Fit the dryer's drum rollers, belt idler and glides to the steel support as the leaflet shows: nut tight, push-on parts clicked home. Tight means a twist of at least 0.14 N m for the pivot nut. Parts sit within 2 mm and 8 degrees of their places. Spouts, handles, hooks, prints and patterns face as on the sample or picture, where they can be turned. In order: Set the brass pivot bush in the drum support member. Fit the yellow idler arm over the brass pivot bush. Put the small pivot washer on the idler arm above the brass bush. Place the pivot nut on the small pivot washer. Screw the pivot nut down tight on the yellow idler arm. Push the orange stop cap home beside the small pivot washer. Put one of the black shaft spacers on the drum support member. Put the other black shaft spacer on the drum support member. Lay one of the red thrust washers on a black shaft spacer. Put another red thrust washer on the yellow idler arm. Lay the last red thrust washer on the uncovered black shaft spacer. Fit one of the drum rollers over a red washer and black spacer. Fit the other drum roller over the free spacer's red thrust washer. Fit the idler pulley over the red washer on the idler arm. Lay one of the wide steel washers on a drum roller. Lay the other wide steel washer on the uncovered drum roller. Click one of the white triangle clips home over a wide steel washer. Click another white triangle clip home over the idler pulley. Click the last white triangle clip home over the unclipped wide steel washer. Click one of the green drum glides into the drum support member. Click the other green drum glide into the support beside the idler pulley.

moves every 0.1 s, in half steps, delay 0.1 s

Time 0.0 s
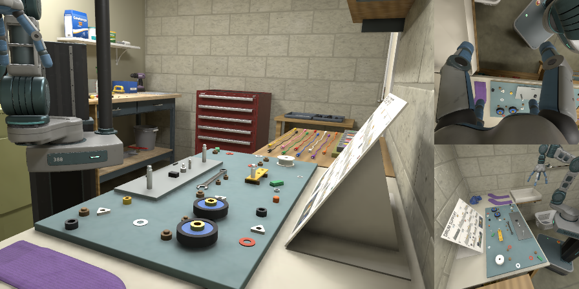C512 R381496427500600500590500544160t500407658i593500658m500593658r407500658e359455492

hold
B502500505
B509500516
B518501533
B525501549
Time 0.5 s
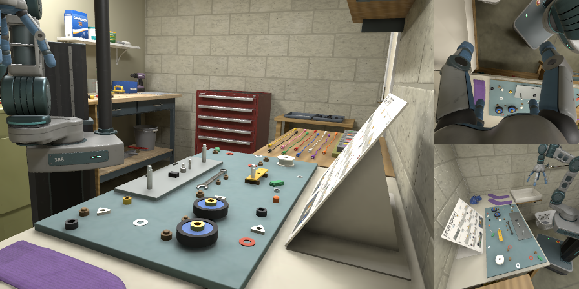C512 R386496426500600499588500547160t500407658i593500658m500593658r407500658e361455490

B531502559
R503500501 B535502565
B537502569
R503500501 B537502568
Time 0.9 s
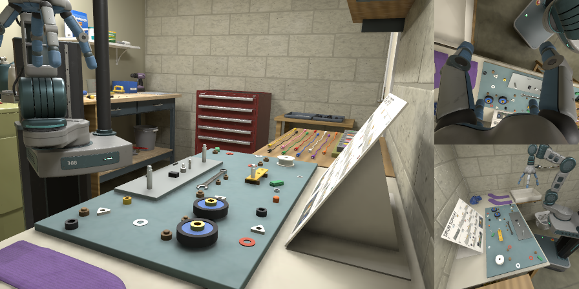C512 R418496420500600500576500565160t500407658i593500658m500593658r407500658e381455477

B535502563
B530502554
B523501542
B515501527
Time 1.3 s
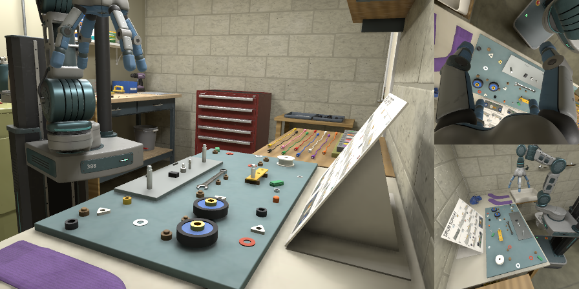C512 R445496421500600500564500577160t500407658i593500658m500593658r407500658e398455471

R496498500 B506500511
hold
R496500500
hold
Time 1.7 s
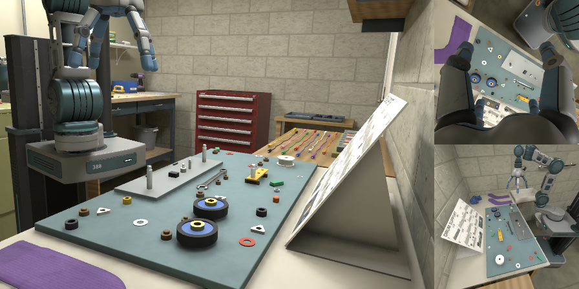C512 R447496421500600500563500578160t500407658i593500658m500593658r407500658e400455470

hold
hold
hold
R500502500
Re495486504
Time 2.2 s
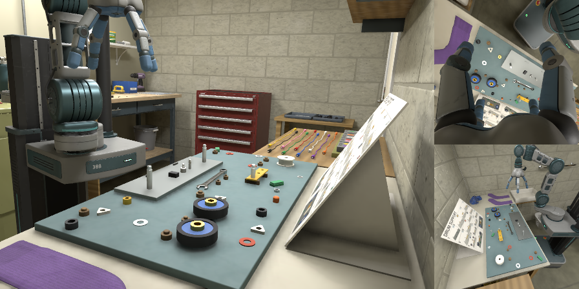C512 R447496421500600500563500578160t500407658i593500658m500593658r407500658e400455470

Re493474505
Re491468505
Re493470505
Re495472504
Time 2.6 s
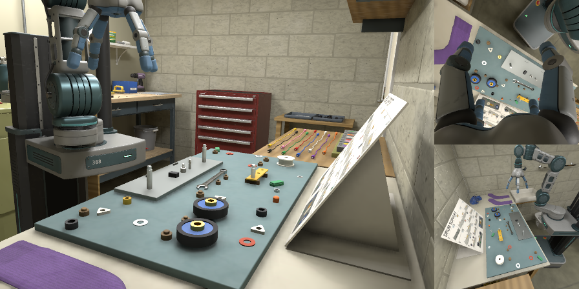C512 R447496421500600500563500578160t500407658i593500658m500593658r407500658e399451471

R500498500e497478503
hold
hold
hold
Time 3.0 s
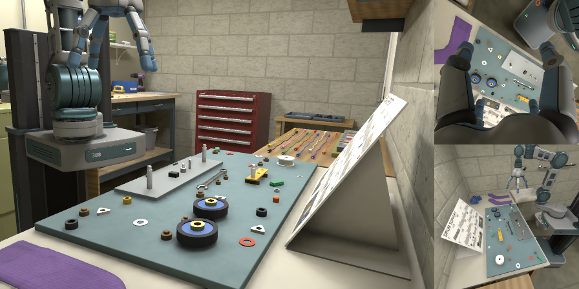C512 R447496421500600500563500578160t500407658i593500658m500593658r407500658e398446472

hold
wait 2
R505504502500504500500
R514510508500508500500e496498495
R523518515500516500500e494498489
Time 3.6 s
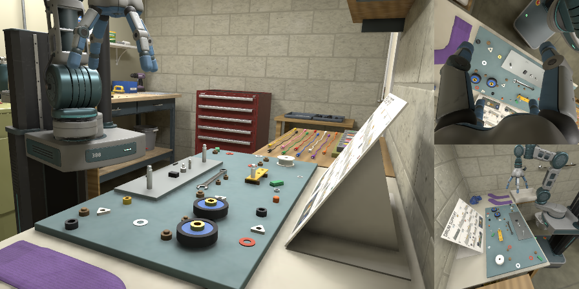C512 R448497421500600500564500577160t500407658i593500658m500593658r407500658e398446471

R529526521500524500500e493500488
R535532532500530500500e493500488
R541538542500534500500e493498486
R540542551500538500500e493498486
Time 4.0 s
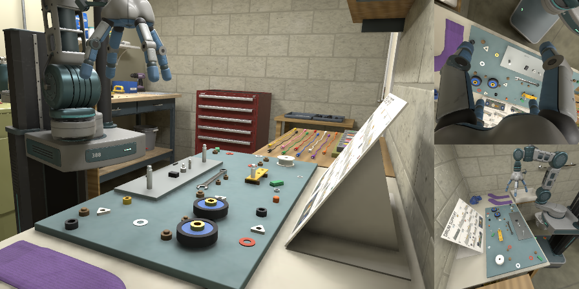C512 R455503427500600500577500563160t500407658i593500658m500593658r407500658e396446468

R539546560500540500500e494500485
R535548566500542500500e494500485
R530548570500542500500e495498487
R522546571501542497500e496498489
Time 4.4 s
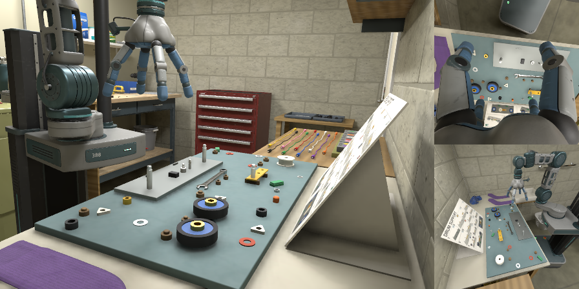C512 R462512438499600499591501541160t500407658i593500658m500593658r407500658e396446466

R515544569501538497500e494500489
R507538564502534499500e497500491
R503532554502528499500e498500494
R501524542502520499500e497500497
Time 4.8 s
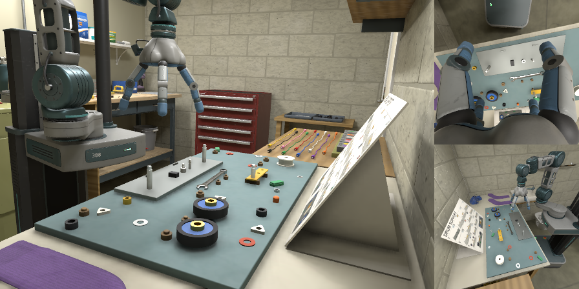C512 R466521452499600499599501514160t500407658i593500658m500593658r407500658e395446464

R500516528502514499500e497500499
R499506513
R500502504502502499500
hold
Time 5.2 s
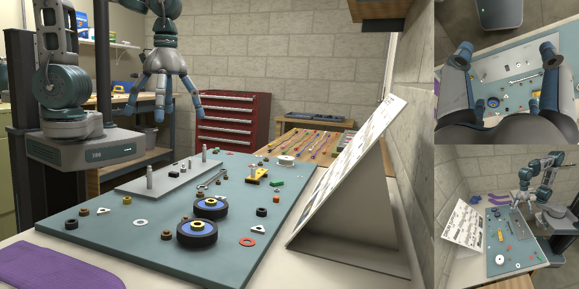C512 R466525459500600499600500502160t500407658i593500658m500593658r407500658e395446463

hold
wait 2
Ri502500499r498500499
Ri509500496r491500496
Ri515500492r485500492
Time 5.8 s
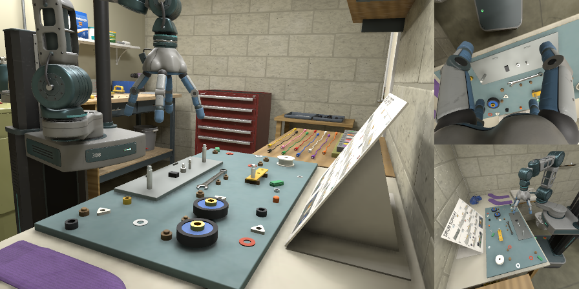C512 R466525459500600500600500502160t500407658i594500657m500593658r406500657e395446463

Ri524500485r476500485
hold
Ri514500490r486500490
Ri507500494r493500494
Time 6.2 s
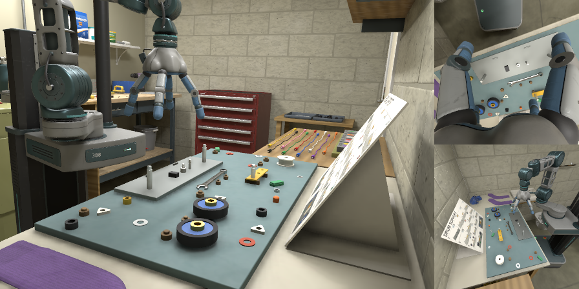C512 R466525459500600500600500502160t500407658i616500644m500593658r384500644e395446463

Ri505500496r495500496
hold
R497502491500504500500t500511500i503500498m500490500r497500498
R493508475500512500500t500512500m500488500
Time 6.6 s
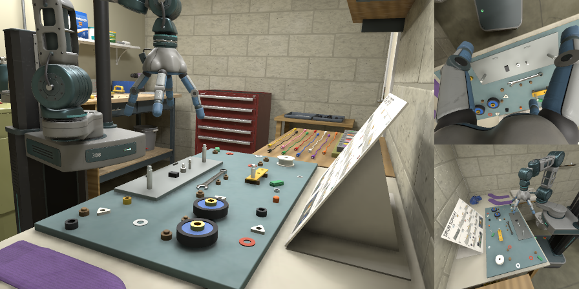C512 R466525459500600500600500502160t500407658i622500639m500593658r378500639e395446463

R488514456500526500500t500511500m500489500
R483520438500540500500t500510499m500490499
R479526427500550500500t500511500m500489500
R478530423500554500500t500511500m500489500
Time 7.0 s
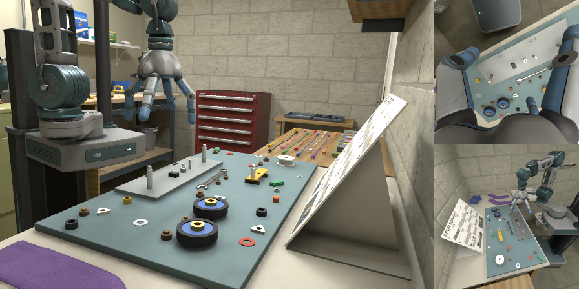C512 R463527450500600500599500484140t500421658i624500638m500580658r376500638e394445463

R478532423498554501500t500512500m500489500
R478532423498554501500t500511500m500489500
R478534425498556501500t500511500m500489500
R478538425499556498500t500512500m500489500
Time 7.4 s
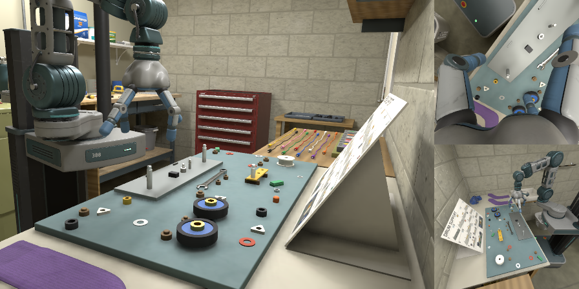C512 R458535432499600501582501442109t500437658i624500638m500566658r376500638e397446460

R482544428497554499500t500512500m500489500
R481550432498554501500t500512500m500489500
R485552444498550501500t500512500m500488500
R489554459499542498500t500512500m500488500
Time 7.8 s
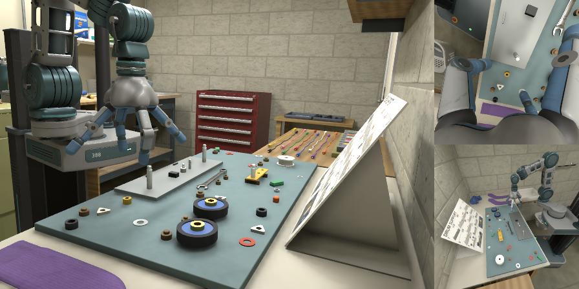C512 R454544418500600501556501417086t500450658i624500638m500555658r376500638e401447455

R493550477499530498500t500513500m500487500
R497536491t500513500m500487500
R500522500498502501500t500513500m500487500
R501510502t500513500m500487500
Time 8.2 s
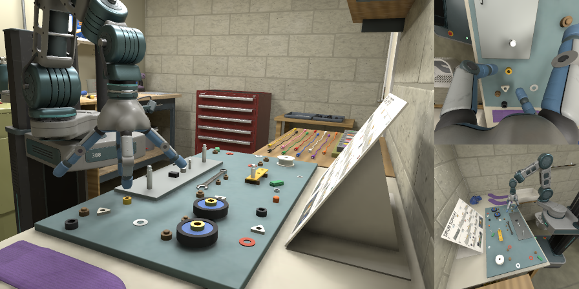C512 R452554412500600501536501407056t500465658i624500638m500540658r376500638e406448450

R501506502t500506500m500487500
Rt500502499m500494499
Rt500509496i498500502m500487495r502500502
Rt500502500i500500499m500496500r500500499
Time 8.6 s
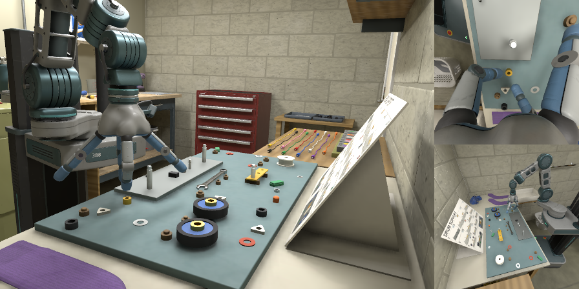C512 R452556412500600500536500407031t500476658i624500638m500527658r376500638e407449450

Rt500508496i498500502m500486494r502500502
Rt500516491i495500504m500474485r505500504
Rt500501500i501500499m500498499r499500499
Rt500504499i497500502m500494497r503500502
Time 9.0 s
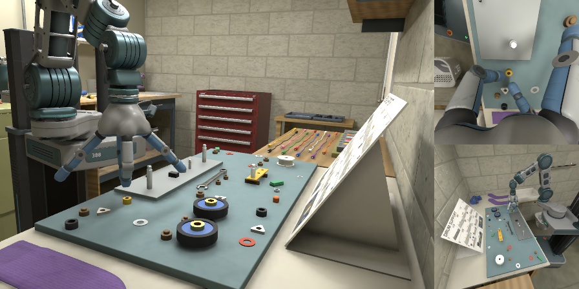C512 R452555412500600500537500407007t500486653i622500640m500512652r378500640e407448450

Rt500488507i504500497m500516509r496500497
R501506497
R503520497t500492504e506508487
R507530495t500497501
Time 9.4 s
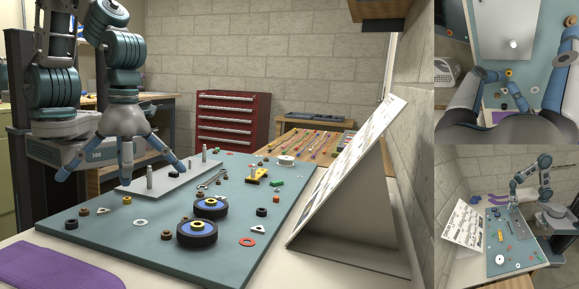C512 R452556412500600500537500407020t500480657i624500639m500519656r376500639e408449449

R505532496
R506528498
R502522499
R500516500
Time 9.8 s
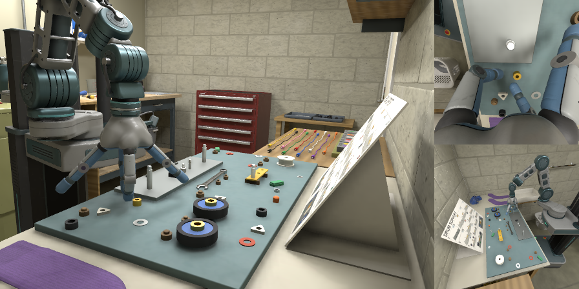C512 R454562412500600500537500407025t500478658i624500638m500522657r376500638e411451446

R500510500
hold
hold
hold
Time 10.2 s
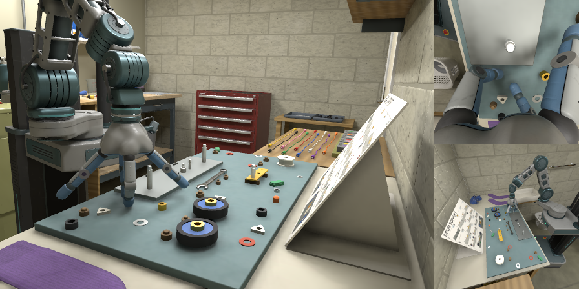C512 R454565411500600500537500407025t500478658i624500638m500522657r376500638e412451445

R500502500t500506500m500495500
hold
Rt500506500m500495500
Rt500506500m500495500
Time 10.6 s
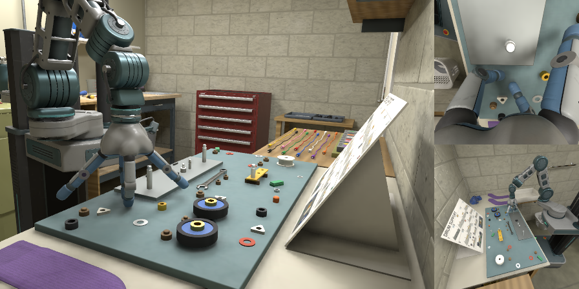C512 R454565411500600500537500407016t500483658i624500638m500518658r376500638e412452445

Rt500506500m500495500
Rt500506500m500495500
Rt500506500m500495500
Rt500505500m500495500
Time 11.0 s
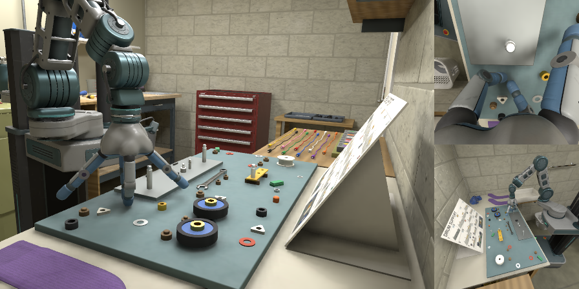C512 R454565411500600500537500407003t500491658i624500638m500512658r376500638e412452445

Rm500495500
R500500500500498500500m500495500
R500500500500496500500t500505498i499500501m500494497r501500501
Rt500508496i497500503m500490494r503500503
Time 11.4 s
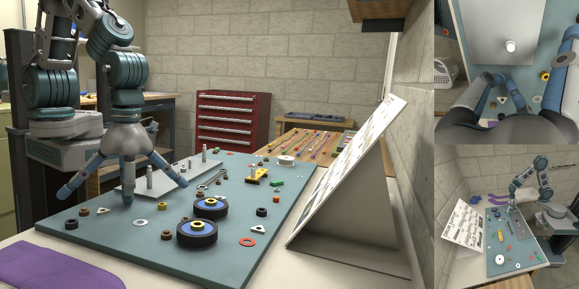C512 R454565411500600500538500407000t500493658i624500638m500509658r376500638e412451445

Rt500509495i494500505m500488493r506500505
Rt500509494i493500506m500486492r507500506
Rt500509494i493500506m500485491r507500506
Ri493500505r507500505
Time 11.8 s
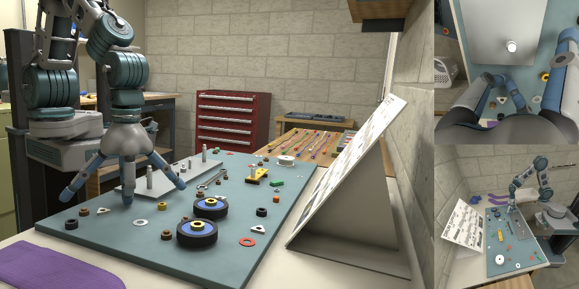C512 R454565411500600500538500408000t500495657i618500643m500509658r382500643e412452445

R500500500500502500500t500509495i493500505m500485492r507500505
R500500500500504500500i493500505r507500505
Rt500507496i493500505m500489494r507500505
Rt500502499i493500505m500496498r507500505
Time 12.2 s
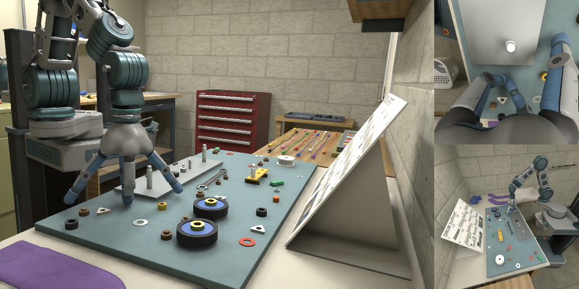C512 R454565411500600500537500407000t500494657i610500649m500508658r390500649e412452445

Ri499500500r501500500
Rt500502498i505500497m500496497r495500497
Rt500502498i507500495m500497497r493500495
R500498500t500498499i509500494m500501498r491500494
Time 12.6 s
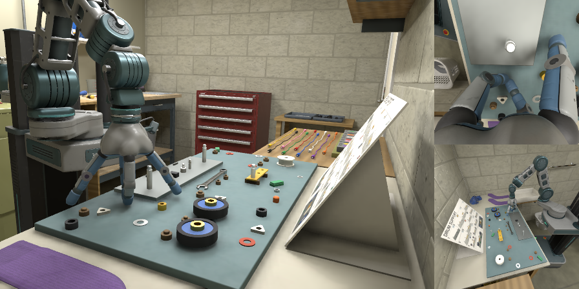C512 R454565411500600500537500407000t500493657i611500649m500509657r389500649e412452445

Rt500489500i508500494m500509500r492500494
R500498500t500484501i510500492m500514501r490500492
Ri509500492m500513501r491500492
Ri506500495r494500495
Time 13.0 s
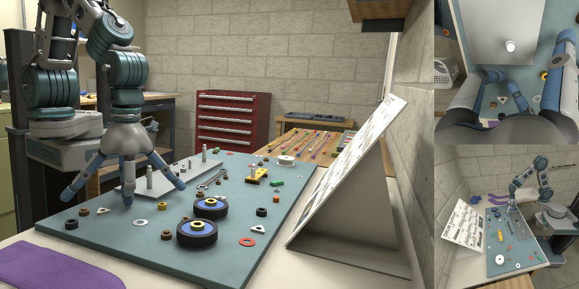C512 R454565411500600500537500407022t500479658i621500641m500520657r379500641e412451445

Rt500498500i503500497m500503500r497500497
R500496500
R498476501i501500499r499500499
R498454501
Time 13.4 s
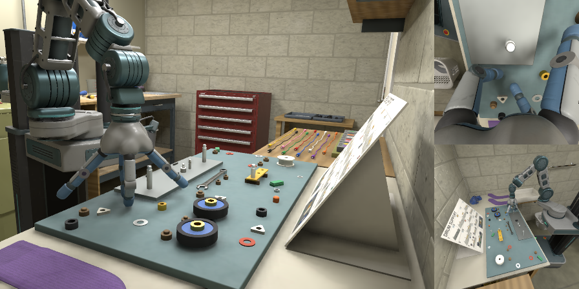C512 R453564412500600500537500407027t500477658i623500639m500523657r377500639e412451445

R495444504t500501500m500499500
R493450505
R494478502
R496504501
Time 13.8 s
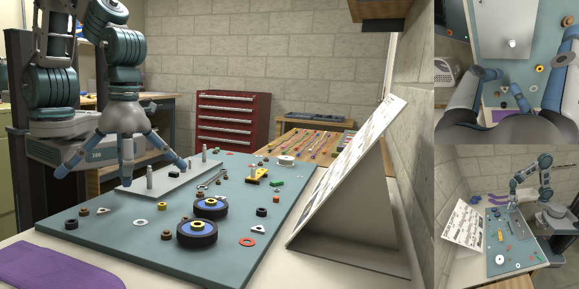C512 R452553412500600500537500407025t500478658i624500638m500522657r376500638e406448450

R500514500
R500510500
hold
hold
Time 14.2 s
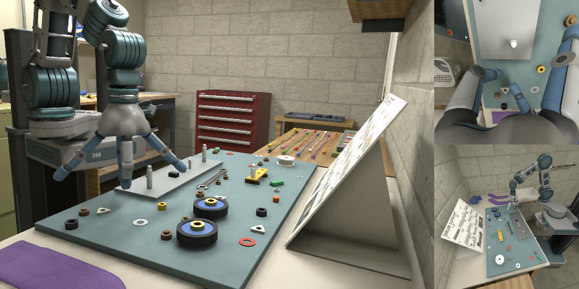C512 R452556412500600500537500407025t500478658i624500638m500522657r376500638e406449450

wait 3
R521492494
R544484488
R567480479
R576480476
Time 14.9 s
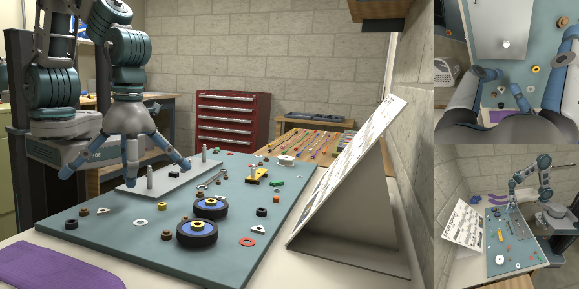C512 R457554411500600500537500407025t500478658i624500638m500522657r376500638e409449449

R569492479
R554508484
R529518491
R509520497
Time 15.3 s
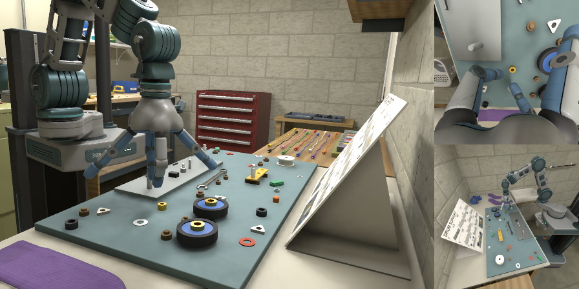C512 R471552407499600500537501407025t500478658i624500638m500522657r376500638e420453445

R500514500
R500508500
R500504500
hold
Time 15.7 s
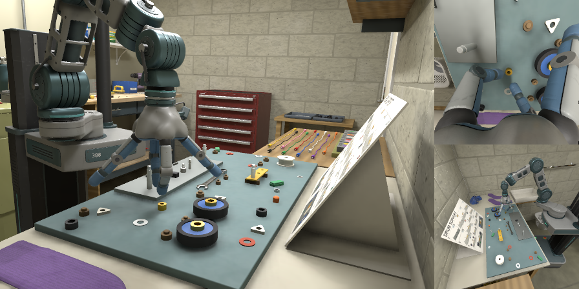C512 R472555406500600500537500407025t500478658i624500638m500522657r376500638e422454444

hold
hold
hold
R503514501
R506526500
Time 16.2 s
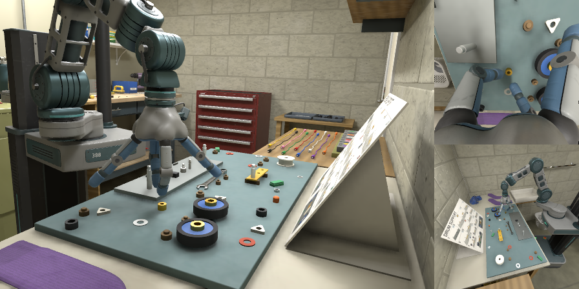C512 R472556406500600500537500407025t500478658i624500638m500522657r376500638e422454444

R507534497
R506532498
R502526499
R500518500
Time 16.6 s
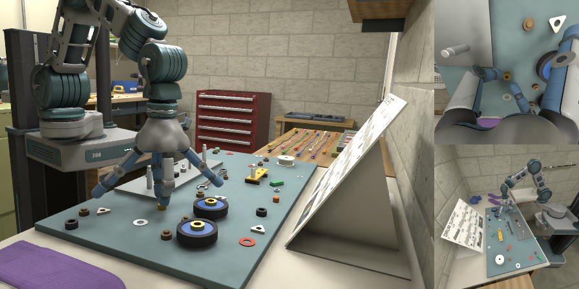C512 R473562406500600500537500407025t500478658i624500638m500522657r376500638e426456441

R500510500
R500506500
hold
hold
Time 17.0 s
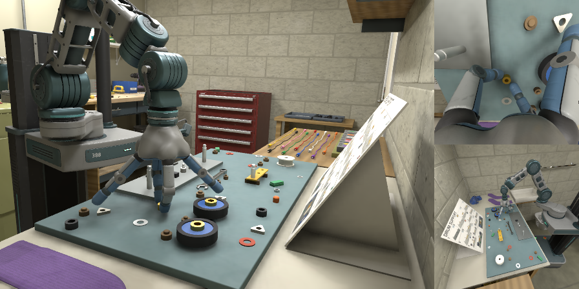C512 R473565406500600500537500407025t500478658i624500638m500522657r376500638e427457441

hold
R500500500t500505500m500495500
R500502500
Rt500506500m500495500
Rt500506500m500495500
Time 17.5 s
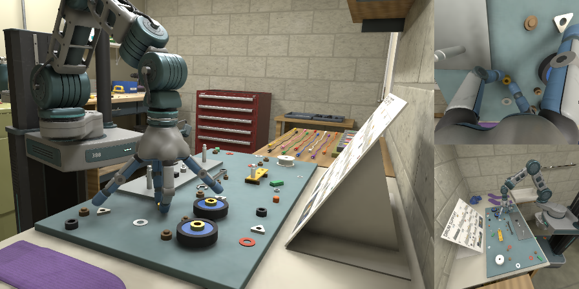C512 R473565406500600500537500407017t500482658i624500638m500518657r376500638e427457441

Rt500506500m500495500
Rt500502498m500497498
Rt500505496i498500502m500491495r502500502
Rt500508495i494500505m500486492r506500505
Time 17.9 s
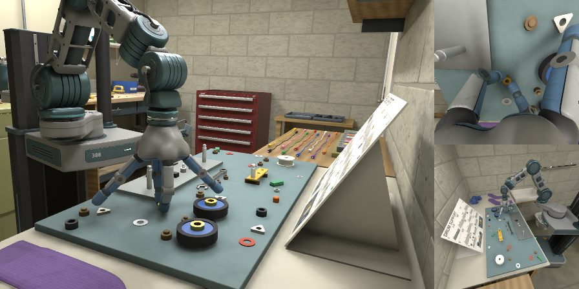C512 R473565406500600500537500407013t500485658i624500638m500517658r376500638e427457441

Rt500509495i493500506m500486492r507500506
R500500500500498500500i493500506r507500506
R500500500500496500500t500508496i493500505m500487493r507500505
Ri493500505r507500505
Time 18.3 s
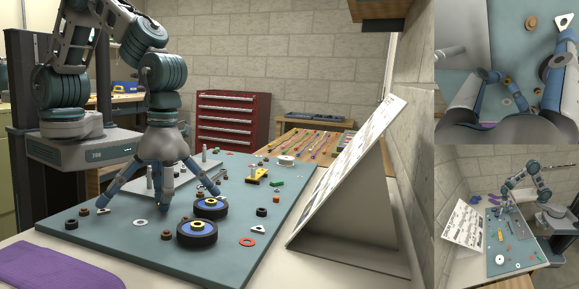C512 R473565406500600500537500407011t500486657i617500644m500516657r383500644e427457441

Ri493500505r507500505
Ri493500505r507500505
Ri493500505r507500505
Rt500506497i496500503m500490495r504500503
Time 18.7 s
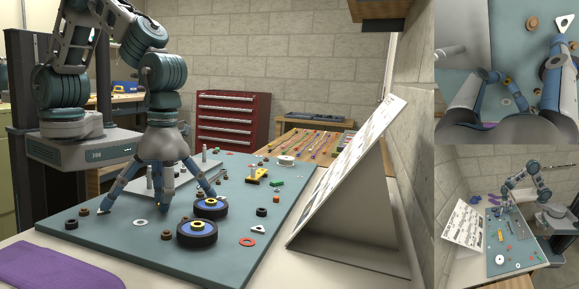C512 R473565406500600500538500408011t500486657i609500650m500516657r391500650e427457441

R500498500t500502499i501500499m500497498r499500499
R500496500t500499500i504500497m500501500r496500497
Rt500497500i504500497m500503500r496500497
Rt500495500i504500497m500504500r496500497
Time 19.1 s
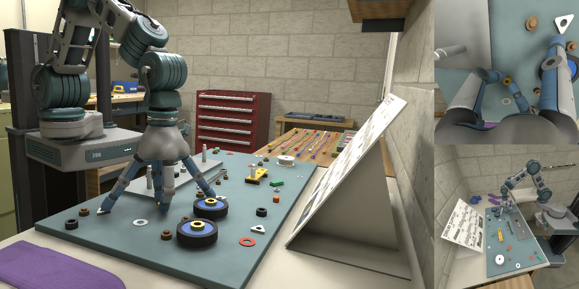C512 R473565406500600500538500408014t500484657i609500651m500518657r391500651e427457441

Ri502500499
Rt500497500i504500497m500502500r496500497
R500496500t500498500i508500494m500501500r492500494
R500476500m500501500r491500493
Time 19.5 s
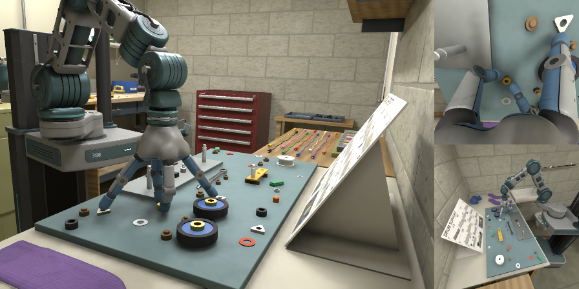C512 R473565406500600500538500408022t500480657i613500648m500521657r388500648e427457441

R500454500t500499500i506500495r492500493
R495444504i505500495r494500494
R491450505i505500495r496500496
R493476503i505500496r497500497
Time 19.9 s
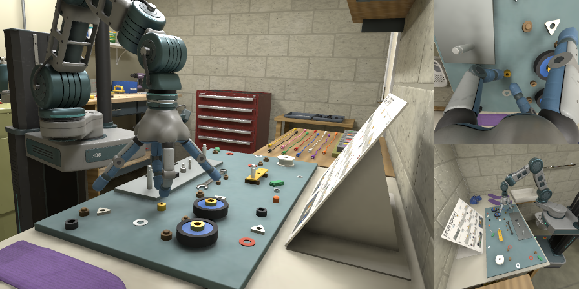C512 R473555406500600500538500408024t500479657i620500642m500522657r379500640e423454443

R497504499
R499514498e499508492
R500510500
hold
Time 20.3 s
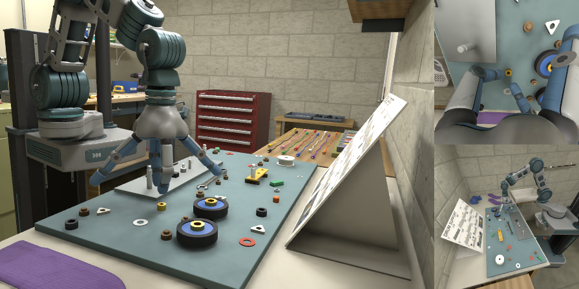C512 R472555406500600500538500408024t500479657i624500638m500522657r377500638e422454444

hold
hold
R500500500
hold
hold
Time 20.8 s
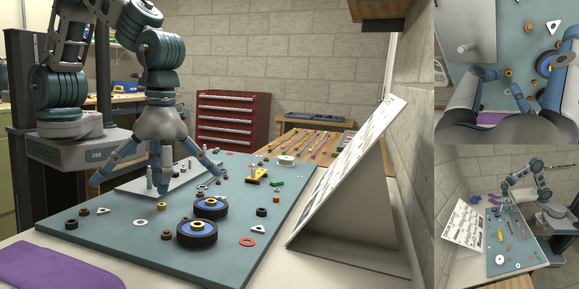C512 R472555406500600500538500408024t500479657i624500638m500522657r377500638e422454443

R501514497
R505528496
R507534495
R505532496
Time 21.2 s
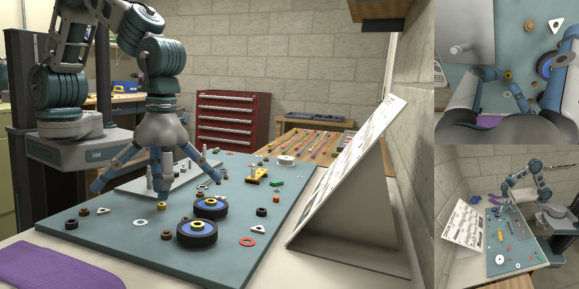C512 R473560406500600500538500408024t500479657i624500638m500522657r377500638e424456442

R501526497499500498500
R500518500
R500510500
R500506500
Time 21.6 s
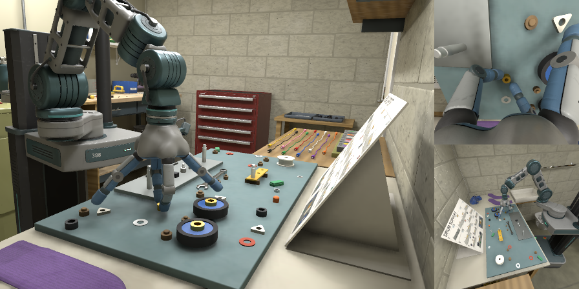C512 R473564405500600500538500408024t500479657i624500638m500522657r377500638e426457440

hold
hold
hold
R501502502t500504500m500496500
hold
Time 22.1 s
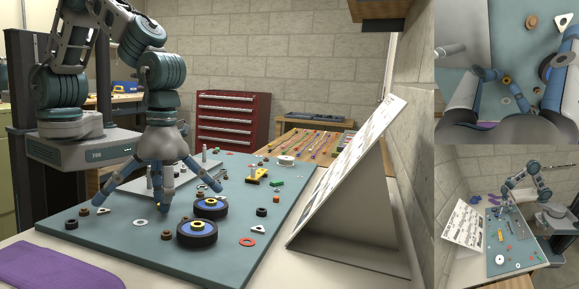C512 R473565405501600500538500408024t500479657i624500638m500522657r377500638e426457440

Rm500496500
Rt500504500m500496500
Rt500504500m500496500
Rm500495500
Rt500501499m500496498r500500501
Rt500504497i497500502m500491495r502500502
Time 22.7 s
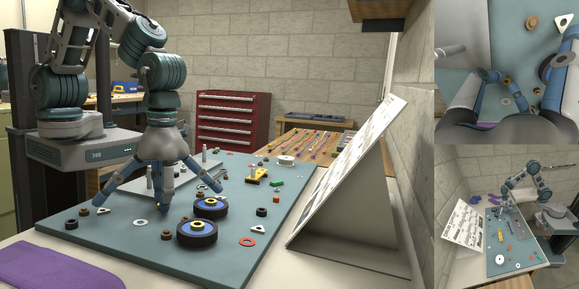C512 R473565405501600500538500408014t500484658i624500638m500517658r377500638e426457440

Rt500508495i493500506m500487492r506500505
R500500500500498500500r507500506
R500500500500496500500t500508496i493500505r507500505
Ri493500505m500488494r507500505
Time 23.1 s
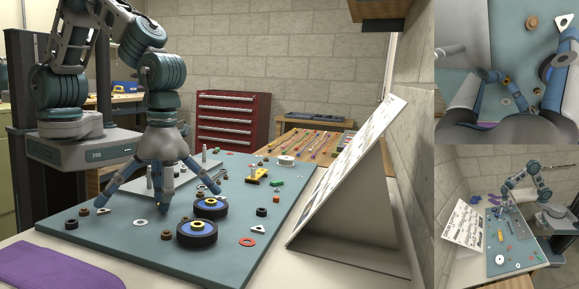C512 R473565405500600500539500408011t500485656i619500642m500515657r381500642e426457440

Ri493500505r507500505
Ri493500505r507500505
Ri493500505r507500505
Rt500506498i496500503m500491496r504500503
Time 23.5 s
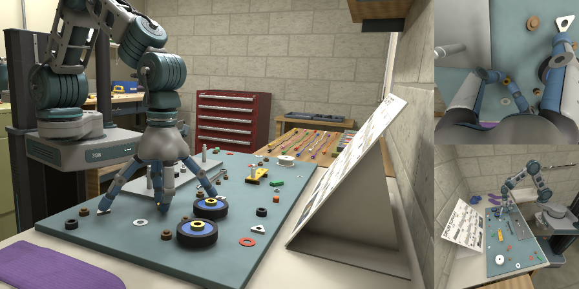C512 R473565405500600500540500408011t500485656i610500649m500515657r390500649e426457440

R500498500t500502499i501500499m500497498r499500499
R500496500t500499500i504500497m500501500r496500497
Rt500497500m500503500
Rt500496500i503500498m500503500r497500498
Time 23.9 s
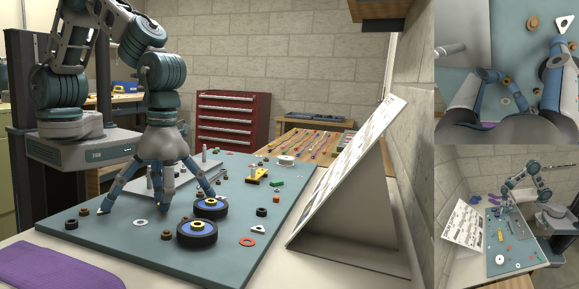C512 R473565405500600500540500408013t500484657i609500649m500517657r391500649e426457440

hold
Rt500498500i505500497m500503500r495500497
R500496500t500498500i508500494r492500494
R500476500i509500493r491500493
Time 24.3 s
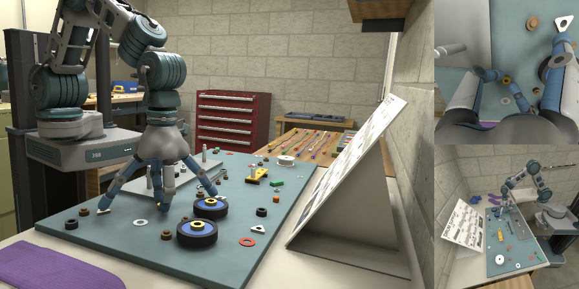C512 R473565405500600500540500408021t500480657i614500646m500520657r386500646e426457440

R498454501t500498501i507500494r493500494
R493444503i505500495m500501501r495500496
R490450502r497500497
R494478500i502500498m500501500r498500498
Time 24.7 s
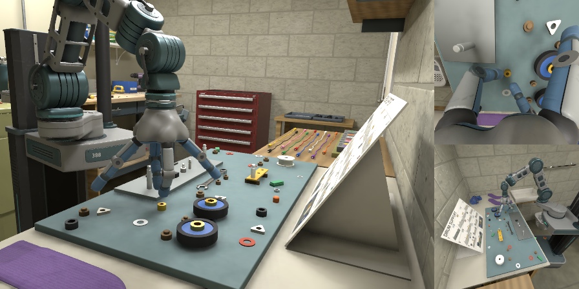C512 R472555406501600500540499408024t500478658i622500640m500521657r377500639e422454443

R498504501
R500514500
R500510500
hold
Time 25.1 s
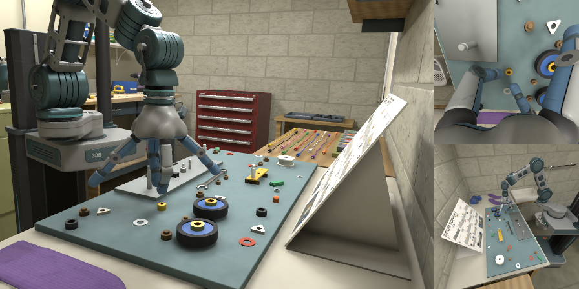C512 R472555406500600500540500408025t500478658i624500638m500522657r376500638e421454444

hold
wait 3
R504514499
R508528499
R508534499
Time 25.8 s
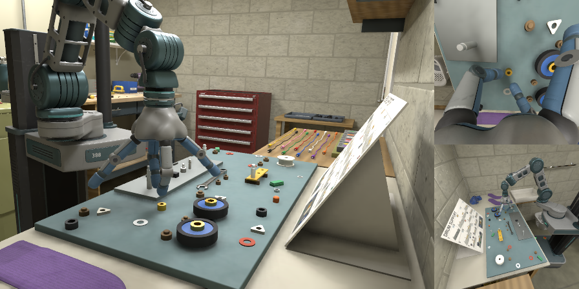C512 R472557406500600500540500408025t500478658i624500638m500522657r376500638e423455442

R506532498
R502526499
R500518500
R500510500
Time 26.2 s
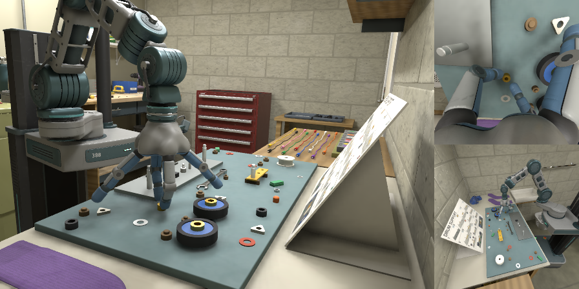C512 R473563405500600500540500408025t500478658i624500638m500522657r376500638e426456441

R500506500
hold
hold
hold
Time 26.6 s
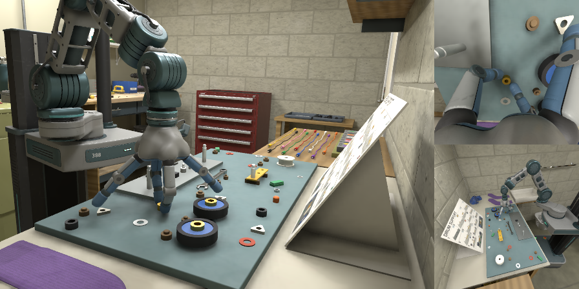C512 R473565406500600500540500408025t500478658i624500638m500522657r376500638e426457441

R500500500t500506500m500496501
R500502500
Rt500506500m500495500
Rt500506500m500494500
Rt500506500m500494500
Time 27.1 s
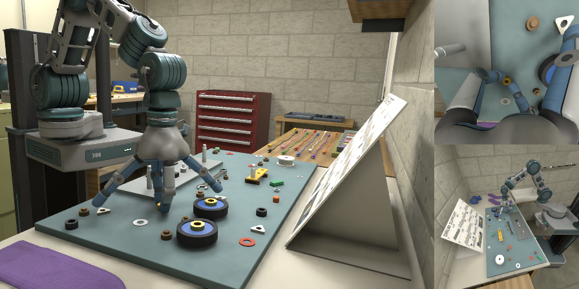C512 R473565405500600500540500408014t500484658i624500638m500518658r376500638e426457440

Rt500502499m500497499
Rt500505496i498500502m500492495r502500502
Rt500508494i495500504m500487492r505500504
R500498500t500509495i493500506m500485492r507500506
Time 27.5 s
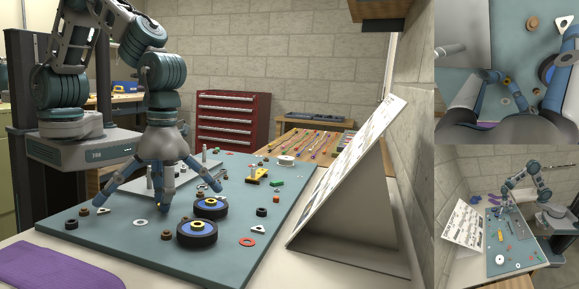C512 R473565405501600500540500408012t500485657i623500639m500517658r377500639e426457441

R499480503i493500505r507500505
R502460510i493500505r507500505
R503448535i493500505r507500505
R507446564501498502500i493500505r507500505
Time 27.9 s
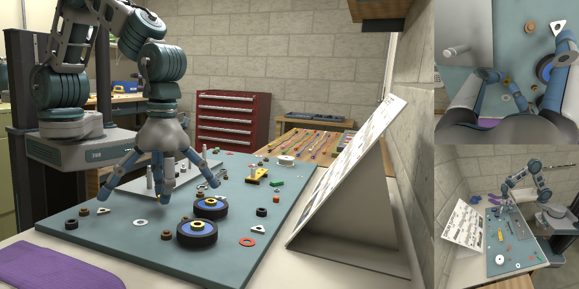C512 R473559407501600500540500408011t500486657i615500645m500516657r385500645e425455442

R509452593i493500504r507500504
R512460611i493500504r507500504
R509468622i494500504r506500504
R510476624
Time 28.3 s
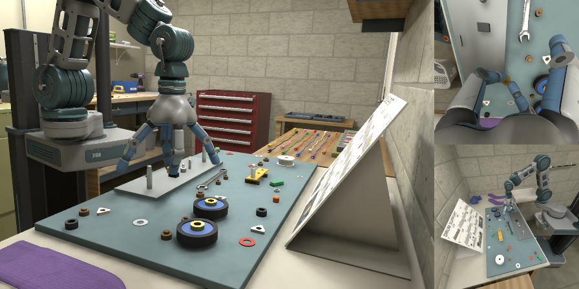C512 R475550427500600500540500409011t500486657i607500650m500516657r393500650e419449453

R511484626i496500503r504500503e482490537
R511490626i494500503r506500503
R509496621i493500503r507500504
R510502612
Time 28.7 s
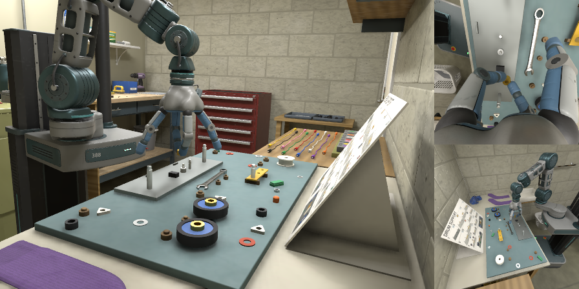C512 R478547454500600500540499409011t500486657i601500654m500516657r398500654e415447462

R510510590
R507518566
R503522535
R500520513
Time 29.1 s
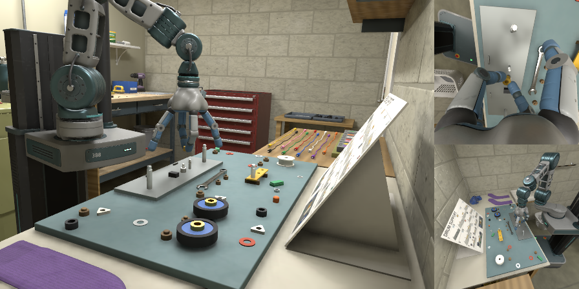C512 R480549472500600500540500409011t500486657i598500655m500516657r403500656e418446467

R500514500
R499508498
hold
R500502500
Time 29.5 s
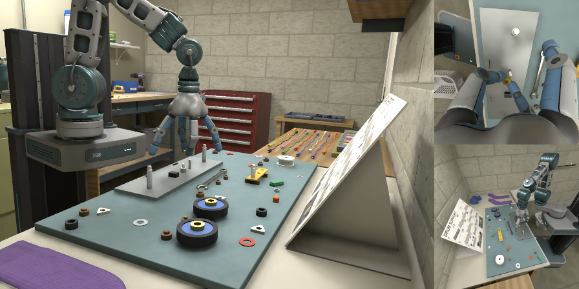C512 R480552472500600500540500409011t500486657i597500655m500516657r403500656e420447467

hold
hold
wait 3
R510504498
R517508500
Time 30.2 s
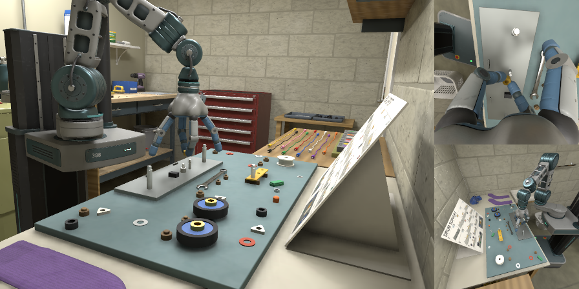C512 R480552472500600500541500409011t500486657i597500655m500516657r403500656e421447467

R515512501
R504510500
R499508498
R499506498
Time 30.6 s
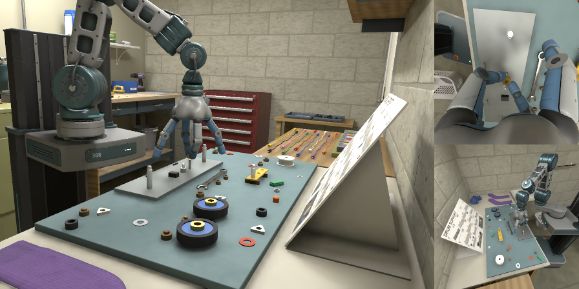C512 R482554472500600500541500409011t500486657i597500655m500516657r403500656e424447468

R500506500
R498504501
R498502501
R500502500
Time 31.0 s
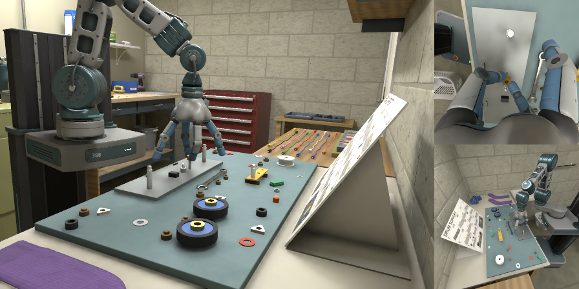C512 R482556472500600500541500409011t500486657i597500655m500516657r403500656e424447468

hold
R500500500
R500500500
R500506500
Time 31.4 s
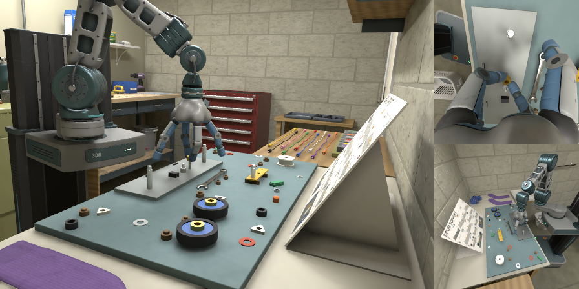C512 R482556472500600500541500409011t500486657i597500655m500516657r403500656e425447468

R500514500
R500520500t500507497i500500501m500485492
R500522500
R500520500
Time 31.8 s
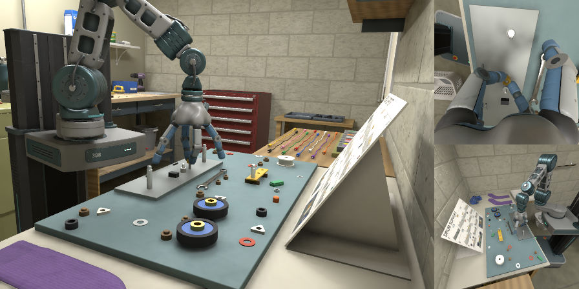C512 R482559472500600500541500409011t500486657i597500655m500516657r403500656e426448468

R500516500
R500508500
R500504500
hold
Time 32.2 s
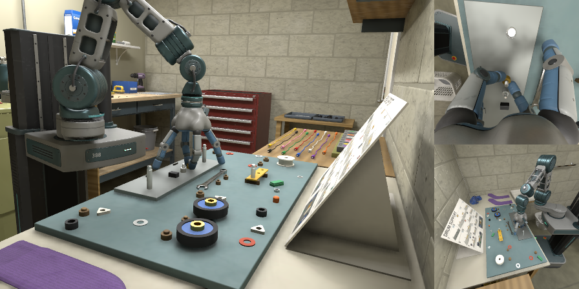C512 R482562472500600500541500409011t500485657i598500656m500516657r403500656e429448468

hold
hold
Rt500504498m500493497
R500498500t500499500m500499500
Rt500498500m500502500
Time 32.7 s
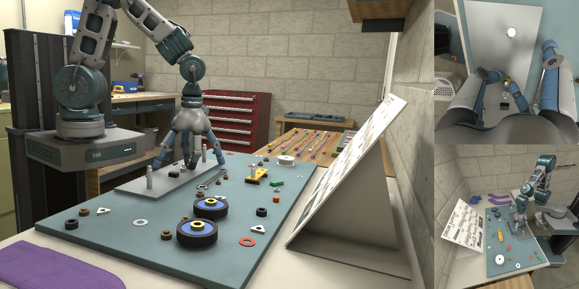C512 R482562472500600500541500409013t500484658i598500656m500516657r403500656e429448468

Rt500496500m500504500
Rt500494499i508500496m500506499r492500496
Rt500495500i515500491m500505500r485500491
R498498501t500496500i515500491m500503500r481500488
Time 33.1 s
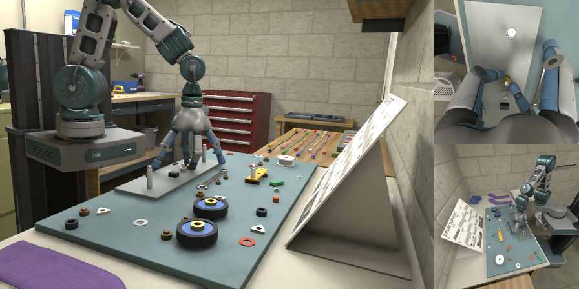C512 R482562472500600500541500409024t500479657i604500653m500522657r397500653e429448468

R498482501t500494500i514500490m500506500r483500488
R500462500i513500490m500505500r488500491
R514452497500496500500t500496500i511500492r491500493
R530454493500488500500
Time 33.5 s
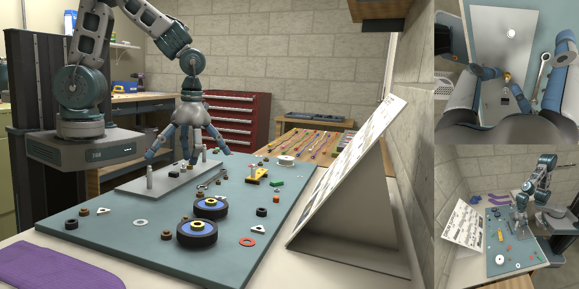C512 R482557472500600500541500409033t500474657i618500643m500526657r381500642e426448468

R558462485500478500500i504500497
R585470477500470500500r499500499
R609480472500462500500i501500499r499500499
R621488470500458500500
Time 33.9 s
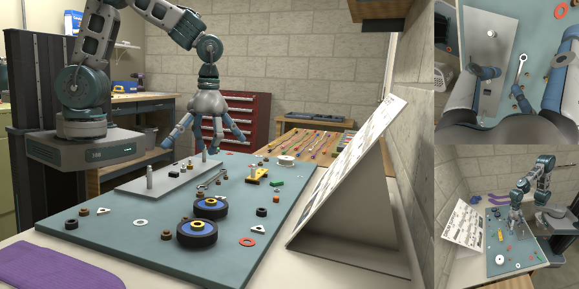C512 R496549468500600501557501418035t500473657i624500639m500527657r376500639e431449468

R618498469497460499500
R613506471497462499500
R592516476499468498500
R568524481499478498500
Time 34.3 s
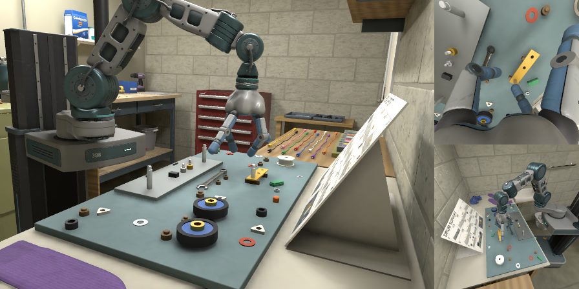C512 R523549461499600500580501440035t500473657i624500638m500527657r376500638e456459467

R537526490499488498500
R514524497e513518495
R502516499
R499508498
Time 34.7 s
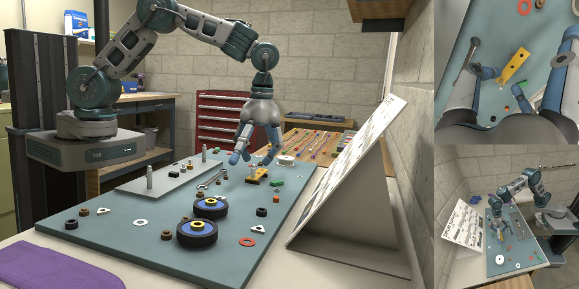C512 R528554460499600500583501444035t500473657i624500638m500527657r376500638e461463466

hold
R501502502
hold
hold
R501514502
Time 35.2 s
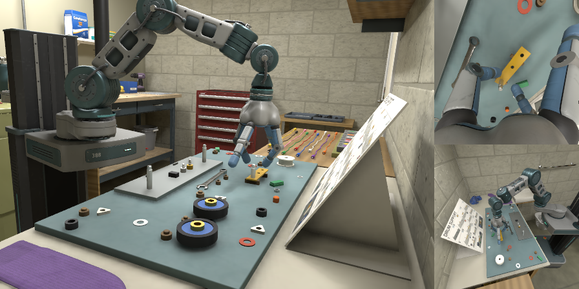C512 R528555460500600500583500444035t500473657i624500638m500527657r376500638e461463466

R503528503
R506534504
R505532502
R503526501
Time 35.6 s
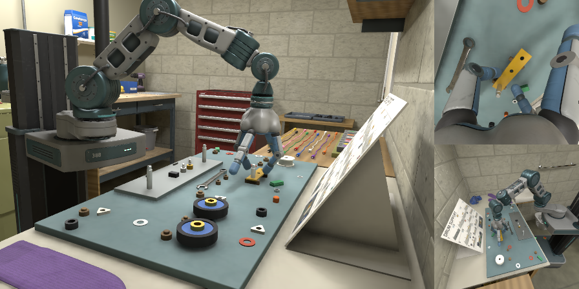C512 R529561460500600500583500444035t500473657i624500638m500527657r376500638e463466466

R500518500
R500512500
R500506500
R500502500
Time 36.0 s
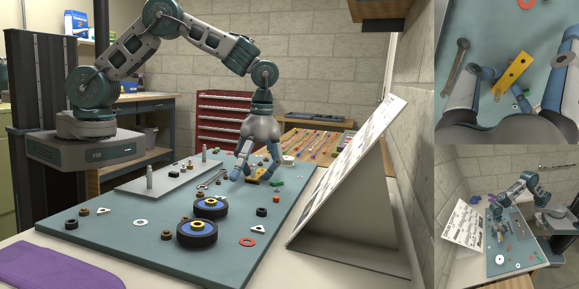C512 R529564460500600500583500444035t500473657i624500638m500527657r376500638e464467466

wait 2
R500500500t500504500m500495500
R500502500
Rt500505500
Rt500505500m500495500
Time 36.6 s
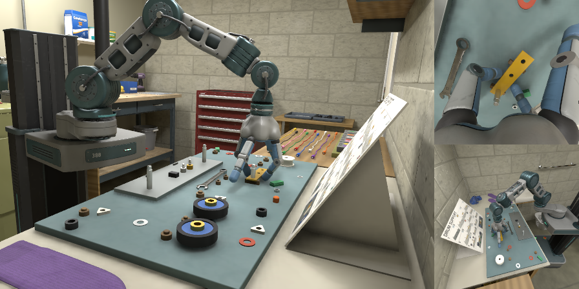C512 R529564460500600500583500444030t500475657i624500638m500524657r376500638e464467466

Rt500505500m500495500
Rt500502499m500496498
Rt500507496i498500502m500487493r503500502
Rt500512493i494500505m500479488r506500505
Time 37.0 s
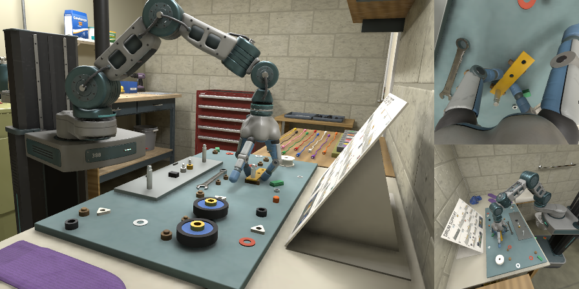C512 R529564460500600500583500444025t500478658i624500638m500522658r376500638e465467466

Rt500514493i493500506m500478488r507500506
R500498500500498500500t500514493i493500506r507500505
R500498500500496500500i493500505r507500505
Ri493500505r507500505
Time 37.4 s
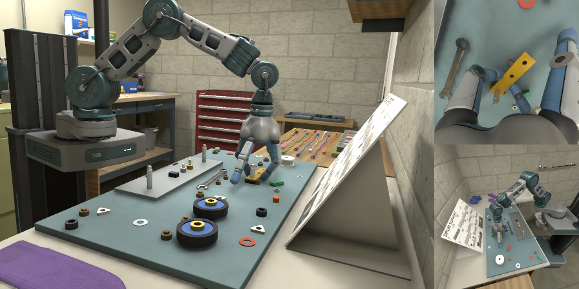C512 R529564460500600500583500445022t500479657i617500644m500521657r384500644e465467466

Ri493500505r507500505
Ri493500505r507500505
Ri493500505r507500504
Rr507500504
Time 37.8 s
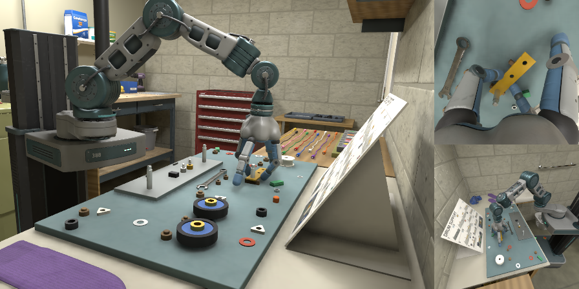C512 R529564460500600500584500445022t500479656i609500650m500521657r392500650e465467466

Ri498500501r508500504
R498488501i502500498r507500504
R496468500500502500500
R480452499500504500500i499500500r504500502
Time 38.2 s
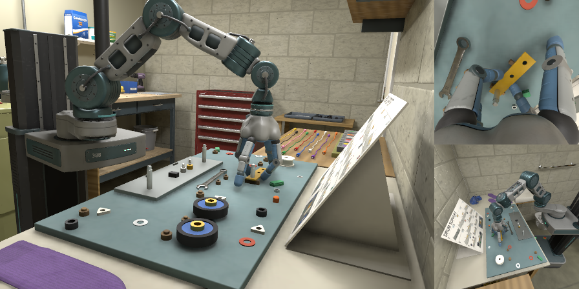C512 R529564460500600500584500445022t500479656i605500652m500521657r399500654e464467466

R456448497i494500503
R428452495
R403458491i493500503
R388468491
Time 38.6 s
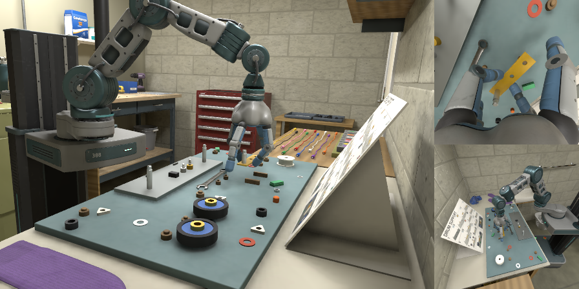C512 R520554460500600500583500444022t500479656i603500653m500521657r403500656e454459466

R381478491i496500502
R383488490
R390496492
R405506493
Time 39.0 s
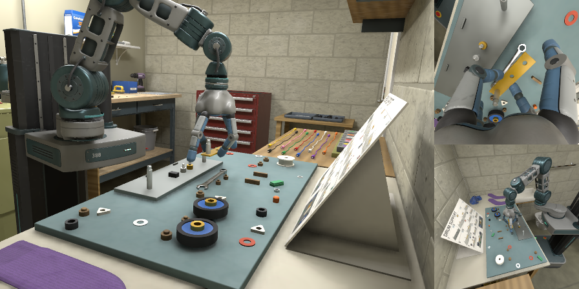C512 R493549458501600500583499444022t500479656i598500656m500521657r403500656e427449464

R430516494
R456522497
R480522499
R496518500
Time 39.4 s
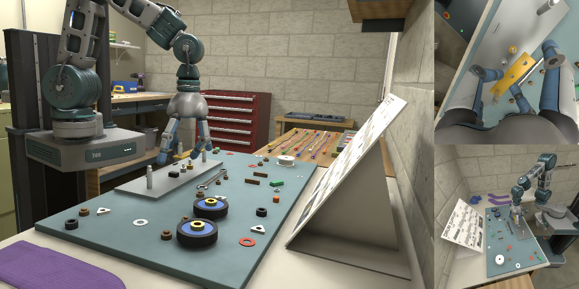C512 R480552457500600500583500444022t500479656i597500656m500521657r403500656e420447463

R502512499
R502506499
hold
hold
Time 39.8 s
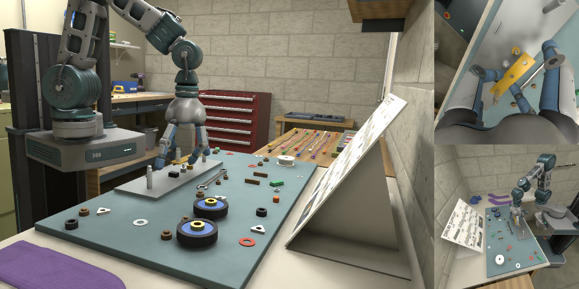C512 R480555457500600500583500444022t500479656i597500656m500521657r403500656e421448463

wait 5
R485504512496492500500
R474508521492486501500
R480510516
R493510505
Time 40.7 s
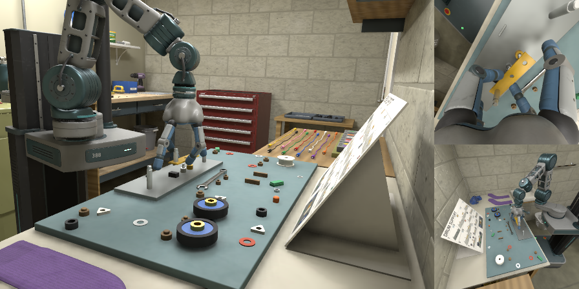C512 R477556460500600496586499449022t500479656i597500656m500521657r403500656e419447464

R500510500
R500508500
R500506500
R500506500502500499500
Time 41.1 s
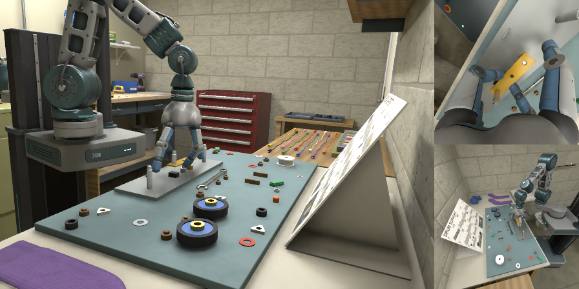C512 R477558460499600496586499449022t500479656i597500656m500521657r403500656e421447464

hold
hold
hold
R500504500
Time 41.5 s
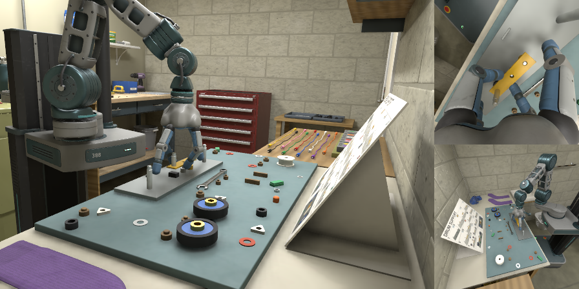C512 R476558460500600497586499449022t500479656i597500656m500521657r403500656e421448464

R499510498502500499500
R499512498
R500510500502500499500
R500508500
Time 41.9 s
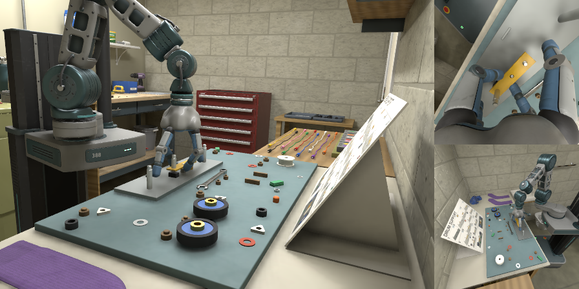C512 R476560460500600498586499449022t500479656i597500656m500521657r403500656e422448464

hold
R500502500
hold
hold
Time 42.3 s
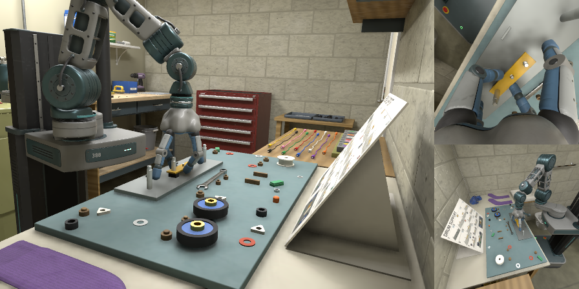C512 R476562460500600498586499449022t500479656i597500656m500521657r403500656e423448464

R500500500
hold
hold
Rt500510496m500483492
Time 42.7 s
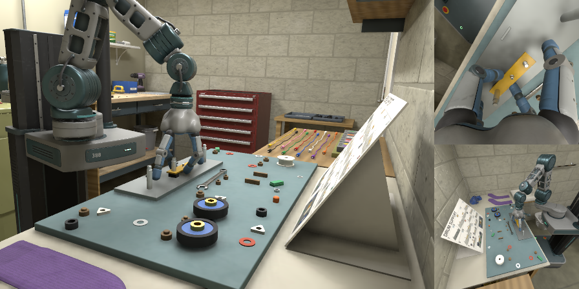C512 R476562460500600498586499449023t500479657i597500656m500521657r403500656e423448464

R500498500t500503499m500494498
Rt500499500m500501500
R500496500t500497500m500503500
R500490500t500496499m500504499
R500482500
R500474500t500498500i506500497m500502500r494500497
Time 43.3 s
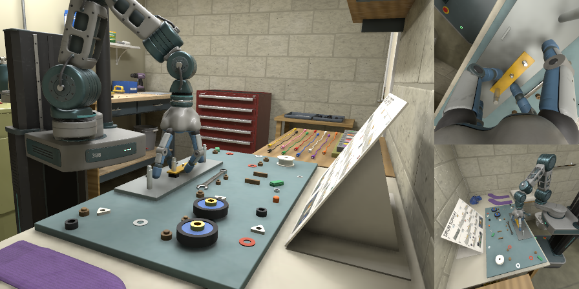C512 R476560460500600498586499449030t500476656i597500656m500524657r403500656e422448464

R500468500t500498501i515500492m500502501r484500491
R500474500i518500489r482500489
R500482500i517500488r483500489
R500492500i512500491m500501500r488500491
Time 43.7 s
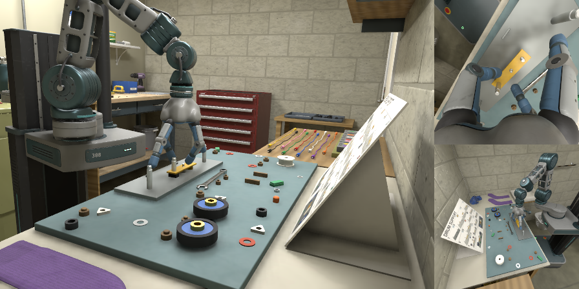C512 R477554460500600498586499449034t500473657i614500646m500527657r386500646e418447464

Ri510500492r491500493
Rr494500495
Rr496500496
R500496500t500505500i502500498m500494500
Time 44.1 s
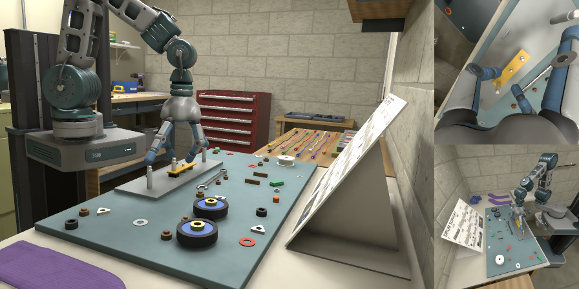C512 R476554460500600498586499449035t500473657i623500639m500527657r377500639e418447464

R506482500502500499500t500503500i501500499m500498499
R518470502t500505498i498500502m500491497r502500502
R543470505503500501500t500504500i501500500m500495500r499500500
R572478509m500497501
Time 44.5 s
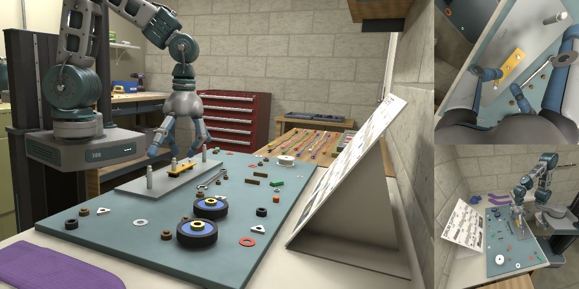C512 R481549460500600500586499449023t500478656i623500639m500521656r377500639e419447464

R601488513m500499501
R619492515t500504501m500497501e598526506
R626494517t500501500m500498500
R628498516t500507497i498500502m500490496r502500502
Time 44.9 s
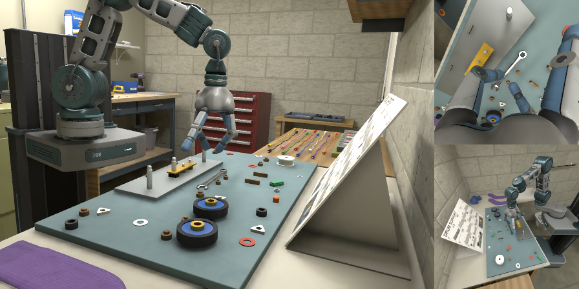C512 R504547463499600500586501449017t500482658i624500638m500518657r376500638e439452466

R630502517t500502500i500500499m500498500r501500500
R630504517t500505498i499500501m500493497r501500501
R628506516t500508496i496500503m500488494r504500504
R628508518t500498501i501500499m500502501r499500499
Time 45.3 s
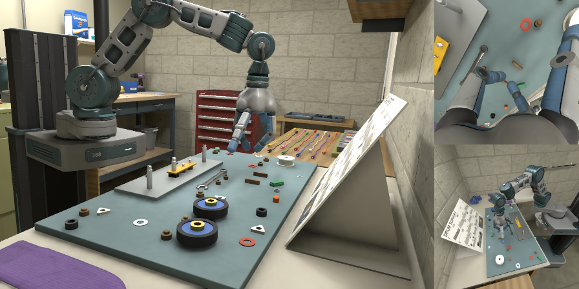C512 R532547466499600500586501449004t500488655i623500639m500511654r377500639e463463470

R624512518t500501500i499500500m500498499r501500501
R615516517t500504498i494500505m500494496r502500502
R592522513t500497502i502500499m500505503r498500498
R569526508
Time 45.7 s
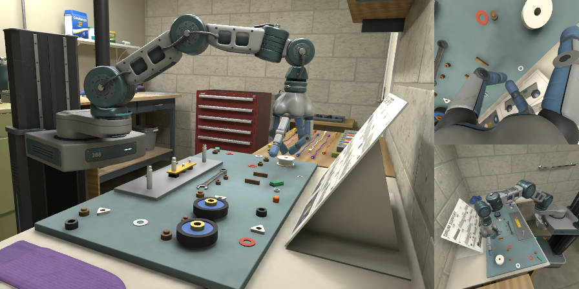C512 R553550469499600501586501449000t500490654i620500642m500507652r379500641e480476474

R537524503
R513522501t500498501
R502514499
R500508500
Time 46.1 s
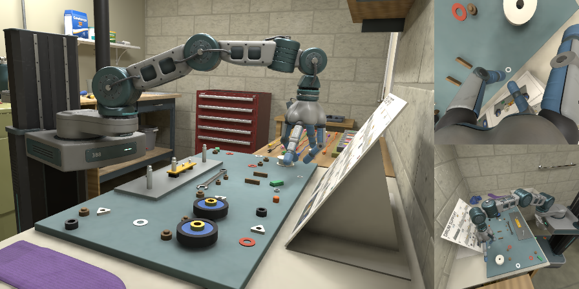C512 R560555470500600500586500449012t500484658i624500638m500515657r376500638e489486478

hold
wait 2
R499500498
hold
hold
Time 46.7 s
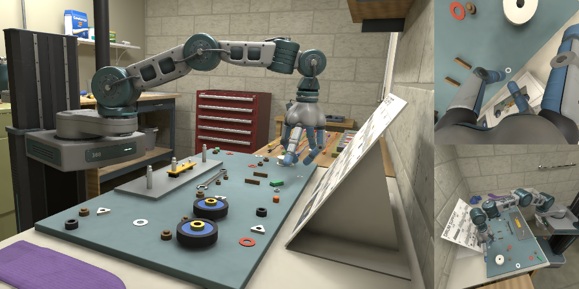C512 R560555470500600500586500449012t500484658i624500638m500515657r376500638e489486478

hold
R501514504
R504528505
R504534505
R503530503
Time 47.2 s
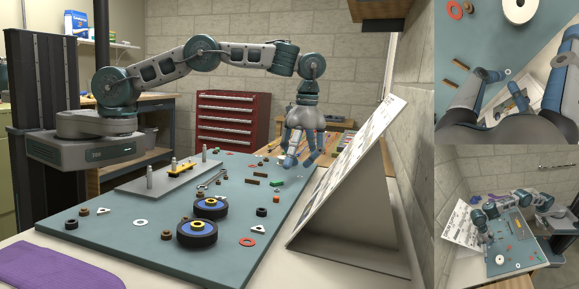C512 R561559471500600500586500449012t500484658i624500638m500515657r376500638e489488478

R501526502
R501520502
R500514500
R500510500
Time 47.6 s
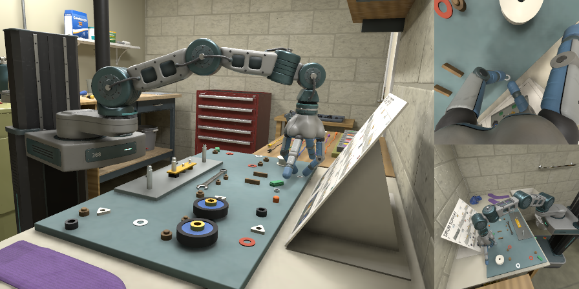C512 R561564471500600500586500449012t500484658i624500638m500515657r376500638e490489478

hold
hold
R502504499
R500506500
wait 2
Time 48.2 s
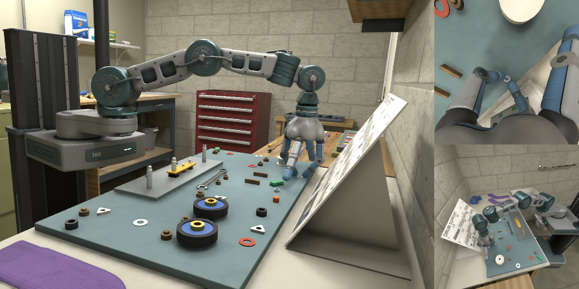C512 R561565471500600500586500449012t500484657i624500638m500516657r376500638e490490478

R502506499500502500500t500505500m500496500
hold
R500506500500502500500t500505500m500495500
Rt500505500m500495500
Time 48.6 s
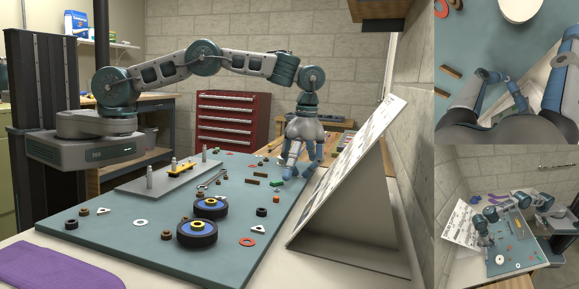C512 R561565471500600500585500448005t500488657i624500638m500513657r376500638e490490478

Rt500505500m500496500
Rt500505500m500496500
Rt500502499m500496498
Rt500508495i498500502m500487493r502500502
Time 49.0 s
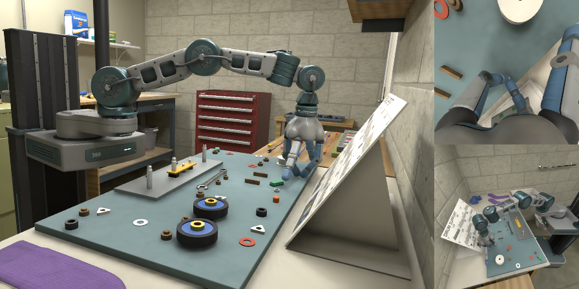C512 R561565471500600500585500448000t500493658i624500638m500509658r376500638e490489478

R501504497t500514492i494500505m500479487r506500505
R499486498500498500500t500515491i493500506m500477486r507500506
R493464498500496500500i493500506r507500506
R470448499500500500500i493500505r507500505e470456488
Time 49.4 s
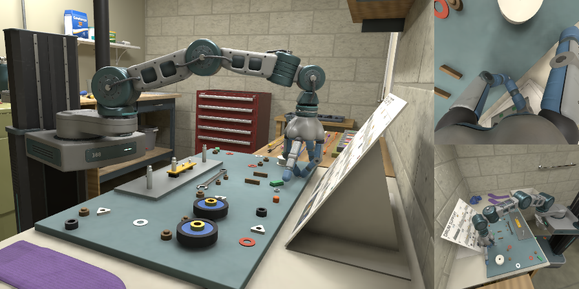C512 R561564471500600500586500448000t500493657i619500642m500509657r380500642e490489478

R442446498500504500500i493500505m500477485r507500505
R411452497500506500500i493500505r507500505
R389458499501506502500i493500505r507500505
R374466500501508502500i493500505r507500505
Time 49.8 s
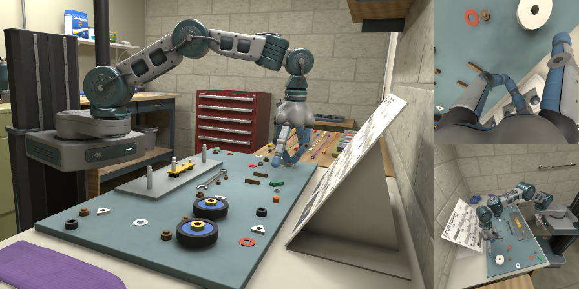C512 R550554471501600500585499447000t500493657i612500648m500508658r388500648e479475475

R369474498501508502500
R366482497501508502500i498500501
R367486498501508502500i502500499r499500499
R367488498501508502500
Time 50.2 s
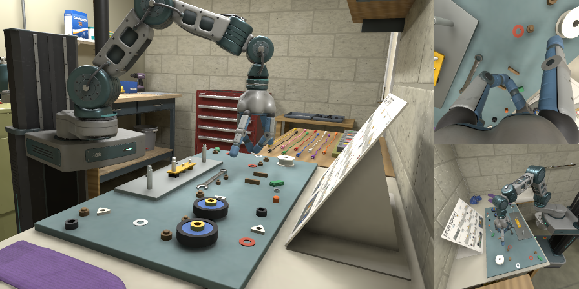C512 R523548471501600499582499442000t500493657i605500653m500508658r395500653e455458471

R367492498503508501500i500500499
R371498499503508503500i501500499r502500501
R382504497501508504500r504500502
R403512498i496500502
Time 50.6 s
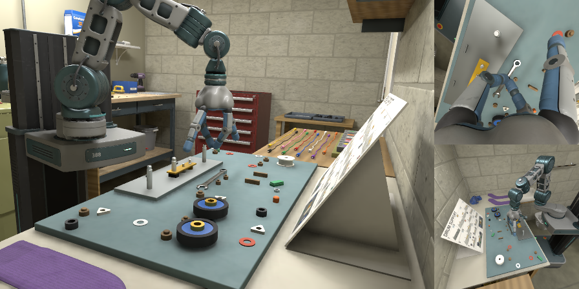C512 R495547470502600500578499438000t500493657i606500652m500508658r394500652e430449468

R429518499501504502500r504500502
R463520499i495500503r504500502
R487520500i495500502r504500502
R500516500
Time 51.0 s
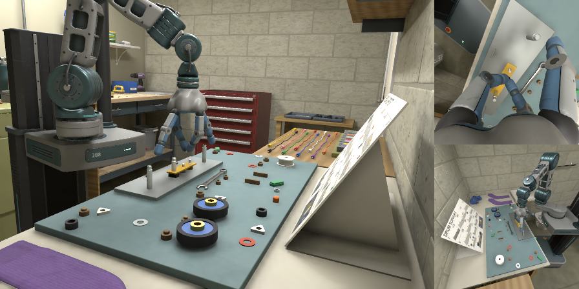C512 R479550470501600500576499435000t500493657i603500654m500508658r399500654e418446466

R502510499
Ri497500501r502500501
hold
hold
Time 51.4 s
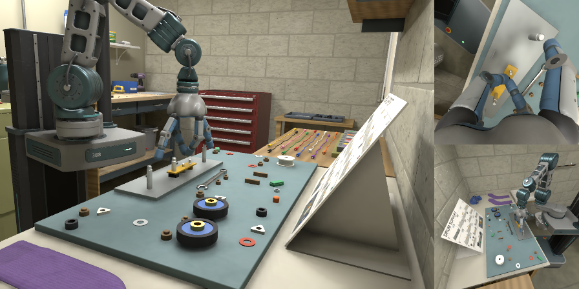C512 R480552470500600500576500435000t500493657i598500655m500508658r402500656e420447466

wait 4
R509506507
R517512511
R514514510
R505510502
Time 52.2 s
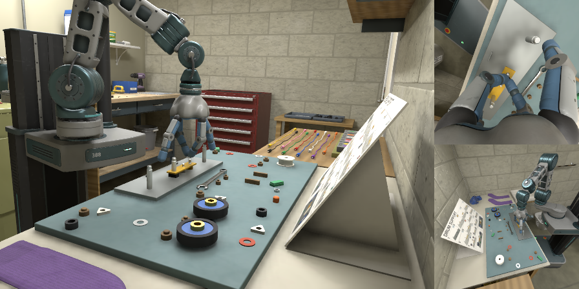C512 R482554472500600500576500435000t500493657i598500655m500508658r402500656e422447467

R500508500
R500508500
R500506500
R498504501
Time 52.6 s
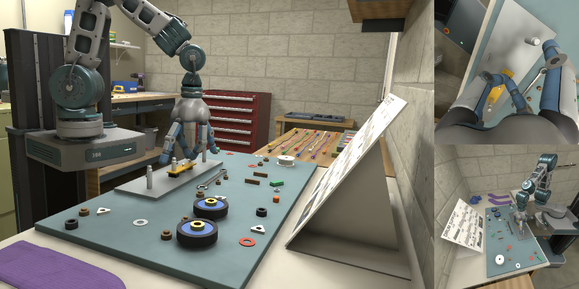C512 R482556472500600500576500435000t500493657i598500655m500508658r402500656e424448467

hold
R500502500
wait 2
R500498500
Rt500509494i507500497m500484490r494500496
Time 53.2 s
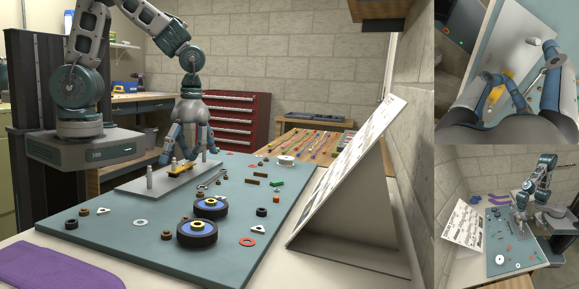C512 R482556472500600500576500435000t500493657i598500655m500508658r402500656e424448467

R500498500t500499498i514500492m500497496r482500489
R500498500t500492500i520500488m500506499r482500489
R500494500t500491501i515500490m500508501r485500490
R500490500i512500491r487500490
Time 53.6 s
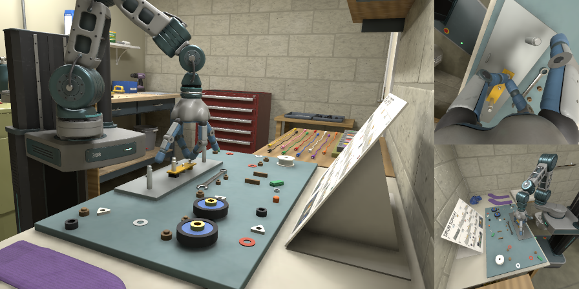C512 R482555472500600500576500435005t500487657i615500646m500512656r385500646e424447467

R500480500t500497501i509500492m500504501
R500472500
R500466500
R500468500
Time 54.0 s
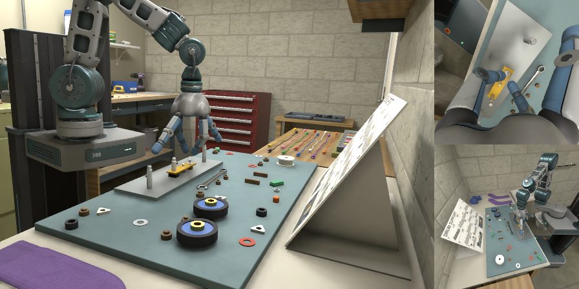C512 R482550472501600500576500435012t500484658i623500638m500515657r376500639e420447467

R500474500
R500482500
hold
R499498498
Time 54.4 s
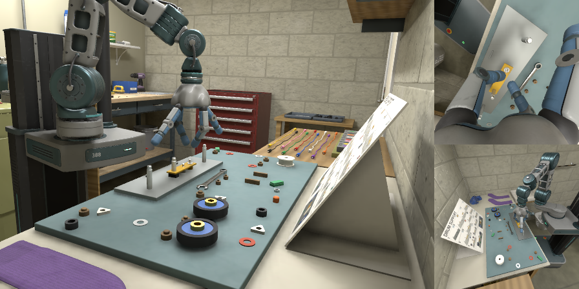C512 R482546472501600500576500435012t500484658i624500638m500516657r376500638e419446467

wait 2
Rt500499500m500501500
Rt500489504m500512504
Rt500464508m500537508
Rt500441504m500561504
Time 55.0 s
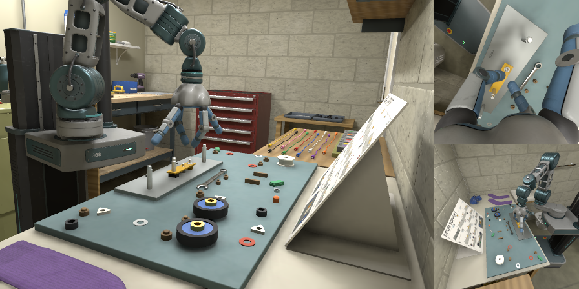C512 R482546472500600500576500435017t500482659i624500638m500518658r376500638e418446467

Rt500437496m500566497
Rt500455492m500548493
Rm500526493
hold
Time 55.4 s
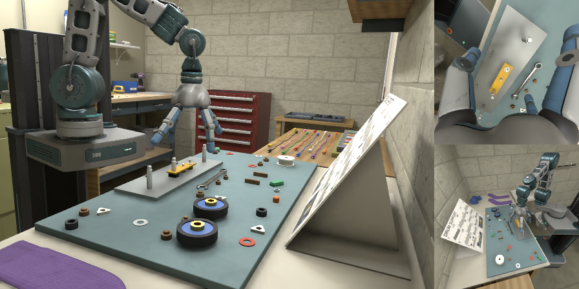C512 R482546472500600500576500435158t500410659i624500638m500588660r376500638e418446467

hold
R519500489500502500500t500506499m500495499
R542502476500504500500t500512500m500488500
R566506465500506500500t500511500
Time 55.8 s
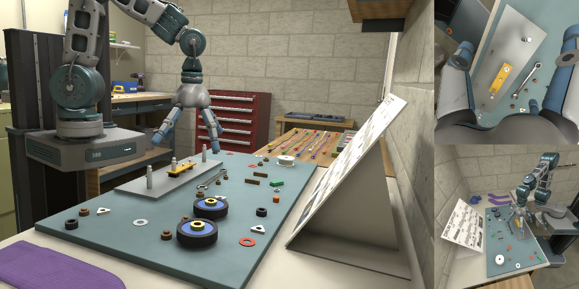C512 R483546471500600500576500435160t500408658i624500638m500592658r376500638e420446467

R579506455500510500500t500512500m500489500e571522490
R586506451498512501500t500511500m500489500e576528487
R587508446500512500500t500511500m500489500
R589512447499510498500t500511500m500490500
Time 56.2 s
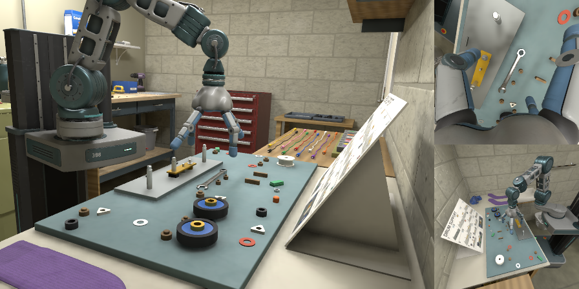C512 R499547462499600500571501430135t500424658i624500638m500578658r376500638e434451465

R590514449499510498500t500511500m500490500
R590514449499512498500t500511500m500489500
R590516449499512498500t500511500m500489500
R588520450497510499500t500511500m500489500
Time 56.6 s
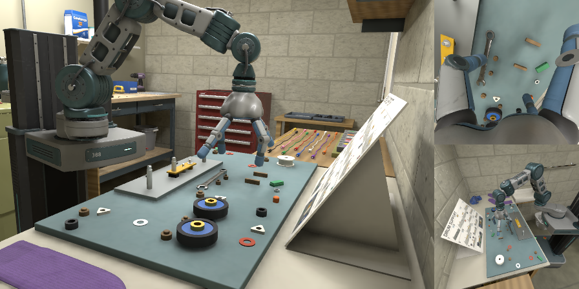C512 R520550449499600501564501423106t500439658i624500638m500564658r376500638e456462460

R583524454497510499500t500512500m500489500
R567532462499510498500t500512496m500489499
R547536472499508496500t500512486m500488497
R527532486t500511479m500488488
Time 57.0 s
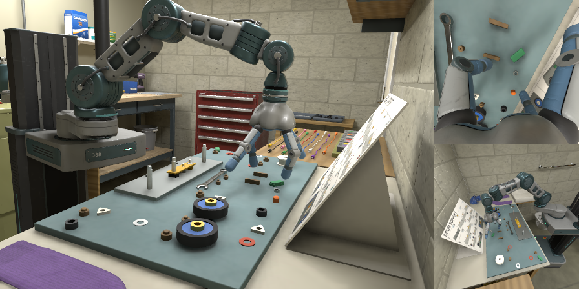C512 R534555440499600501559501419082t500452657i624500638m500553658r376500638e468471458

R509524497t500512475m500488483
R501516502t500511482m500487473
R500508500t500511490m500488479
Rt500510497m500490486
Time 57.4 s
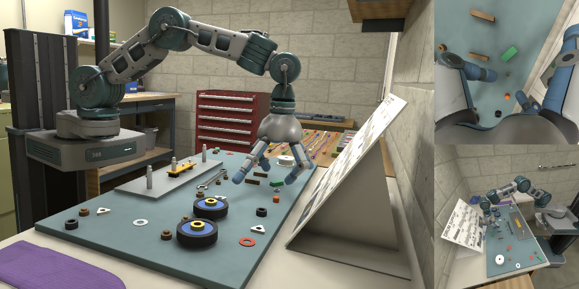C512 R537561438500600500558500418051t500467631i624500638m500538641r376500638e471475457

Rt500506499m500490494
Rt500504500m500493498
Rm500494499
Rt500502499i500500501m500499499
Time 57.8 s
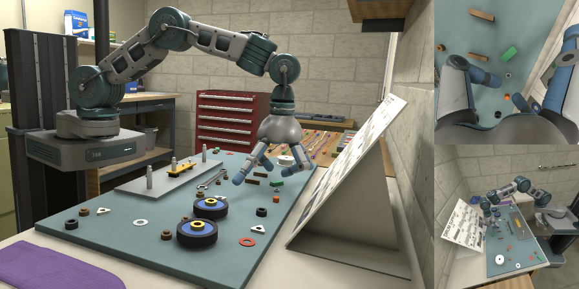C512 R538561438500600500558500419030t500477627i624500638m500526628r376500638e471475457

Rt500503498i498500502m500496497r502500502
Rt500499500i500500501m500499500r500500499
Rt500499501
R500502500i501500499
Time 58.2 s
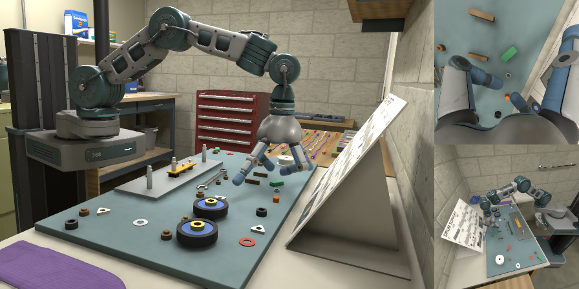C512 R538561438500600500558500419025t500478627i623500639m500522626r377500639e471475457

R503516501
R504530500500502500500
R504536500
R504532500
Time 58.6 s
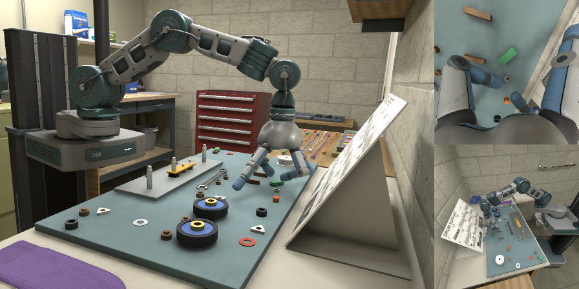C512 R538566439500600500557500418026t500477628i624500638m500523627r376500638e473477457

R503528501
R500524500
R500518500
R500514500
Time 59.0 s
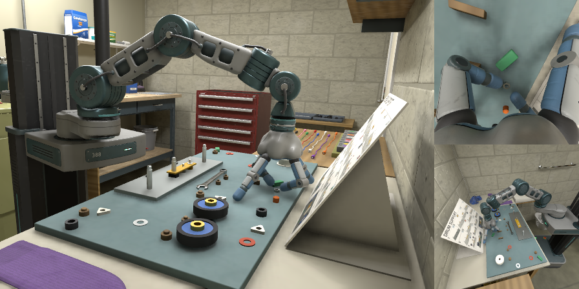C512 R539571439500600500557500418026t500477628i624500638m500523627r376500638e474479457

R500514500
R499514498
hold
R496508495r504500503
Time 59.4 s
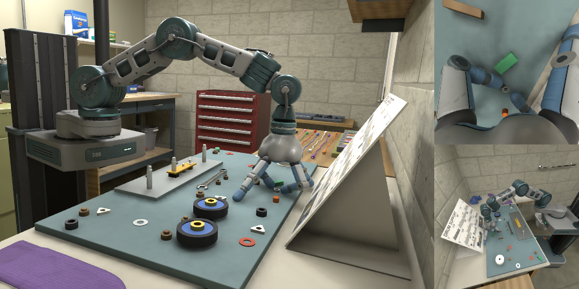C512 R539572439499600498558499418026t500477628i624500638m500523627r373500635e475480458

R496508495503502497500r504500504
hold
Rt500505500m500495500
Rr504500504
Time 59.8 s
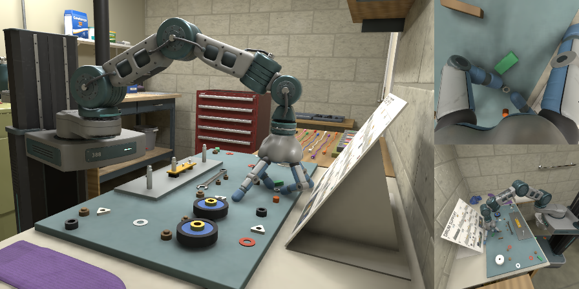C512 R539573439498600498557500418026t500478628i624500638m500523627r372500634e475480458

Rt500505500
R499508498t500505500m500495500
Rt500505500m500495500
Rt500505500
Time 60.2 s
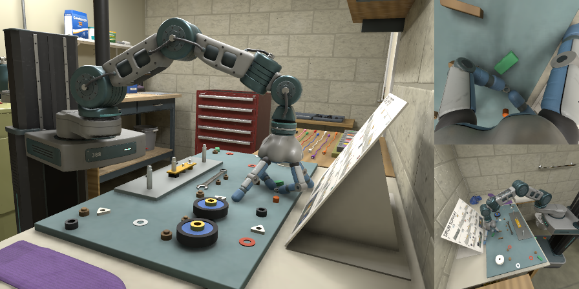C512 R539573439498600498557500418013t500484628i624500638m500517627r372500634e476481458

Rt500505500m500495500
Rt500500499m500499499
Rt500501498i497500502m500498498r506500506
R497504499i494500506m500498497r507500507
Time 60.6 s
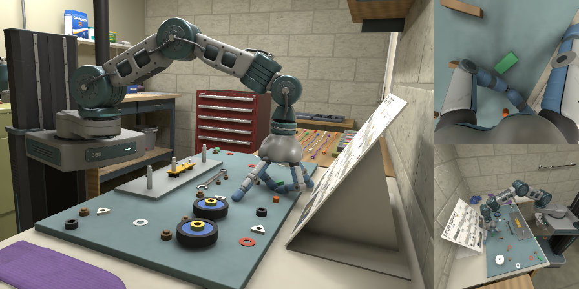C512 R539573439498600498557499418008t500487628i624500638m500514628r372500635e476481458

R496484500505502496500t500502498i493500506m500497497
R491460503505504496500i493500506m500497498r507500507
R468438516503514497500i493500505r507500507e453448500
R442430532501522497500t500501500i493500505m500499500r508500506e433430508
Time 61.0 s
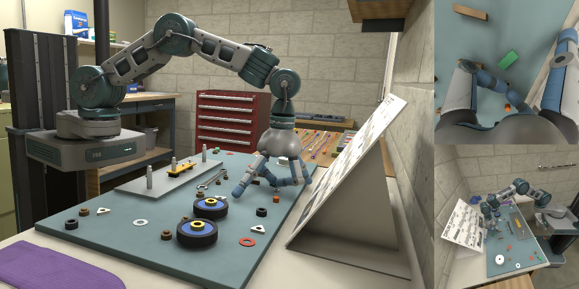C512 R537567439499600500555500416003t500489626i618500644m500511625r379500641e474478458

R435446537502522499500t500500502i499500501m500501503r504500503e433436510
R463474520t500503502i510500492m500497503r494500495
R489494506t500504501
R500502500501500502500t500505500m500496501
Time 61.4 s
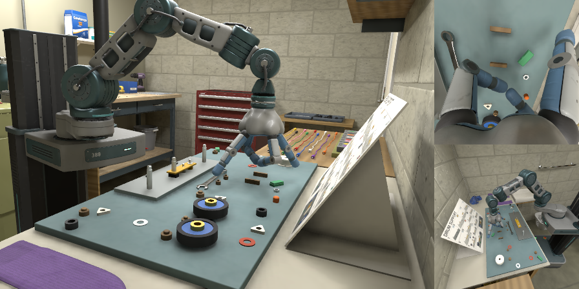C512 R527558445500600500544500410000t500491627i621500641m500509627r379500641e462466459

R500500500t500501500i503500497m500499500
Rt500501499i499500501m500497498r501500501
Rt500501498i497500503r503500503
R512496491500496500500t500499499m500500498r502500502
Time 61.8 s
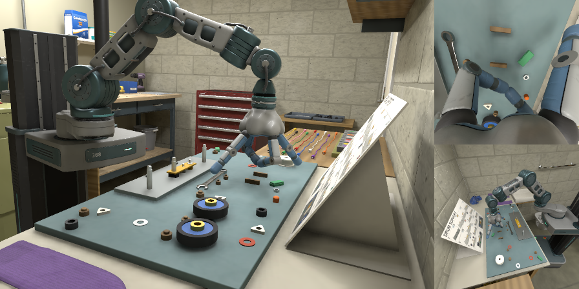C512 R528558445500600500544500410000t500492628i623500639m500508628r377500639e462466459

R531490480500488500500t500493500i499500500m500507500r500500499
R543494473500484500500t500488500i502500498m500513500r498500498
R545504471500482500500t500487500i503500497m500513500r497500497
R531514480499486498500m500509500r498500498
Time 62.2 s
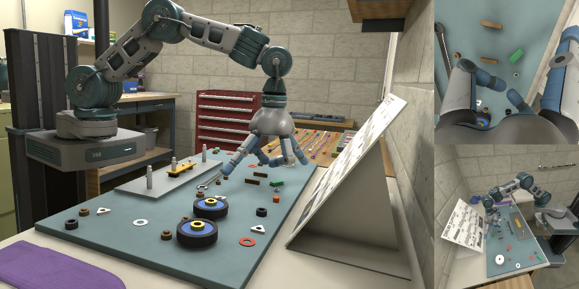C512 R534557441500600500552501415013t500484627i622500640m500516627r377500639e466470458

R514520491
R504516499
R500510500
hold
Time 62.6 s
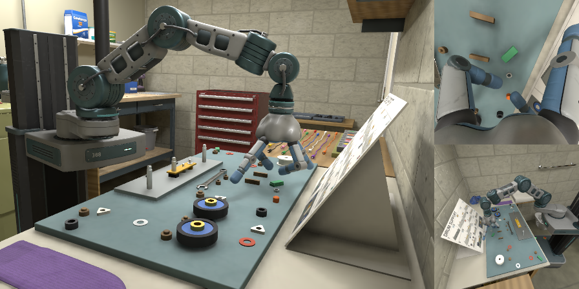C512 R537561439500600500556500417025t500478627i624500638m500522627r376500638e470474457

hold
hold
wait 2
R504516499
R506532498
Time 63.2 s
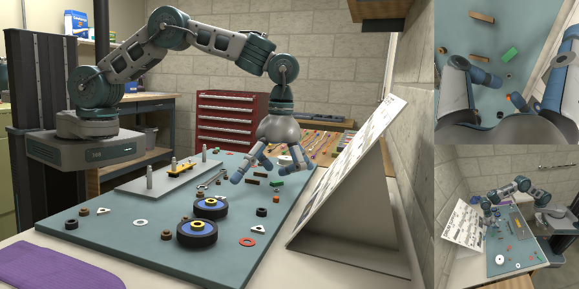C512 R537561439500600500556500417026t500478627i624500638m500522627r376500638e470474457

R508538499501502502500
R506532500
R504526500
R500522500
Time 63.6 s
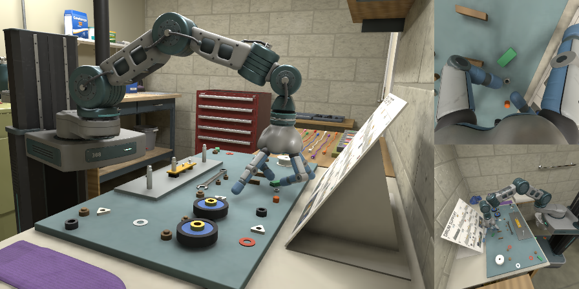C512 R538568439499600500555501416026t500478627i624500638m500522627r376500638e474479457

R499520498
R499518498
R500514500
R499512498r502500502
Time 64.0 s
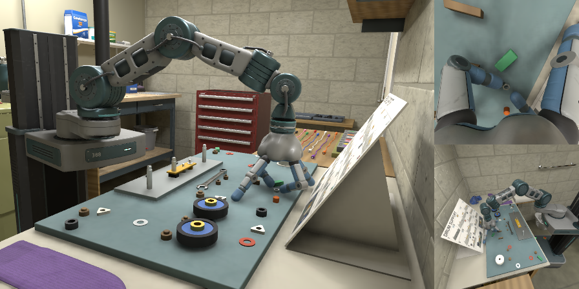C512 R539572439499600500555501417026t500478627i624500638m500522627r374500636e475480457

R497510499501500497500r504500503
Rr505500505
hold
R499506496r504500504
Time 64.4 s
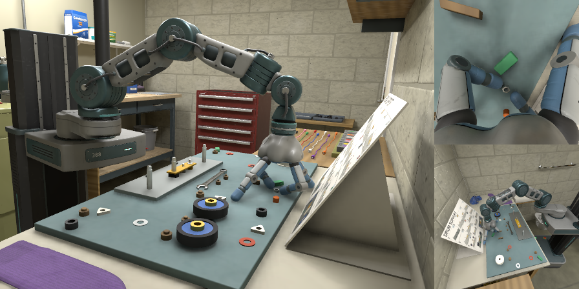C512 R539573439498600499555500417026t500478627i624500638m500522627r372500634e475481458

Rt500505500m500495500r505500505
Rr504500504
R499508496t500505500m500495500
Rt500505500m500495500r503500503
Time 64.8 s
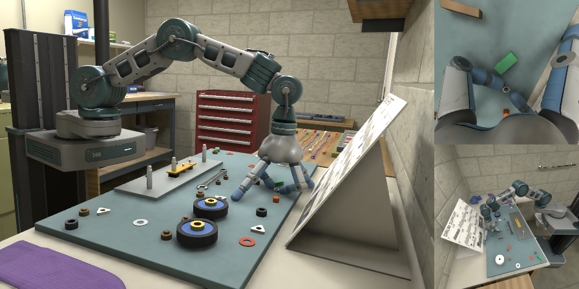C512 R539573439498600499555500417018t500482627i624500638m500519627r373500635e476481458

Rt500505500m500495500
Rt500505500m500495500
Rt500505500m500495500
Rt500500499m500499499
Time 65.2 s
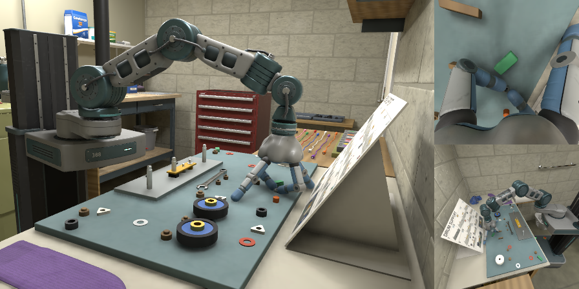C512 R539573439498600498555500417008t500487627i624500638m500514628r373500635e476481458

Rt500501498i497500502m500498497r506500506
R497504497i494500506r507500507
R496486500i493500506m500496497
R491464503502504495500i493500505m500497499r507500507
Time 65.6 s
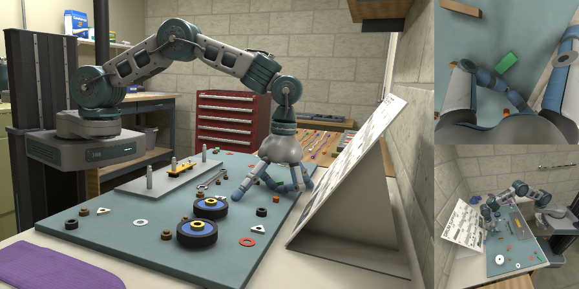C512 R538572439498600498555500417007t500487626i622500640m500513626r373500635e475481458

R468448516502512495500i493500505m500498499r507500507
R444440532503522497500t500501500i493500505m500499500r508500506
R439454536502522499500i493500505r508500506
R463478522t500504502i510500492m500497503r494500494
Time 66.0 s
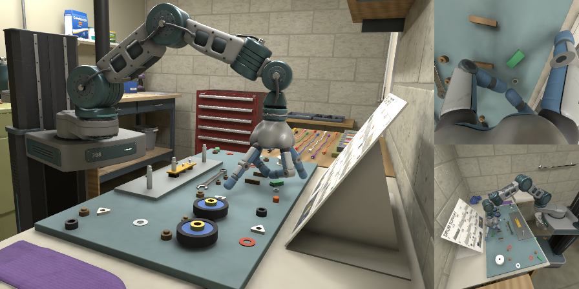C512 R530562443500600500546500411002t500489626i613500647m500510625r384500645e464467460

hold
Rt500504501m500497502
Rt500501499m500499499r496500497
Rt500502498i499500501m500498498r501500501
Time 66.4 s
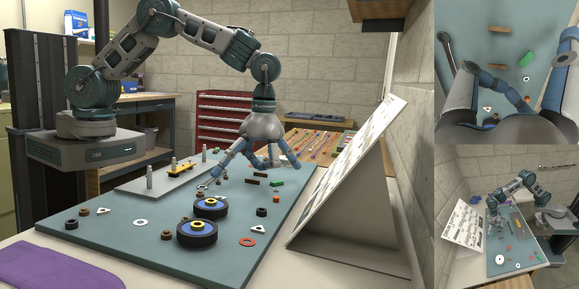C512 R528560445500600500543500410000t500492628i623500639m500508628r377500638e463466460

R512492491500496500500t500499498m500500498
R529484481500490500500t500493500i499500501m500507500r501500501
R541484474500484500500t500488500i502500498m500513500r498500499
R545494472500482500500t500487501m500513501
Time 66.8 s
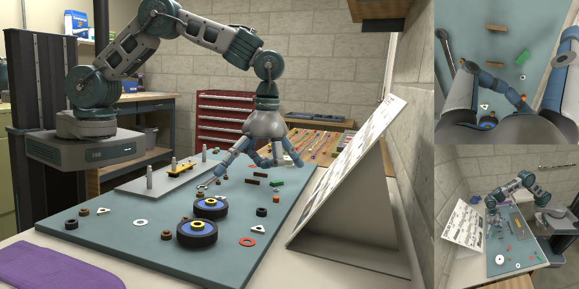C512 R530559443500600500546500411000t500490627i622500640m500509627r378500640e465468459

R533506481500488500500
R514516493t500496500
R502516499m500502500
R499510498
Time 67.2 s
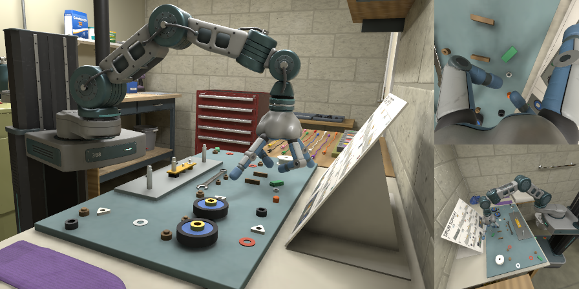C512 R537560439499600500554500416025t500478628i624500638m500522628r376500638e471474458

R499506498
hold
hold
hold
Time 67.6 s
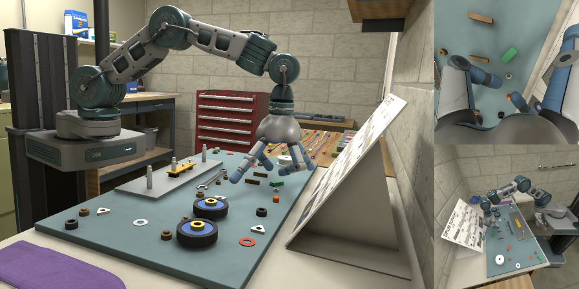C512 R537561439500600500554500416026t500478627i624500638m500522628r376500638e471474458

hold
R502516499
R506530498
R506536500500502500500
R504534500
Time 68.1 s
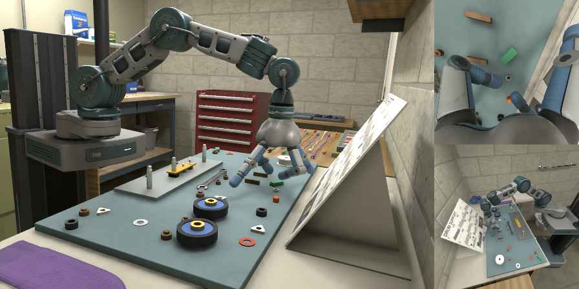C512 R538565439500600500554500416026t500478627i624500638m500522628r376500638e473476458

R502528499
R502522499
R500518500
R500516500
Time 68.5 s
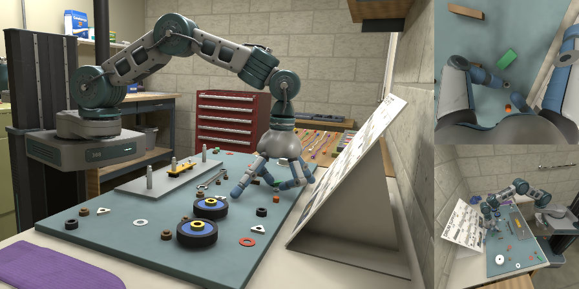C512 R538570439499600500553500415026t500478627i624500638m500522628r376500638e474478457

R500514500
R500514500
hold
Rr503500503
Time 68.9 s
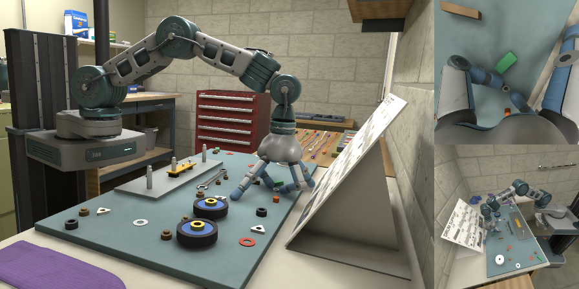C512 R538572439498600499553500415026t500478627i624500638m500522628r373500635e475480458

Rr504500504
hold
Rt500505500m500495500
R499506496r503500503
R499508496t500505500m500495500
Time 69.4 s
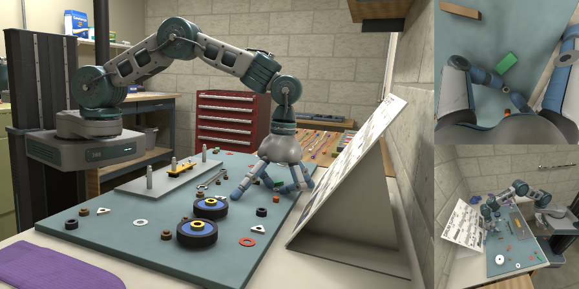C512 R538572439498600499553500415024t500478627i624500638m500522628r373500635e476480458

Rt500505500m500495500
Rt500505500m500495500
Rt500505500m500495500
Rt500505500m500495500
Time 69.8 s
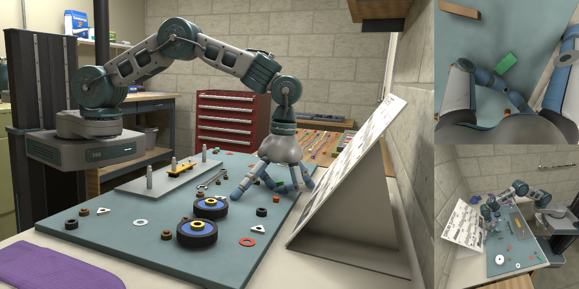C512 R538573439497600498553500415010t500486628i624500638m500515628r373500635e476480458

Rt500500499m500499498
Rt500501498i495500504m500497497r506500505
R497504497i493500506m500497496r507500507
R496484500504502494500t500502498r507500506
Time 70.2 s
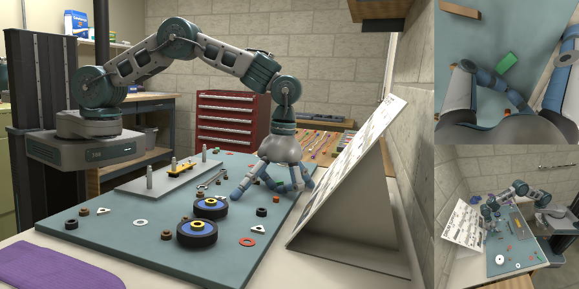C512 R538573439498600499553500415008t500487627i623500639m500514628r373500635e476480458

R488464502504506494500t500502499i493500505m500498499
R468448516502514495500i493500505m500498499r506500506
R446442533501520497500i493500505r507500506
R419446547502526499500i494500504r507500506
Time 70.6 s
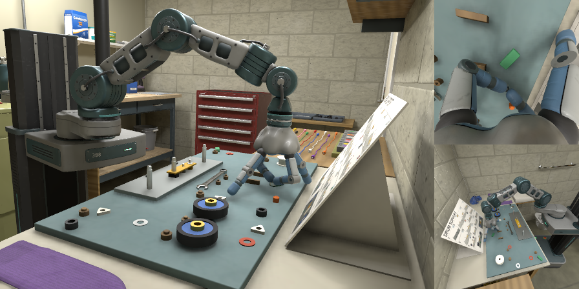C512 R535566440500600500549500413005t500488626i615500645m500512626r379500641e471474458

R401456556502530499500i494500504r507500505
R393466561501532502500i494500504e403434519
R390474565501532502500i495500503r503500502
R389482563501532502500i495500503r506500504
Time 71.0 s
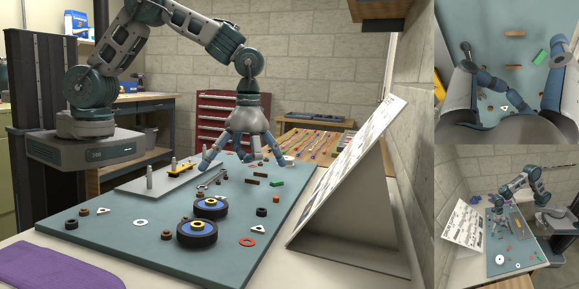C512 R513556454501600500527499404005t500488627i607500650m500512626r388500648e447455464

R389488563501532502500
R393494561501532504500
R400500557501528504500i498500501r503500502
R419510547501522502500
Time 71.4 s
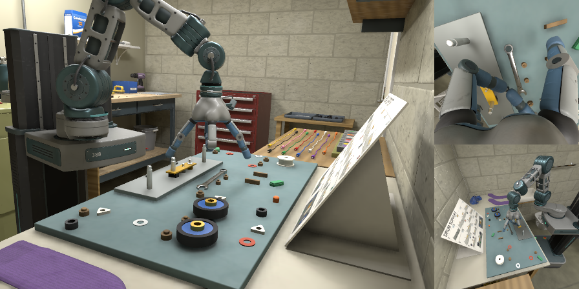C512 R493554465501600500507499400005t500488627i604500652m500512626r392500651e433449467

R440518535501516502500
R468520518
R489520506
R500514500
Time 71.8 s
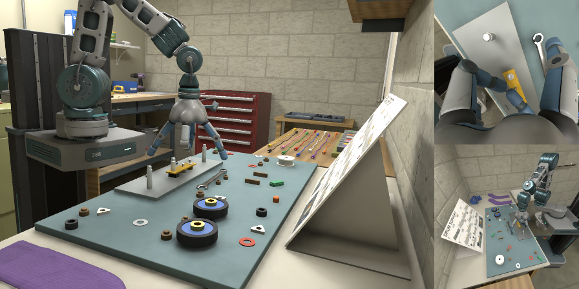C512 R480557473501600500495500400005t500488627i603500653m500512626r394500652e424446469

R500508500
R500504500
hold
hold
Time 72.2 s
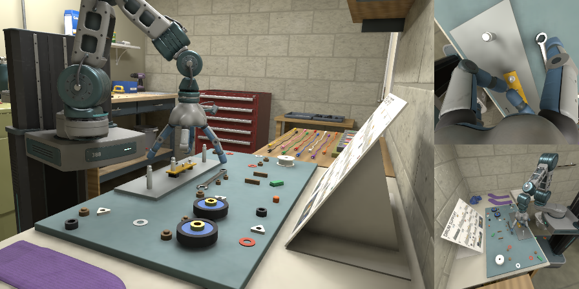C512 R480559473500600500495500400005t500488627i603500653m500512626r394500652e426447469

hold
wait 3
R511506494500502500500
R517510489
R514512491
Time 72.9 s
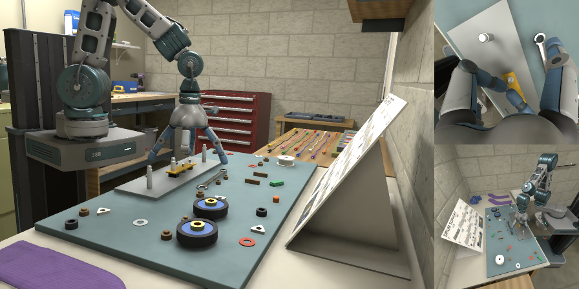C512 R481560472500600500494500400005t500488627i603500653m500512626r394500652e427447469

R505510496
R500508500
R500506500
R500506500
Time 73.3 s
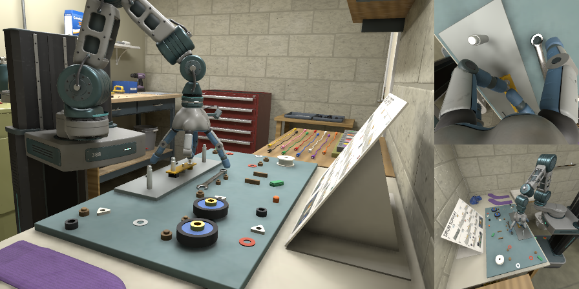C512 R483562472500600500494500400005t500488627i603500653m500512626r394500652e430448469

R500504500
R500502500
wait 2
R500502500
R500504500
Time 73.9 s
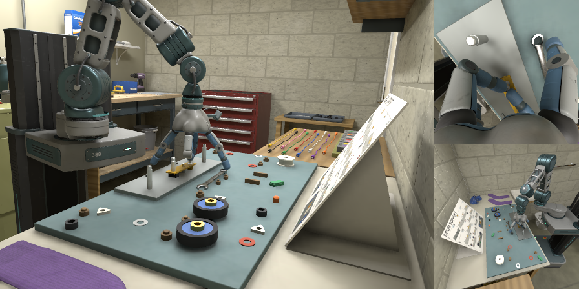C512 R483563472500600500494500400005t500488627i603500653m500512626r394500652e430448469

R498504501
hold
R500502500m500497498
hold
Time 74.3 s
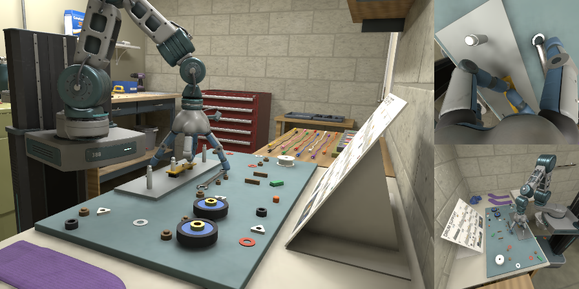C512 R482564472500600500494500400005t500488627i603500653m500512626r394500652e431448469

hold
R500500500t500501500m500499499
R500498500t500501500m500501500
Rt500498500m500502500
R500498500t500495500m500505500
R500492500t500493500i506500497m500506500r495500497
R500484500i512500493m500505501r489500492
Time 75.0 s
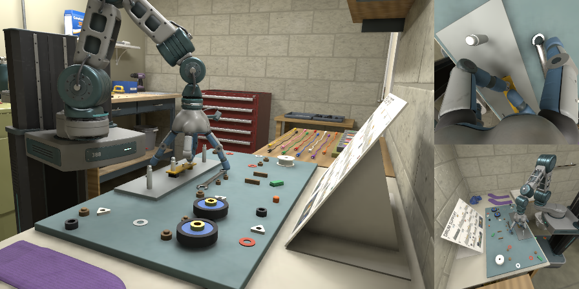C512 R482563472500600500494500400011t500485627i603500653m500515626r394500652e431448469

R500468500i514500491
R500452500i514500490
R500442500i511500491r494500495
R500440500m500501500r494500495
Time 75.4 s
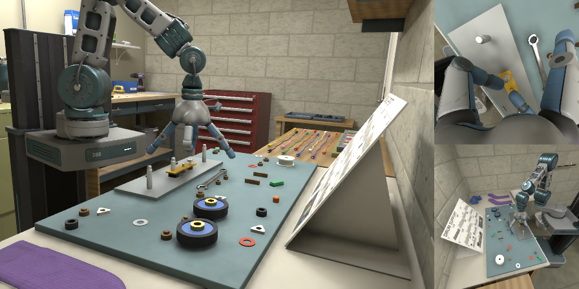C512 R482555472500600500494500400018t500481627i618500644m500519627r384500645e426447469

R500452500i504500496r494500495
R500466500i502500498r495500495
hold
R500496500i501500499
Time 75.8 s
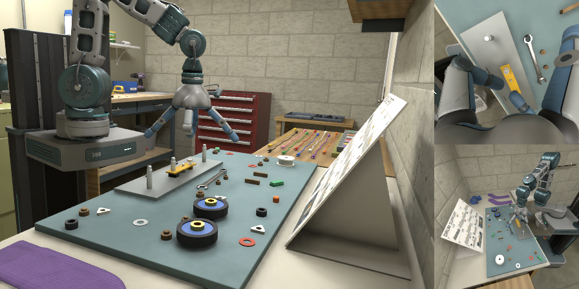C512 R483546472501600500494500400019t500481627i623500639m500519627r377500639e420446468

hold
hold
Rt500497504i499500501m500502504r501500501
Rt500483520i492500507m500516520r508500507
Rt500460531i481500514m500544532r519500514
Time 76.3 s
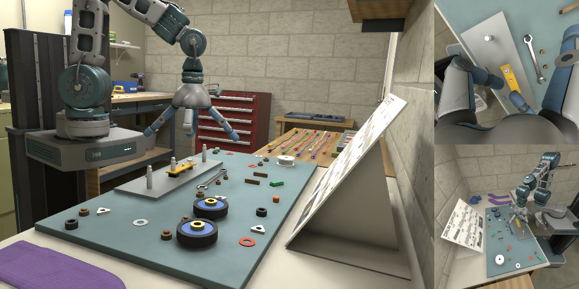C512 R482546472500600500494500400022t500480629i623500638m500520629r377500639e419445468

Rt500437526i474500517m500561527r526500517
Rt500445511i476500513m500555513r524500513
Rt500466500i485500508
Rt500485497m500520497
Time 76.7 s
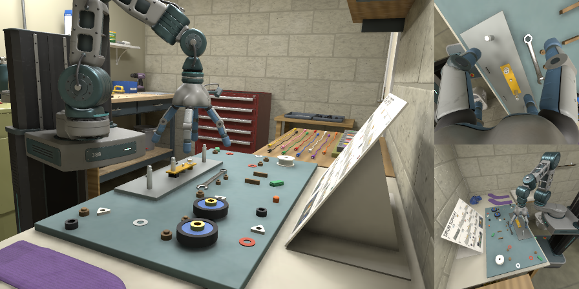C512 R482546472500600500494500400144t500416659i598500655m500579660r402500656e419446468

hold
hold
R500500500500452500500t500512500i487500500m500489499r512500500
R500502500500406500500t500512500m500488500r513500500
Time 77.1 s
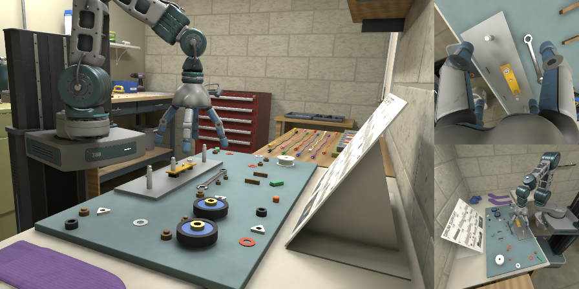C512 R482546472500600500498500400160t500407657i594500658m500593658r407500657e419445468

R500504500500388500500t500511500m500489500r512500500
R500504500502388499500t500510499i490500499m500489499r511500499
R499502498502386499500t500511500i489500500m500489500r512500500
R499502498500386500500t500511500i488500500m500489500r512500500
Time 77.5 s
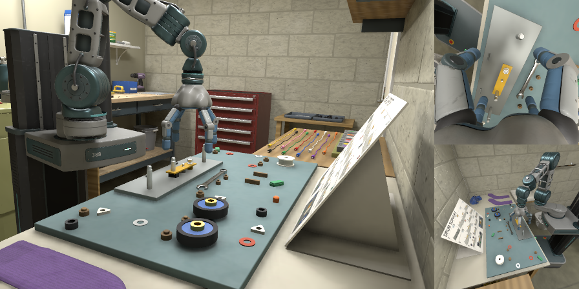C512 R482547472500600500571500430134t500423658i579500657m500577658r423500657e420446468

R498504501500386500500t500512500i488500500m500488500r512500500
R500504500500388500500t500512500i488500500m500489500r512500500
R500502500500388500500t500512500i488500500m500489500r512500500
R500502500500386500500t500512500i488500500m500489500r512500500
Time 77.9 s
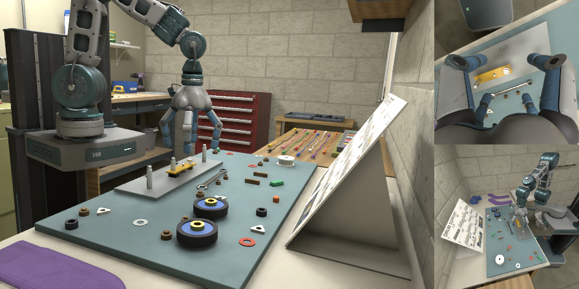C512 R482547471500600500600500506107t500438658i565500658m500564658r437500657e420446467

R500502500500386500500t500512500i488500500m500488500r512500500
R500502500500388500500t500512500i488500500m500488500r512500500
R498502501500388500500t500512500i488500500m500488500r512500500
R500500500500386500500t500512500i488500500m500488500r512500500
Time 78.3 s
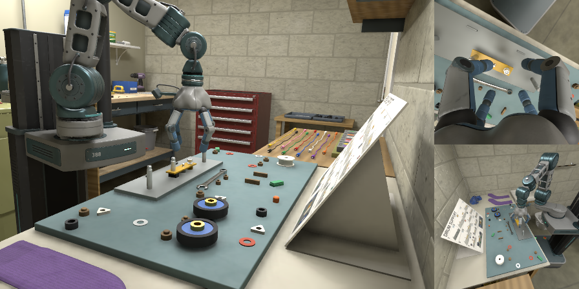C512 R482548472500600500563500578079t500453658i551500658m500551658r451500658e420446467

R500500500501386497500t500513500i488500500m500487500r512500500
R500500500502386499500t500513500i487500500m500487500r512500500
R499500498500386500500t500513500i487500500m500487500r512500500
R500502500500388500500t500513500i487500500m500487500r512500500
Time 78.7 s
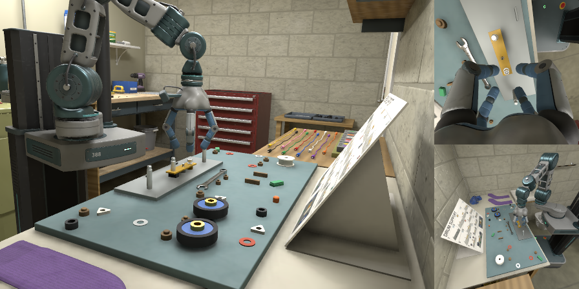C512 R482548471500600501484499599049t500469658i537500658m500536658r465500658e420447466

R498512501500388500500t500506500i487500500m500487500r513500500
R500522500499386498500t500505500i492500500m500494500r506500500
R500530500499386498500i494500500m500494500r506500500e510510498
R500530500500394500500t500504498i497500498m500496498r503500498e512512498
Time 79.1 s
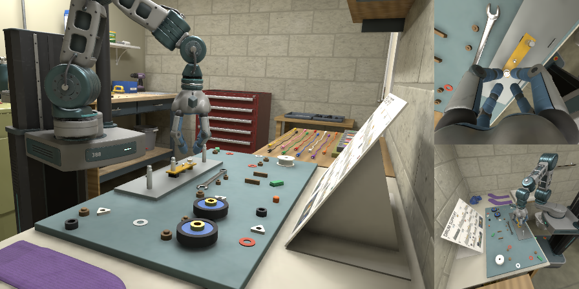C512 R482551471500600500416500554027t500478658i524500658m500524658r476500658e421447466

R500526500500432500500t500506497i492500496m500491496r508500496
R500520500t500500499i498500500m500498500r502500500
R500516500t500498501r500500501
R499510498
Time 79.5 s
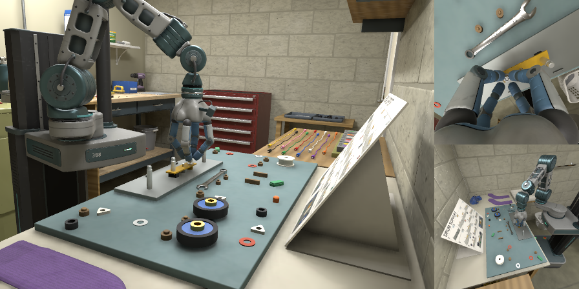C512 R482557472500600500401500517019t500481656i519500657m500519657r481500657e424449466

R500506500
hold
hold
R500500500
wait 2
R500502500t500504500i495500500m500494500r504500500
hold
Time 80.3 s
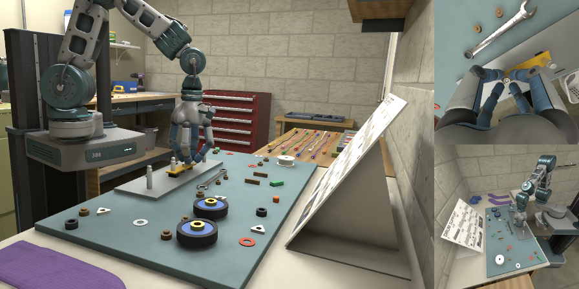C512 R482558472500600500402500517022t500479657i520500658m500520658r480500657e424449466

R500502500t500504500i495500500m500494500r504500500
Rt500505500i495500500m500494500r504500500
Ri495500500m500499499r504500500
Rt500499500i499500500r504500500
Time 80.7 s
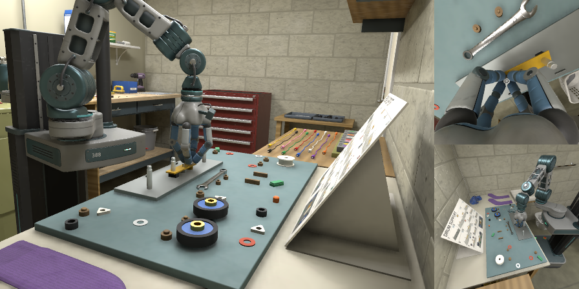C512 R482558472500600500402500517012t500485658i515500658m500515659r484500657e425449466

Rt500502499i497500498m500494497r502500499
Rt500504498i494500496m500491496r504500497
Ri494500497m500491497
Rm500493498r504500498
R500500500502508499500
R500500500500548500500m500493497
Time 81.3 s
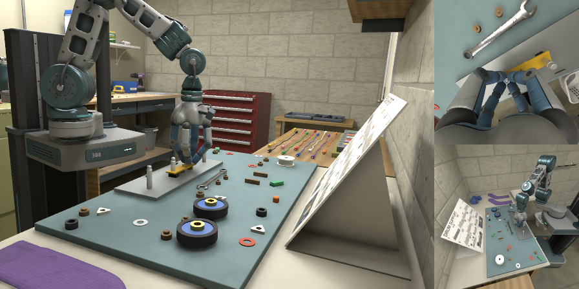C512 R482558472500600500402500518011t500485657i514500658m500515658r485500657e425449466

R500500500500592500500
R500500500500616500500
R500500500500622500500
R500500500500622500500
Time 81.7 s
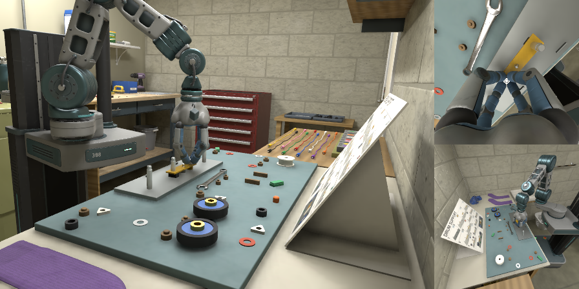C512 R482558471500600500434500575010t500485657i514500658m500515658r485500657e425449466

R500500500501622502500
R500500500501622502500
R500500500498622501500
R500500500498622501500
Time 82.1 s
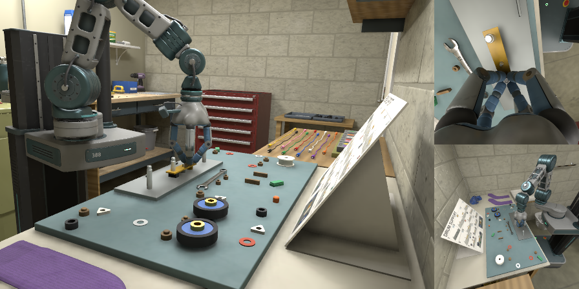C512 R482558472500600500517500599010t500485657i514500658m500515658r485500657e425448467

R500500500500622500500
R502500499500620500500
R500500500500620500500e501502497
R500500500500622500500
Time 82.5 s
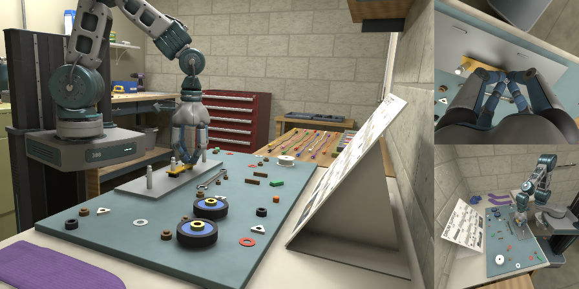C512 R482558472500600500587500549010t500485657i514500658m500515658r485500657e425448467

R499500498500622500500
R500500500501622502500
R500500500500622500500
R500500500500622500500
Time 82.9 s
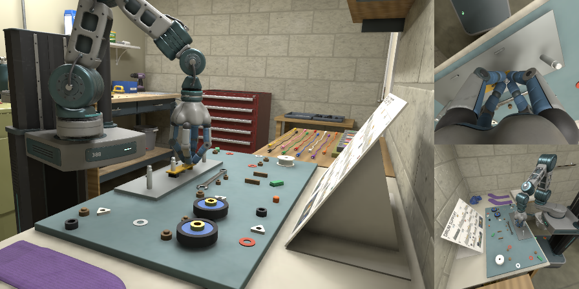C512 R482558472500600500593500463010t500485657i514500658m500515658r485500657e426448467

R500500500500622500500
R500500500500622500500
R500500500500620500500
R500500500500620500500
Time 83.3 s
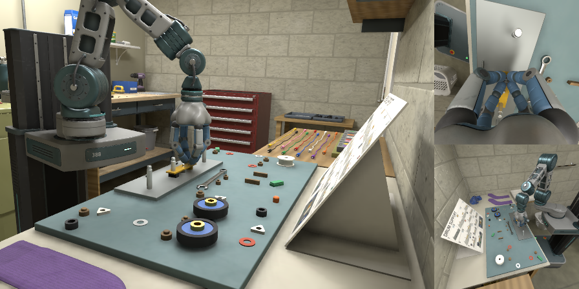C512 R482558472500600500540500408010t500485657i514500658m500515658r485500657e426447468

R500500500500622500500
R500500500500622500500e498502501
R500500500500622500500
R500500500500622500500
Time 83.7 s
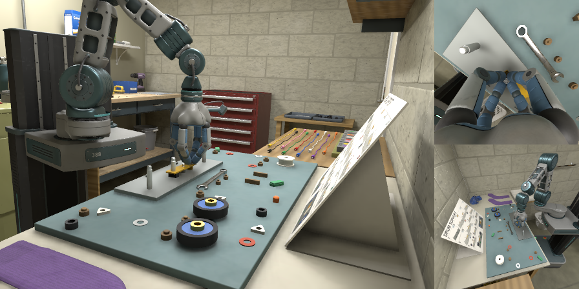C512 R482558471500600500444500417010t500485657i514500658m500515658r485500657e426447469

R500500500500614500500
R500500500500572500500
hold
hold
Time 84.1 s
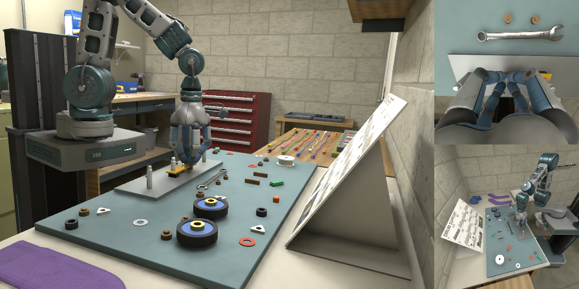C512 R482558471501600500406501466010t500485657i514500658m500515658r485500657e426447470

R500500500500500500500
hold
Rt500502499i496500498m500495498r504500498
R500498500t500501499i499500499m500498499r501500499
R500496500500492500500t500499500i501500500m500501500r499500500
R500494500500450500500t500497500i503500500m500503500r497500500
R500496500500406500500t500495500i505500500m500505500r495500500
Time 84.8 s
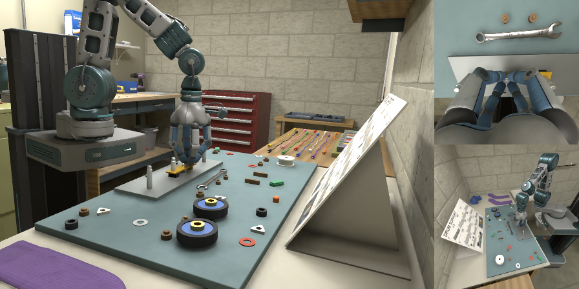C512 R482558471500600500406500466012t500485657i515500658m500516659r484500657e426446470

R500498500500384500500t500496500r496500500
R500500500500380500500m500504499
R500500500500380500500m500502499
R500500500500380500500m500500499
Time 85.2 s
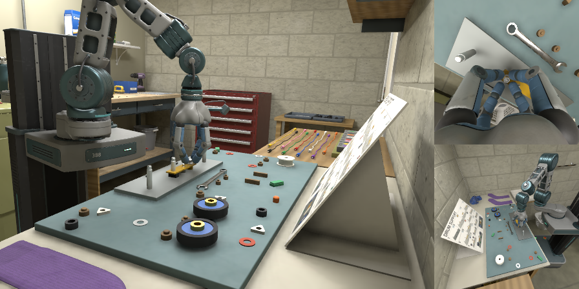C512 R482557471500600500456500410021t500480657i519500658m500520658r480500657e426447469

R500500500500380500500
R500500500502378499500
R500500500502378499500
R500500500500380500500
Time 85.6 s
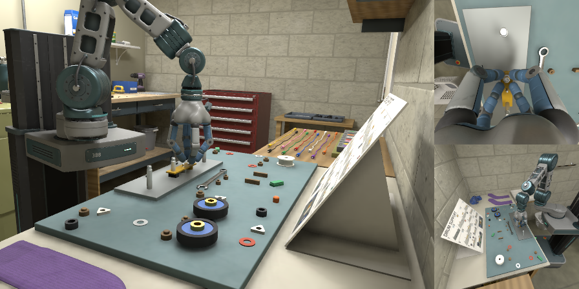C512 R482557472500600500541500409021t500480658i520500658m500520658r480500657e426447468

R500500500500380500500
R500500500500380500500
R500500500500380500500
R500500500500378500500
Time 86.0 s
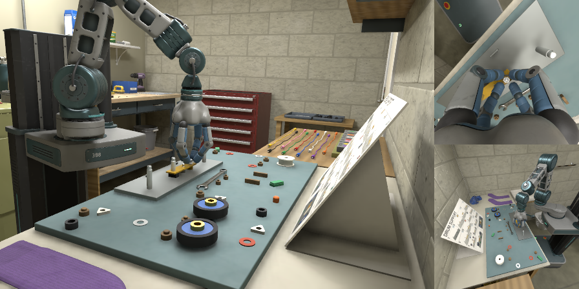C512 R482557471500600500597500474021t500480658i520500658m500520658r480500657e425447468

R500500500500378500500
R500500500500380500500
R500500500500380500500
R500500500500380500500
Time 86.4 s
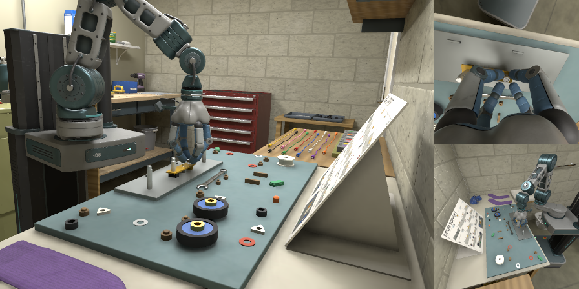C512 R482557472500600500581500559021t500480658i520500658m500520658r480500657e425448467

R500500500500380500500
R500498500500378500500
R500498500500378500500
R500500500502380499500
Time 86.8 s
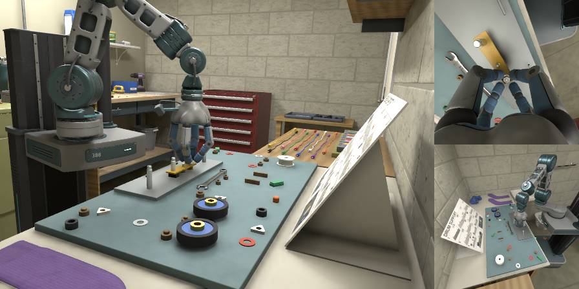C512 R482557472500600500506500600021t500480658i520500658m500520658r480500657e425448467

R500500500502380499500
R500500500499380498500
R500502500499378498500
R500504500500386500500
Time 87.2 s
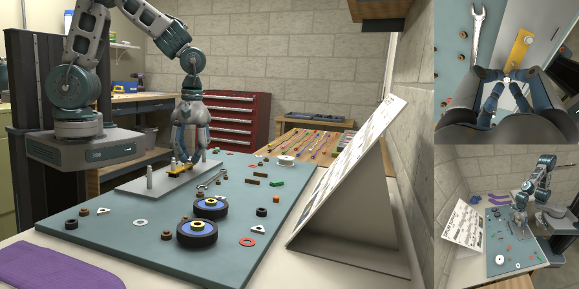C512 R482557472500600500427500568021t500480658i520500658m500520658r480500657e425448467

R500502500500428500500
R500500500500474500500
hold
hold
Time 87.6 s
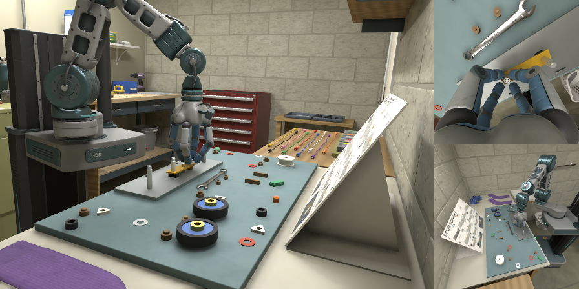C512 R482558472500600500402500520021t500480658i520500658m500520658r480500657e425449467

R498502501t500505500i494500500m500495500r505500500
R498504501
Rt500505500i494500500m500495500r505500500
Rt500505500i494500500m500495500r505500500
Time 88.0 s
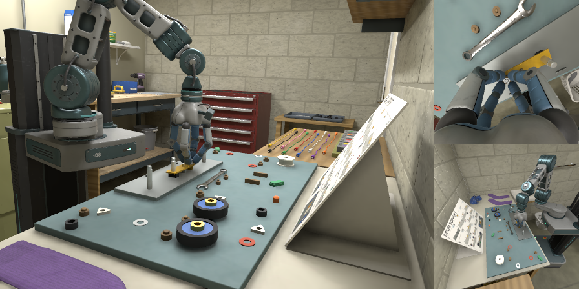C512 R482558472500600500402500520013t500484658i516500658m500516658r484500658e425449467

Rt500501500i499500499m500495500r503500500
Rt500502499i496500498m500498499r502500499
Rt500504498i493500496m500495497r506500497
Rt500504498r505500497
hold
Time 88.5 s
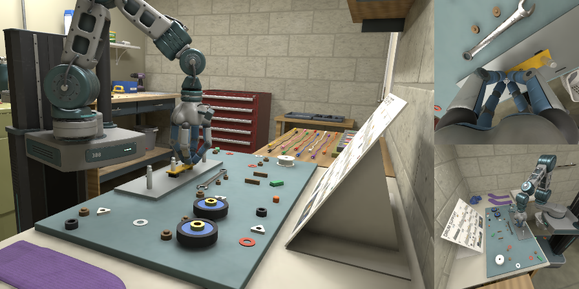C512 R482558472500600500402500520010t500485658i515500658m500514658r485500658e425449467

hold
R500500500500548500500e494504496
R500500500500598500500
R500500500500620500500
R500500500500622500500
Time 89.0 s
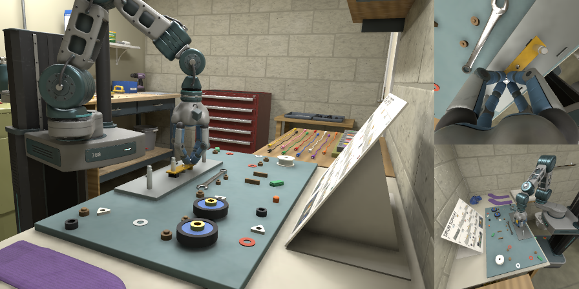C512 R482558472500600500421500561010t500485658i514500658m500515658r485500658e425449466

R500500500500622500500
R500500500500620500500
R500500500501620502500
R500500500500622500500
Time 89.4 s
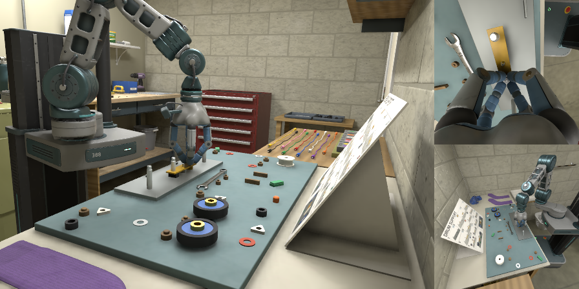C512 R482558472500600500497500600010t500485658i514500658m500515658r485500657e425449466

R500500500500622500500
R500500500501620502500
R500500500501620502500
R500500500498622501500
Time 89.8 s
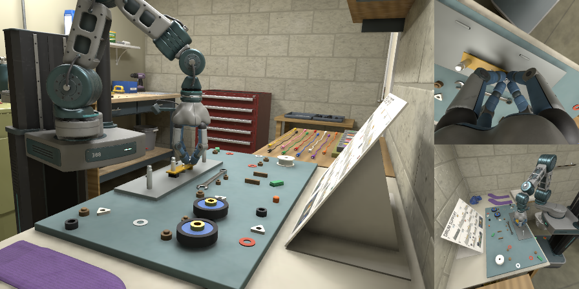C512 R482558472500600501576500565010t500485658i514500658m500515658r485500657e425448467

R500498500498622501500
R500498500500620500500
R500500500500620500500e499502496
R500500500500622500500
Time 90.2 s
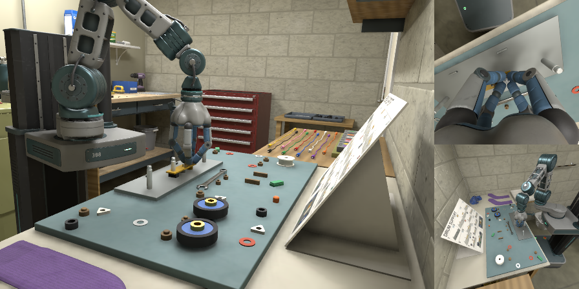C512 R482558472500600500596500472010t500485658i514500658m500515658r485500658e426448467

R500500500500622500500i495500498
R500500500500622500500
R500498500500620500500
R497500499500620500500
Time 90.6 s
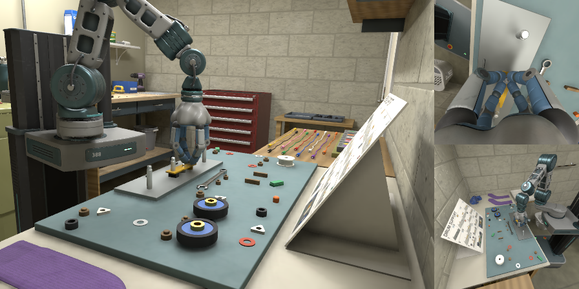C512 R482558472500600500548500412010t500485658i514500658m500515658r485500658e426448467

R500500500500622500500
R500500500500622500500
R500500500500620500500
R498500501498620501500
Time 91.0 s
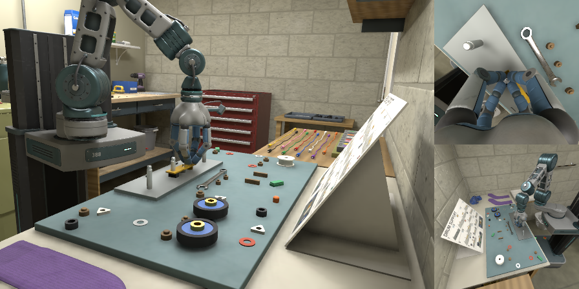C512 R482558472500600501463501407010t500485658i514500658m500515658r485500657e426447468

R498498501498622501500
R500498500500614500500
R497500499501572502500
R496500500501528502500i490500495
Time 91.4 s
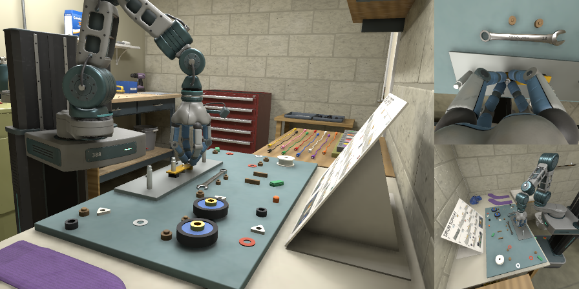C512 R483558472501600500407501464010t500487657i519500660m500517659r485500657e427446470

hold
hold
R492500501
R492498501499492503500t500499500i490500495m500494497r503500498
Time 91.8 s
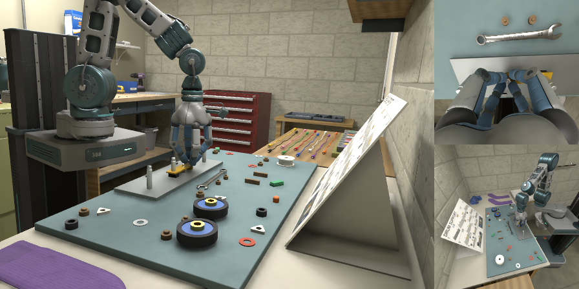C512 R483558472501600500405501469010t500488656i520500660m500518659r485500657e427446470

R494496500499450503500t500496500i495500496m500498498r499500499
R494496500501406502500t500493501i499500497m500502499r495500500
R497498499500384500500t500493501i503500499m500504500r494500501
R500500500500380500500
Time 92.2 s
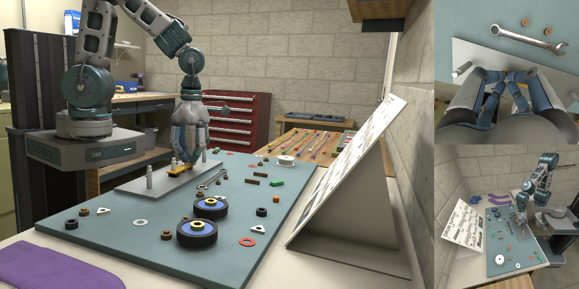C512 R482557472500600500428500430015t500483657i516500657m500517657r483500657e426446470

R500500500500380500500t500498500r498500500
R500500500500378500500
R500500500500378500500
R500500500500378500500
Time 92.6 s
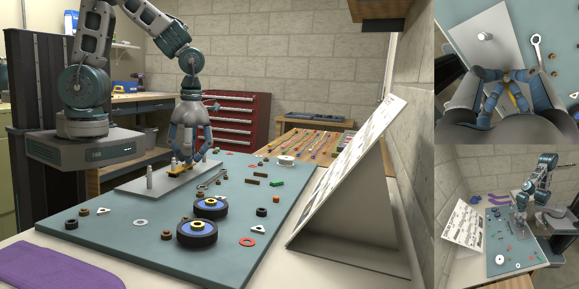C512 R482557472500600500509500400021t500480657i520500657m500520658r480500657e426447469

R500500500500380500500e497506491
R500500500500380500500
R499500498501380502500
R500500500501378502500
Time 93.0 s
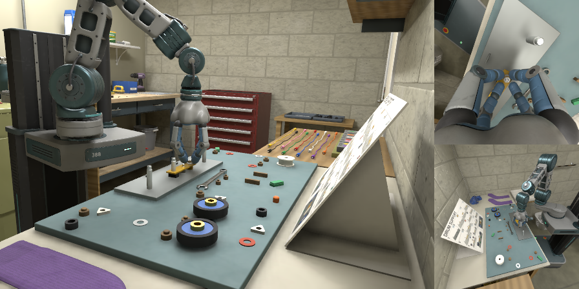C512 R482557472500600500583500444021t500480657i520500657m500520658r480500657e425447467

R500500500502378499500
R500500500502380499500
R500500500500380500500
R500500500500378500500
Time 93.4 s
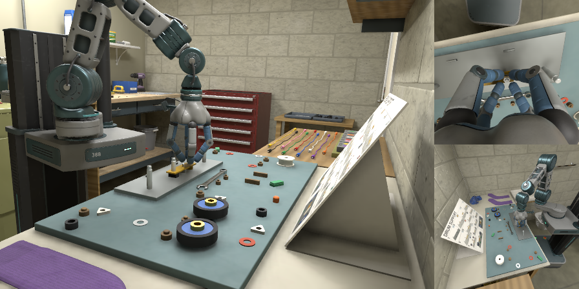C512 R482557472500600500596500528021t500480657i520500657m500520658r480500657e425448467

R500500500500378500500
R500500500500380500500
R500500500500380500500
R500500500502378499500
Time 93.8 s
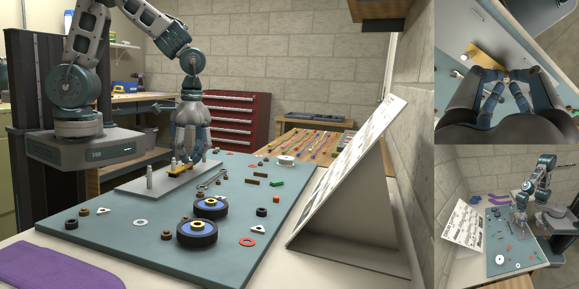C512 R482557472500600500528500596021t500480657i520500657m500520658r480500657e425448467

R500500500502378499500
R500500500499380498500
R500498500499380498500
R500498500500378500500
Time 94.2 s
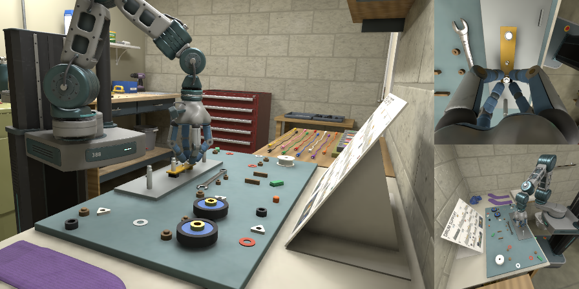C512 R482557472500600500453500588021t500480657i520500657m500520658r480500657e425448466

R500502500500378500500
R500504500500388500500
R500502500500428500500
hold
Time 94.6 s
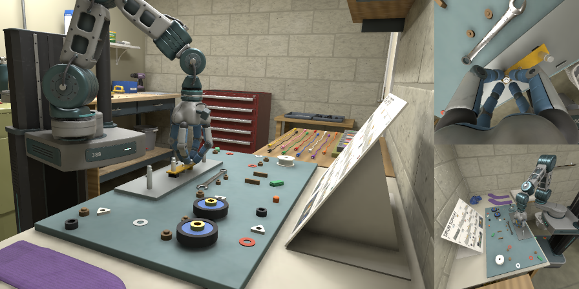C512 R482558472500600500403500525021t500480657i520500657m500520658r480500657e425449466

hold
hold
R500502500t500505500i495500500m500494500r504500500
hold
R502502499t500505500i495500500m500494500r504500500
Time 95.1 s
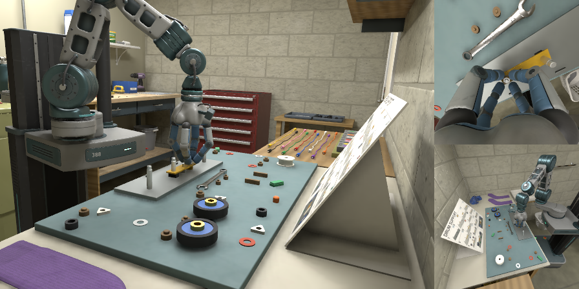C512 R482558472500600500402500520017t500482657i518500658m500518658r482500657e425449466

Rt500505500i495500500m500494499r504500500
Rt500505500i495500500m500499499r504500500
Rt500499500i500500499r502500500
Rt500503498i494500497m500493497r504500498
Rm500491496
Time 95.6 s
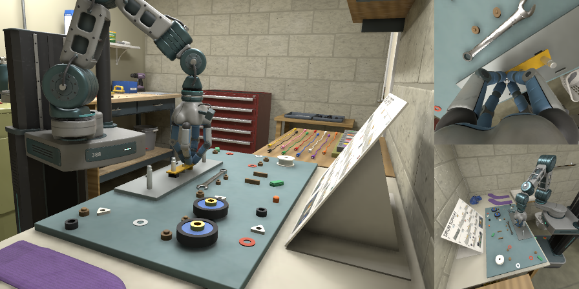C512 R482558471500600500402500520011t500485658i515500658m500516658r485500658e425449466

Rm500492497
hold
R500500500502508499500m500494498r504500498
R500500500500548500500
R500500500500592500500m500494497e495504498
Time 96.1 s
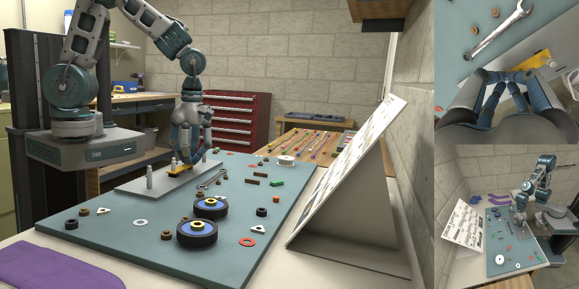C512 R482558471500600500404500526010t500486657i514500658m500515658r485500657e425449466

R500500500500616500500
R500500500500622500500
R500502500498622501500
R500500500498620501500
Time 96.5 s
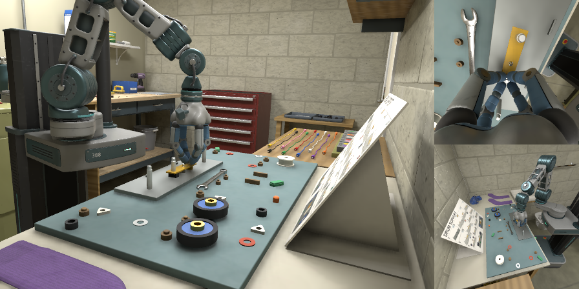C512 R482558471500600500465500594009t500486657i514500658m500515658r485500657e425449466

R500500500500620500500
R502502499500622500500
R502500499500622500500
R502500499500622500500
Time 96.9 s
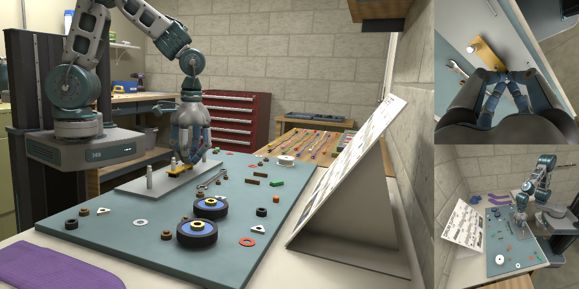C512 R482558471500600500540500592009t500486657i514500658m500514658r485500657e425448467

R502500499500622500500
R502500499500620500500
R502500499500620500500
R502500499500622500500e501502497
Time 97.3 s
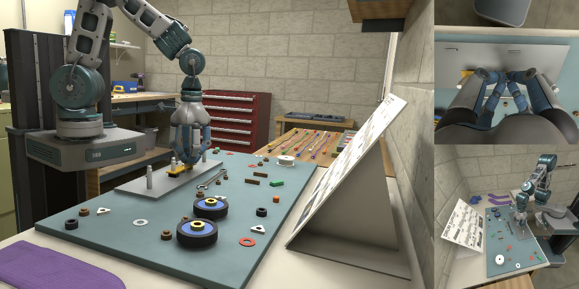C512 R482558472500600500599500516009t500486657i514500658m500514658r485500657e426448467

R502500499500622500500
R499500498500622500500
R502502499500622500500
R500500500500620500500
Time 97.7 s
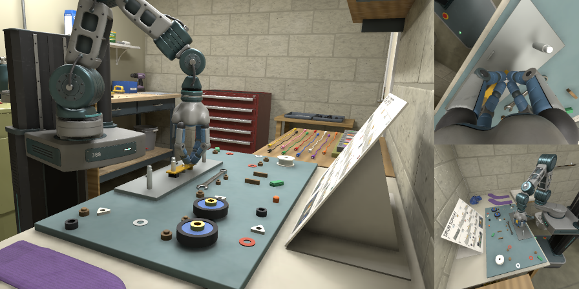C512 R482558472500600500574500433009t500486658i514500658m500514658r485500657e426448467

R500500500500620500500
R500500500500622500500
R500500500500622500500
R500500500500620500500
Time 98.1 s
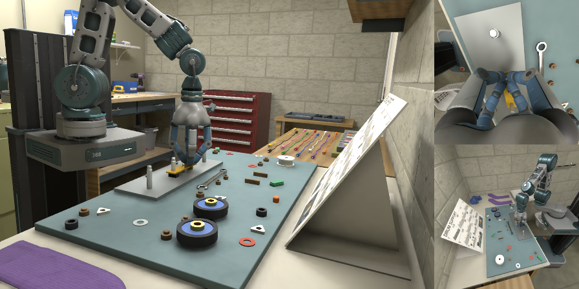C512 R482558472500600500506500400009t500486657i514500658m500514658r485500657e426447468

R500500500500620500500
R500500500500622500500
R500500500500622500500e500500500
R500500500498612501500
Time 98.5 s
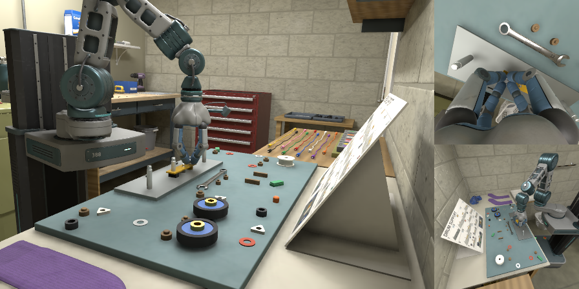C512 R482558472500600500419501441009t500486657i514500658m500514658r485500657e427447469

R500500500500572500500
hold
R500500500500504500500
hold
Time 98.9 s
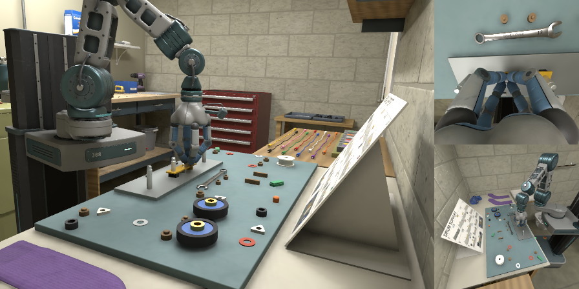C512 R482558471500600500405501469009t500486657i514500658m500514658r485500657e427447469

Rt500502499i496500498m500496499r503500498
R500498500t500501499i499500499m500499499r501500499
R500496500500492500500t500499500i501500500m500501500r499500500
R500496500500450500500t500496500i503500500m500503499r497500500
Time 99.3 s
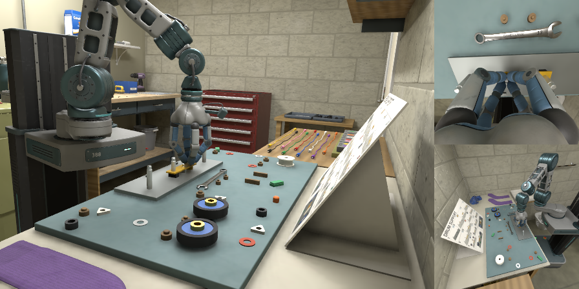C512 R482558471500600500405500468009t500486657i515500658m500515658r485500657e427446469

R500498500500406500500t500494500i505500500m500505500r494500500
R500498500500384500500r496500500
R500500500500380500500i504500500m500503500
R499500498500378500500i502500500
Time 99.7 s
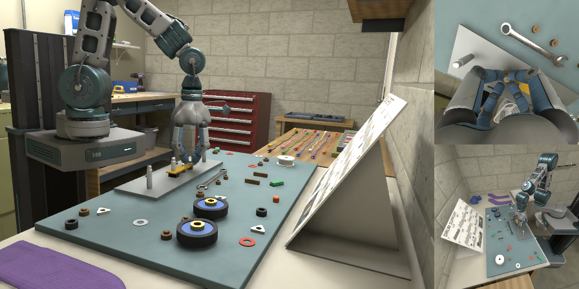C512 R482557472500600500445500416019t500481657i519500658m500519658r480500657e426447469

R500500500502378499500
R500500500502378499500
R500500500500378500500
R500500500500378500500
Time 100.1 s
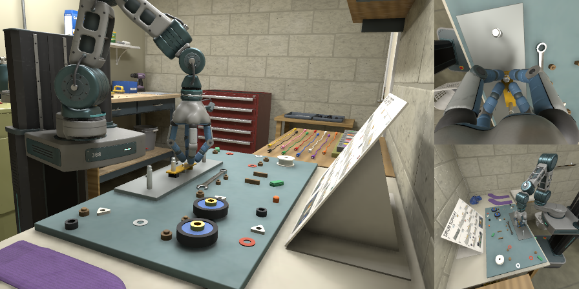C512 R482557471500600500531500405020t500480657i520500658m500520658r480500657e426447468

R500500500500380500500
R500500500500380500500
R500500500500378500500
R500500500500378500500
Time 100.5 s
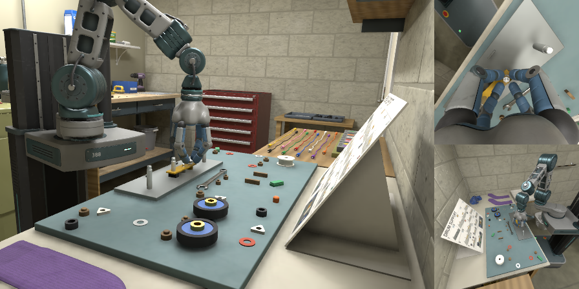C512 R482557472500600500593500464020t500480657i520500658m500520658r480500657e426447468

R500500500500380500500
R500500500500380500500
R500500500500378500500
R500500500500378500500
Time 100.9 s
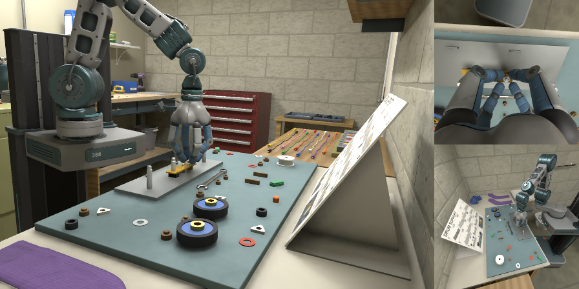C512 R482557471500600500587500550020t500480657i520500658m500520658r480500657e425448467

R500500500500378500500
R500500500500380500500
R500500500500380500500
R500500500500378500500e494506496
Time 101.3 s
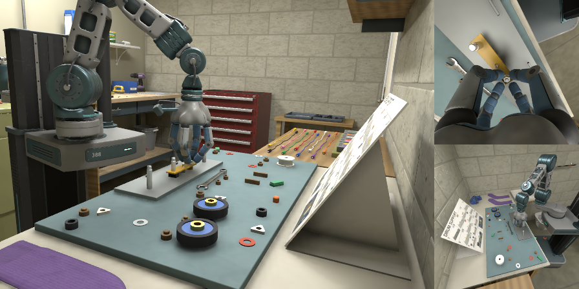C512 R482558471500600500516500599020t500480657i520500658m500520658r480500657e425448467

R500498500500378500500
R497498499502380499500
R500500500502380499500
R500504500500378500500
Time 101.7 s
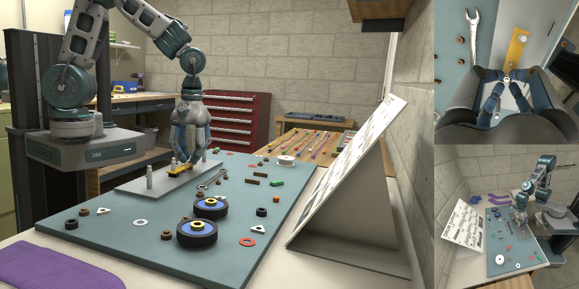C512 R482557471500600500434500575020t500480657i520500658m500520658r480500657e424449466

R500504500500386500500
R500502500500428500500
hold
R500500500499496498500
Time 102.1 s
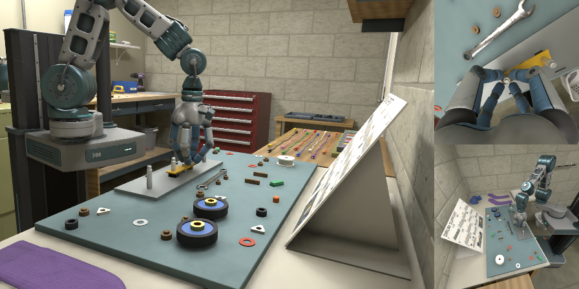C512 R482558471500600500402500519020t500480657i520500658m500520658r480500657e425449466

hold
hold
Rt500504501i494500500m500495500r504500501
R500502500
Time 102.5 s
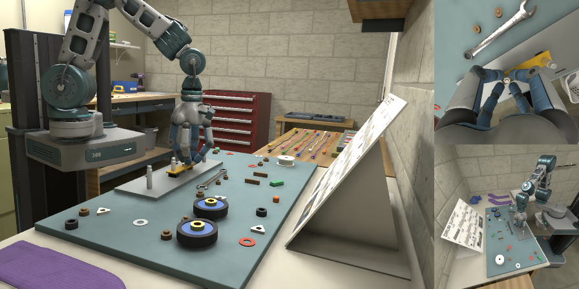C512 R482558471500600500402500518020t500480657i520500658m500520658r480500657e425449466

Rt500505500i494500499m500495500r504500500
Rt500506500i494500500m500495500r506500500
Rt500506500i494500500m500499500r506500500
Rt500500499i499500500r503500500
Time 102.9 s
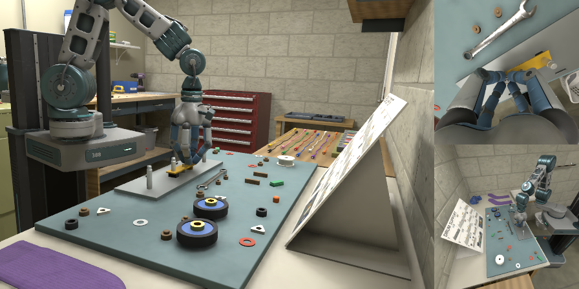C512 R482558471500600500402500519011t500486658i514500658m500516658r485500658e425449466

Rt500503497i494500496m500493496r505500497
hold
Rm500493497
Rm500494498
R500500500500508500500t500503499
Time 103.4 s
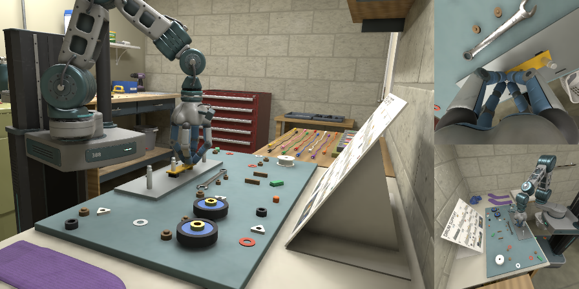C512 R482558471500600500402500519010t500486657i514500658m500515658r486500658e425449466

R500500500500550500500
R500502500500594500500
R500502500500616500500
R500500500500620500500
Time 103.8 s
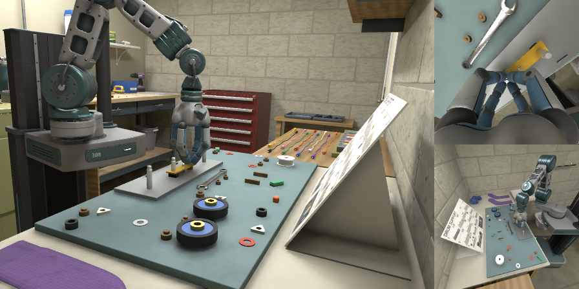C512 R482558471500600500414500551010t500486657i514500657m500515658r486500658e425449466

R500500500501622502500
R500502500501622502500
R500502500500622500500
R500500500500622500500e499502498
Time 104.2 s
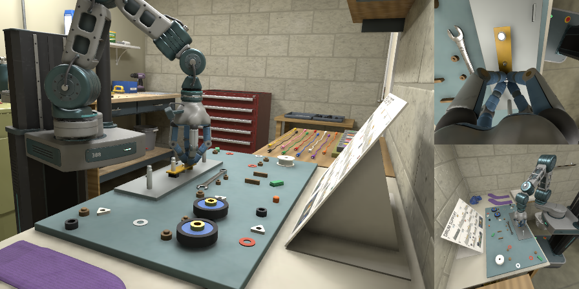C512 R482558471500600500485500599010t500486657i514500657m500515658r486500658e425448467

R500500500500620500500
R502500499500620500500
R503502501499622503500
R502502499501622502500
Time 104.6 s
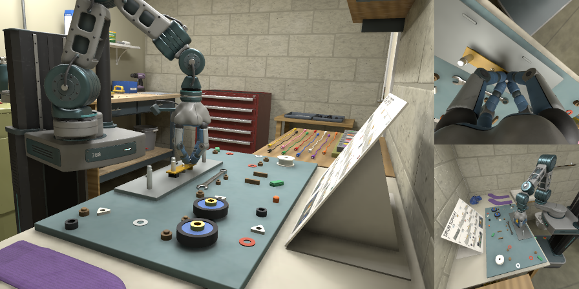C512 R482558472500600500575500566009t500486657i514500657m500515658r486500658e426448467

R500500500500622500500
R500500500500622500500
R502502499500622500500
R502502499500622500500i496500498
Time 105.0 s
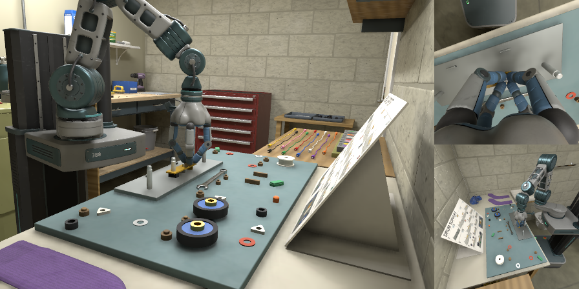C512 R482558472500600500600500494009t500486658i513500657m500515658r486500658e426448467

R500500500498620501500e499502498
R500500500500620500500
R499500498500622500500
R500502500500622500500
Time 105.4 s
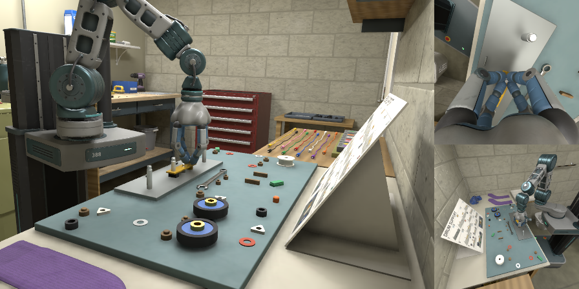C512 R482558472500600500559500419009t500486657i513500657m500514658r486500658e426448467

R500502500500622500500
R500500500500622500500
R500502500500622500500
R500502500500620500500
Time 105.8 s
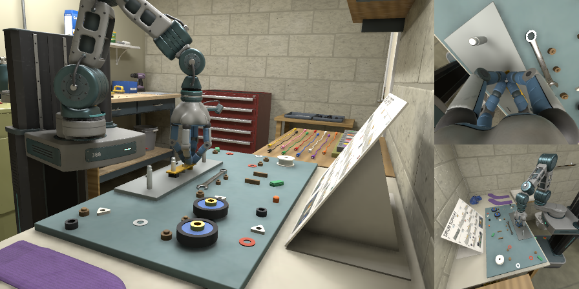C512 R482558472500600500473500404009t500486657i513500657m500514658r486500657e426447468

R500500500500620500500
R500502500499614503500
R500502500499572503500
R500500500500528500500
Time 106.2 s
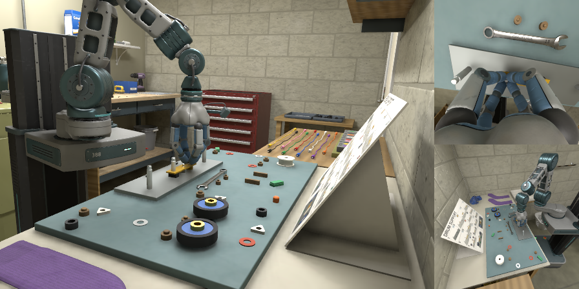C512 R482558472500600500409500458009t500486657i513500657m500514658r486500657e427447469

hold
hold
Rt500502499i498500499m500496498r503500498
R500498500500490500500t500501500i499500500m500499500r501500500
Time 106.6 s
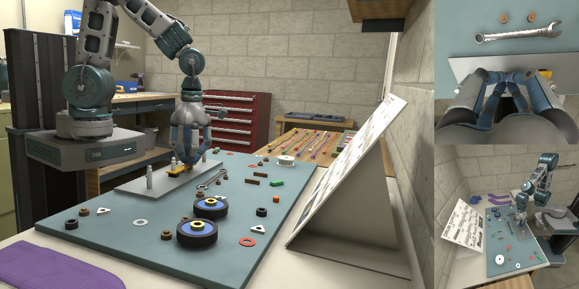C512 R482558472500600500405500470009t500486657i513500657m500514658r486500657e427446470

R500496500500450500500t500499500i501500500m500501500r499500500
R500496500500408500500t500497500i503500500m500503500r496500500
R500498500500386500500t500494500i506500500m500505500r494500500
R500500500500380500500m500505500
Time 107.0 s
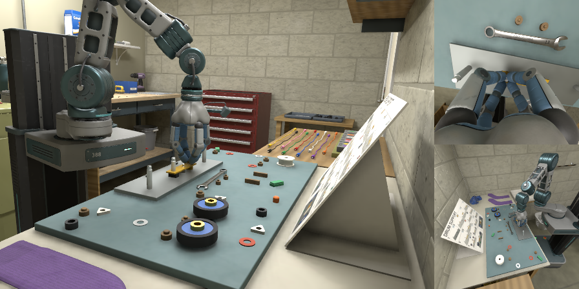C512 R482557472500600500421500439011t500485657i514500657m500515658r485500657e426446469

R500500500502380499500
R500500500502380499500i502500500
R500500500500380500500
R500500500500380500500
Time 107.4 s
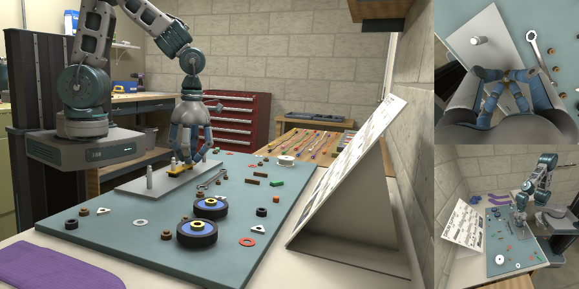C512 R482557472500600500496500400021t500480658i519500657m500520658r480500657e426447468

R500500500502380499500m500500499
R499500498502382499500
R500500500500382500500
R500500500500380500500
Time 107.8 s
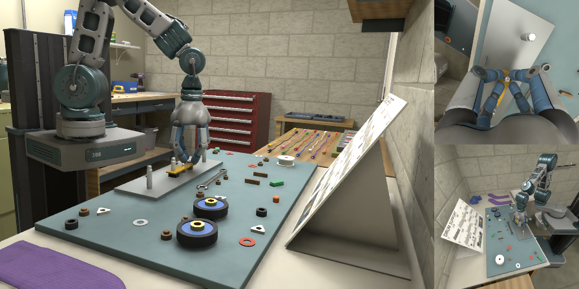C512 R482557471500600500581500441021t500480658i520500657m500520657r480500657e426447468

R500500500500380500500
R500500500500380500500e495506493
R500500500500380500500
R500500500502380499500
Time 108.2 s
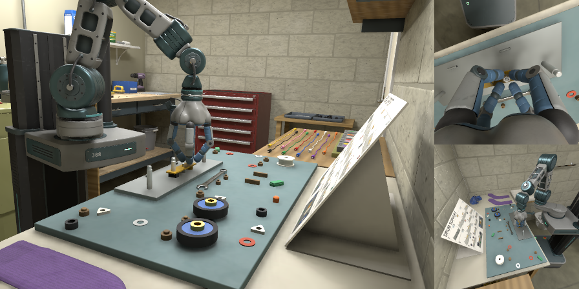C512 R482557472500600500599500515021t500480658i520500657m500520657r480500657e425448467

R502500499502382499500
R500500500500382500500
R498502501499380498500
R500504500499388498500
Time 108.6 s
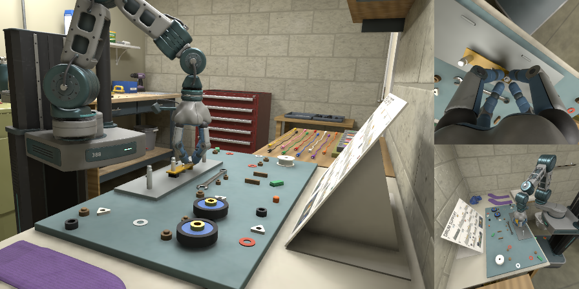C512 R482557471500600500552500585021t500480658i520500657m500520657r480500657e425448466

R500502500500428500500
R500500500
hold
hold
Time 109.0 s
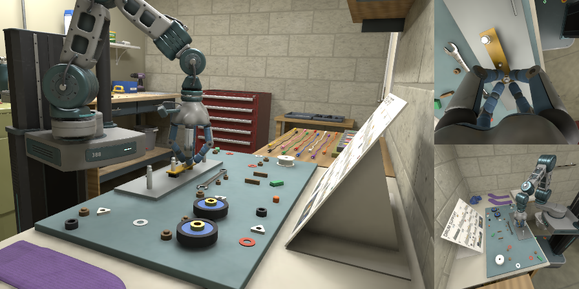C512 R482558472500600500501500600021t500480658i520500657m500520657r480500657e425449466

R500502500t500505500i496500500m500496500r505500500
R498502501
Rt500506500i496500500m500496500r505500500
Rt500506500i495500500m500496500r505500500
Rt500501500m500496500r505500500
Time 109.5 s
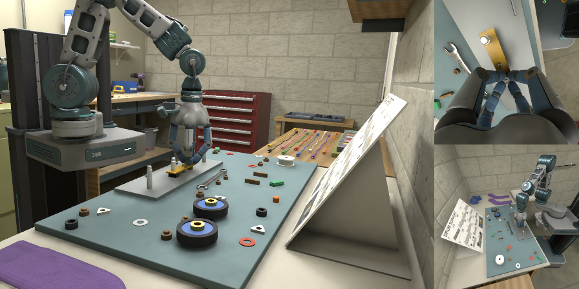C512 R482558472500600500501500600013t500485658i516500657m500517657r484500658e425449466

Ri495500500m500496500r500500499
Rt500504498i498500499m500498499r503500498
Rt500506498i496500498m500496498r506500497
Rm500497498
hold
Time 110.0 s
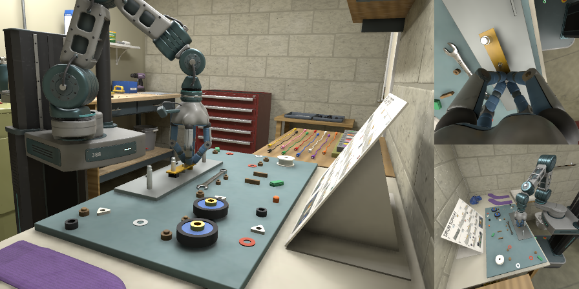C512 R482558471500600500502500600009t500486658i513500658m500514657r486500658e425449466

R501502502500506500500m500496498
R501502502500546500500i496500498
R500502500500590500500
R500502500500612500500
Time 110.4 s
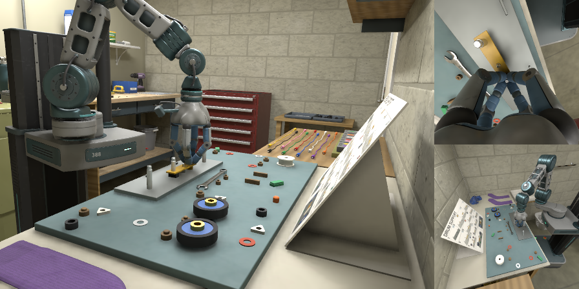C512 R482558471500600500533500594008t500487658i513500657m500514657r486500658e425448466

R501502502500616500500
R501502502500616500500
R500502500500616500500
R500502500500618500500
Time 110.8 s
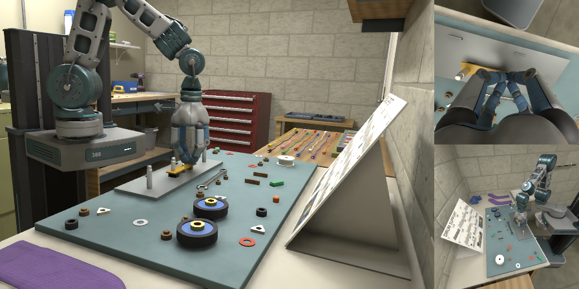C512 R482558472500600500588500548008t500487658i513500657m500514657r486500658e425448467

R500502500500618500500e499504498
R500502500500616500500
R500502500500616500500
R502502499501616502500
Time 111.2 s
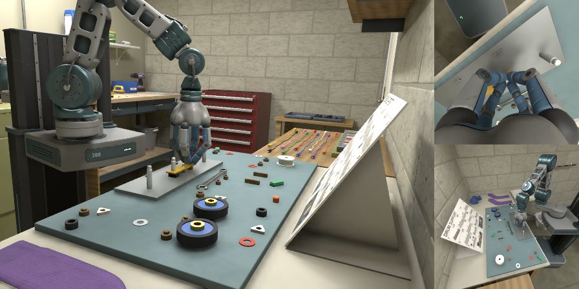C512 R482558472500600500590500456008t500487658i513500657m500515657r487500658e425448467

R502502499500616500500
R500502500500616500500
R500502500500618500500
R499502498500616500500
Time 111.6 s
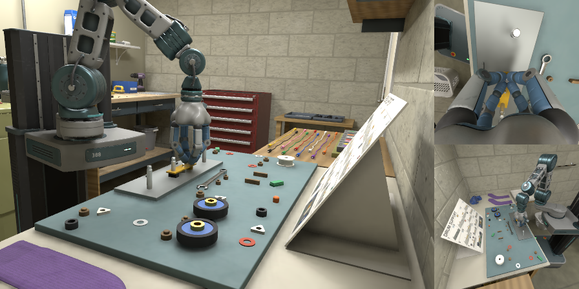C512 R482558472500600500537500407008t500487658i513500657m500515657r487500657e426448468

R499502498500616500500
R499502498500616500500r503500499
R501502497498616501500
R499502498498616501500
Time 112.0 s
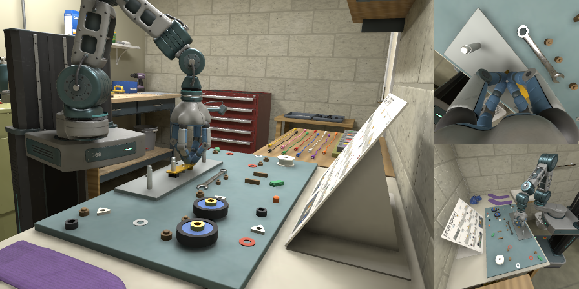C512 R482558472500600500455501411006t500488658i513500657m500513657r487500657e426447468

R500504500500610500500
R499504498500570500500
hold
R497504499500506500500
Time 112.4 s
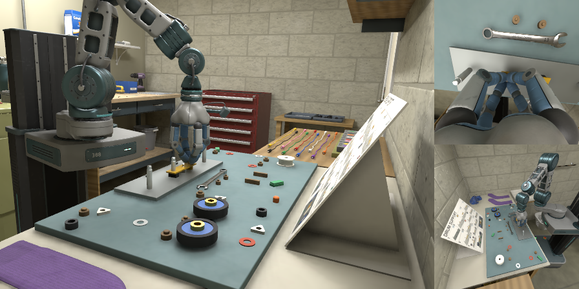C512 R482558472501600500411501454005t500489657i512500657m500513656r488500657e426446470

hold
hold
R499504498499498503500t500502499m500498499r502500499
R499502498t500501500i499500500m500499500r501500500
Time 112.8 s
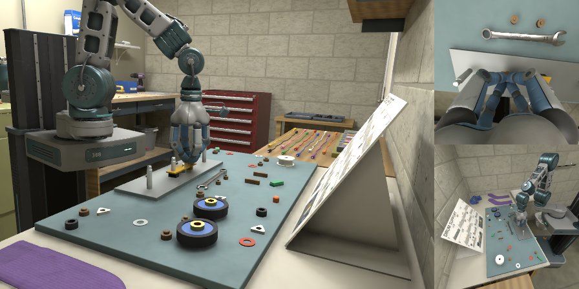C512 R482558472501600500411501455005t500489657i512500657m500513656r488500657e426446470

Rt500499500i501500500m500501500r499500500
R497500499500500500500t500497500i503500500m500504500r496500500
R497498499t500495500i506500500m500506500r494500500
R499492498t500492500i508500500m500507501r493500500
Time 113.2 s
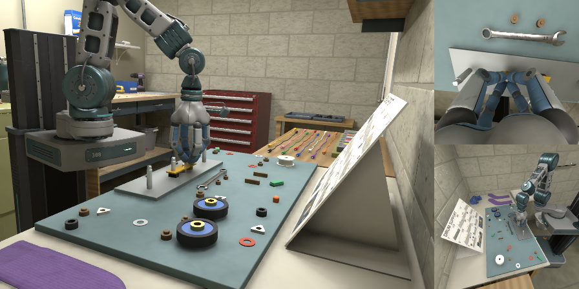C512 R482557472500600500411500454011t500486658i515500657m500516656r485500657e426446470

R502478499i505500500m500503501r496500500e484500491
R502466499t500497500m500501501r498500500
R497460499
R500458500
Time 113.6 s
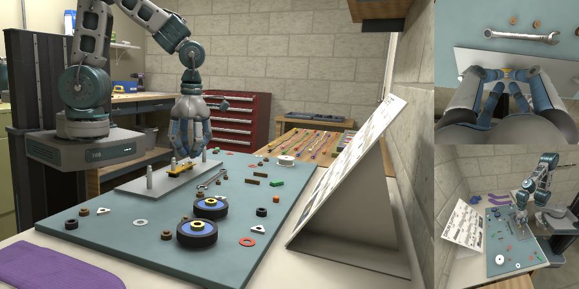C512 R482552471500600500411500454020t500480658i520500657m500519658r481500657e423446469

R501466502
R500476500m500501500
hold
hold
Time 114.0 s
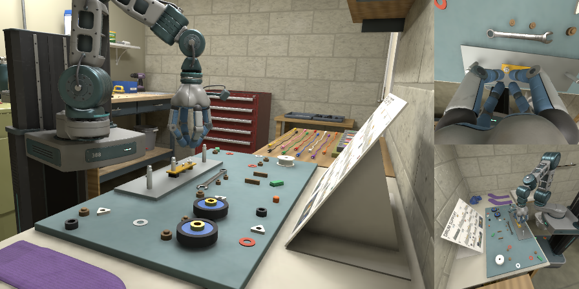C512 R482546472500600500411500454020t500480658i520500657m500519658r481500657e419446468

R500500500
hold
Ri501500501r499500500
Rt500490504i516500506m500510504r484500505
Rt500466507i549500507m500534507r449500507
Rt500442504i574500498m500558504r425500498
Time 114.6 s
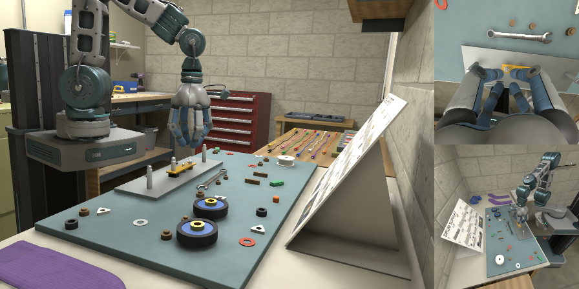C512 R482546472500600500411500454041t500469662i535500663m500529661r466500662e419446469

Rt500440497i587500478m500563497r413500478
Rt500458493m500546493
hold
Rt500493497i514500489r485500489
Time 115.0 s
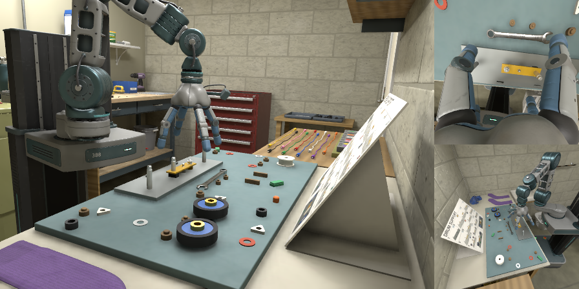C512 R482546472500600500411500454160t500409659i618500644m500590659r383500644e419446469

Ri507500494r493500494
R499500496500496500500t500505499m500496499
R493502481500478500500t500512500i502500498m500489500
R484504463500456500500m500489500
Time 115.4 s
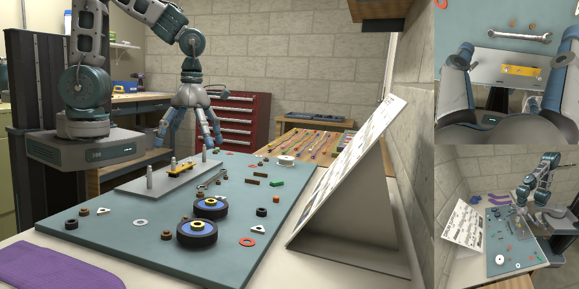C512 R482546471500600500413500452160t500410658i624500638m500590658r376500638e419446468

R481504454500446500500t500511500m500489500
R481504454500444500500t500511499m500490499
R481504456500444500500t500511499m500490499
R481506454500442500500t500511500m500490500
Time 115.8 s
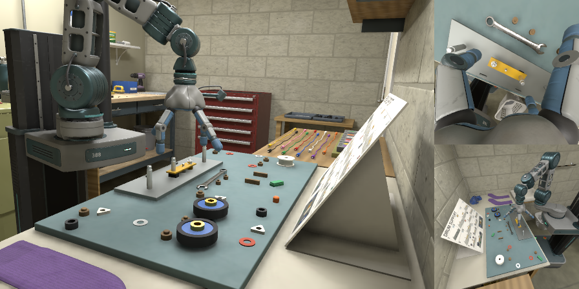C512 R477547460500600500442500419128t500427657i624500638m500575658r376500638e415446465

R481506454500442500500t500513500m500488500
R482504458500444500500t500513500m500488500
R488502474500444500500t500512500m500489500
R497500491500444500500t500512500m500489500
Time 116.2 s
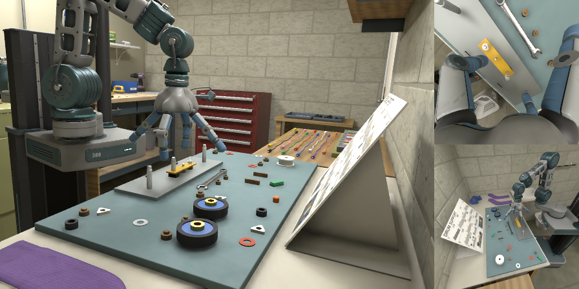C512 R474548452500600500475500403103t500441657i624500638m500563658r376500638e413446463

R500500500500444500500t500512500m500488500
R500500500500444500500t500512492m500488500
R500500500500444500500t500512482m500488495
R500500500500444500500t500514472m500488486
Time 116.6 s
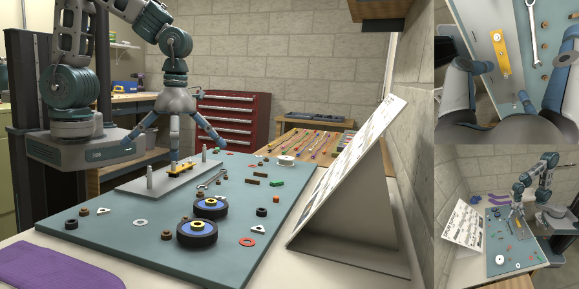C512 R473548452500600500522500402071t500458650i624500638m500549657r376500638e412446462

R500500500500444500500t500511478m500489480
R500502500500448500500t500510487m500487474
R500516500500468500500t500510496m500489481
R500530500500488500500t500505499m500489488
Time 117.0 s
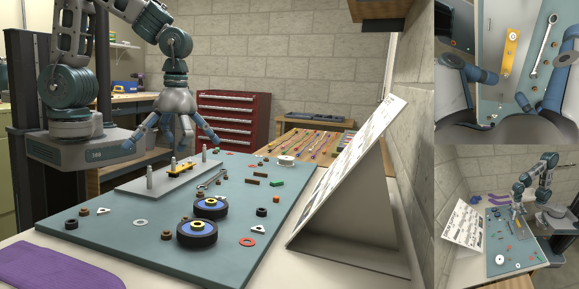C512 R473548452500600500553500415045t500471628i624500638m500535635r376500638e412446462

R500540500t500505500m500491496
R500544500t500504500
R500536500m500495500
R500522500t500501499i499500501m500498499
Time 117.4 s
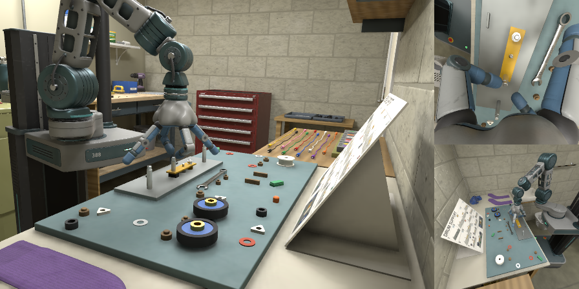C512 R474558452499600500555500416027t500478628i624500638m500524628r376500638e418447461

R498516501t500502499i495500504m500497498r503500503
R500514500t500499500i501500500m500498500r501500500
R500508500t500500501i501500499
R500504500
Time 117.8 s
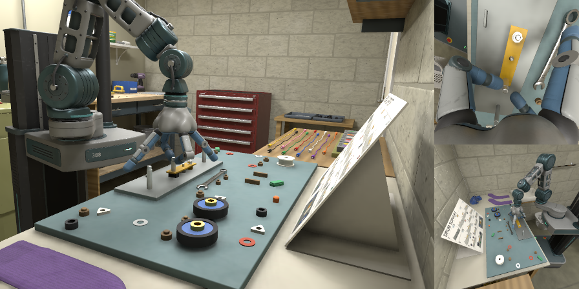C512 R473560452500600500555500416024t500478627i623500639m500522627r377500639e420448461

Rr499500499
hold
hold
Rt500505500m500495500
R500500500
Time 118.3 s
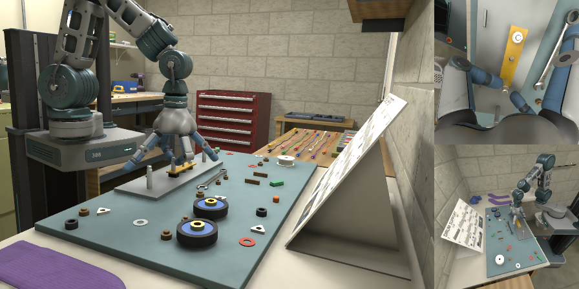C512 R473561452500600500555500416024t500479628i624500638m500521628r376500638e420448461

Rt500506500m500495500
Rt500506500m500495500
Rt500505500m500495500
Rt500500499m500495500
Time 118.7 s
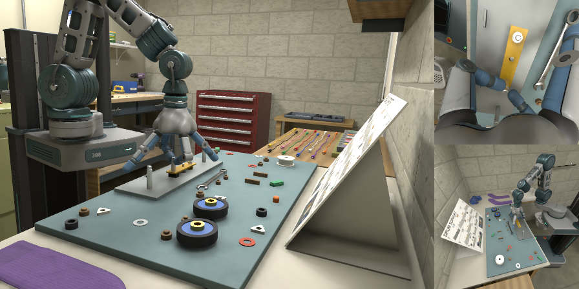C512 R473561452500600500555500416010t500486628i624500638m500515628r376500638e420448461

Rt500499499m500495500
Rt500502499m500499499
Rt500504498i498500502m500499498r501500501
Rt500505497i494500505m500497496r504500504
Rt500505496i493500506m500496495r507500506
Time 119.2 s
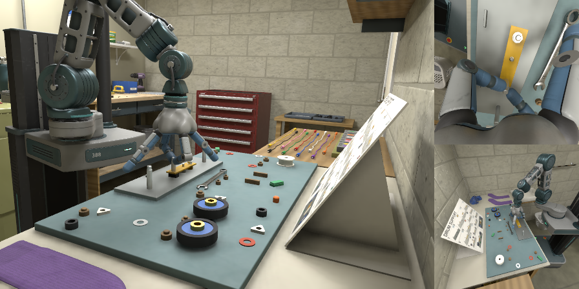C512 R473561452500600500555500416006t500487628i622500640m500512627r377500639e420448461

Rt500504497i493500505r507500506
Ri493500505r507500506
Ri493500505m500496497r507500505
Rt500503498i496500503m500497498r504500503
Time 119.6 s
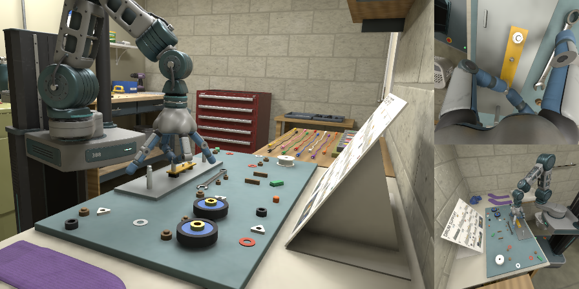C512 R473561452500600500555500416005t500488627i615500645m500512626r385500646e420448461

Rt500501499i501500499m500499499r499500499
Rt500499500i504500497m500501500r495500497
R500498500t500497500m500504500
Rt500495500m500505500
R500494500t500491499i505500496m500509500r496500497
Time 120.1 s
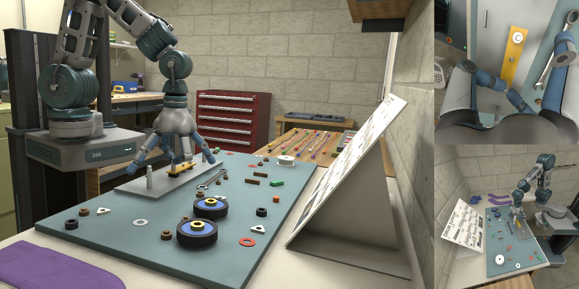C512 R473561452500600500555500416008t500486628i615500645m500513627r384500645e420448461

R500488500i506500495m500507501r495500495
R500474500t500496500r494500495
R500462500i504500497
R500456500r497500497
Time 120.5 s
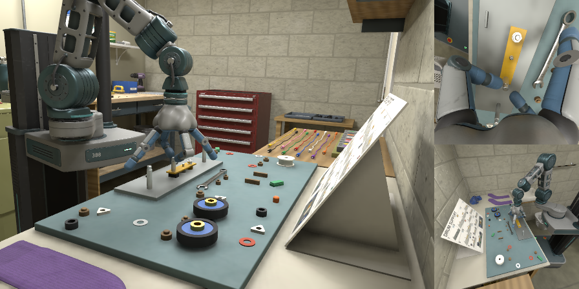C512 R474556452500600500555500416024t500478627i621500641m500521627r378500640e417447462

R500454500t500501500i502500498
R500462500500500500500i502500499
R500474500
R500486500
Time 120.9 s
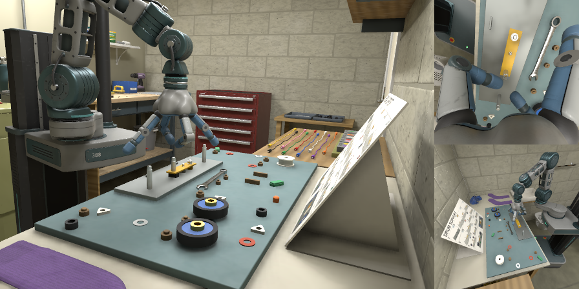C512 R473548452500600500555500416024t500478627i623500639m500522627r376500638e412446462

hold
hold
hold
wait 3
R523504549500458500500m500499500
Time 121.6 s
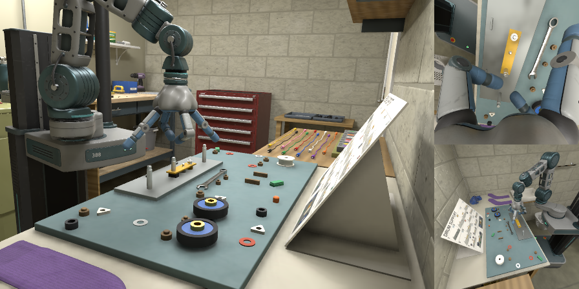C512 R473547452500600500555500416024t500479627i624500638m500522627r376500638e412446463

R542506595500416500500t500502499i498500502m500497498r501500501
R544506601500398500500t500501500i500500499m500499500r500500499
R531504572500398500500t500502499i499500501m500498498r501500501
R515500535502398499500t500503501i501500499m500497501r499500499
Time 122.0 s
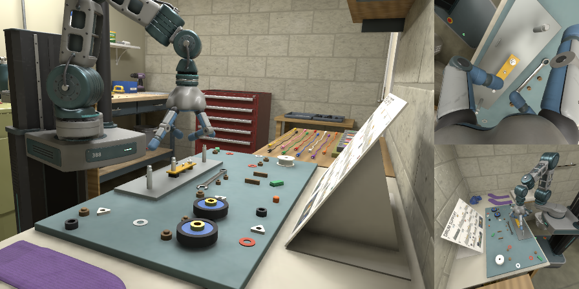C512 R480548467500600500587500452021t500480627i623500639m500520627r377500639e418446466

R505504513502406499500t500501500m500499500r500500501
R500520500502440499500t500502499i498500502m500497499r504500503
R499538498t500501500i500500499m500499500r500500499
R500552500t500502499i499500501m500498499r501500501
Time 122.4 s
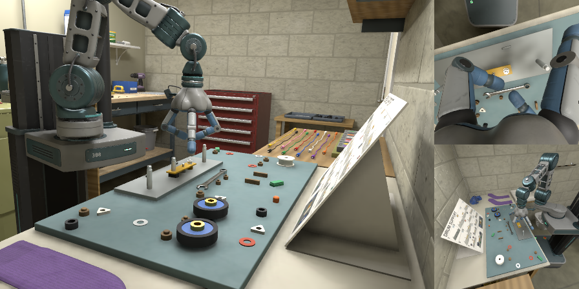C512 R482549472500600500599500513017t500482627i624500639m500518627r377500639e421447467

R500556500t500500501i501500499m500500501r498500498
R499548498t500501499i499500501m500498499r502500502e527512498
R499536498t500500501i501500499m500500501r499500499e518512497
R498524501
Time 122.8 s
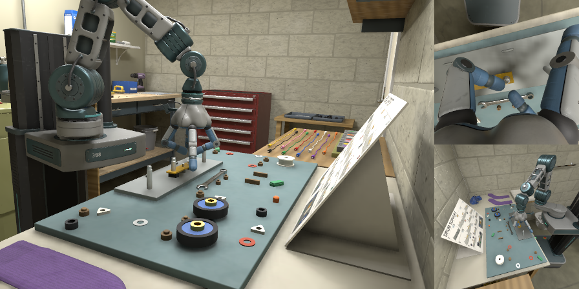C512 R482561471500600500599500514015t500483627i623500639m500517626r378500639e427449467

R501514502r498500498
R500508500
hold
hold
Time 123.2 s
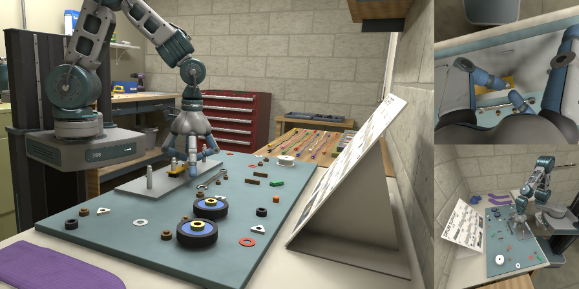C512 R482564471500600500599500513014t500483627i624500638m500517627r376500638e430450467

R500500500
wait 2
Rt500505500m500495500
R500502500
Rt500505500
Rt500505500m500495500
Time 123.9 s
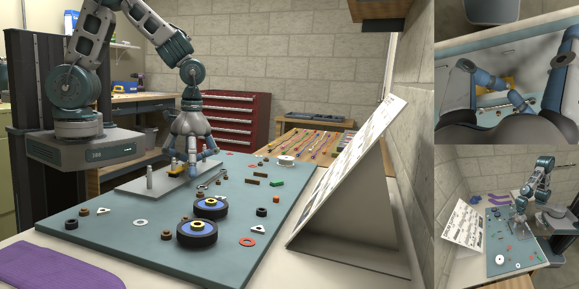C512 R482565471500600500599500513008t500487628i624500638m500514627r376500638e430450467

Rt500499500m500495500
Rt500501499m500499500
Rt500503497i499500501m500497496r502500502
Rt500505497i497500502m500497496r503500503
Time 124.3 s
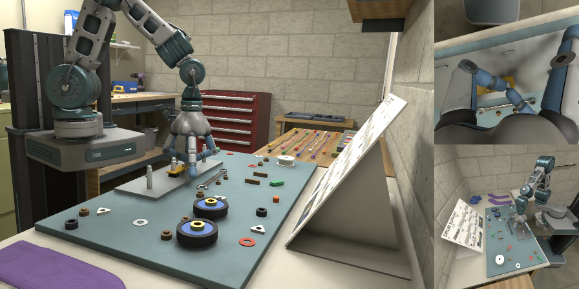C512 R482565471500600500599500513004t500487628i624500638m500511628r376500638e430450467

Ri496500503m500496496r504500503
Rt500504497i496500503m500494495r505500504
Ri495500504r505500504
Rt500505496m500493494
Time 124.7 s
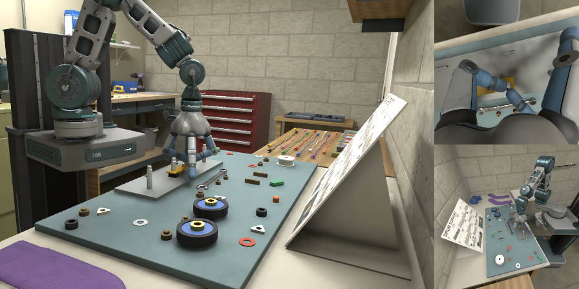C512 R482565471500600500599500513004t500488628i620500641m500512628r381500642e430450467

Ri496500503r503500503
Ri496500503m500492493r504500503
Rt500506495i496500503r504500503
hold
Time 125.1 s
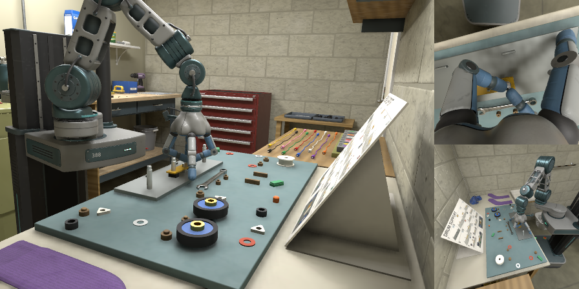C512 R482565471500600500599500513004t500488628i616500645m500512628r384500645e430450467

Ri497500503m500491492r503500502
hold
Rt500507494i497500502m500490490r503500502
Ri501500499m500489490
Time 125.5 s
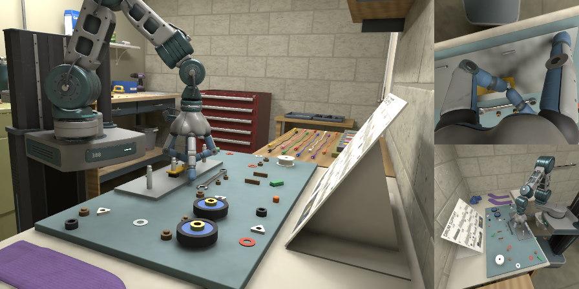C512 R482565471500600500599500513004t500488628i612500648m500512628r388500648e430450467

Rm500489489r503500502
Rt500508493i499500501
hold
Rm500488488r502500501
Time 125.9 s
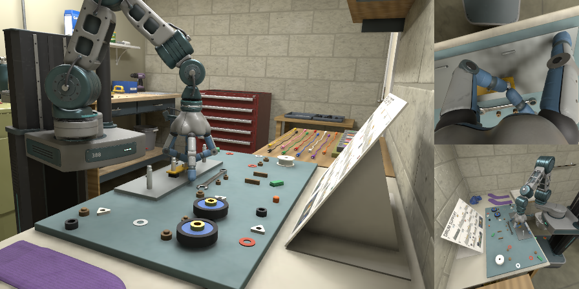C512 R482565471500600500599500513004t500488628i612500648m500512628r391500649e430450467

Ri501500499m500487487r502500502
Rt500509492i503500498r503500502
hold
Rm500486485r501500500
Rt500510491r501500500
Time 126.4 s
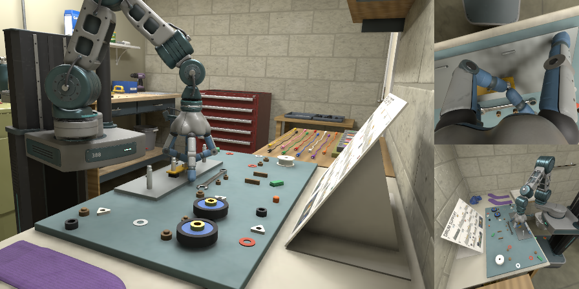C512 R482565471500600500599500513004t500488628i613500647m500512628r394500651e430450467

Ri499500500m500485484r502500501
hold
Rt500510490i498500501m500484483r503500502
Rt500511490i494500504
Ri493500505m500484482r503500501
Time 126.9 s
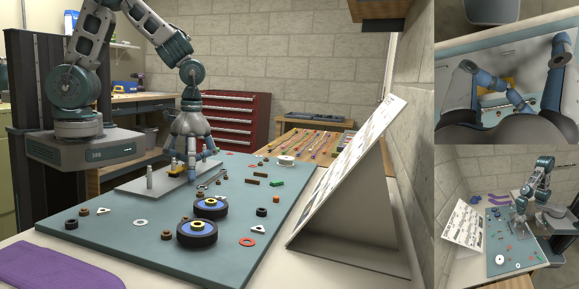C512 R482565471500600500599500513004t500488628i611500648m500512628r397500653e430450467

Rt500511489i493500504m500483481r502500501
hold
Rt500512490i508500495r492500495
Ri516500488r484500489
Ri516500488r484500489
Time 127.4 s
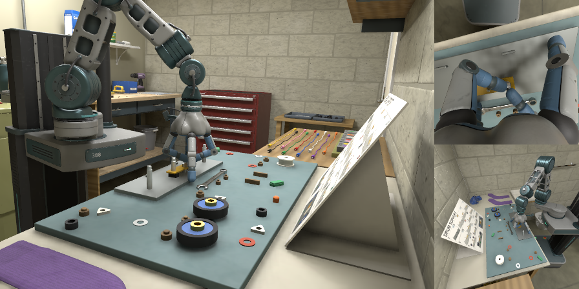C512 R482565471500600501599500513004t500488628i607500651m500512628r397500653e430450467

Ri514500488r484500488
Rr488500490
Ri504500496
hold
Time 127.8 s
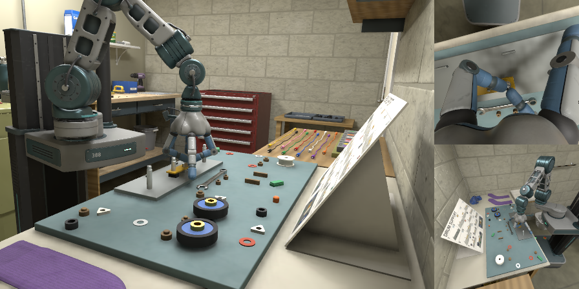C512 R482565471500600500599500513004t500489628i625500637m500512628r377500638e430450467

hold
hold
hold
R503502501500510500500
R503502501500520500500
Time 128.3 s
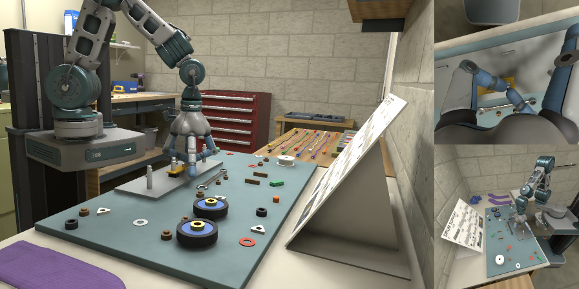C512 R482565471500600500599500513004t500489628i626500636m500512628r374500636e430450467

R503502501500524500500
R503502501500526500500
R503502501498526501500
R503502501498526501500
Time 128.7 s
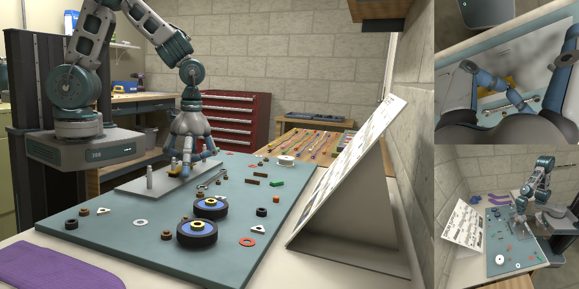C512 R482565471500600500600500495004t500489628i626500636m500512628r374500636e430450467

R503502501500526500500
R503502501500524500500
R503502501500516500500
hold
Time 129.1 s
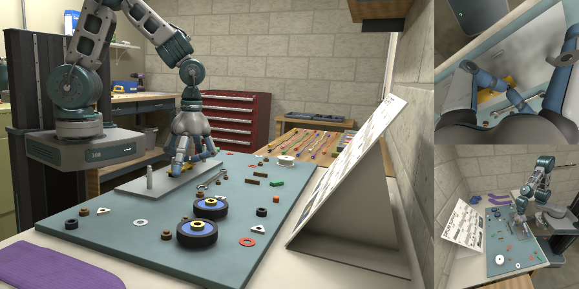C512 R482565471500600500598500479004t500489628i626500636m500512628r374500636e430450467

hold
R503500501t500509492m500486486
Rt500503498m500495496
R503498501t500499500m500501500
Rt500497500m500504500
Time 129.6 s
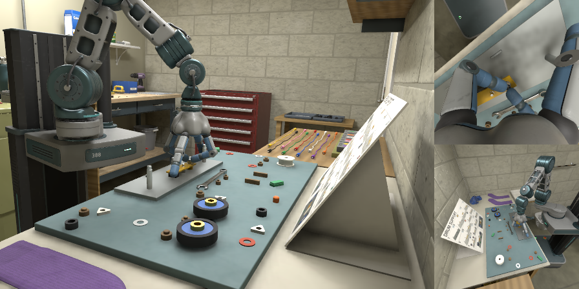C512 R482564471500600500597500477004t500488629i626500636m500512628r374500636e430450467

R503492501t500494500m500506500
R500488500m500505500
R497486499t500497500i499500501r501500501
R499486498t500499499
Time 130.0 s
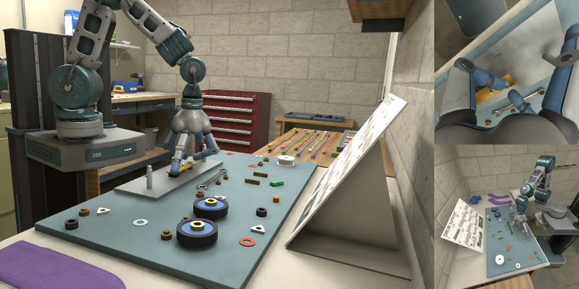C512 R482562472500600500597500477015t500483628i626500636m500517628r374500636e428449467

R500490500t500500499r501500502
Ri499500501
Rr501500501
hold
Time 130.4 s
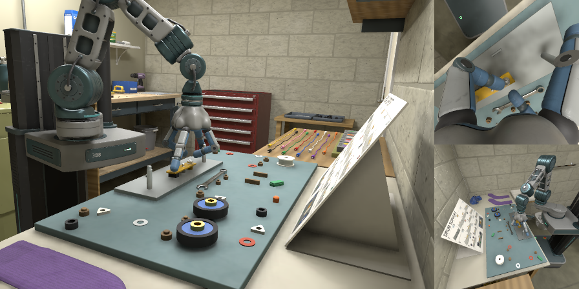C512 R482561472500600500597500477015t500483628i625500637m500517628r376500638e428449467

hold
R500500500500466500500
R500500500500432500500
R499500498500420500500
R499500498500418500500
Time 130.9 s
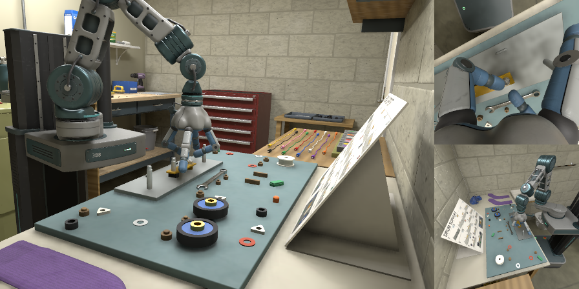C512 R482561472500600500600500500015t500483628i624500638m500517628r376500638e428449467

R500500500500418500500
R499500503500418500500
R498500501500418500500
R500500500500418500500
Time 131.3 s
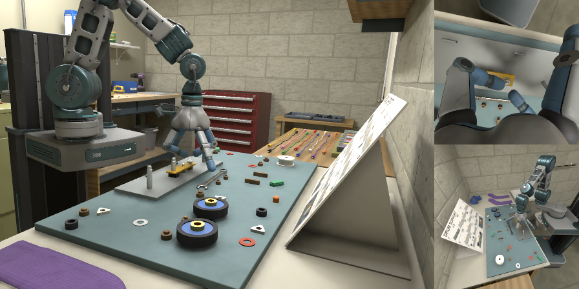C512 R482561472500600500577500563015t500483628i624500638m500517628r376500638e427449467

R500500500500418500500
R500500500500418500500
R500500500500420500500
R500500500500420500500
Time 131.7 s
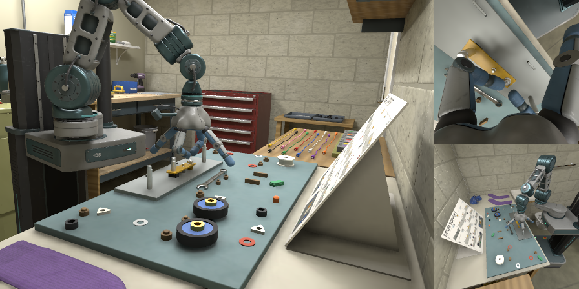C512 R482561472500600500535500594015t500483628i624500638m500517628r376500638e427449467

R500498500500418500500
R500500500500424500500
R500508500500452500500
R501516502500482500500
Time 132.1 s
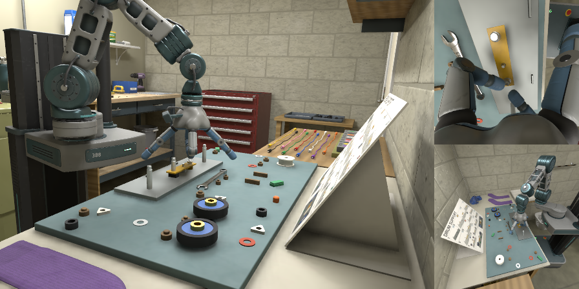C512 R482561471500600500477500597015t500483628i624500638m500517628r376500638e427449467

R499516503
R498512501
R500506500
hold
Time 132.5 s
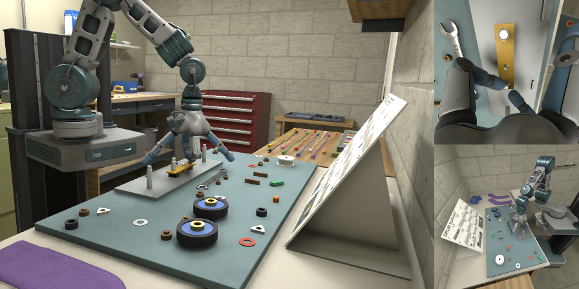C512 R482564472500600500469500595015t500483628i624500638m500517628r376500638e429450467

hold
R500500500
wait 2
R500502500t500505500m500495500
hold
Rt500505500m500495500
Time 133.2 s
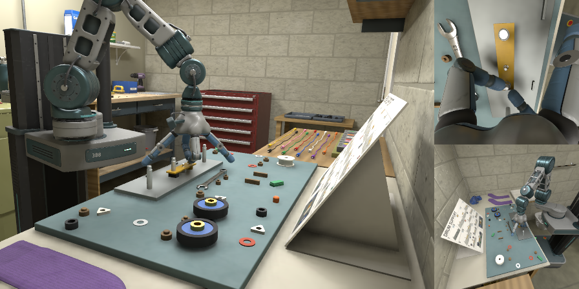C512 R482565472500600500469500595011t500485628i624500638m500515628r376500638e429450467

Rt500505500m500495500
Rt500505500m500495500
Rt500500499m500495500
Rt500504495i497500503m500493493r503500503
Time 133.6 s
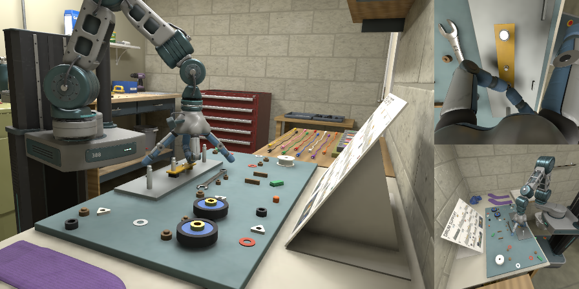C512 R482564472500600500469500595004t500488629i624500638m500511629r376500638e429450467

Rt500509489i493500506m500486484r506500505
Rt500513486m500483479r507500506
Ri493500506r507500505
Ri493500505r507500505
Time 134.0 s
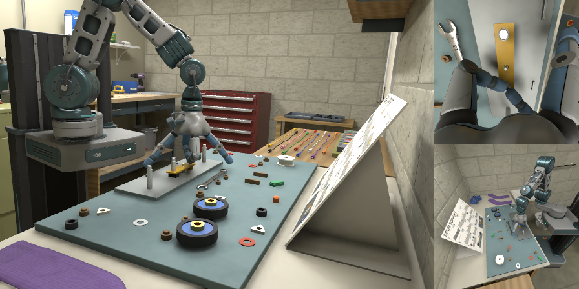C512 R482565472500600500469500595004t500488628i618500643m500511628r382500643e429450467

Ri493500505r507500505
Ri493500505r507500505
Ri493500505r507500505
Ri493500505r507500505
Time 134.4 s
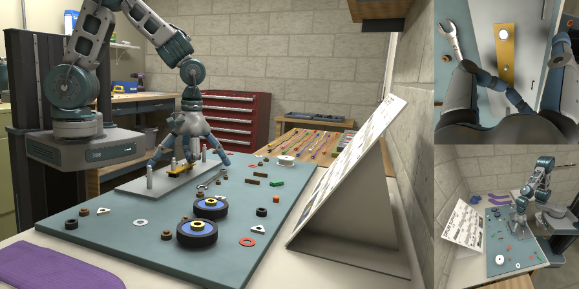C512 R482565472500600500469500595004t500488628i611500649m500511628r389500648e429450467

Ri493500504r507500504
Rt500513487i496500502r508500504
hold
Ri497500502r506500503
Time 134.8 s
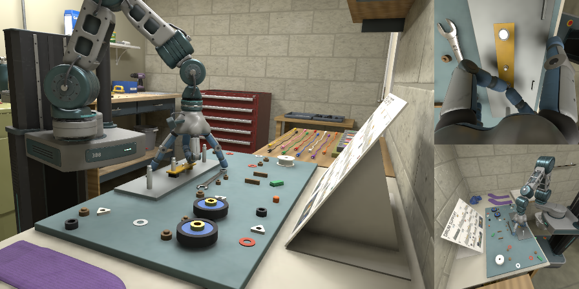C512 R482565472500600500469500595004t500488628i604500653m500511628r398500653e429450467

Ri496500502
hold
Ri498500501
Ri497500502m500482479
hold
hold
Ri499500500
hold
hold
Ri496500502
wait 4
Rt500513488i515500490r485500491
Ri516500489r483500490
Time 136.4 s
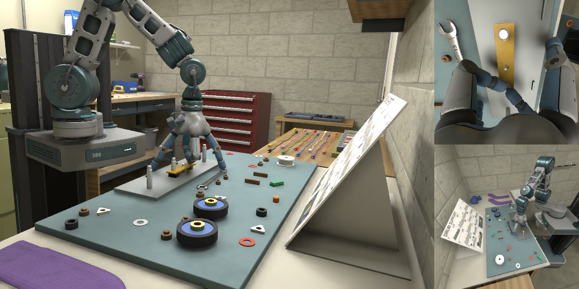C512 R482565472500600500469500595004t500488628i603500653m500511628r403500656e430450467

Ri516500489r483500490
Ri515500487r484500488
Ri510500491r488500490
Ri506500495
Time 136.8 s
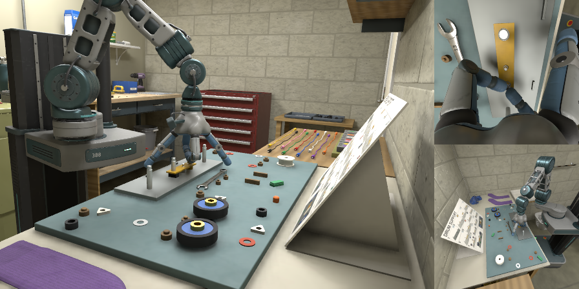C512 R482565472500600500469500595004t500488628i620500642m500511628r384500645e429450467

Rr494500494
hold
hold
R500502500500512500500
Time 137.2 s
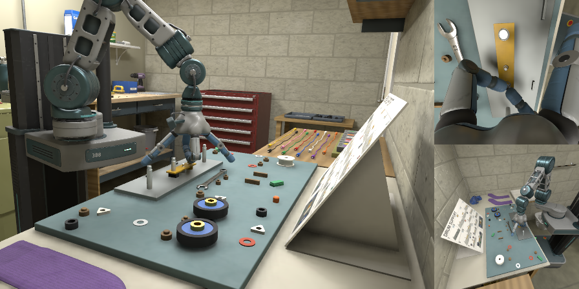C512 R482565472500600500469500595004t500488628i626500636m500511628r375500636e429450467

R500502500500526500500
R500502500500532500500
R500502500500534500500
R500502500500534500500
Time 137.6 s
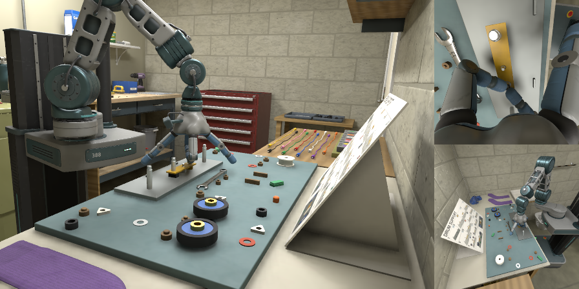C512 R482565472500600500483500599004t500488628i626500637m500511628r375500637e430450467

R500502500500532500500e497504497
R500502500500532500500
R498502501500534500500
R498502501500534500500
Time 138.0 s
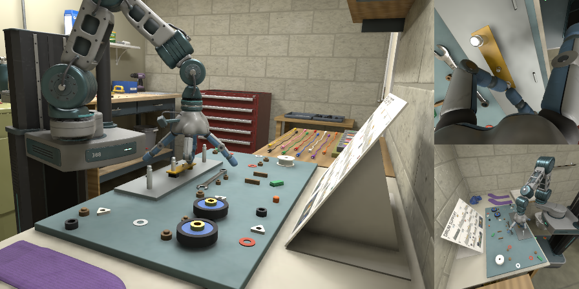C512 R482565472500600500510500599004t500488628i626500637m500511628r375500637e429451467

R498502501500532500500
R498502501500532500500
R498502501500532500500
R498502501500524500500
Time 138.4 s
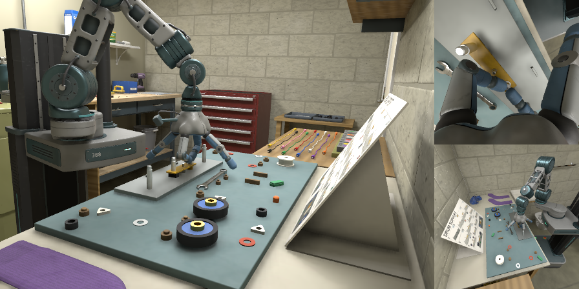C512 R482565472500600500530500595004t500488628i626500637m500511628r375500637e429450467

R498502501500516500500
R498502501500512500500
R498502501500512500500
R498502501500512500500
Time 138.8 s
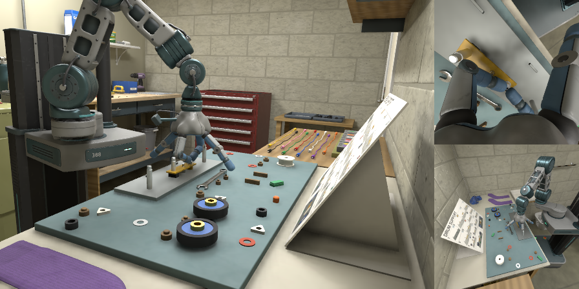C512 R482565472500600500542500591004t500488628i626500637m500511628r375500637e429450467

R498502501500512500500
R500500500500498500500
hold
hold
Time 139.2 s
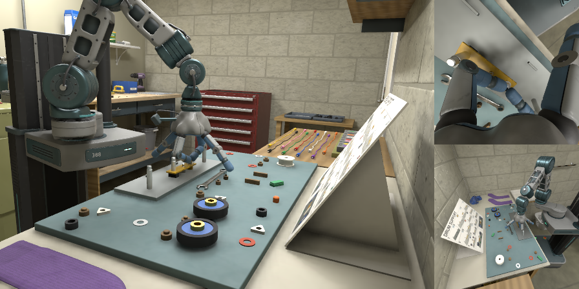C512 R482565472500600500546500589004t500488628i626500637m500511628r375500637e429450467

hold
hold
R498500501500508500500
R498502501500514500500
R498502501500510500500
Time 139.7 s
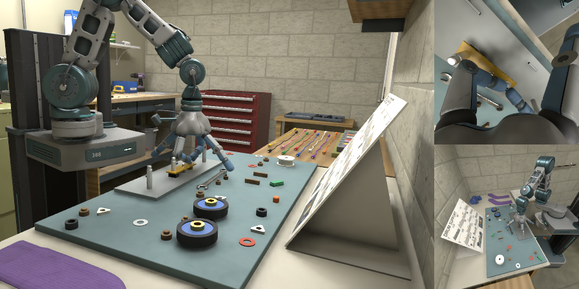C512 R482565472500600500547500588004t500488628i626500637m500511628r375500637e429450467

hold
hold
R498500501t500507494m500490490r499500499
Rt500500501m500501500r501500500
R498498501t500498500m500502500r500500499
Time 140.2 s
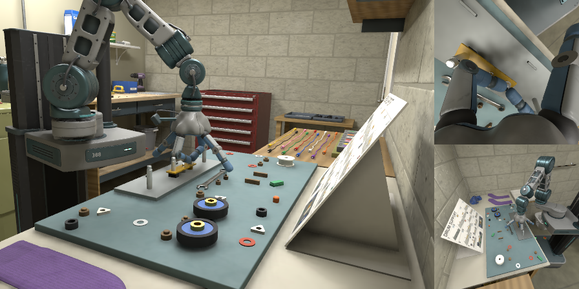C512 R482564472500600500550500587004t500488628i626500637m500511629r376500637e429450467

Rt500495500m500505500r499500499
R500492500
R500482500t500498499i499500501r498500499
R500464500m500502499
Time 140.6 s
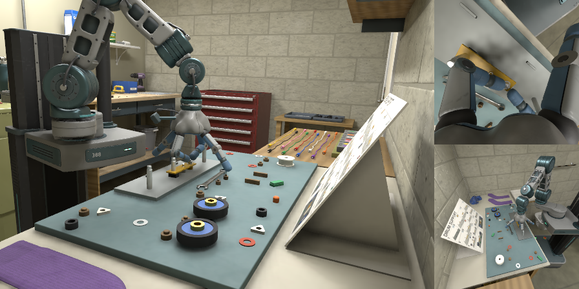C512 R482563472500600500550500586013t500483628i626500637m500515629r377500638e429450467

R500450500r500500501
R500440500i499500501m500500499r499500500
R500438500
R500448500
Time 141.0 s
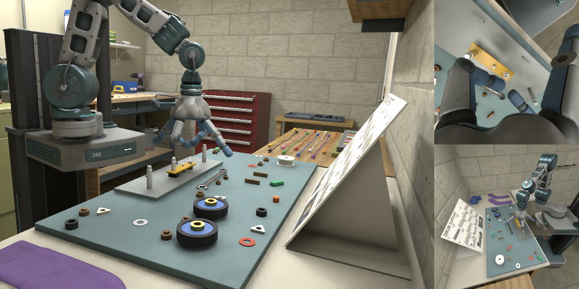C512 R482551472501600500551500586013t500484628i624500638m500516628r376500638e420447466

R500464500
R500482500
hold
hold
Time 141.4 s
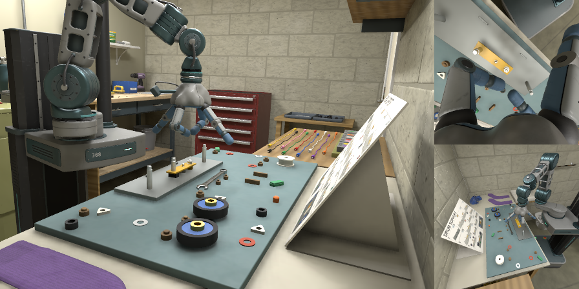C512 R482546472501600500550500586013t500484628i624500638m500516628r375500638e418447466

hold
Rt500498504m500502504
Rt500484520m500517520
Rt500458531m500546532
Rt500433525m500564527
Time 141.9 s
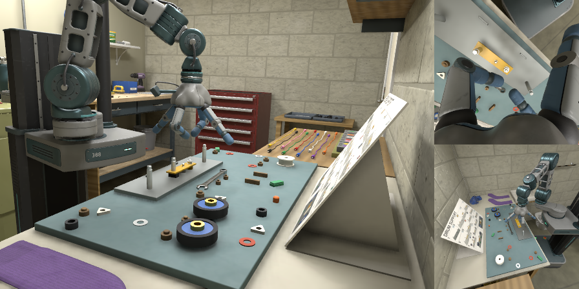C512 R482546472500600500550500586044t500468648i624500638m500530646r376500638e418447466

Rt500440510m500561512
Rm500538501
Rt500485497m500521497
Rm500509498
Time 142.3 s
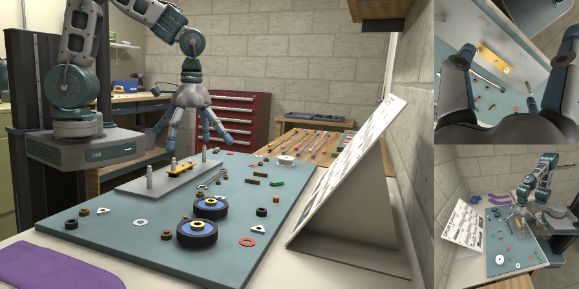C512 R482546472500600500550500586159t500409658i624500638m500587659r376500638e418447466

hold
R510500492500504500500t500512500m500489499
R524500478500510500500
R543500460501518502500t500511499
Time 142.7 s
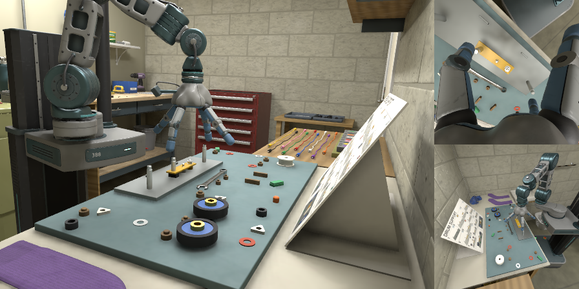C512 R484546470500600500553500585150t500416658i624500638m500585658r376500638e420447466

R556500445500528500500t500510499m500490499
R565500435500534500500t500512500m500489500
R570500431500538500500t500513500m500488500
R572502430499538498500t500513500m500488500
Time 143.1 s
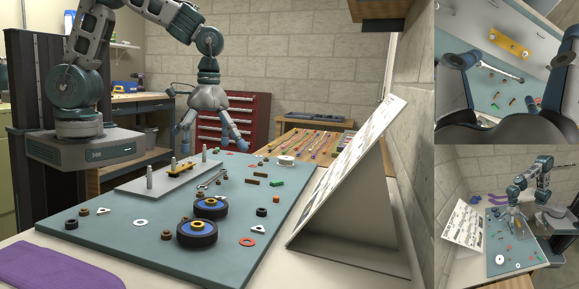C512 R495546459499600500569500572129t500427657i624500638m500575658r376500638e429449464

R572502430499538498500t500512500m500488500
R573502432499538498500t500512500m500488500
R573504432497538499500t500512500m500488500
R572506430497538499500t500512500m500488500
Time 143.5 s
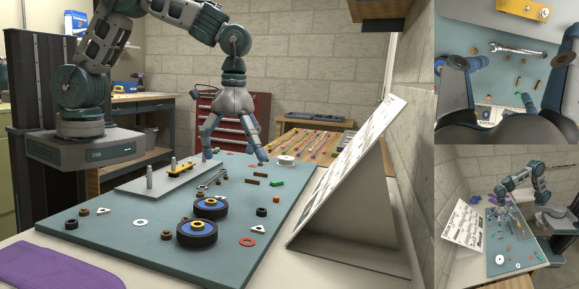C512 R512546442499600501588500547096t500444657i624500638m500560658r376500638e447457458

R572508430499538498500t500512500m500488500
R570510431499538498500t500512500m500488500
R571514433497536499500t500512500m500488500
R562520443497532499500t500512500m500488500
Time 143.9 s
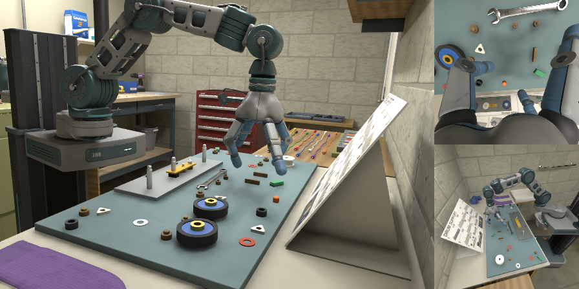C512 R525548429499600501597500524071t500457657i624500638m500548658r376500638e458465453

R550526456499526498500t500512500m500487500
R532526471499516498500t500512500m500487500
R514524486t500512500m500487500
R504518499t500505500m500487500
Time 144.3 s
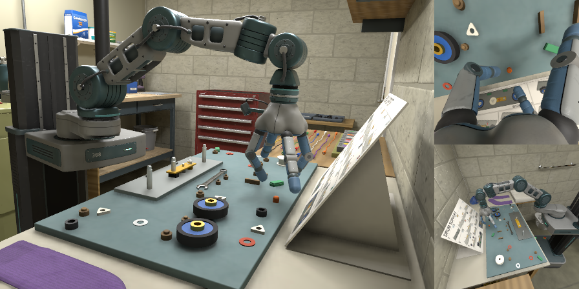C512 R534553420499600501600501508042t500472658i624500638m500533658r376500638e469476449

R500512500t500505500m500489500
Rt500504500m500494500
Rt500504499m500495498
R500500500t500512495i497500502m500483492r503500503
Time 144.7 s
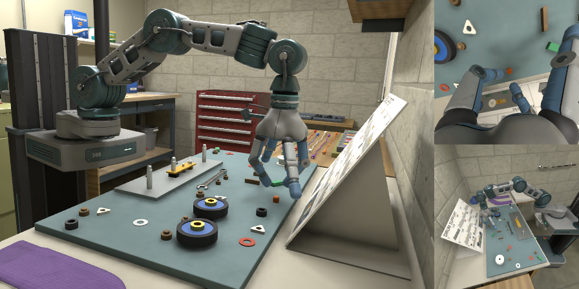C512 R535555420500600500600500508023t500479658i624500638m500522658r376500638e470477449

Rt500501500i499500500m500499500r501500500
Rt500498501i501500499
hold
Ri501500499
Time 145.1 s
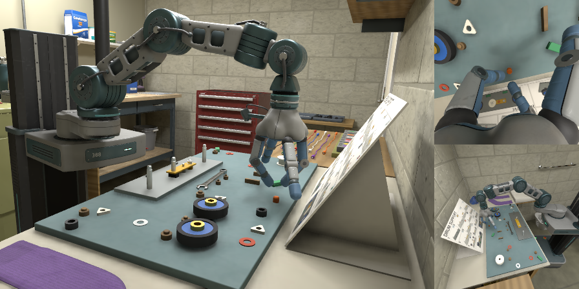C512 R535556420500600500600500508019t500481657i624500638m500519657r377500639e470477449

hold
hold
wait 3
R500514506e499508498
R502526510
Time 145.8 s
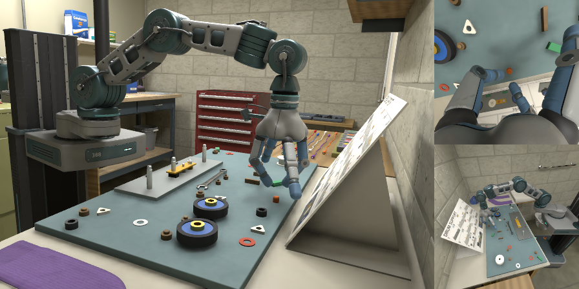C512 R535556420500600500600500508021t500480657i624500638m500520657r376500638e470477449

R501532508
R502530506
R501526504
R501520502
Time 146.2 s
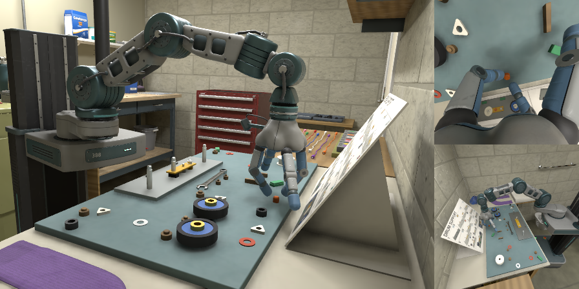C512 R535562422500600500600500508021t500480657i624500638m500520657r376500638e470479449

R500512500
R500506500
hold
R500500500
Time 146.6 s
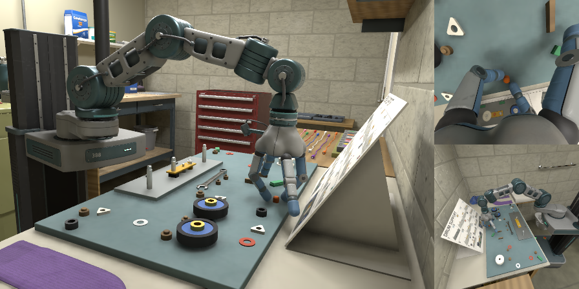C512 R535565422500600500600500508021t500480657i624500638m500520657r376500638e471480449

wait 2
Rt500504500m500495500
R500502500
Rt500504500m500495500
Rt500505500m500495500
Rm500495500
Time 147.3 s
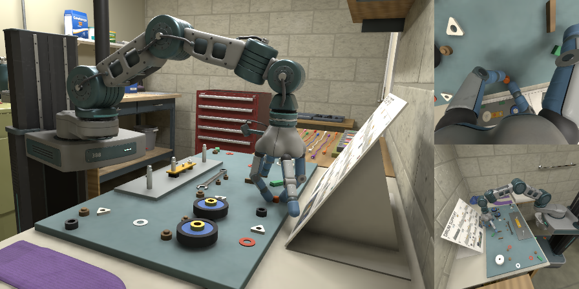C512 R535565422500600500600500508013t500484657i624500638m500516658r376500638e471481449

Rt500501499m500497498
Rt500504497i499500501m500492495r501500501
Rt500507495i496500503m500487492r505500504
Rt500508496i494500505m500487493r507500506
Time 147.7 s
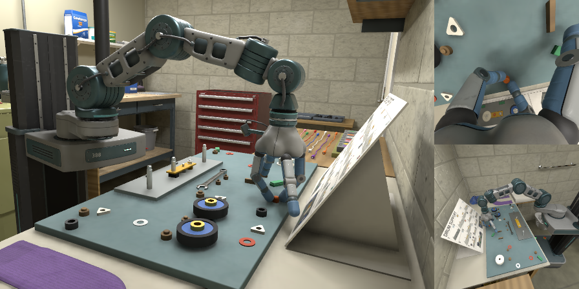C512 R535565422500600500600500508010t500485657i623500638m500514657r377500639e471481449

R500500500500498500500t500508496i493500505r507500506
R500500500500496500500i493500505r507500505
Ri493500505r507500505
Rr507500505
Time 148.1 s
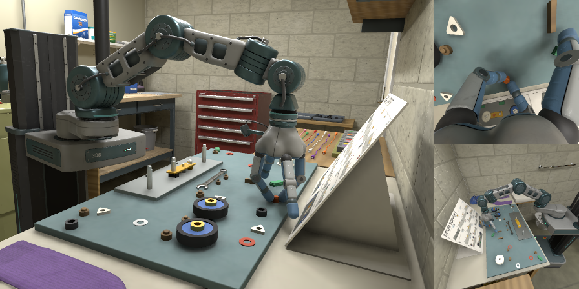C512 R535565422500600500600500510009t500486657i616500644m500513657r385500646e471481449

Ri496500503r507500505
Ri495500503r507500505
R498496501i495500503r507500504
R496476501500502500500i496500503r504500502
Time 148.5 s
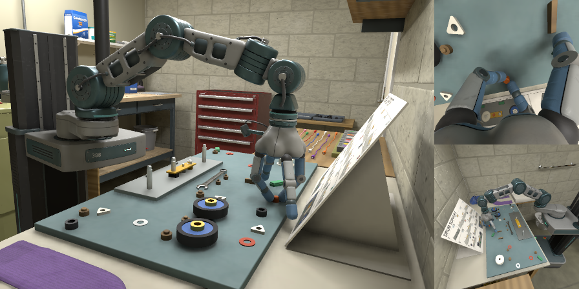C512 R535565422500600500599500510009t500486657i610500648m500513657r393500651e471480449

R489456506500506500500
R468446523500508500500i497500502r503500501
R443448541500510500500i495500503r504500502
R416454555500512500500
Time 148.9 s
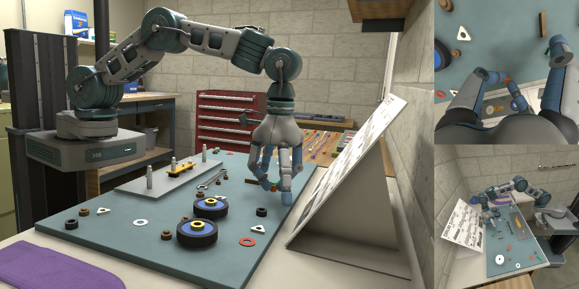C512 R531556425500600500600500506009t500486657i607500650m500513657r398500653e463470452

R399462566500514500500i496500503r505500502
R391472573501514502500i496500503
R387480574501514502500i495500503
R387486574501514502500
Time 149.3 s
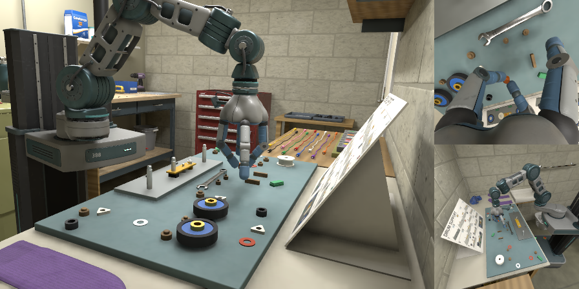C512 R513549437501600499600499497009t500486657i602500653m500513657r402500656e448457457

R387490574501514504500e397462521
R391496573503514503500
R399504568503512501500
R418512556503508501500
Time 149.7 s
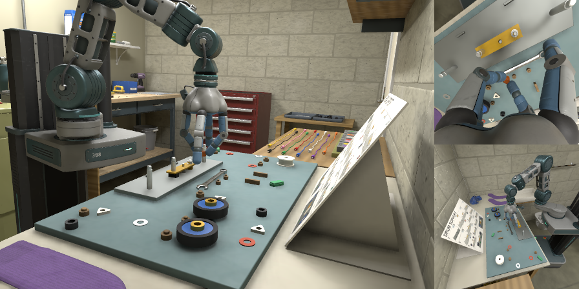C512 R489547453501600499599499487009t500486657i599500655m500513657r403500656e426448463

R441518541501506504500
R467522521
R490520508
R498516501
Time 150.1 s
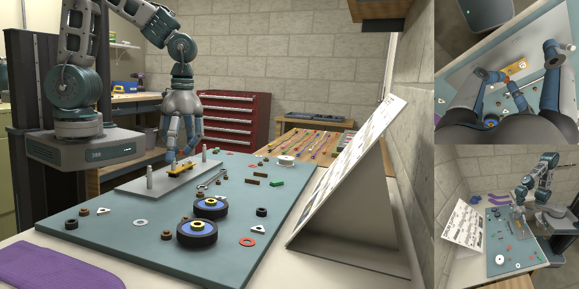C512 R476551462500600499598500482009t500486657i599500655m500513657r403500656e416446465

R500510500
hold
hold
hold
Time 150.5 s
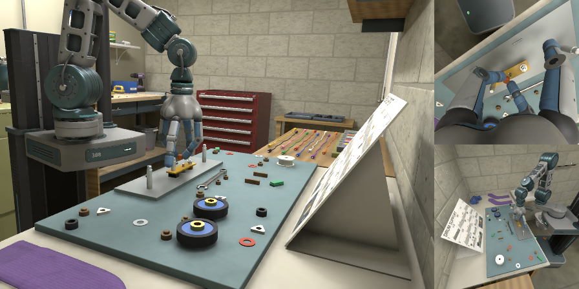C512 R476553462500600500598500482009t500486657i599500655m500513657r403500656e417446465

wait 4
R510508503
R517516506
R513516506
R505510502
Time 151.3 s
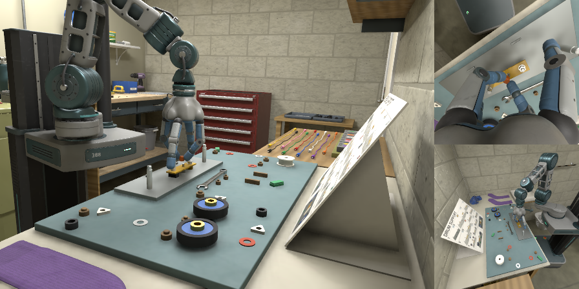C512 R478555463499600500598501482009t500486657i599500655m500513657r403500656e420447465

R500506500
R500506500
R500508500
R500510500
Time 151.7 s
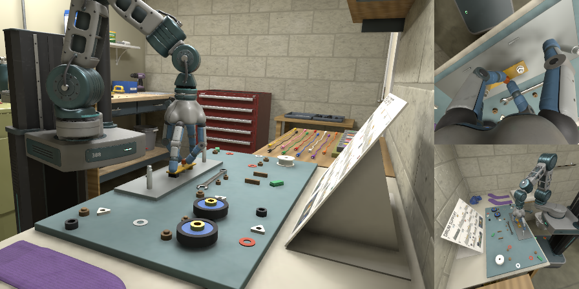C512 R479557463500600500598500482009t500486657i599500655m500513657r403500656e422447465

hold
R500504500
hold
hold
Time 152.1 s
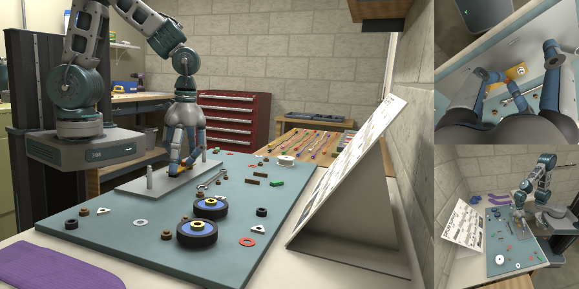C512 R478558463500600500598500482009t500486656i599500655m500514657r403500656e423447465

Rt500504498m500494497
R500498500t500499500m500501500
R500494500t500498500m500502500
R500492500t500497500m500503500
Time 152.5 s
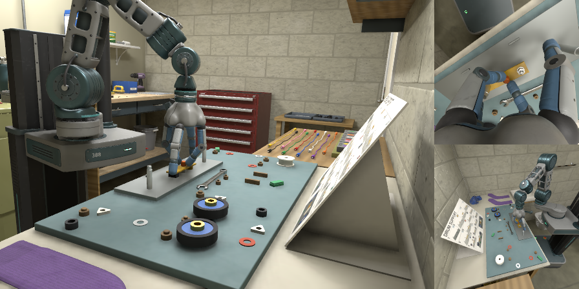C512 R478558463500600500598500482010t500485657i599500655m500514657r403500656e423447465

R500488500
R498484501i502500499m500502500r498500499
R498488501i512500493m500502500r488500493
Ri517500490r482500490
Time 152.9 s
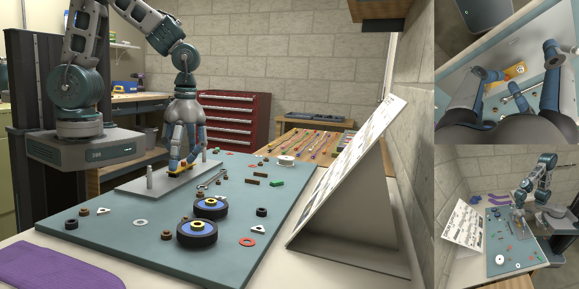C512 R478555463500600500598500482016t500482657i599500655m500517657r403500656e421447465

Ri518500489r484500490
Rt500499501i515500489r484500489
Rt500503501i511500491m500496501r487500490
hold
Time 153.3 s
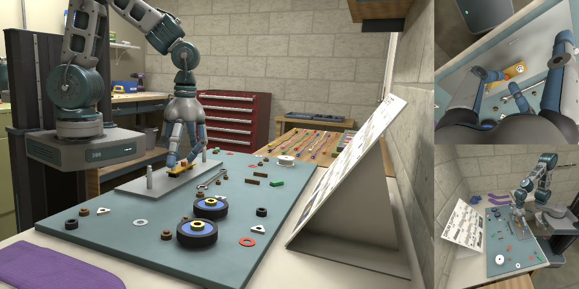C512 R478555463500600500598500482018t500482657i619500643m500518657r383500644e420447465

R502498499t500505500m500495500
Rt500506500m500494500
Rt500505500m500494500
Rt500505500m500494500
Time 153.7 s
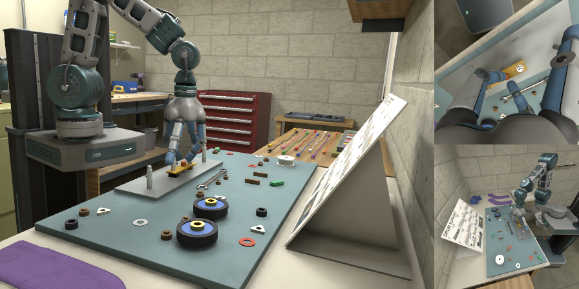C512 R478555463500600500598500482005t500488658i624500638m500512658r376500638e420447465

Rt500506500m500494500
Rt500504498m500495497r501500501
Rt500509495i497500502m500486492r503500503
R500502500t500511494i493500506m500484491r507500506
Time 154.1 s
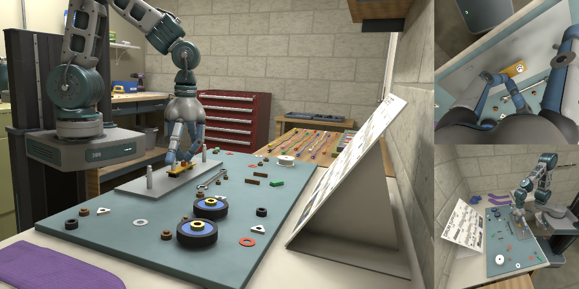C512 R478555463500600500598500482000t500492658i624500638m500508658r376500638e420447465

R500504500t500504499m500494498r507500506
R500508500t500503499i493500505m500495498r507500506
R500510500i493500505r506500505
R499512498t500505497m500491495r503500502
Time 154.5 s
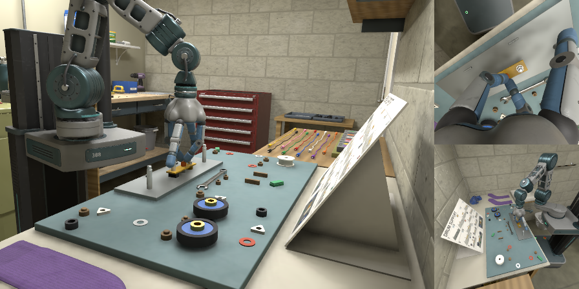C512 R478555463500600500598500482000t500493658i617500644m500508658r383500644e421447465

R499516498t500506497m500489494r499500499
R500518500t500507496m500488493
R500520500t500508496i499500501m500487493
Rt500509496i498500501m500485492
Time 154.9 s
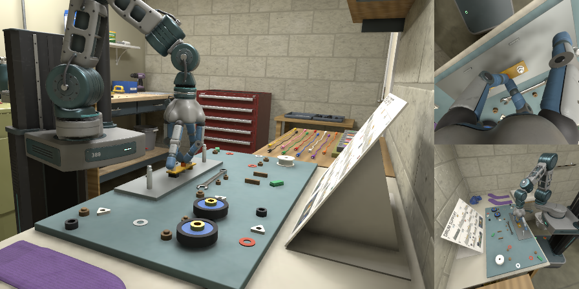C512 R478556463500600500598500482000t500493657i612500647m500507658r384500645e421447465

Rt500510495i498500502m500484491
R502512499i497500502m500483490r501500501
R502506499t500511494i497500502m500482489
R502500499t500512493m500481488r502500501
R500494500t500513493i497500502m500480488r502500501
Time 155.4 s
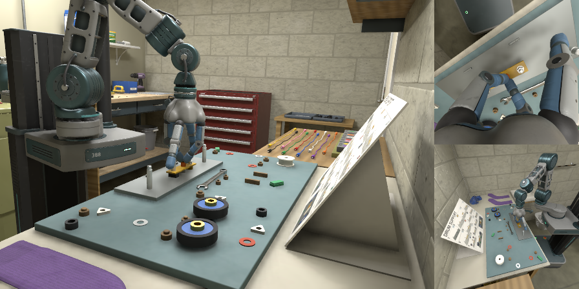C512 R478556463499600500598500482000t500493657i609500650m500507658r384500645e421447465

Ri497500502r502500502
R500496500t500511494m500482489r506500504
Rt500512493m500481488
Rt500513493m500480487r503500502
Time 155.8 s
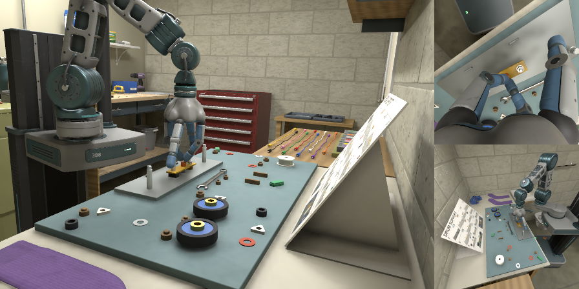C512 R478555463500600500598500482000t500494657i606500652m500507658r387500647e420447465

R499498498r501500501
R499484496t500506495i504500497m500488491r496500498
R494468489t500492499i512500491m500504497r490500493
R484464468t500483500i514500490m500516500
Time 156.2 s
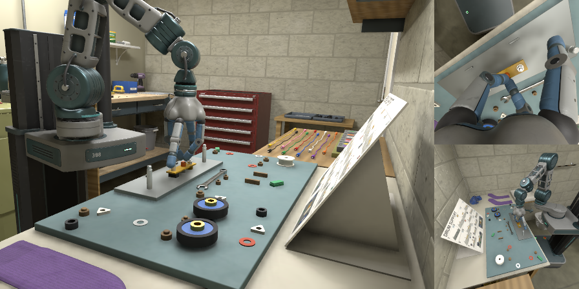C512 R478553463500600500598500482000t500494657i606500652m500507658r390500649e419447465

R471472445t500483501i513500490m500517501
R459480419502500499500r494500495
R449486404t500496501i506500495r495500495
R445490392r495500496
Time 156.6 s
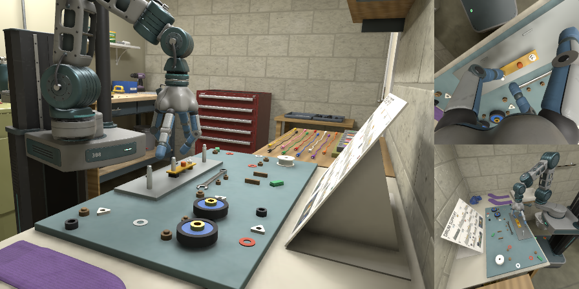C512 R473547452500600500598500482026t500477657i621500641m500522657r381500642e411446463

R444496391
R444500391
R442502389
R442504389
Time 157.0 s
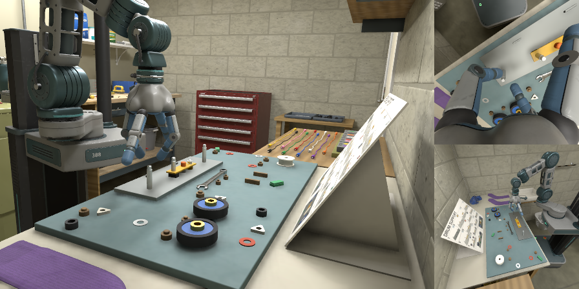C512 R460546429500600501598500482029t500476658i624500638m500524657r376500639e404446458

R443506389
R444510391
R444512391
R446514396497502499500
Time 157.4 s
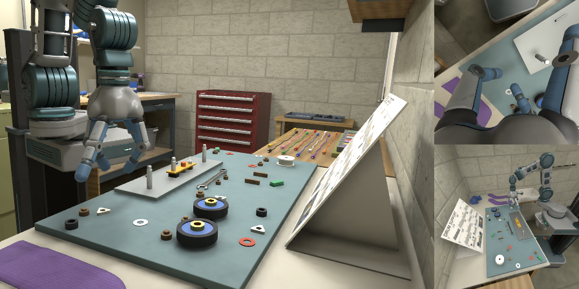C512 R448547406500600501598500482029t500476658i624500638m500524657r376500638e403448450

R452516405e490522446
R461520423
R473524444
R487524471
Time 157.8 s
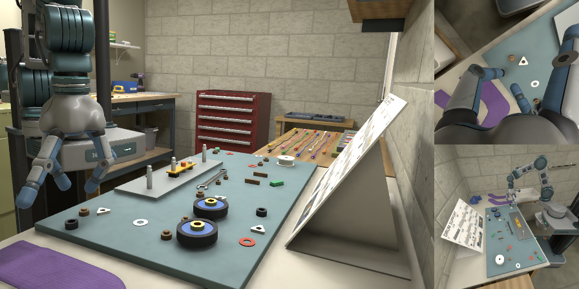C512 R437551386500600501598500482029t500476658i624500638m500524657r376500638e401452438

R497522491
R500514500
R501508502
hold
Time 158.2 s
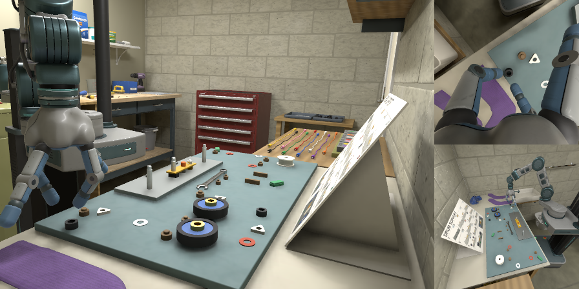C512 R435555382500600500598500482029t500476658i624500638m500524657r376500638e402454435

R500502500
hold
hold
hold
R504512500
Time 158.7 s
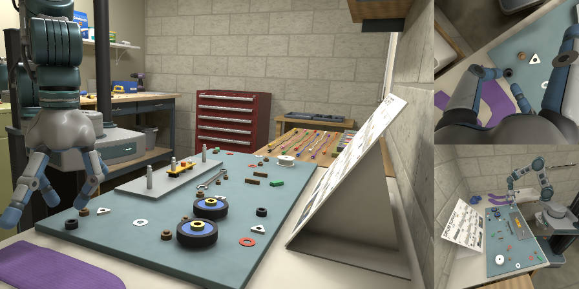C512 R435556382500600500598500482029t500476658i624500638m500524657r376500638e402454435

R507526502
R507532502
R505530502
R503526501
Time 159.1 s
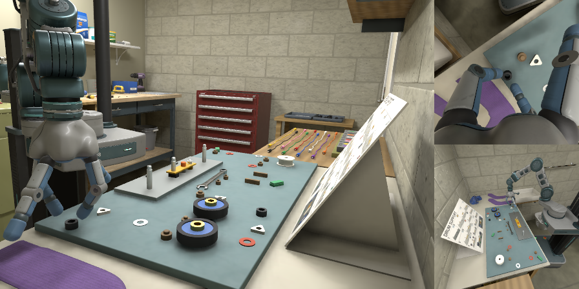C512 R436562382500600500598500482029t500476658i624500638m500524657r376500638e404456433

R502520499
R500512500
R500506500
hold
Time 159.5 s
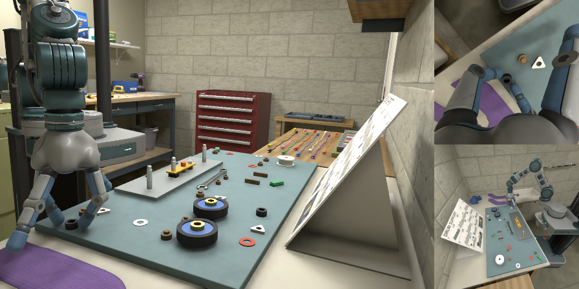C512 R437565382500600500598500482029t500476658i624500638m500524657r376500638e405457431

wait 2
R501500502t500506500m500495500
R501502502
Rt500506500m500495500
Rt500506500m500495500
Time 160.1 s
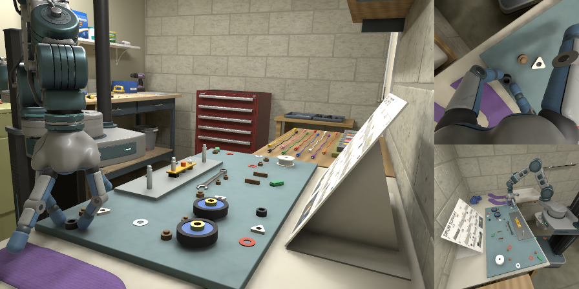C512 R437565382500600500598500482022t500480658i624500638m500521658r376500638e405457431

Rt500506500m500495500
Rt500503498i499500501m500495498
Rt500506496i495500504m500489494r503500503
Rt500508494i493500506m500485491r507500506
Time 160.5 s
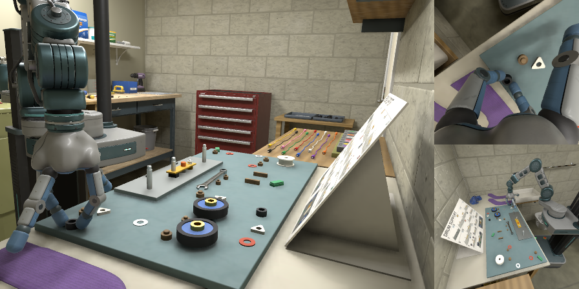C512 R437565382500600500598500482017t500483659i624500638m500520659r376500638e405457431

R500496500r507500506
R500476500500496500500t500509495i493500505m500486493r507500506
R502454506500490500500t500509496i493500505r507500505
R514436525500478500500i493500505r507500505
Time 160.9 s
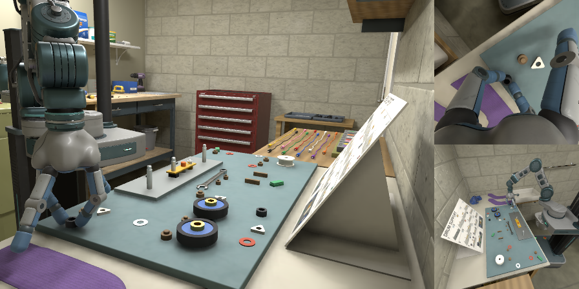C512 R437563382500600500598500483015t500484657i617500644m500518657r383500644e405456432

R526426548500466500500i493500505r507500505
R543430574501456502500i493500505r507500505
R551440592501452502500i493500504r507500504
R557454602500450500500i493500504r503500502
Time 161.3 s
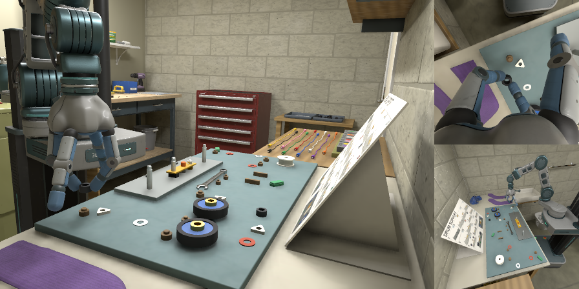C512 R442549391500600500600500505015t500484657i609500650m500518657r391500650e402451442

R560464608502450499500i493500504
R558478604503454501500i493500504r502500501
R555490595501458502500r501500501
R544504578500466500500
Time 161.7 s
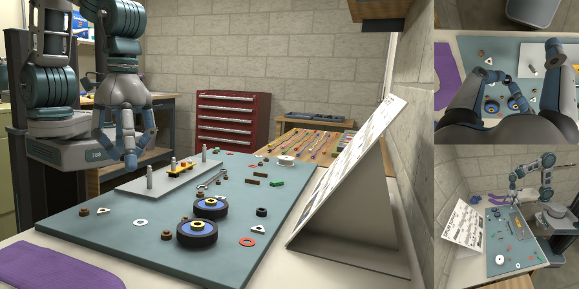C512 R456541416500600499590500544015t500484657i600500655m500518657r395500653e402447455

R532514556502476499500
R516520530502486499500r497500498
R505520509r496500497
R500514500502500499500
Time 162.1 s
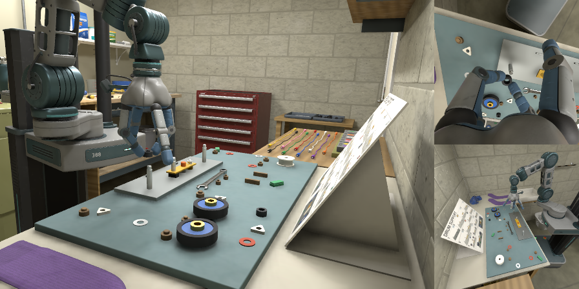C512 R462544426500600499582500557015t500484657i598500656m500518657r394500652e405447457

R499508498
hold
R500502500
hold
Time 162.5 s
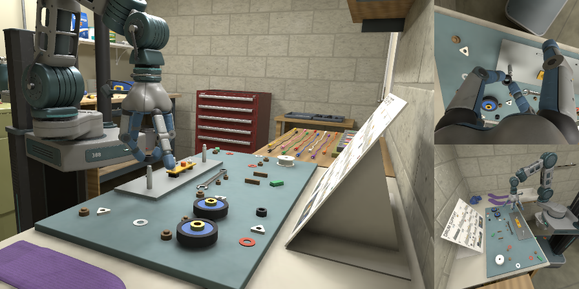C512 R462545426500600500582500557015t500484657i598500656m500518657r391500650e405447456

hold
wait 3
R499506509
R500512517
R501512515
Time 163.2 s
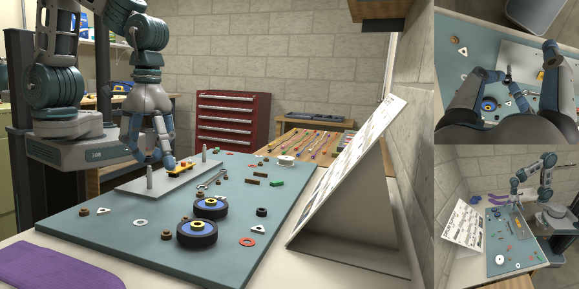C512 R462546427500600500582500557015t500484657i598500656m500518657r391500650e405447456

R500510504
R498512501
R500514500
R502512499
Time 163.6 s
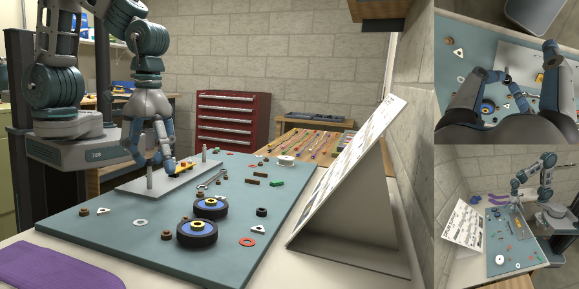C512 R462549428500600500582500557015t500484657i598500656m500518657r391500650e406447456

R500512500
R500510500
R500508500
hold
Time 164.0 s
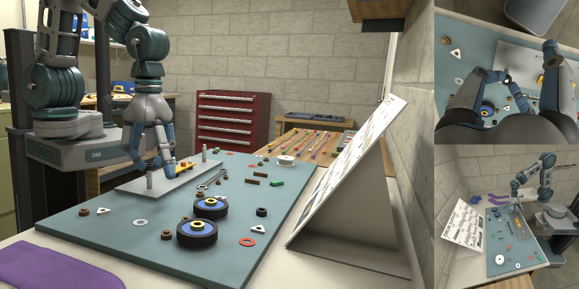C512 R462551428500600500582500557015t500484657i598500656m500518657r391500650e407447456

hold
hold
R500508500
R500516500
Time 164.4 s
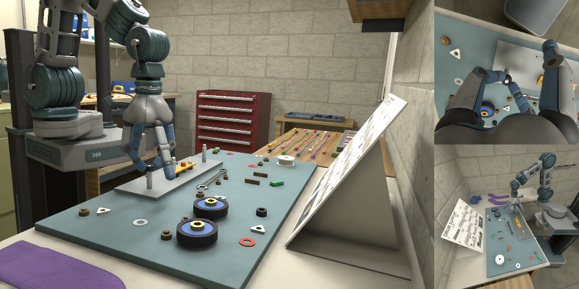C512 R462552428500600500582500557015t500484657i598500656m500518657r391500650e407447455

R500524500
R500530500
R500534500
R500532500
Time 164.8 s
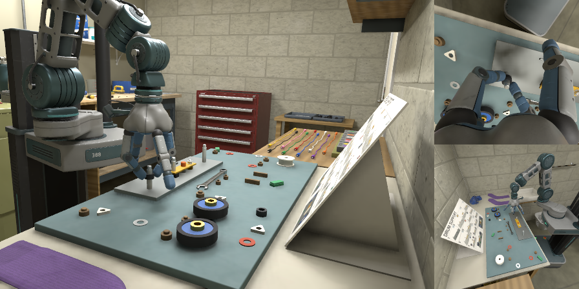C512 R462557428500600500582500557015t500484657i598500656m500518657r391500650e410448454

R498524501
R498516501
R500508500
R500504500
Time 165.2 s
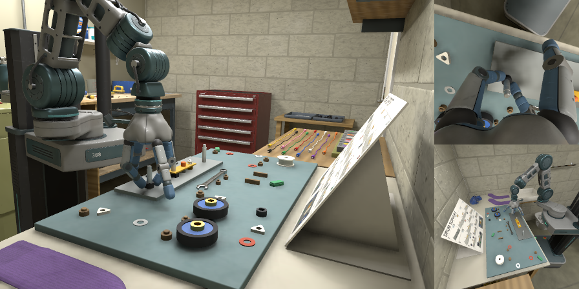C512 R462562428500600500582500557015t500484657i598500656m500518657r391500650e413449453

R500502500
hold
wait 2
R500498500t500504499m500493497
Rt500499500m500499500
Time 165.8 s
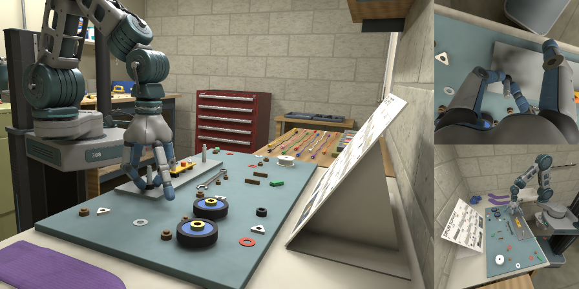C512 R462562428500600500582500557015t500484657i598500656m500518657r391500650e413449452

R500498500t500498500m500502500
Rt500496500m500504500
Rt500496499m500504499
hold
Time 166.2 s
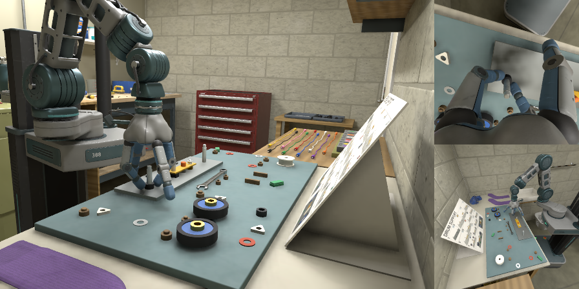C512 R462562428500600500582500557020t500481657i598500656m500520657r391500650e413449453

R500498500t500497500i513500493m500502500r493500495
R500480500i518500489r489500492
R500458500i518500488
R502442499r491500492
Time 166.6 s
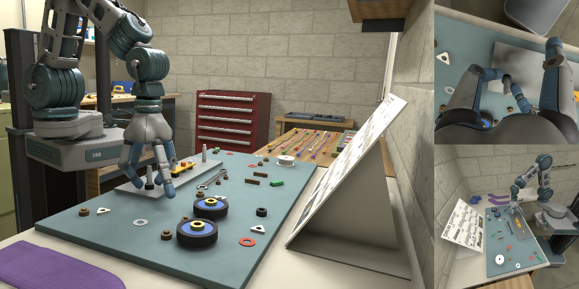C512 R462559428500600500582500557027t500477657i610500649m500523657r384500645e411448454

R506440498t500499500i508500493e471494509
R527452488501506502500i508500494r495500496e499502498
R552468479501510502500
R584482467500516500500
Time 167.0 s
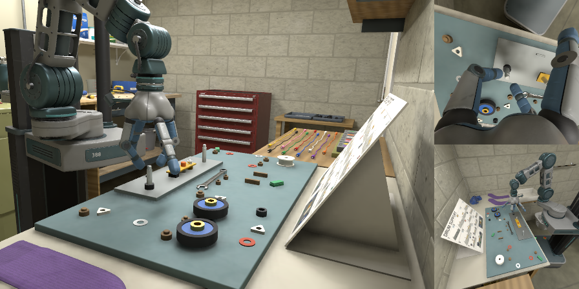C512 R465548426500600500584500554028t500476657i621500640m500524657r377500639e410448454

R604490457500520500500
R614496451498524501500
R620502451498524501500
R623506452499524498500
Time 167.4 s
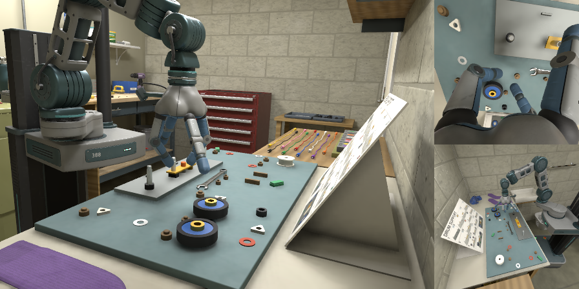C512 R484546418499600501590500543028t500476657i624500638m500524657r376500639e426453449

R620510449499524498500
R614514451497524499500
R609518455497522499500
R591524464497518499500
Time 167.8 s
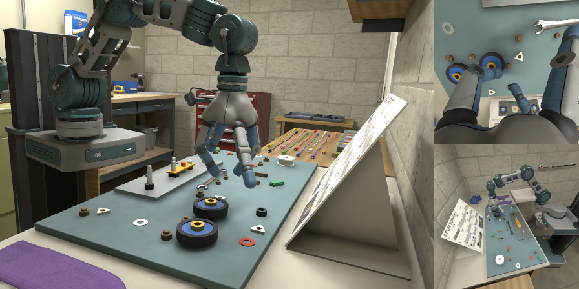C512 R509548408499600501596501527028t500476657i624500638m500524657r376500639e449465442

R567530473497512497500
R537528484499506496500
R512522493
R503516497
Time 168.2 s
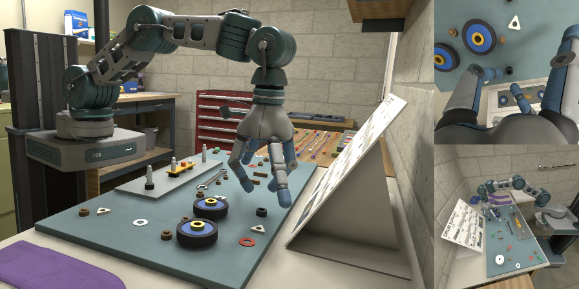C512 R523553402499600501599501517028t500476657i624500638m500524657r376500639e463478439

R500510500
hold
hold
R500500500
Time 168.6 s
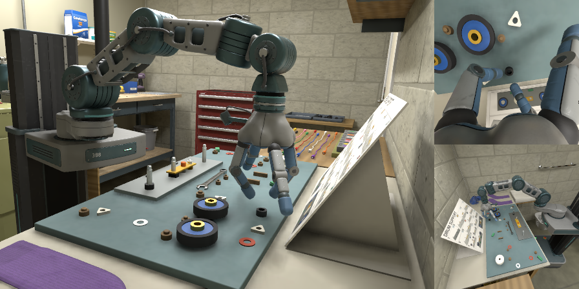C512 R524555402500600500599500517028t500476657i624500638m500524657r376500639e463479439

hold
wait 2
R501514504
R501528508
R502534510
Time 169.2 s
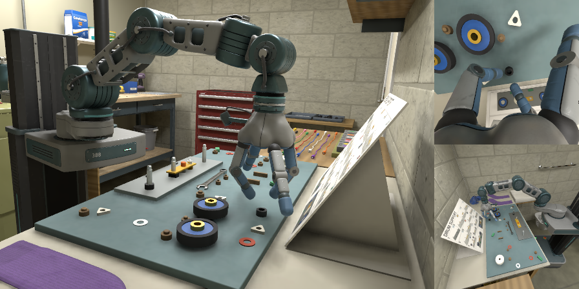C512 R524556402500600500599500517028t500476657i624500638m500524657r376500639e463479439

R503530507
R501526504
R501518502
R500510500
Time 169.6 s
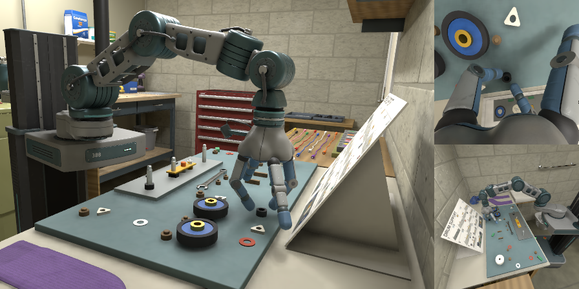C512 R524563403500600500599500517028t500476657i624500638m500524657r376500639e464481439

R500506500
hold
hold
hold
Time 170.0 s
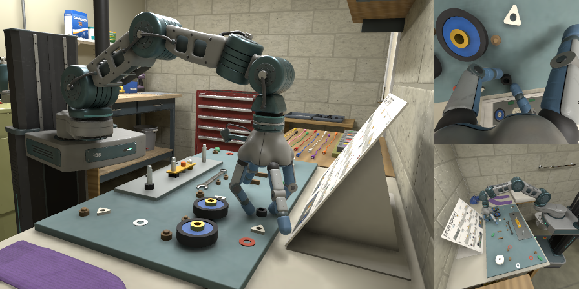C512 R524565403500600500599500517028t500476657i624500638m500524657r376500639e464481439

R500502500t500504500m500496500
hold
Rt500504500m500496500
Rt500504500m500496500
Rt500504500m500496500
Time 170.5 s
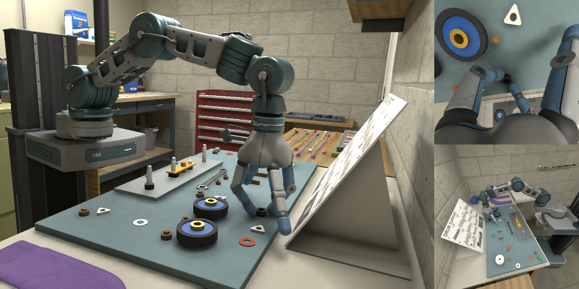C512 R524565403500600500599500517021t500480657i624500638m500520657r376500639e464481439

Rt500504500m500496500
Rt500501499m500497498
Rt500504497i498500502m500492495r502500502
Rt500508496i494500505m500487493r506500505
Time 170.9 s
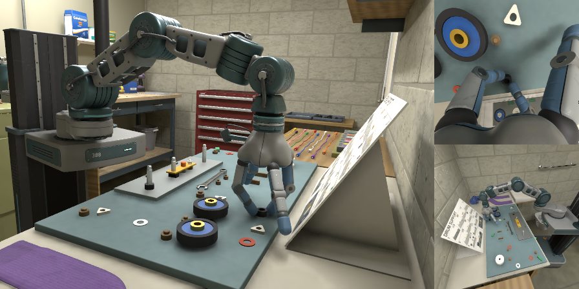C512 R524565403500600500599500517017t500482657i623500639m500518657r377500639e464481439

Rt500508496i493500506r507500506
R500500500498496501500i493500506r507500506
Ri493500505r507500505
Ri493500505r507500505
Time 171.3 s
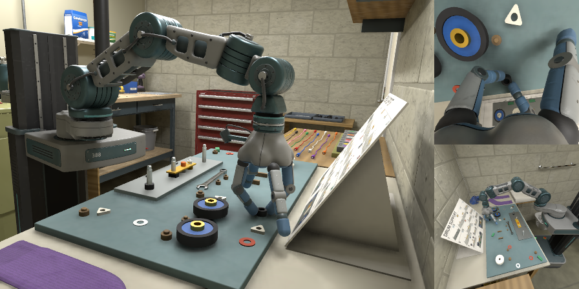C512 R524565403500600499598500519015t500483657i616500645m500517656r384500645e465481439

Ri493500505r507500505
Ri493500505r507500505
Ri493500505r507500505
R500500500500502500500
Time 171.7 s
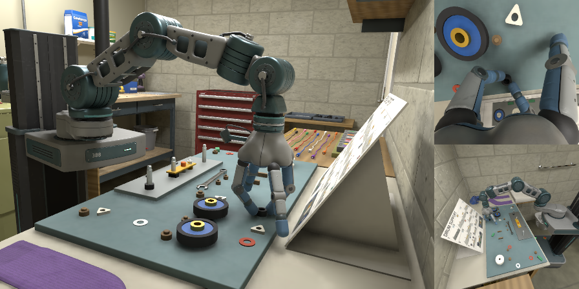C512 R524565403500600499598500519015t500483657i607500651m500517656r393500651e465481439

R500500500500504500500i499500501r501500500
Ri503500498r497500498
R500500500500502500500
Rr502500501
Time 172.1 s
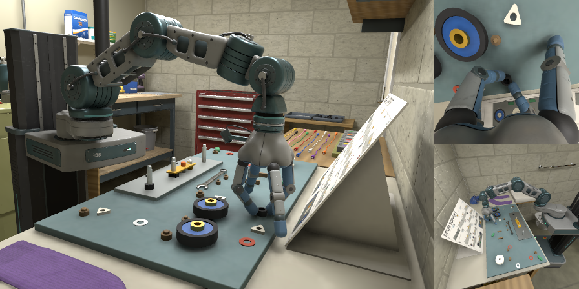C512 R524565403500600499599500517015t500483657i607500651m500517656r392500651e465481439

Rr502500501
R498496501
R499476503r502500501
R495456510r503500501e486484503
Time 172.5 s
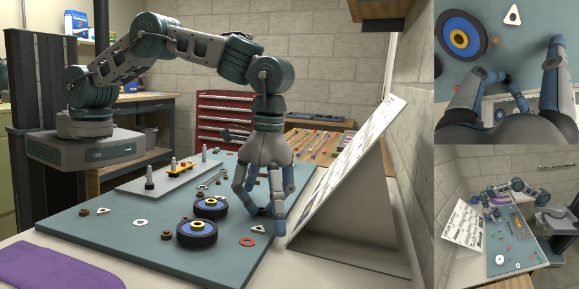C512 R524563403500600499599500517015t500483657i608500651m500517656r395500652e464480440

R488442532500498500500e475466514
R476440556r503500502e464442529
R467444583502498499500r505500502
R459452603503496501500
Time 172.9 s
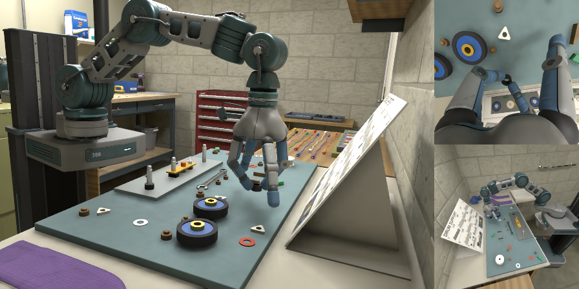C512 R521553412500600499598500517015t500483656i608500651m500517656r398500654e459473443

R454460611501496502500r502500501
R453466614r502500501
R454472616501496502500
R452478616503496501500
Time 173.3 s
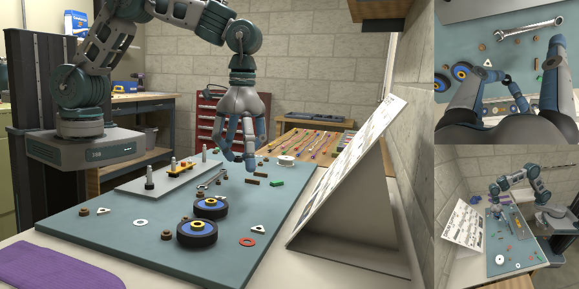C512 R512544435500600499598500520015t500483656i608500651m500517656r402500656e447459454

R452482616503496501500
R452484618
R452488618501496502500
R452492618
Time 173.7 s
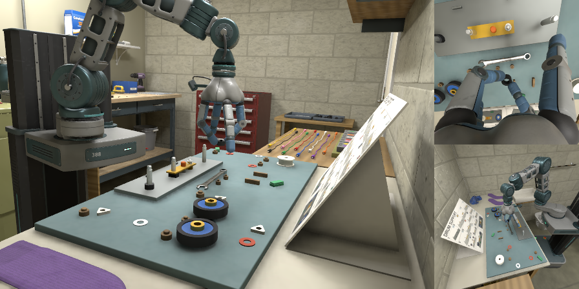C512 R501540463501600499597500523015t500483656i608500651m500517656r403500656e433449466

R455496613503496501500
R458500605
R466508587
R475516565501498502500
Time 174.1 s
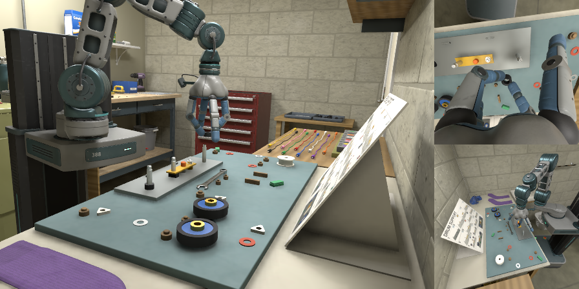C512 R493540483501600500597499524015t500483656i608500651m500517656r403500656e428447470

R487520535
R496518512
R500514500
R499510498
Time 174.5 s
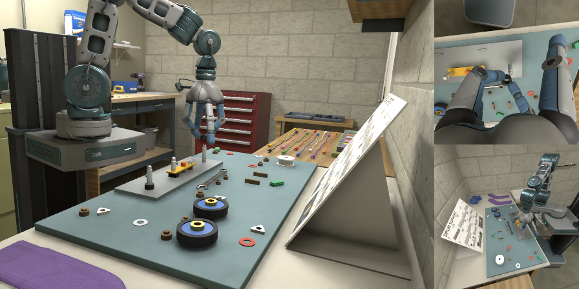C512 R490544490500600500597500525015t500483656i609500651m500517656r403500656e428447473

hold
hold
hold
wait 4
R504508511
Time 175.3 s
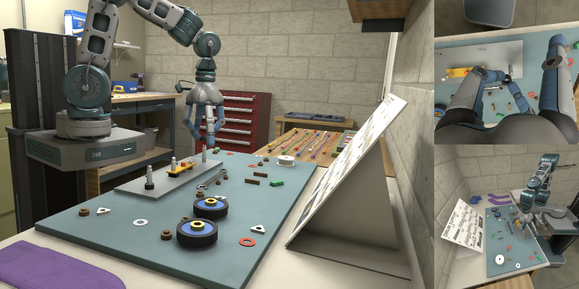C512 R490545490500600500597500525015t500483656i609500651m500517656r403500656e428447473

R509516518
R507516514
R502512506
R498510501
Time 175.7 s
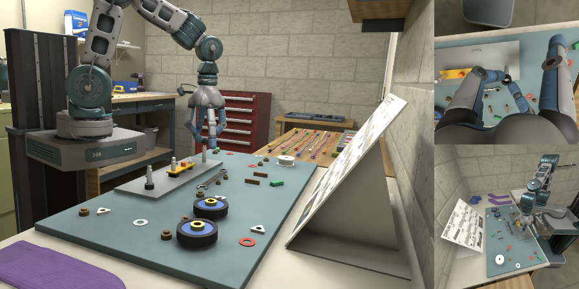C512 R492548492500600500597500525015t500483656i609500651m500517656r403500656e431448474

R500512500
R500512500
R500512500
R500510500
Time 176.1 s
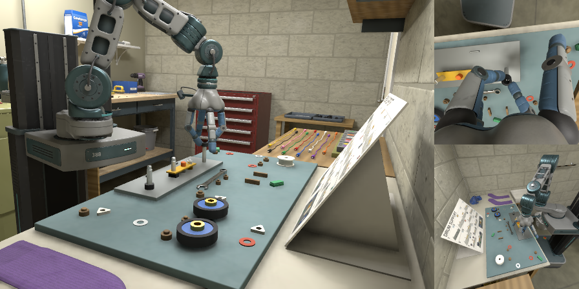C512 R492550492500600500597500525015t500483656i609500651m500517656r403500656e432448475

R500510500
hold
hold
R499496498
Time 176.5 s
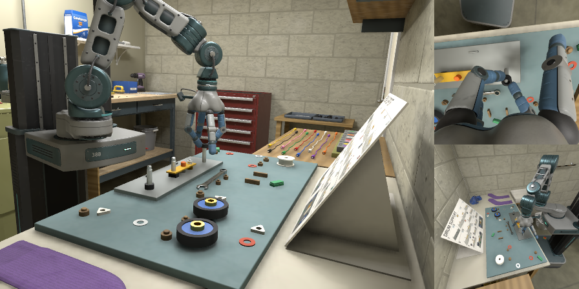C512 R492551492500600500597500525015t500483656i609500651m500518657r403500656e433448475

R499490498
R500484500
R498480501
R499482496
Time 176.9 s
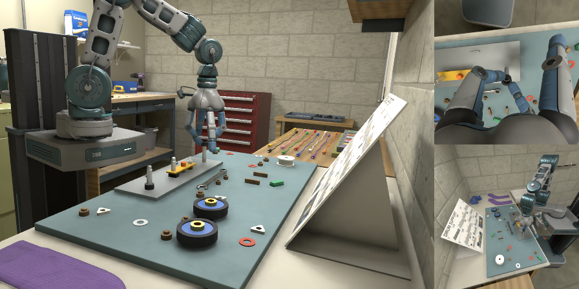C512 R492549492500600500597500525015t500483656i609500651m500518657r403500656e432448475

R497484493
R497488491
R497490491
R497494491
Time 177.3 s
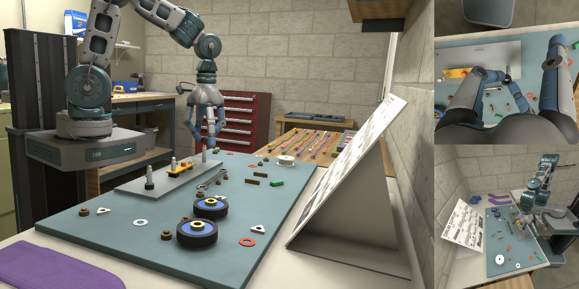C512 R491546490500600500597500525015t500483656i609500651m500518657r403500656e429447473

hold
R499500496
hold
hold
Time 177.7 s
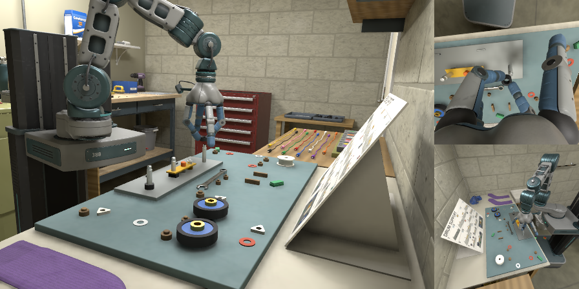C512 R491545490500600500597500525015t500483656i609500651m500518657r403500656e429447473

hold
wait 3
R504506511
R507512519m500487493
R506514515
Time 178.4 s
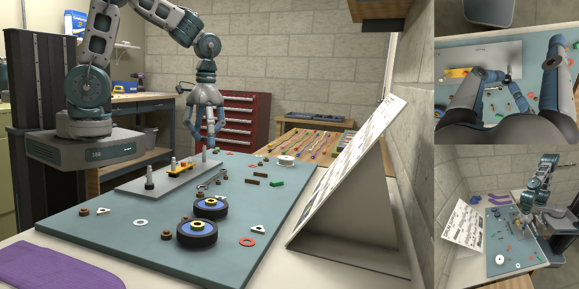C512 R491547491500600500597500525015t500483656i609500651m500517657r403500656e430447474

R502512506
R498512501
R500512500
R500512500
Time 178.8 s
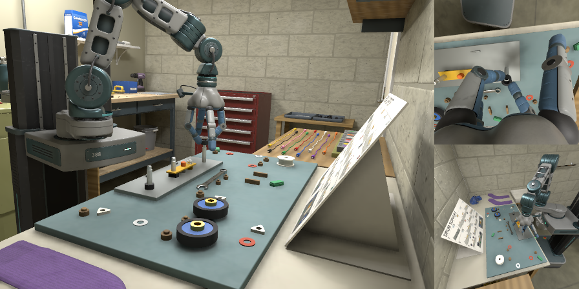C512 R491549492500600500597500525015t500483656i609500651m500517656r403500656e431448474

R500512500
R500510500
R500508500
hold
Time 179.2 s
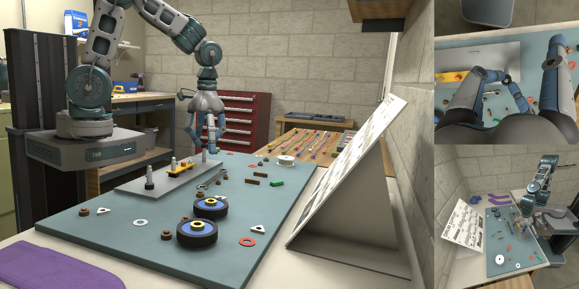C512 R492551492500600500597500525015t500483656i609500651m500517656r403500656e433448475

hold
R500500500
hold
R500502500
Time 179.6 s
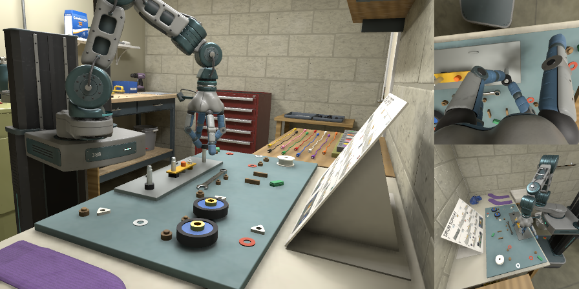C512 R491552492500600500597500525015t500483656i609500651m500517656r403500656e433448475

R499508498
R497516499
R498524501
R500528500e511510500
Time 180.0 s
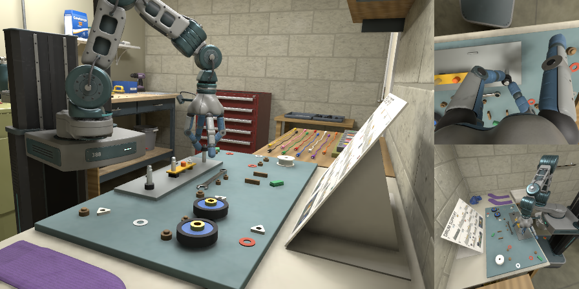C512 R491554492500600500597500525015t500483656i609500651m500517656r403500656e434448475

R500532500
R500532500
R500526500
R500516500
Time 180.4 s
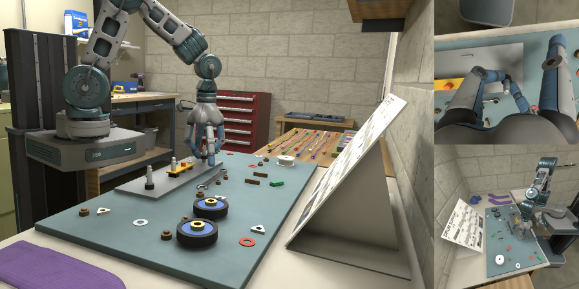C512 R491561492500600500597500525015t500483656i609500651m500517656r403500656e437450476

R499508498
R500504500
hold
hold
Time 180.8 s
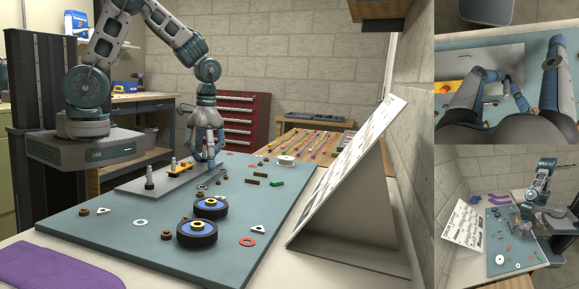C512 R491563492500600500597500525015t500483656i609500651m500517656r403500656e438451476

hold
Rt500503498m500494497
R500498500t500499500m500499500
Rt500498500m500502500
R500496500t500497500m500504500
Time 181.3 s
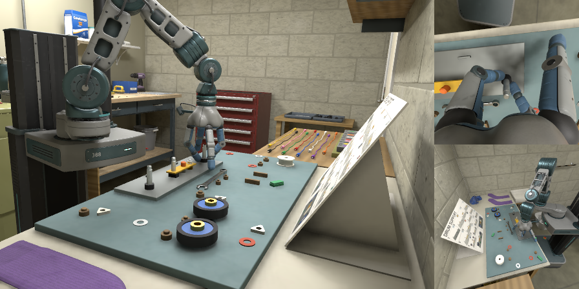C512 R491562492500600500597500525018t500481657i609500651m500518657r403500656e438451476

R500490500
R500482500t500498500
R500468500t500498500i507500495m500502500r487500493
R500454500t500498501i511500492m500502501r485500491
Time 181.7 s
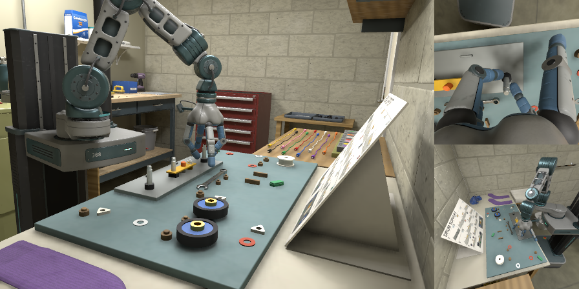C512 R491558492500600500597500525024t500478656i609500650m500521656r401500655e436450475

R500446500t500498501i509500493m500502501r482500488
R500448500i506500495m500502501r486500490
R500460500i506500495r488500491
R500474500i506500495r491500493
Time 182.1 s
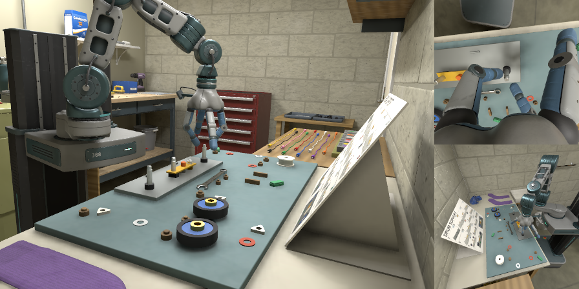C512 R491548492500600500597500525028t500477657i619500642m500523657r382500643e431448474

R500488500
R500496500
hold
Ri501500499
R501500502t500505500m500495500
R509500518
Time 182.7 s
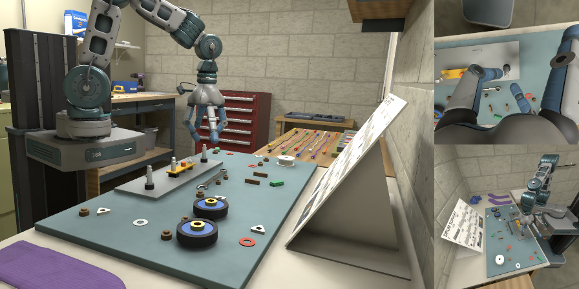C512 R491546492500600500597500525028t500477657i624500639m500524657r376500638e430448474

R521500539t500505500m500495500
R534500562t500503499i499500500m500495498r501500501
R543500580t500501500i500500499m500499500r500500499
R553502596
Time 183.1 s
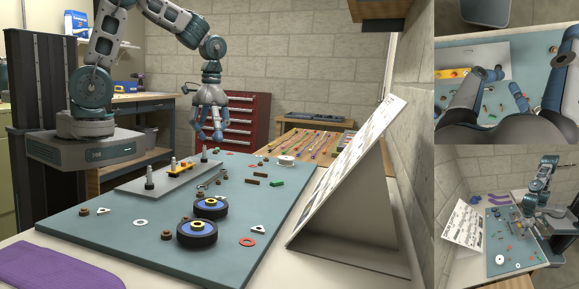C512 R497546502500600500597500525016t500482657i623500639m500518657r377500639e438449480

R556506605i501500499r499500499
R555512601i499500501
R549518591i501500500r500500501
R537524570i500500501r500500501
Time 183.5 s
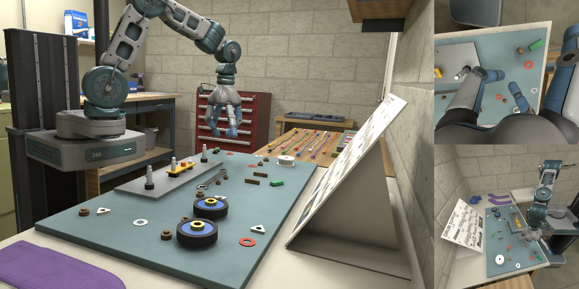C512 R507548521499600500597501525017t500482657i624500638m500518657r376500638e449453490

R525530548
R513528523
R505522507
R499514498
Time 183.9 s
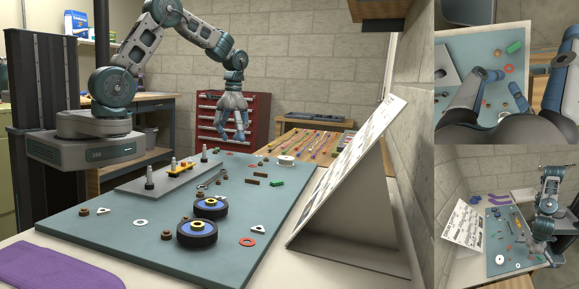C512 R513554532499600500597501525017t500482657i624500638m500518657r376500638e458457499

R497510499
hold
hold
hold
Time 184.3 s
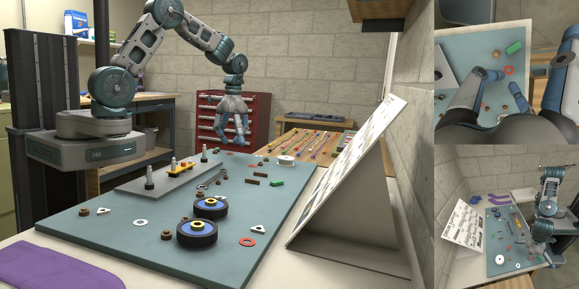C512 R513556532500600500597500525017t500482657i624500638m500518657r376500638e458458499

hold
hold
R501512502
R500526506
R501534508
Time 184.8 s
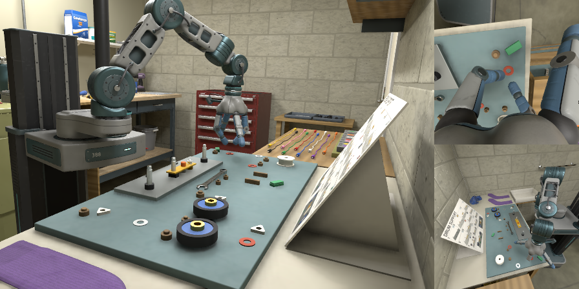C512 R513557532500600500597500525017t500482657i624500638m500518657r376500638e458458499

R500532506e508518504
R499526503e507516502
R500518500
R501514502
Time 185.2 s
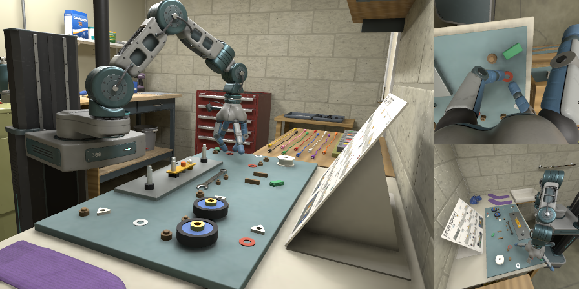C512 R513563533500600500597500525017t500482657i624500638m500518657r376500638e460461501

R498512501
R499506498
hold
hold
R499504498500502500500t500505500m500495500
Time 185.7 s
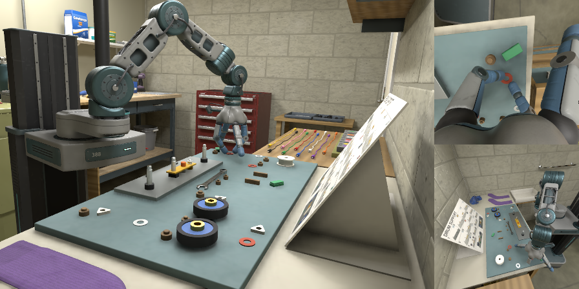C512 R513565533500600500597500525017t500482657i624500638m500518657r376500638e461462501

R499506498500504500500
Rt500505500
R500506500t500505500m500495500
Rt500501500m500499500
Rt500503498m500495497r501500501
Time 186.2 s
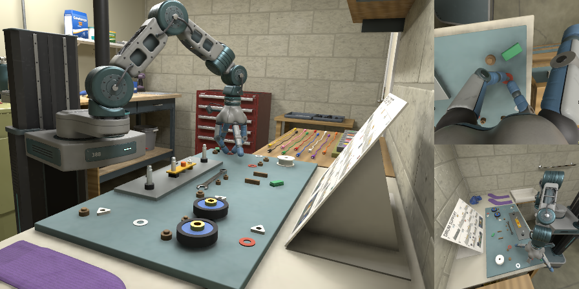C512 R513565533500600500597500523008t500487658i624500638m500514658r376500638e461462501

R500504500t500506496i496500503m500490494r504500503
R499484498t500508495i493500506m500488493r507500506
R495458493500496500500r507500506
R486432475i493500505r507500505
R477422451i493500505r507500505
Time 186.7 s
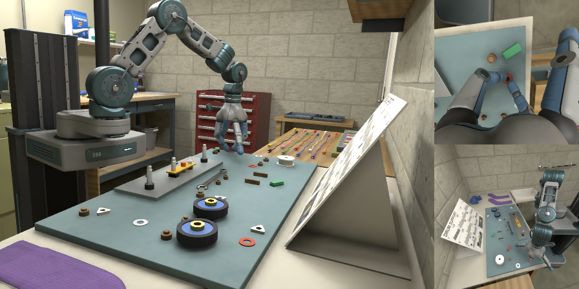C512 R513559532500600500597500525008t500487657i618500644m500515657r383500644e457458498

R465428423i493500505r507500505
R454438404i493500505r507500505
R447450394i493500505r507500505
R447462392i493500504r507500504
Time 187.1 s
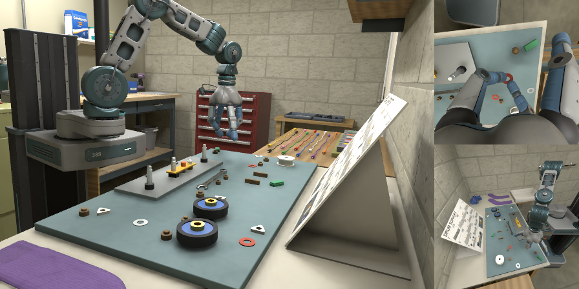C512 R504545515501600500597499525008t500487657i610500649m500515657r391500650e442450484

R449476393i493500504r506500503
R452488400
R462502420i495500503r505500502
R472514442i496500502r505500503
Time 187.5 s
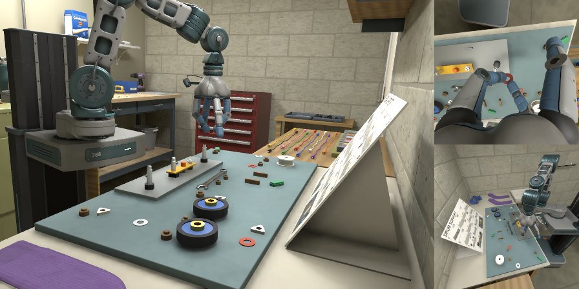C512 R495540496501600501597499525008t500487657i603500653m500515657r397500653e431447475

R486520469
R496520489
R500516500i498500501
R501510502
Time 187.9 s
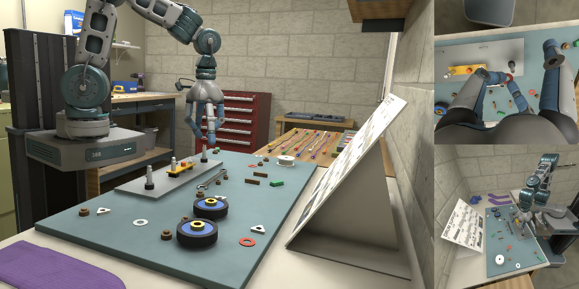C512 R491544488500600500597500525008t500487657i599500655m500515657r402500656e428447472

hold
Rr499500499
R500500500
hold
Rr501500500
hold
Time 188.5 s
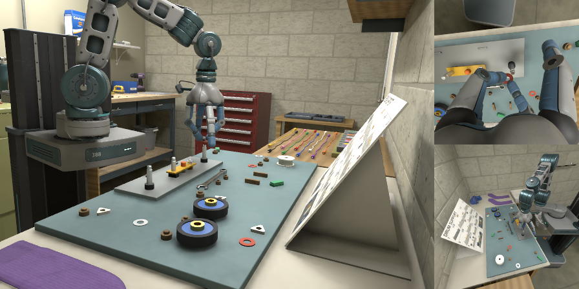C512 R491545488500600500597500525008t500487657i598500656m500515657r402500656e428447472

hold
R501506515
R502512527
R500514523
R501512508
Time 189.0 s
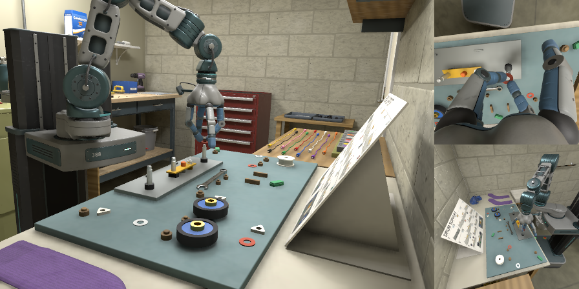C512 R491547492500600500597500525008t500487657i598500656m500515657r403500656e430447473

R500512500
R500512500
R500512500
R500512500
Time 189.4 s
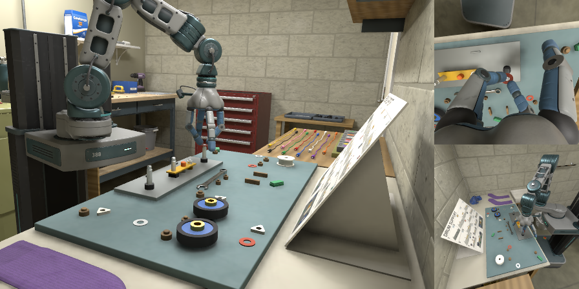C512 R491550492500600500597500525008t500487657i598500656m500515657r403500656e432448474

R499510498
R500508500
R500506500
hold
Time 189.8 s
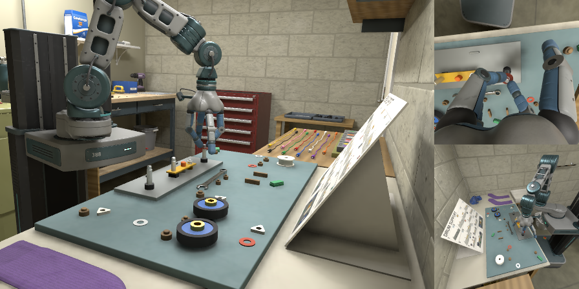C512 R491551492500600500597500525008t500487657i598500656m500515657r403500656e432448474

hold
hold
R500508500
R500518500
R500528500
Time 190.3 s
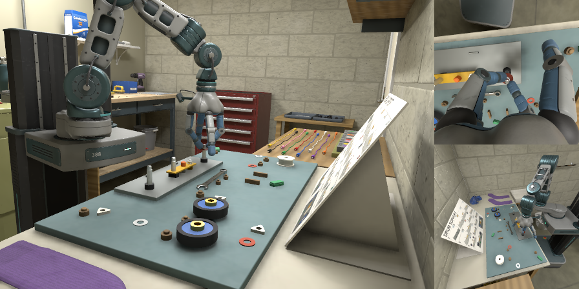C512 R491553492500600500597500525008t500487657i598500656m500515657r403500656e433449475

R500534500
R499528498
R499518498
R500510500
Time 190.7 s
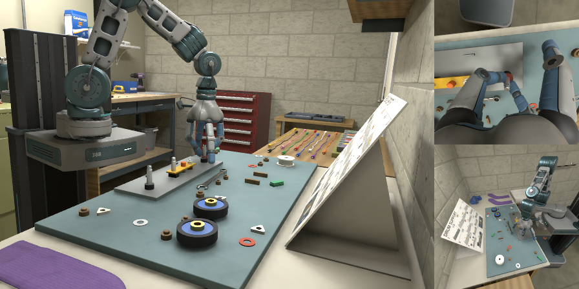C512 R491558492500600500597500525008t500487657i598500656m500515657r403500656e436449476

R500508500
hold
hold
R500500500
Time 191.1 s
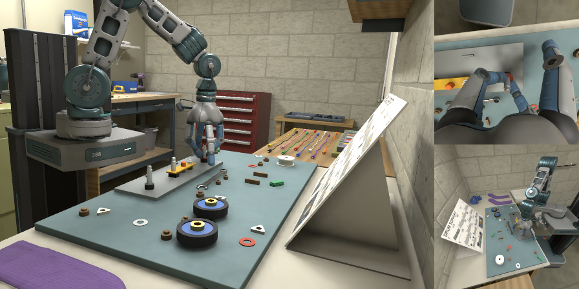C512 R491559492500600500597500525008t500487657i598500656m500515657r403500656e437450476

Rt500504498i507500496m500491496r493500497
Rt500499499i518500489m500498498r485500492
Rt500495501i518500489m500503500r480500488
Rt500495501i514500490m500504500
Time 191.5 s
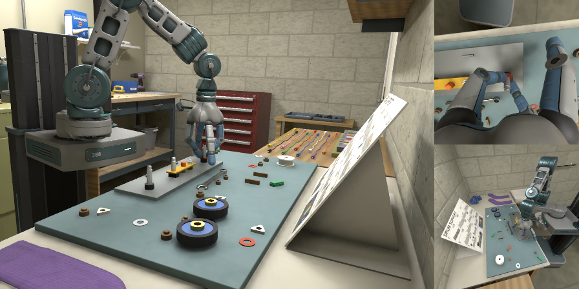C512 R491559492500600500597500525009t500486656i607500651m500515657r394500652e437450476

Rt500496501i513500490r488500491
R500498500r492500493
R500482500r494500494
R500462500r496500496
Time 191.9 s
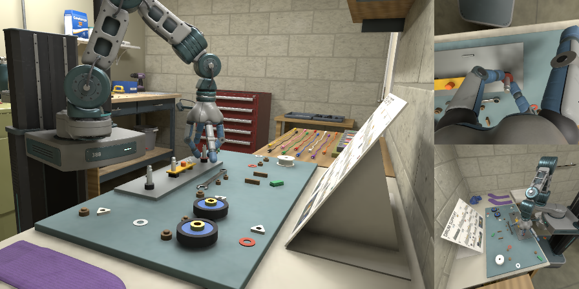C512 R491559492500600500597500525017t500482658i623500640m500518657r379500641e437450476

R500446500i501500499
R502440499
R513448501500512500500
R527466503501526502500
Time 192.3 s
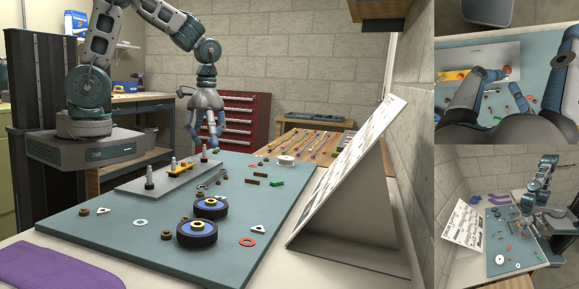C512 R492548492501600500597499524018t500482658i624500638m500518657r376500638e431448474

R546482504499542503500
R563492504498552501500
R573498507500558500500
R576504508500562500500
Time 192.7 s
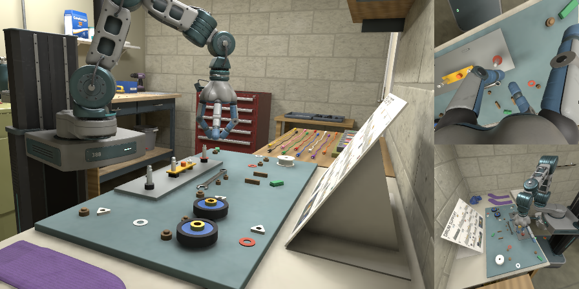C512 R504544493499600500599501486018t500482658i624500638m500518657r376500638e441450477

R577510507499564498500e564528517
R577516507499564498500
R570520504499560498500
R566524505499556498500
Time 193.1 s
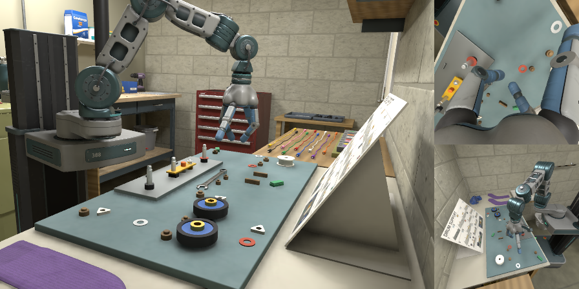C512 R520547494499600500582501443018t500482658i624500638m500519657r376500638e455456481

R551528505499546498500m500499500
R533530503499536498500
R517528500499522498500
R507524502
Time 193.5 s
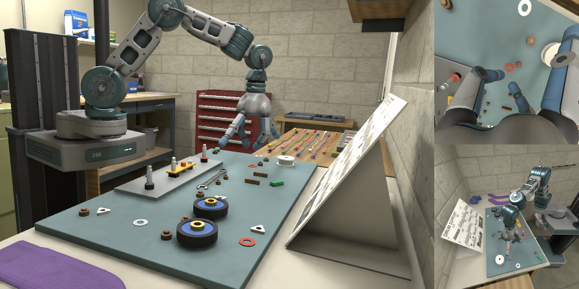C512 R528552495499600500565500424017t500482658i624500638m500518657r376500638e462459483

R500516500
R498510501
hold
R500502500
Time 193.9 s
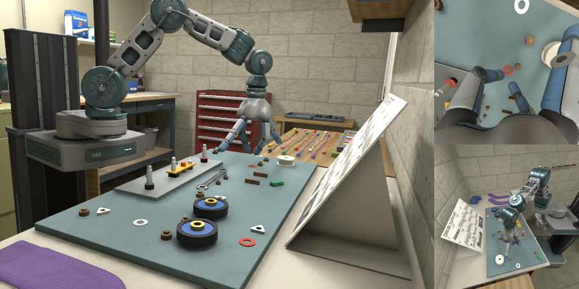C512 R528555495500600500563500423017t500482658i624500638m500518657r376500638e464461484

hold
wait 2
R503512501
R504526500
R504534500
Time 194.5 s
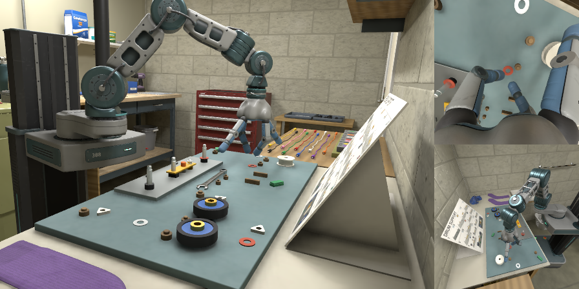C512 R529556495500600500564500423017t500482658i624500638m500518657r376500638e464461484

R503532501
R503526501
R500520500
R500514500
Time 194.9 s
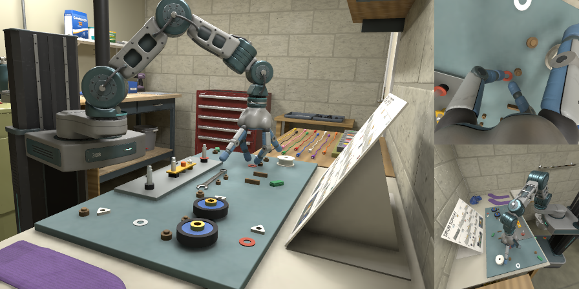C512 R530563495500600500564500423017t500482658i624500638m500518657r376500638e467464484

R499510498
hold
hold
R500504500t500501500
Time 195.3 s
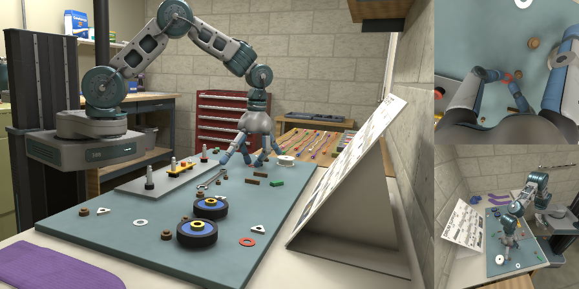C512 R530565495500600500564500423016t500482657i624500638m500518657r376500638e468464484

R500506500m500501500
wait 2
R499506498500502500500t500505500m500496500
R499506498500504500500
hold
Rt500505500m500496500
Rm500496500
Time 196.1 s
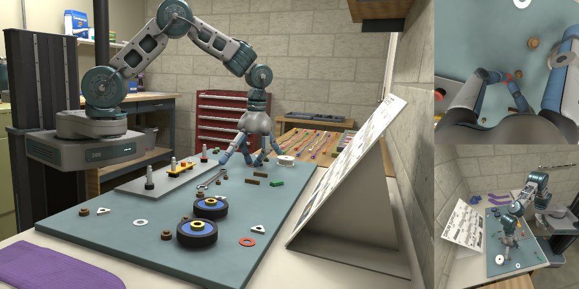C512 R529565495500600500562500422009t500487657i624500638m500515657r376500638e468464484

Rt500501499m500499499
R501504497t500503497i499500501m500494496r501500501
R499486498500498500500t500506496i495500504m500490494r505500504
R496464495500496500500t500507496i493500506m500489494r507500506
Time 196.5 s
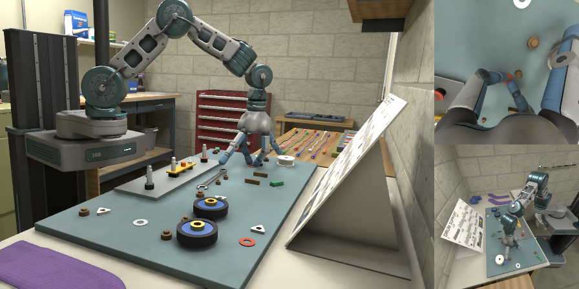C512 R530565495500600500562500422008t500487657i624500638m500514657r376500638e468464484

R480444486i493500506r507500506
R462436472i493500505r507500505
R438438453i493500505r507500505
R420446440i493500505r507500505
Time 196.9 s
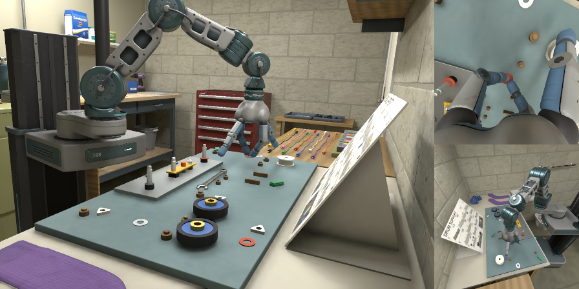C512 R526555492500600500564500423007t500488657i616500645m500514657r384500645e461459482

R408456432i493500505r507500505
R403464429i493500505r507500505
R402472428i493500504r507500504
R402478426
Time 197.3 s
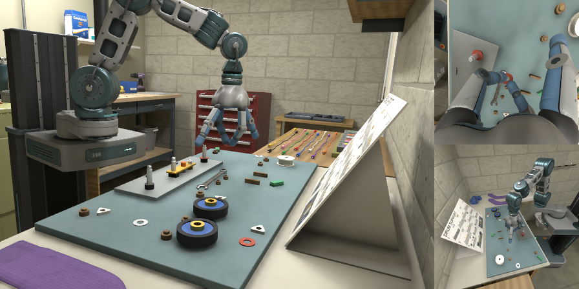C512 R504544477501600500564499423007t500488657i607500651m500514657r393500651e436449471

R400484426
R401488428i496500502r503500502
R406492431i495500502r504500502
R413498434e423496476
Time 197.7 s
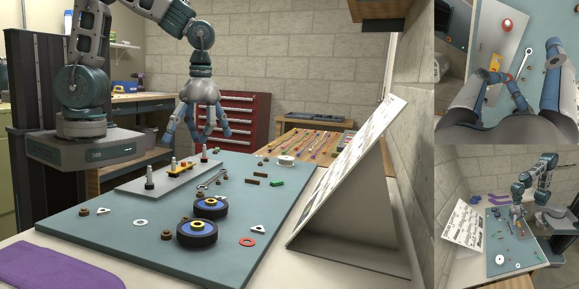C512 R486541463501600500564500423007t500488657i603500653m500514657r397500653e420446466

R429508447i496500502r501500500
R447516462r502500500
R474520482
R492520495r503500501
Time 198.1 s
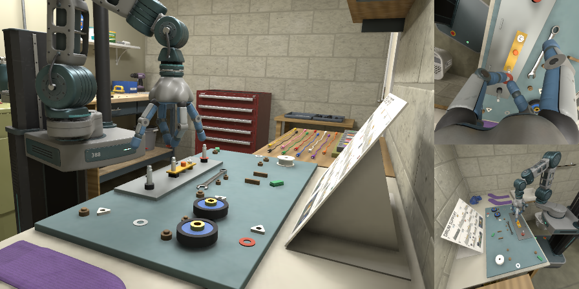C512 R470543452501600500564500423007t500488657i598500656m500514657r400500655e406445463

R499514498
R502510499
hold
hold
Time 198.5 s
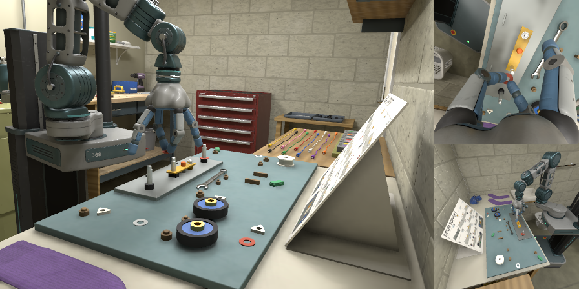C512 R469546451500600500564500423007t500488657i597500656m500514657r403500656e407446462

hold
hold
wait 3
R513506506
R525512510
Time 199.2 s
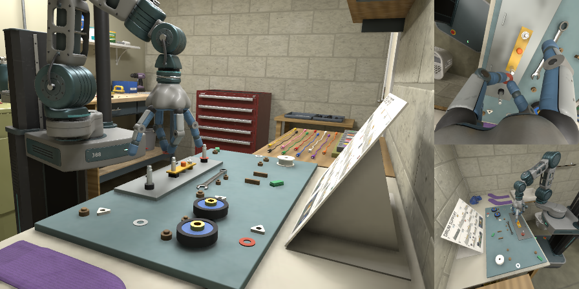C512 R470546451500600500564500423007t500488657i597500656m500514657r403500656e408446462

R522514507
R507512502
R500512500
R500512500
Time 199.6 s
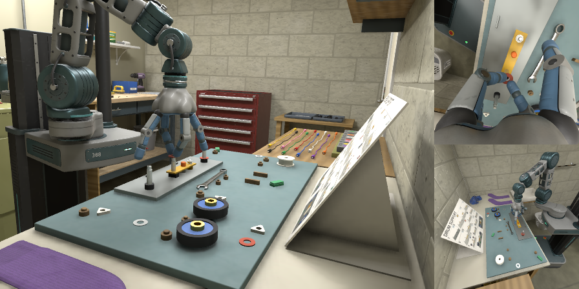C512 R473549452500600500564500423007t500488657i597500656m500514657r403500656e412446462

R500512500
R498512501
R498512501
R500508500
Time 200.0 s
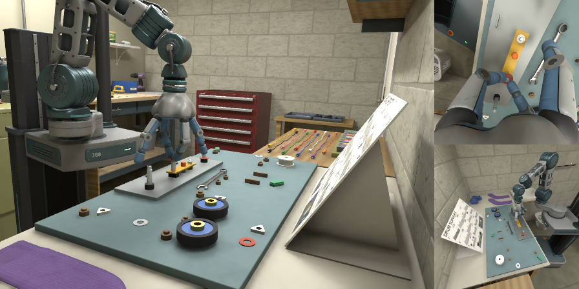C512 R473552452500600500564500423007t500488657i597500656m500514657r403500656e413446462

R500504500
hold
R500502500
hold
R500504500
R500508500
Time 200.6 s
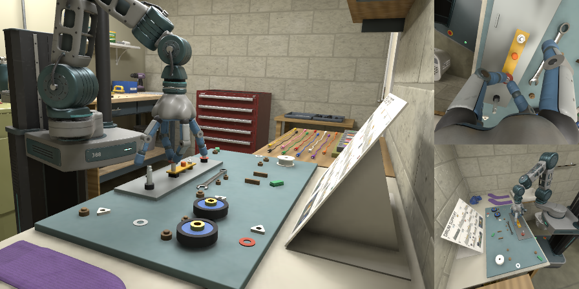C512 R473552452500600500564500423007t500488657i597500656m500514657r403500656e414446462

R500514500
R500522500
R500526500
R500526500
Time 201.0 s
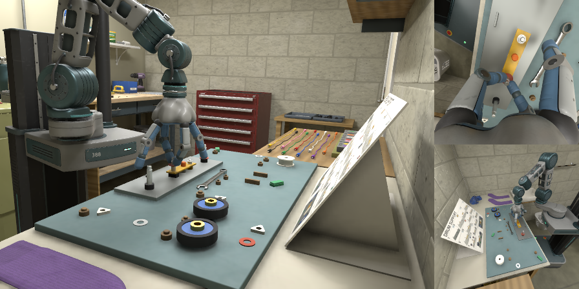C512 R473555452500600500564500423007t500488656i597500656m500514657r403500656e416447462

R499520498
R497512499
R497510499
hold
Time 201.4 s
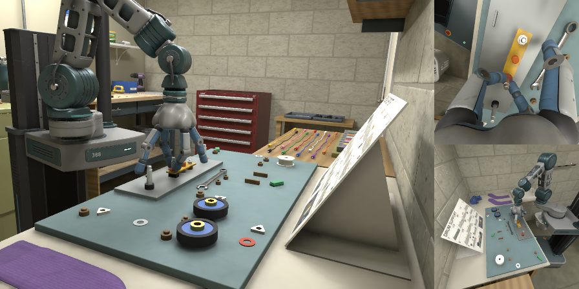C512 R473558453500600500564500423007t500488656i597500656m500514656r403500656e418447462

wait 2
R497504499t500503498m500494497
R497502499t500499500m500499500
Rt500498500m500502500
Rt500498500m500502500
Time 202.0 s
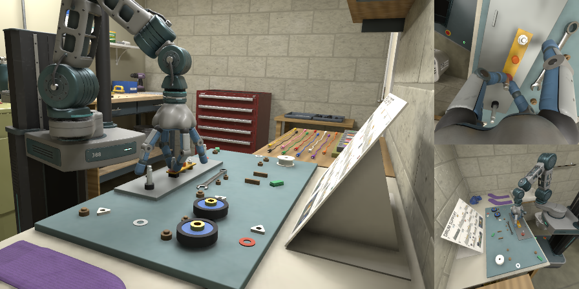C512 R473558453500600500564500423009t500487656i597500656m500515657r403500656e418447462

R499502498
Rt500498500i502500499m500501500r498500499
R500498500
R500480500t500499500m500501500
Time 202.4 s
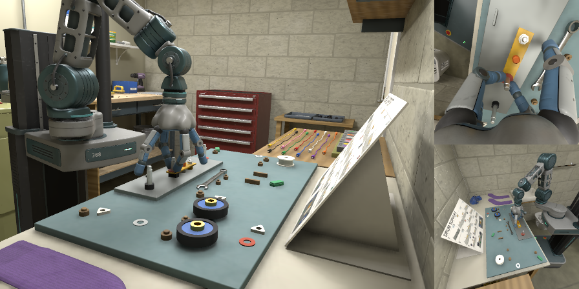C512 R473558452500600500564500423012t500485656i597500656m500516657r403500656e418447461

R500458500i508500496r492500496
R504446494t500499500i512500493r489500494
R509450484t500499501i515500491m500501501r483500490
R523464459i514500490r484500489
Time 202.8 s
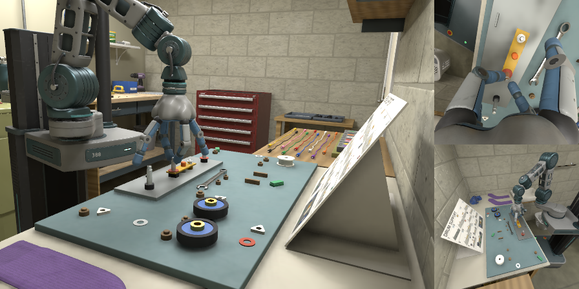C512 R473551452500600500564500423014t500484656i604500653m500517657r396500652e414446462

R537478433t500499501i513500490r486500490
R549488407i510500492r491500493
R557494391i507500494r494500495
R562498385
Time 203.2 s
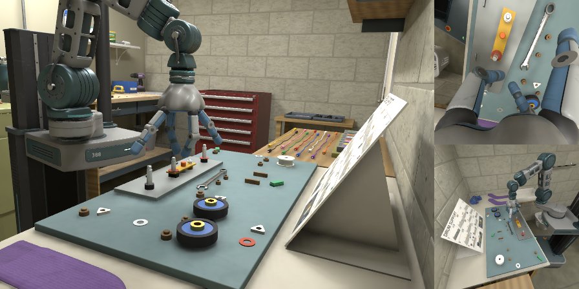C512 R481545436500600500564500423016t500483657i621500641m500518658r378500640e423449456

R563502383
R563504383i501500499
R565508382
R565510382
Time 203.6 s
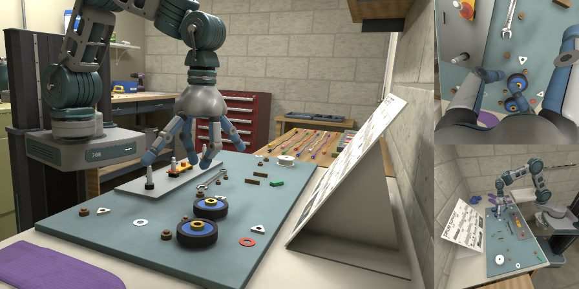C512 R493545414499600501564501423016t500483657i623500638m500518658r376500638e434455447

R563514383
R559516390
R558518399
R547520420
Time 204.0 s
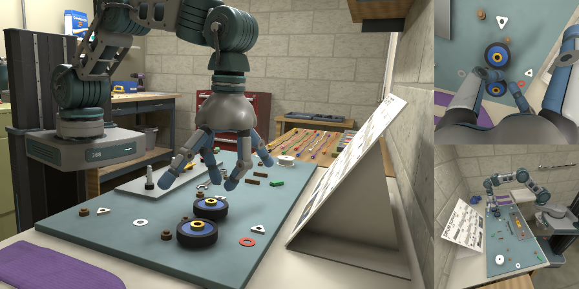C512 R505547389499600501564501423016t500483657i624500638m500518658r376500638e450471434

R532522448
R523518464
R516518475e540592493
R512524487e529562502
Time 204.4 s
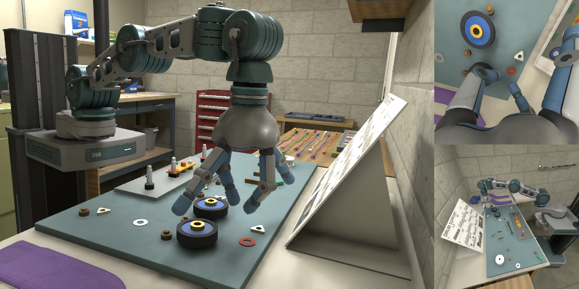C512 R512551376500600500564501423016t500483657i624500638m500518658r376500638e461492426

R507522497e514520508
R502512499e507498508
R500508500500500500500e505498509
Re505500507
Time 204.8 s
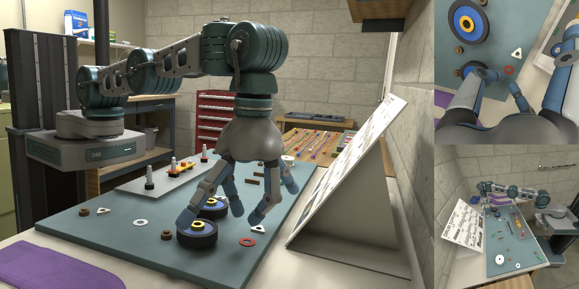C512 R513555374500600500564500423016t500483657i624500638m500518658r376500638e466501428

hold
hold
hold
hold
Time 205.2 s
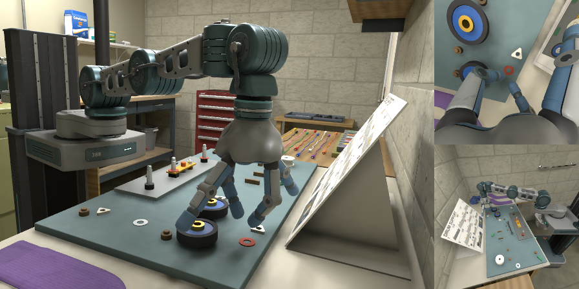C512 R513556374500600500564500423016t500483657i624500638m500518658r376500638e466500428

R503512501
R506526500e486492490
R507534502e484486487
R502530499e490492495
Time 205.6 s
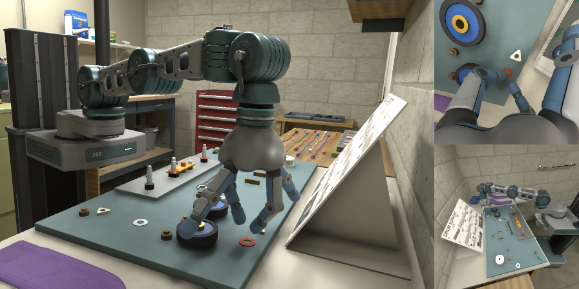C512 R514559374500600500564500423016t500483657i624500638m500518658r376500638e465500427

R504524500e496500500
R504518500e496500501
R497514499e497498499
R497512499
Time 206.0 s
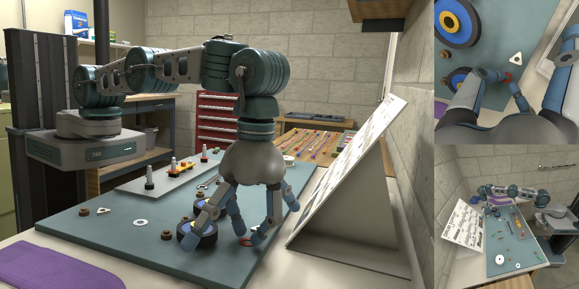C512 R514565374500600500564500423016t500483657i624500638m500518658r376500638e464499426

hold
hold
R500506500500502500500t500505500m500495500
R500506500500504500500
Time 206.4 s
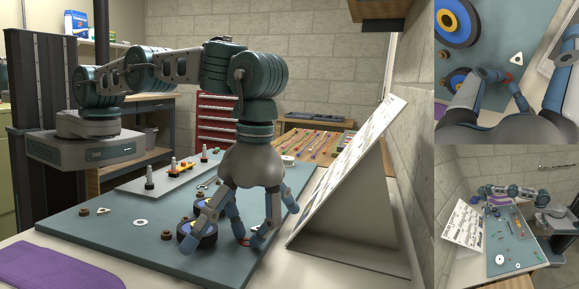C512 R514565374500600500564500423016t500483657i624500638m500517657r376500638e464499426

Rt500505500m500495500
Rt500505500m500495500
R500506500t500501500m500499500
Rt500503498i498500502m500494497r502500502
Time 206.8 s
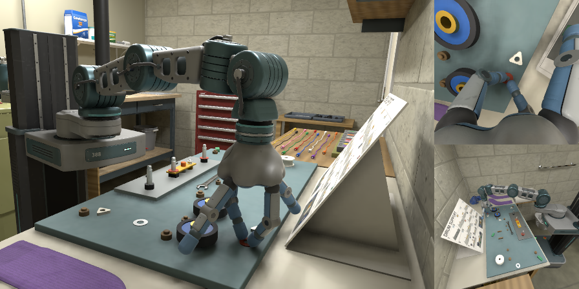C512 R514565375500600500562500422006t500488658i624500638m500513658r376500638e464498426

R500504500t500506496i495500504m500490494r507500506
R499486503500498500500t500508495i493500506m500488493
R493464505500496500500i493500505r507500506
R482446515i493500505r507500505e474434505
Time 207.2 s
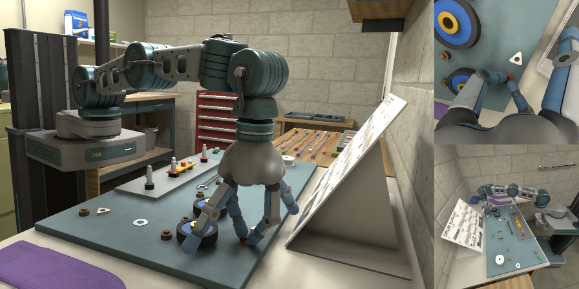C512 R514563375500600500563500422006t500488657i619500642m500513658r382500643e464497427

R468444529i493500505r507500505e459408509
R452446543i493500505r507500505e442394522
R433448561i493500505r507500505
R417454576i493500504r507500505
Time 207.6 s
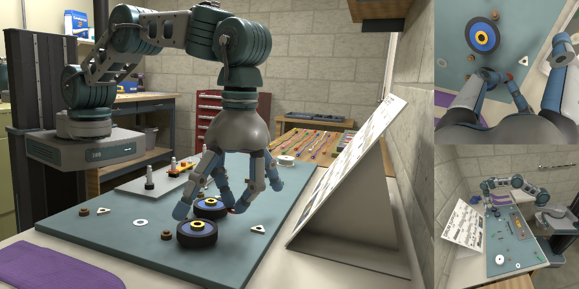C512 R507552382501600499564499423006t500488657i611500648m500514658r390500649e456479430

R409460583i493500504r505500503
R408468586i493500504r501500501
R410474585r498500499
R407480584503500503500i495500503r500500499
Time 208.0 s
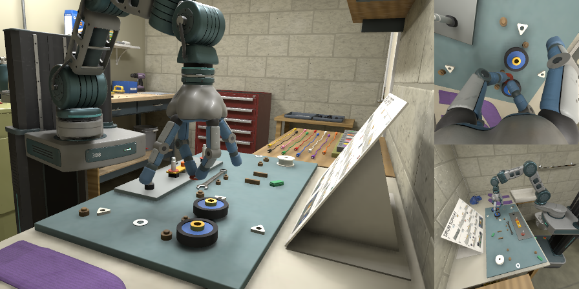C512 R488544399501600499564498423006t500488657i603500653m500513658r394500652e437457442

R408484586i495500503r498500499
R409490583e406466552
R412494580r503500501
R423502569r501500500
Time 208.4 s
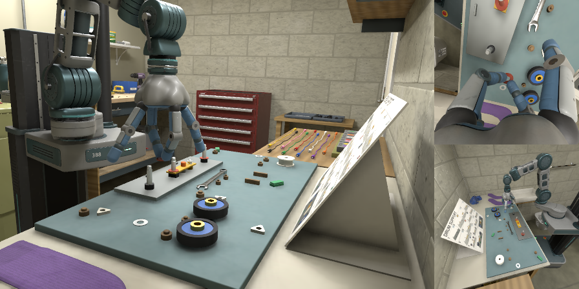C512 R467540419501600499564498423006t500488657i598500656m500514658r393500651e412446457

R442512556
R463518537r504500502
R480520516
R495518504r506500503
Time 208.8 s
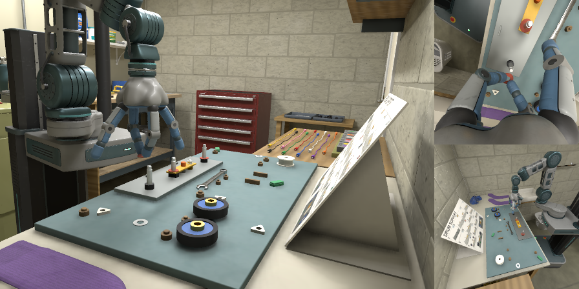C512 R458543427501600499564499423006t500488657i597500656m500514658r396500653e404445462

R500512500
R502506499r504500502
R500504500
hold
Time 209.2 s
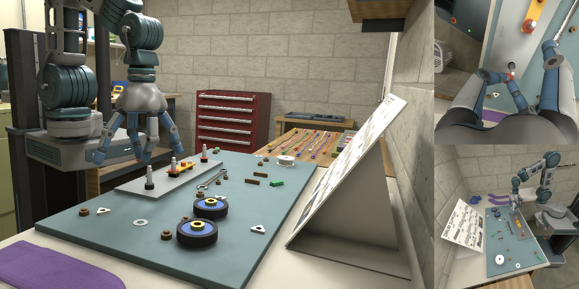C512 R458545427500600500564500423006t500488657i597500656m500514658r401500655e405445461

R500500500
hold
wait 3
R514504503
R526510507
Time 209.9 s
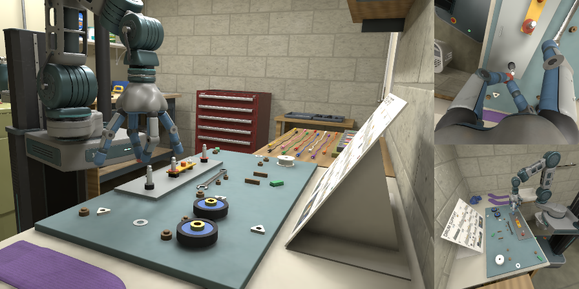C512 R459546427500600500564500423006t500488657i597500656m500514658r402500656e406445461

R522512507
R508512504
R498510501
R497512499
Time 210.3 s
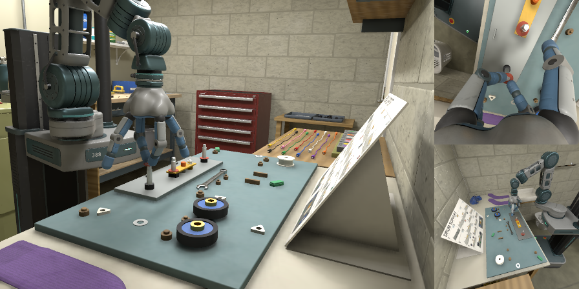C512 R462548428500600500564500423006t500488657i597500656m500514658r402500656e409446460

R500514500
R500512500
R500510500
R500508500
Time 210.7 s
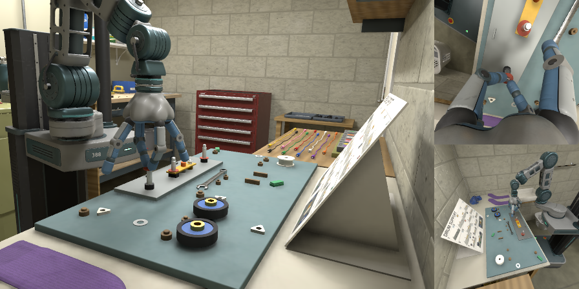C512 R462551428500600500564500423006t500488657i597500656m500514658r402500656e410446459

hold
hold
hold
R500512500
R500522500
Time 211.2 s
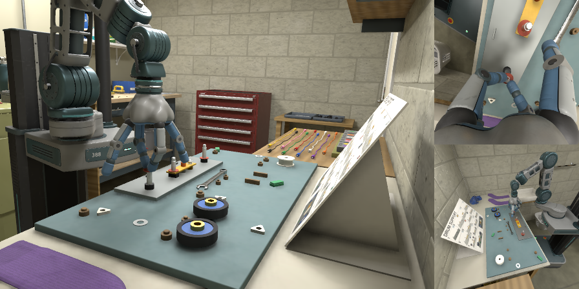C512 R462551428500600500564500423006t500488657i597500656m500514658r402500656e411446459

R500530500
R500534500
R500534500
R501524502
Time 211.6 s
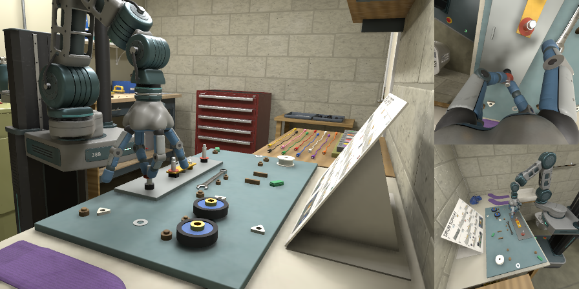C512 R462556428500600500564500423007t500488657i597500656m500514657r402500656e413446458

R503514501
R503510501
hold
hold
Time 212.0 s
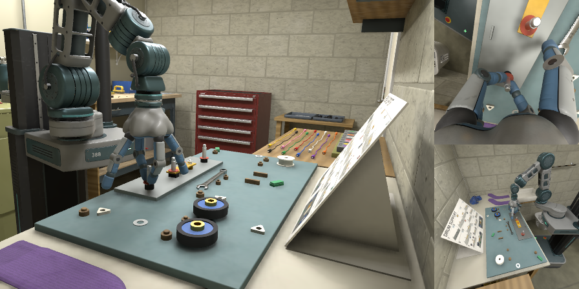C512 R462559428500600500564500423007t500488657i597500656m500514657r402500656e415447457

Rt500506497m500491495
R501504502t500502499m500497498
Rt500499500m500501500
Rt500496500m500503500
Rm500503500
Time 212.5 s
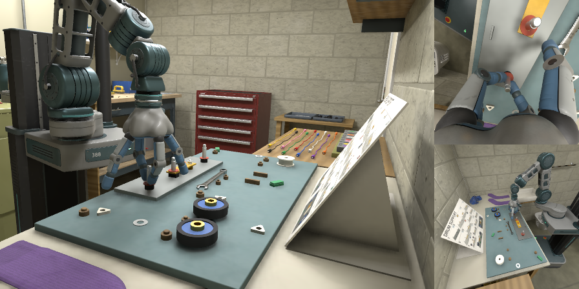C512 R462559428500600500564500423008t500487657i597500656m500515657r402500656e415447457

hold
R500496500t500494500i505500498m500506500r495500498
R500478500t500482501i515500491m500517500r485500491
R501458497t500471501i516500490m500528500r485500491
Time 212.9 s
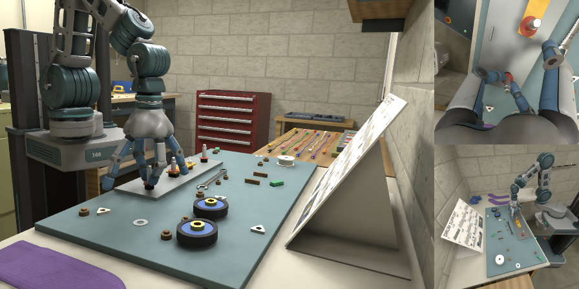C512 R462559428500600500564500423019t500481657i600500655m500519657r400500655e414447457

R501444497t500474500i514500491m500526500r486500491
R504444492t500484500i513500490m500518500r486500490
R514456475i510500492r489500491
R527472453i508500493
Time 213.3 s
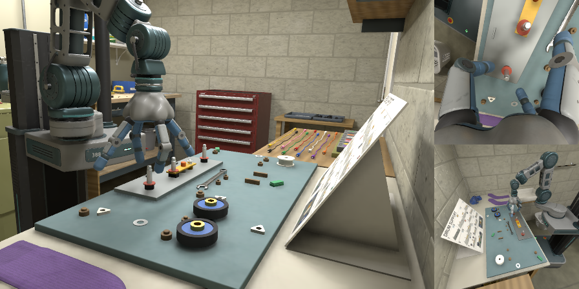C512 R462549428500600500564500423072t500454657i615500645m500545658r384500645e410446460

R542486431t500499500i505500496r496500496
R551492413
R557498402
R561502396
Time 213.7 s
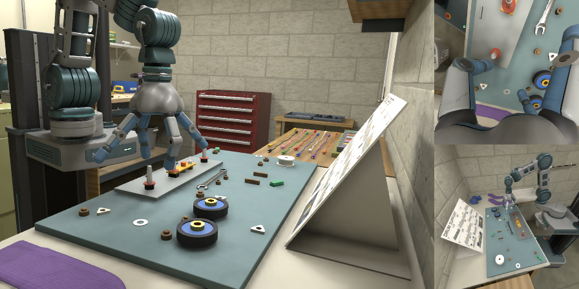C512 R471544411500600501564501423078t500452658i624500638m500548658r376500639e422449450

R563506393
R561512396
R557516402
R552520410
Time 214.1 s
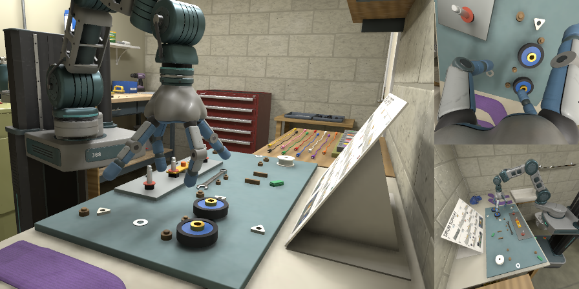C512 R482545392499600501564501423078t500451658i624500638m500548658r376500638e433457439

R540526430
R529530451
R516528475
R508522493
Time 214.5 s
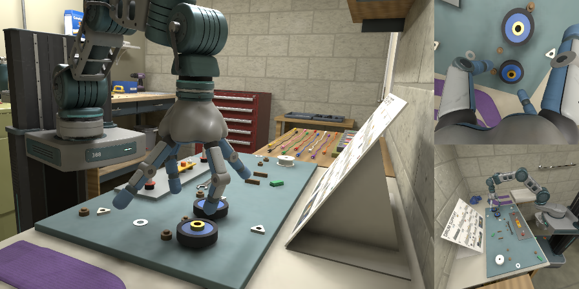C512 R491550376499600501564501423078t500451658i624500638m500548658r376500638e444470428

R502514499
R500508500
hold
hold
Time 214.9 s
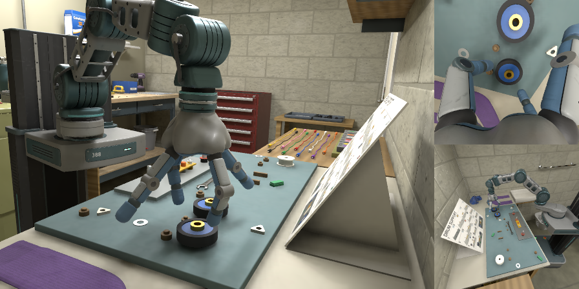C512 R492554375500600500564500423078t500451658i624500638m500548658r376500638e445472427

R500500500
hold
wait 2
R504514500
R506528500
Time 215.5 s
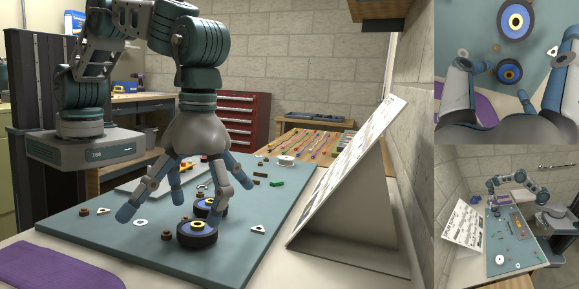C512 R492554375500600500564500423078t500451658i624500638m500548658r376500638e445472427

R508534499
R506530500
R503526501
R500518500
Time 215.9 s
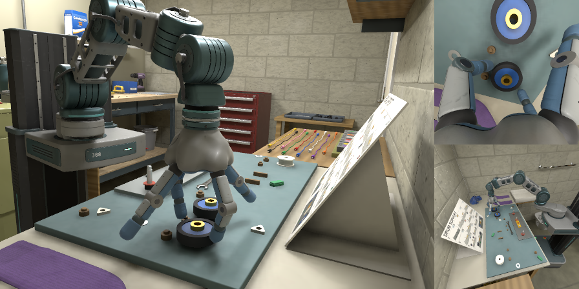C512 R493561375500600500564500423078t500451658i624500638m500548658r376500638e446475426

R500512500
hold
R500502500
R500500500
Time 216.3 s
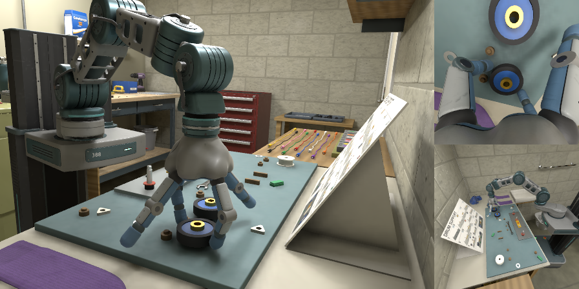C512 R493563375500600500564500423078t500451658i624500638m500548658r376500638e447476426

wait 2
R500500500t500505500m500495500
R500502500
Rt500505500m500495500
Rt500505500m500495500
Rt500505500m500495500
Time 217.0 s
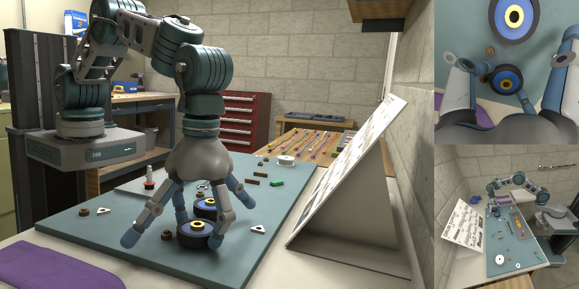C512 R493564375500600500564500423067t500457658i624500638m500543658r376500638e447476426

Rt500505500m500495500
Rt500503499m500495499
Rt500509497i497500503m500485496r503500502
Rt500514495i494500506m500477492r506500505
Rt500515495i493500506m500475491r507500506
R500496500t500516495i493500506m500474491r507500505
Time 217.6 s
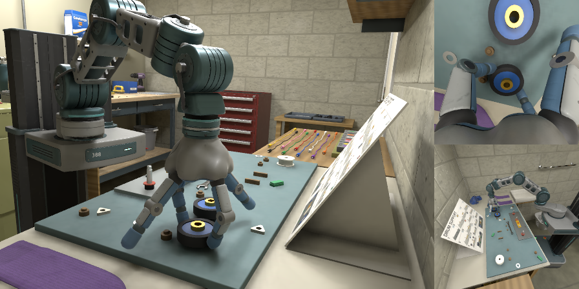C512 R493564375500600500564500423062t500460657i620500642m500541658r380500641e447476426

R498478501t500515495i493500506r507500505
R497456503i493500505r507500505
R487438518r507500505e474466516
R475428535i496500503r507500505
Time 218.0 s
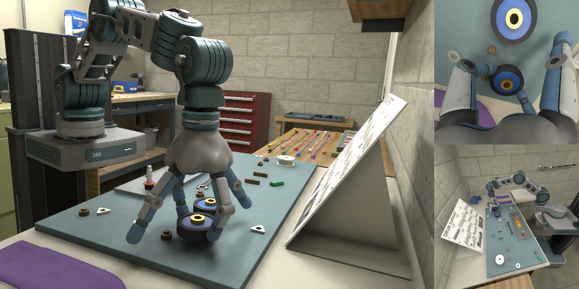C512 R493558376500600500564500423062t500460657i612500648m500541658r388500647e444472427

R455428555i495500503r507500504
R444434574i495500503r507500504
R438446585i497500502r507500504
R433456589i496500502r507500504
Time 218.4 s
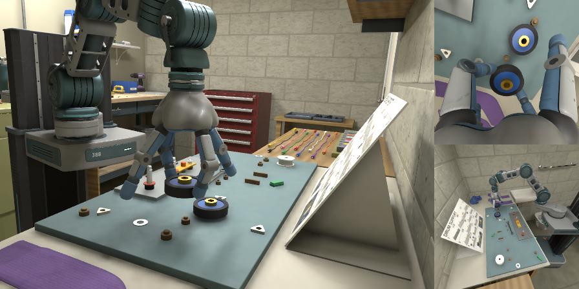C512 R485545386500600499564499423062t500460657i607500651m500541658r395500652e435460435

R430468592
R430476592
R432484587i497500502
R438492581i496500502
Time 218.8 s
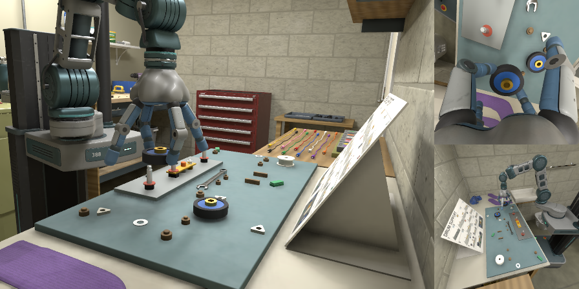C512 R469537408501600499564499423062t500460657i603500653m500541658r402500656e415447454

R452504565
R466512547i499500500
R481518524i499500500
R493520509i498500501
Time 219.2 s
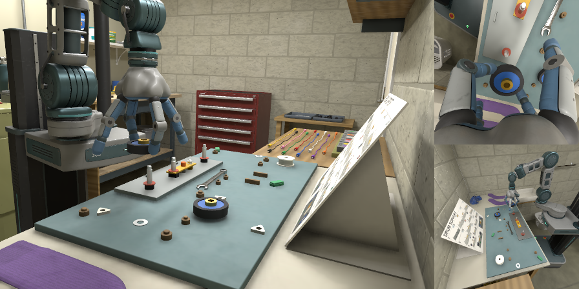C512 R460538419500600499564499423062t500460657i600500655m500541658r402500656e407445460

R501516502
R502508499
R500502500
hold
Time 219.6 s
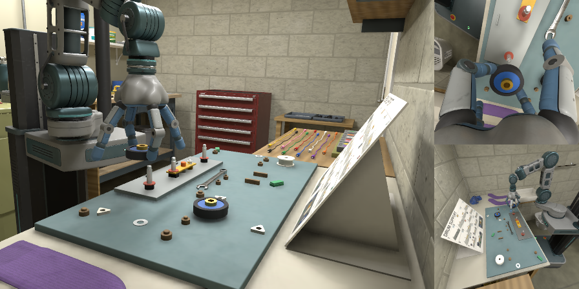C512 R460541420500600500564500423062t500460657i598500656m500541658r402500656e407445460

R500500500
hold
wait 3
R505510519
R510518539
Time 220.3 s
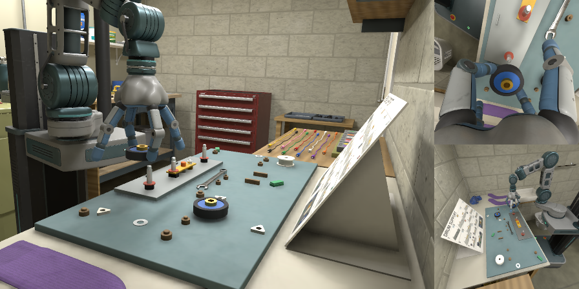C512 R460542421500600500564500423062t500460657i598500656m500541658r402500656e407445460

R511518541
R509514531
R504512516
R502510506
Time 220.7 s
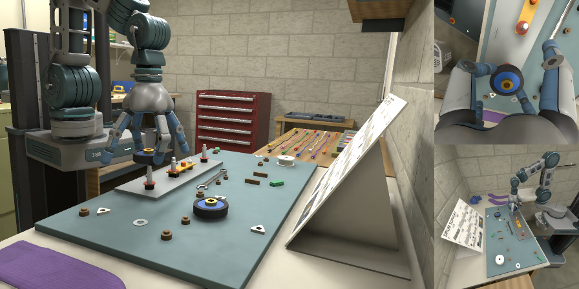C512 R462546428500600500564500423062t500460657i598500656m500541658r402500656e408445462

R500510500
R500512500
R500512500
R498512501
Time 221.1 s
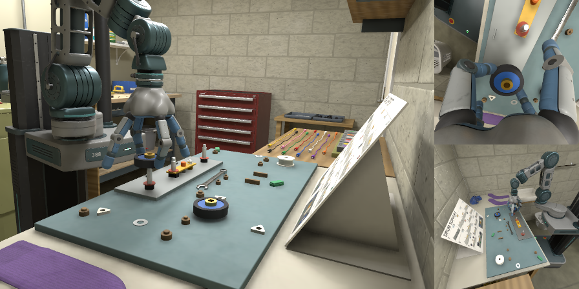C512 R462548428500600500564500423062t500460657i598500656m500541658r402500656e409445461

R498510501
R500506500
R500504500
hold
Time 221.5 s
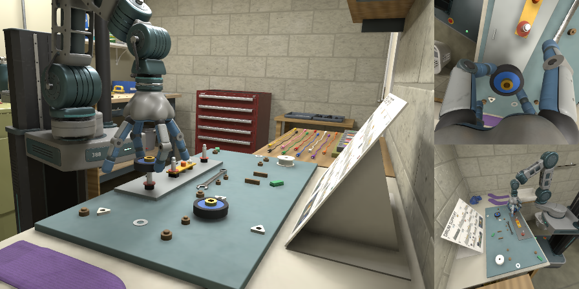C512 R462550428500600500564500423062t500460657i598500656m500541658r402500656e410446460

hold
hold
R500506500
R500516500
R500524500
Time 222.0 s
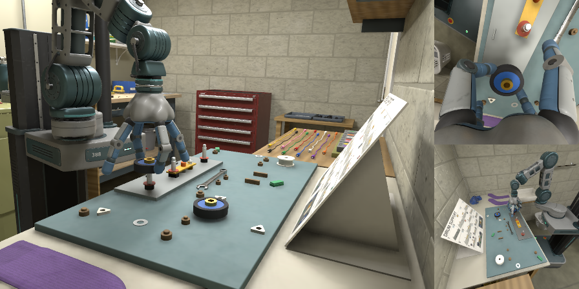C512 R462552428500600500564500423062t500460657i598500656m500541658r402500656e411446460

R500528500
R500522500
R500514500
R500508500
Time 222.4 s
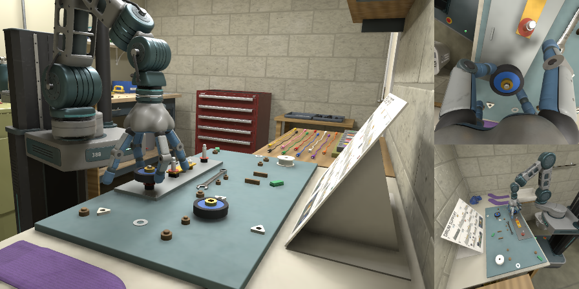C512 R462556428500600500564500423062t500460657i598500656m500541658r402500656e414446458

R500504500
hold
Rt500514496i499500500m500474490
hold
hold
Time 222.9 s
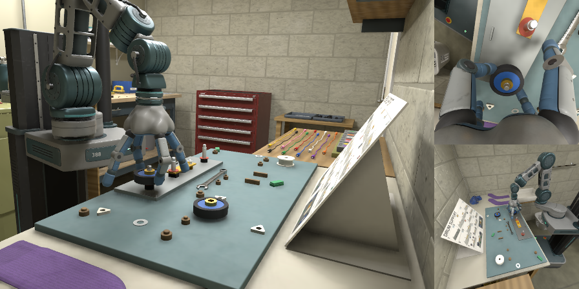C512 R462557428500600500564500423062t500460657i597500656m500541658r402500656e415446458

Rt500507498m500486496
Rt500501500i501500500m500501500
R500498500t500498500m500503500
Rt500496500m500504500
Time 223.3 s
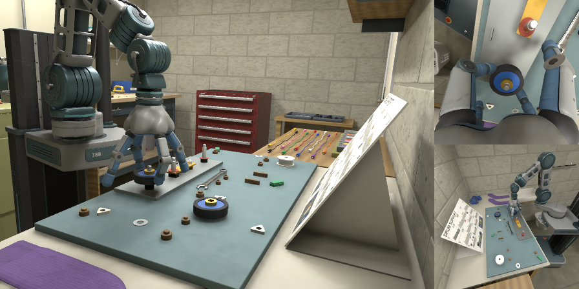C512 R462557428500600500564500423065t500459657i598500656m500543658r402500656e415446458

Rt500493500i507500496m500506500r493500496
Rt500494500i515500491r485500491
Ri520500487m500503500r480500487
R500486500i517500489r484500489
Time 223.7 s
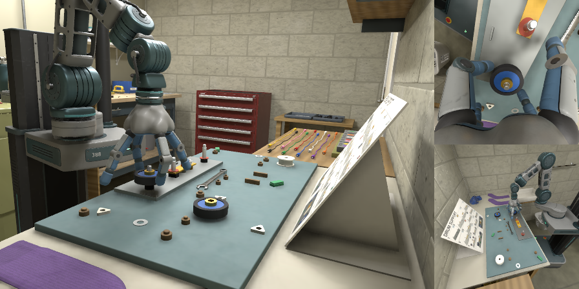C512 R462557428500600500564500423077t500452657i610500649m500548658r390500649e414446458

R500468500i512500491r488500490
R508460493i508500494r492500494
R523462483
R545470466i503500497r497500498
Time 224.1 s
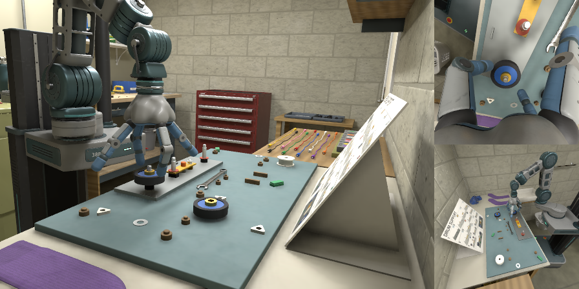C512 R463551427500600500564500423077t500452657i622500640m500548658r378500640e412446460

R565478452r499500499
R581488438e571522454
R593496429e581532448
R593504429
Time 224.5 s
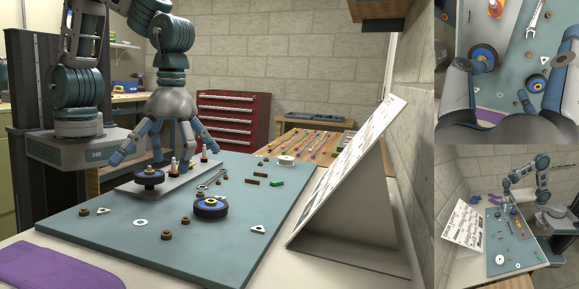C512 R478546416499600500564501423077t500452657i624500638m500548658r376500638e422448454

R589510435
R570518448
R552526461
R530526478
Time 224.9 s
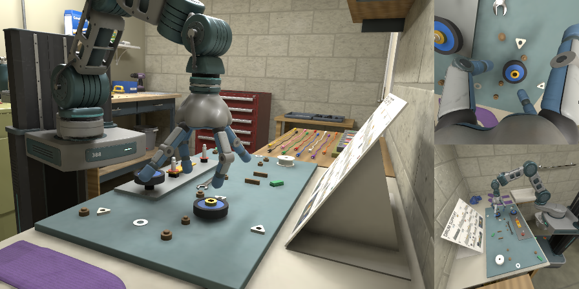C512 R495550403499600501564501423077t500452657i624500638m500548658r376500638e442459442

R512524491
R502518499
R500510500
R500504500
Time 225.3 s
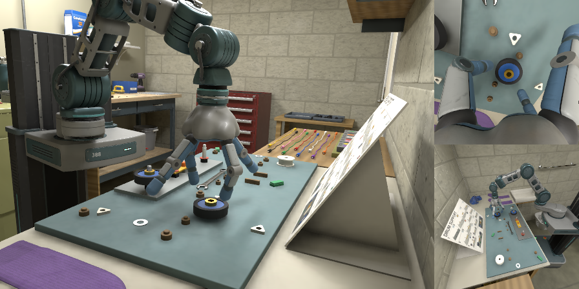C512 R497554401500600500564500423077t500452657i624500638m500548658r376500638e444461441

hold
hold
R503514501
R507528502
R507534502
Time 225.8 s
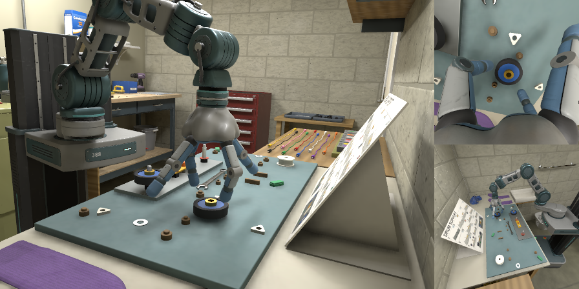C512 R497556401500600500564500423077t500452657i624500638m500548658r376500638e445462441

R504530500
R502524499
R502520499
R500512500
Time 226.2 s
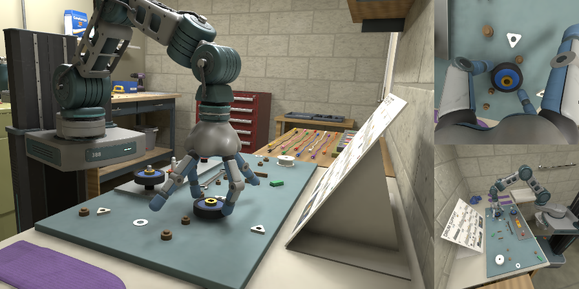C512 R498561402500600500564500423077t500452657i624500638m500548658r376500638e447464440

R498506501
hold
hold
hold
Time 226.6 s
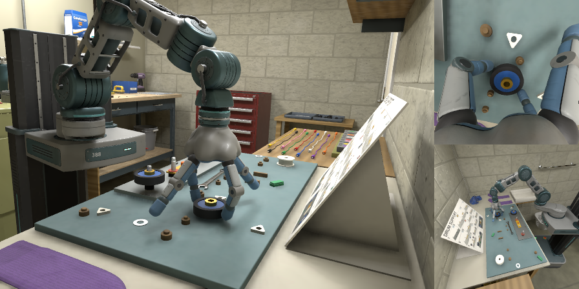C512 R498563402500600500564500423077t500452657i624500638m500548658r376500638e447464439

R500502500t500504500m500495500
hold
Rt500504500m500495500
Rt500504500m500495500
Rt500504500m500495500
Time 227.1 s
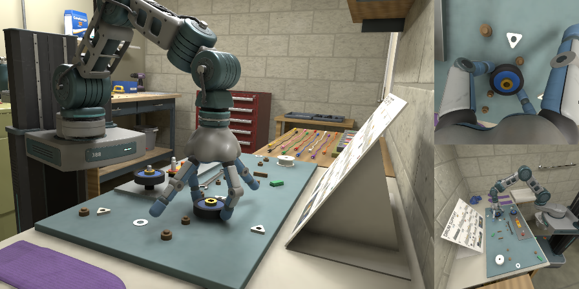C512 R498564402500600500564500423068t500456657i624500638m500544658r376500638e447464439

Rt500501501m500499500
Rt500505499i499500501m500491498r501500501
Rt500511497i496500504m500482494r504500504
Rt500515495i493500506m500475491r507500506
Ri493500506r507500506
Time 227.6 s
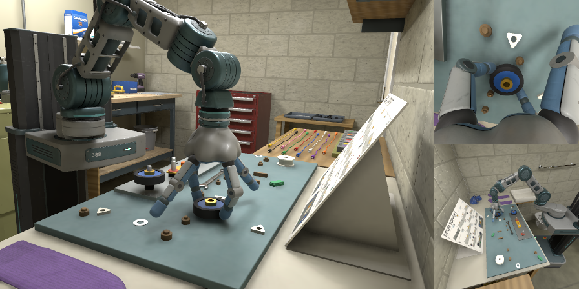C512 R498564402500600500564500423064t500458657i621500641m500541657r379500641e447464439

R500496500t500516495i493500506m500475491r507500506
R499476503i493500505m500475492r507500505
R500452511i493500505r507500505
R495434538
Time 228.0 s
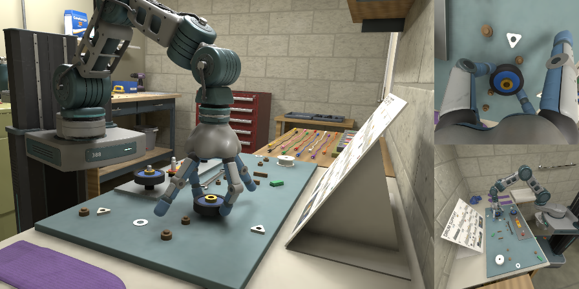C512 R498560402500600500564500423063t500459657i613500647m500541657r387500647e447463440

R491428567t500515496i493500504r507500505
R488434594
R486444612i494500504
R484456623i494500504r499500499
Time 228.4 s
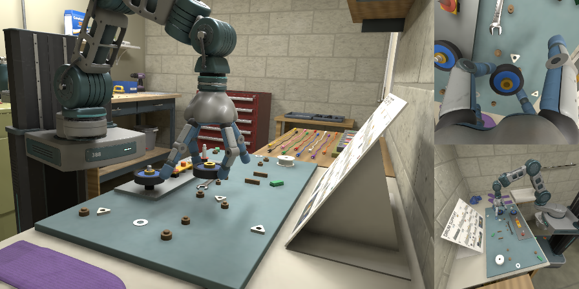C512 R496545421500600499564499423063t500459657i606500652m500541657r394500652e437452453

R484462628
R484470630i499500500r497500498
R484476630e457484546
R483480632
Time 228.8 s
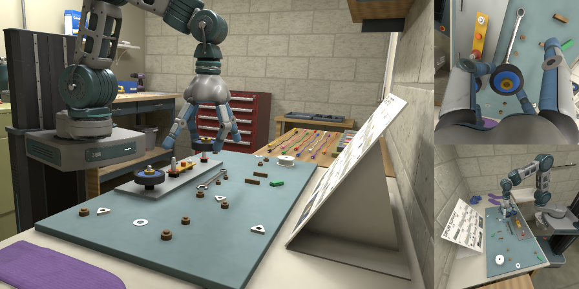C512 R493539448501600499564499423063t500459657i602500654m500541657r392500651e428447466

R483484630i498500501
R484490628i496500502
R487496618
R489506596
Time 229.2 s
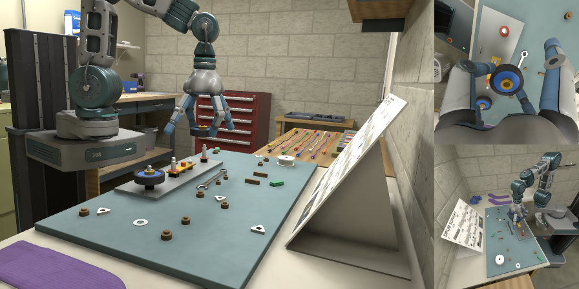C512 R490536471500600499564499423063t500459657i601500655m500541657r391500650e423446471

R492514571i497500501r501500500
R495518538
R499518513r502500501
R500514500r505500503
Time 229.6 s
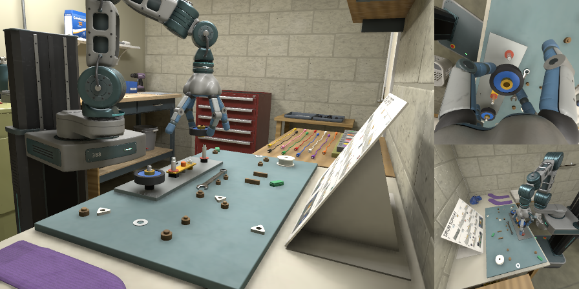C512 R489540484500600500564500423063t500459657i597500656m500541657r392500651e423445475

R500508500r507500504
R500504500
hold
hold
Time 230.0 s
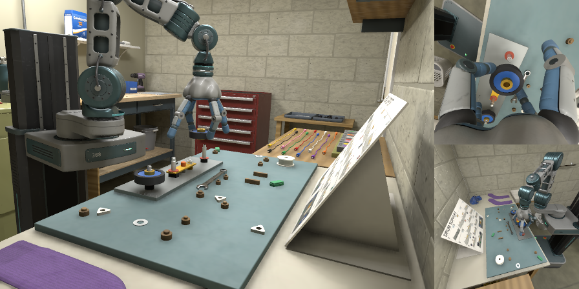C512 R489541484500600500564500423063t500459657i597500656m500541657r398500654e424445475

Rr502500501
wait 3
R505510519
R512518538
R514518542
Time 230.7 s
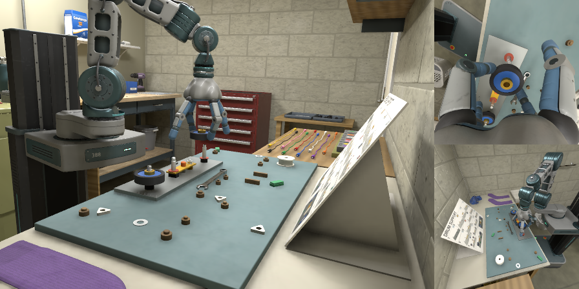C512 R489543486500600500564500423063t500459657i597500656m500541657r400500655e425445476

R509514531
R504512516
R502510506
R500510500
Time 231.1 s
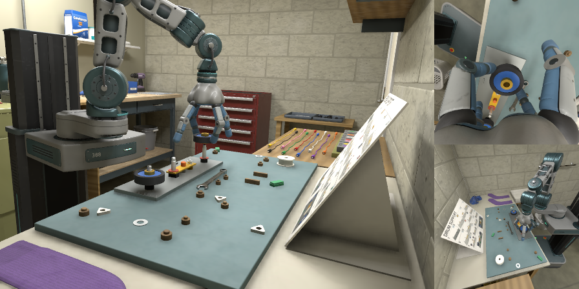C512 R492546492500600500564500423063t500459657i597500656m500541657r400500655e430446478

R497510499
R499512498
R500512500
R500510500
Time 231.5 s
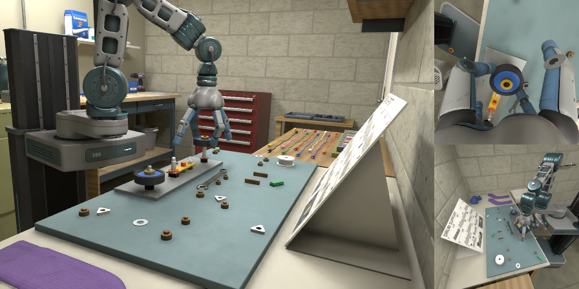C512 R491549492500600500564500423063t500459657i597500656m500541657r400500655e431446479

R500506500
R500504500
hold
hold
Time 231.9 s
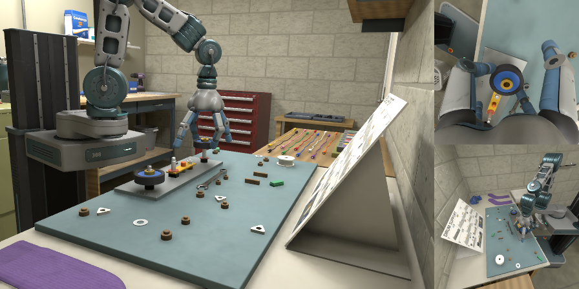C512 R491550492500600500564500423063t500459657i597500656m500541657r400500655e432446479

hold
R500506500
R500516500
R500524500
R500528500
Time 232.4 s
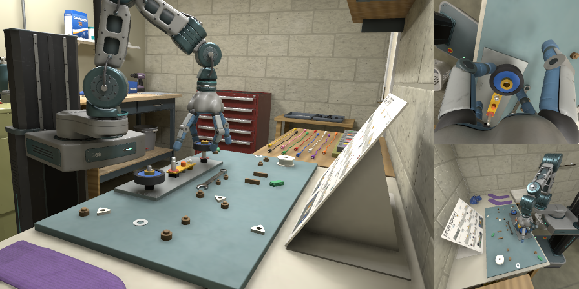C512 R491552492500600500564500423063t500459657i597500656m500541657r400500655e433446479

R500524500
R500514500
R500506500
R500504500
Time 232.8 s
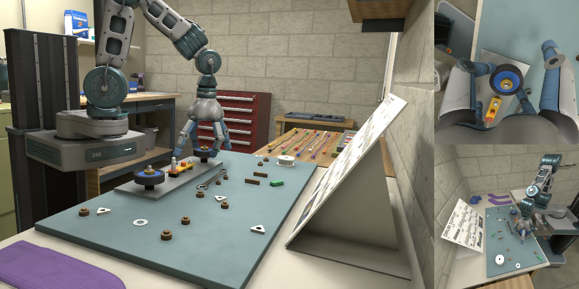C512 R492557492500600500564500423063t500459657i597500656m500541657r400500655e436447480

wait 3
Rt500508498m500487497
R500498500t500499500m500499500
R500496500t500498500m500502500
Rt500496500m500504500
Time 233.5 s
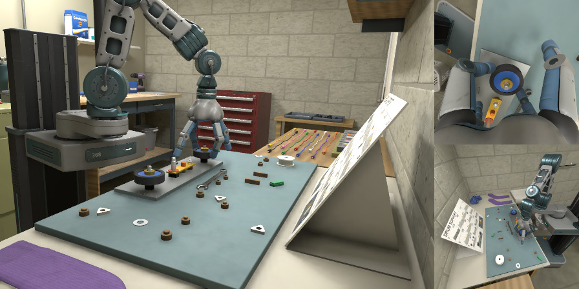C512 R492557492500600500564500423067t500457657i597500656m500543658r400500655e436447480

R499494498t500495500i508500496m500506500r493500496
R499488498t500495500i517500490r486500491
R500478500t500497500i518500489r485500491
R500470500i517500488r486500490
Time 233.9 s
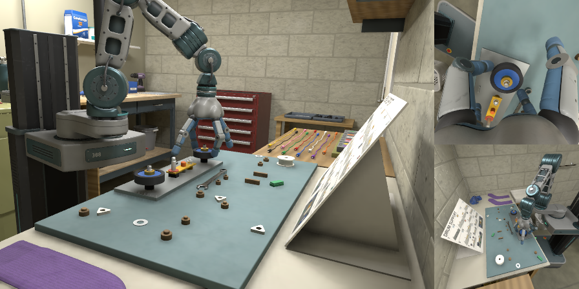C512 R491555492500600500564500423076t500452657i607500651m500548658r392500650e435447480

R498464501i513500491r488500490
R500464500i509500493
R500472500r494500495
R500482500i502500498
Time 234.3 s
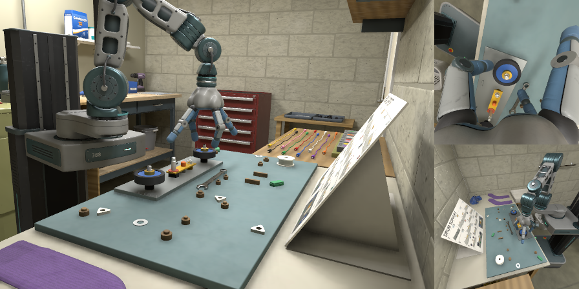C512 R491548492500600500564500423078t500452657i622500640m500548658r378500640e431446479

R500492500i501500499r498500498
hold
hold
R523498504t500505500m500493499
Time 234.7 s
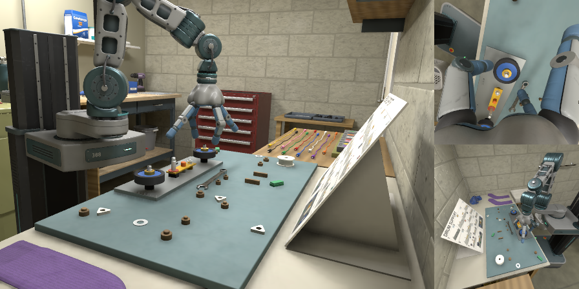C512 R491546492500600500564500423078t500452657i624500639m500548658r376500638e430446479

R550496509t500511500m500487499
R580496515t500511501m500487500
R603494519t500511500m500488500
R619494522t500502499m500497499
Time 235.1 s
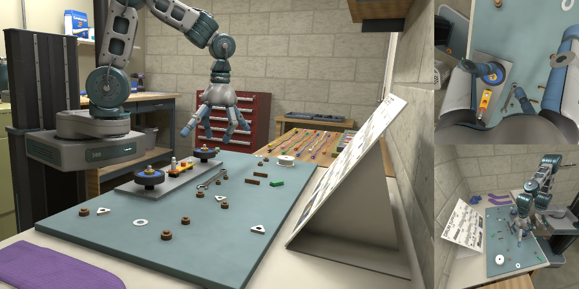C512 R504545494500600500564501423056t500462658i624500639m500537657r376500638e438447481

R629494525t500508498i498500502m500489497r502500502
R631496524t500502499i500500499m500497499r500500499
R631498524t500508498i498500501m500489497r502500502
R628502523t500500501i501500499m500502502r499500499
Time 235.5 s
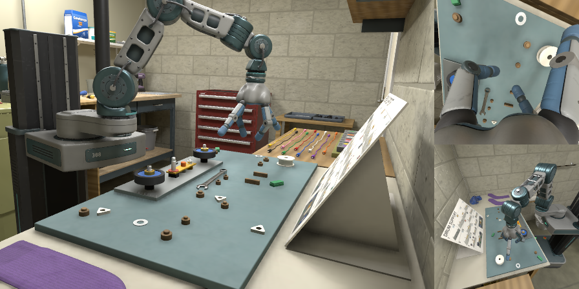C512 R534544499499600500564501423041t500469656i623500639m500529656r377500639e467458490

R619506522t500502500i499500500m500497499r500500499
R596512517t500498502i502500498m500505502r499500499
R570520515r499500499
R537522508
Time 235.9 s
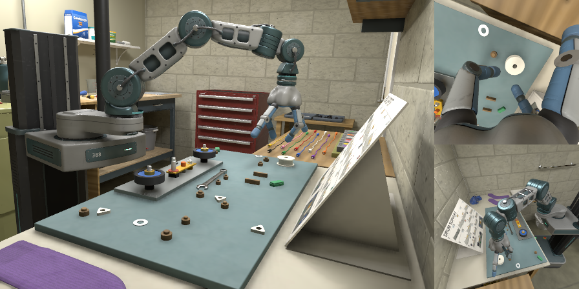C512 R553546503499600500564501423040t500469657i623500639m500529656r377500638e481469495

R513520501
R502514499
R500508500
hold
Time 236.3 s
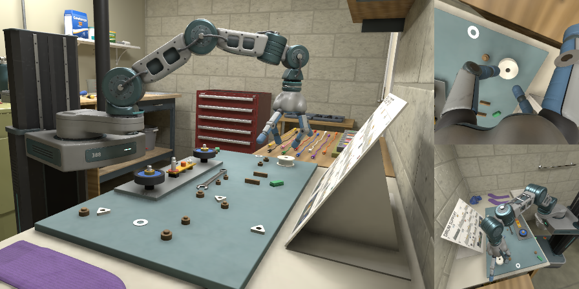C512 R557550503500600500564500423043t500468658i624500638m500531657r376500638e486474497

hold
hold
R503514501
R503528503
R503534503
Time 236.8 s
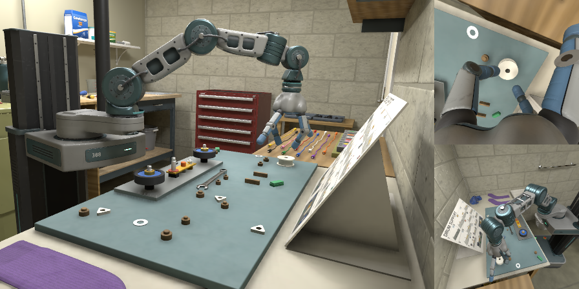C512 R557551503500600500564500423044t500468658i624500638m500531657r376500638e486475497

R503532503
R503526501
R502518499
R499510498
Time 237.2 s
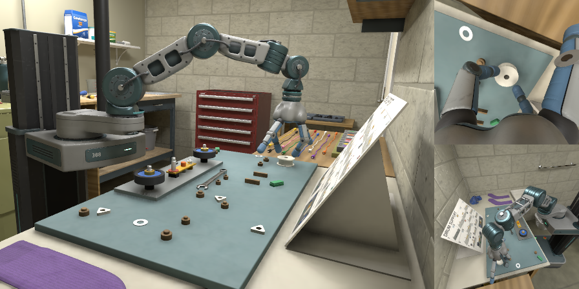C512 R558558504500600500564500423044t500468658i624500638m500531657r376500638e488478497

R500506500
R500502500
hold
hold
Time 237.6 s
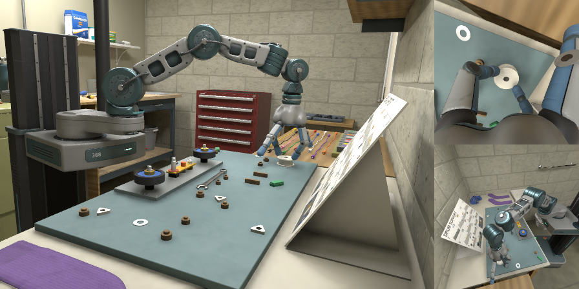C512 R558560504500600500564500423044t500468658i624500638m500531657r376500638e488478497

hold
Rt500505500m500496500
R500502500
Rt500505500m500496500
Rt500505500m500496500
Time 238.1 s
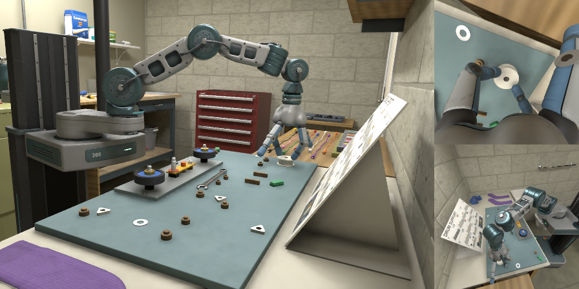C512 R558560504500600500564500423037t500472658i624500638m500529657r376500638e488478497

Rt500506500m500496500
Rt500506500m500496500
Rt500501500m500499500
R500502500500498500500t500504497i498500502m500493497r502500502
R500504500500496500500t500508495i496500504m500487494r507500506
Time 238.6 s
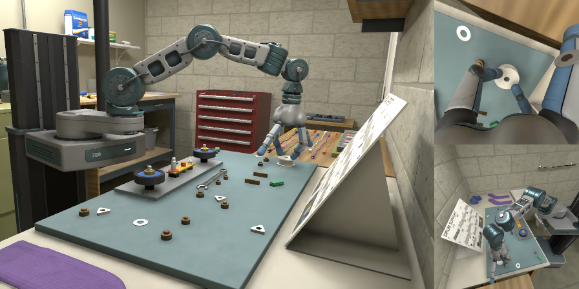C512 R558559504500600500564500423032t500476658i624500638m500527658r376500638e488478497

Rt500511495i493500506m500484493
Ri493500505r507500506
R500502500i493500505r507500505
Ri493500505r507500505
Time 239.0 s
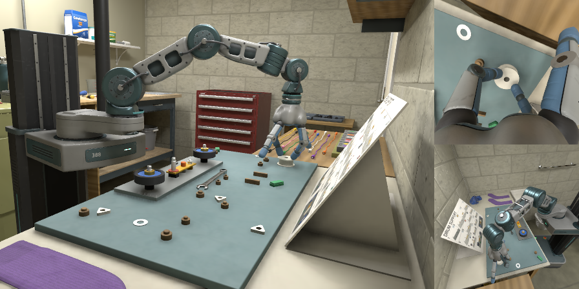C512 R558559504500600500565500424032t500476657i618500643m500527657r382500643e488478497

R499498498i493500505r507500505
R497480499500502500500i493500505r507500505
R492460495500504500500i493500505r507500505
R471444481i493500504r507500504
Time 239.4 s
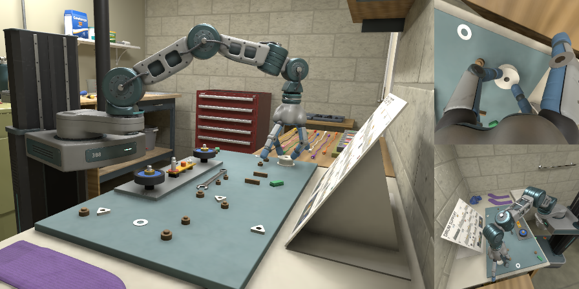C512 R557557504500600500564500423032t500476657i609500649m500527658r391500650e486476497

R451442465i493500504r504500502e451446467
R427444448i492500504e431436453
R410452437i493500504r503500501
R402460432r504500502
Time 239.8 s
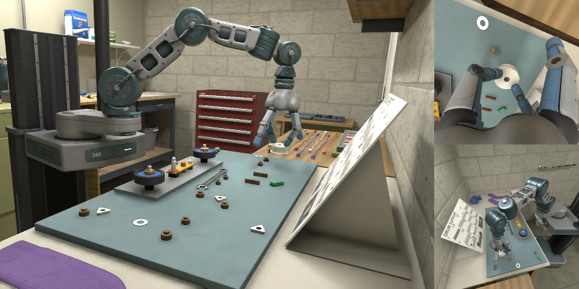C512 R545545495501600500564499423032t500476657i601500654m500527658r396500653e472462488

R399466431
R397472430r505500502
R397476430
R397480430
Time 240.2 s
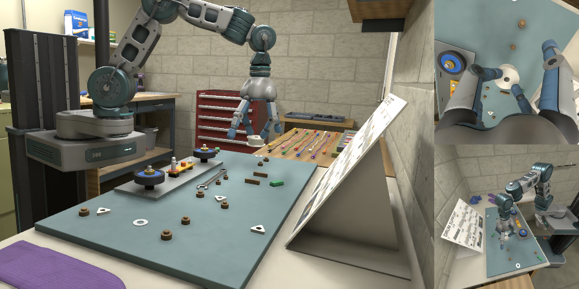C512 R524539481501600500564499423032t500476657i598500656m500527658r401500655e452451479

R397484430
R396486428
R396488428
R396490428
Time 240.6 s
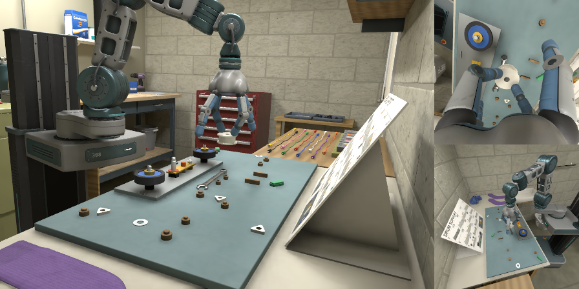C512 R505536468501600500564499423032t500476657i597500656m500527658r403500656e436447473

R397492430
R402496432e415496478
R410502436
R425508447
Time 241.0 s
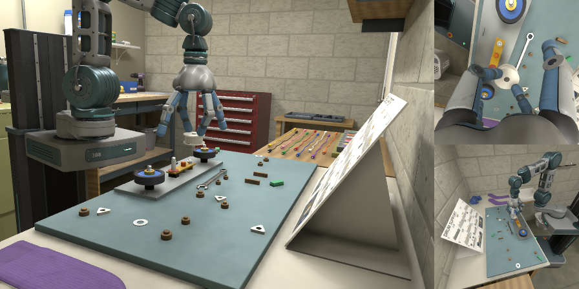C512 R483534453501600500564500423032t500476657i597500656m500527658r403500656e416445469

R446514463
R471518481
R491518493
R500514500
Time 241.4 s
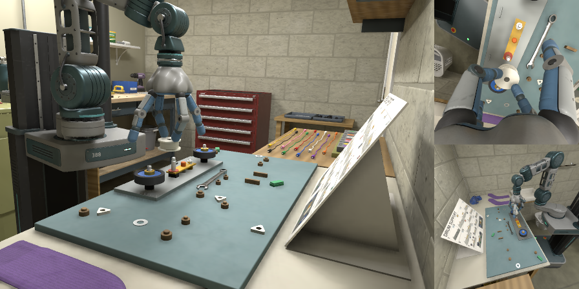C512 R470537445501600500564500423032t500476657i597500656m500527658r403500656e407445467

R503508501
R500504500
R500502500
hold
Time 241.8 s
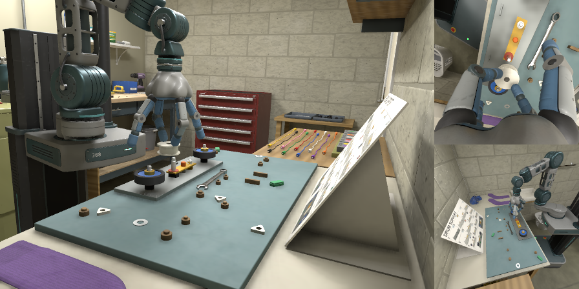C512 R471539445500600500564500423032t500476657i597500656m500527658r403500656e408445467

hold
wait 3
R505506519
R510512537
R510514539
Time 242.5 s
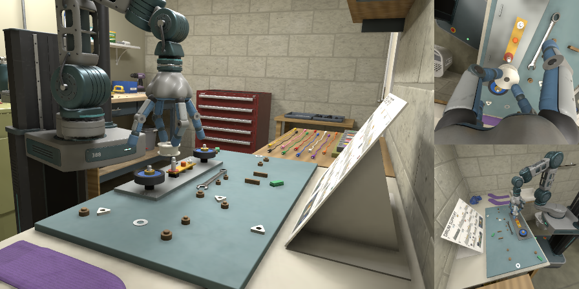C512 R471540446500600500564500423032t500476657i597500656m500527658r403500656e408445467

R508514527
R505512513
R502510506
R501510502
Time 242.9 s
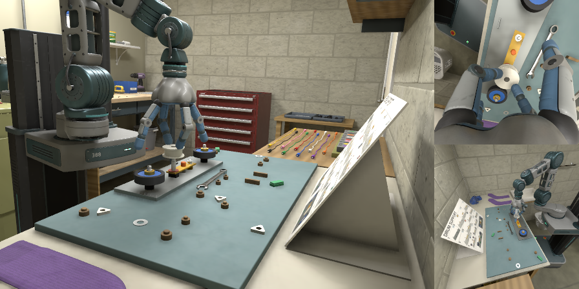C512 R473543452500600500564500423032t500476657i597500656m500527658r403500656e410445468

R500512500
R500512500
R500512500
R499510498
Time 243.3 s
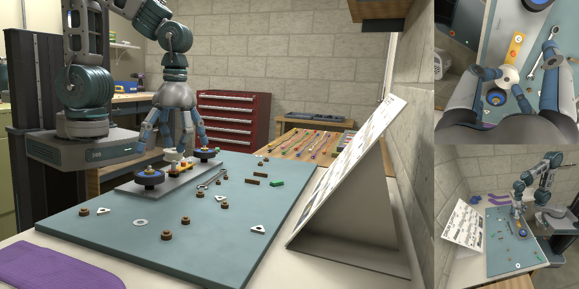C512 R473545453500600500564500423032t500476657i597500656m500527658r403500656e411445468

R499508498
R500504500
hold
R500500500
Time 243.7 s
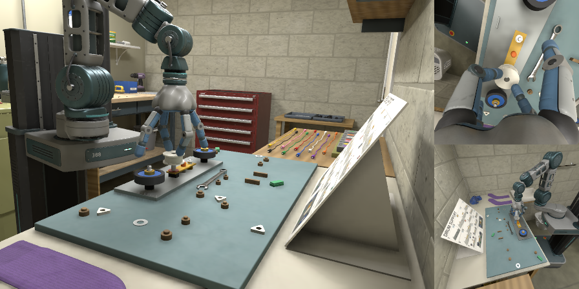C512 R473547452500600500564500423032t500476657i597500656m500527658r403500656e412445468

hold
hold
R500504500
R500510500
R500518500
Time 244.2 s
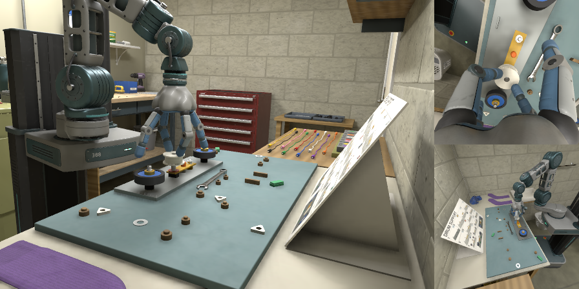C512 R473547452500600500564500423032t500476657i597500656m500527658r403500656e413445468

R498520501
R500518500
R500512500
R500508500
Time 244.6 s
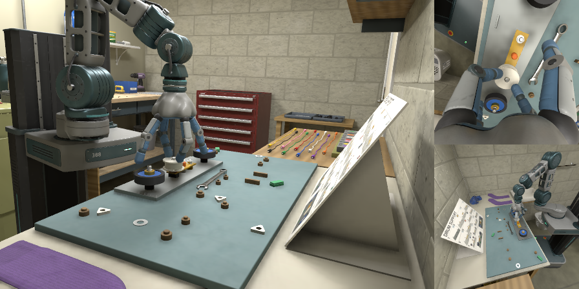C512 R473551453500600500564500423032t500476657i597500656m500527658r403500656e415445467

hold
R500502500
hold
hold
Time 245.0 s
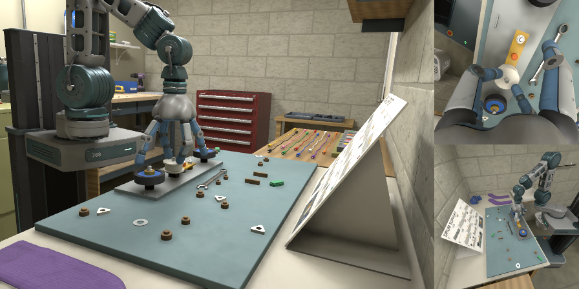C512 R473552453500600500564500423032t500476657i597500656m500527658r403500656e416445467

R500500500t500509496i502500498m500485494r497500499
R500498500t500502498i513500493m500493497r487500493
Rt500495500i518500489m500501499r482500489
R500498500t500492500i520500487m500504500r478500485
R500494500t500492500i514500490m500506500r483500488
R500490500t500496500i511500491m500504500r489500492
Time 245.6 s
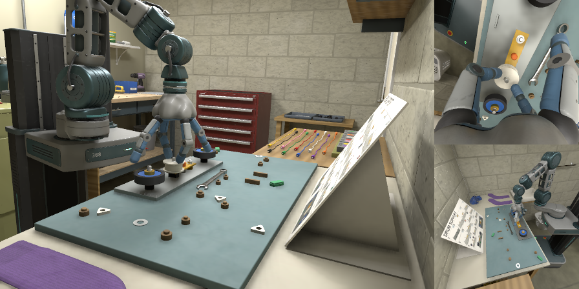C512 R473552453500600500564500423039t500471657i615500645m500529657r384500644e415445467

R500484500m500502500
R500480500r498500498
R500482500
R500488500
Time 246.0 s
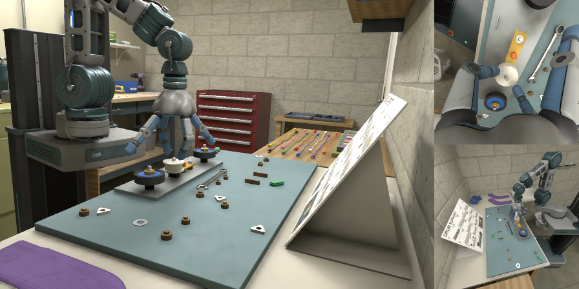C512 R473549453500600500564500423044t500468657i623500639m500531657r376500638e413445468

hold
hold
hold
R513500517t500511500m500489500
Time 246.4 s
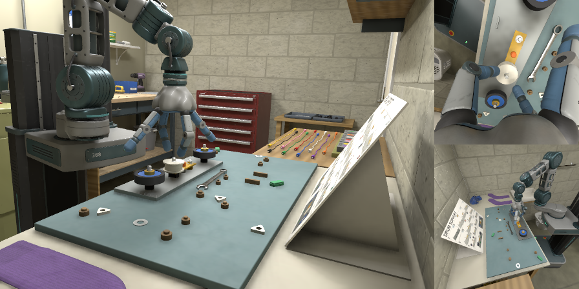C512 R473547453500600500564500423044t500468657i624500639m500531657r376500638e413445468

R530500536
R548500555t500511500m500488500
R560498569t500502499m500496498
R569498583t500505498i498500502m500491497r502500502
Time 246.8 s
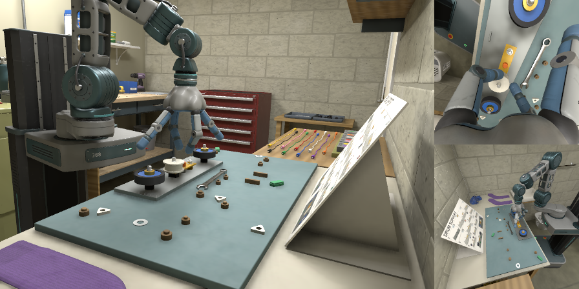C512 R480547461500600500564500423022t500480657i624500639m500521657r376500638e417445469

R577500591t500501499i500500499m500498499r500500499
R580500594t500505499i499500501m500493498r502500501
R580500594t500507498i496500504m500490496r505500504
R580500594t500507497i493500506m500489495r507500506
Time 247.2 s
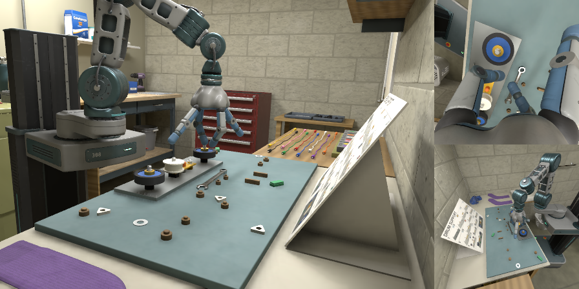C512 R497547480500600500564500423013t500483656i623500639m500515655r377500639e432446476

R581502596t500497502i502500498m500503502r498500498
R581504596t500499501i502500498m500501501r499500499
R578504595t500495503i505500495m500510505r495500495
R579506592
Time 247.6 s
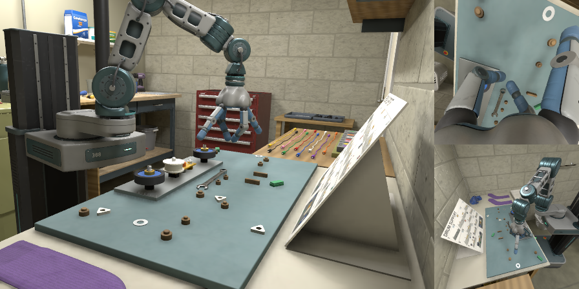C512 R514548500499600500564500423008t500485656i622500640m500512654r379500641e449449486

R579506592e572536554
R576510589r499500499e570540555
R569514581r500500501e563540553
R554518565
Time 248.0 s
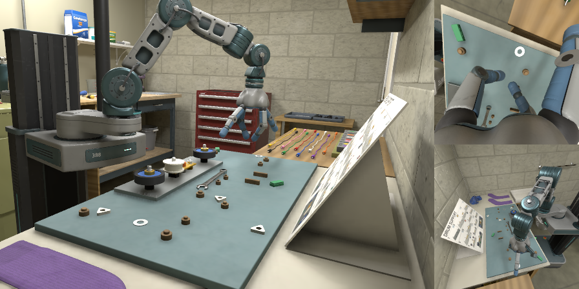C512 R531549519499600500564501423016t500483657i624500638m500518657r377500638e465457499

R539522547r499500500
R521524522
R507522506
R499514498
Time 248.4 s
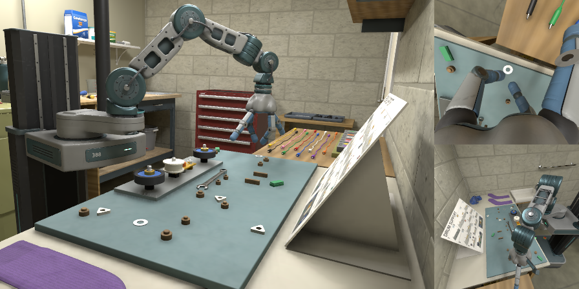C512 R538555528500600500564500423016t500483657i624500638m500518657r376500638e474464507

R499506498
hold
R500502500
hold
hold
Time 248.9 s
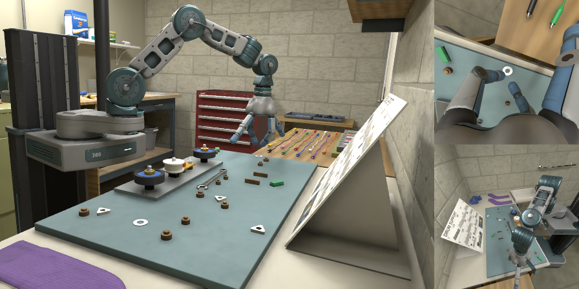C512 R538556528500600500564500423016t500483657i624500638m500518657r376500638e474464506

hold
R500512500
R503526501
R505534502
R503532503
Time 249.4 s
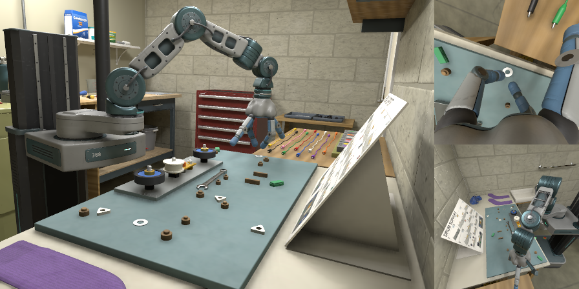C512 R538558528500600500564500423016t500483657i624500638m500518657r376500638e475465507

R500524500
R499518498
R499514498
R500512500
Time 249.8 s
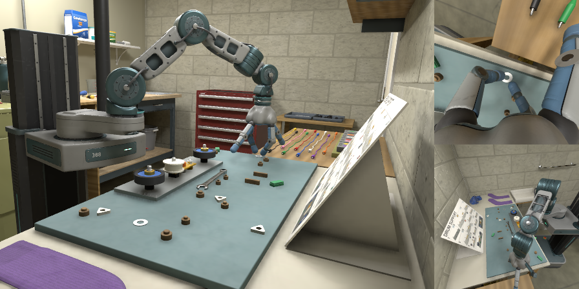C512 R539564528500600500564500423016t500483657i624500638m500518657r376500638e477467507

hold
hold
R500504500498502501500t500504501m500496501
R500506500498504501500
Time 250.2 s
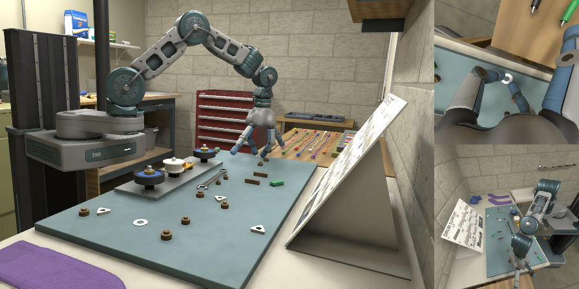C512 R539565528500600500564500423016t500483657i624500638m500518657r376500638e478467508

R500506500500504500500t500504500m500496500
Rt500505500m500495500
Rt500505500m500495500
Rt500505500m500495500
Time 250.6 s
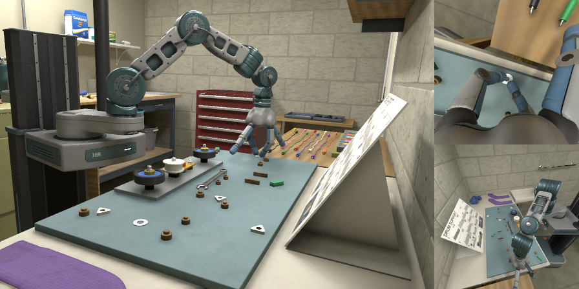C512 R539565528500600500562500422007t500488658i624500638m500513658r376500638e478467508

R500504500t500502498i500500501m500496497r501500501
R499486498500498500500t500505496i498500502m500491494r503500503
R493462494500496500500t500508494i494500505m500487492r507500506
R476438481500496500500i493500506r507500506
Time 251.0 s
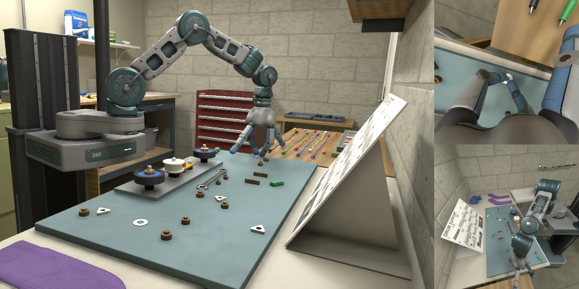C512 R539564528500600500562500422007t500488658i624500638m500513658r377500639e477467508

R453428466i493500505r507500506
R432432449t500508496i493500505r507500505
R416442435i493500505r507500505
R407454428i493500505r507500505
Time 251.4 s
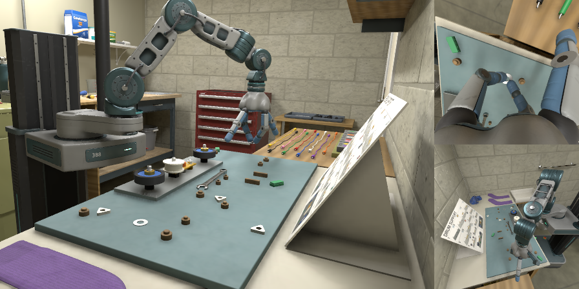C512 R530550522501600500564499423007t500488657i615500645m500514658r384500645e466457501

R402464428i493500505r507500505
R400472426i493500504r507500505
R399478424i493500504r504500503
R402486428i492500504r501500500
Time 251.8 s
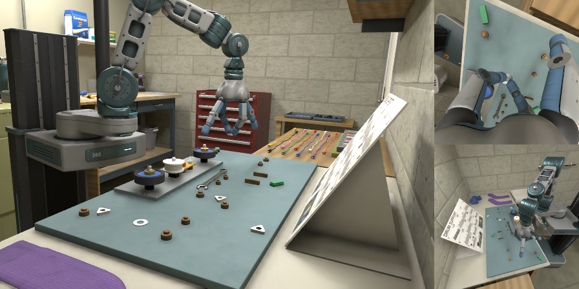C512 R507542505501600500564499423007t500488657i607500651m500513658r394500652e440447486

R411494433r497500498
R429506447i494500503
R449514461
R473520480
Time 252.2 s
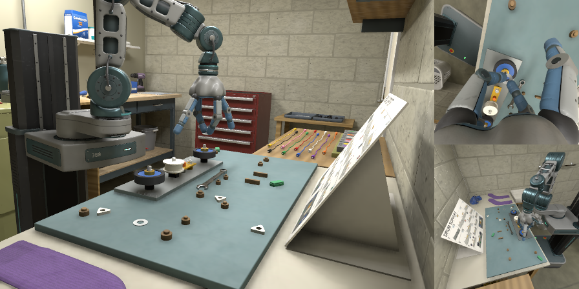C512 R491541493501600500564499423007t500488657i600500654m500513658r392500651e426445479

R491520493
R498514501
R500508500
R500504500
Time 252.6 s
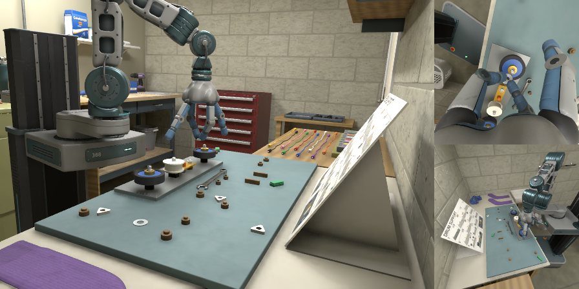C512 R488545491500600500564500423007t500488657i598500655m500513658r392500651e425445478

hold
hold
R500500500
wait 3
R515506505
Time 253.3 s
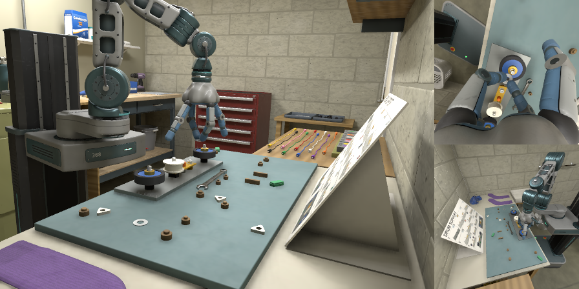C512 R488545491500600500564500423007t500488657i598500655m500513658r392500651e425445478

R528512511
R522514509
R508512504
R497512499
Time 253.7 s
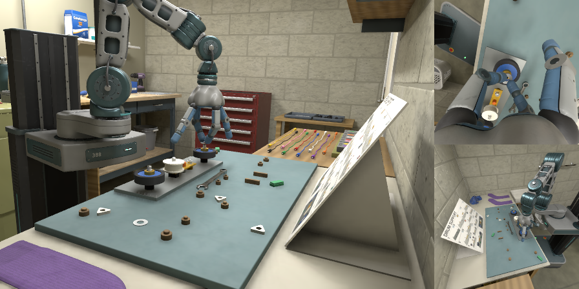C512 R492548492500600500564500423007t500488657i598500655m500513658r392500651e430446480

R498512501
R500512500
R500510500
R499510498
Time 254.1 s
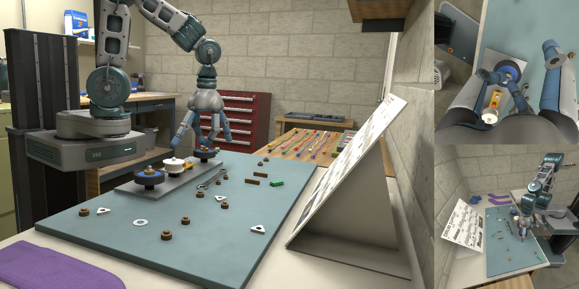C512 R491550492500600500564500423007t500488657i598500655m500513658r392500651e432446480

R500508500
hold
R500502500
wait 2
Rt500507497i502500499m500489494r498500498
R500500500t500502498i511500494m500495496r494500496
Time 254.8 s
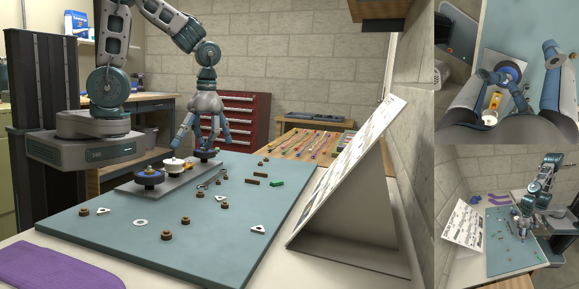C512 R491551492500600500564500423007t500488657i598500655m500513658r392500651e432446480

Rt500496500i520500488m500502499r491500493
Rt500494500i519500488m500504500r490500492
Rt500494501i514500490m500505501r492500494
Ri510500492r494500495
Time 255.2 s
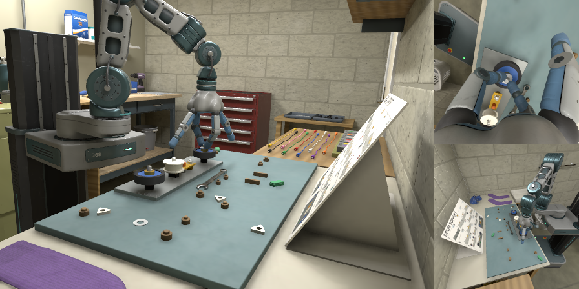C512 R491551492500600500564500423011t500485657i614500646m500515657r384500645e432446480

R500496500t500499500m500502500r495500495
R499482496
R498468490i502500498
R492468467
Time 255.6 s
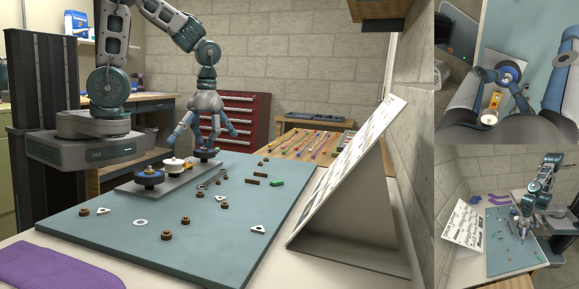C512 R491550492500600500564500423018t500482657i623500639m500518657r377500639e431446480

R487478441
R478486412e467500463
R473492393
R469496382
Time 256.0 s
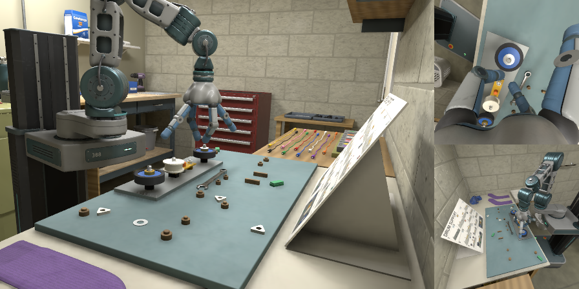C512 R488544478500600500564500423018t500482657i624500638m500518657r376500639e423445473

R470498379
R469500377
R469502377
R469504377
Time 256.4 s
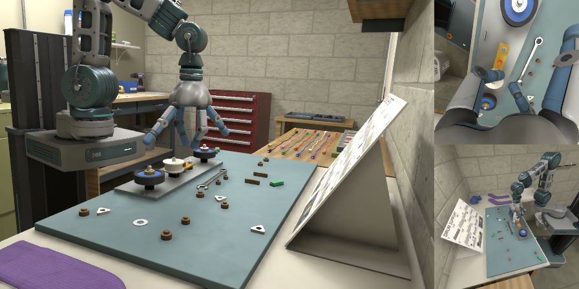C512 R481544452500600500564500423018t500482657i624500638m500518657r376500639e418446466

R469506377
R469508377
R470508379
R470510379
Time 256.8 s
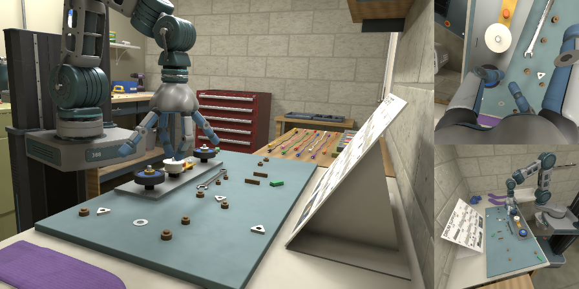C512 R474545425500600500564500423018t500482657i624500638m500518657r376500639e419447457

R470514379
R469516383
R473520393
R480524413
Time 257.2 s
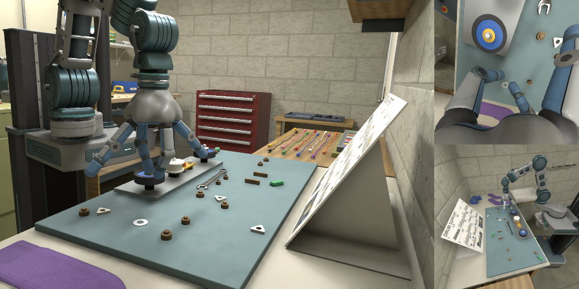C512 R467548400500600500564500423018t500482657i624500638m500518657r376500639e422451444

R488526438
R494524468
R498522490
R500514500
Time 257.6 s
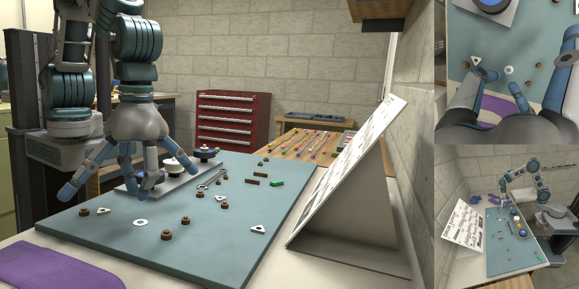C512 R464553389500600500564500423018t500482657i624500638m500518657r376500639e423454438

R501508502
hold
hold
hold
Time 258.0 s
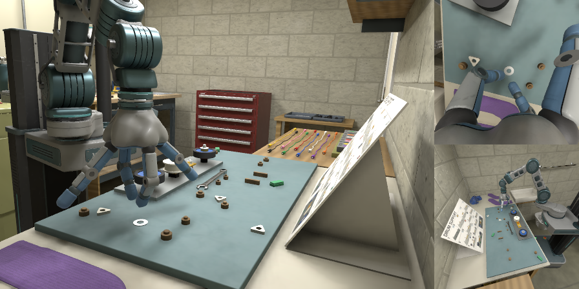C512 R464555389500600500564500423018t500482657i624500638m500518657r376500639e424455437

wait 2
R504514500
R506528500
R508536499
R506532498
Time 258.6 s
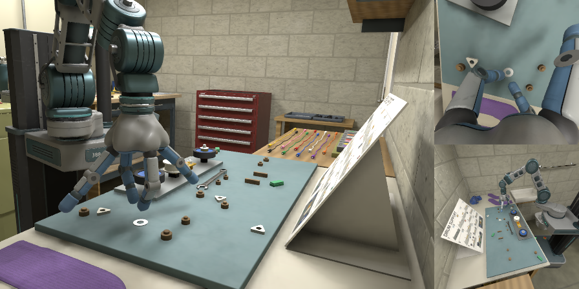C512 R465559389500600500564500423018t500482657i624500638m500518657r376500639e426457436

R504526499
R502520499
R500514500
R500510500
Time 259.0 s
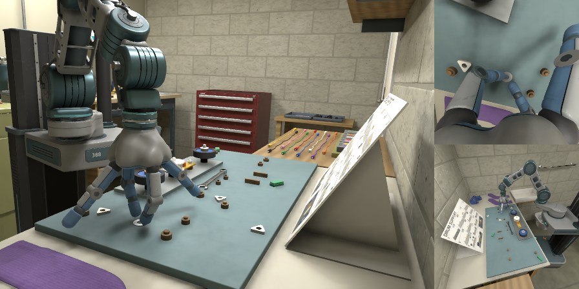C512 R466565389500600500564500423018t500482657i624500638m500518657r376500639e427458434

R500506500
hold
hold
R500504500502502499500t500504500m500496500
R500504500502504499500
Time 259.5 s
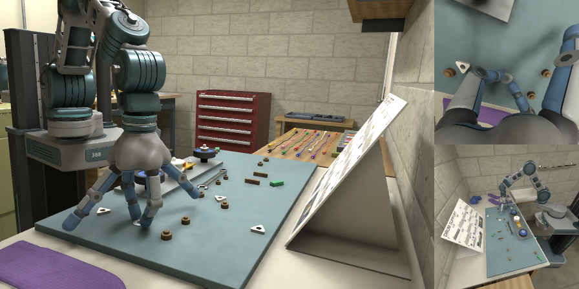C512 R466565389500600499564500423017t500482657i624500638m500518657r376500639e428458434

Rt500504500m500496500
Rt500504500m500496500
Rt500504500m500496500
Rt500504500m500496500
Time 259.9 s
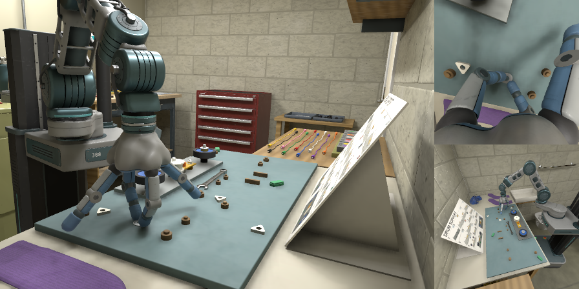C512 R466565389500600500562500422008t500487657i624500638m500514657r376500639e427458434

R501502502t500501500m500501500
R501486502501498502500t500503498i499500501m500496497
R500466504501496502500t500505497i496500504m500491495r503500503
R497442516t500507496i493500506m500487494r507500506
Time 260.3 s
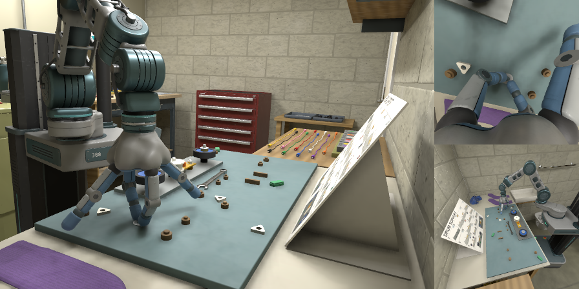C512 R466564389500600500563500422006t500488657i624500638m500514657r376500639e427458434

R493430533r507500506e463470539
R489426557i493500505r507500506
R482432577500500500500i493500505m500488493r507500505
R482444594i493500505r507500505
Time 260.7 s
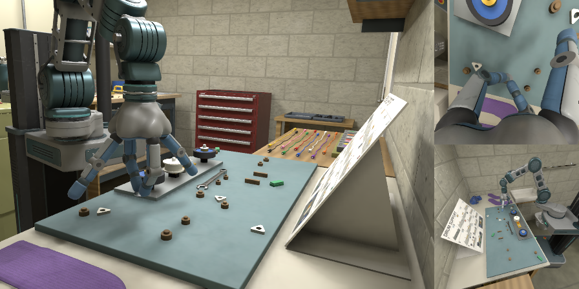C512 R464549398500600500564500423006t500488657i616500645m500513658r384500645e418450446

R480458601i493500505r507500505
R479472598i493500505r507500505
R482486588i493500504r507500504
R485502570i493500504r503500502
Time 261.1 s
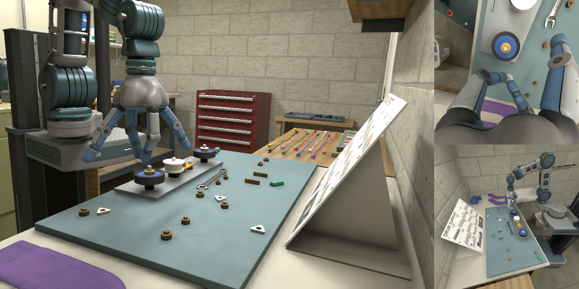C512 R460541418500600499564499423006t500488657i608500650m500513657r392500651e407446460

R491514550i493500504r500500499
R495520526i493500504r502500501
R497520510
R501516502i497500501r505500503
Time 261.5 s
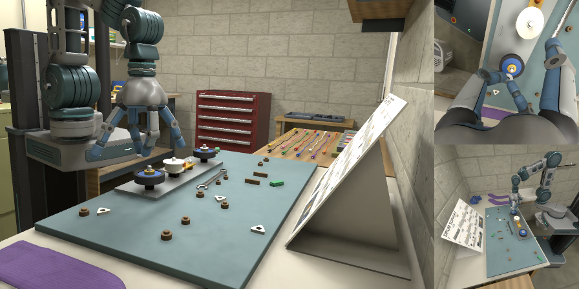C512 R458543427500600500564500423006t500488657i600500655m500513657r395500652e405445463

R500508500
R500504500
hold
hold
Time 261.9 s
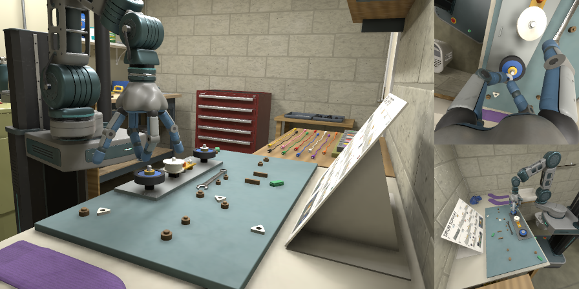C512 R458545427500600500564500423006t500488657i598500656m500513657r399500655e406445462

hold
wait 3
R514506503
R524512508
R522514507
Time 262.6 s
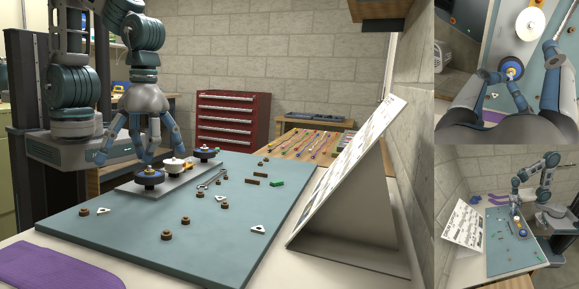C512 R460546428500600500564500423006t500488657i598500655m500513657r399500655e407445462

R507512502
R500510500
R498512501
R500512500
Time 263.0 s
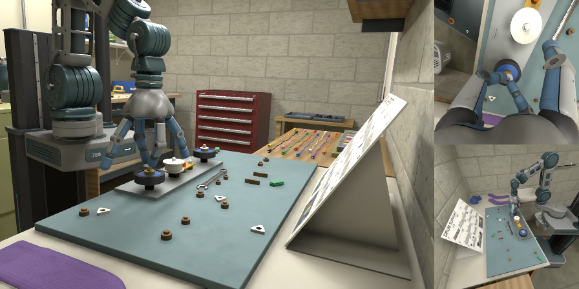C512 R462549428500600500564500423006t500488657i598500655m500513657r399500655e410446461

R500510500
R500510500
R500508500
R500506500
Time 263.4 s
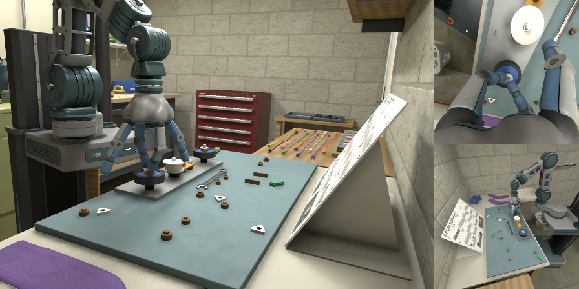C512 R462551428500600500564500423006t500488657i598500655m500513657r399500655e411446460

hold
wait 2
R500500500t500506496i502500499m500490494r498500498
Rt500501498i512500494m500496497r489500493
R500500500t500496500i518500489m500502500r482500488
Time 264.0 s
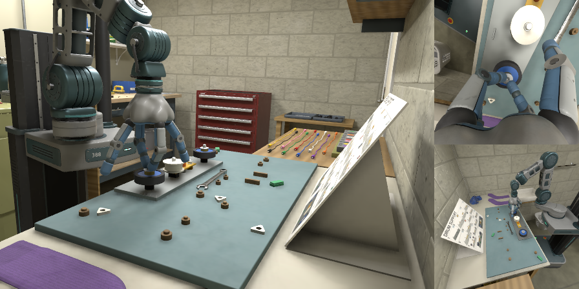C512 R462551428500600500564500423006t500488657i599500655m500513657r398500654e411446460

Rt500495501i520500487m500505501r480500486
Rt500494501i515500489
Rt500497501i511500491m500504501r492500493
R500496500t500499500
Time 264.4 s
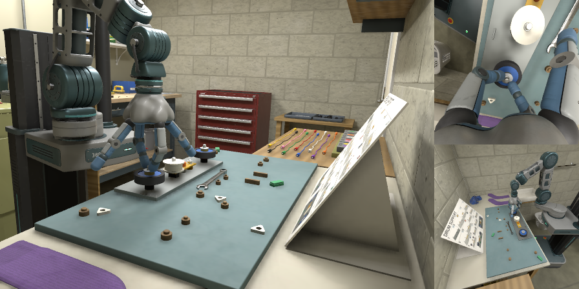C512 R462551428500600500564500423016t500482657i619500642m500517658r378500640e411446460

R499482498500502500500
R496466495500506500500
R489466481500520500500
R479474465500538500500m500499500
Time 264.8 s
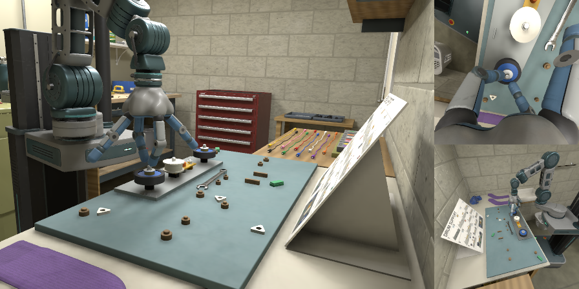C512 R461546427500600500558500419017t500482657i624500638m500519658r376500638e408445462

R468486448500554500500
R463496435500564500500
R458504428501568502500
R458512428501568502500
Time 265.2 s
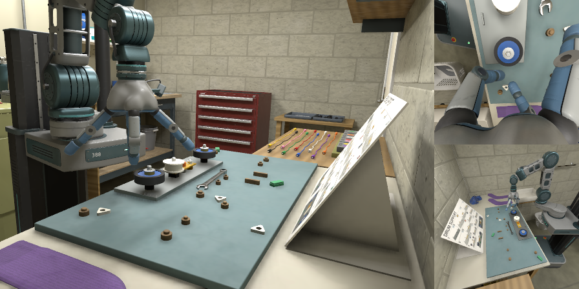C512 R454544416500600500524500403017t500482657i624500638m500518658r376500638e407446460

R458518433498568501500
R462524439498564501500
R472530455498552501500
R482532468498538501500e503508469
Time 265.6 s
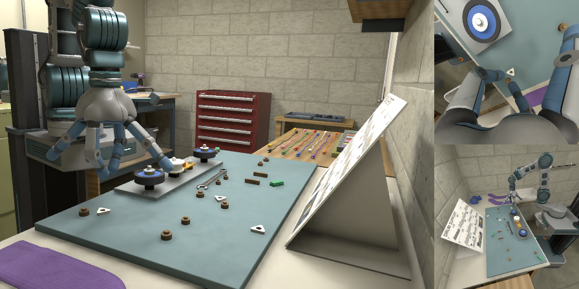C512 R445549401500600501472501404016t500482657i624500638m500518658r376500638e410447452

R490528485497520499500e502506478
R496522495
R501516502500500500500
R503508501
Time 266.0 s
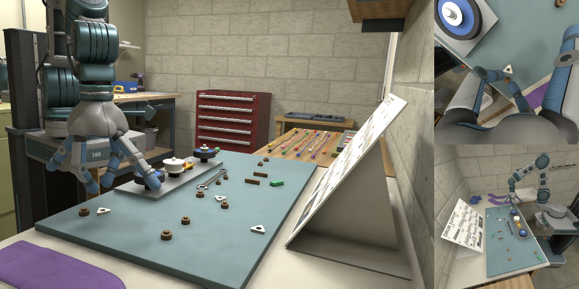C512 R444554399500600500464500407016t500482657i624500638m500518658r376500638e410448449

R500504500
hold
hold
hold
hold
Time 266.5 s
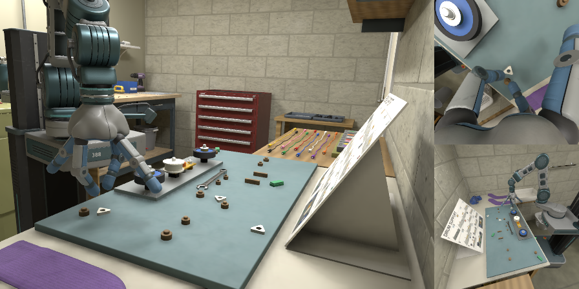C512 R444555399500600500464500407016t500482657i624500638m500518658r376500638e411448448

R500512496
R504526492500498500500
R505534490
R504532492
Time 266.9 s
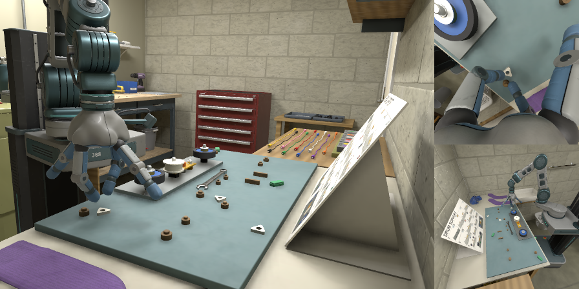C512 R444558398500600500465500406016t500482657i624500638m500518658r376500638e412449446

R501524497
R500518500
R500512500
R500506500
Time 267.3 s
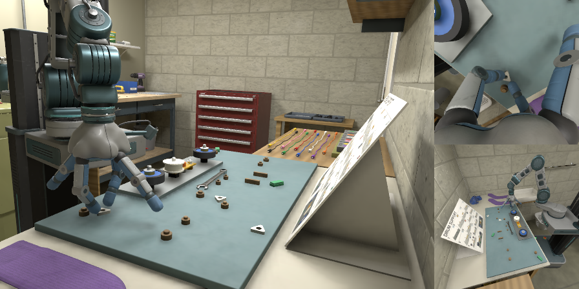C512 R445564398500600500465500406016t500482657i624500638m500518658r376500638e415450442

hold
hold
R500502500t500505500m500494500
hold
Rt500505500m500494500
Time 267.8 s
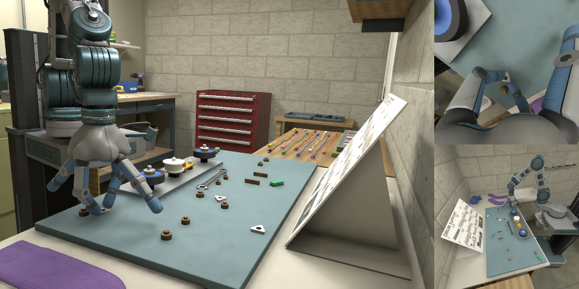C512 R445564398500600500465500406012t500484657i624500638m500515658r376500638e415450442

Rt500505500m500494499
Rt500505500m500493499
Rt500499500
Rt500503498i499500501m500495497
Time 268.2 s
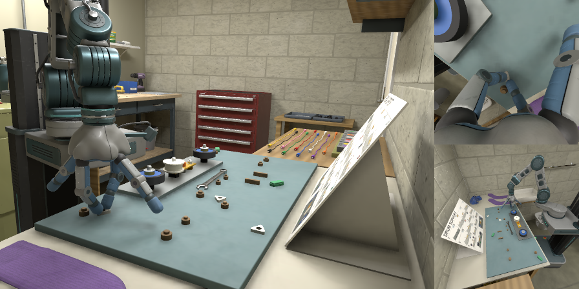C512 R445564398500600500465500406004t500488658i624500638m500511659r376500638e415450442

Rt500506496i496500504m500491494r502500502
Rt500511494i493500506m500487491r506500506
R500502500500498500500r507500506
R500502500500496500500i493500505r508500506
R500502500500496500500i493500505r507500506
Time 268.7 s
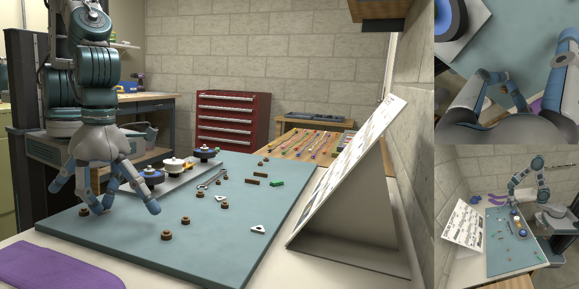C512 R445564398500600500465500406004t500488658i619500643m500511658r381500642e415450442

Ri493500505r507500505
Ri493500505m500485492r507500505
Ri493500505r506500504
R500498500i493500504r506500504
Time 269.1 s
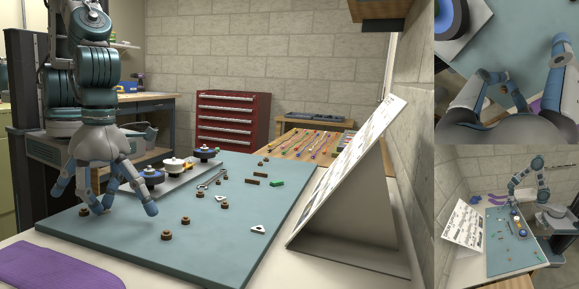C512 R445564398500600500467500406004t500488657i611500648m500511658r389500649e415450442

R501478502500506500500i493500504r505500503
R502452506500514500500i494500503
R511426524500526500500i493500503
R522416547500536500500i494500503r502500501
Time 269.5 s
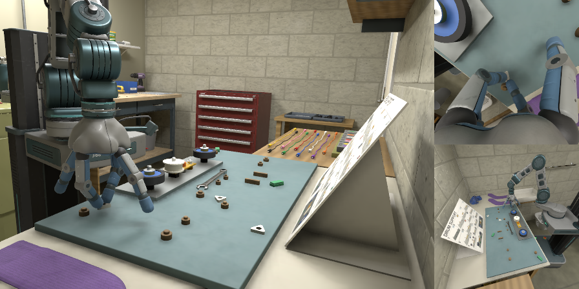C512 R445557399500600500460500408004t500488657i602500653m500511658r395500653e412448448

R534420575500542500500
R543432597501546502500r502500501
R546452605501546502500e485496574
R545472603501542502500r502500501
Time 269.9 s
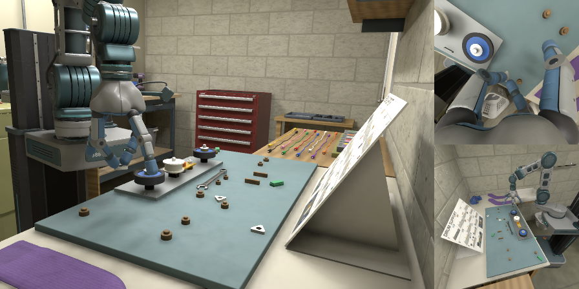C512 R452543412500600499437500422004t500488657i597500656m500511658r397500653e410445462

R537494582502534499500
R529512560502524499500
R514522531502512499500r502500501
R504520511
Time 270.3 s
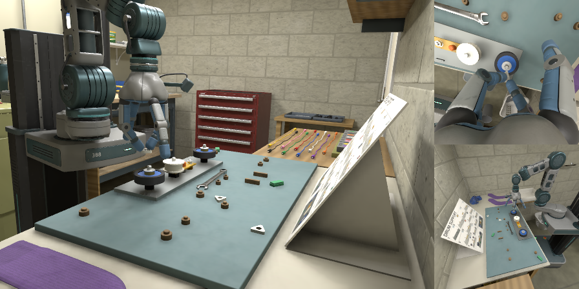C512 R460540430500600499420500441004t500488657i597500656m500511658r398500654e409446472

R501514502
R500510500
hold
hold
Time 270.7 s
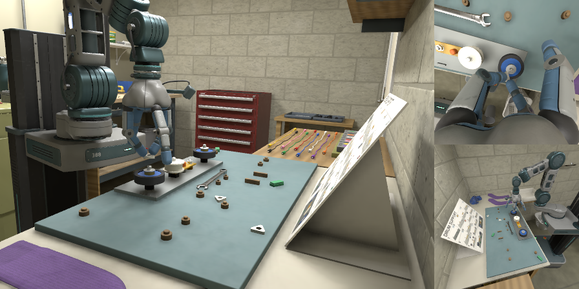C512 R460544432500600500419500442004t500488657i597500656m500511658r400500655e410445472

hold
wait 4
R504508483
R507516472500498500500
R506516476
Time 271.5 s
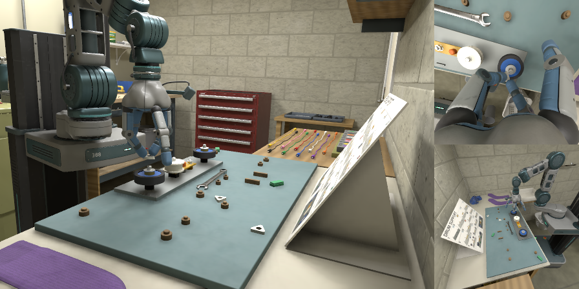C512 R461545429500600500419500442004t500488657i597500656m500511658r400500655e413445469

R502510493500498500500
R501506502
R501508502
R502506499
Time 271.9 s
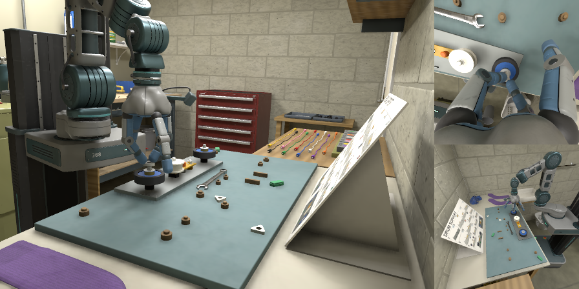C512 R461547428500600500419500441004t500488657i597500656m500511658r400500655e414445468

R500504500
hold
R500502500
hold
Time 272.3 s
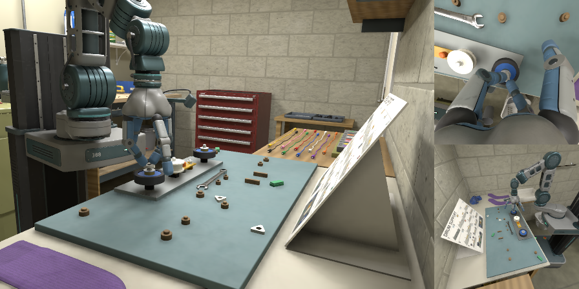C512 R461548427500600500419500441004t500488657i597500656m500511658r400500655e414445467

hold
R500504500
R500508500t500514492i502500499m500478486
R500510500t500518490m500473482
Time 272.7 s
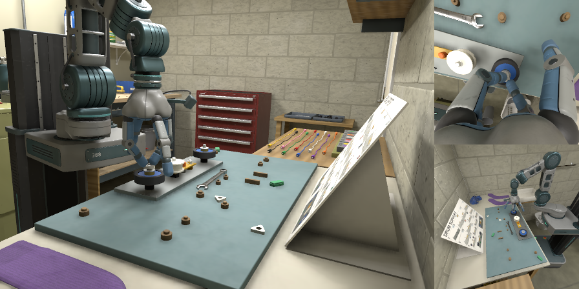C512 R461549427500600500419500441004t500488657i597500656m500511658r400500655e415445467

R498510501t500518489i501500500r501500500
R498512501
R500516500i499500500r502500500
R500520500
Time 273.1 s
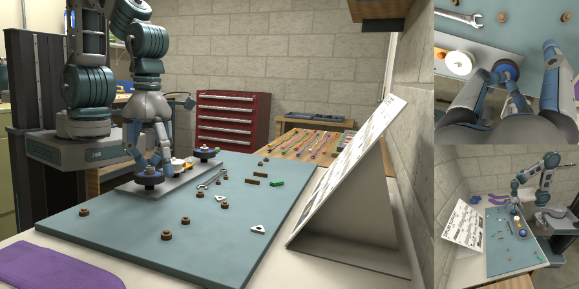C512 R461549428501600500419500441004t500488657i598500656m500511658r401500655e415445467

R498522501
hold
hold
R500520500
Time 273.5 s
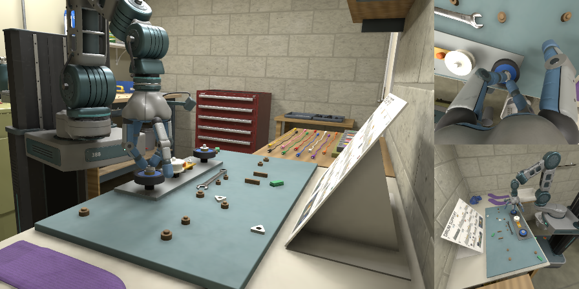C512 R461550428501600499419500441004t500488657i597500655m500511658r402500655e415445467

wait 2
R500514500
R500508500
R500502500
R500498500
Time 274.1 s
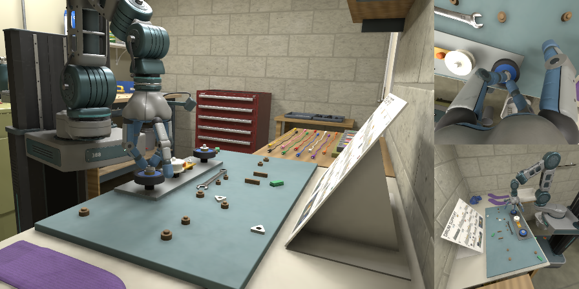C512 R461550428500600500419500441004t500488657i597500655m500511658r402500655e415445467

R500496500
hold
hold
Rt500516491i502500499m500475484r498500500
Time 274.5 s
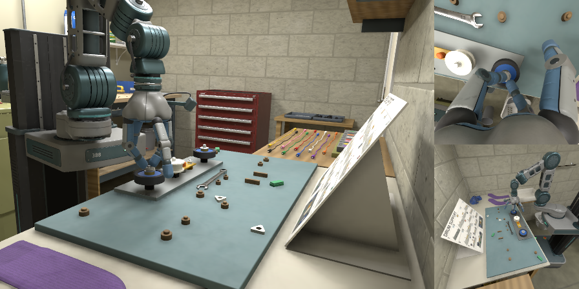C512 R461550427500600500419500441004t500488657i597500655m500511658r402500655e415445467

R500498500t500508495i513500493m500487491r490500495
Rt500498499i517500490m500502498r481500488
Rt500494501i521500487m500507500r485500490
Rt500493501i516500488m500508500r486500490
Rt500495501i511500491r492500494
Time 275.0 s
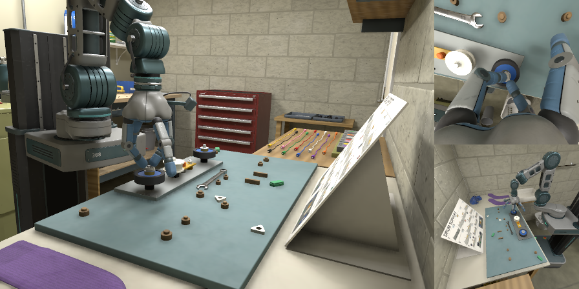C512 R461549427500600500419500441007t500486656i613500647m500513656r388500647e415445467

R500498500m500502500
R505484496r496500497
R515468488500504500500r496500497
R539470473500510500500
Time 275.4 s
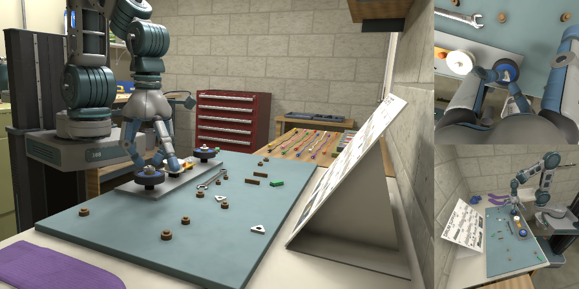C512 R462548427500600500419500441018t500482657i623500639m500518657r380500641e415445467

R563480457501518502500r498500498
R588492439501524502500m500500501r499500499
R604498429500528500500
R609504425497528499500
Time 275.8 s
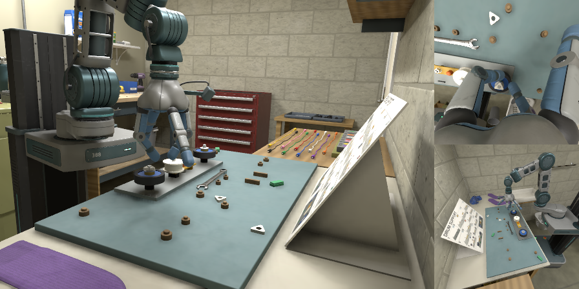C512 R474543418499600501413500451017t500482657i624500638m500518657r377500638e425447461

R611508425497530499500
R612512424497530499500
R611516425497530499500
R601518432497526499500
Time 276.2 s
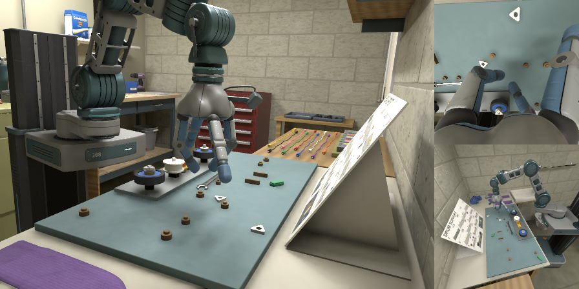C512 R497544402499600501404499471017t500482657i624500638m500518658r376500638e447457448

R590520439499524498500
R575524449499520498500
R560532456497516499500
R540532475497510499500
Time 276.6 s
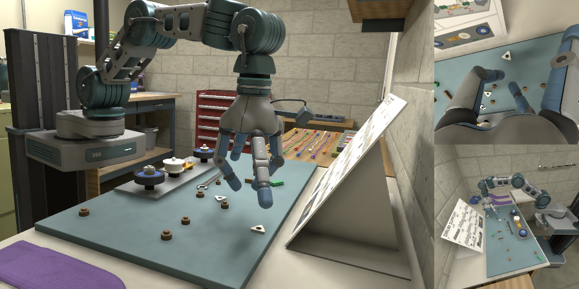C512 R516548389499600501401499489017t500481657i624500638m500518658r376500638e463478437

R517528489
R503518497
R499510498
hold
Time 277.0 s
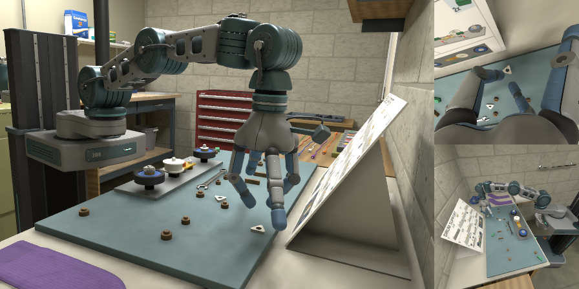C512 R521555386499600501400499493017t500481657i624500638m500518658r376500638e468489434

hold
R500500500
hold
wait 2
R497514499
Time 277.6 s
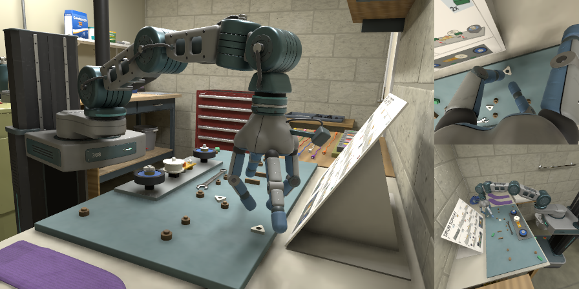C512 R521555386500600500400500493017t500481657i624500638m500518658r376500638e468489434

R495526498
R495532498
R497532497499500498500
R497526499
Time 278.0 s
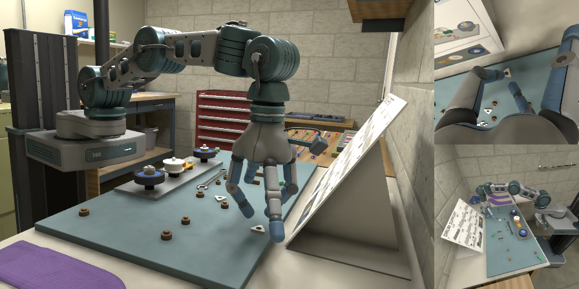C512 R520559385499600500400499493017t500481657i624500638m500518658r376500638e468489434

R497518499
R500510500
R500506500
hold
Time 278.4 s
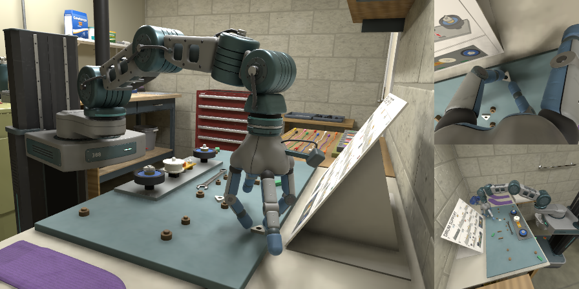C512 R520564385500600500400500493017t500481657i624500638m500518658r376500638e467488434

R500502500
hold
hold
Rt500505500m500494500
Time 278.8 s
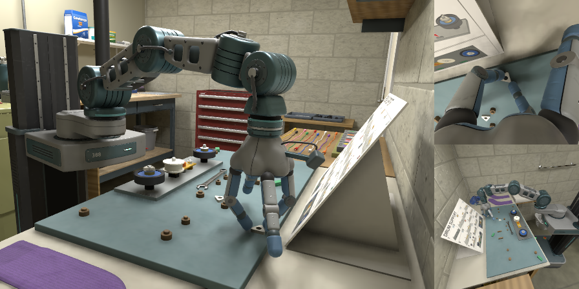C512 R520564385500600500400500493017t500481657i624500638m500518658r376500638e467489434

R500500500
Rt500505500
Rt500505500m500494499
R500502500t500505500m500494499
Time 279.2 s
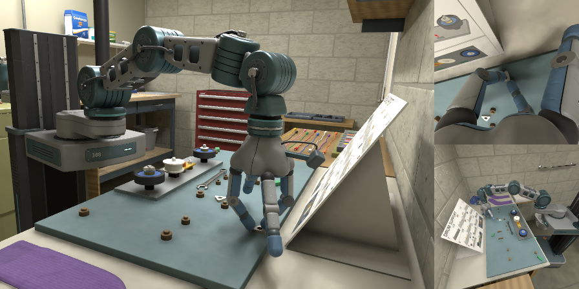C512 R520564385500600500400500493007t500487657i624500638m500513658r376500638e467489434

Rt500503500m500494500
Rt500502499m500497498
Rt500505497i498500501m500492495r503500503
R500500500t500509494i494500505m500487491r506500505
R497480503t500509494i493500506m500486491r507500506
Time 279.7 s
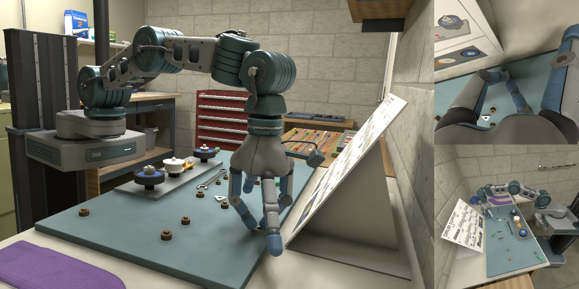C512 R520564385500600500400500493004t500488658i623500639m500511658r377500639e467489434

R493456509500498500500i493500505r507500505
R478438532500490500500t500509495i493500505r507500505e472428521
R460434558500484500500i493500505m500485492r507500505e454396536
R441440582500480500500i493500505r507500505
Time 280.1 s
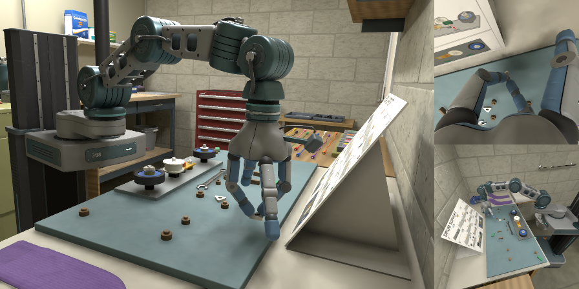C512 R518556388500600500401500490004t500488657i615500645m500512658r385500645e465481436

R429450597501478502500i493500505r507500505
R427460606501476502500i493500504r507500504
R423468608503476501500i493500504r507500504
R421474609503476501500i492500504r508500504
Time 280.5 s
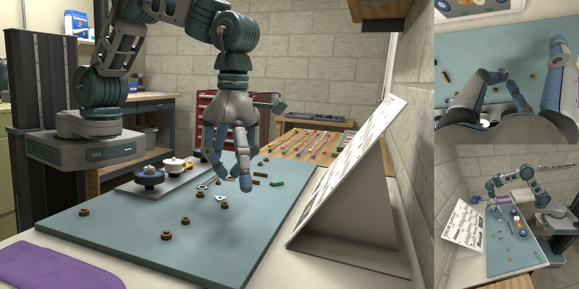C512 R503545410501600499404500472004t500488657i606500651m500512658r394500651e446454454

R423478608503476501500i492500504r507500504
R424482610501476502500
R424488610501476504500e408476562
R425494607503476503500
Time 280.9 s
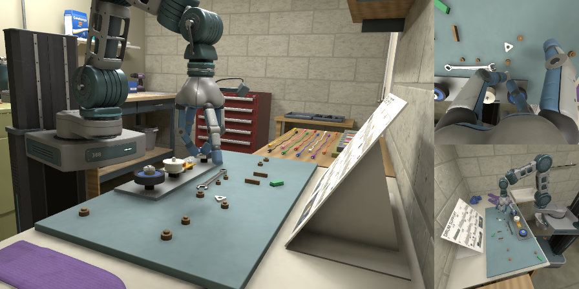C512 R487540433501600499410500456004t500488657i598500655m500512658r401500655e426446469

R429498597503478503500
R443506581503484501500
R458514560503488501500
R478520534
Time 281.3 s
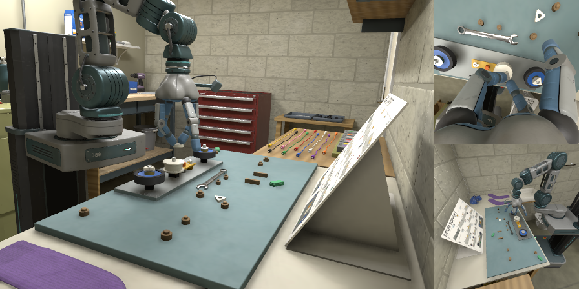C512 R473541452501600499417500444004t500488657i598500656m500512658r401500655e411446478

R493520511
R501514502
R500508500
hold
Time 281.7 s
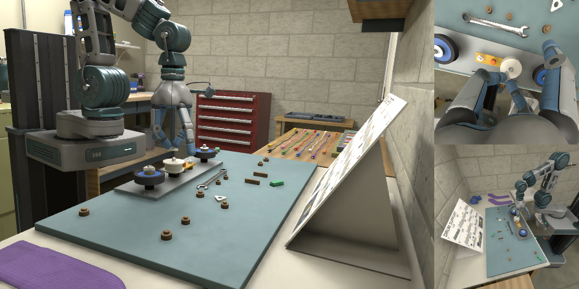C512 R471544455500600500418500442004t500488657i598500656m500512658r401500655e411446478

R500502500
hold
hold
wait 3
R505506485
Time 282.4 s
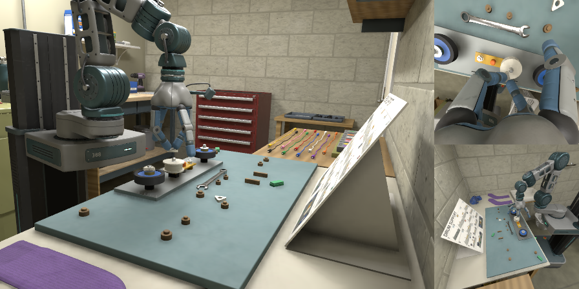C512 R471545455500600500418500442004t500488657i598500656m500512658r401500655e412446478

R510512475500498500500
R508514480
R502510493
R500508500
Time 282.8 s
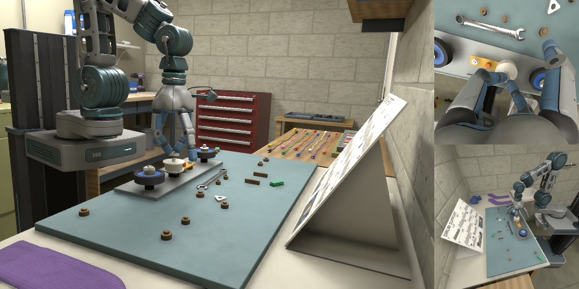C512 R472547452500600501419500442004t500488657i598500656m500512658r401500655e415445476

R500506500
R500506500
R500506500
hold
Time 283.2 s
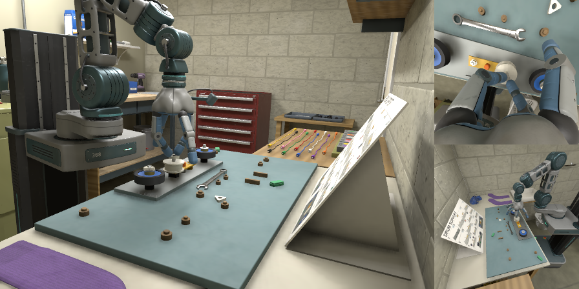C512 R472548452500600500419500442004t500488657i598500656m500512658r401500655e416445475

hold
hold
R500502500t500511495i501500500m500482490
R500508500t500516491m500474483
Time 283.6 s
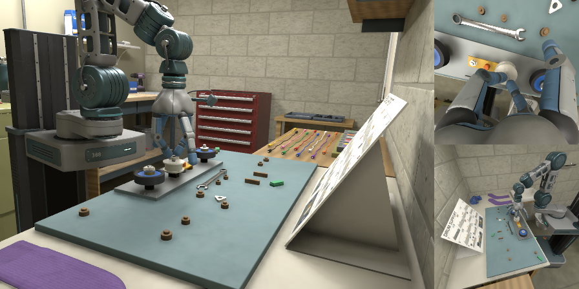C512 R472549452500600500419500442004t500488657i598500656m500512658r401500655e416445475

R498510501t500517490m500473482
R498510501i499500500r501500500
R500512500
R500516500
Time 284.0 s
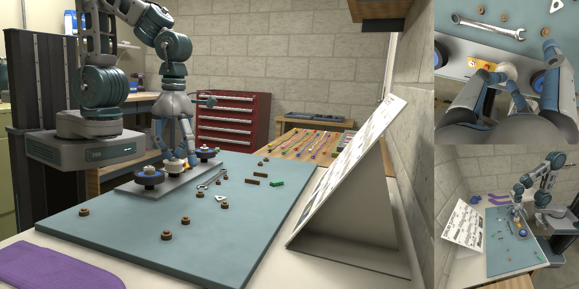C512 R472550452500600500419500442004t500489657i598500656m500511658r402500656e417445475

R500518500
R500520500
hold
R498520501
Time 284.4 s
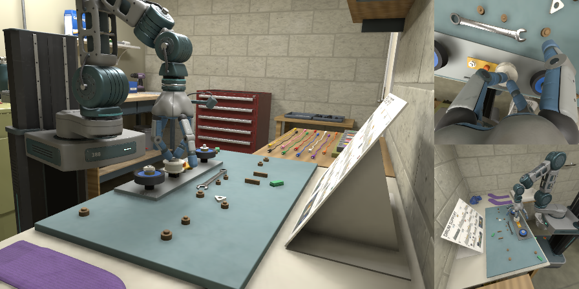C512 R473550452501600500419501442004t500489657i597500656m500512658r403500655e417445475

hold
hold
R500514500
R500508500
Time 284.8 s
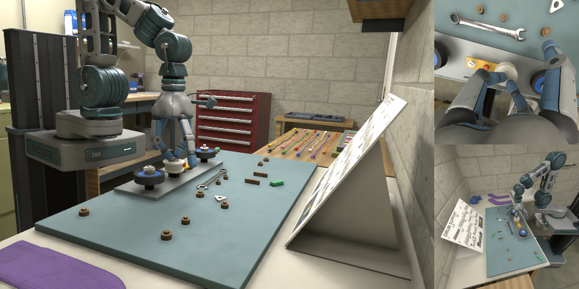C512 R472551452500600500419500442004t500488657i597500656m500511657r403500655e417445475

R500502500
R500498500500500500500
R500496500
hold
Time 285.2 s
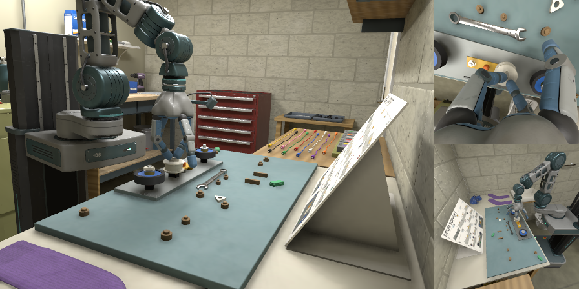C512 R472550452500600500419500442004t500488657i597500656m500511657r403500655e417445475

R500494500
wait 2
R500496500
R500498500t500512493i507500497m500481488r493500497
Rt500502497i515500492m500495495r485500492
Rt500495500i520500488m500505499r480500488
Rt500494501i518500488m500507500r482500488
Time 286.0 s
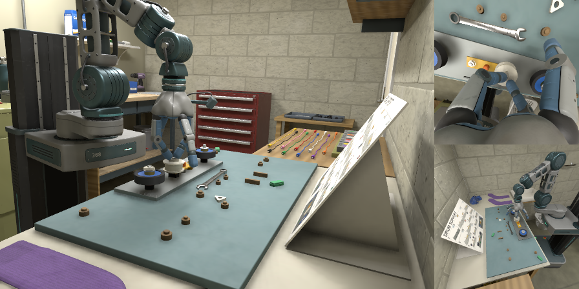C512 R472550452500600500419500441005t500488656i606500651m500512657r394500651e417445475

Rt500493502i514500489m500508501r486500489
R500498500t500497501m500504501
R502484499
R506470493500502500500i502500498r498500498
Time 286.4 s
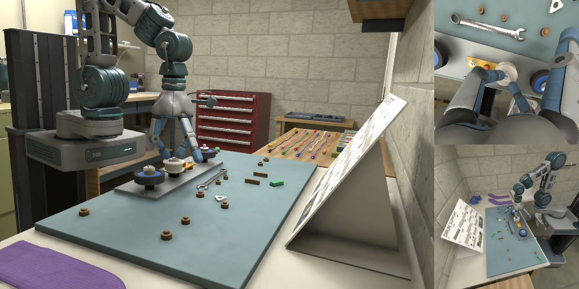C512 R472550451500600500419500442017t500482658i622500640m500518657r378500640e417445475

R521470482500506500500
R539478466500512500500i501500499
R558490449501518502500
R571498437500520500500
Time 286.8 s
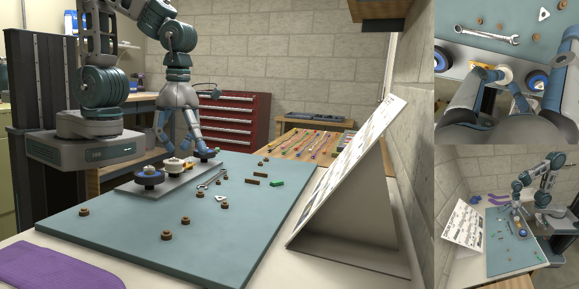C512 R477544448500600500416500445017t500482658i623500639m500518657r376500639e419445475

R580506429500522500500
R584512428497522499500
R579520432497522499500
R567524441499520498500
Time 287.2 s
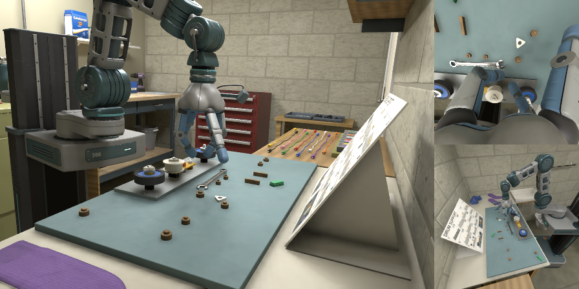C512 R493545433499600500409500459017t500482658i624500638m500518657r376500639e437448466

R551530453499516498500
R535534468497510499500
R518530485497506499500
R507522495
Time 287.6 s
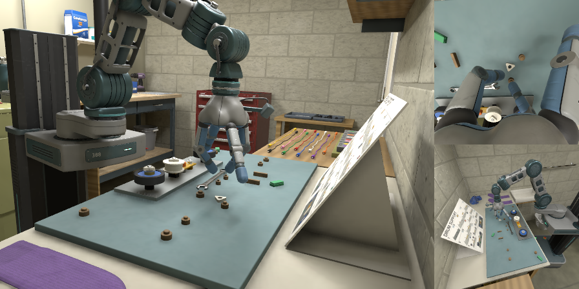C512 R504551423499600500405499470017t500482658i624500638m500518657r376500639e450454458

R500514500
R500508500
R500504500
hold
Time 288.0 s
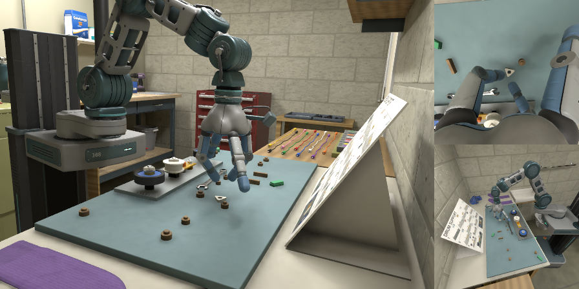C512 R505555422500600500404500471017t500482658i624500638m500518657r376500639e452455457

hold
hold
hold
R497514499
R496528495
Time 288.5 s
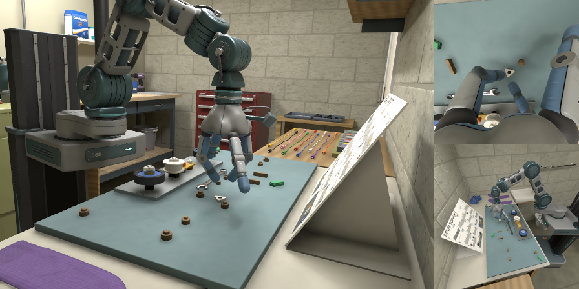C512 R505555422500600500404500471017t500482658i624500638m500518657r376500639e452455457

R495534493
R496532495
R497524499
R500518500
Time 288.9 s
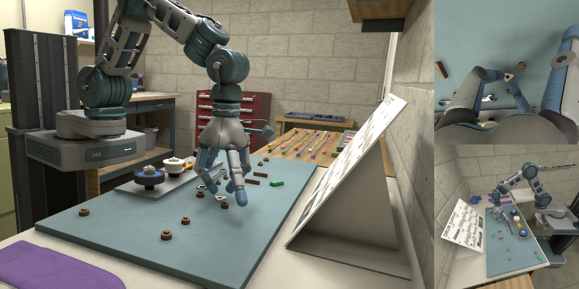C512 R504562421500600500404500471017t500482658i624500638m500518657r376500639e453457455

R498512501
R500506500
hold
R500500500
hold
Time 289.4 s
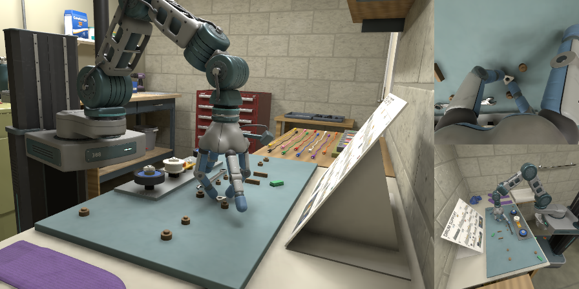C512 R504564421500600500404500471017t500482658i624500638m500518657r376500639e454458454

hold
R500500500t500505500m500496500
R500502500
Rt500505500m500496500
Rt500506500m500495500
Rt500506500
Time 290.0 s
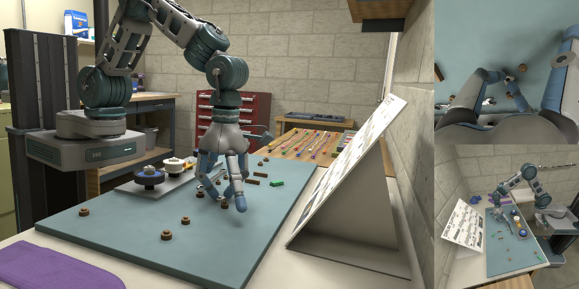C512 R504564421500600500404500471009t500487658i624500638m500515657r376500639e454458454

Rt500506499m500498500
Rt500502499m500497499
Rt500505497i498500501m500492496r501500501
R499500498500498500500t500508495i495500505m500487493r505500504
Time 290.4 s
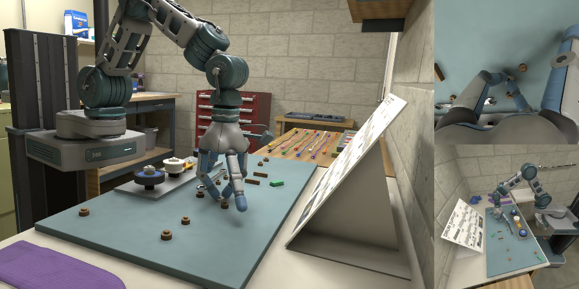C512 R504564421500600500404500471004t500490658i624500638m500513658r376500639e454458454

R498482501500496500500t500509495i493500506m500486492r507500506e487494499
R498460507500492500500i493500505r507500506
R493442528502478499500t500509495i493500505r507500505
R488436554502462499500i493500505r507500505
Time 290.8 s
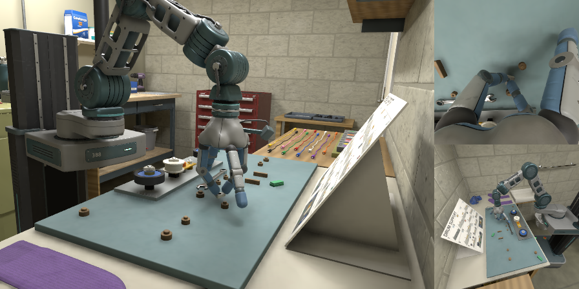C512 R504558422500600500406500466004t500490658i616500644m500513658r383500644e450455456

R481438580500450500500i493500505r507500505
R476446596500442500500i493500505r507500505
R474456608501440502500i493500505r507500505
R474466612501440502500i493500504r506500504
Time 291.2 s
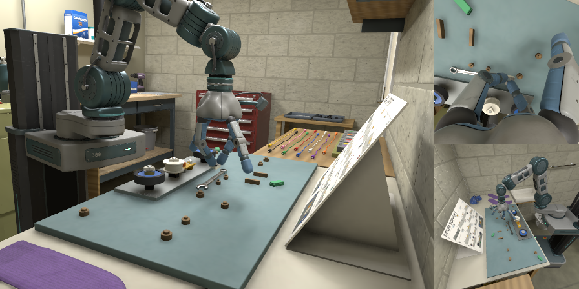C512 R500546440501600500425500434004t500490658i609500650m500513658r391500650e439448468

R472472615501440502500i493500504r503500502
R471478617501440502500
R472482619501440502500i496500502
R473488617503440501500
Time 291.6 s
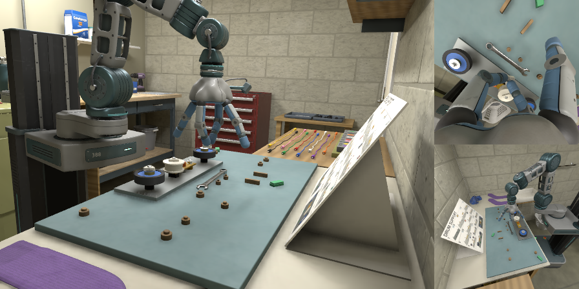C512 R494540465500600499461499408004t500490658i602500654m500513658r395500653e428445477

R474492612503442501500
R476498601501448502500i497500501r499500499
R481508582501460502500
R486516561503472501500
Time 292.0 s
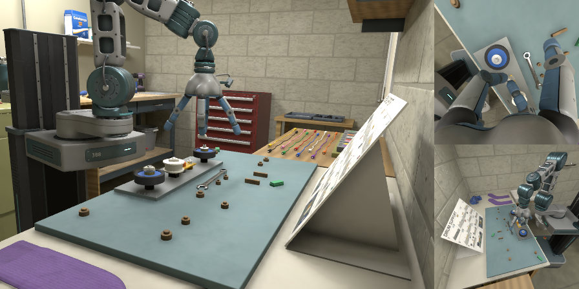C512 R489539485501600499496499400004t500490658i599500655m500513658r395500653e423445481

R491520533503486501500r503500501
R498518511e511500496
R500514500r505500502
R501508497r505500503
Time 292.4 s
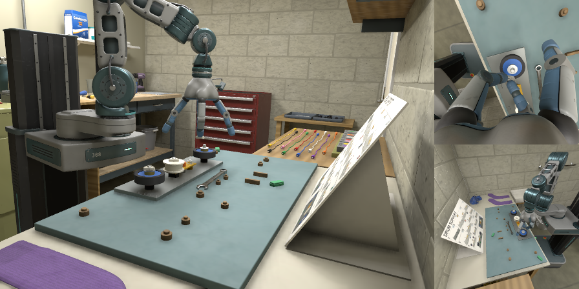C512 R488543493500600500509500400004t500490658i597500656m500513658r397500653e425445481

R500504500
hold
hold
R499500498
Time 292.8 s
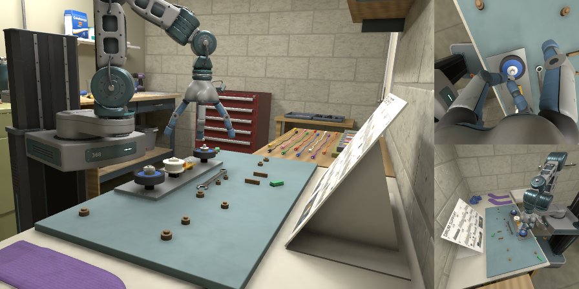C512 R488544493500600500509500400004t500490658i597500656m500513658r401500656e425445481

hold
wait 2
R513508500
R525514499500498500500
R522514500
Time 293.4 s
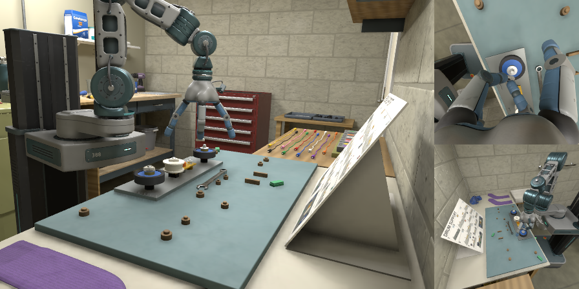C512 R489545493500600500509500400004t500490658i597500656m500513658r402500656e428445482

R509510501
R500508500
R499508498
R500506500
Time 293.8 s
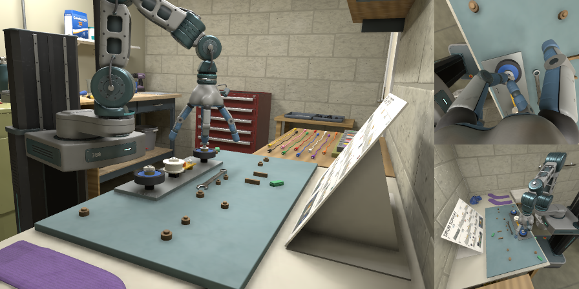C512 R491547493500600500510500400004t500490658i597500656m500513658r402500656e430445482

R498504501
hold
R500502500
hold
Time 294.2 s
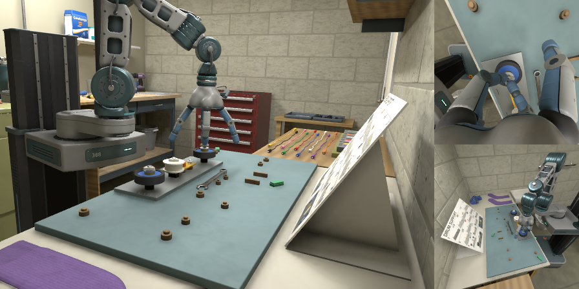C512 R491548493500600500510500400004t500490658i597500656m500513658r402500656e430445482

hold
R499502498t500511494i501500500m500483490r499500499
R499506498t500516490m500475484r498500499
R500510500t500517489m500473483r499500499
R500512500m500473482r501500500
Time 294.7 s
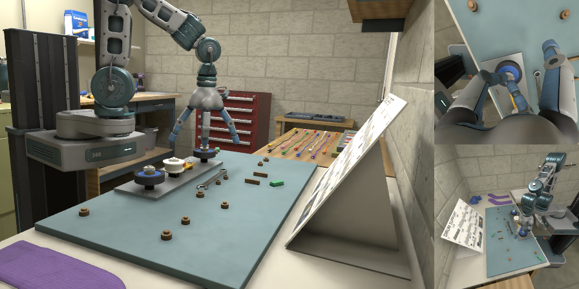C512 R491549493500600500510500400004t500490658i598500656m500513658r401500655e431445483

R500512500i499500500
R500516500
R500520500
R500522500
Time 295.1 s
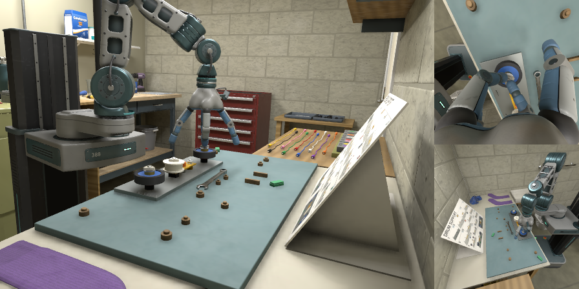C512 R491549493500600500510500400004t500490657i597500656m500513657r402500655e432445483

hold
hold
hold
R500514500
R500508500
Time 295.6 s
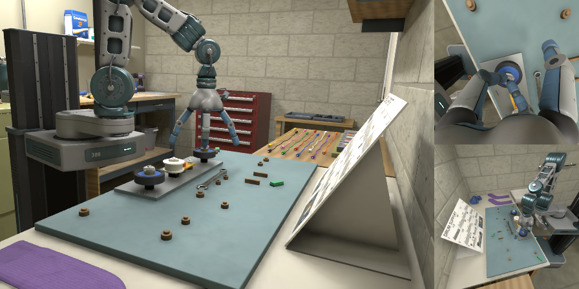C512 R491550493501600500510500400004t500490657i597500656m500513657r402500655e432445483

R500502500
R500498500
R500496500
hold
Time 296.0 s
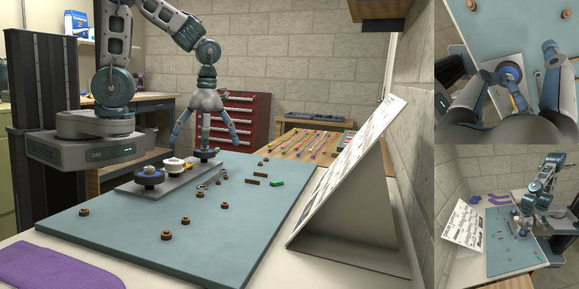C512 R491550493500600500510500400004t500490657i597500656m500513657r402500655e431446483

hold
Rt500516490i503500499m500476485r498500499
Rt500507495i512500494m500487492r488500493
Rt500496499i518500489m500500498r485500491
Rt500492500i523500484m500505500r480500487
R498498501t500492501m500506501r483500488
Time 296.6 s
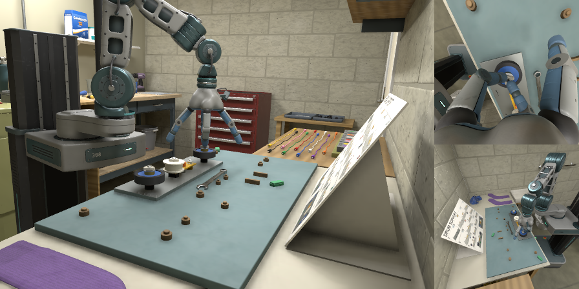C512 R491549493500600500510500400005t500489656i610500649m500513656r391500649e431445483

Rr488500490
R500498500t500494501m500508501
R501484504t500495500m500506500
R502468512i501500499m500504500
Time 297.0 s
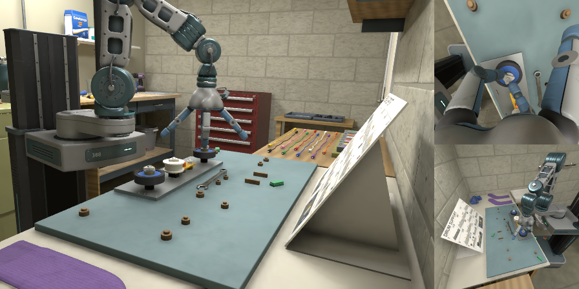C512 R491549493500600500510500400022t500479658i623500639m500520658r377500639e431445483

R507468536
R511478564500498500500
R519490591
R521498607498496501500
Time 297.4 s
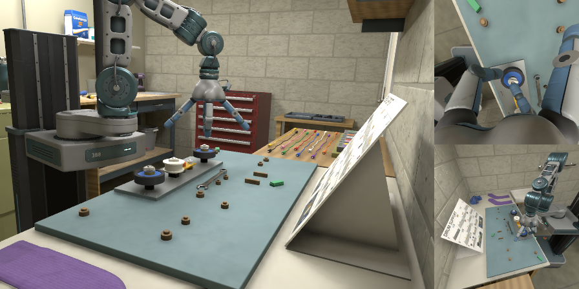C512 R494543506500600500511500401027t500477657i624500638m500523657r376500638e432445487

R523506618500496500500
R523510619500496500500
R521516614502496499500
R519522602502496499500
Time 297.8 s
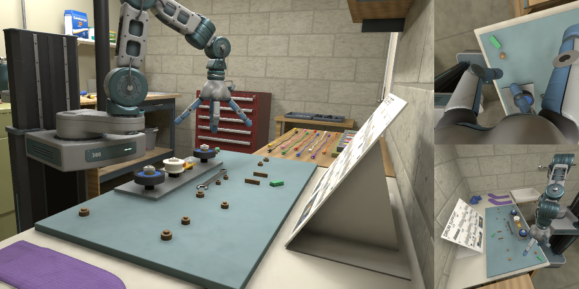C512 R499545531500600500513500401027t500477657i624500638m500523657r376500638e443446500

R514530578
R511532553499498498500
R506530528
R501522508502498499500
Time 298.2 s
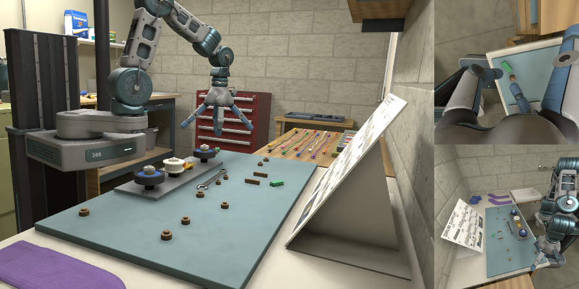C512 R501551543500600499515499401027t500477657i624500638m500523657r376500638e449448509

R499514498
R501508497
R500504500
hold
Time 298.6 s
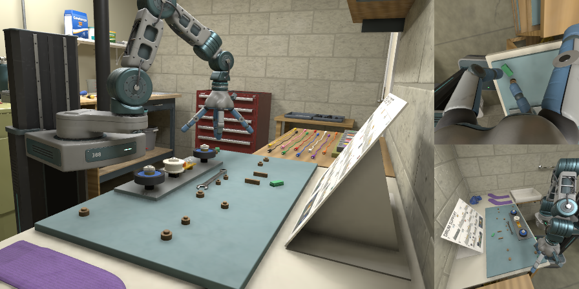C512 R502553543500600500515500401027t500477657i624500638m500523657r376500638e451449510

hold
hold
hold
R501514497
R501528497
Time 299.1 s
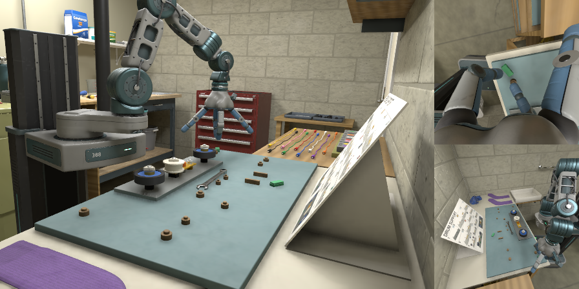C512 R501554543500600500515500401027t500477657i624500638m500523657r376500638e451449510

R503534497
R501530497
R499524498
R500518500
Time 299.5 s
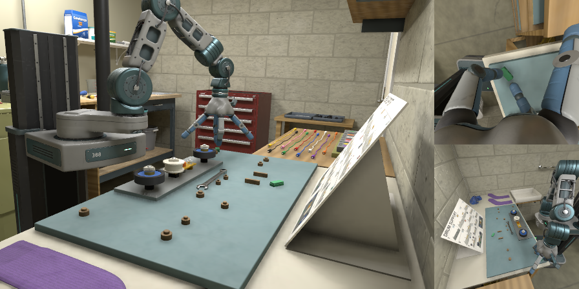C512 R502560543500600500515500401027t500477657i624500638m500523657r376500638e454451512

R500512500
R500506500
R500502500
hold
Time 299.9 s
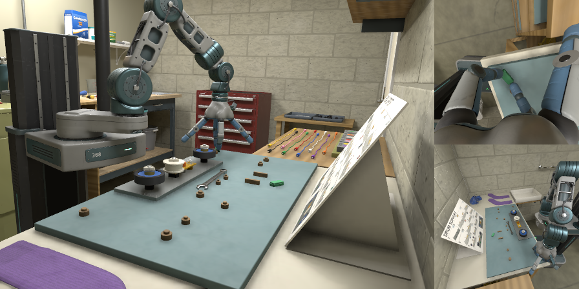C512 R502563543500600500515500401027t500477657i624500638m500523657r376500638e455451513

hold
R500502500t500505500m500495500
hold
Rt500505500m500495500
Rt500506500m500494500
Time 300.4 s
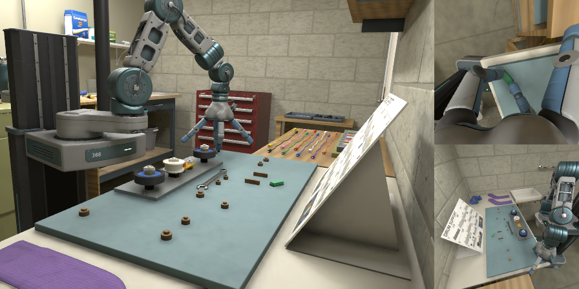C512 R502563543500600500516500401021t500480658i624500638m500520658r376500638e455451513

Rt500506500m500494500
Rt500501500m500497500
R499500498t500504497i499500501m500493496r501500500
R499484496t500508495i494500505m500487493r504500503
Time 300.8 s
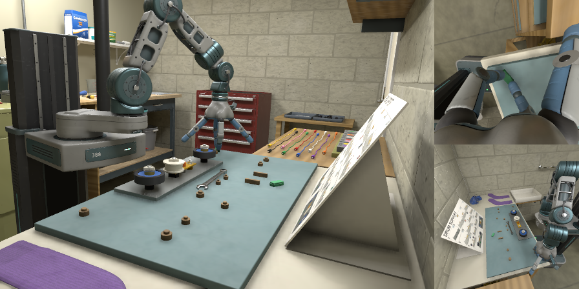C512 R502562543500600500515500401017t500482659i624500638m500518659r376500638e455451513

R494462489500504500500t500511494i493500506m500483491r507500506
R481452467500510500500i493500506m500483491r507500505
R467454440500514500500i493500505r507500505
R455460414500520500500i493500505r507500505
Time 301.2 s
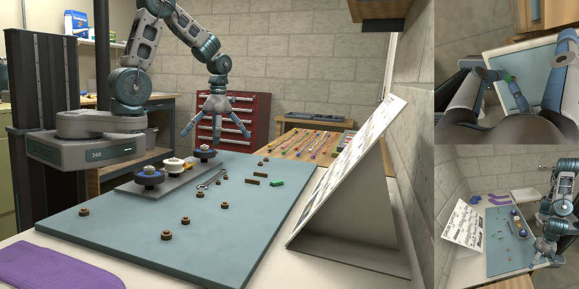C512 R499555538500600500511500401017t500482658i617500644m500518658r383500644e450449509

R446468396500522500500i493500505r507500505
R441476388500524500500i493500505r507500505e419490415
R440482384499524503500i493500505r507500505
R437490383499526503500i493500504r507500504e419500421
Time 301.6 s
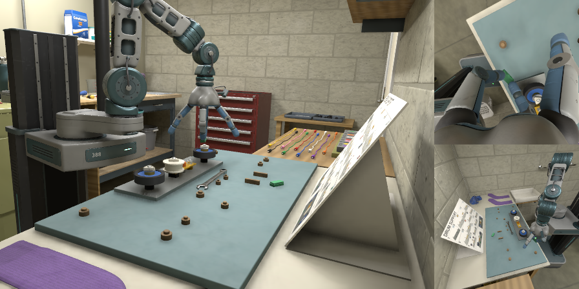C512 R488549516501600500495500400017t500482658i609500650m500518658r391500649e434445492

R438494385499526503500i494500504r507500504e423504420
R441500388501524502500r508500504e430502421
R446504394500522500500i496500502e439500433
R456512416498516501500i499500500r505500503e457498454
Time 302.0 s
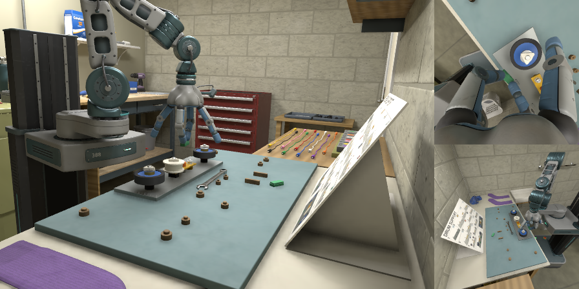C512 R475548492501600501477501403017t500482658i603500654m500518658r399500654e417446475

R467520440499512503500e477498472
R484524468i499500500e497500486
R494520489i497500501e509500495
R500514500e510498498
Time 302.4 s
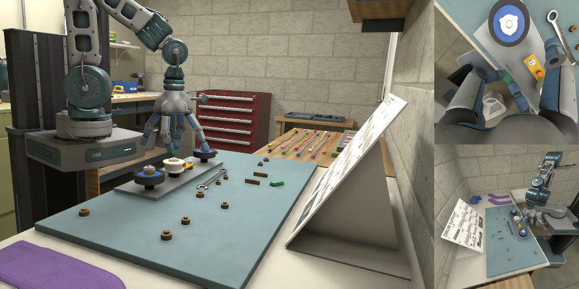C512 R469552481500600500470500405017t500482658i601500654m500518658r402500656e411445468

R503508501i497500501
R502504499
R500502500
hold
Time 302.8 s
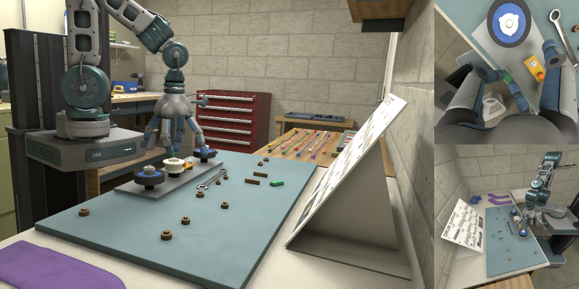C512 R469554481500600500470500405017t500482658i597500656m500518658r403500656e413445468

hold
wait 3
R508510493507504495500
R513520489514508493500e508502486
R509520490513506495500
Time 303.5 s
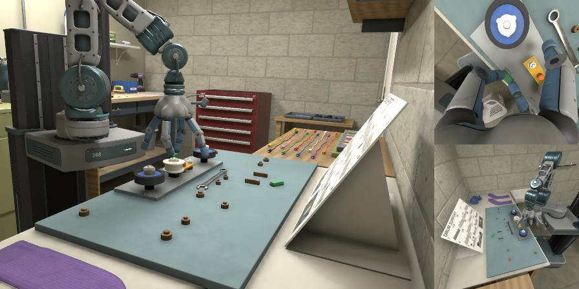C512 R470555481502600503468503405017t500482658i597500656m500518658r403500656e413445468

R500516496507502497500
R501510502
R500506500
R497502499
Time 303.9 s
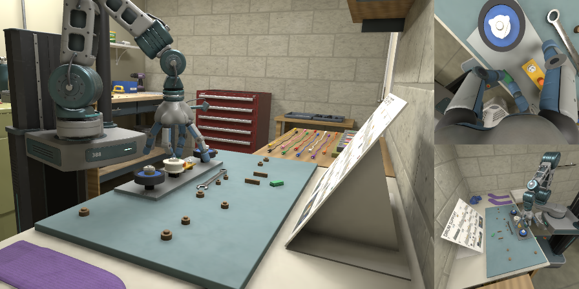C512 R471558480504600508466509406017t500482658i597500656m500518658r403500656e415446466

hold
R496502501e496504495
Re495506493
R499502503
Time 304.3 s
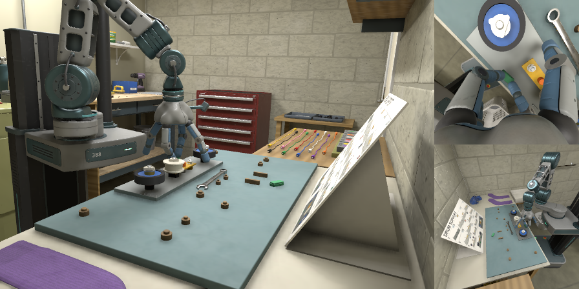C512 R470558480504600508466508406016t500482657i597500656m500518658r403500656e414446466

hold
R504502505
R503502503496500501500
R504502505493498503500
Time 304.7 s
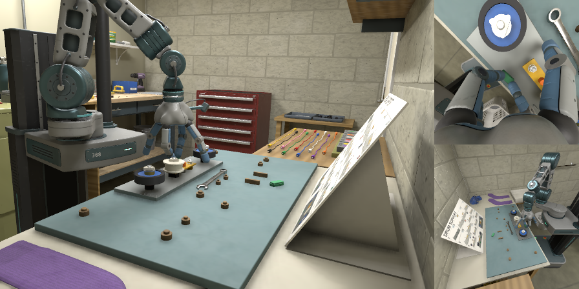C512 R470559480504600507466508406016t500483657i597500656m500518658r403500656e414446466

R504502505491498503500
R503502503493498503500
R501504502493500503500
hold
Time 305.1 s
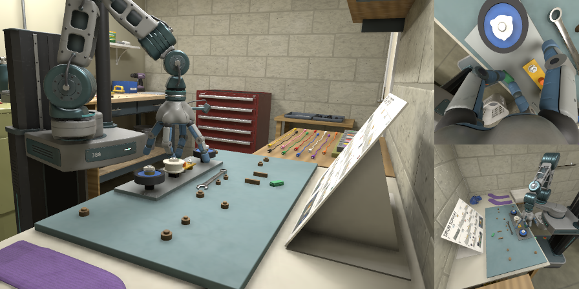C512 R471559481501600501466501406016t500483657i597500656m500519658r403500656e417447468

R500504500498498501500
hold
hold
R500494500
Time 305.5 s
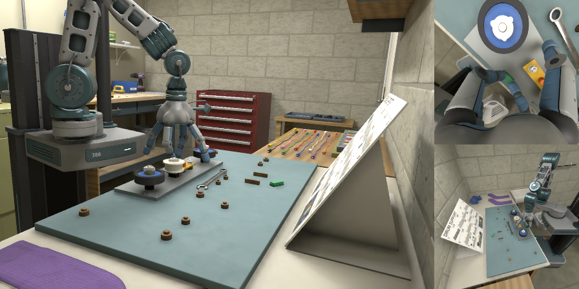C512 R471559481500600500466500406016t500483657i597500656m500519658r403500656e417447468

R500486500
R498480501
R494480502
R492484501
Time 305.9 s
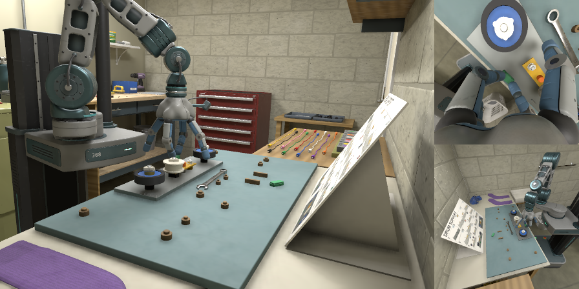C512 R470556481500600500466500406016t500483657i597500656m500519658r403500656e415446467

R492488501
R494492502
hold
R498498501
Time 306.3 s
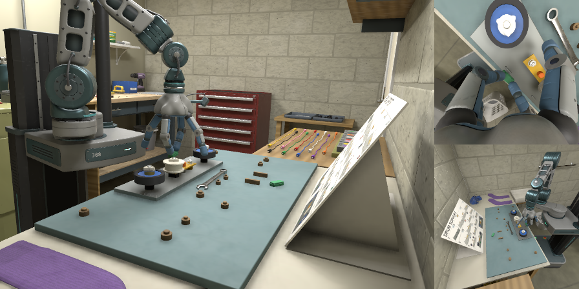C512 R469553482500600500466500406016t500483657i597500656m500519658r403500656e412446467

hold
hold
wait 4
R505512496507508497500
R510524492513514495500
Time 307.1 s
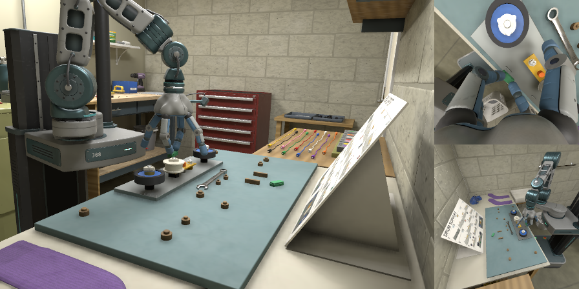C512 R469553482501600501466501406016t500483657i597500656m500519658r403500656e412446466

R507524491513510495500
R502516495507504497500
R499510498
R500506500
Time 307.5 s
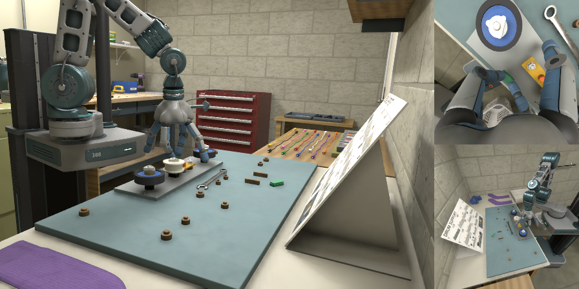C512 R470558480503600508460508409016t500483657i597500656m500519658r403500656e414446466

R502502499
R502502499
R502502499
R503502501
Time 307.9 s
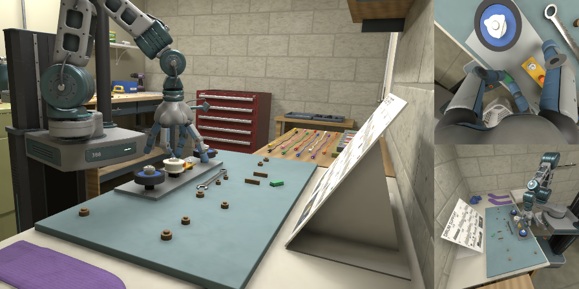C512 R470558480503600508460508409016t500483657i597500656m500519658r403500656e414446466

R503504501
hold
R501504504
R503504507496500501500
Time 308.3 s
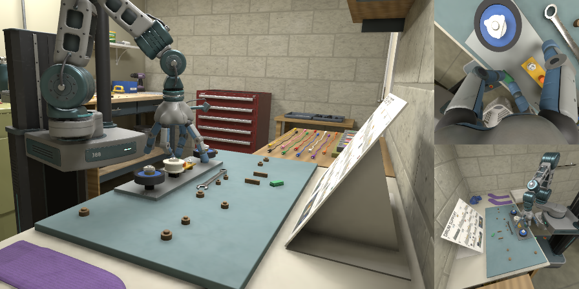C512 R470558480503600508460508409016t500483657i597500656m500519658r403500656e414446466

R503506507493500503500
R505506507491498503500
R504506505493498503500
R503506503494500502500
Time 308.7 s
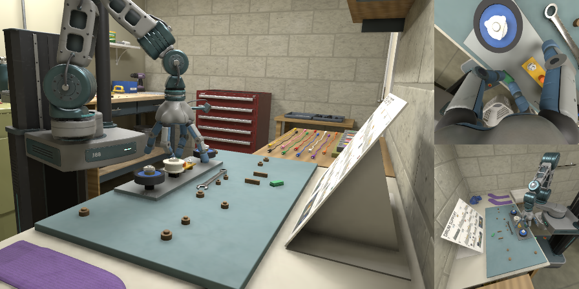C512 R471558481501600502460502408016t500483657i597500656m500519658r403500656e417446467

hold
hold
R501498502
R501488502
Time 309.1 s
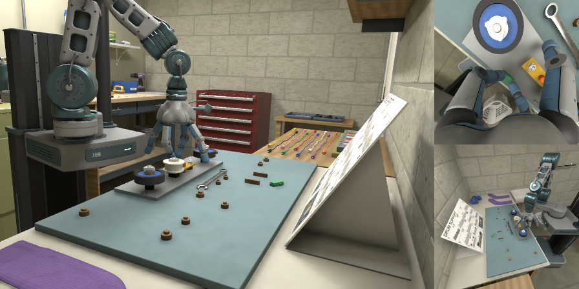C512 R471558481500600500460500408016t500483657i597500656m500519658r403500656e417446468

R496482501
R494480502
R494482502
R495486504
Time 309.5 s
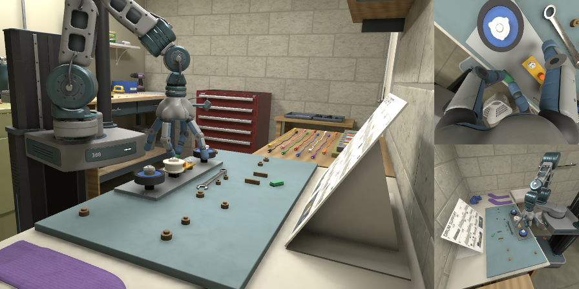C512 R470555481500600500460500408016t500483657i597500656m500519658r403500656e415446467

R494492502
R494496502
hold
hold
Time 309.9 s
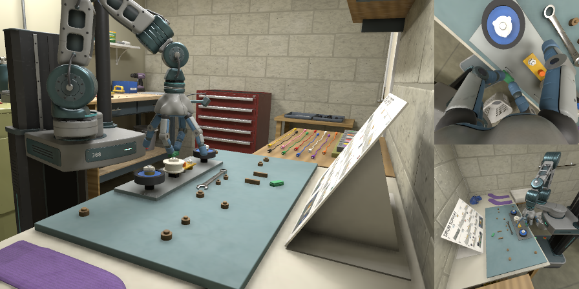C512 R469553482500600500460500408016t500483657i597500656m500519658r403500656e412446467

hold
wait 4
R506512493507498497500
R511524485513498495500
R508524486511500496500
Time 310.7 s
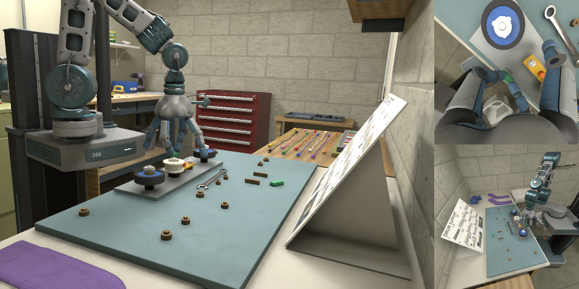C512 R470556481502600505461505408016t500483657i597500656m500519658r403500656e413446466

R502516495507500495500
R501508502
R498506501
hold
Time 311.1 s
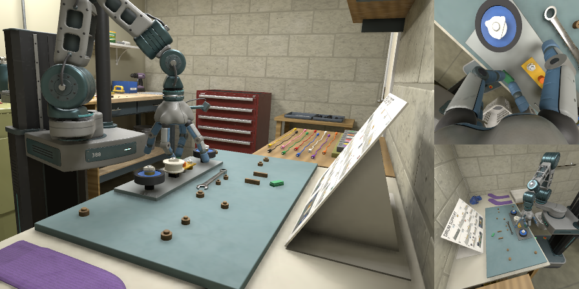C512 R471558480504600508461509408016t500483657i597500656m500519658r403500656e414446466

hold
R496502501
hold
R499504503
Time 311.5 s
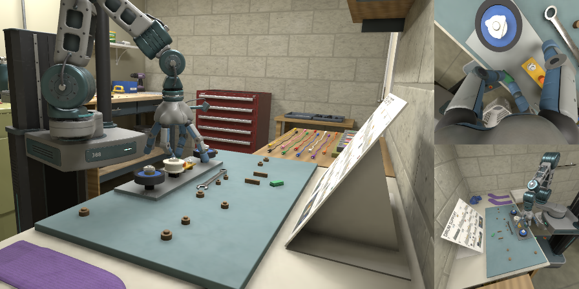C512 R470558480504600508461509408016t500483657i597500656m500518658r403500656e414446466

hold
R503502503498500501500
R503500503496500501500
R502500506493500505500
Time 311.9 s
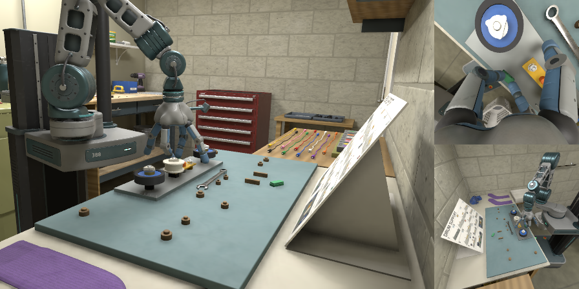C512 R470559481503600506461507408016t500483657i597500656m500518658r403500656e415446466

R501500504491500505500
R501502504491500503500
R501502502493500503500
hold
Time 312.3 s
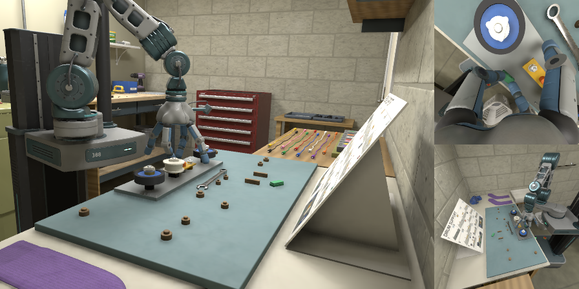C512 R471559481501600501461501408016t500483657i597500656m500518658r403500656e417446468

hold
hold
R500506500t500512494i501500500m500480489r499500499
R500510500t500516491m500473484
R500512500t500517491m500472483
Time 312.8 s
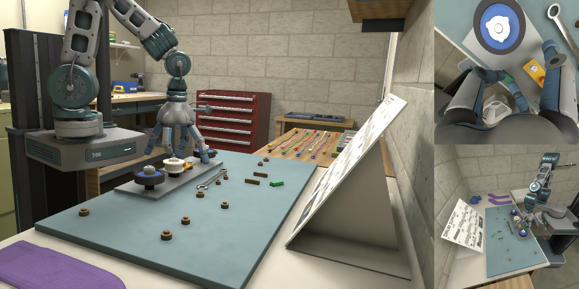C512 R471560481500600500461500408016t500483657i598500655m500518658r403500656e418447468

R500516500i499500500
R500518500r501500500
R500520500
hold
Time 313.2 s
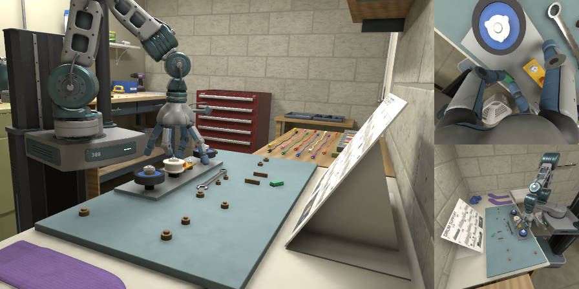C512 R471560481500600499460500408016t500483657i597500656m500518658r403500655e419447468

hold
R500514500
R500508500
R500502500
R500498500
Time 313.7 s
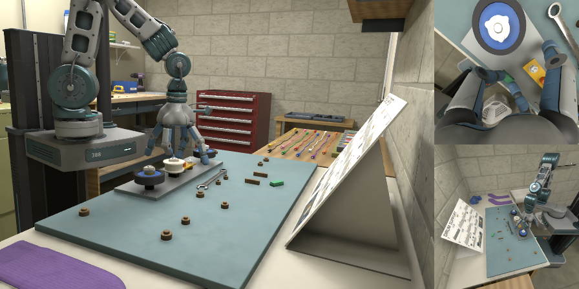C512 R471560481500600499461499408016t500483657i597500656m500518658r403500655e419447468

R500496500
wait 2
Rt500516491i503500499m500475485r497500499
R500498500t500507495i511500495m500486492r487500493
Rt500498499i520500488m500500498r478500487
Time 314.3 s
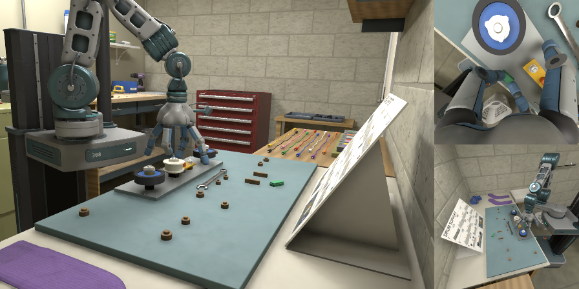C512 R471560481500600500461500408016t500483657i598500655m500518658r402500655e419447468

Rt500494500i519500488m500505500r481500488
Rt500494501i514500490m500506500r486500490
Ri511500491r491500492
R500498500m500502500
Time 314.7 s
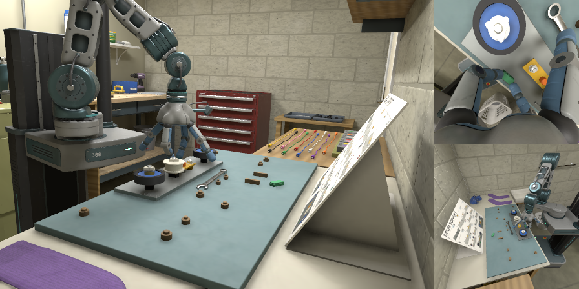C512 R471560481500600500461500408027t500477657i620500642m500523657r380500641e418447468

R502482499
R509466497500502500500
R531460486500510500500
R556464477500518500500
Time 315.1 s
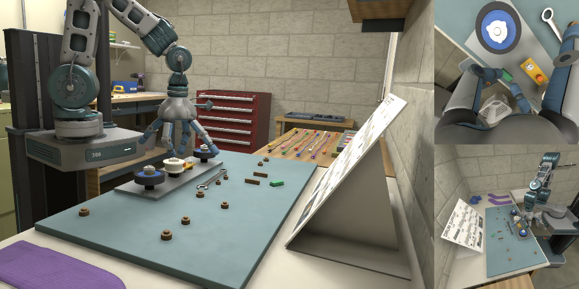C512 R472555481500600500459500409028t500477657i624500638m500523657r376500638e416446468

R582472469500524500500
R599476461500530500500
R610482457500532500500
R613486454500532500500
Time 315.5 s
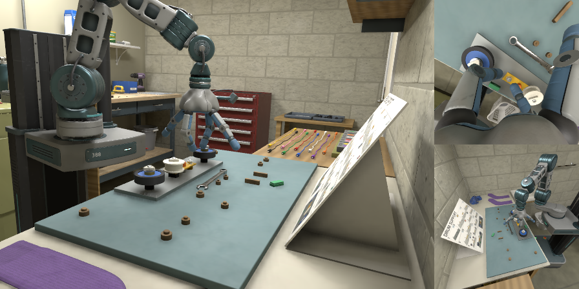C512 R490549473500600500442500418028t500477657i624500638m500523657r376500638e425448468

R614492455497532499500
R614496455497534499500
R615498455499534498500e593546491
R615500453499532498500e592552489
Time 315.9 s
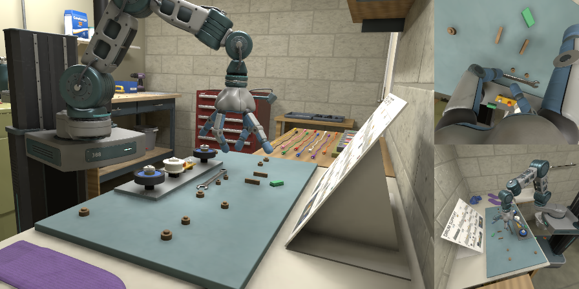C512 R517547462499600501422500437028t500477657i624500638m500523657r376500638e450456466

R607506456499530498500e591554492
R601510462499528498500e586556496
R581516472497522497500e568554498
R558520478497516497500e551546498
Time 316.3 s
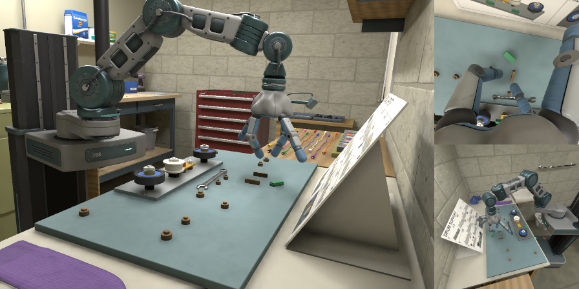C512 R536548454499600501412500452028t500477657i624500638m500523657r376500638e465466465

R530522489499508498500e530526500
R512522498
R503516501
R498508501
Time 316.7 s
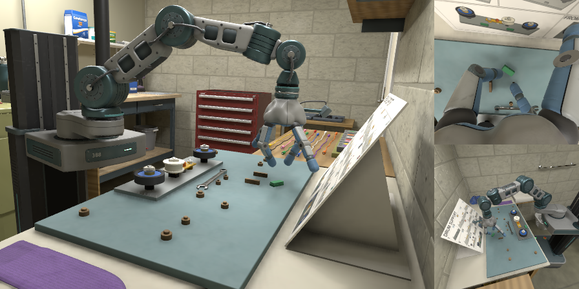C512 R542553452499600500410500457028t500477657i624500638m500523657r376500638e473472465

hold
hold
R500500500
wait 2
R497514499
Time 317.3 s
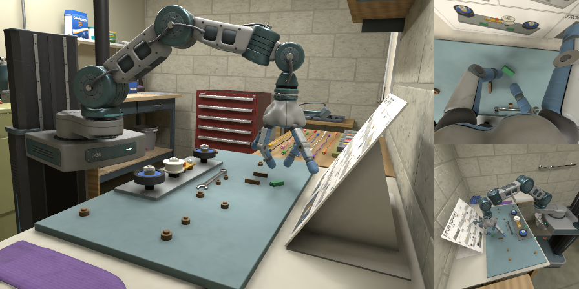C512 R542553452500600500410500457028t500477657i624500638m500523657r376500638e473472464

R497528497
R496534495
R497530497
R496524500
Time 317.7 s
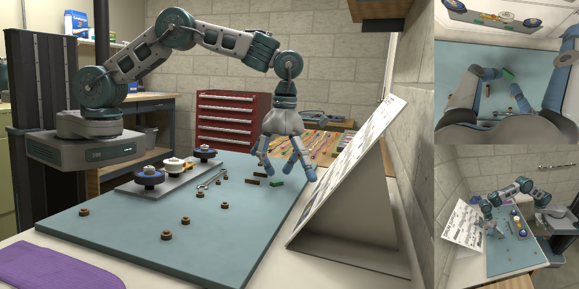C512 R541559451500600500410500457028t500477657i624500638m500523657r376500638e473474464

R497518499
R499512498
R499508498
R500502500
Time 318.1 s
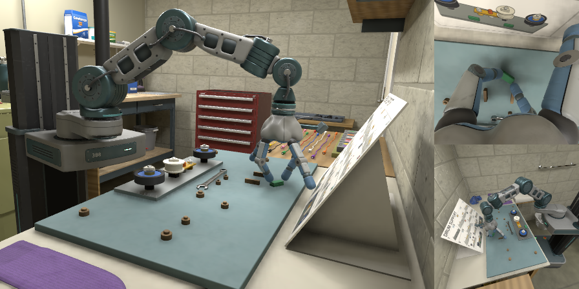C512 R541563451500600500410500457028t500477657i624500638m500523657r376500638e474475464

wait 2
R500500500
Rt500505500m500496500
hold
R500502500t500505500m500496500
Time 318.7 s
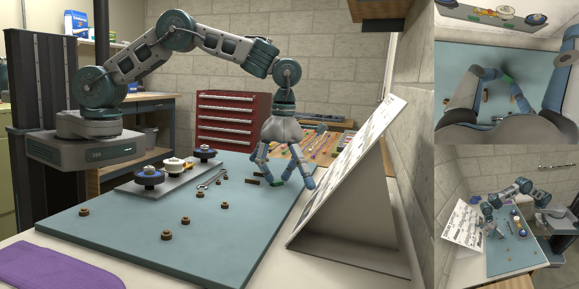C512 R541563451500600500410500457022t500480658i624500638m500521657r376500638e474475464

Rt500505500m500496500
Rt500505500m500496500
Rt500505500m500500501
Rt500502499m500496499
Rt500506496i497500503m500490495r501500502
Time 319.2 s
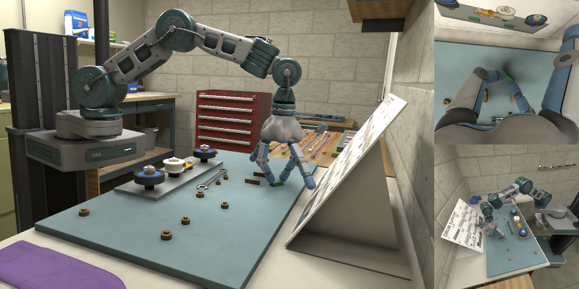C512 R541562451500600500410500457017t500484659i624500638m500520658r376500638e474475464

R497504499500498500500t500509494i493500506m500485492r504500504
R499504498500496500500t500511494m500483491r507500506
R500502500i493500505r507500506
Ri493500505r507500505
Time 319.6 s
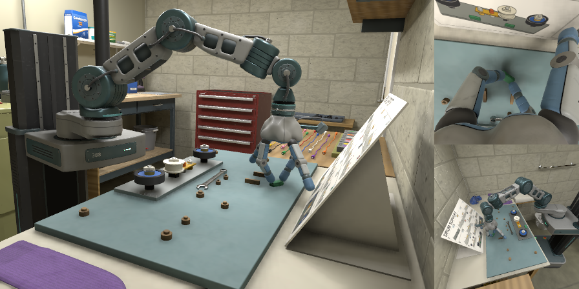C512 R541563451500600500411500455017t500483658i617500644m500519658r382500643e474475464

Ri493500505r507500505
Ri493500505r507500505
R500500500i493500505r507500505
R496484500i493500504r507500505
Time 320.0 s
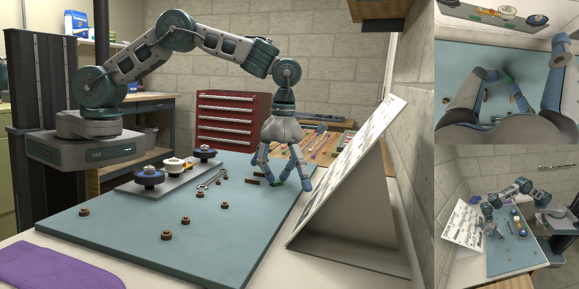C512 R541563451500600500411500455017t500483658i610500649m500519658r388500648e474475464

R489466500500502500500i493500504r507500504
R470454499500498500500i492500504r507500504
R444454499500490500500i492500504r506500503
R417458501500482500500r506500503
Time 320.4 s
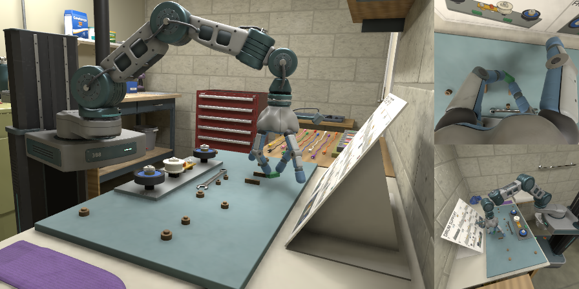C512 R537556451500600500411500454017t500483658i602500653m500519658r396500653e470471464

R396462501500480500500
R385468500501478502500r504500502
R381472502501478502500
R381478502501476502500
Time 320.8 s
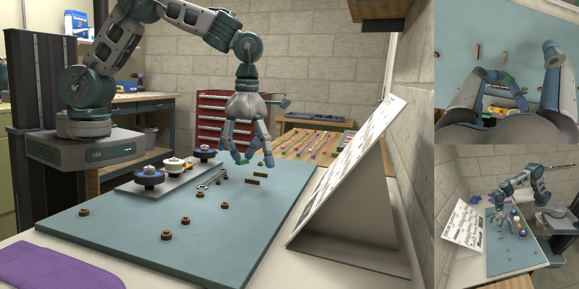C512 R515548451501600499419500441017t500483658i598500656m500519658r401500655e451458463

R379482501501476502500
R377488501501478502500e388472491
R377492501501478502500
R377496501503478503500
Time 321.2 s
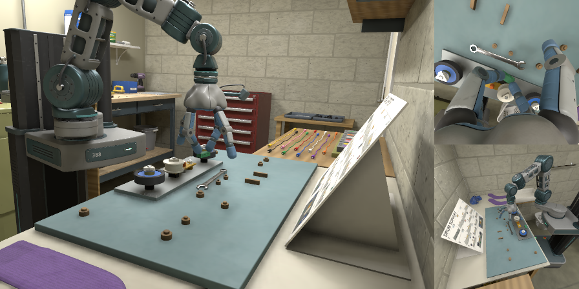C512 R489545452501600499430500429017t500483658i598500656m500519658r402500656e427449462

R381500502503478503500
R387508501501478502500
R398516502501480502500
R423528501501486502500
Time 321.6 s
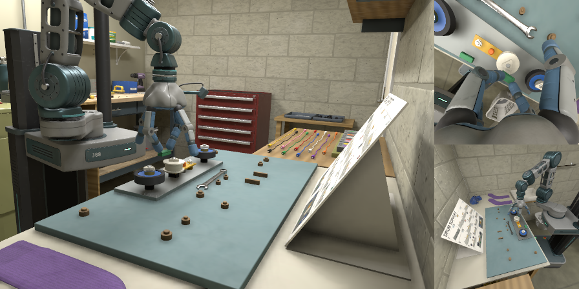C512 R462546452501600500444500417017t500483658i598500656m500519658r402500656e399445462

R453534500501490502500
R477530500
R494524500
R500516500
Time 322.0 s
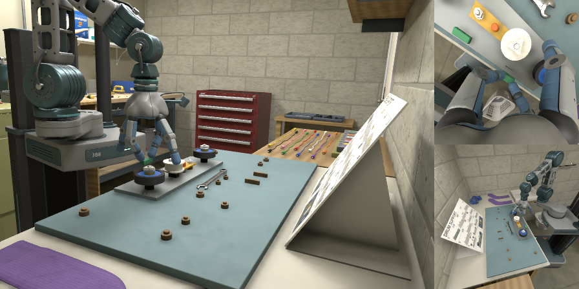C512 R455552452500600500447500415017t500483658i598500656m500519658r402500656e396445462

R502508499
R500504500
hold
hold
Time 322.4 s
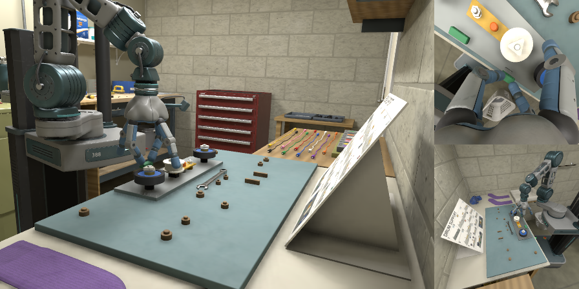C512 R455554452500600500447500415017t500483658i598500656m500519658r402500656e398445462

hold
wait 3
R505510492507498497500
R511518485513498495500
R508520488512500493500
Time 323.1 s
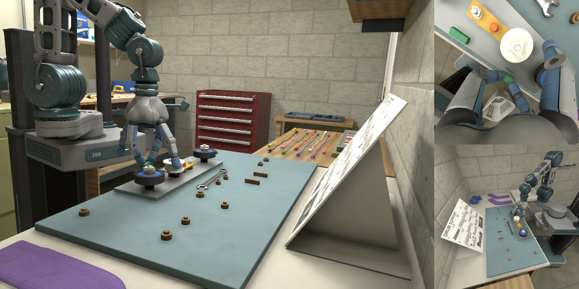C512 R456555452501600502448502415017t500483658i598500656m500519658r402500656e399445462

R502516495507500495500
R498510501
R500504500
R500502500
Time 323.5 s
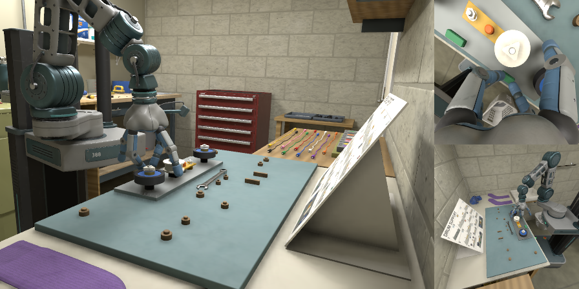C512 R457558450504600508448508415017t500483658i598500656m500519658r402500656e402446460

R498500501
hold
R498500501
R499502503
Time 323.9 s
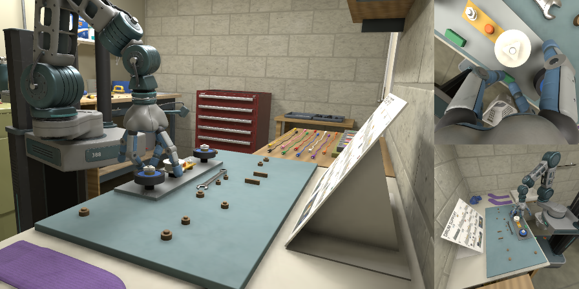C512 R457558451504600508448508415017t500483658i598500656m500519658r402500656e402446460

R501502502
R501502504
R504502505496500501500
R504502505493500503500
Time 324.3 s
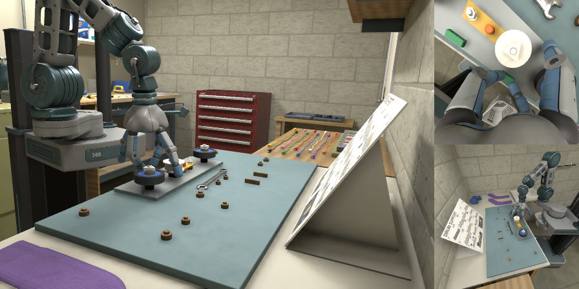C512 R457559451504600507448508415017t500483658i598500656m500519658r402500656e403446460

R501500504491500505500
R501500502491500505500
R501502502493500503500
hold
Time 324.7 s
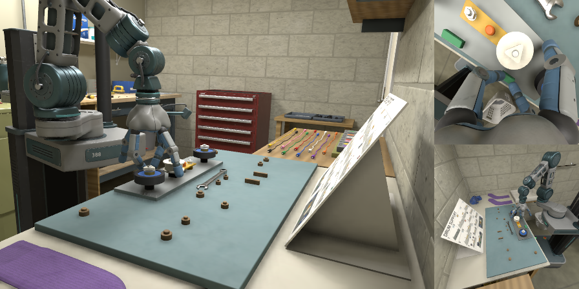C512 R457559451500600501448501415017t500483658i598500656m500520658r402500656e404446461

hold
hold
R499504498t500515492i501500500m500477487r499500499
R499510498t500518490m500473484
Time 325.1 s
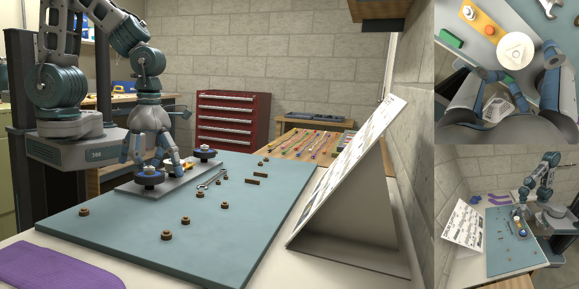C512 R457560452500600500448500415017t500483658i598500656m500520658r402500656e404446461

R500512500r500500499
R500516500i499500500m500473484r501500500e509506495
R500518500e511508494
R497520499e511508494
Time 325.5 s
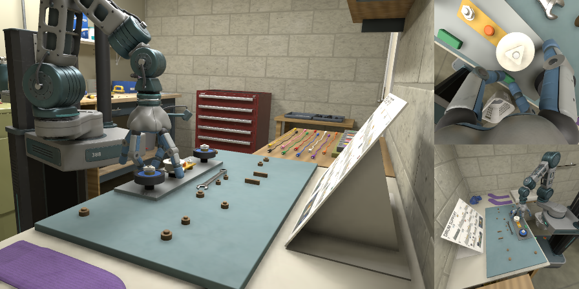C512 R457560452501600500448500415017t500483657i598500656m500519657r403500655e405446461

R497520499501500502500
hold
hold
R497514499
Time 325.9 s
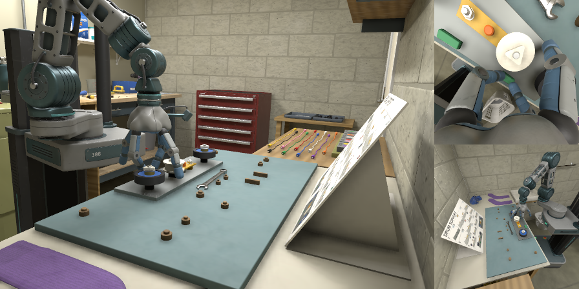C512 R457560452500600500448500415017t500483657i597500656m500520657r403500655e405446460

R497508499
R497502499
R497498499
R497496499
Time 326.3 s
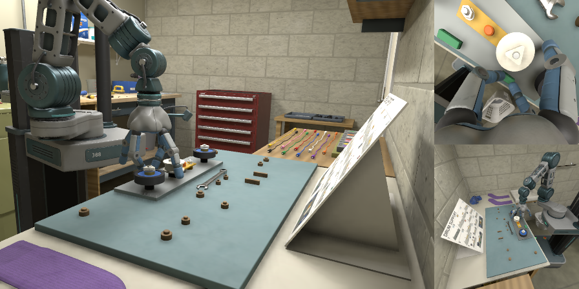C512 R457560452500600500448500415017t500483657i597500656m500519657r403500655e404447460

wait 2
Rt500516491i503500499m500475486r497500499
Rt500508495i512500494m500486492r487500494
Rt500498499i522500487m500499498r478500487
Rt500494500i519500487m500504500r482500488
R500498500t500494501i516500488r484500488
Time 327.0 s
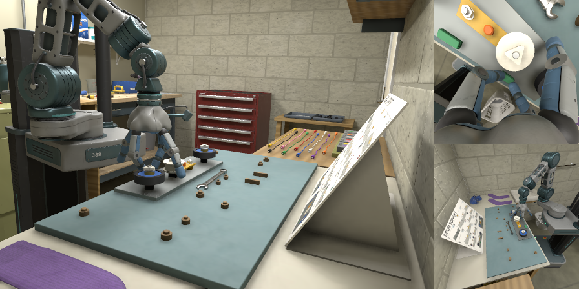C512 R457560451500600500448500415017t500482657i607500651m500519657r392500650e404446460

Rt500495501
R500496500t500493500i505500495m500507500
R500476500t500483500m500517500
R500454500t500485500
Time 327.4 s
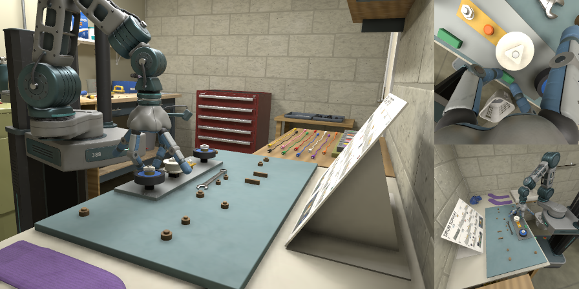C512 R457559451500600500448500415029t500476658i623500640m500523657r377500639e404446460

R501436502
R503426503
R507414508
R513406517
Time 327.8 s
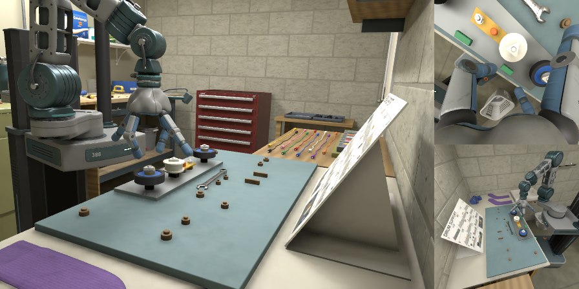C512 R457545452500600500448500415059t500461658i624500639m500539657r376500638e393445462

R517410523
R520424525
R518444521
R514464516
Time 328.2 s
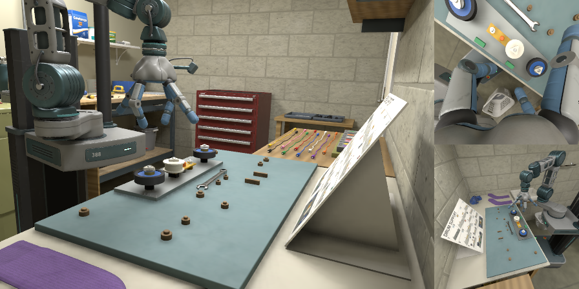C512 R461527456500600500448500415059t500461658i624500638m500539657r376500638e391445463

R507482508
hold
R500500500
hold
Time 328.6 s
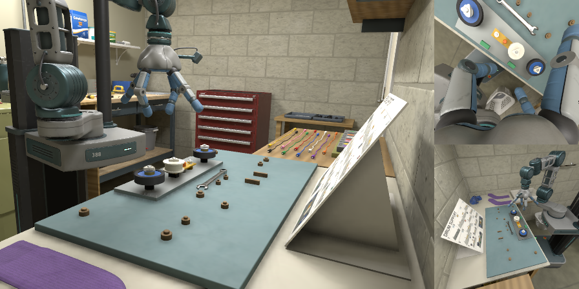C512 R462523458500600500448500415059t500461658i624500638m500539657r376500638e391445463

hold
hold
hold
hold
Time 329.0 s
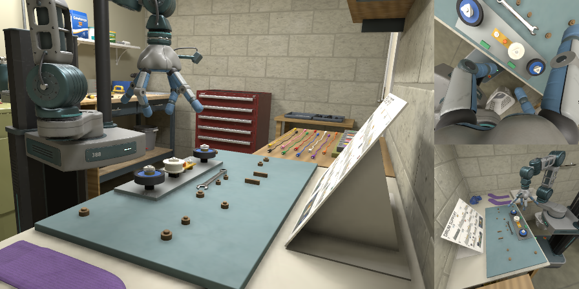C512 R462523458500600500448500415059t500461658i624500638m500539657r376500638e391445463

hold
hold
hold
hold
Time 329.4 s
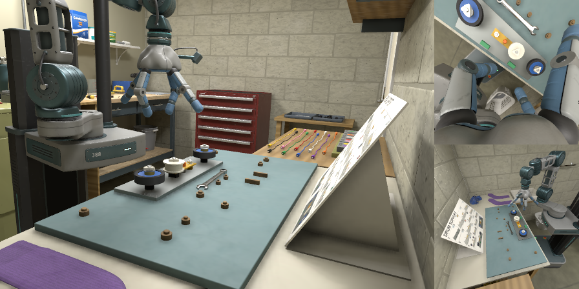C512 R462523458500600500448500415059t500461658i624500638m500539657r376500638e391445463

done
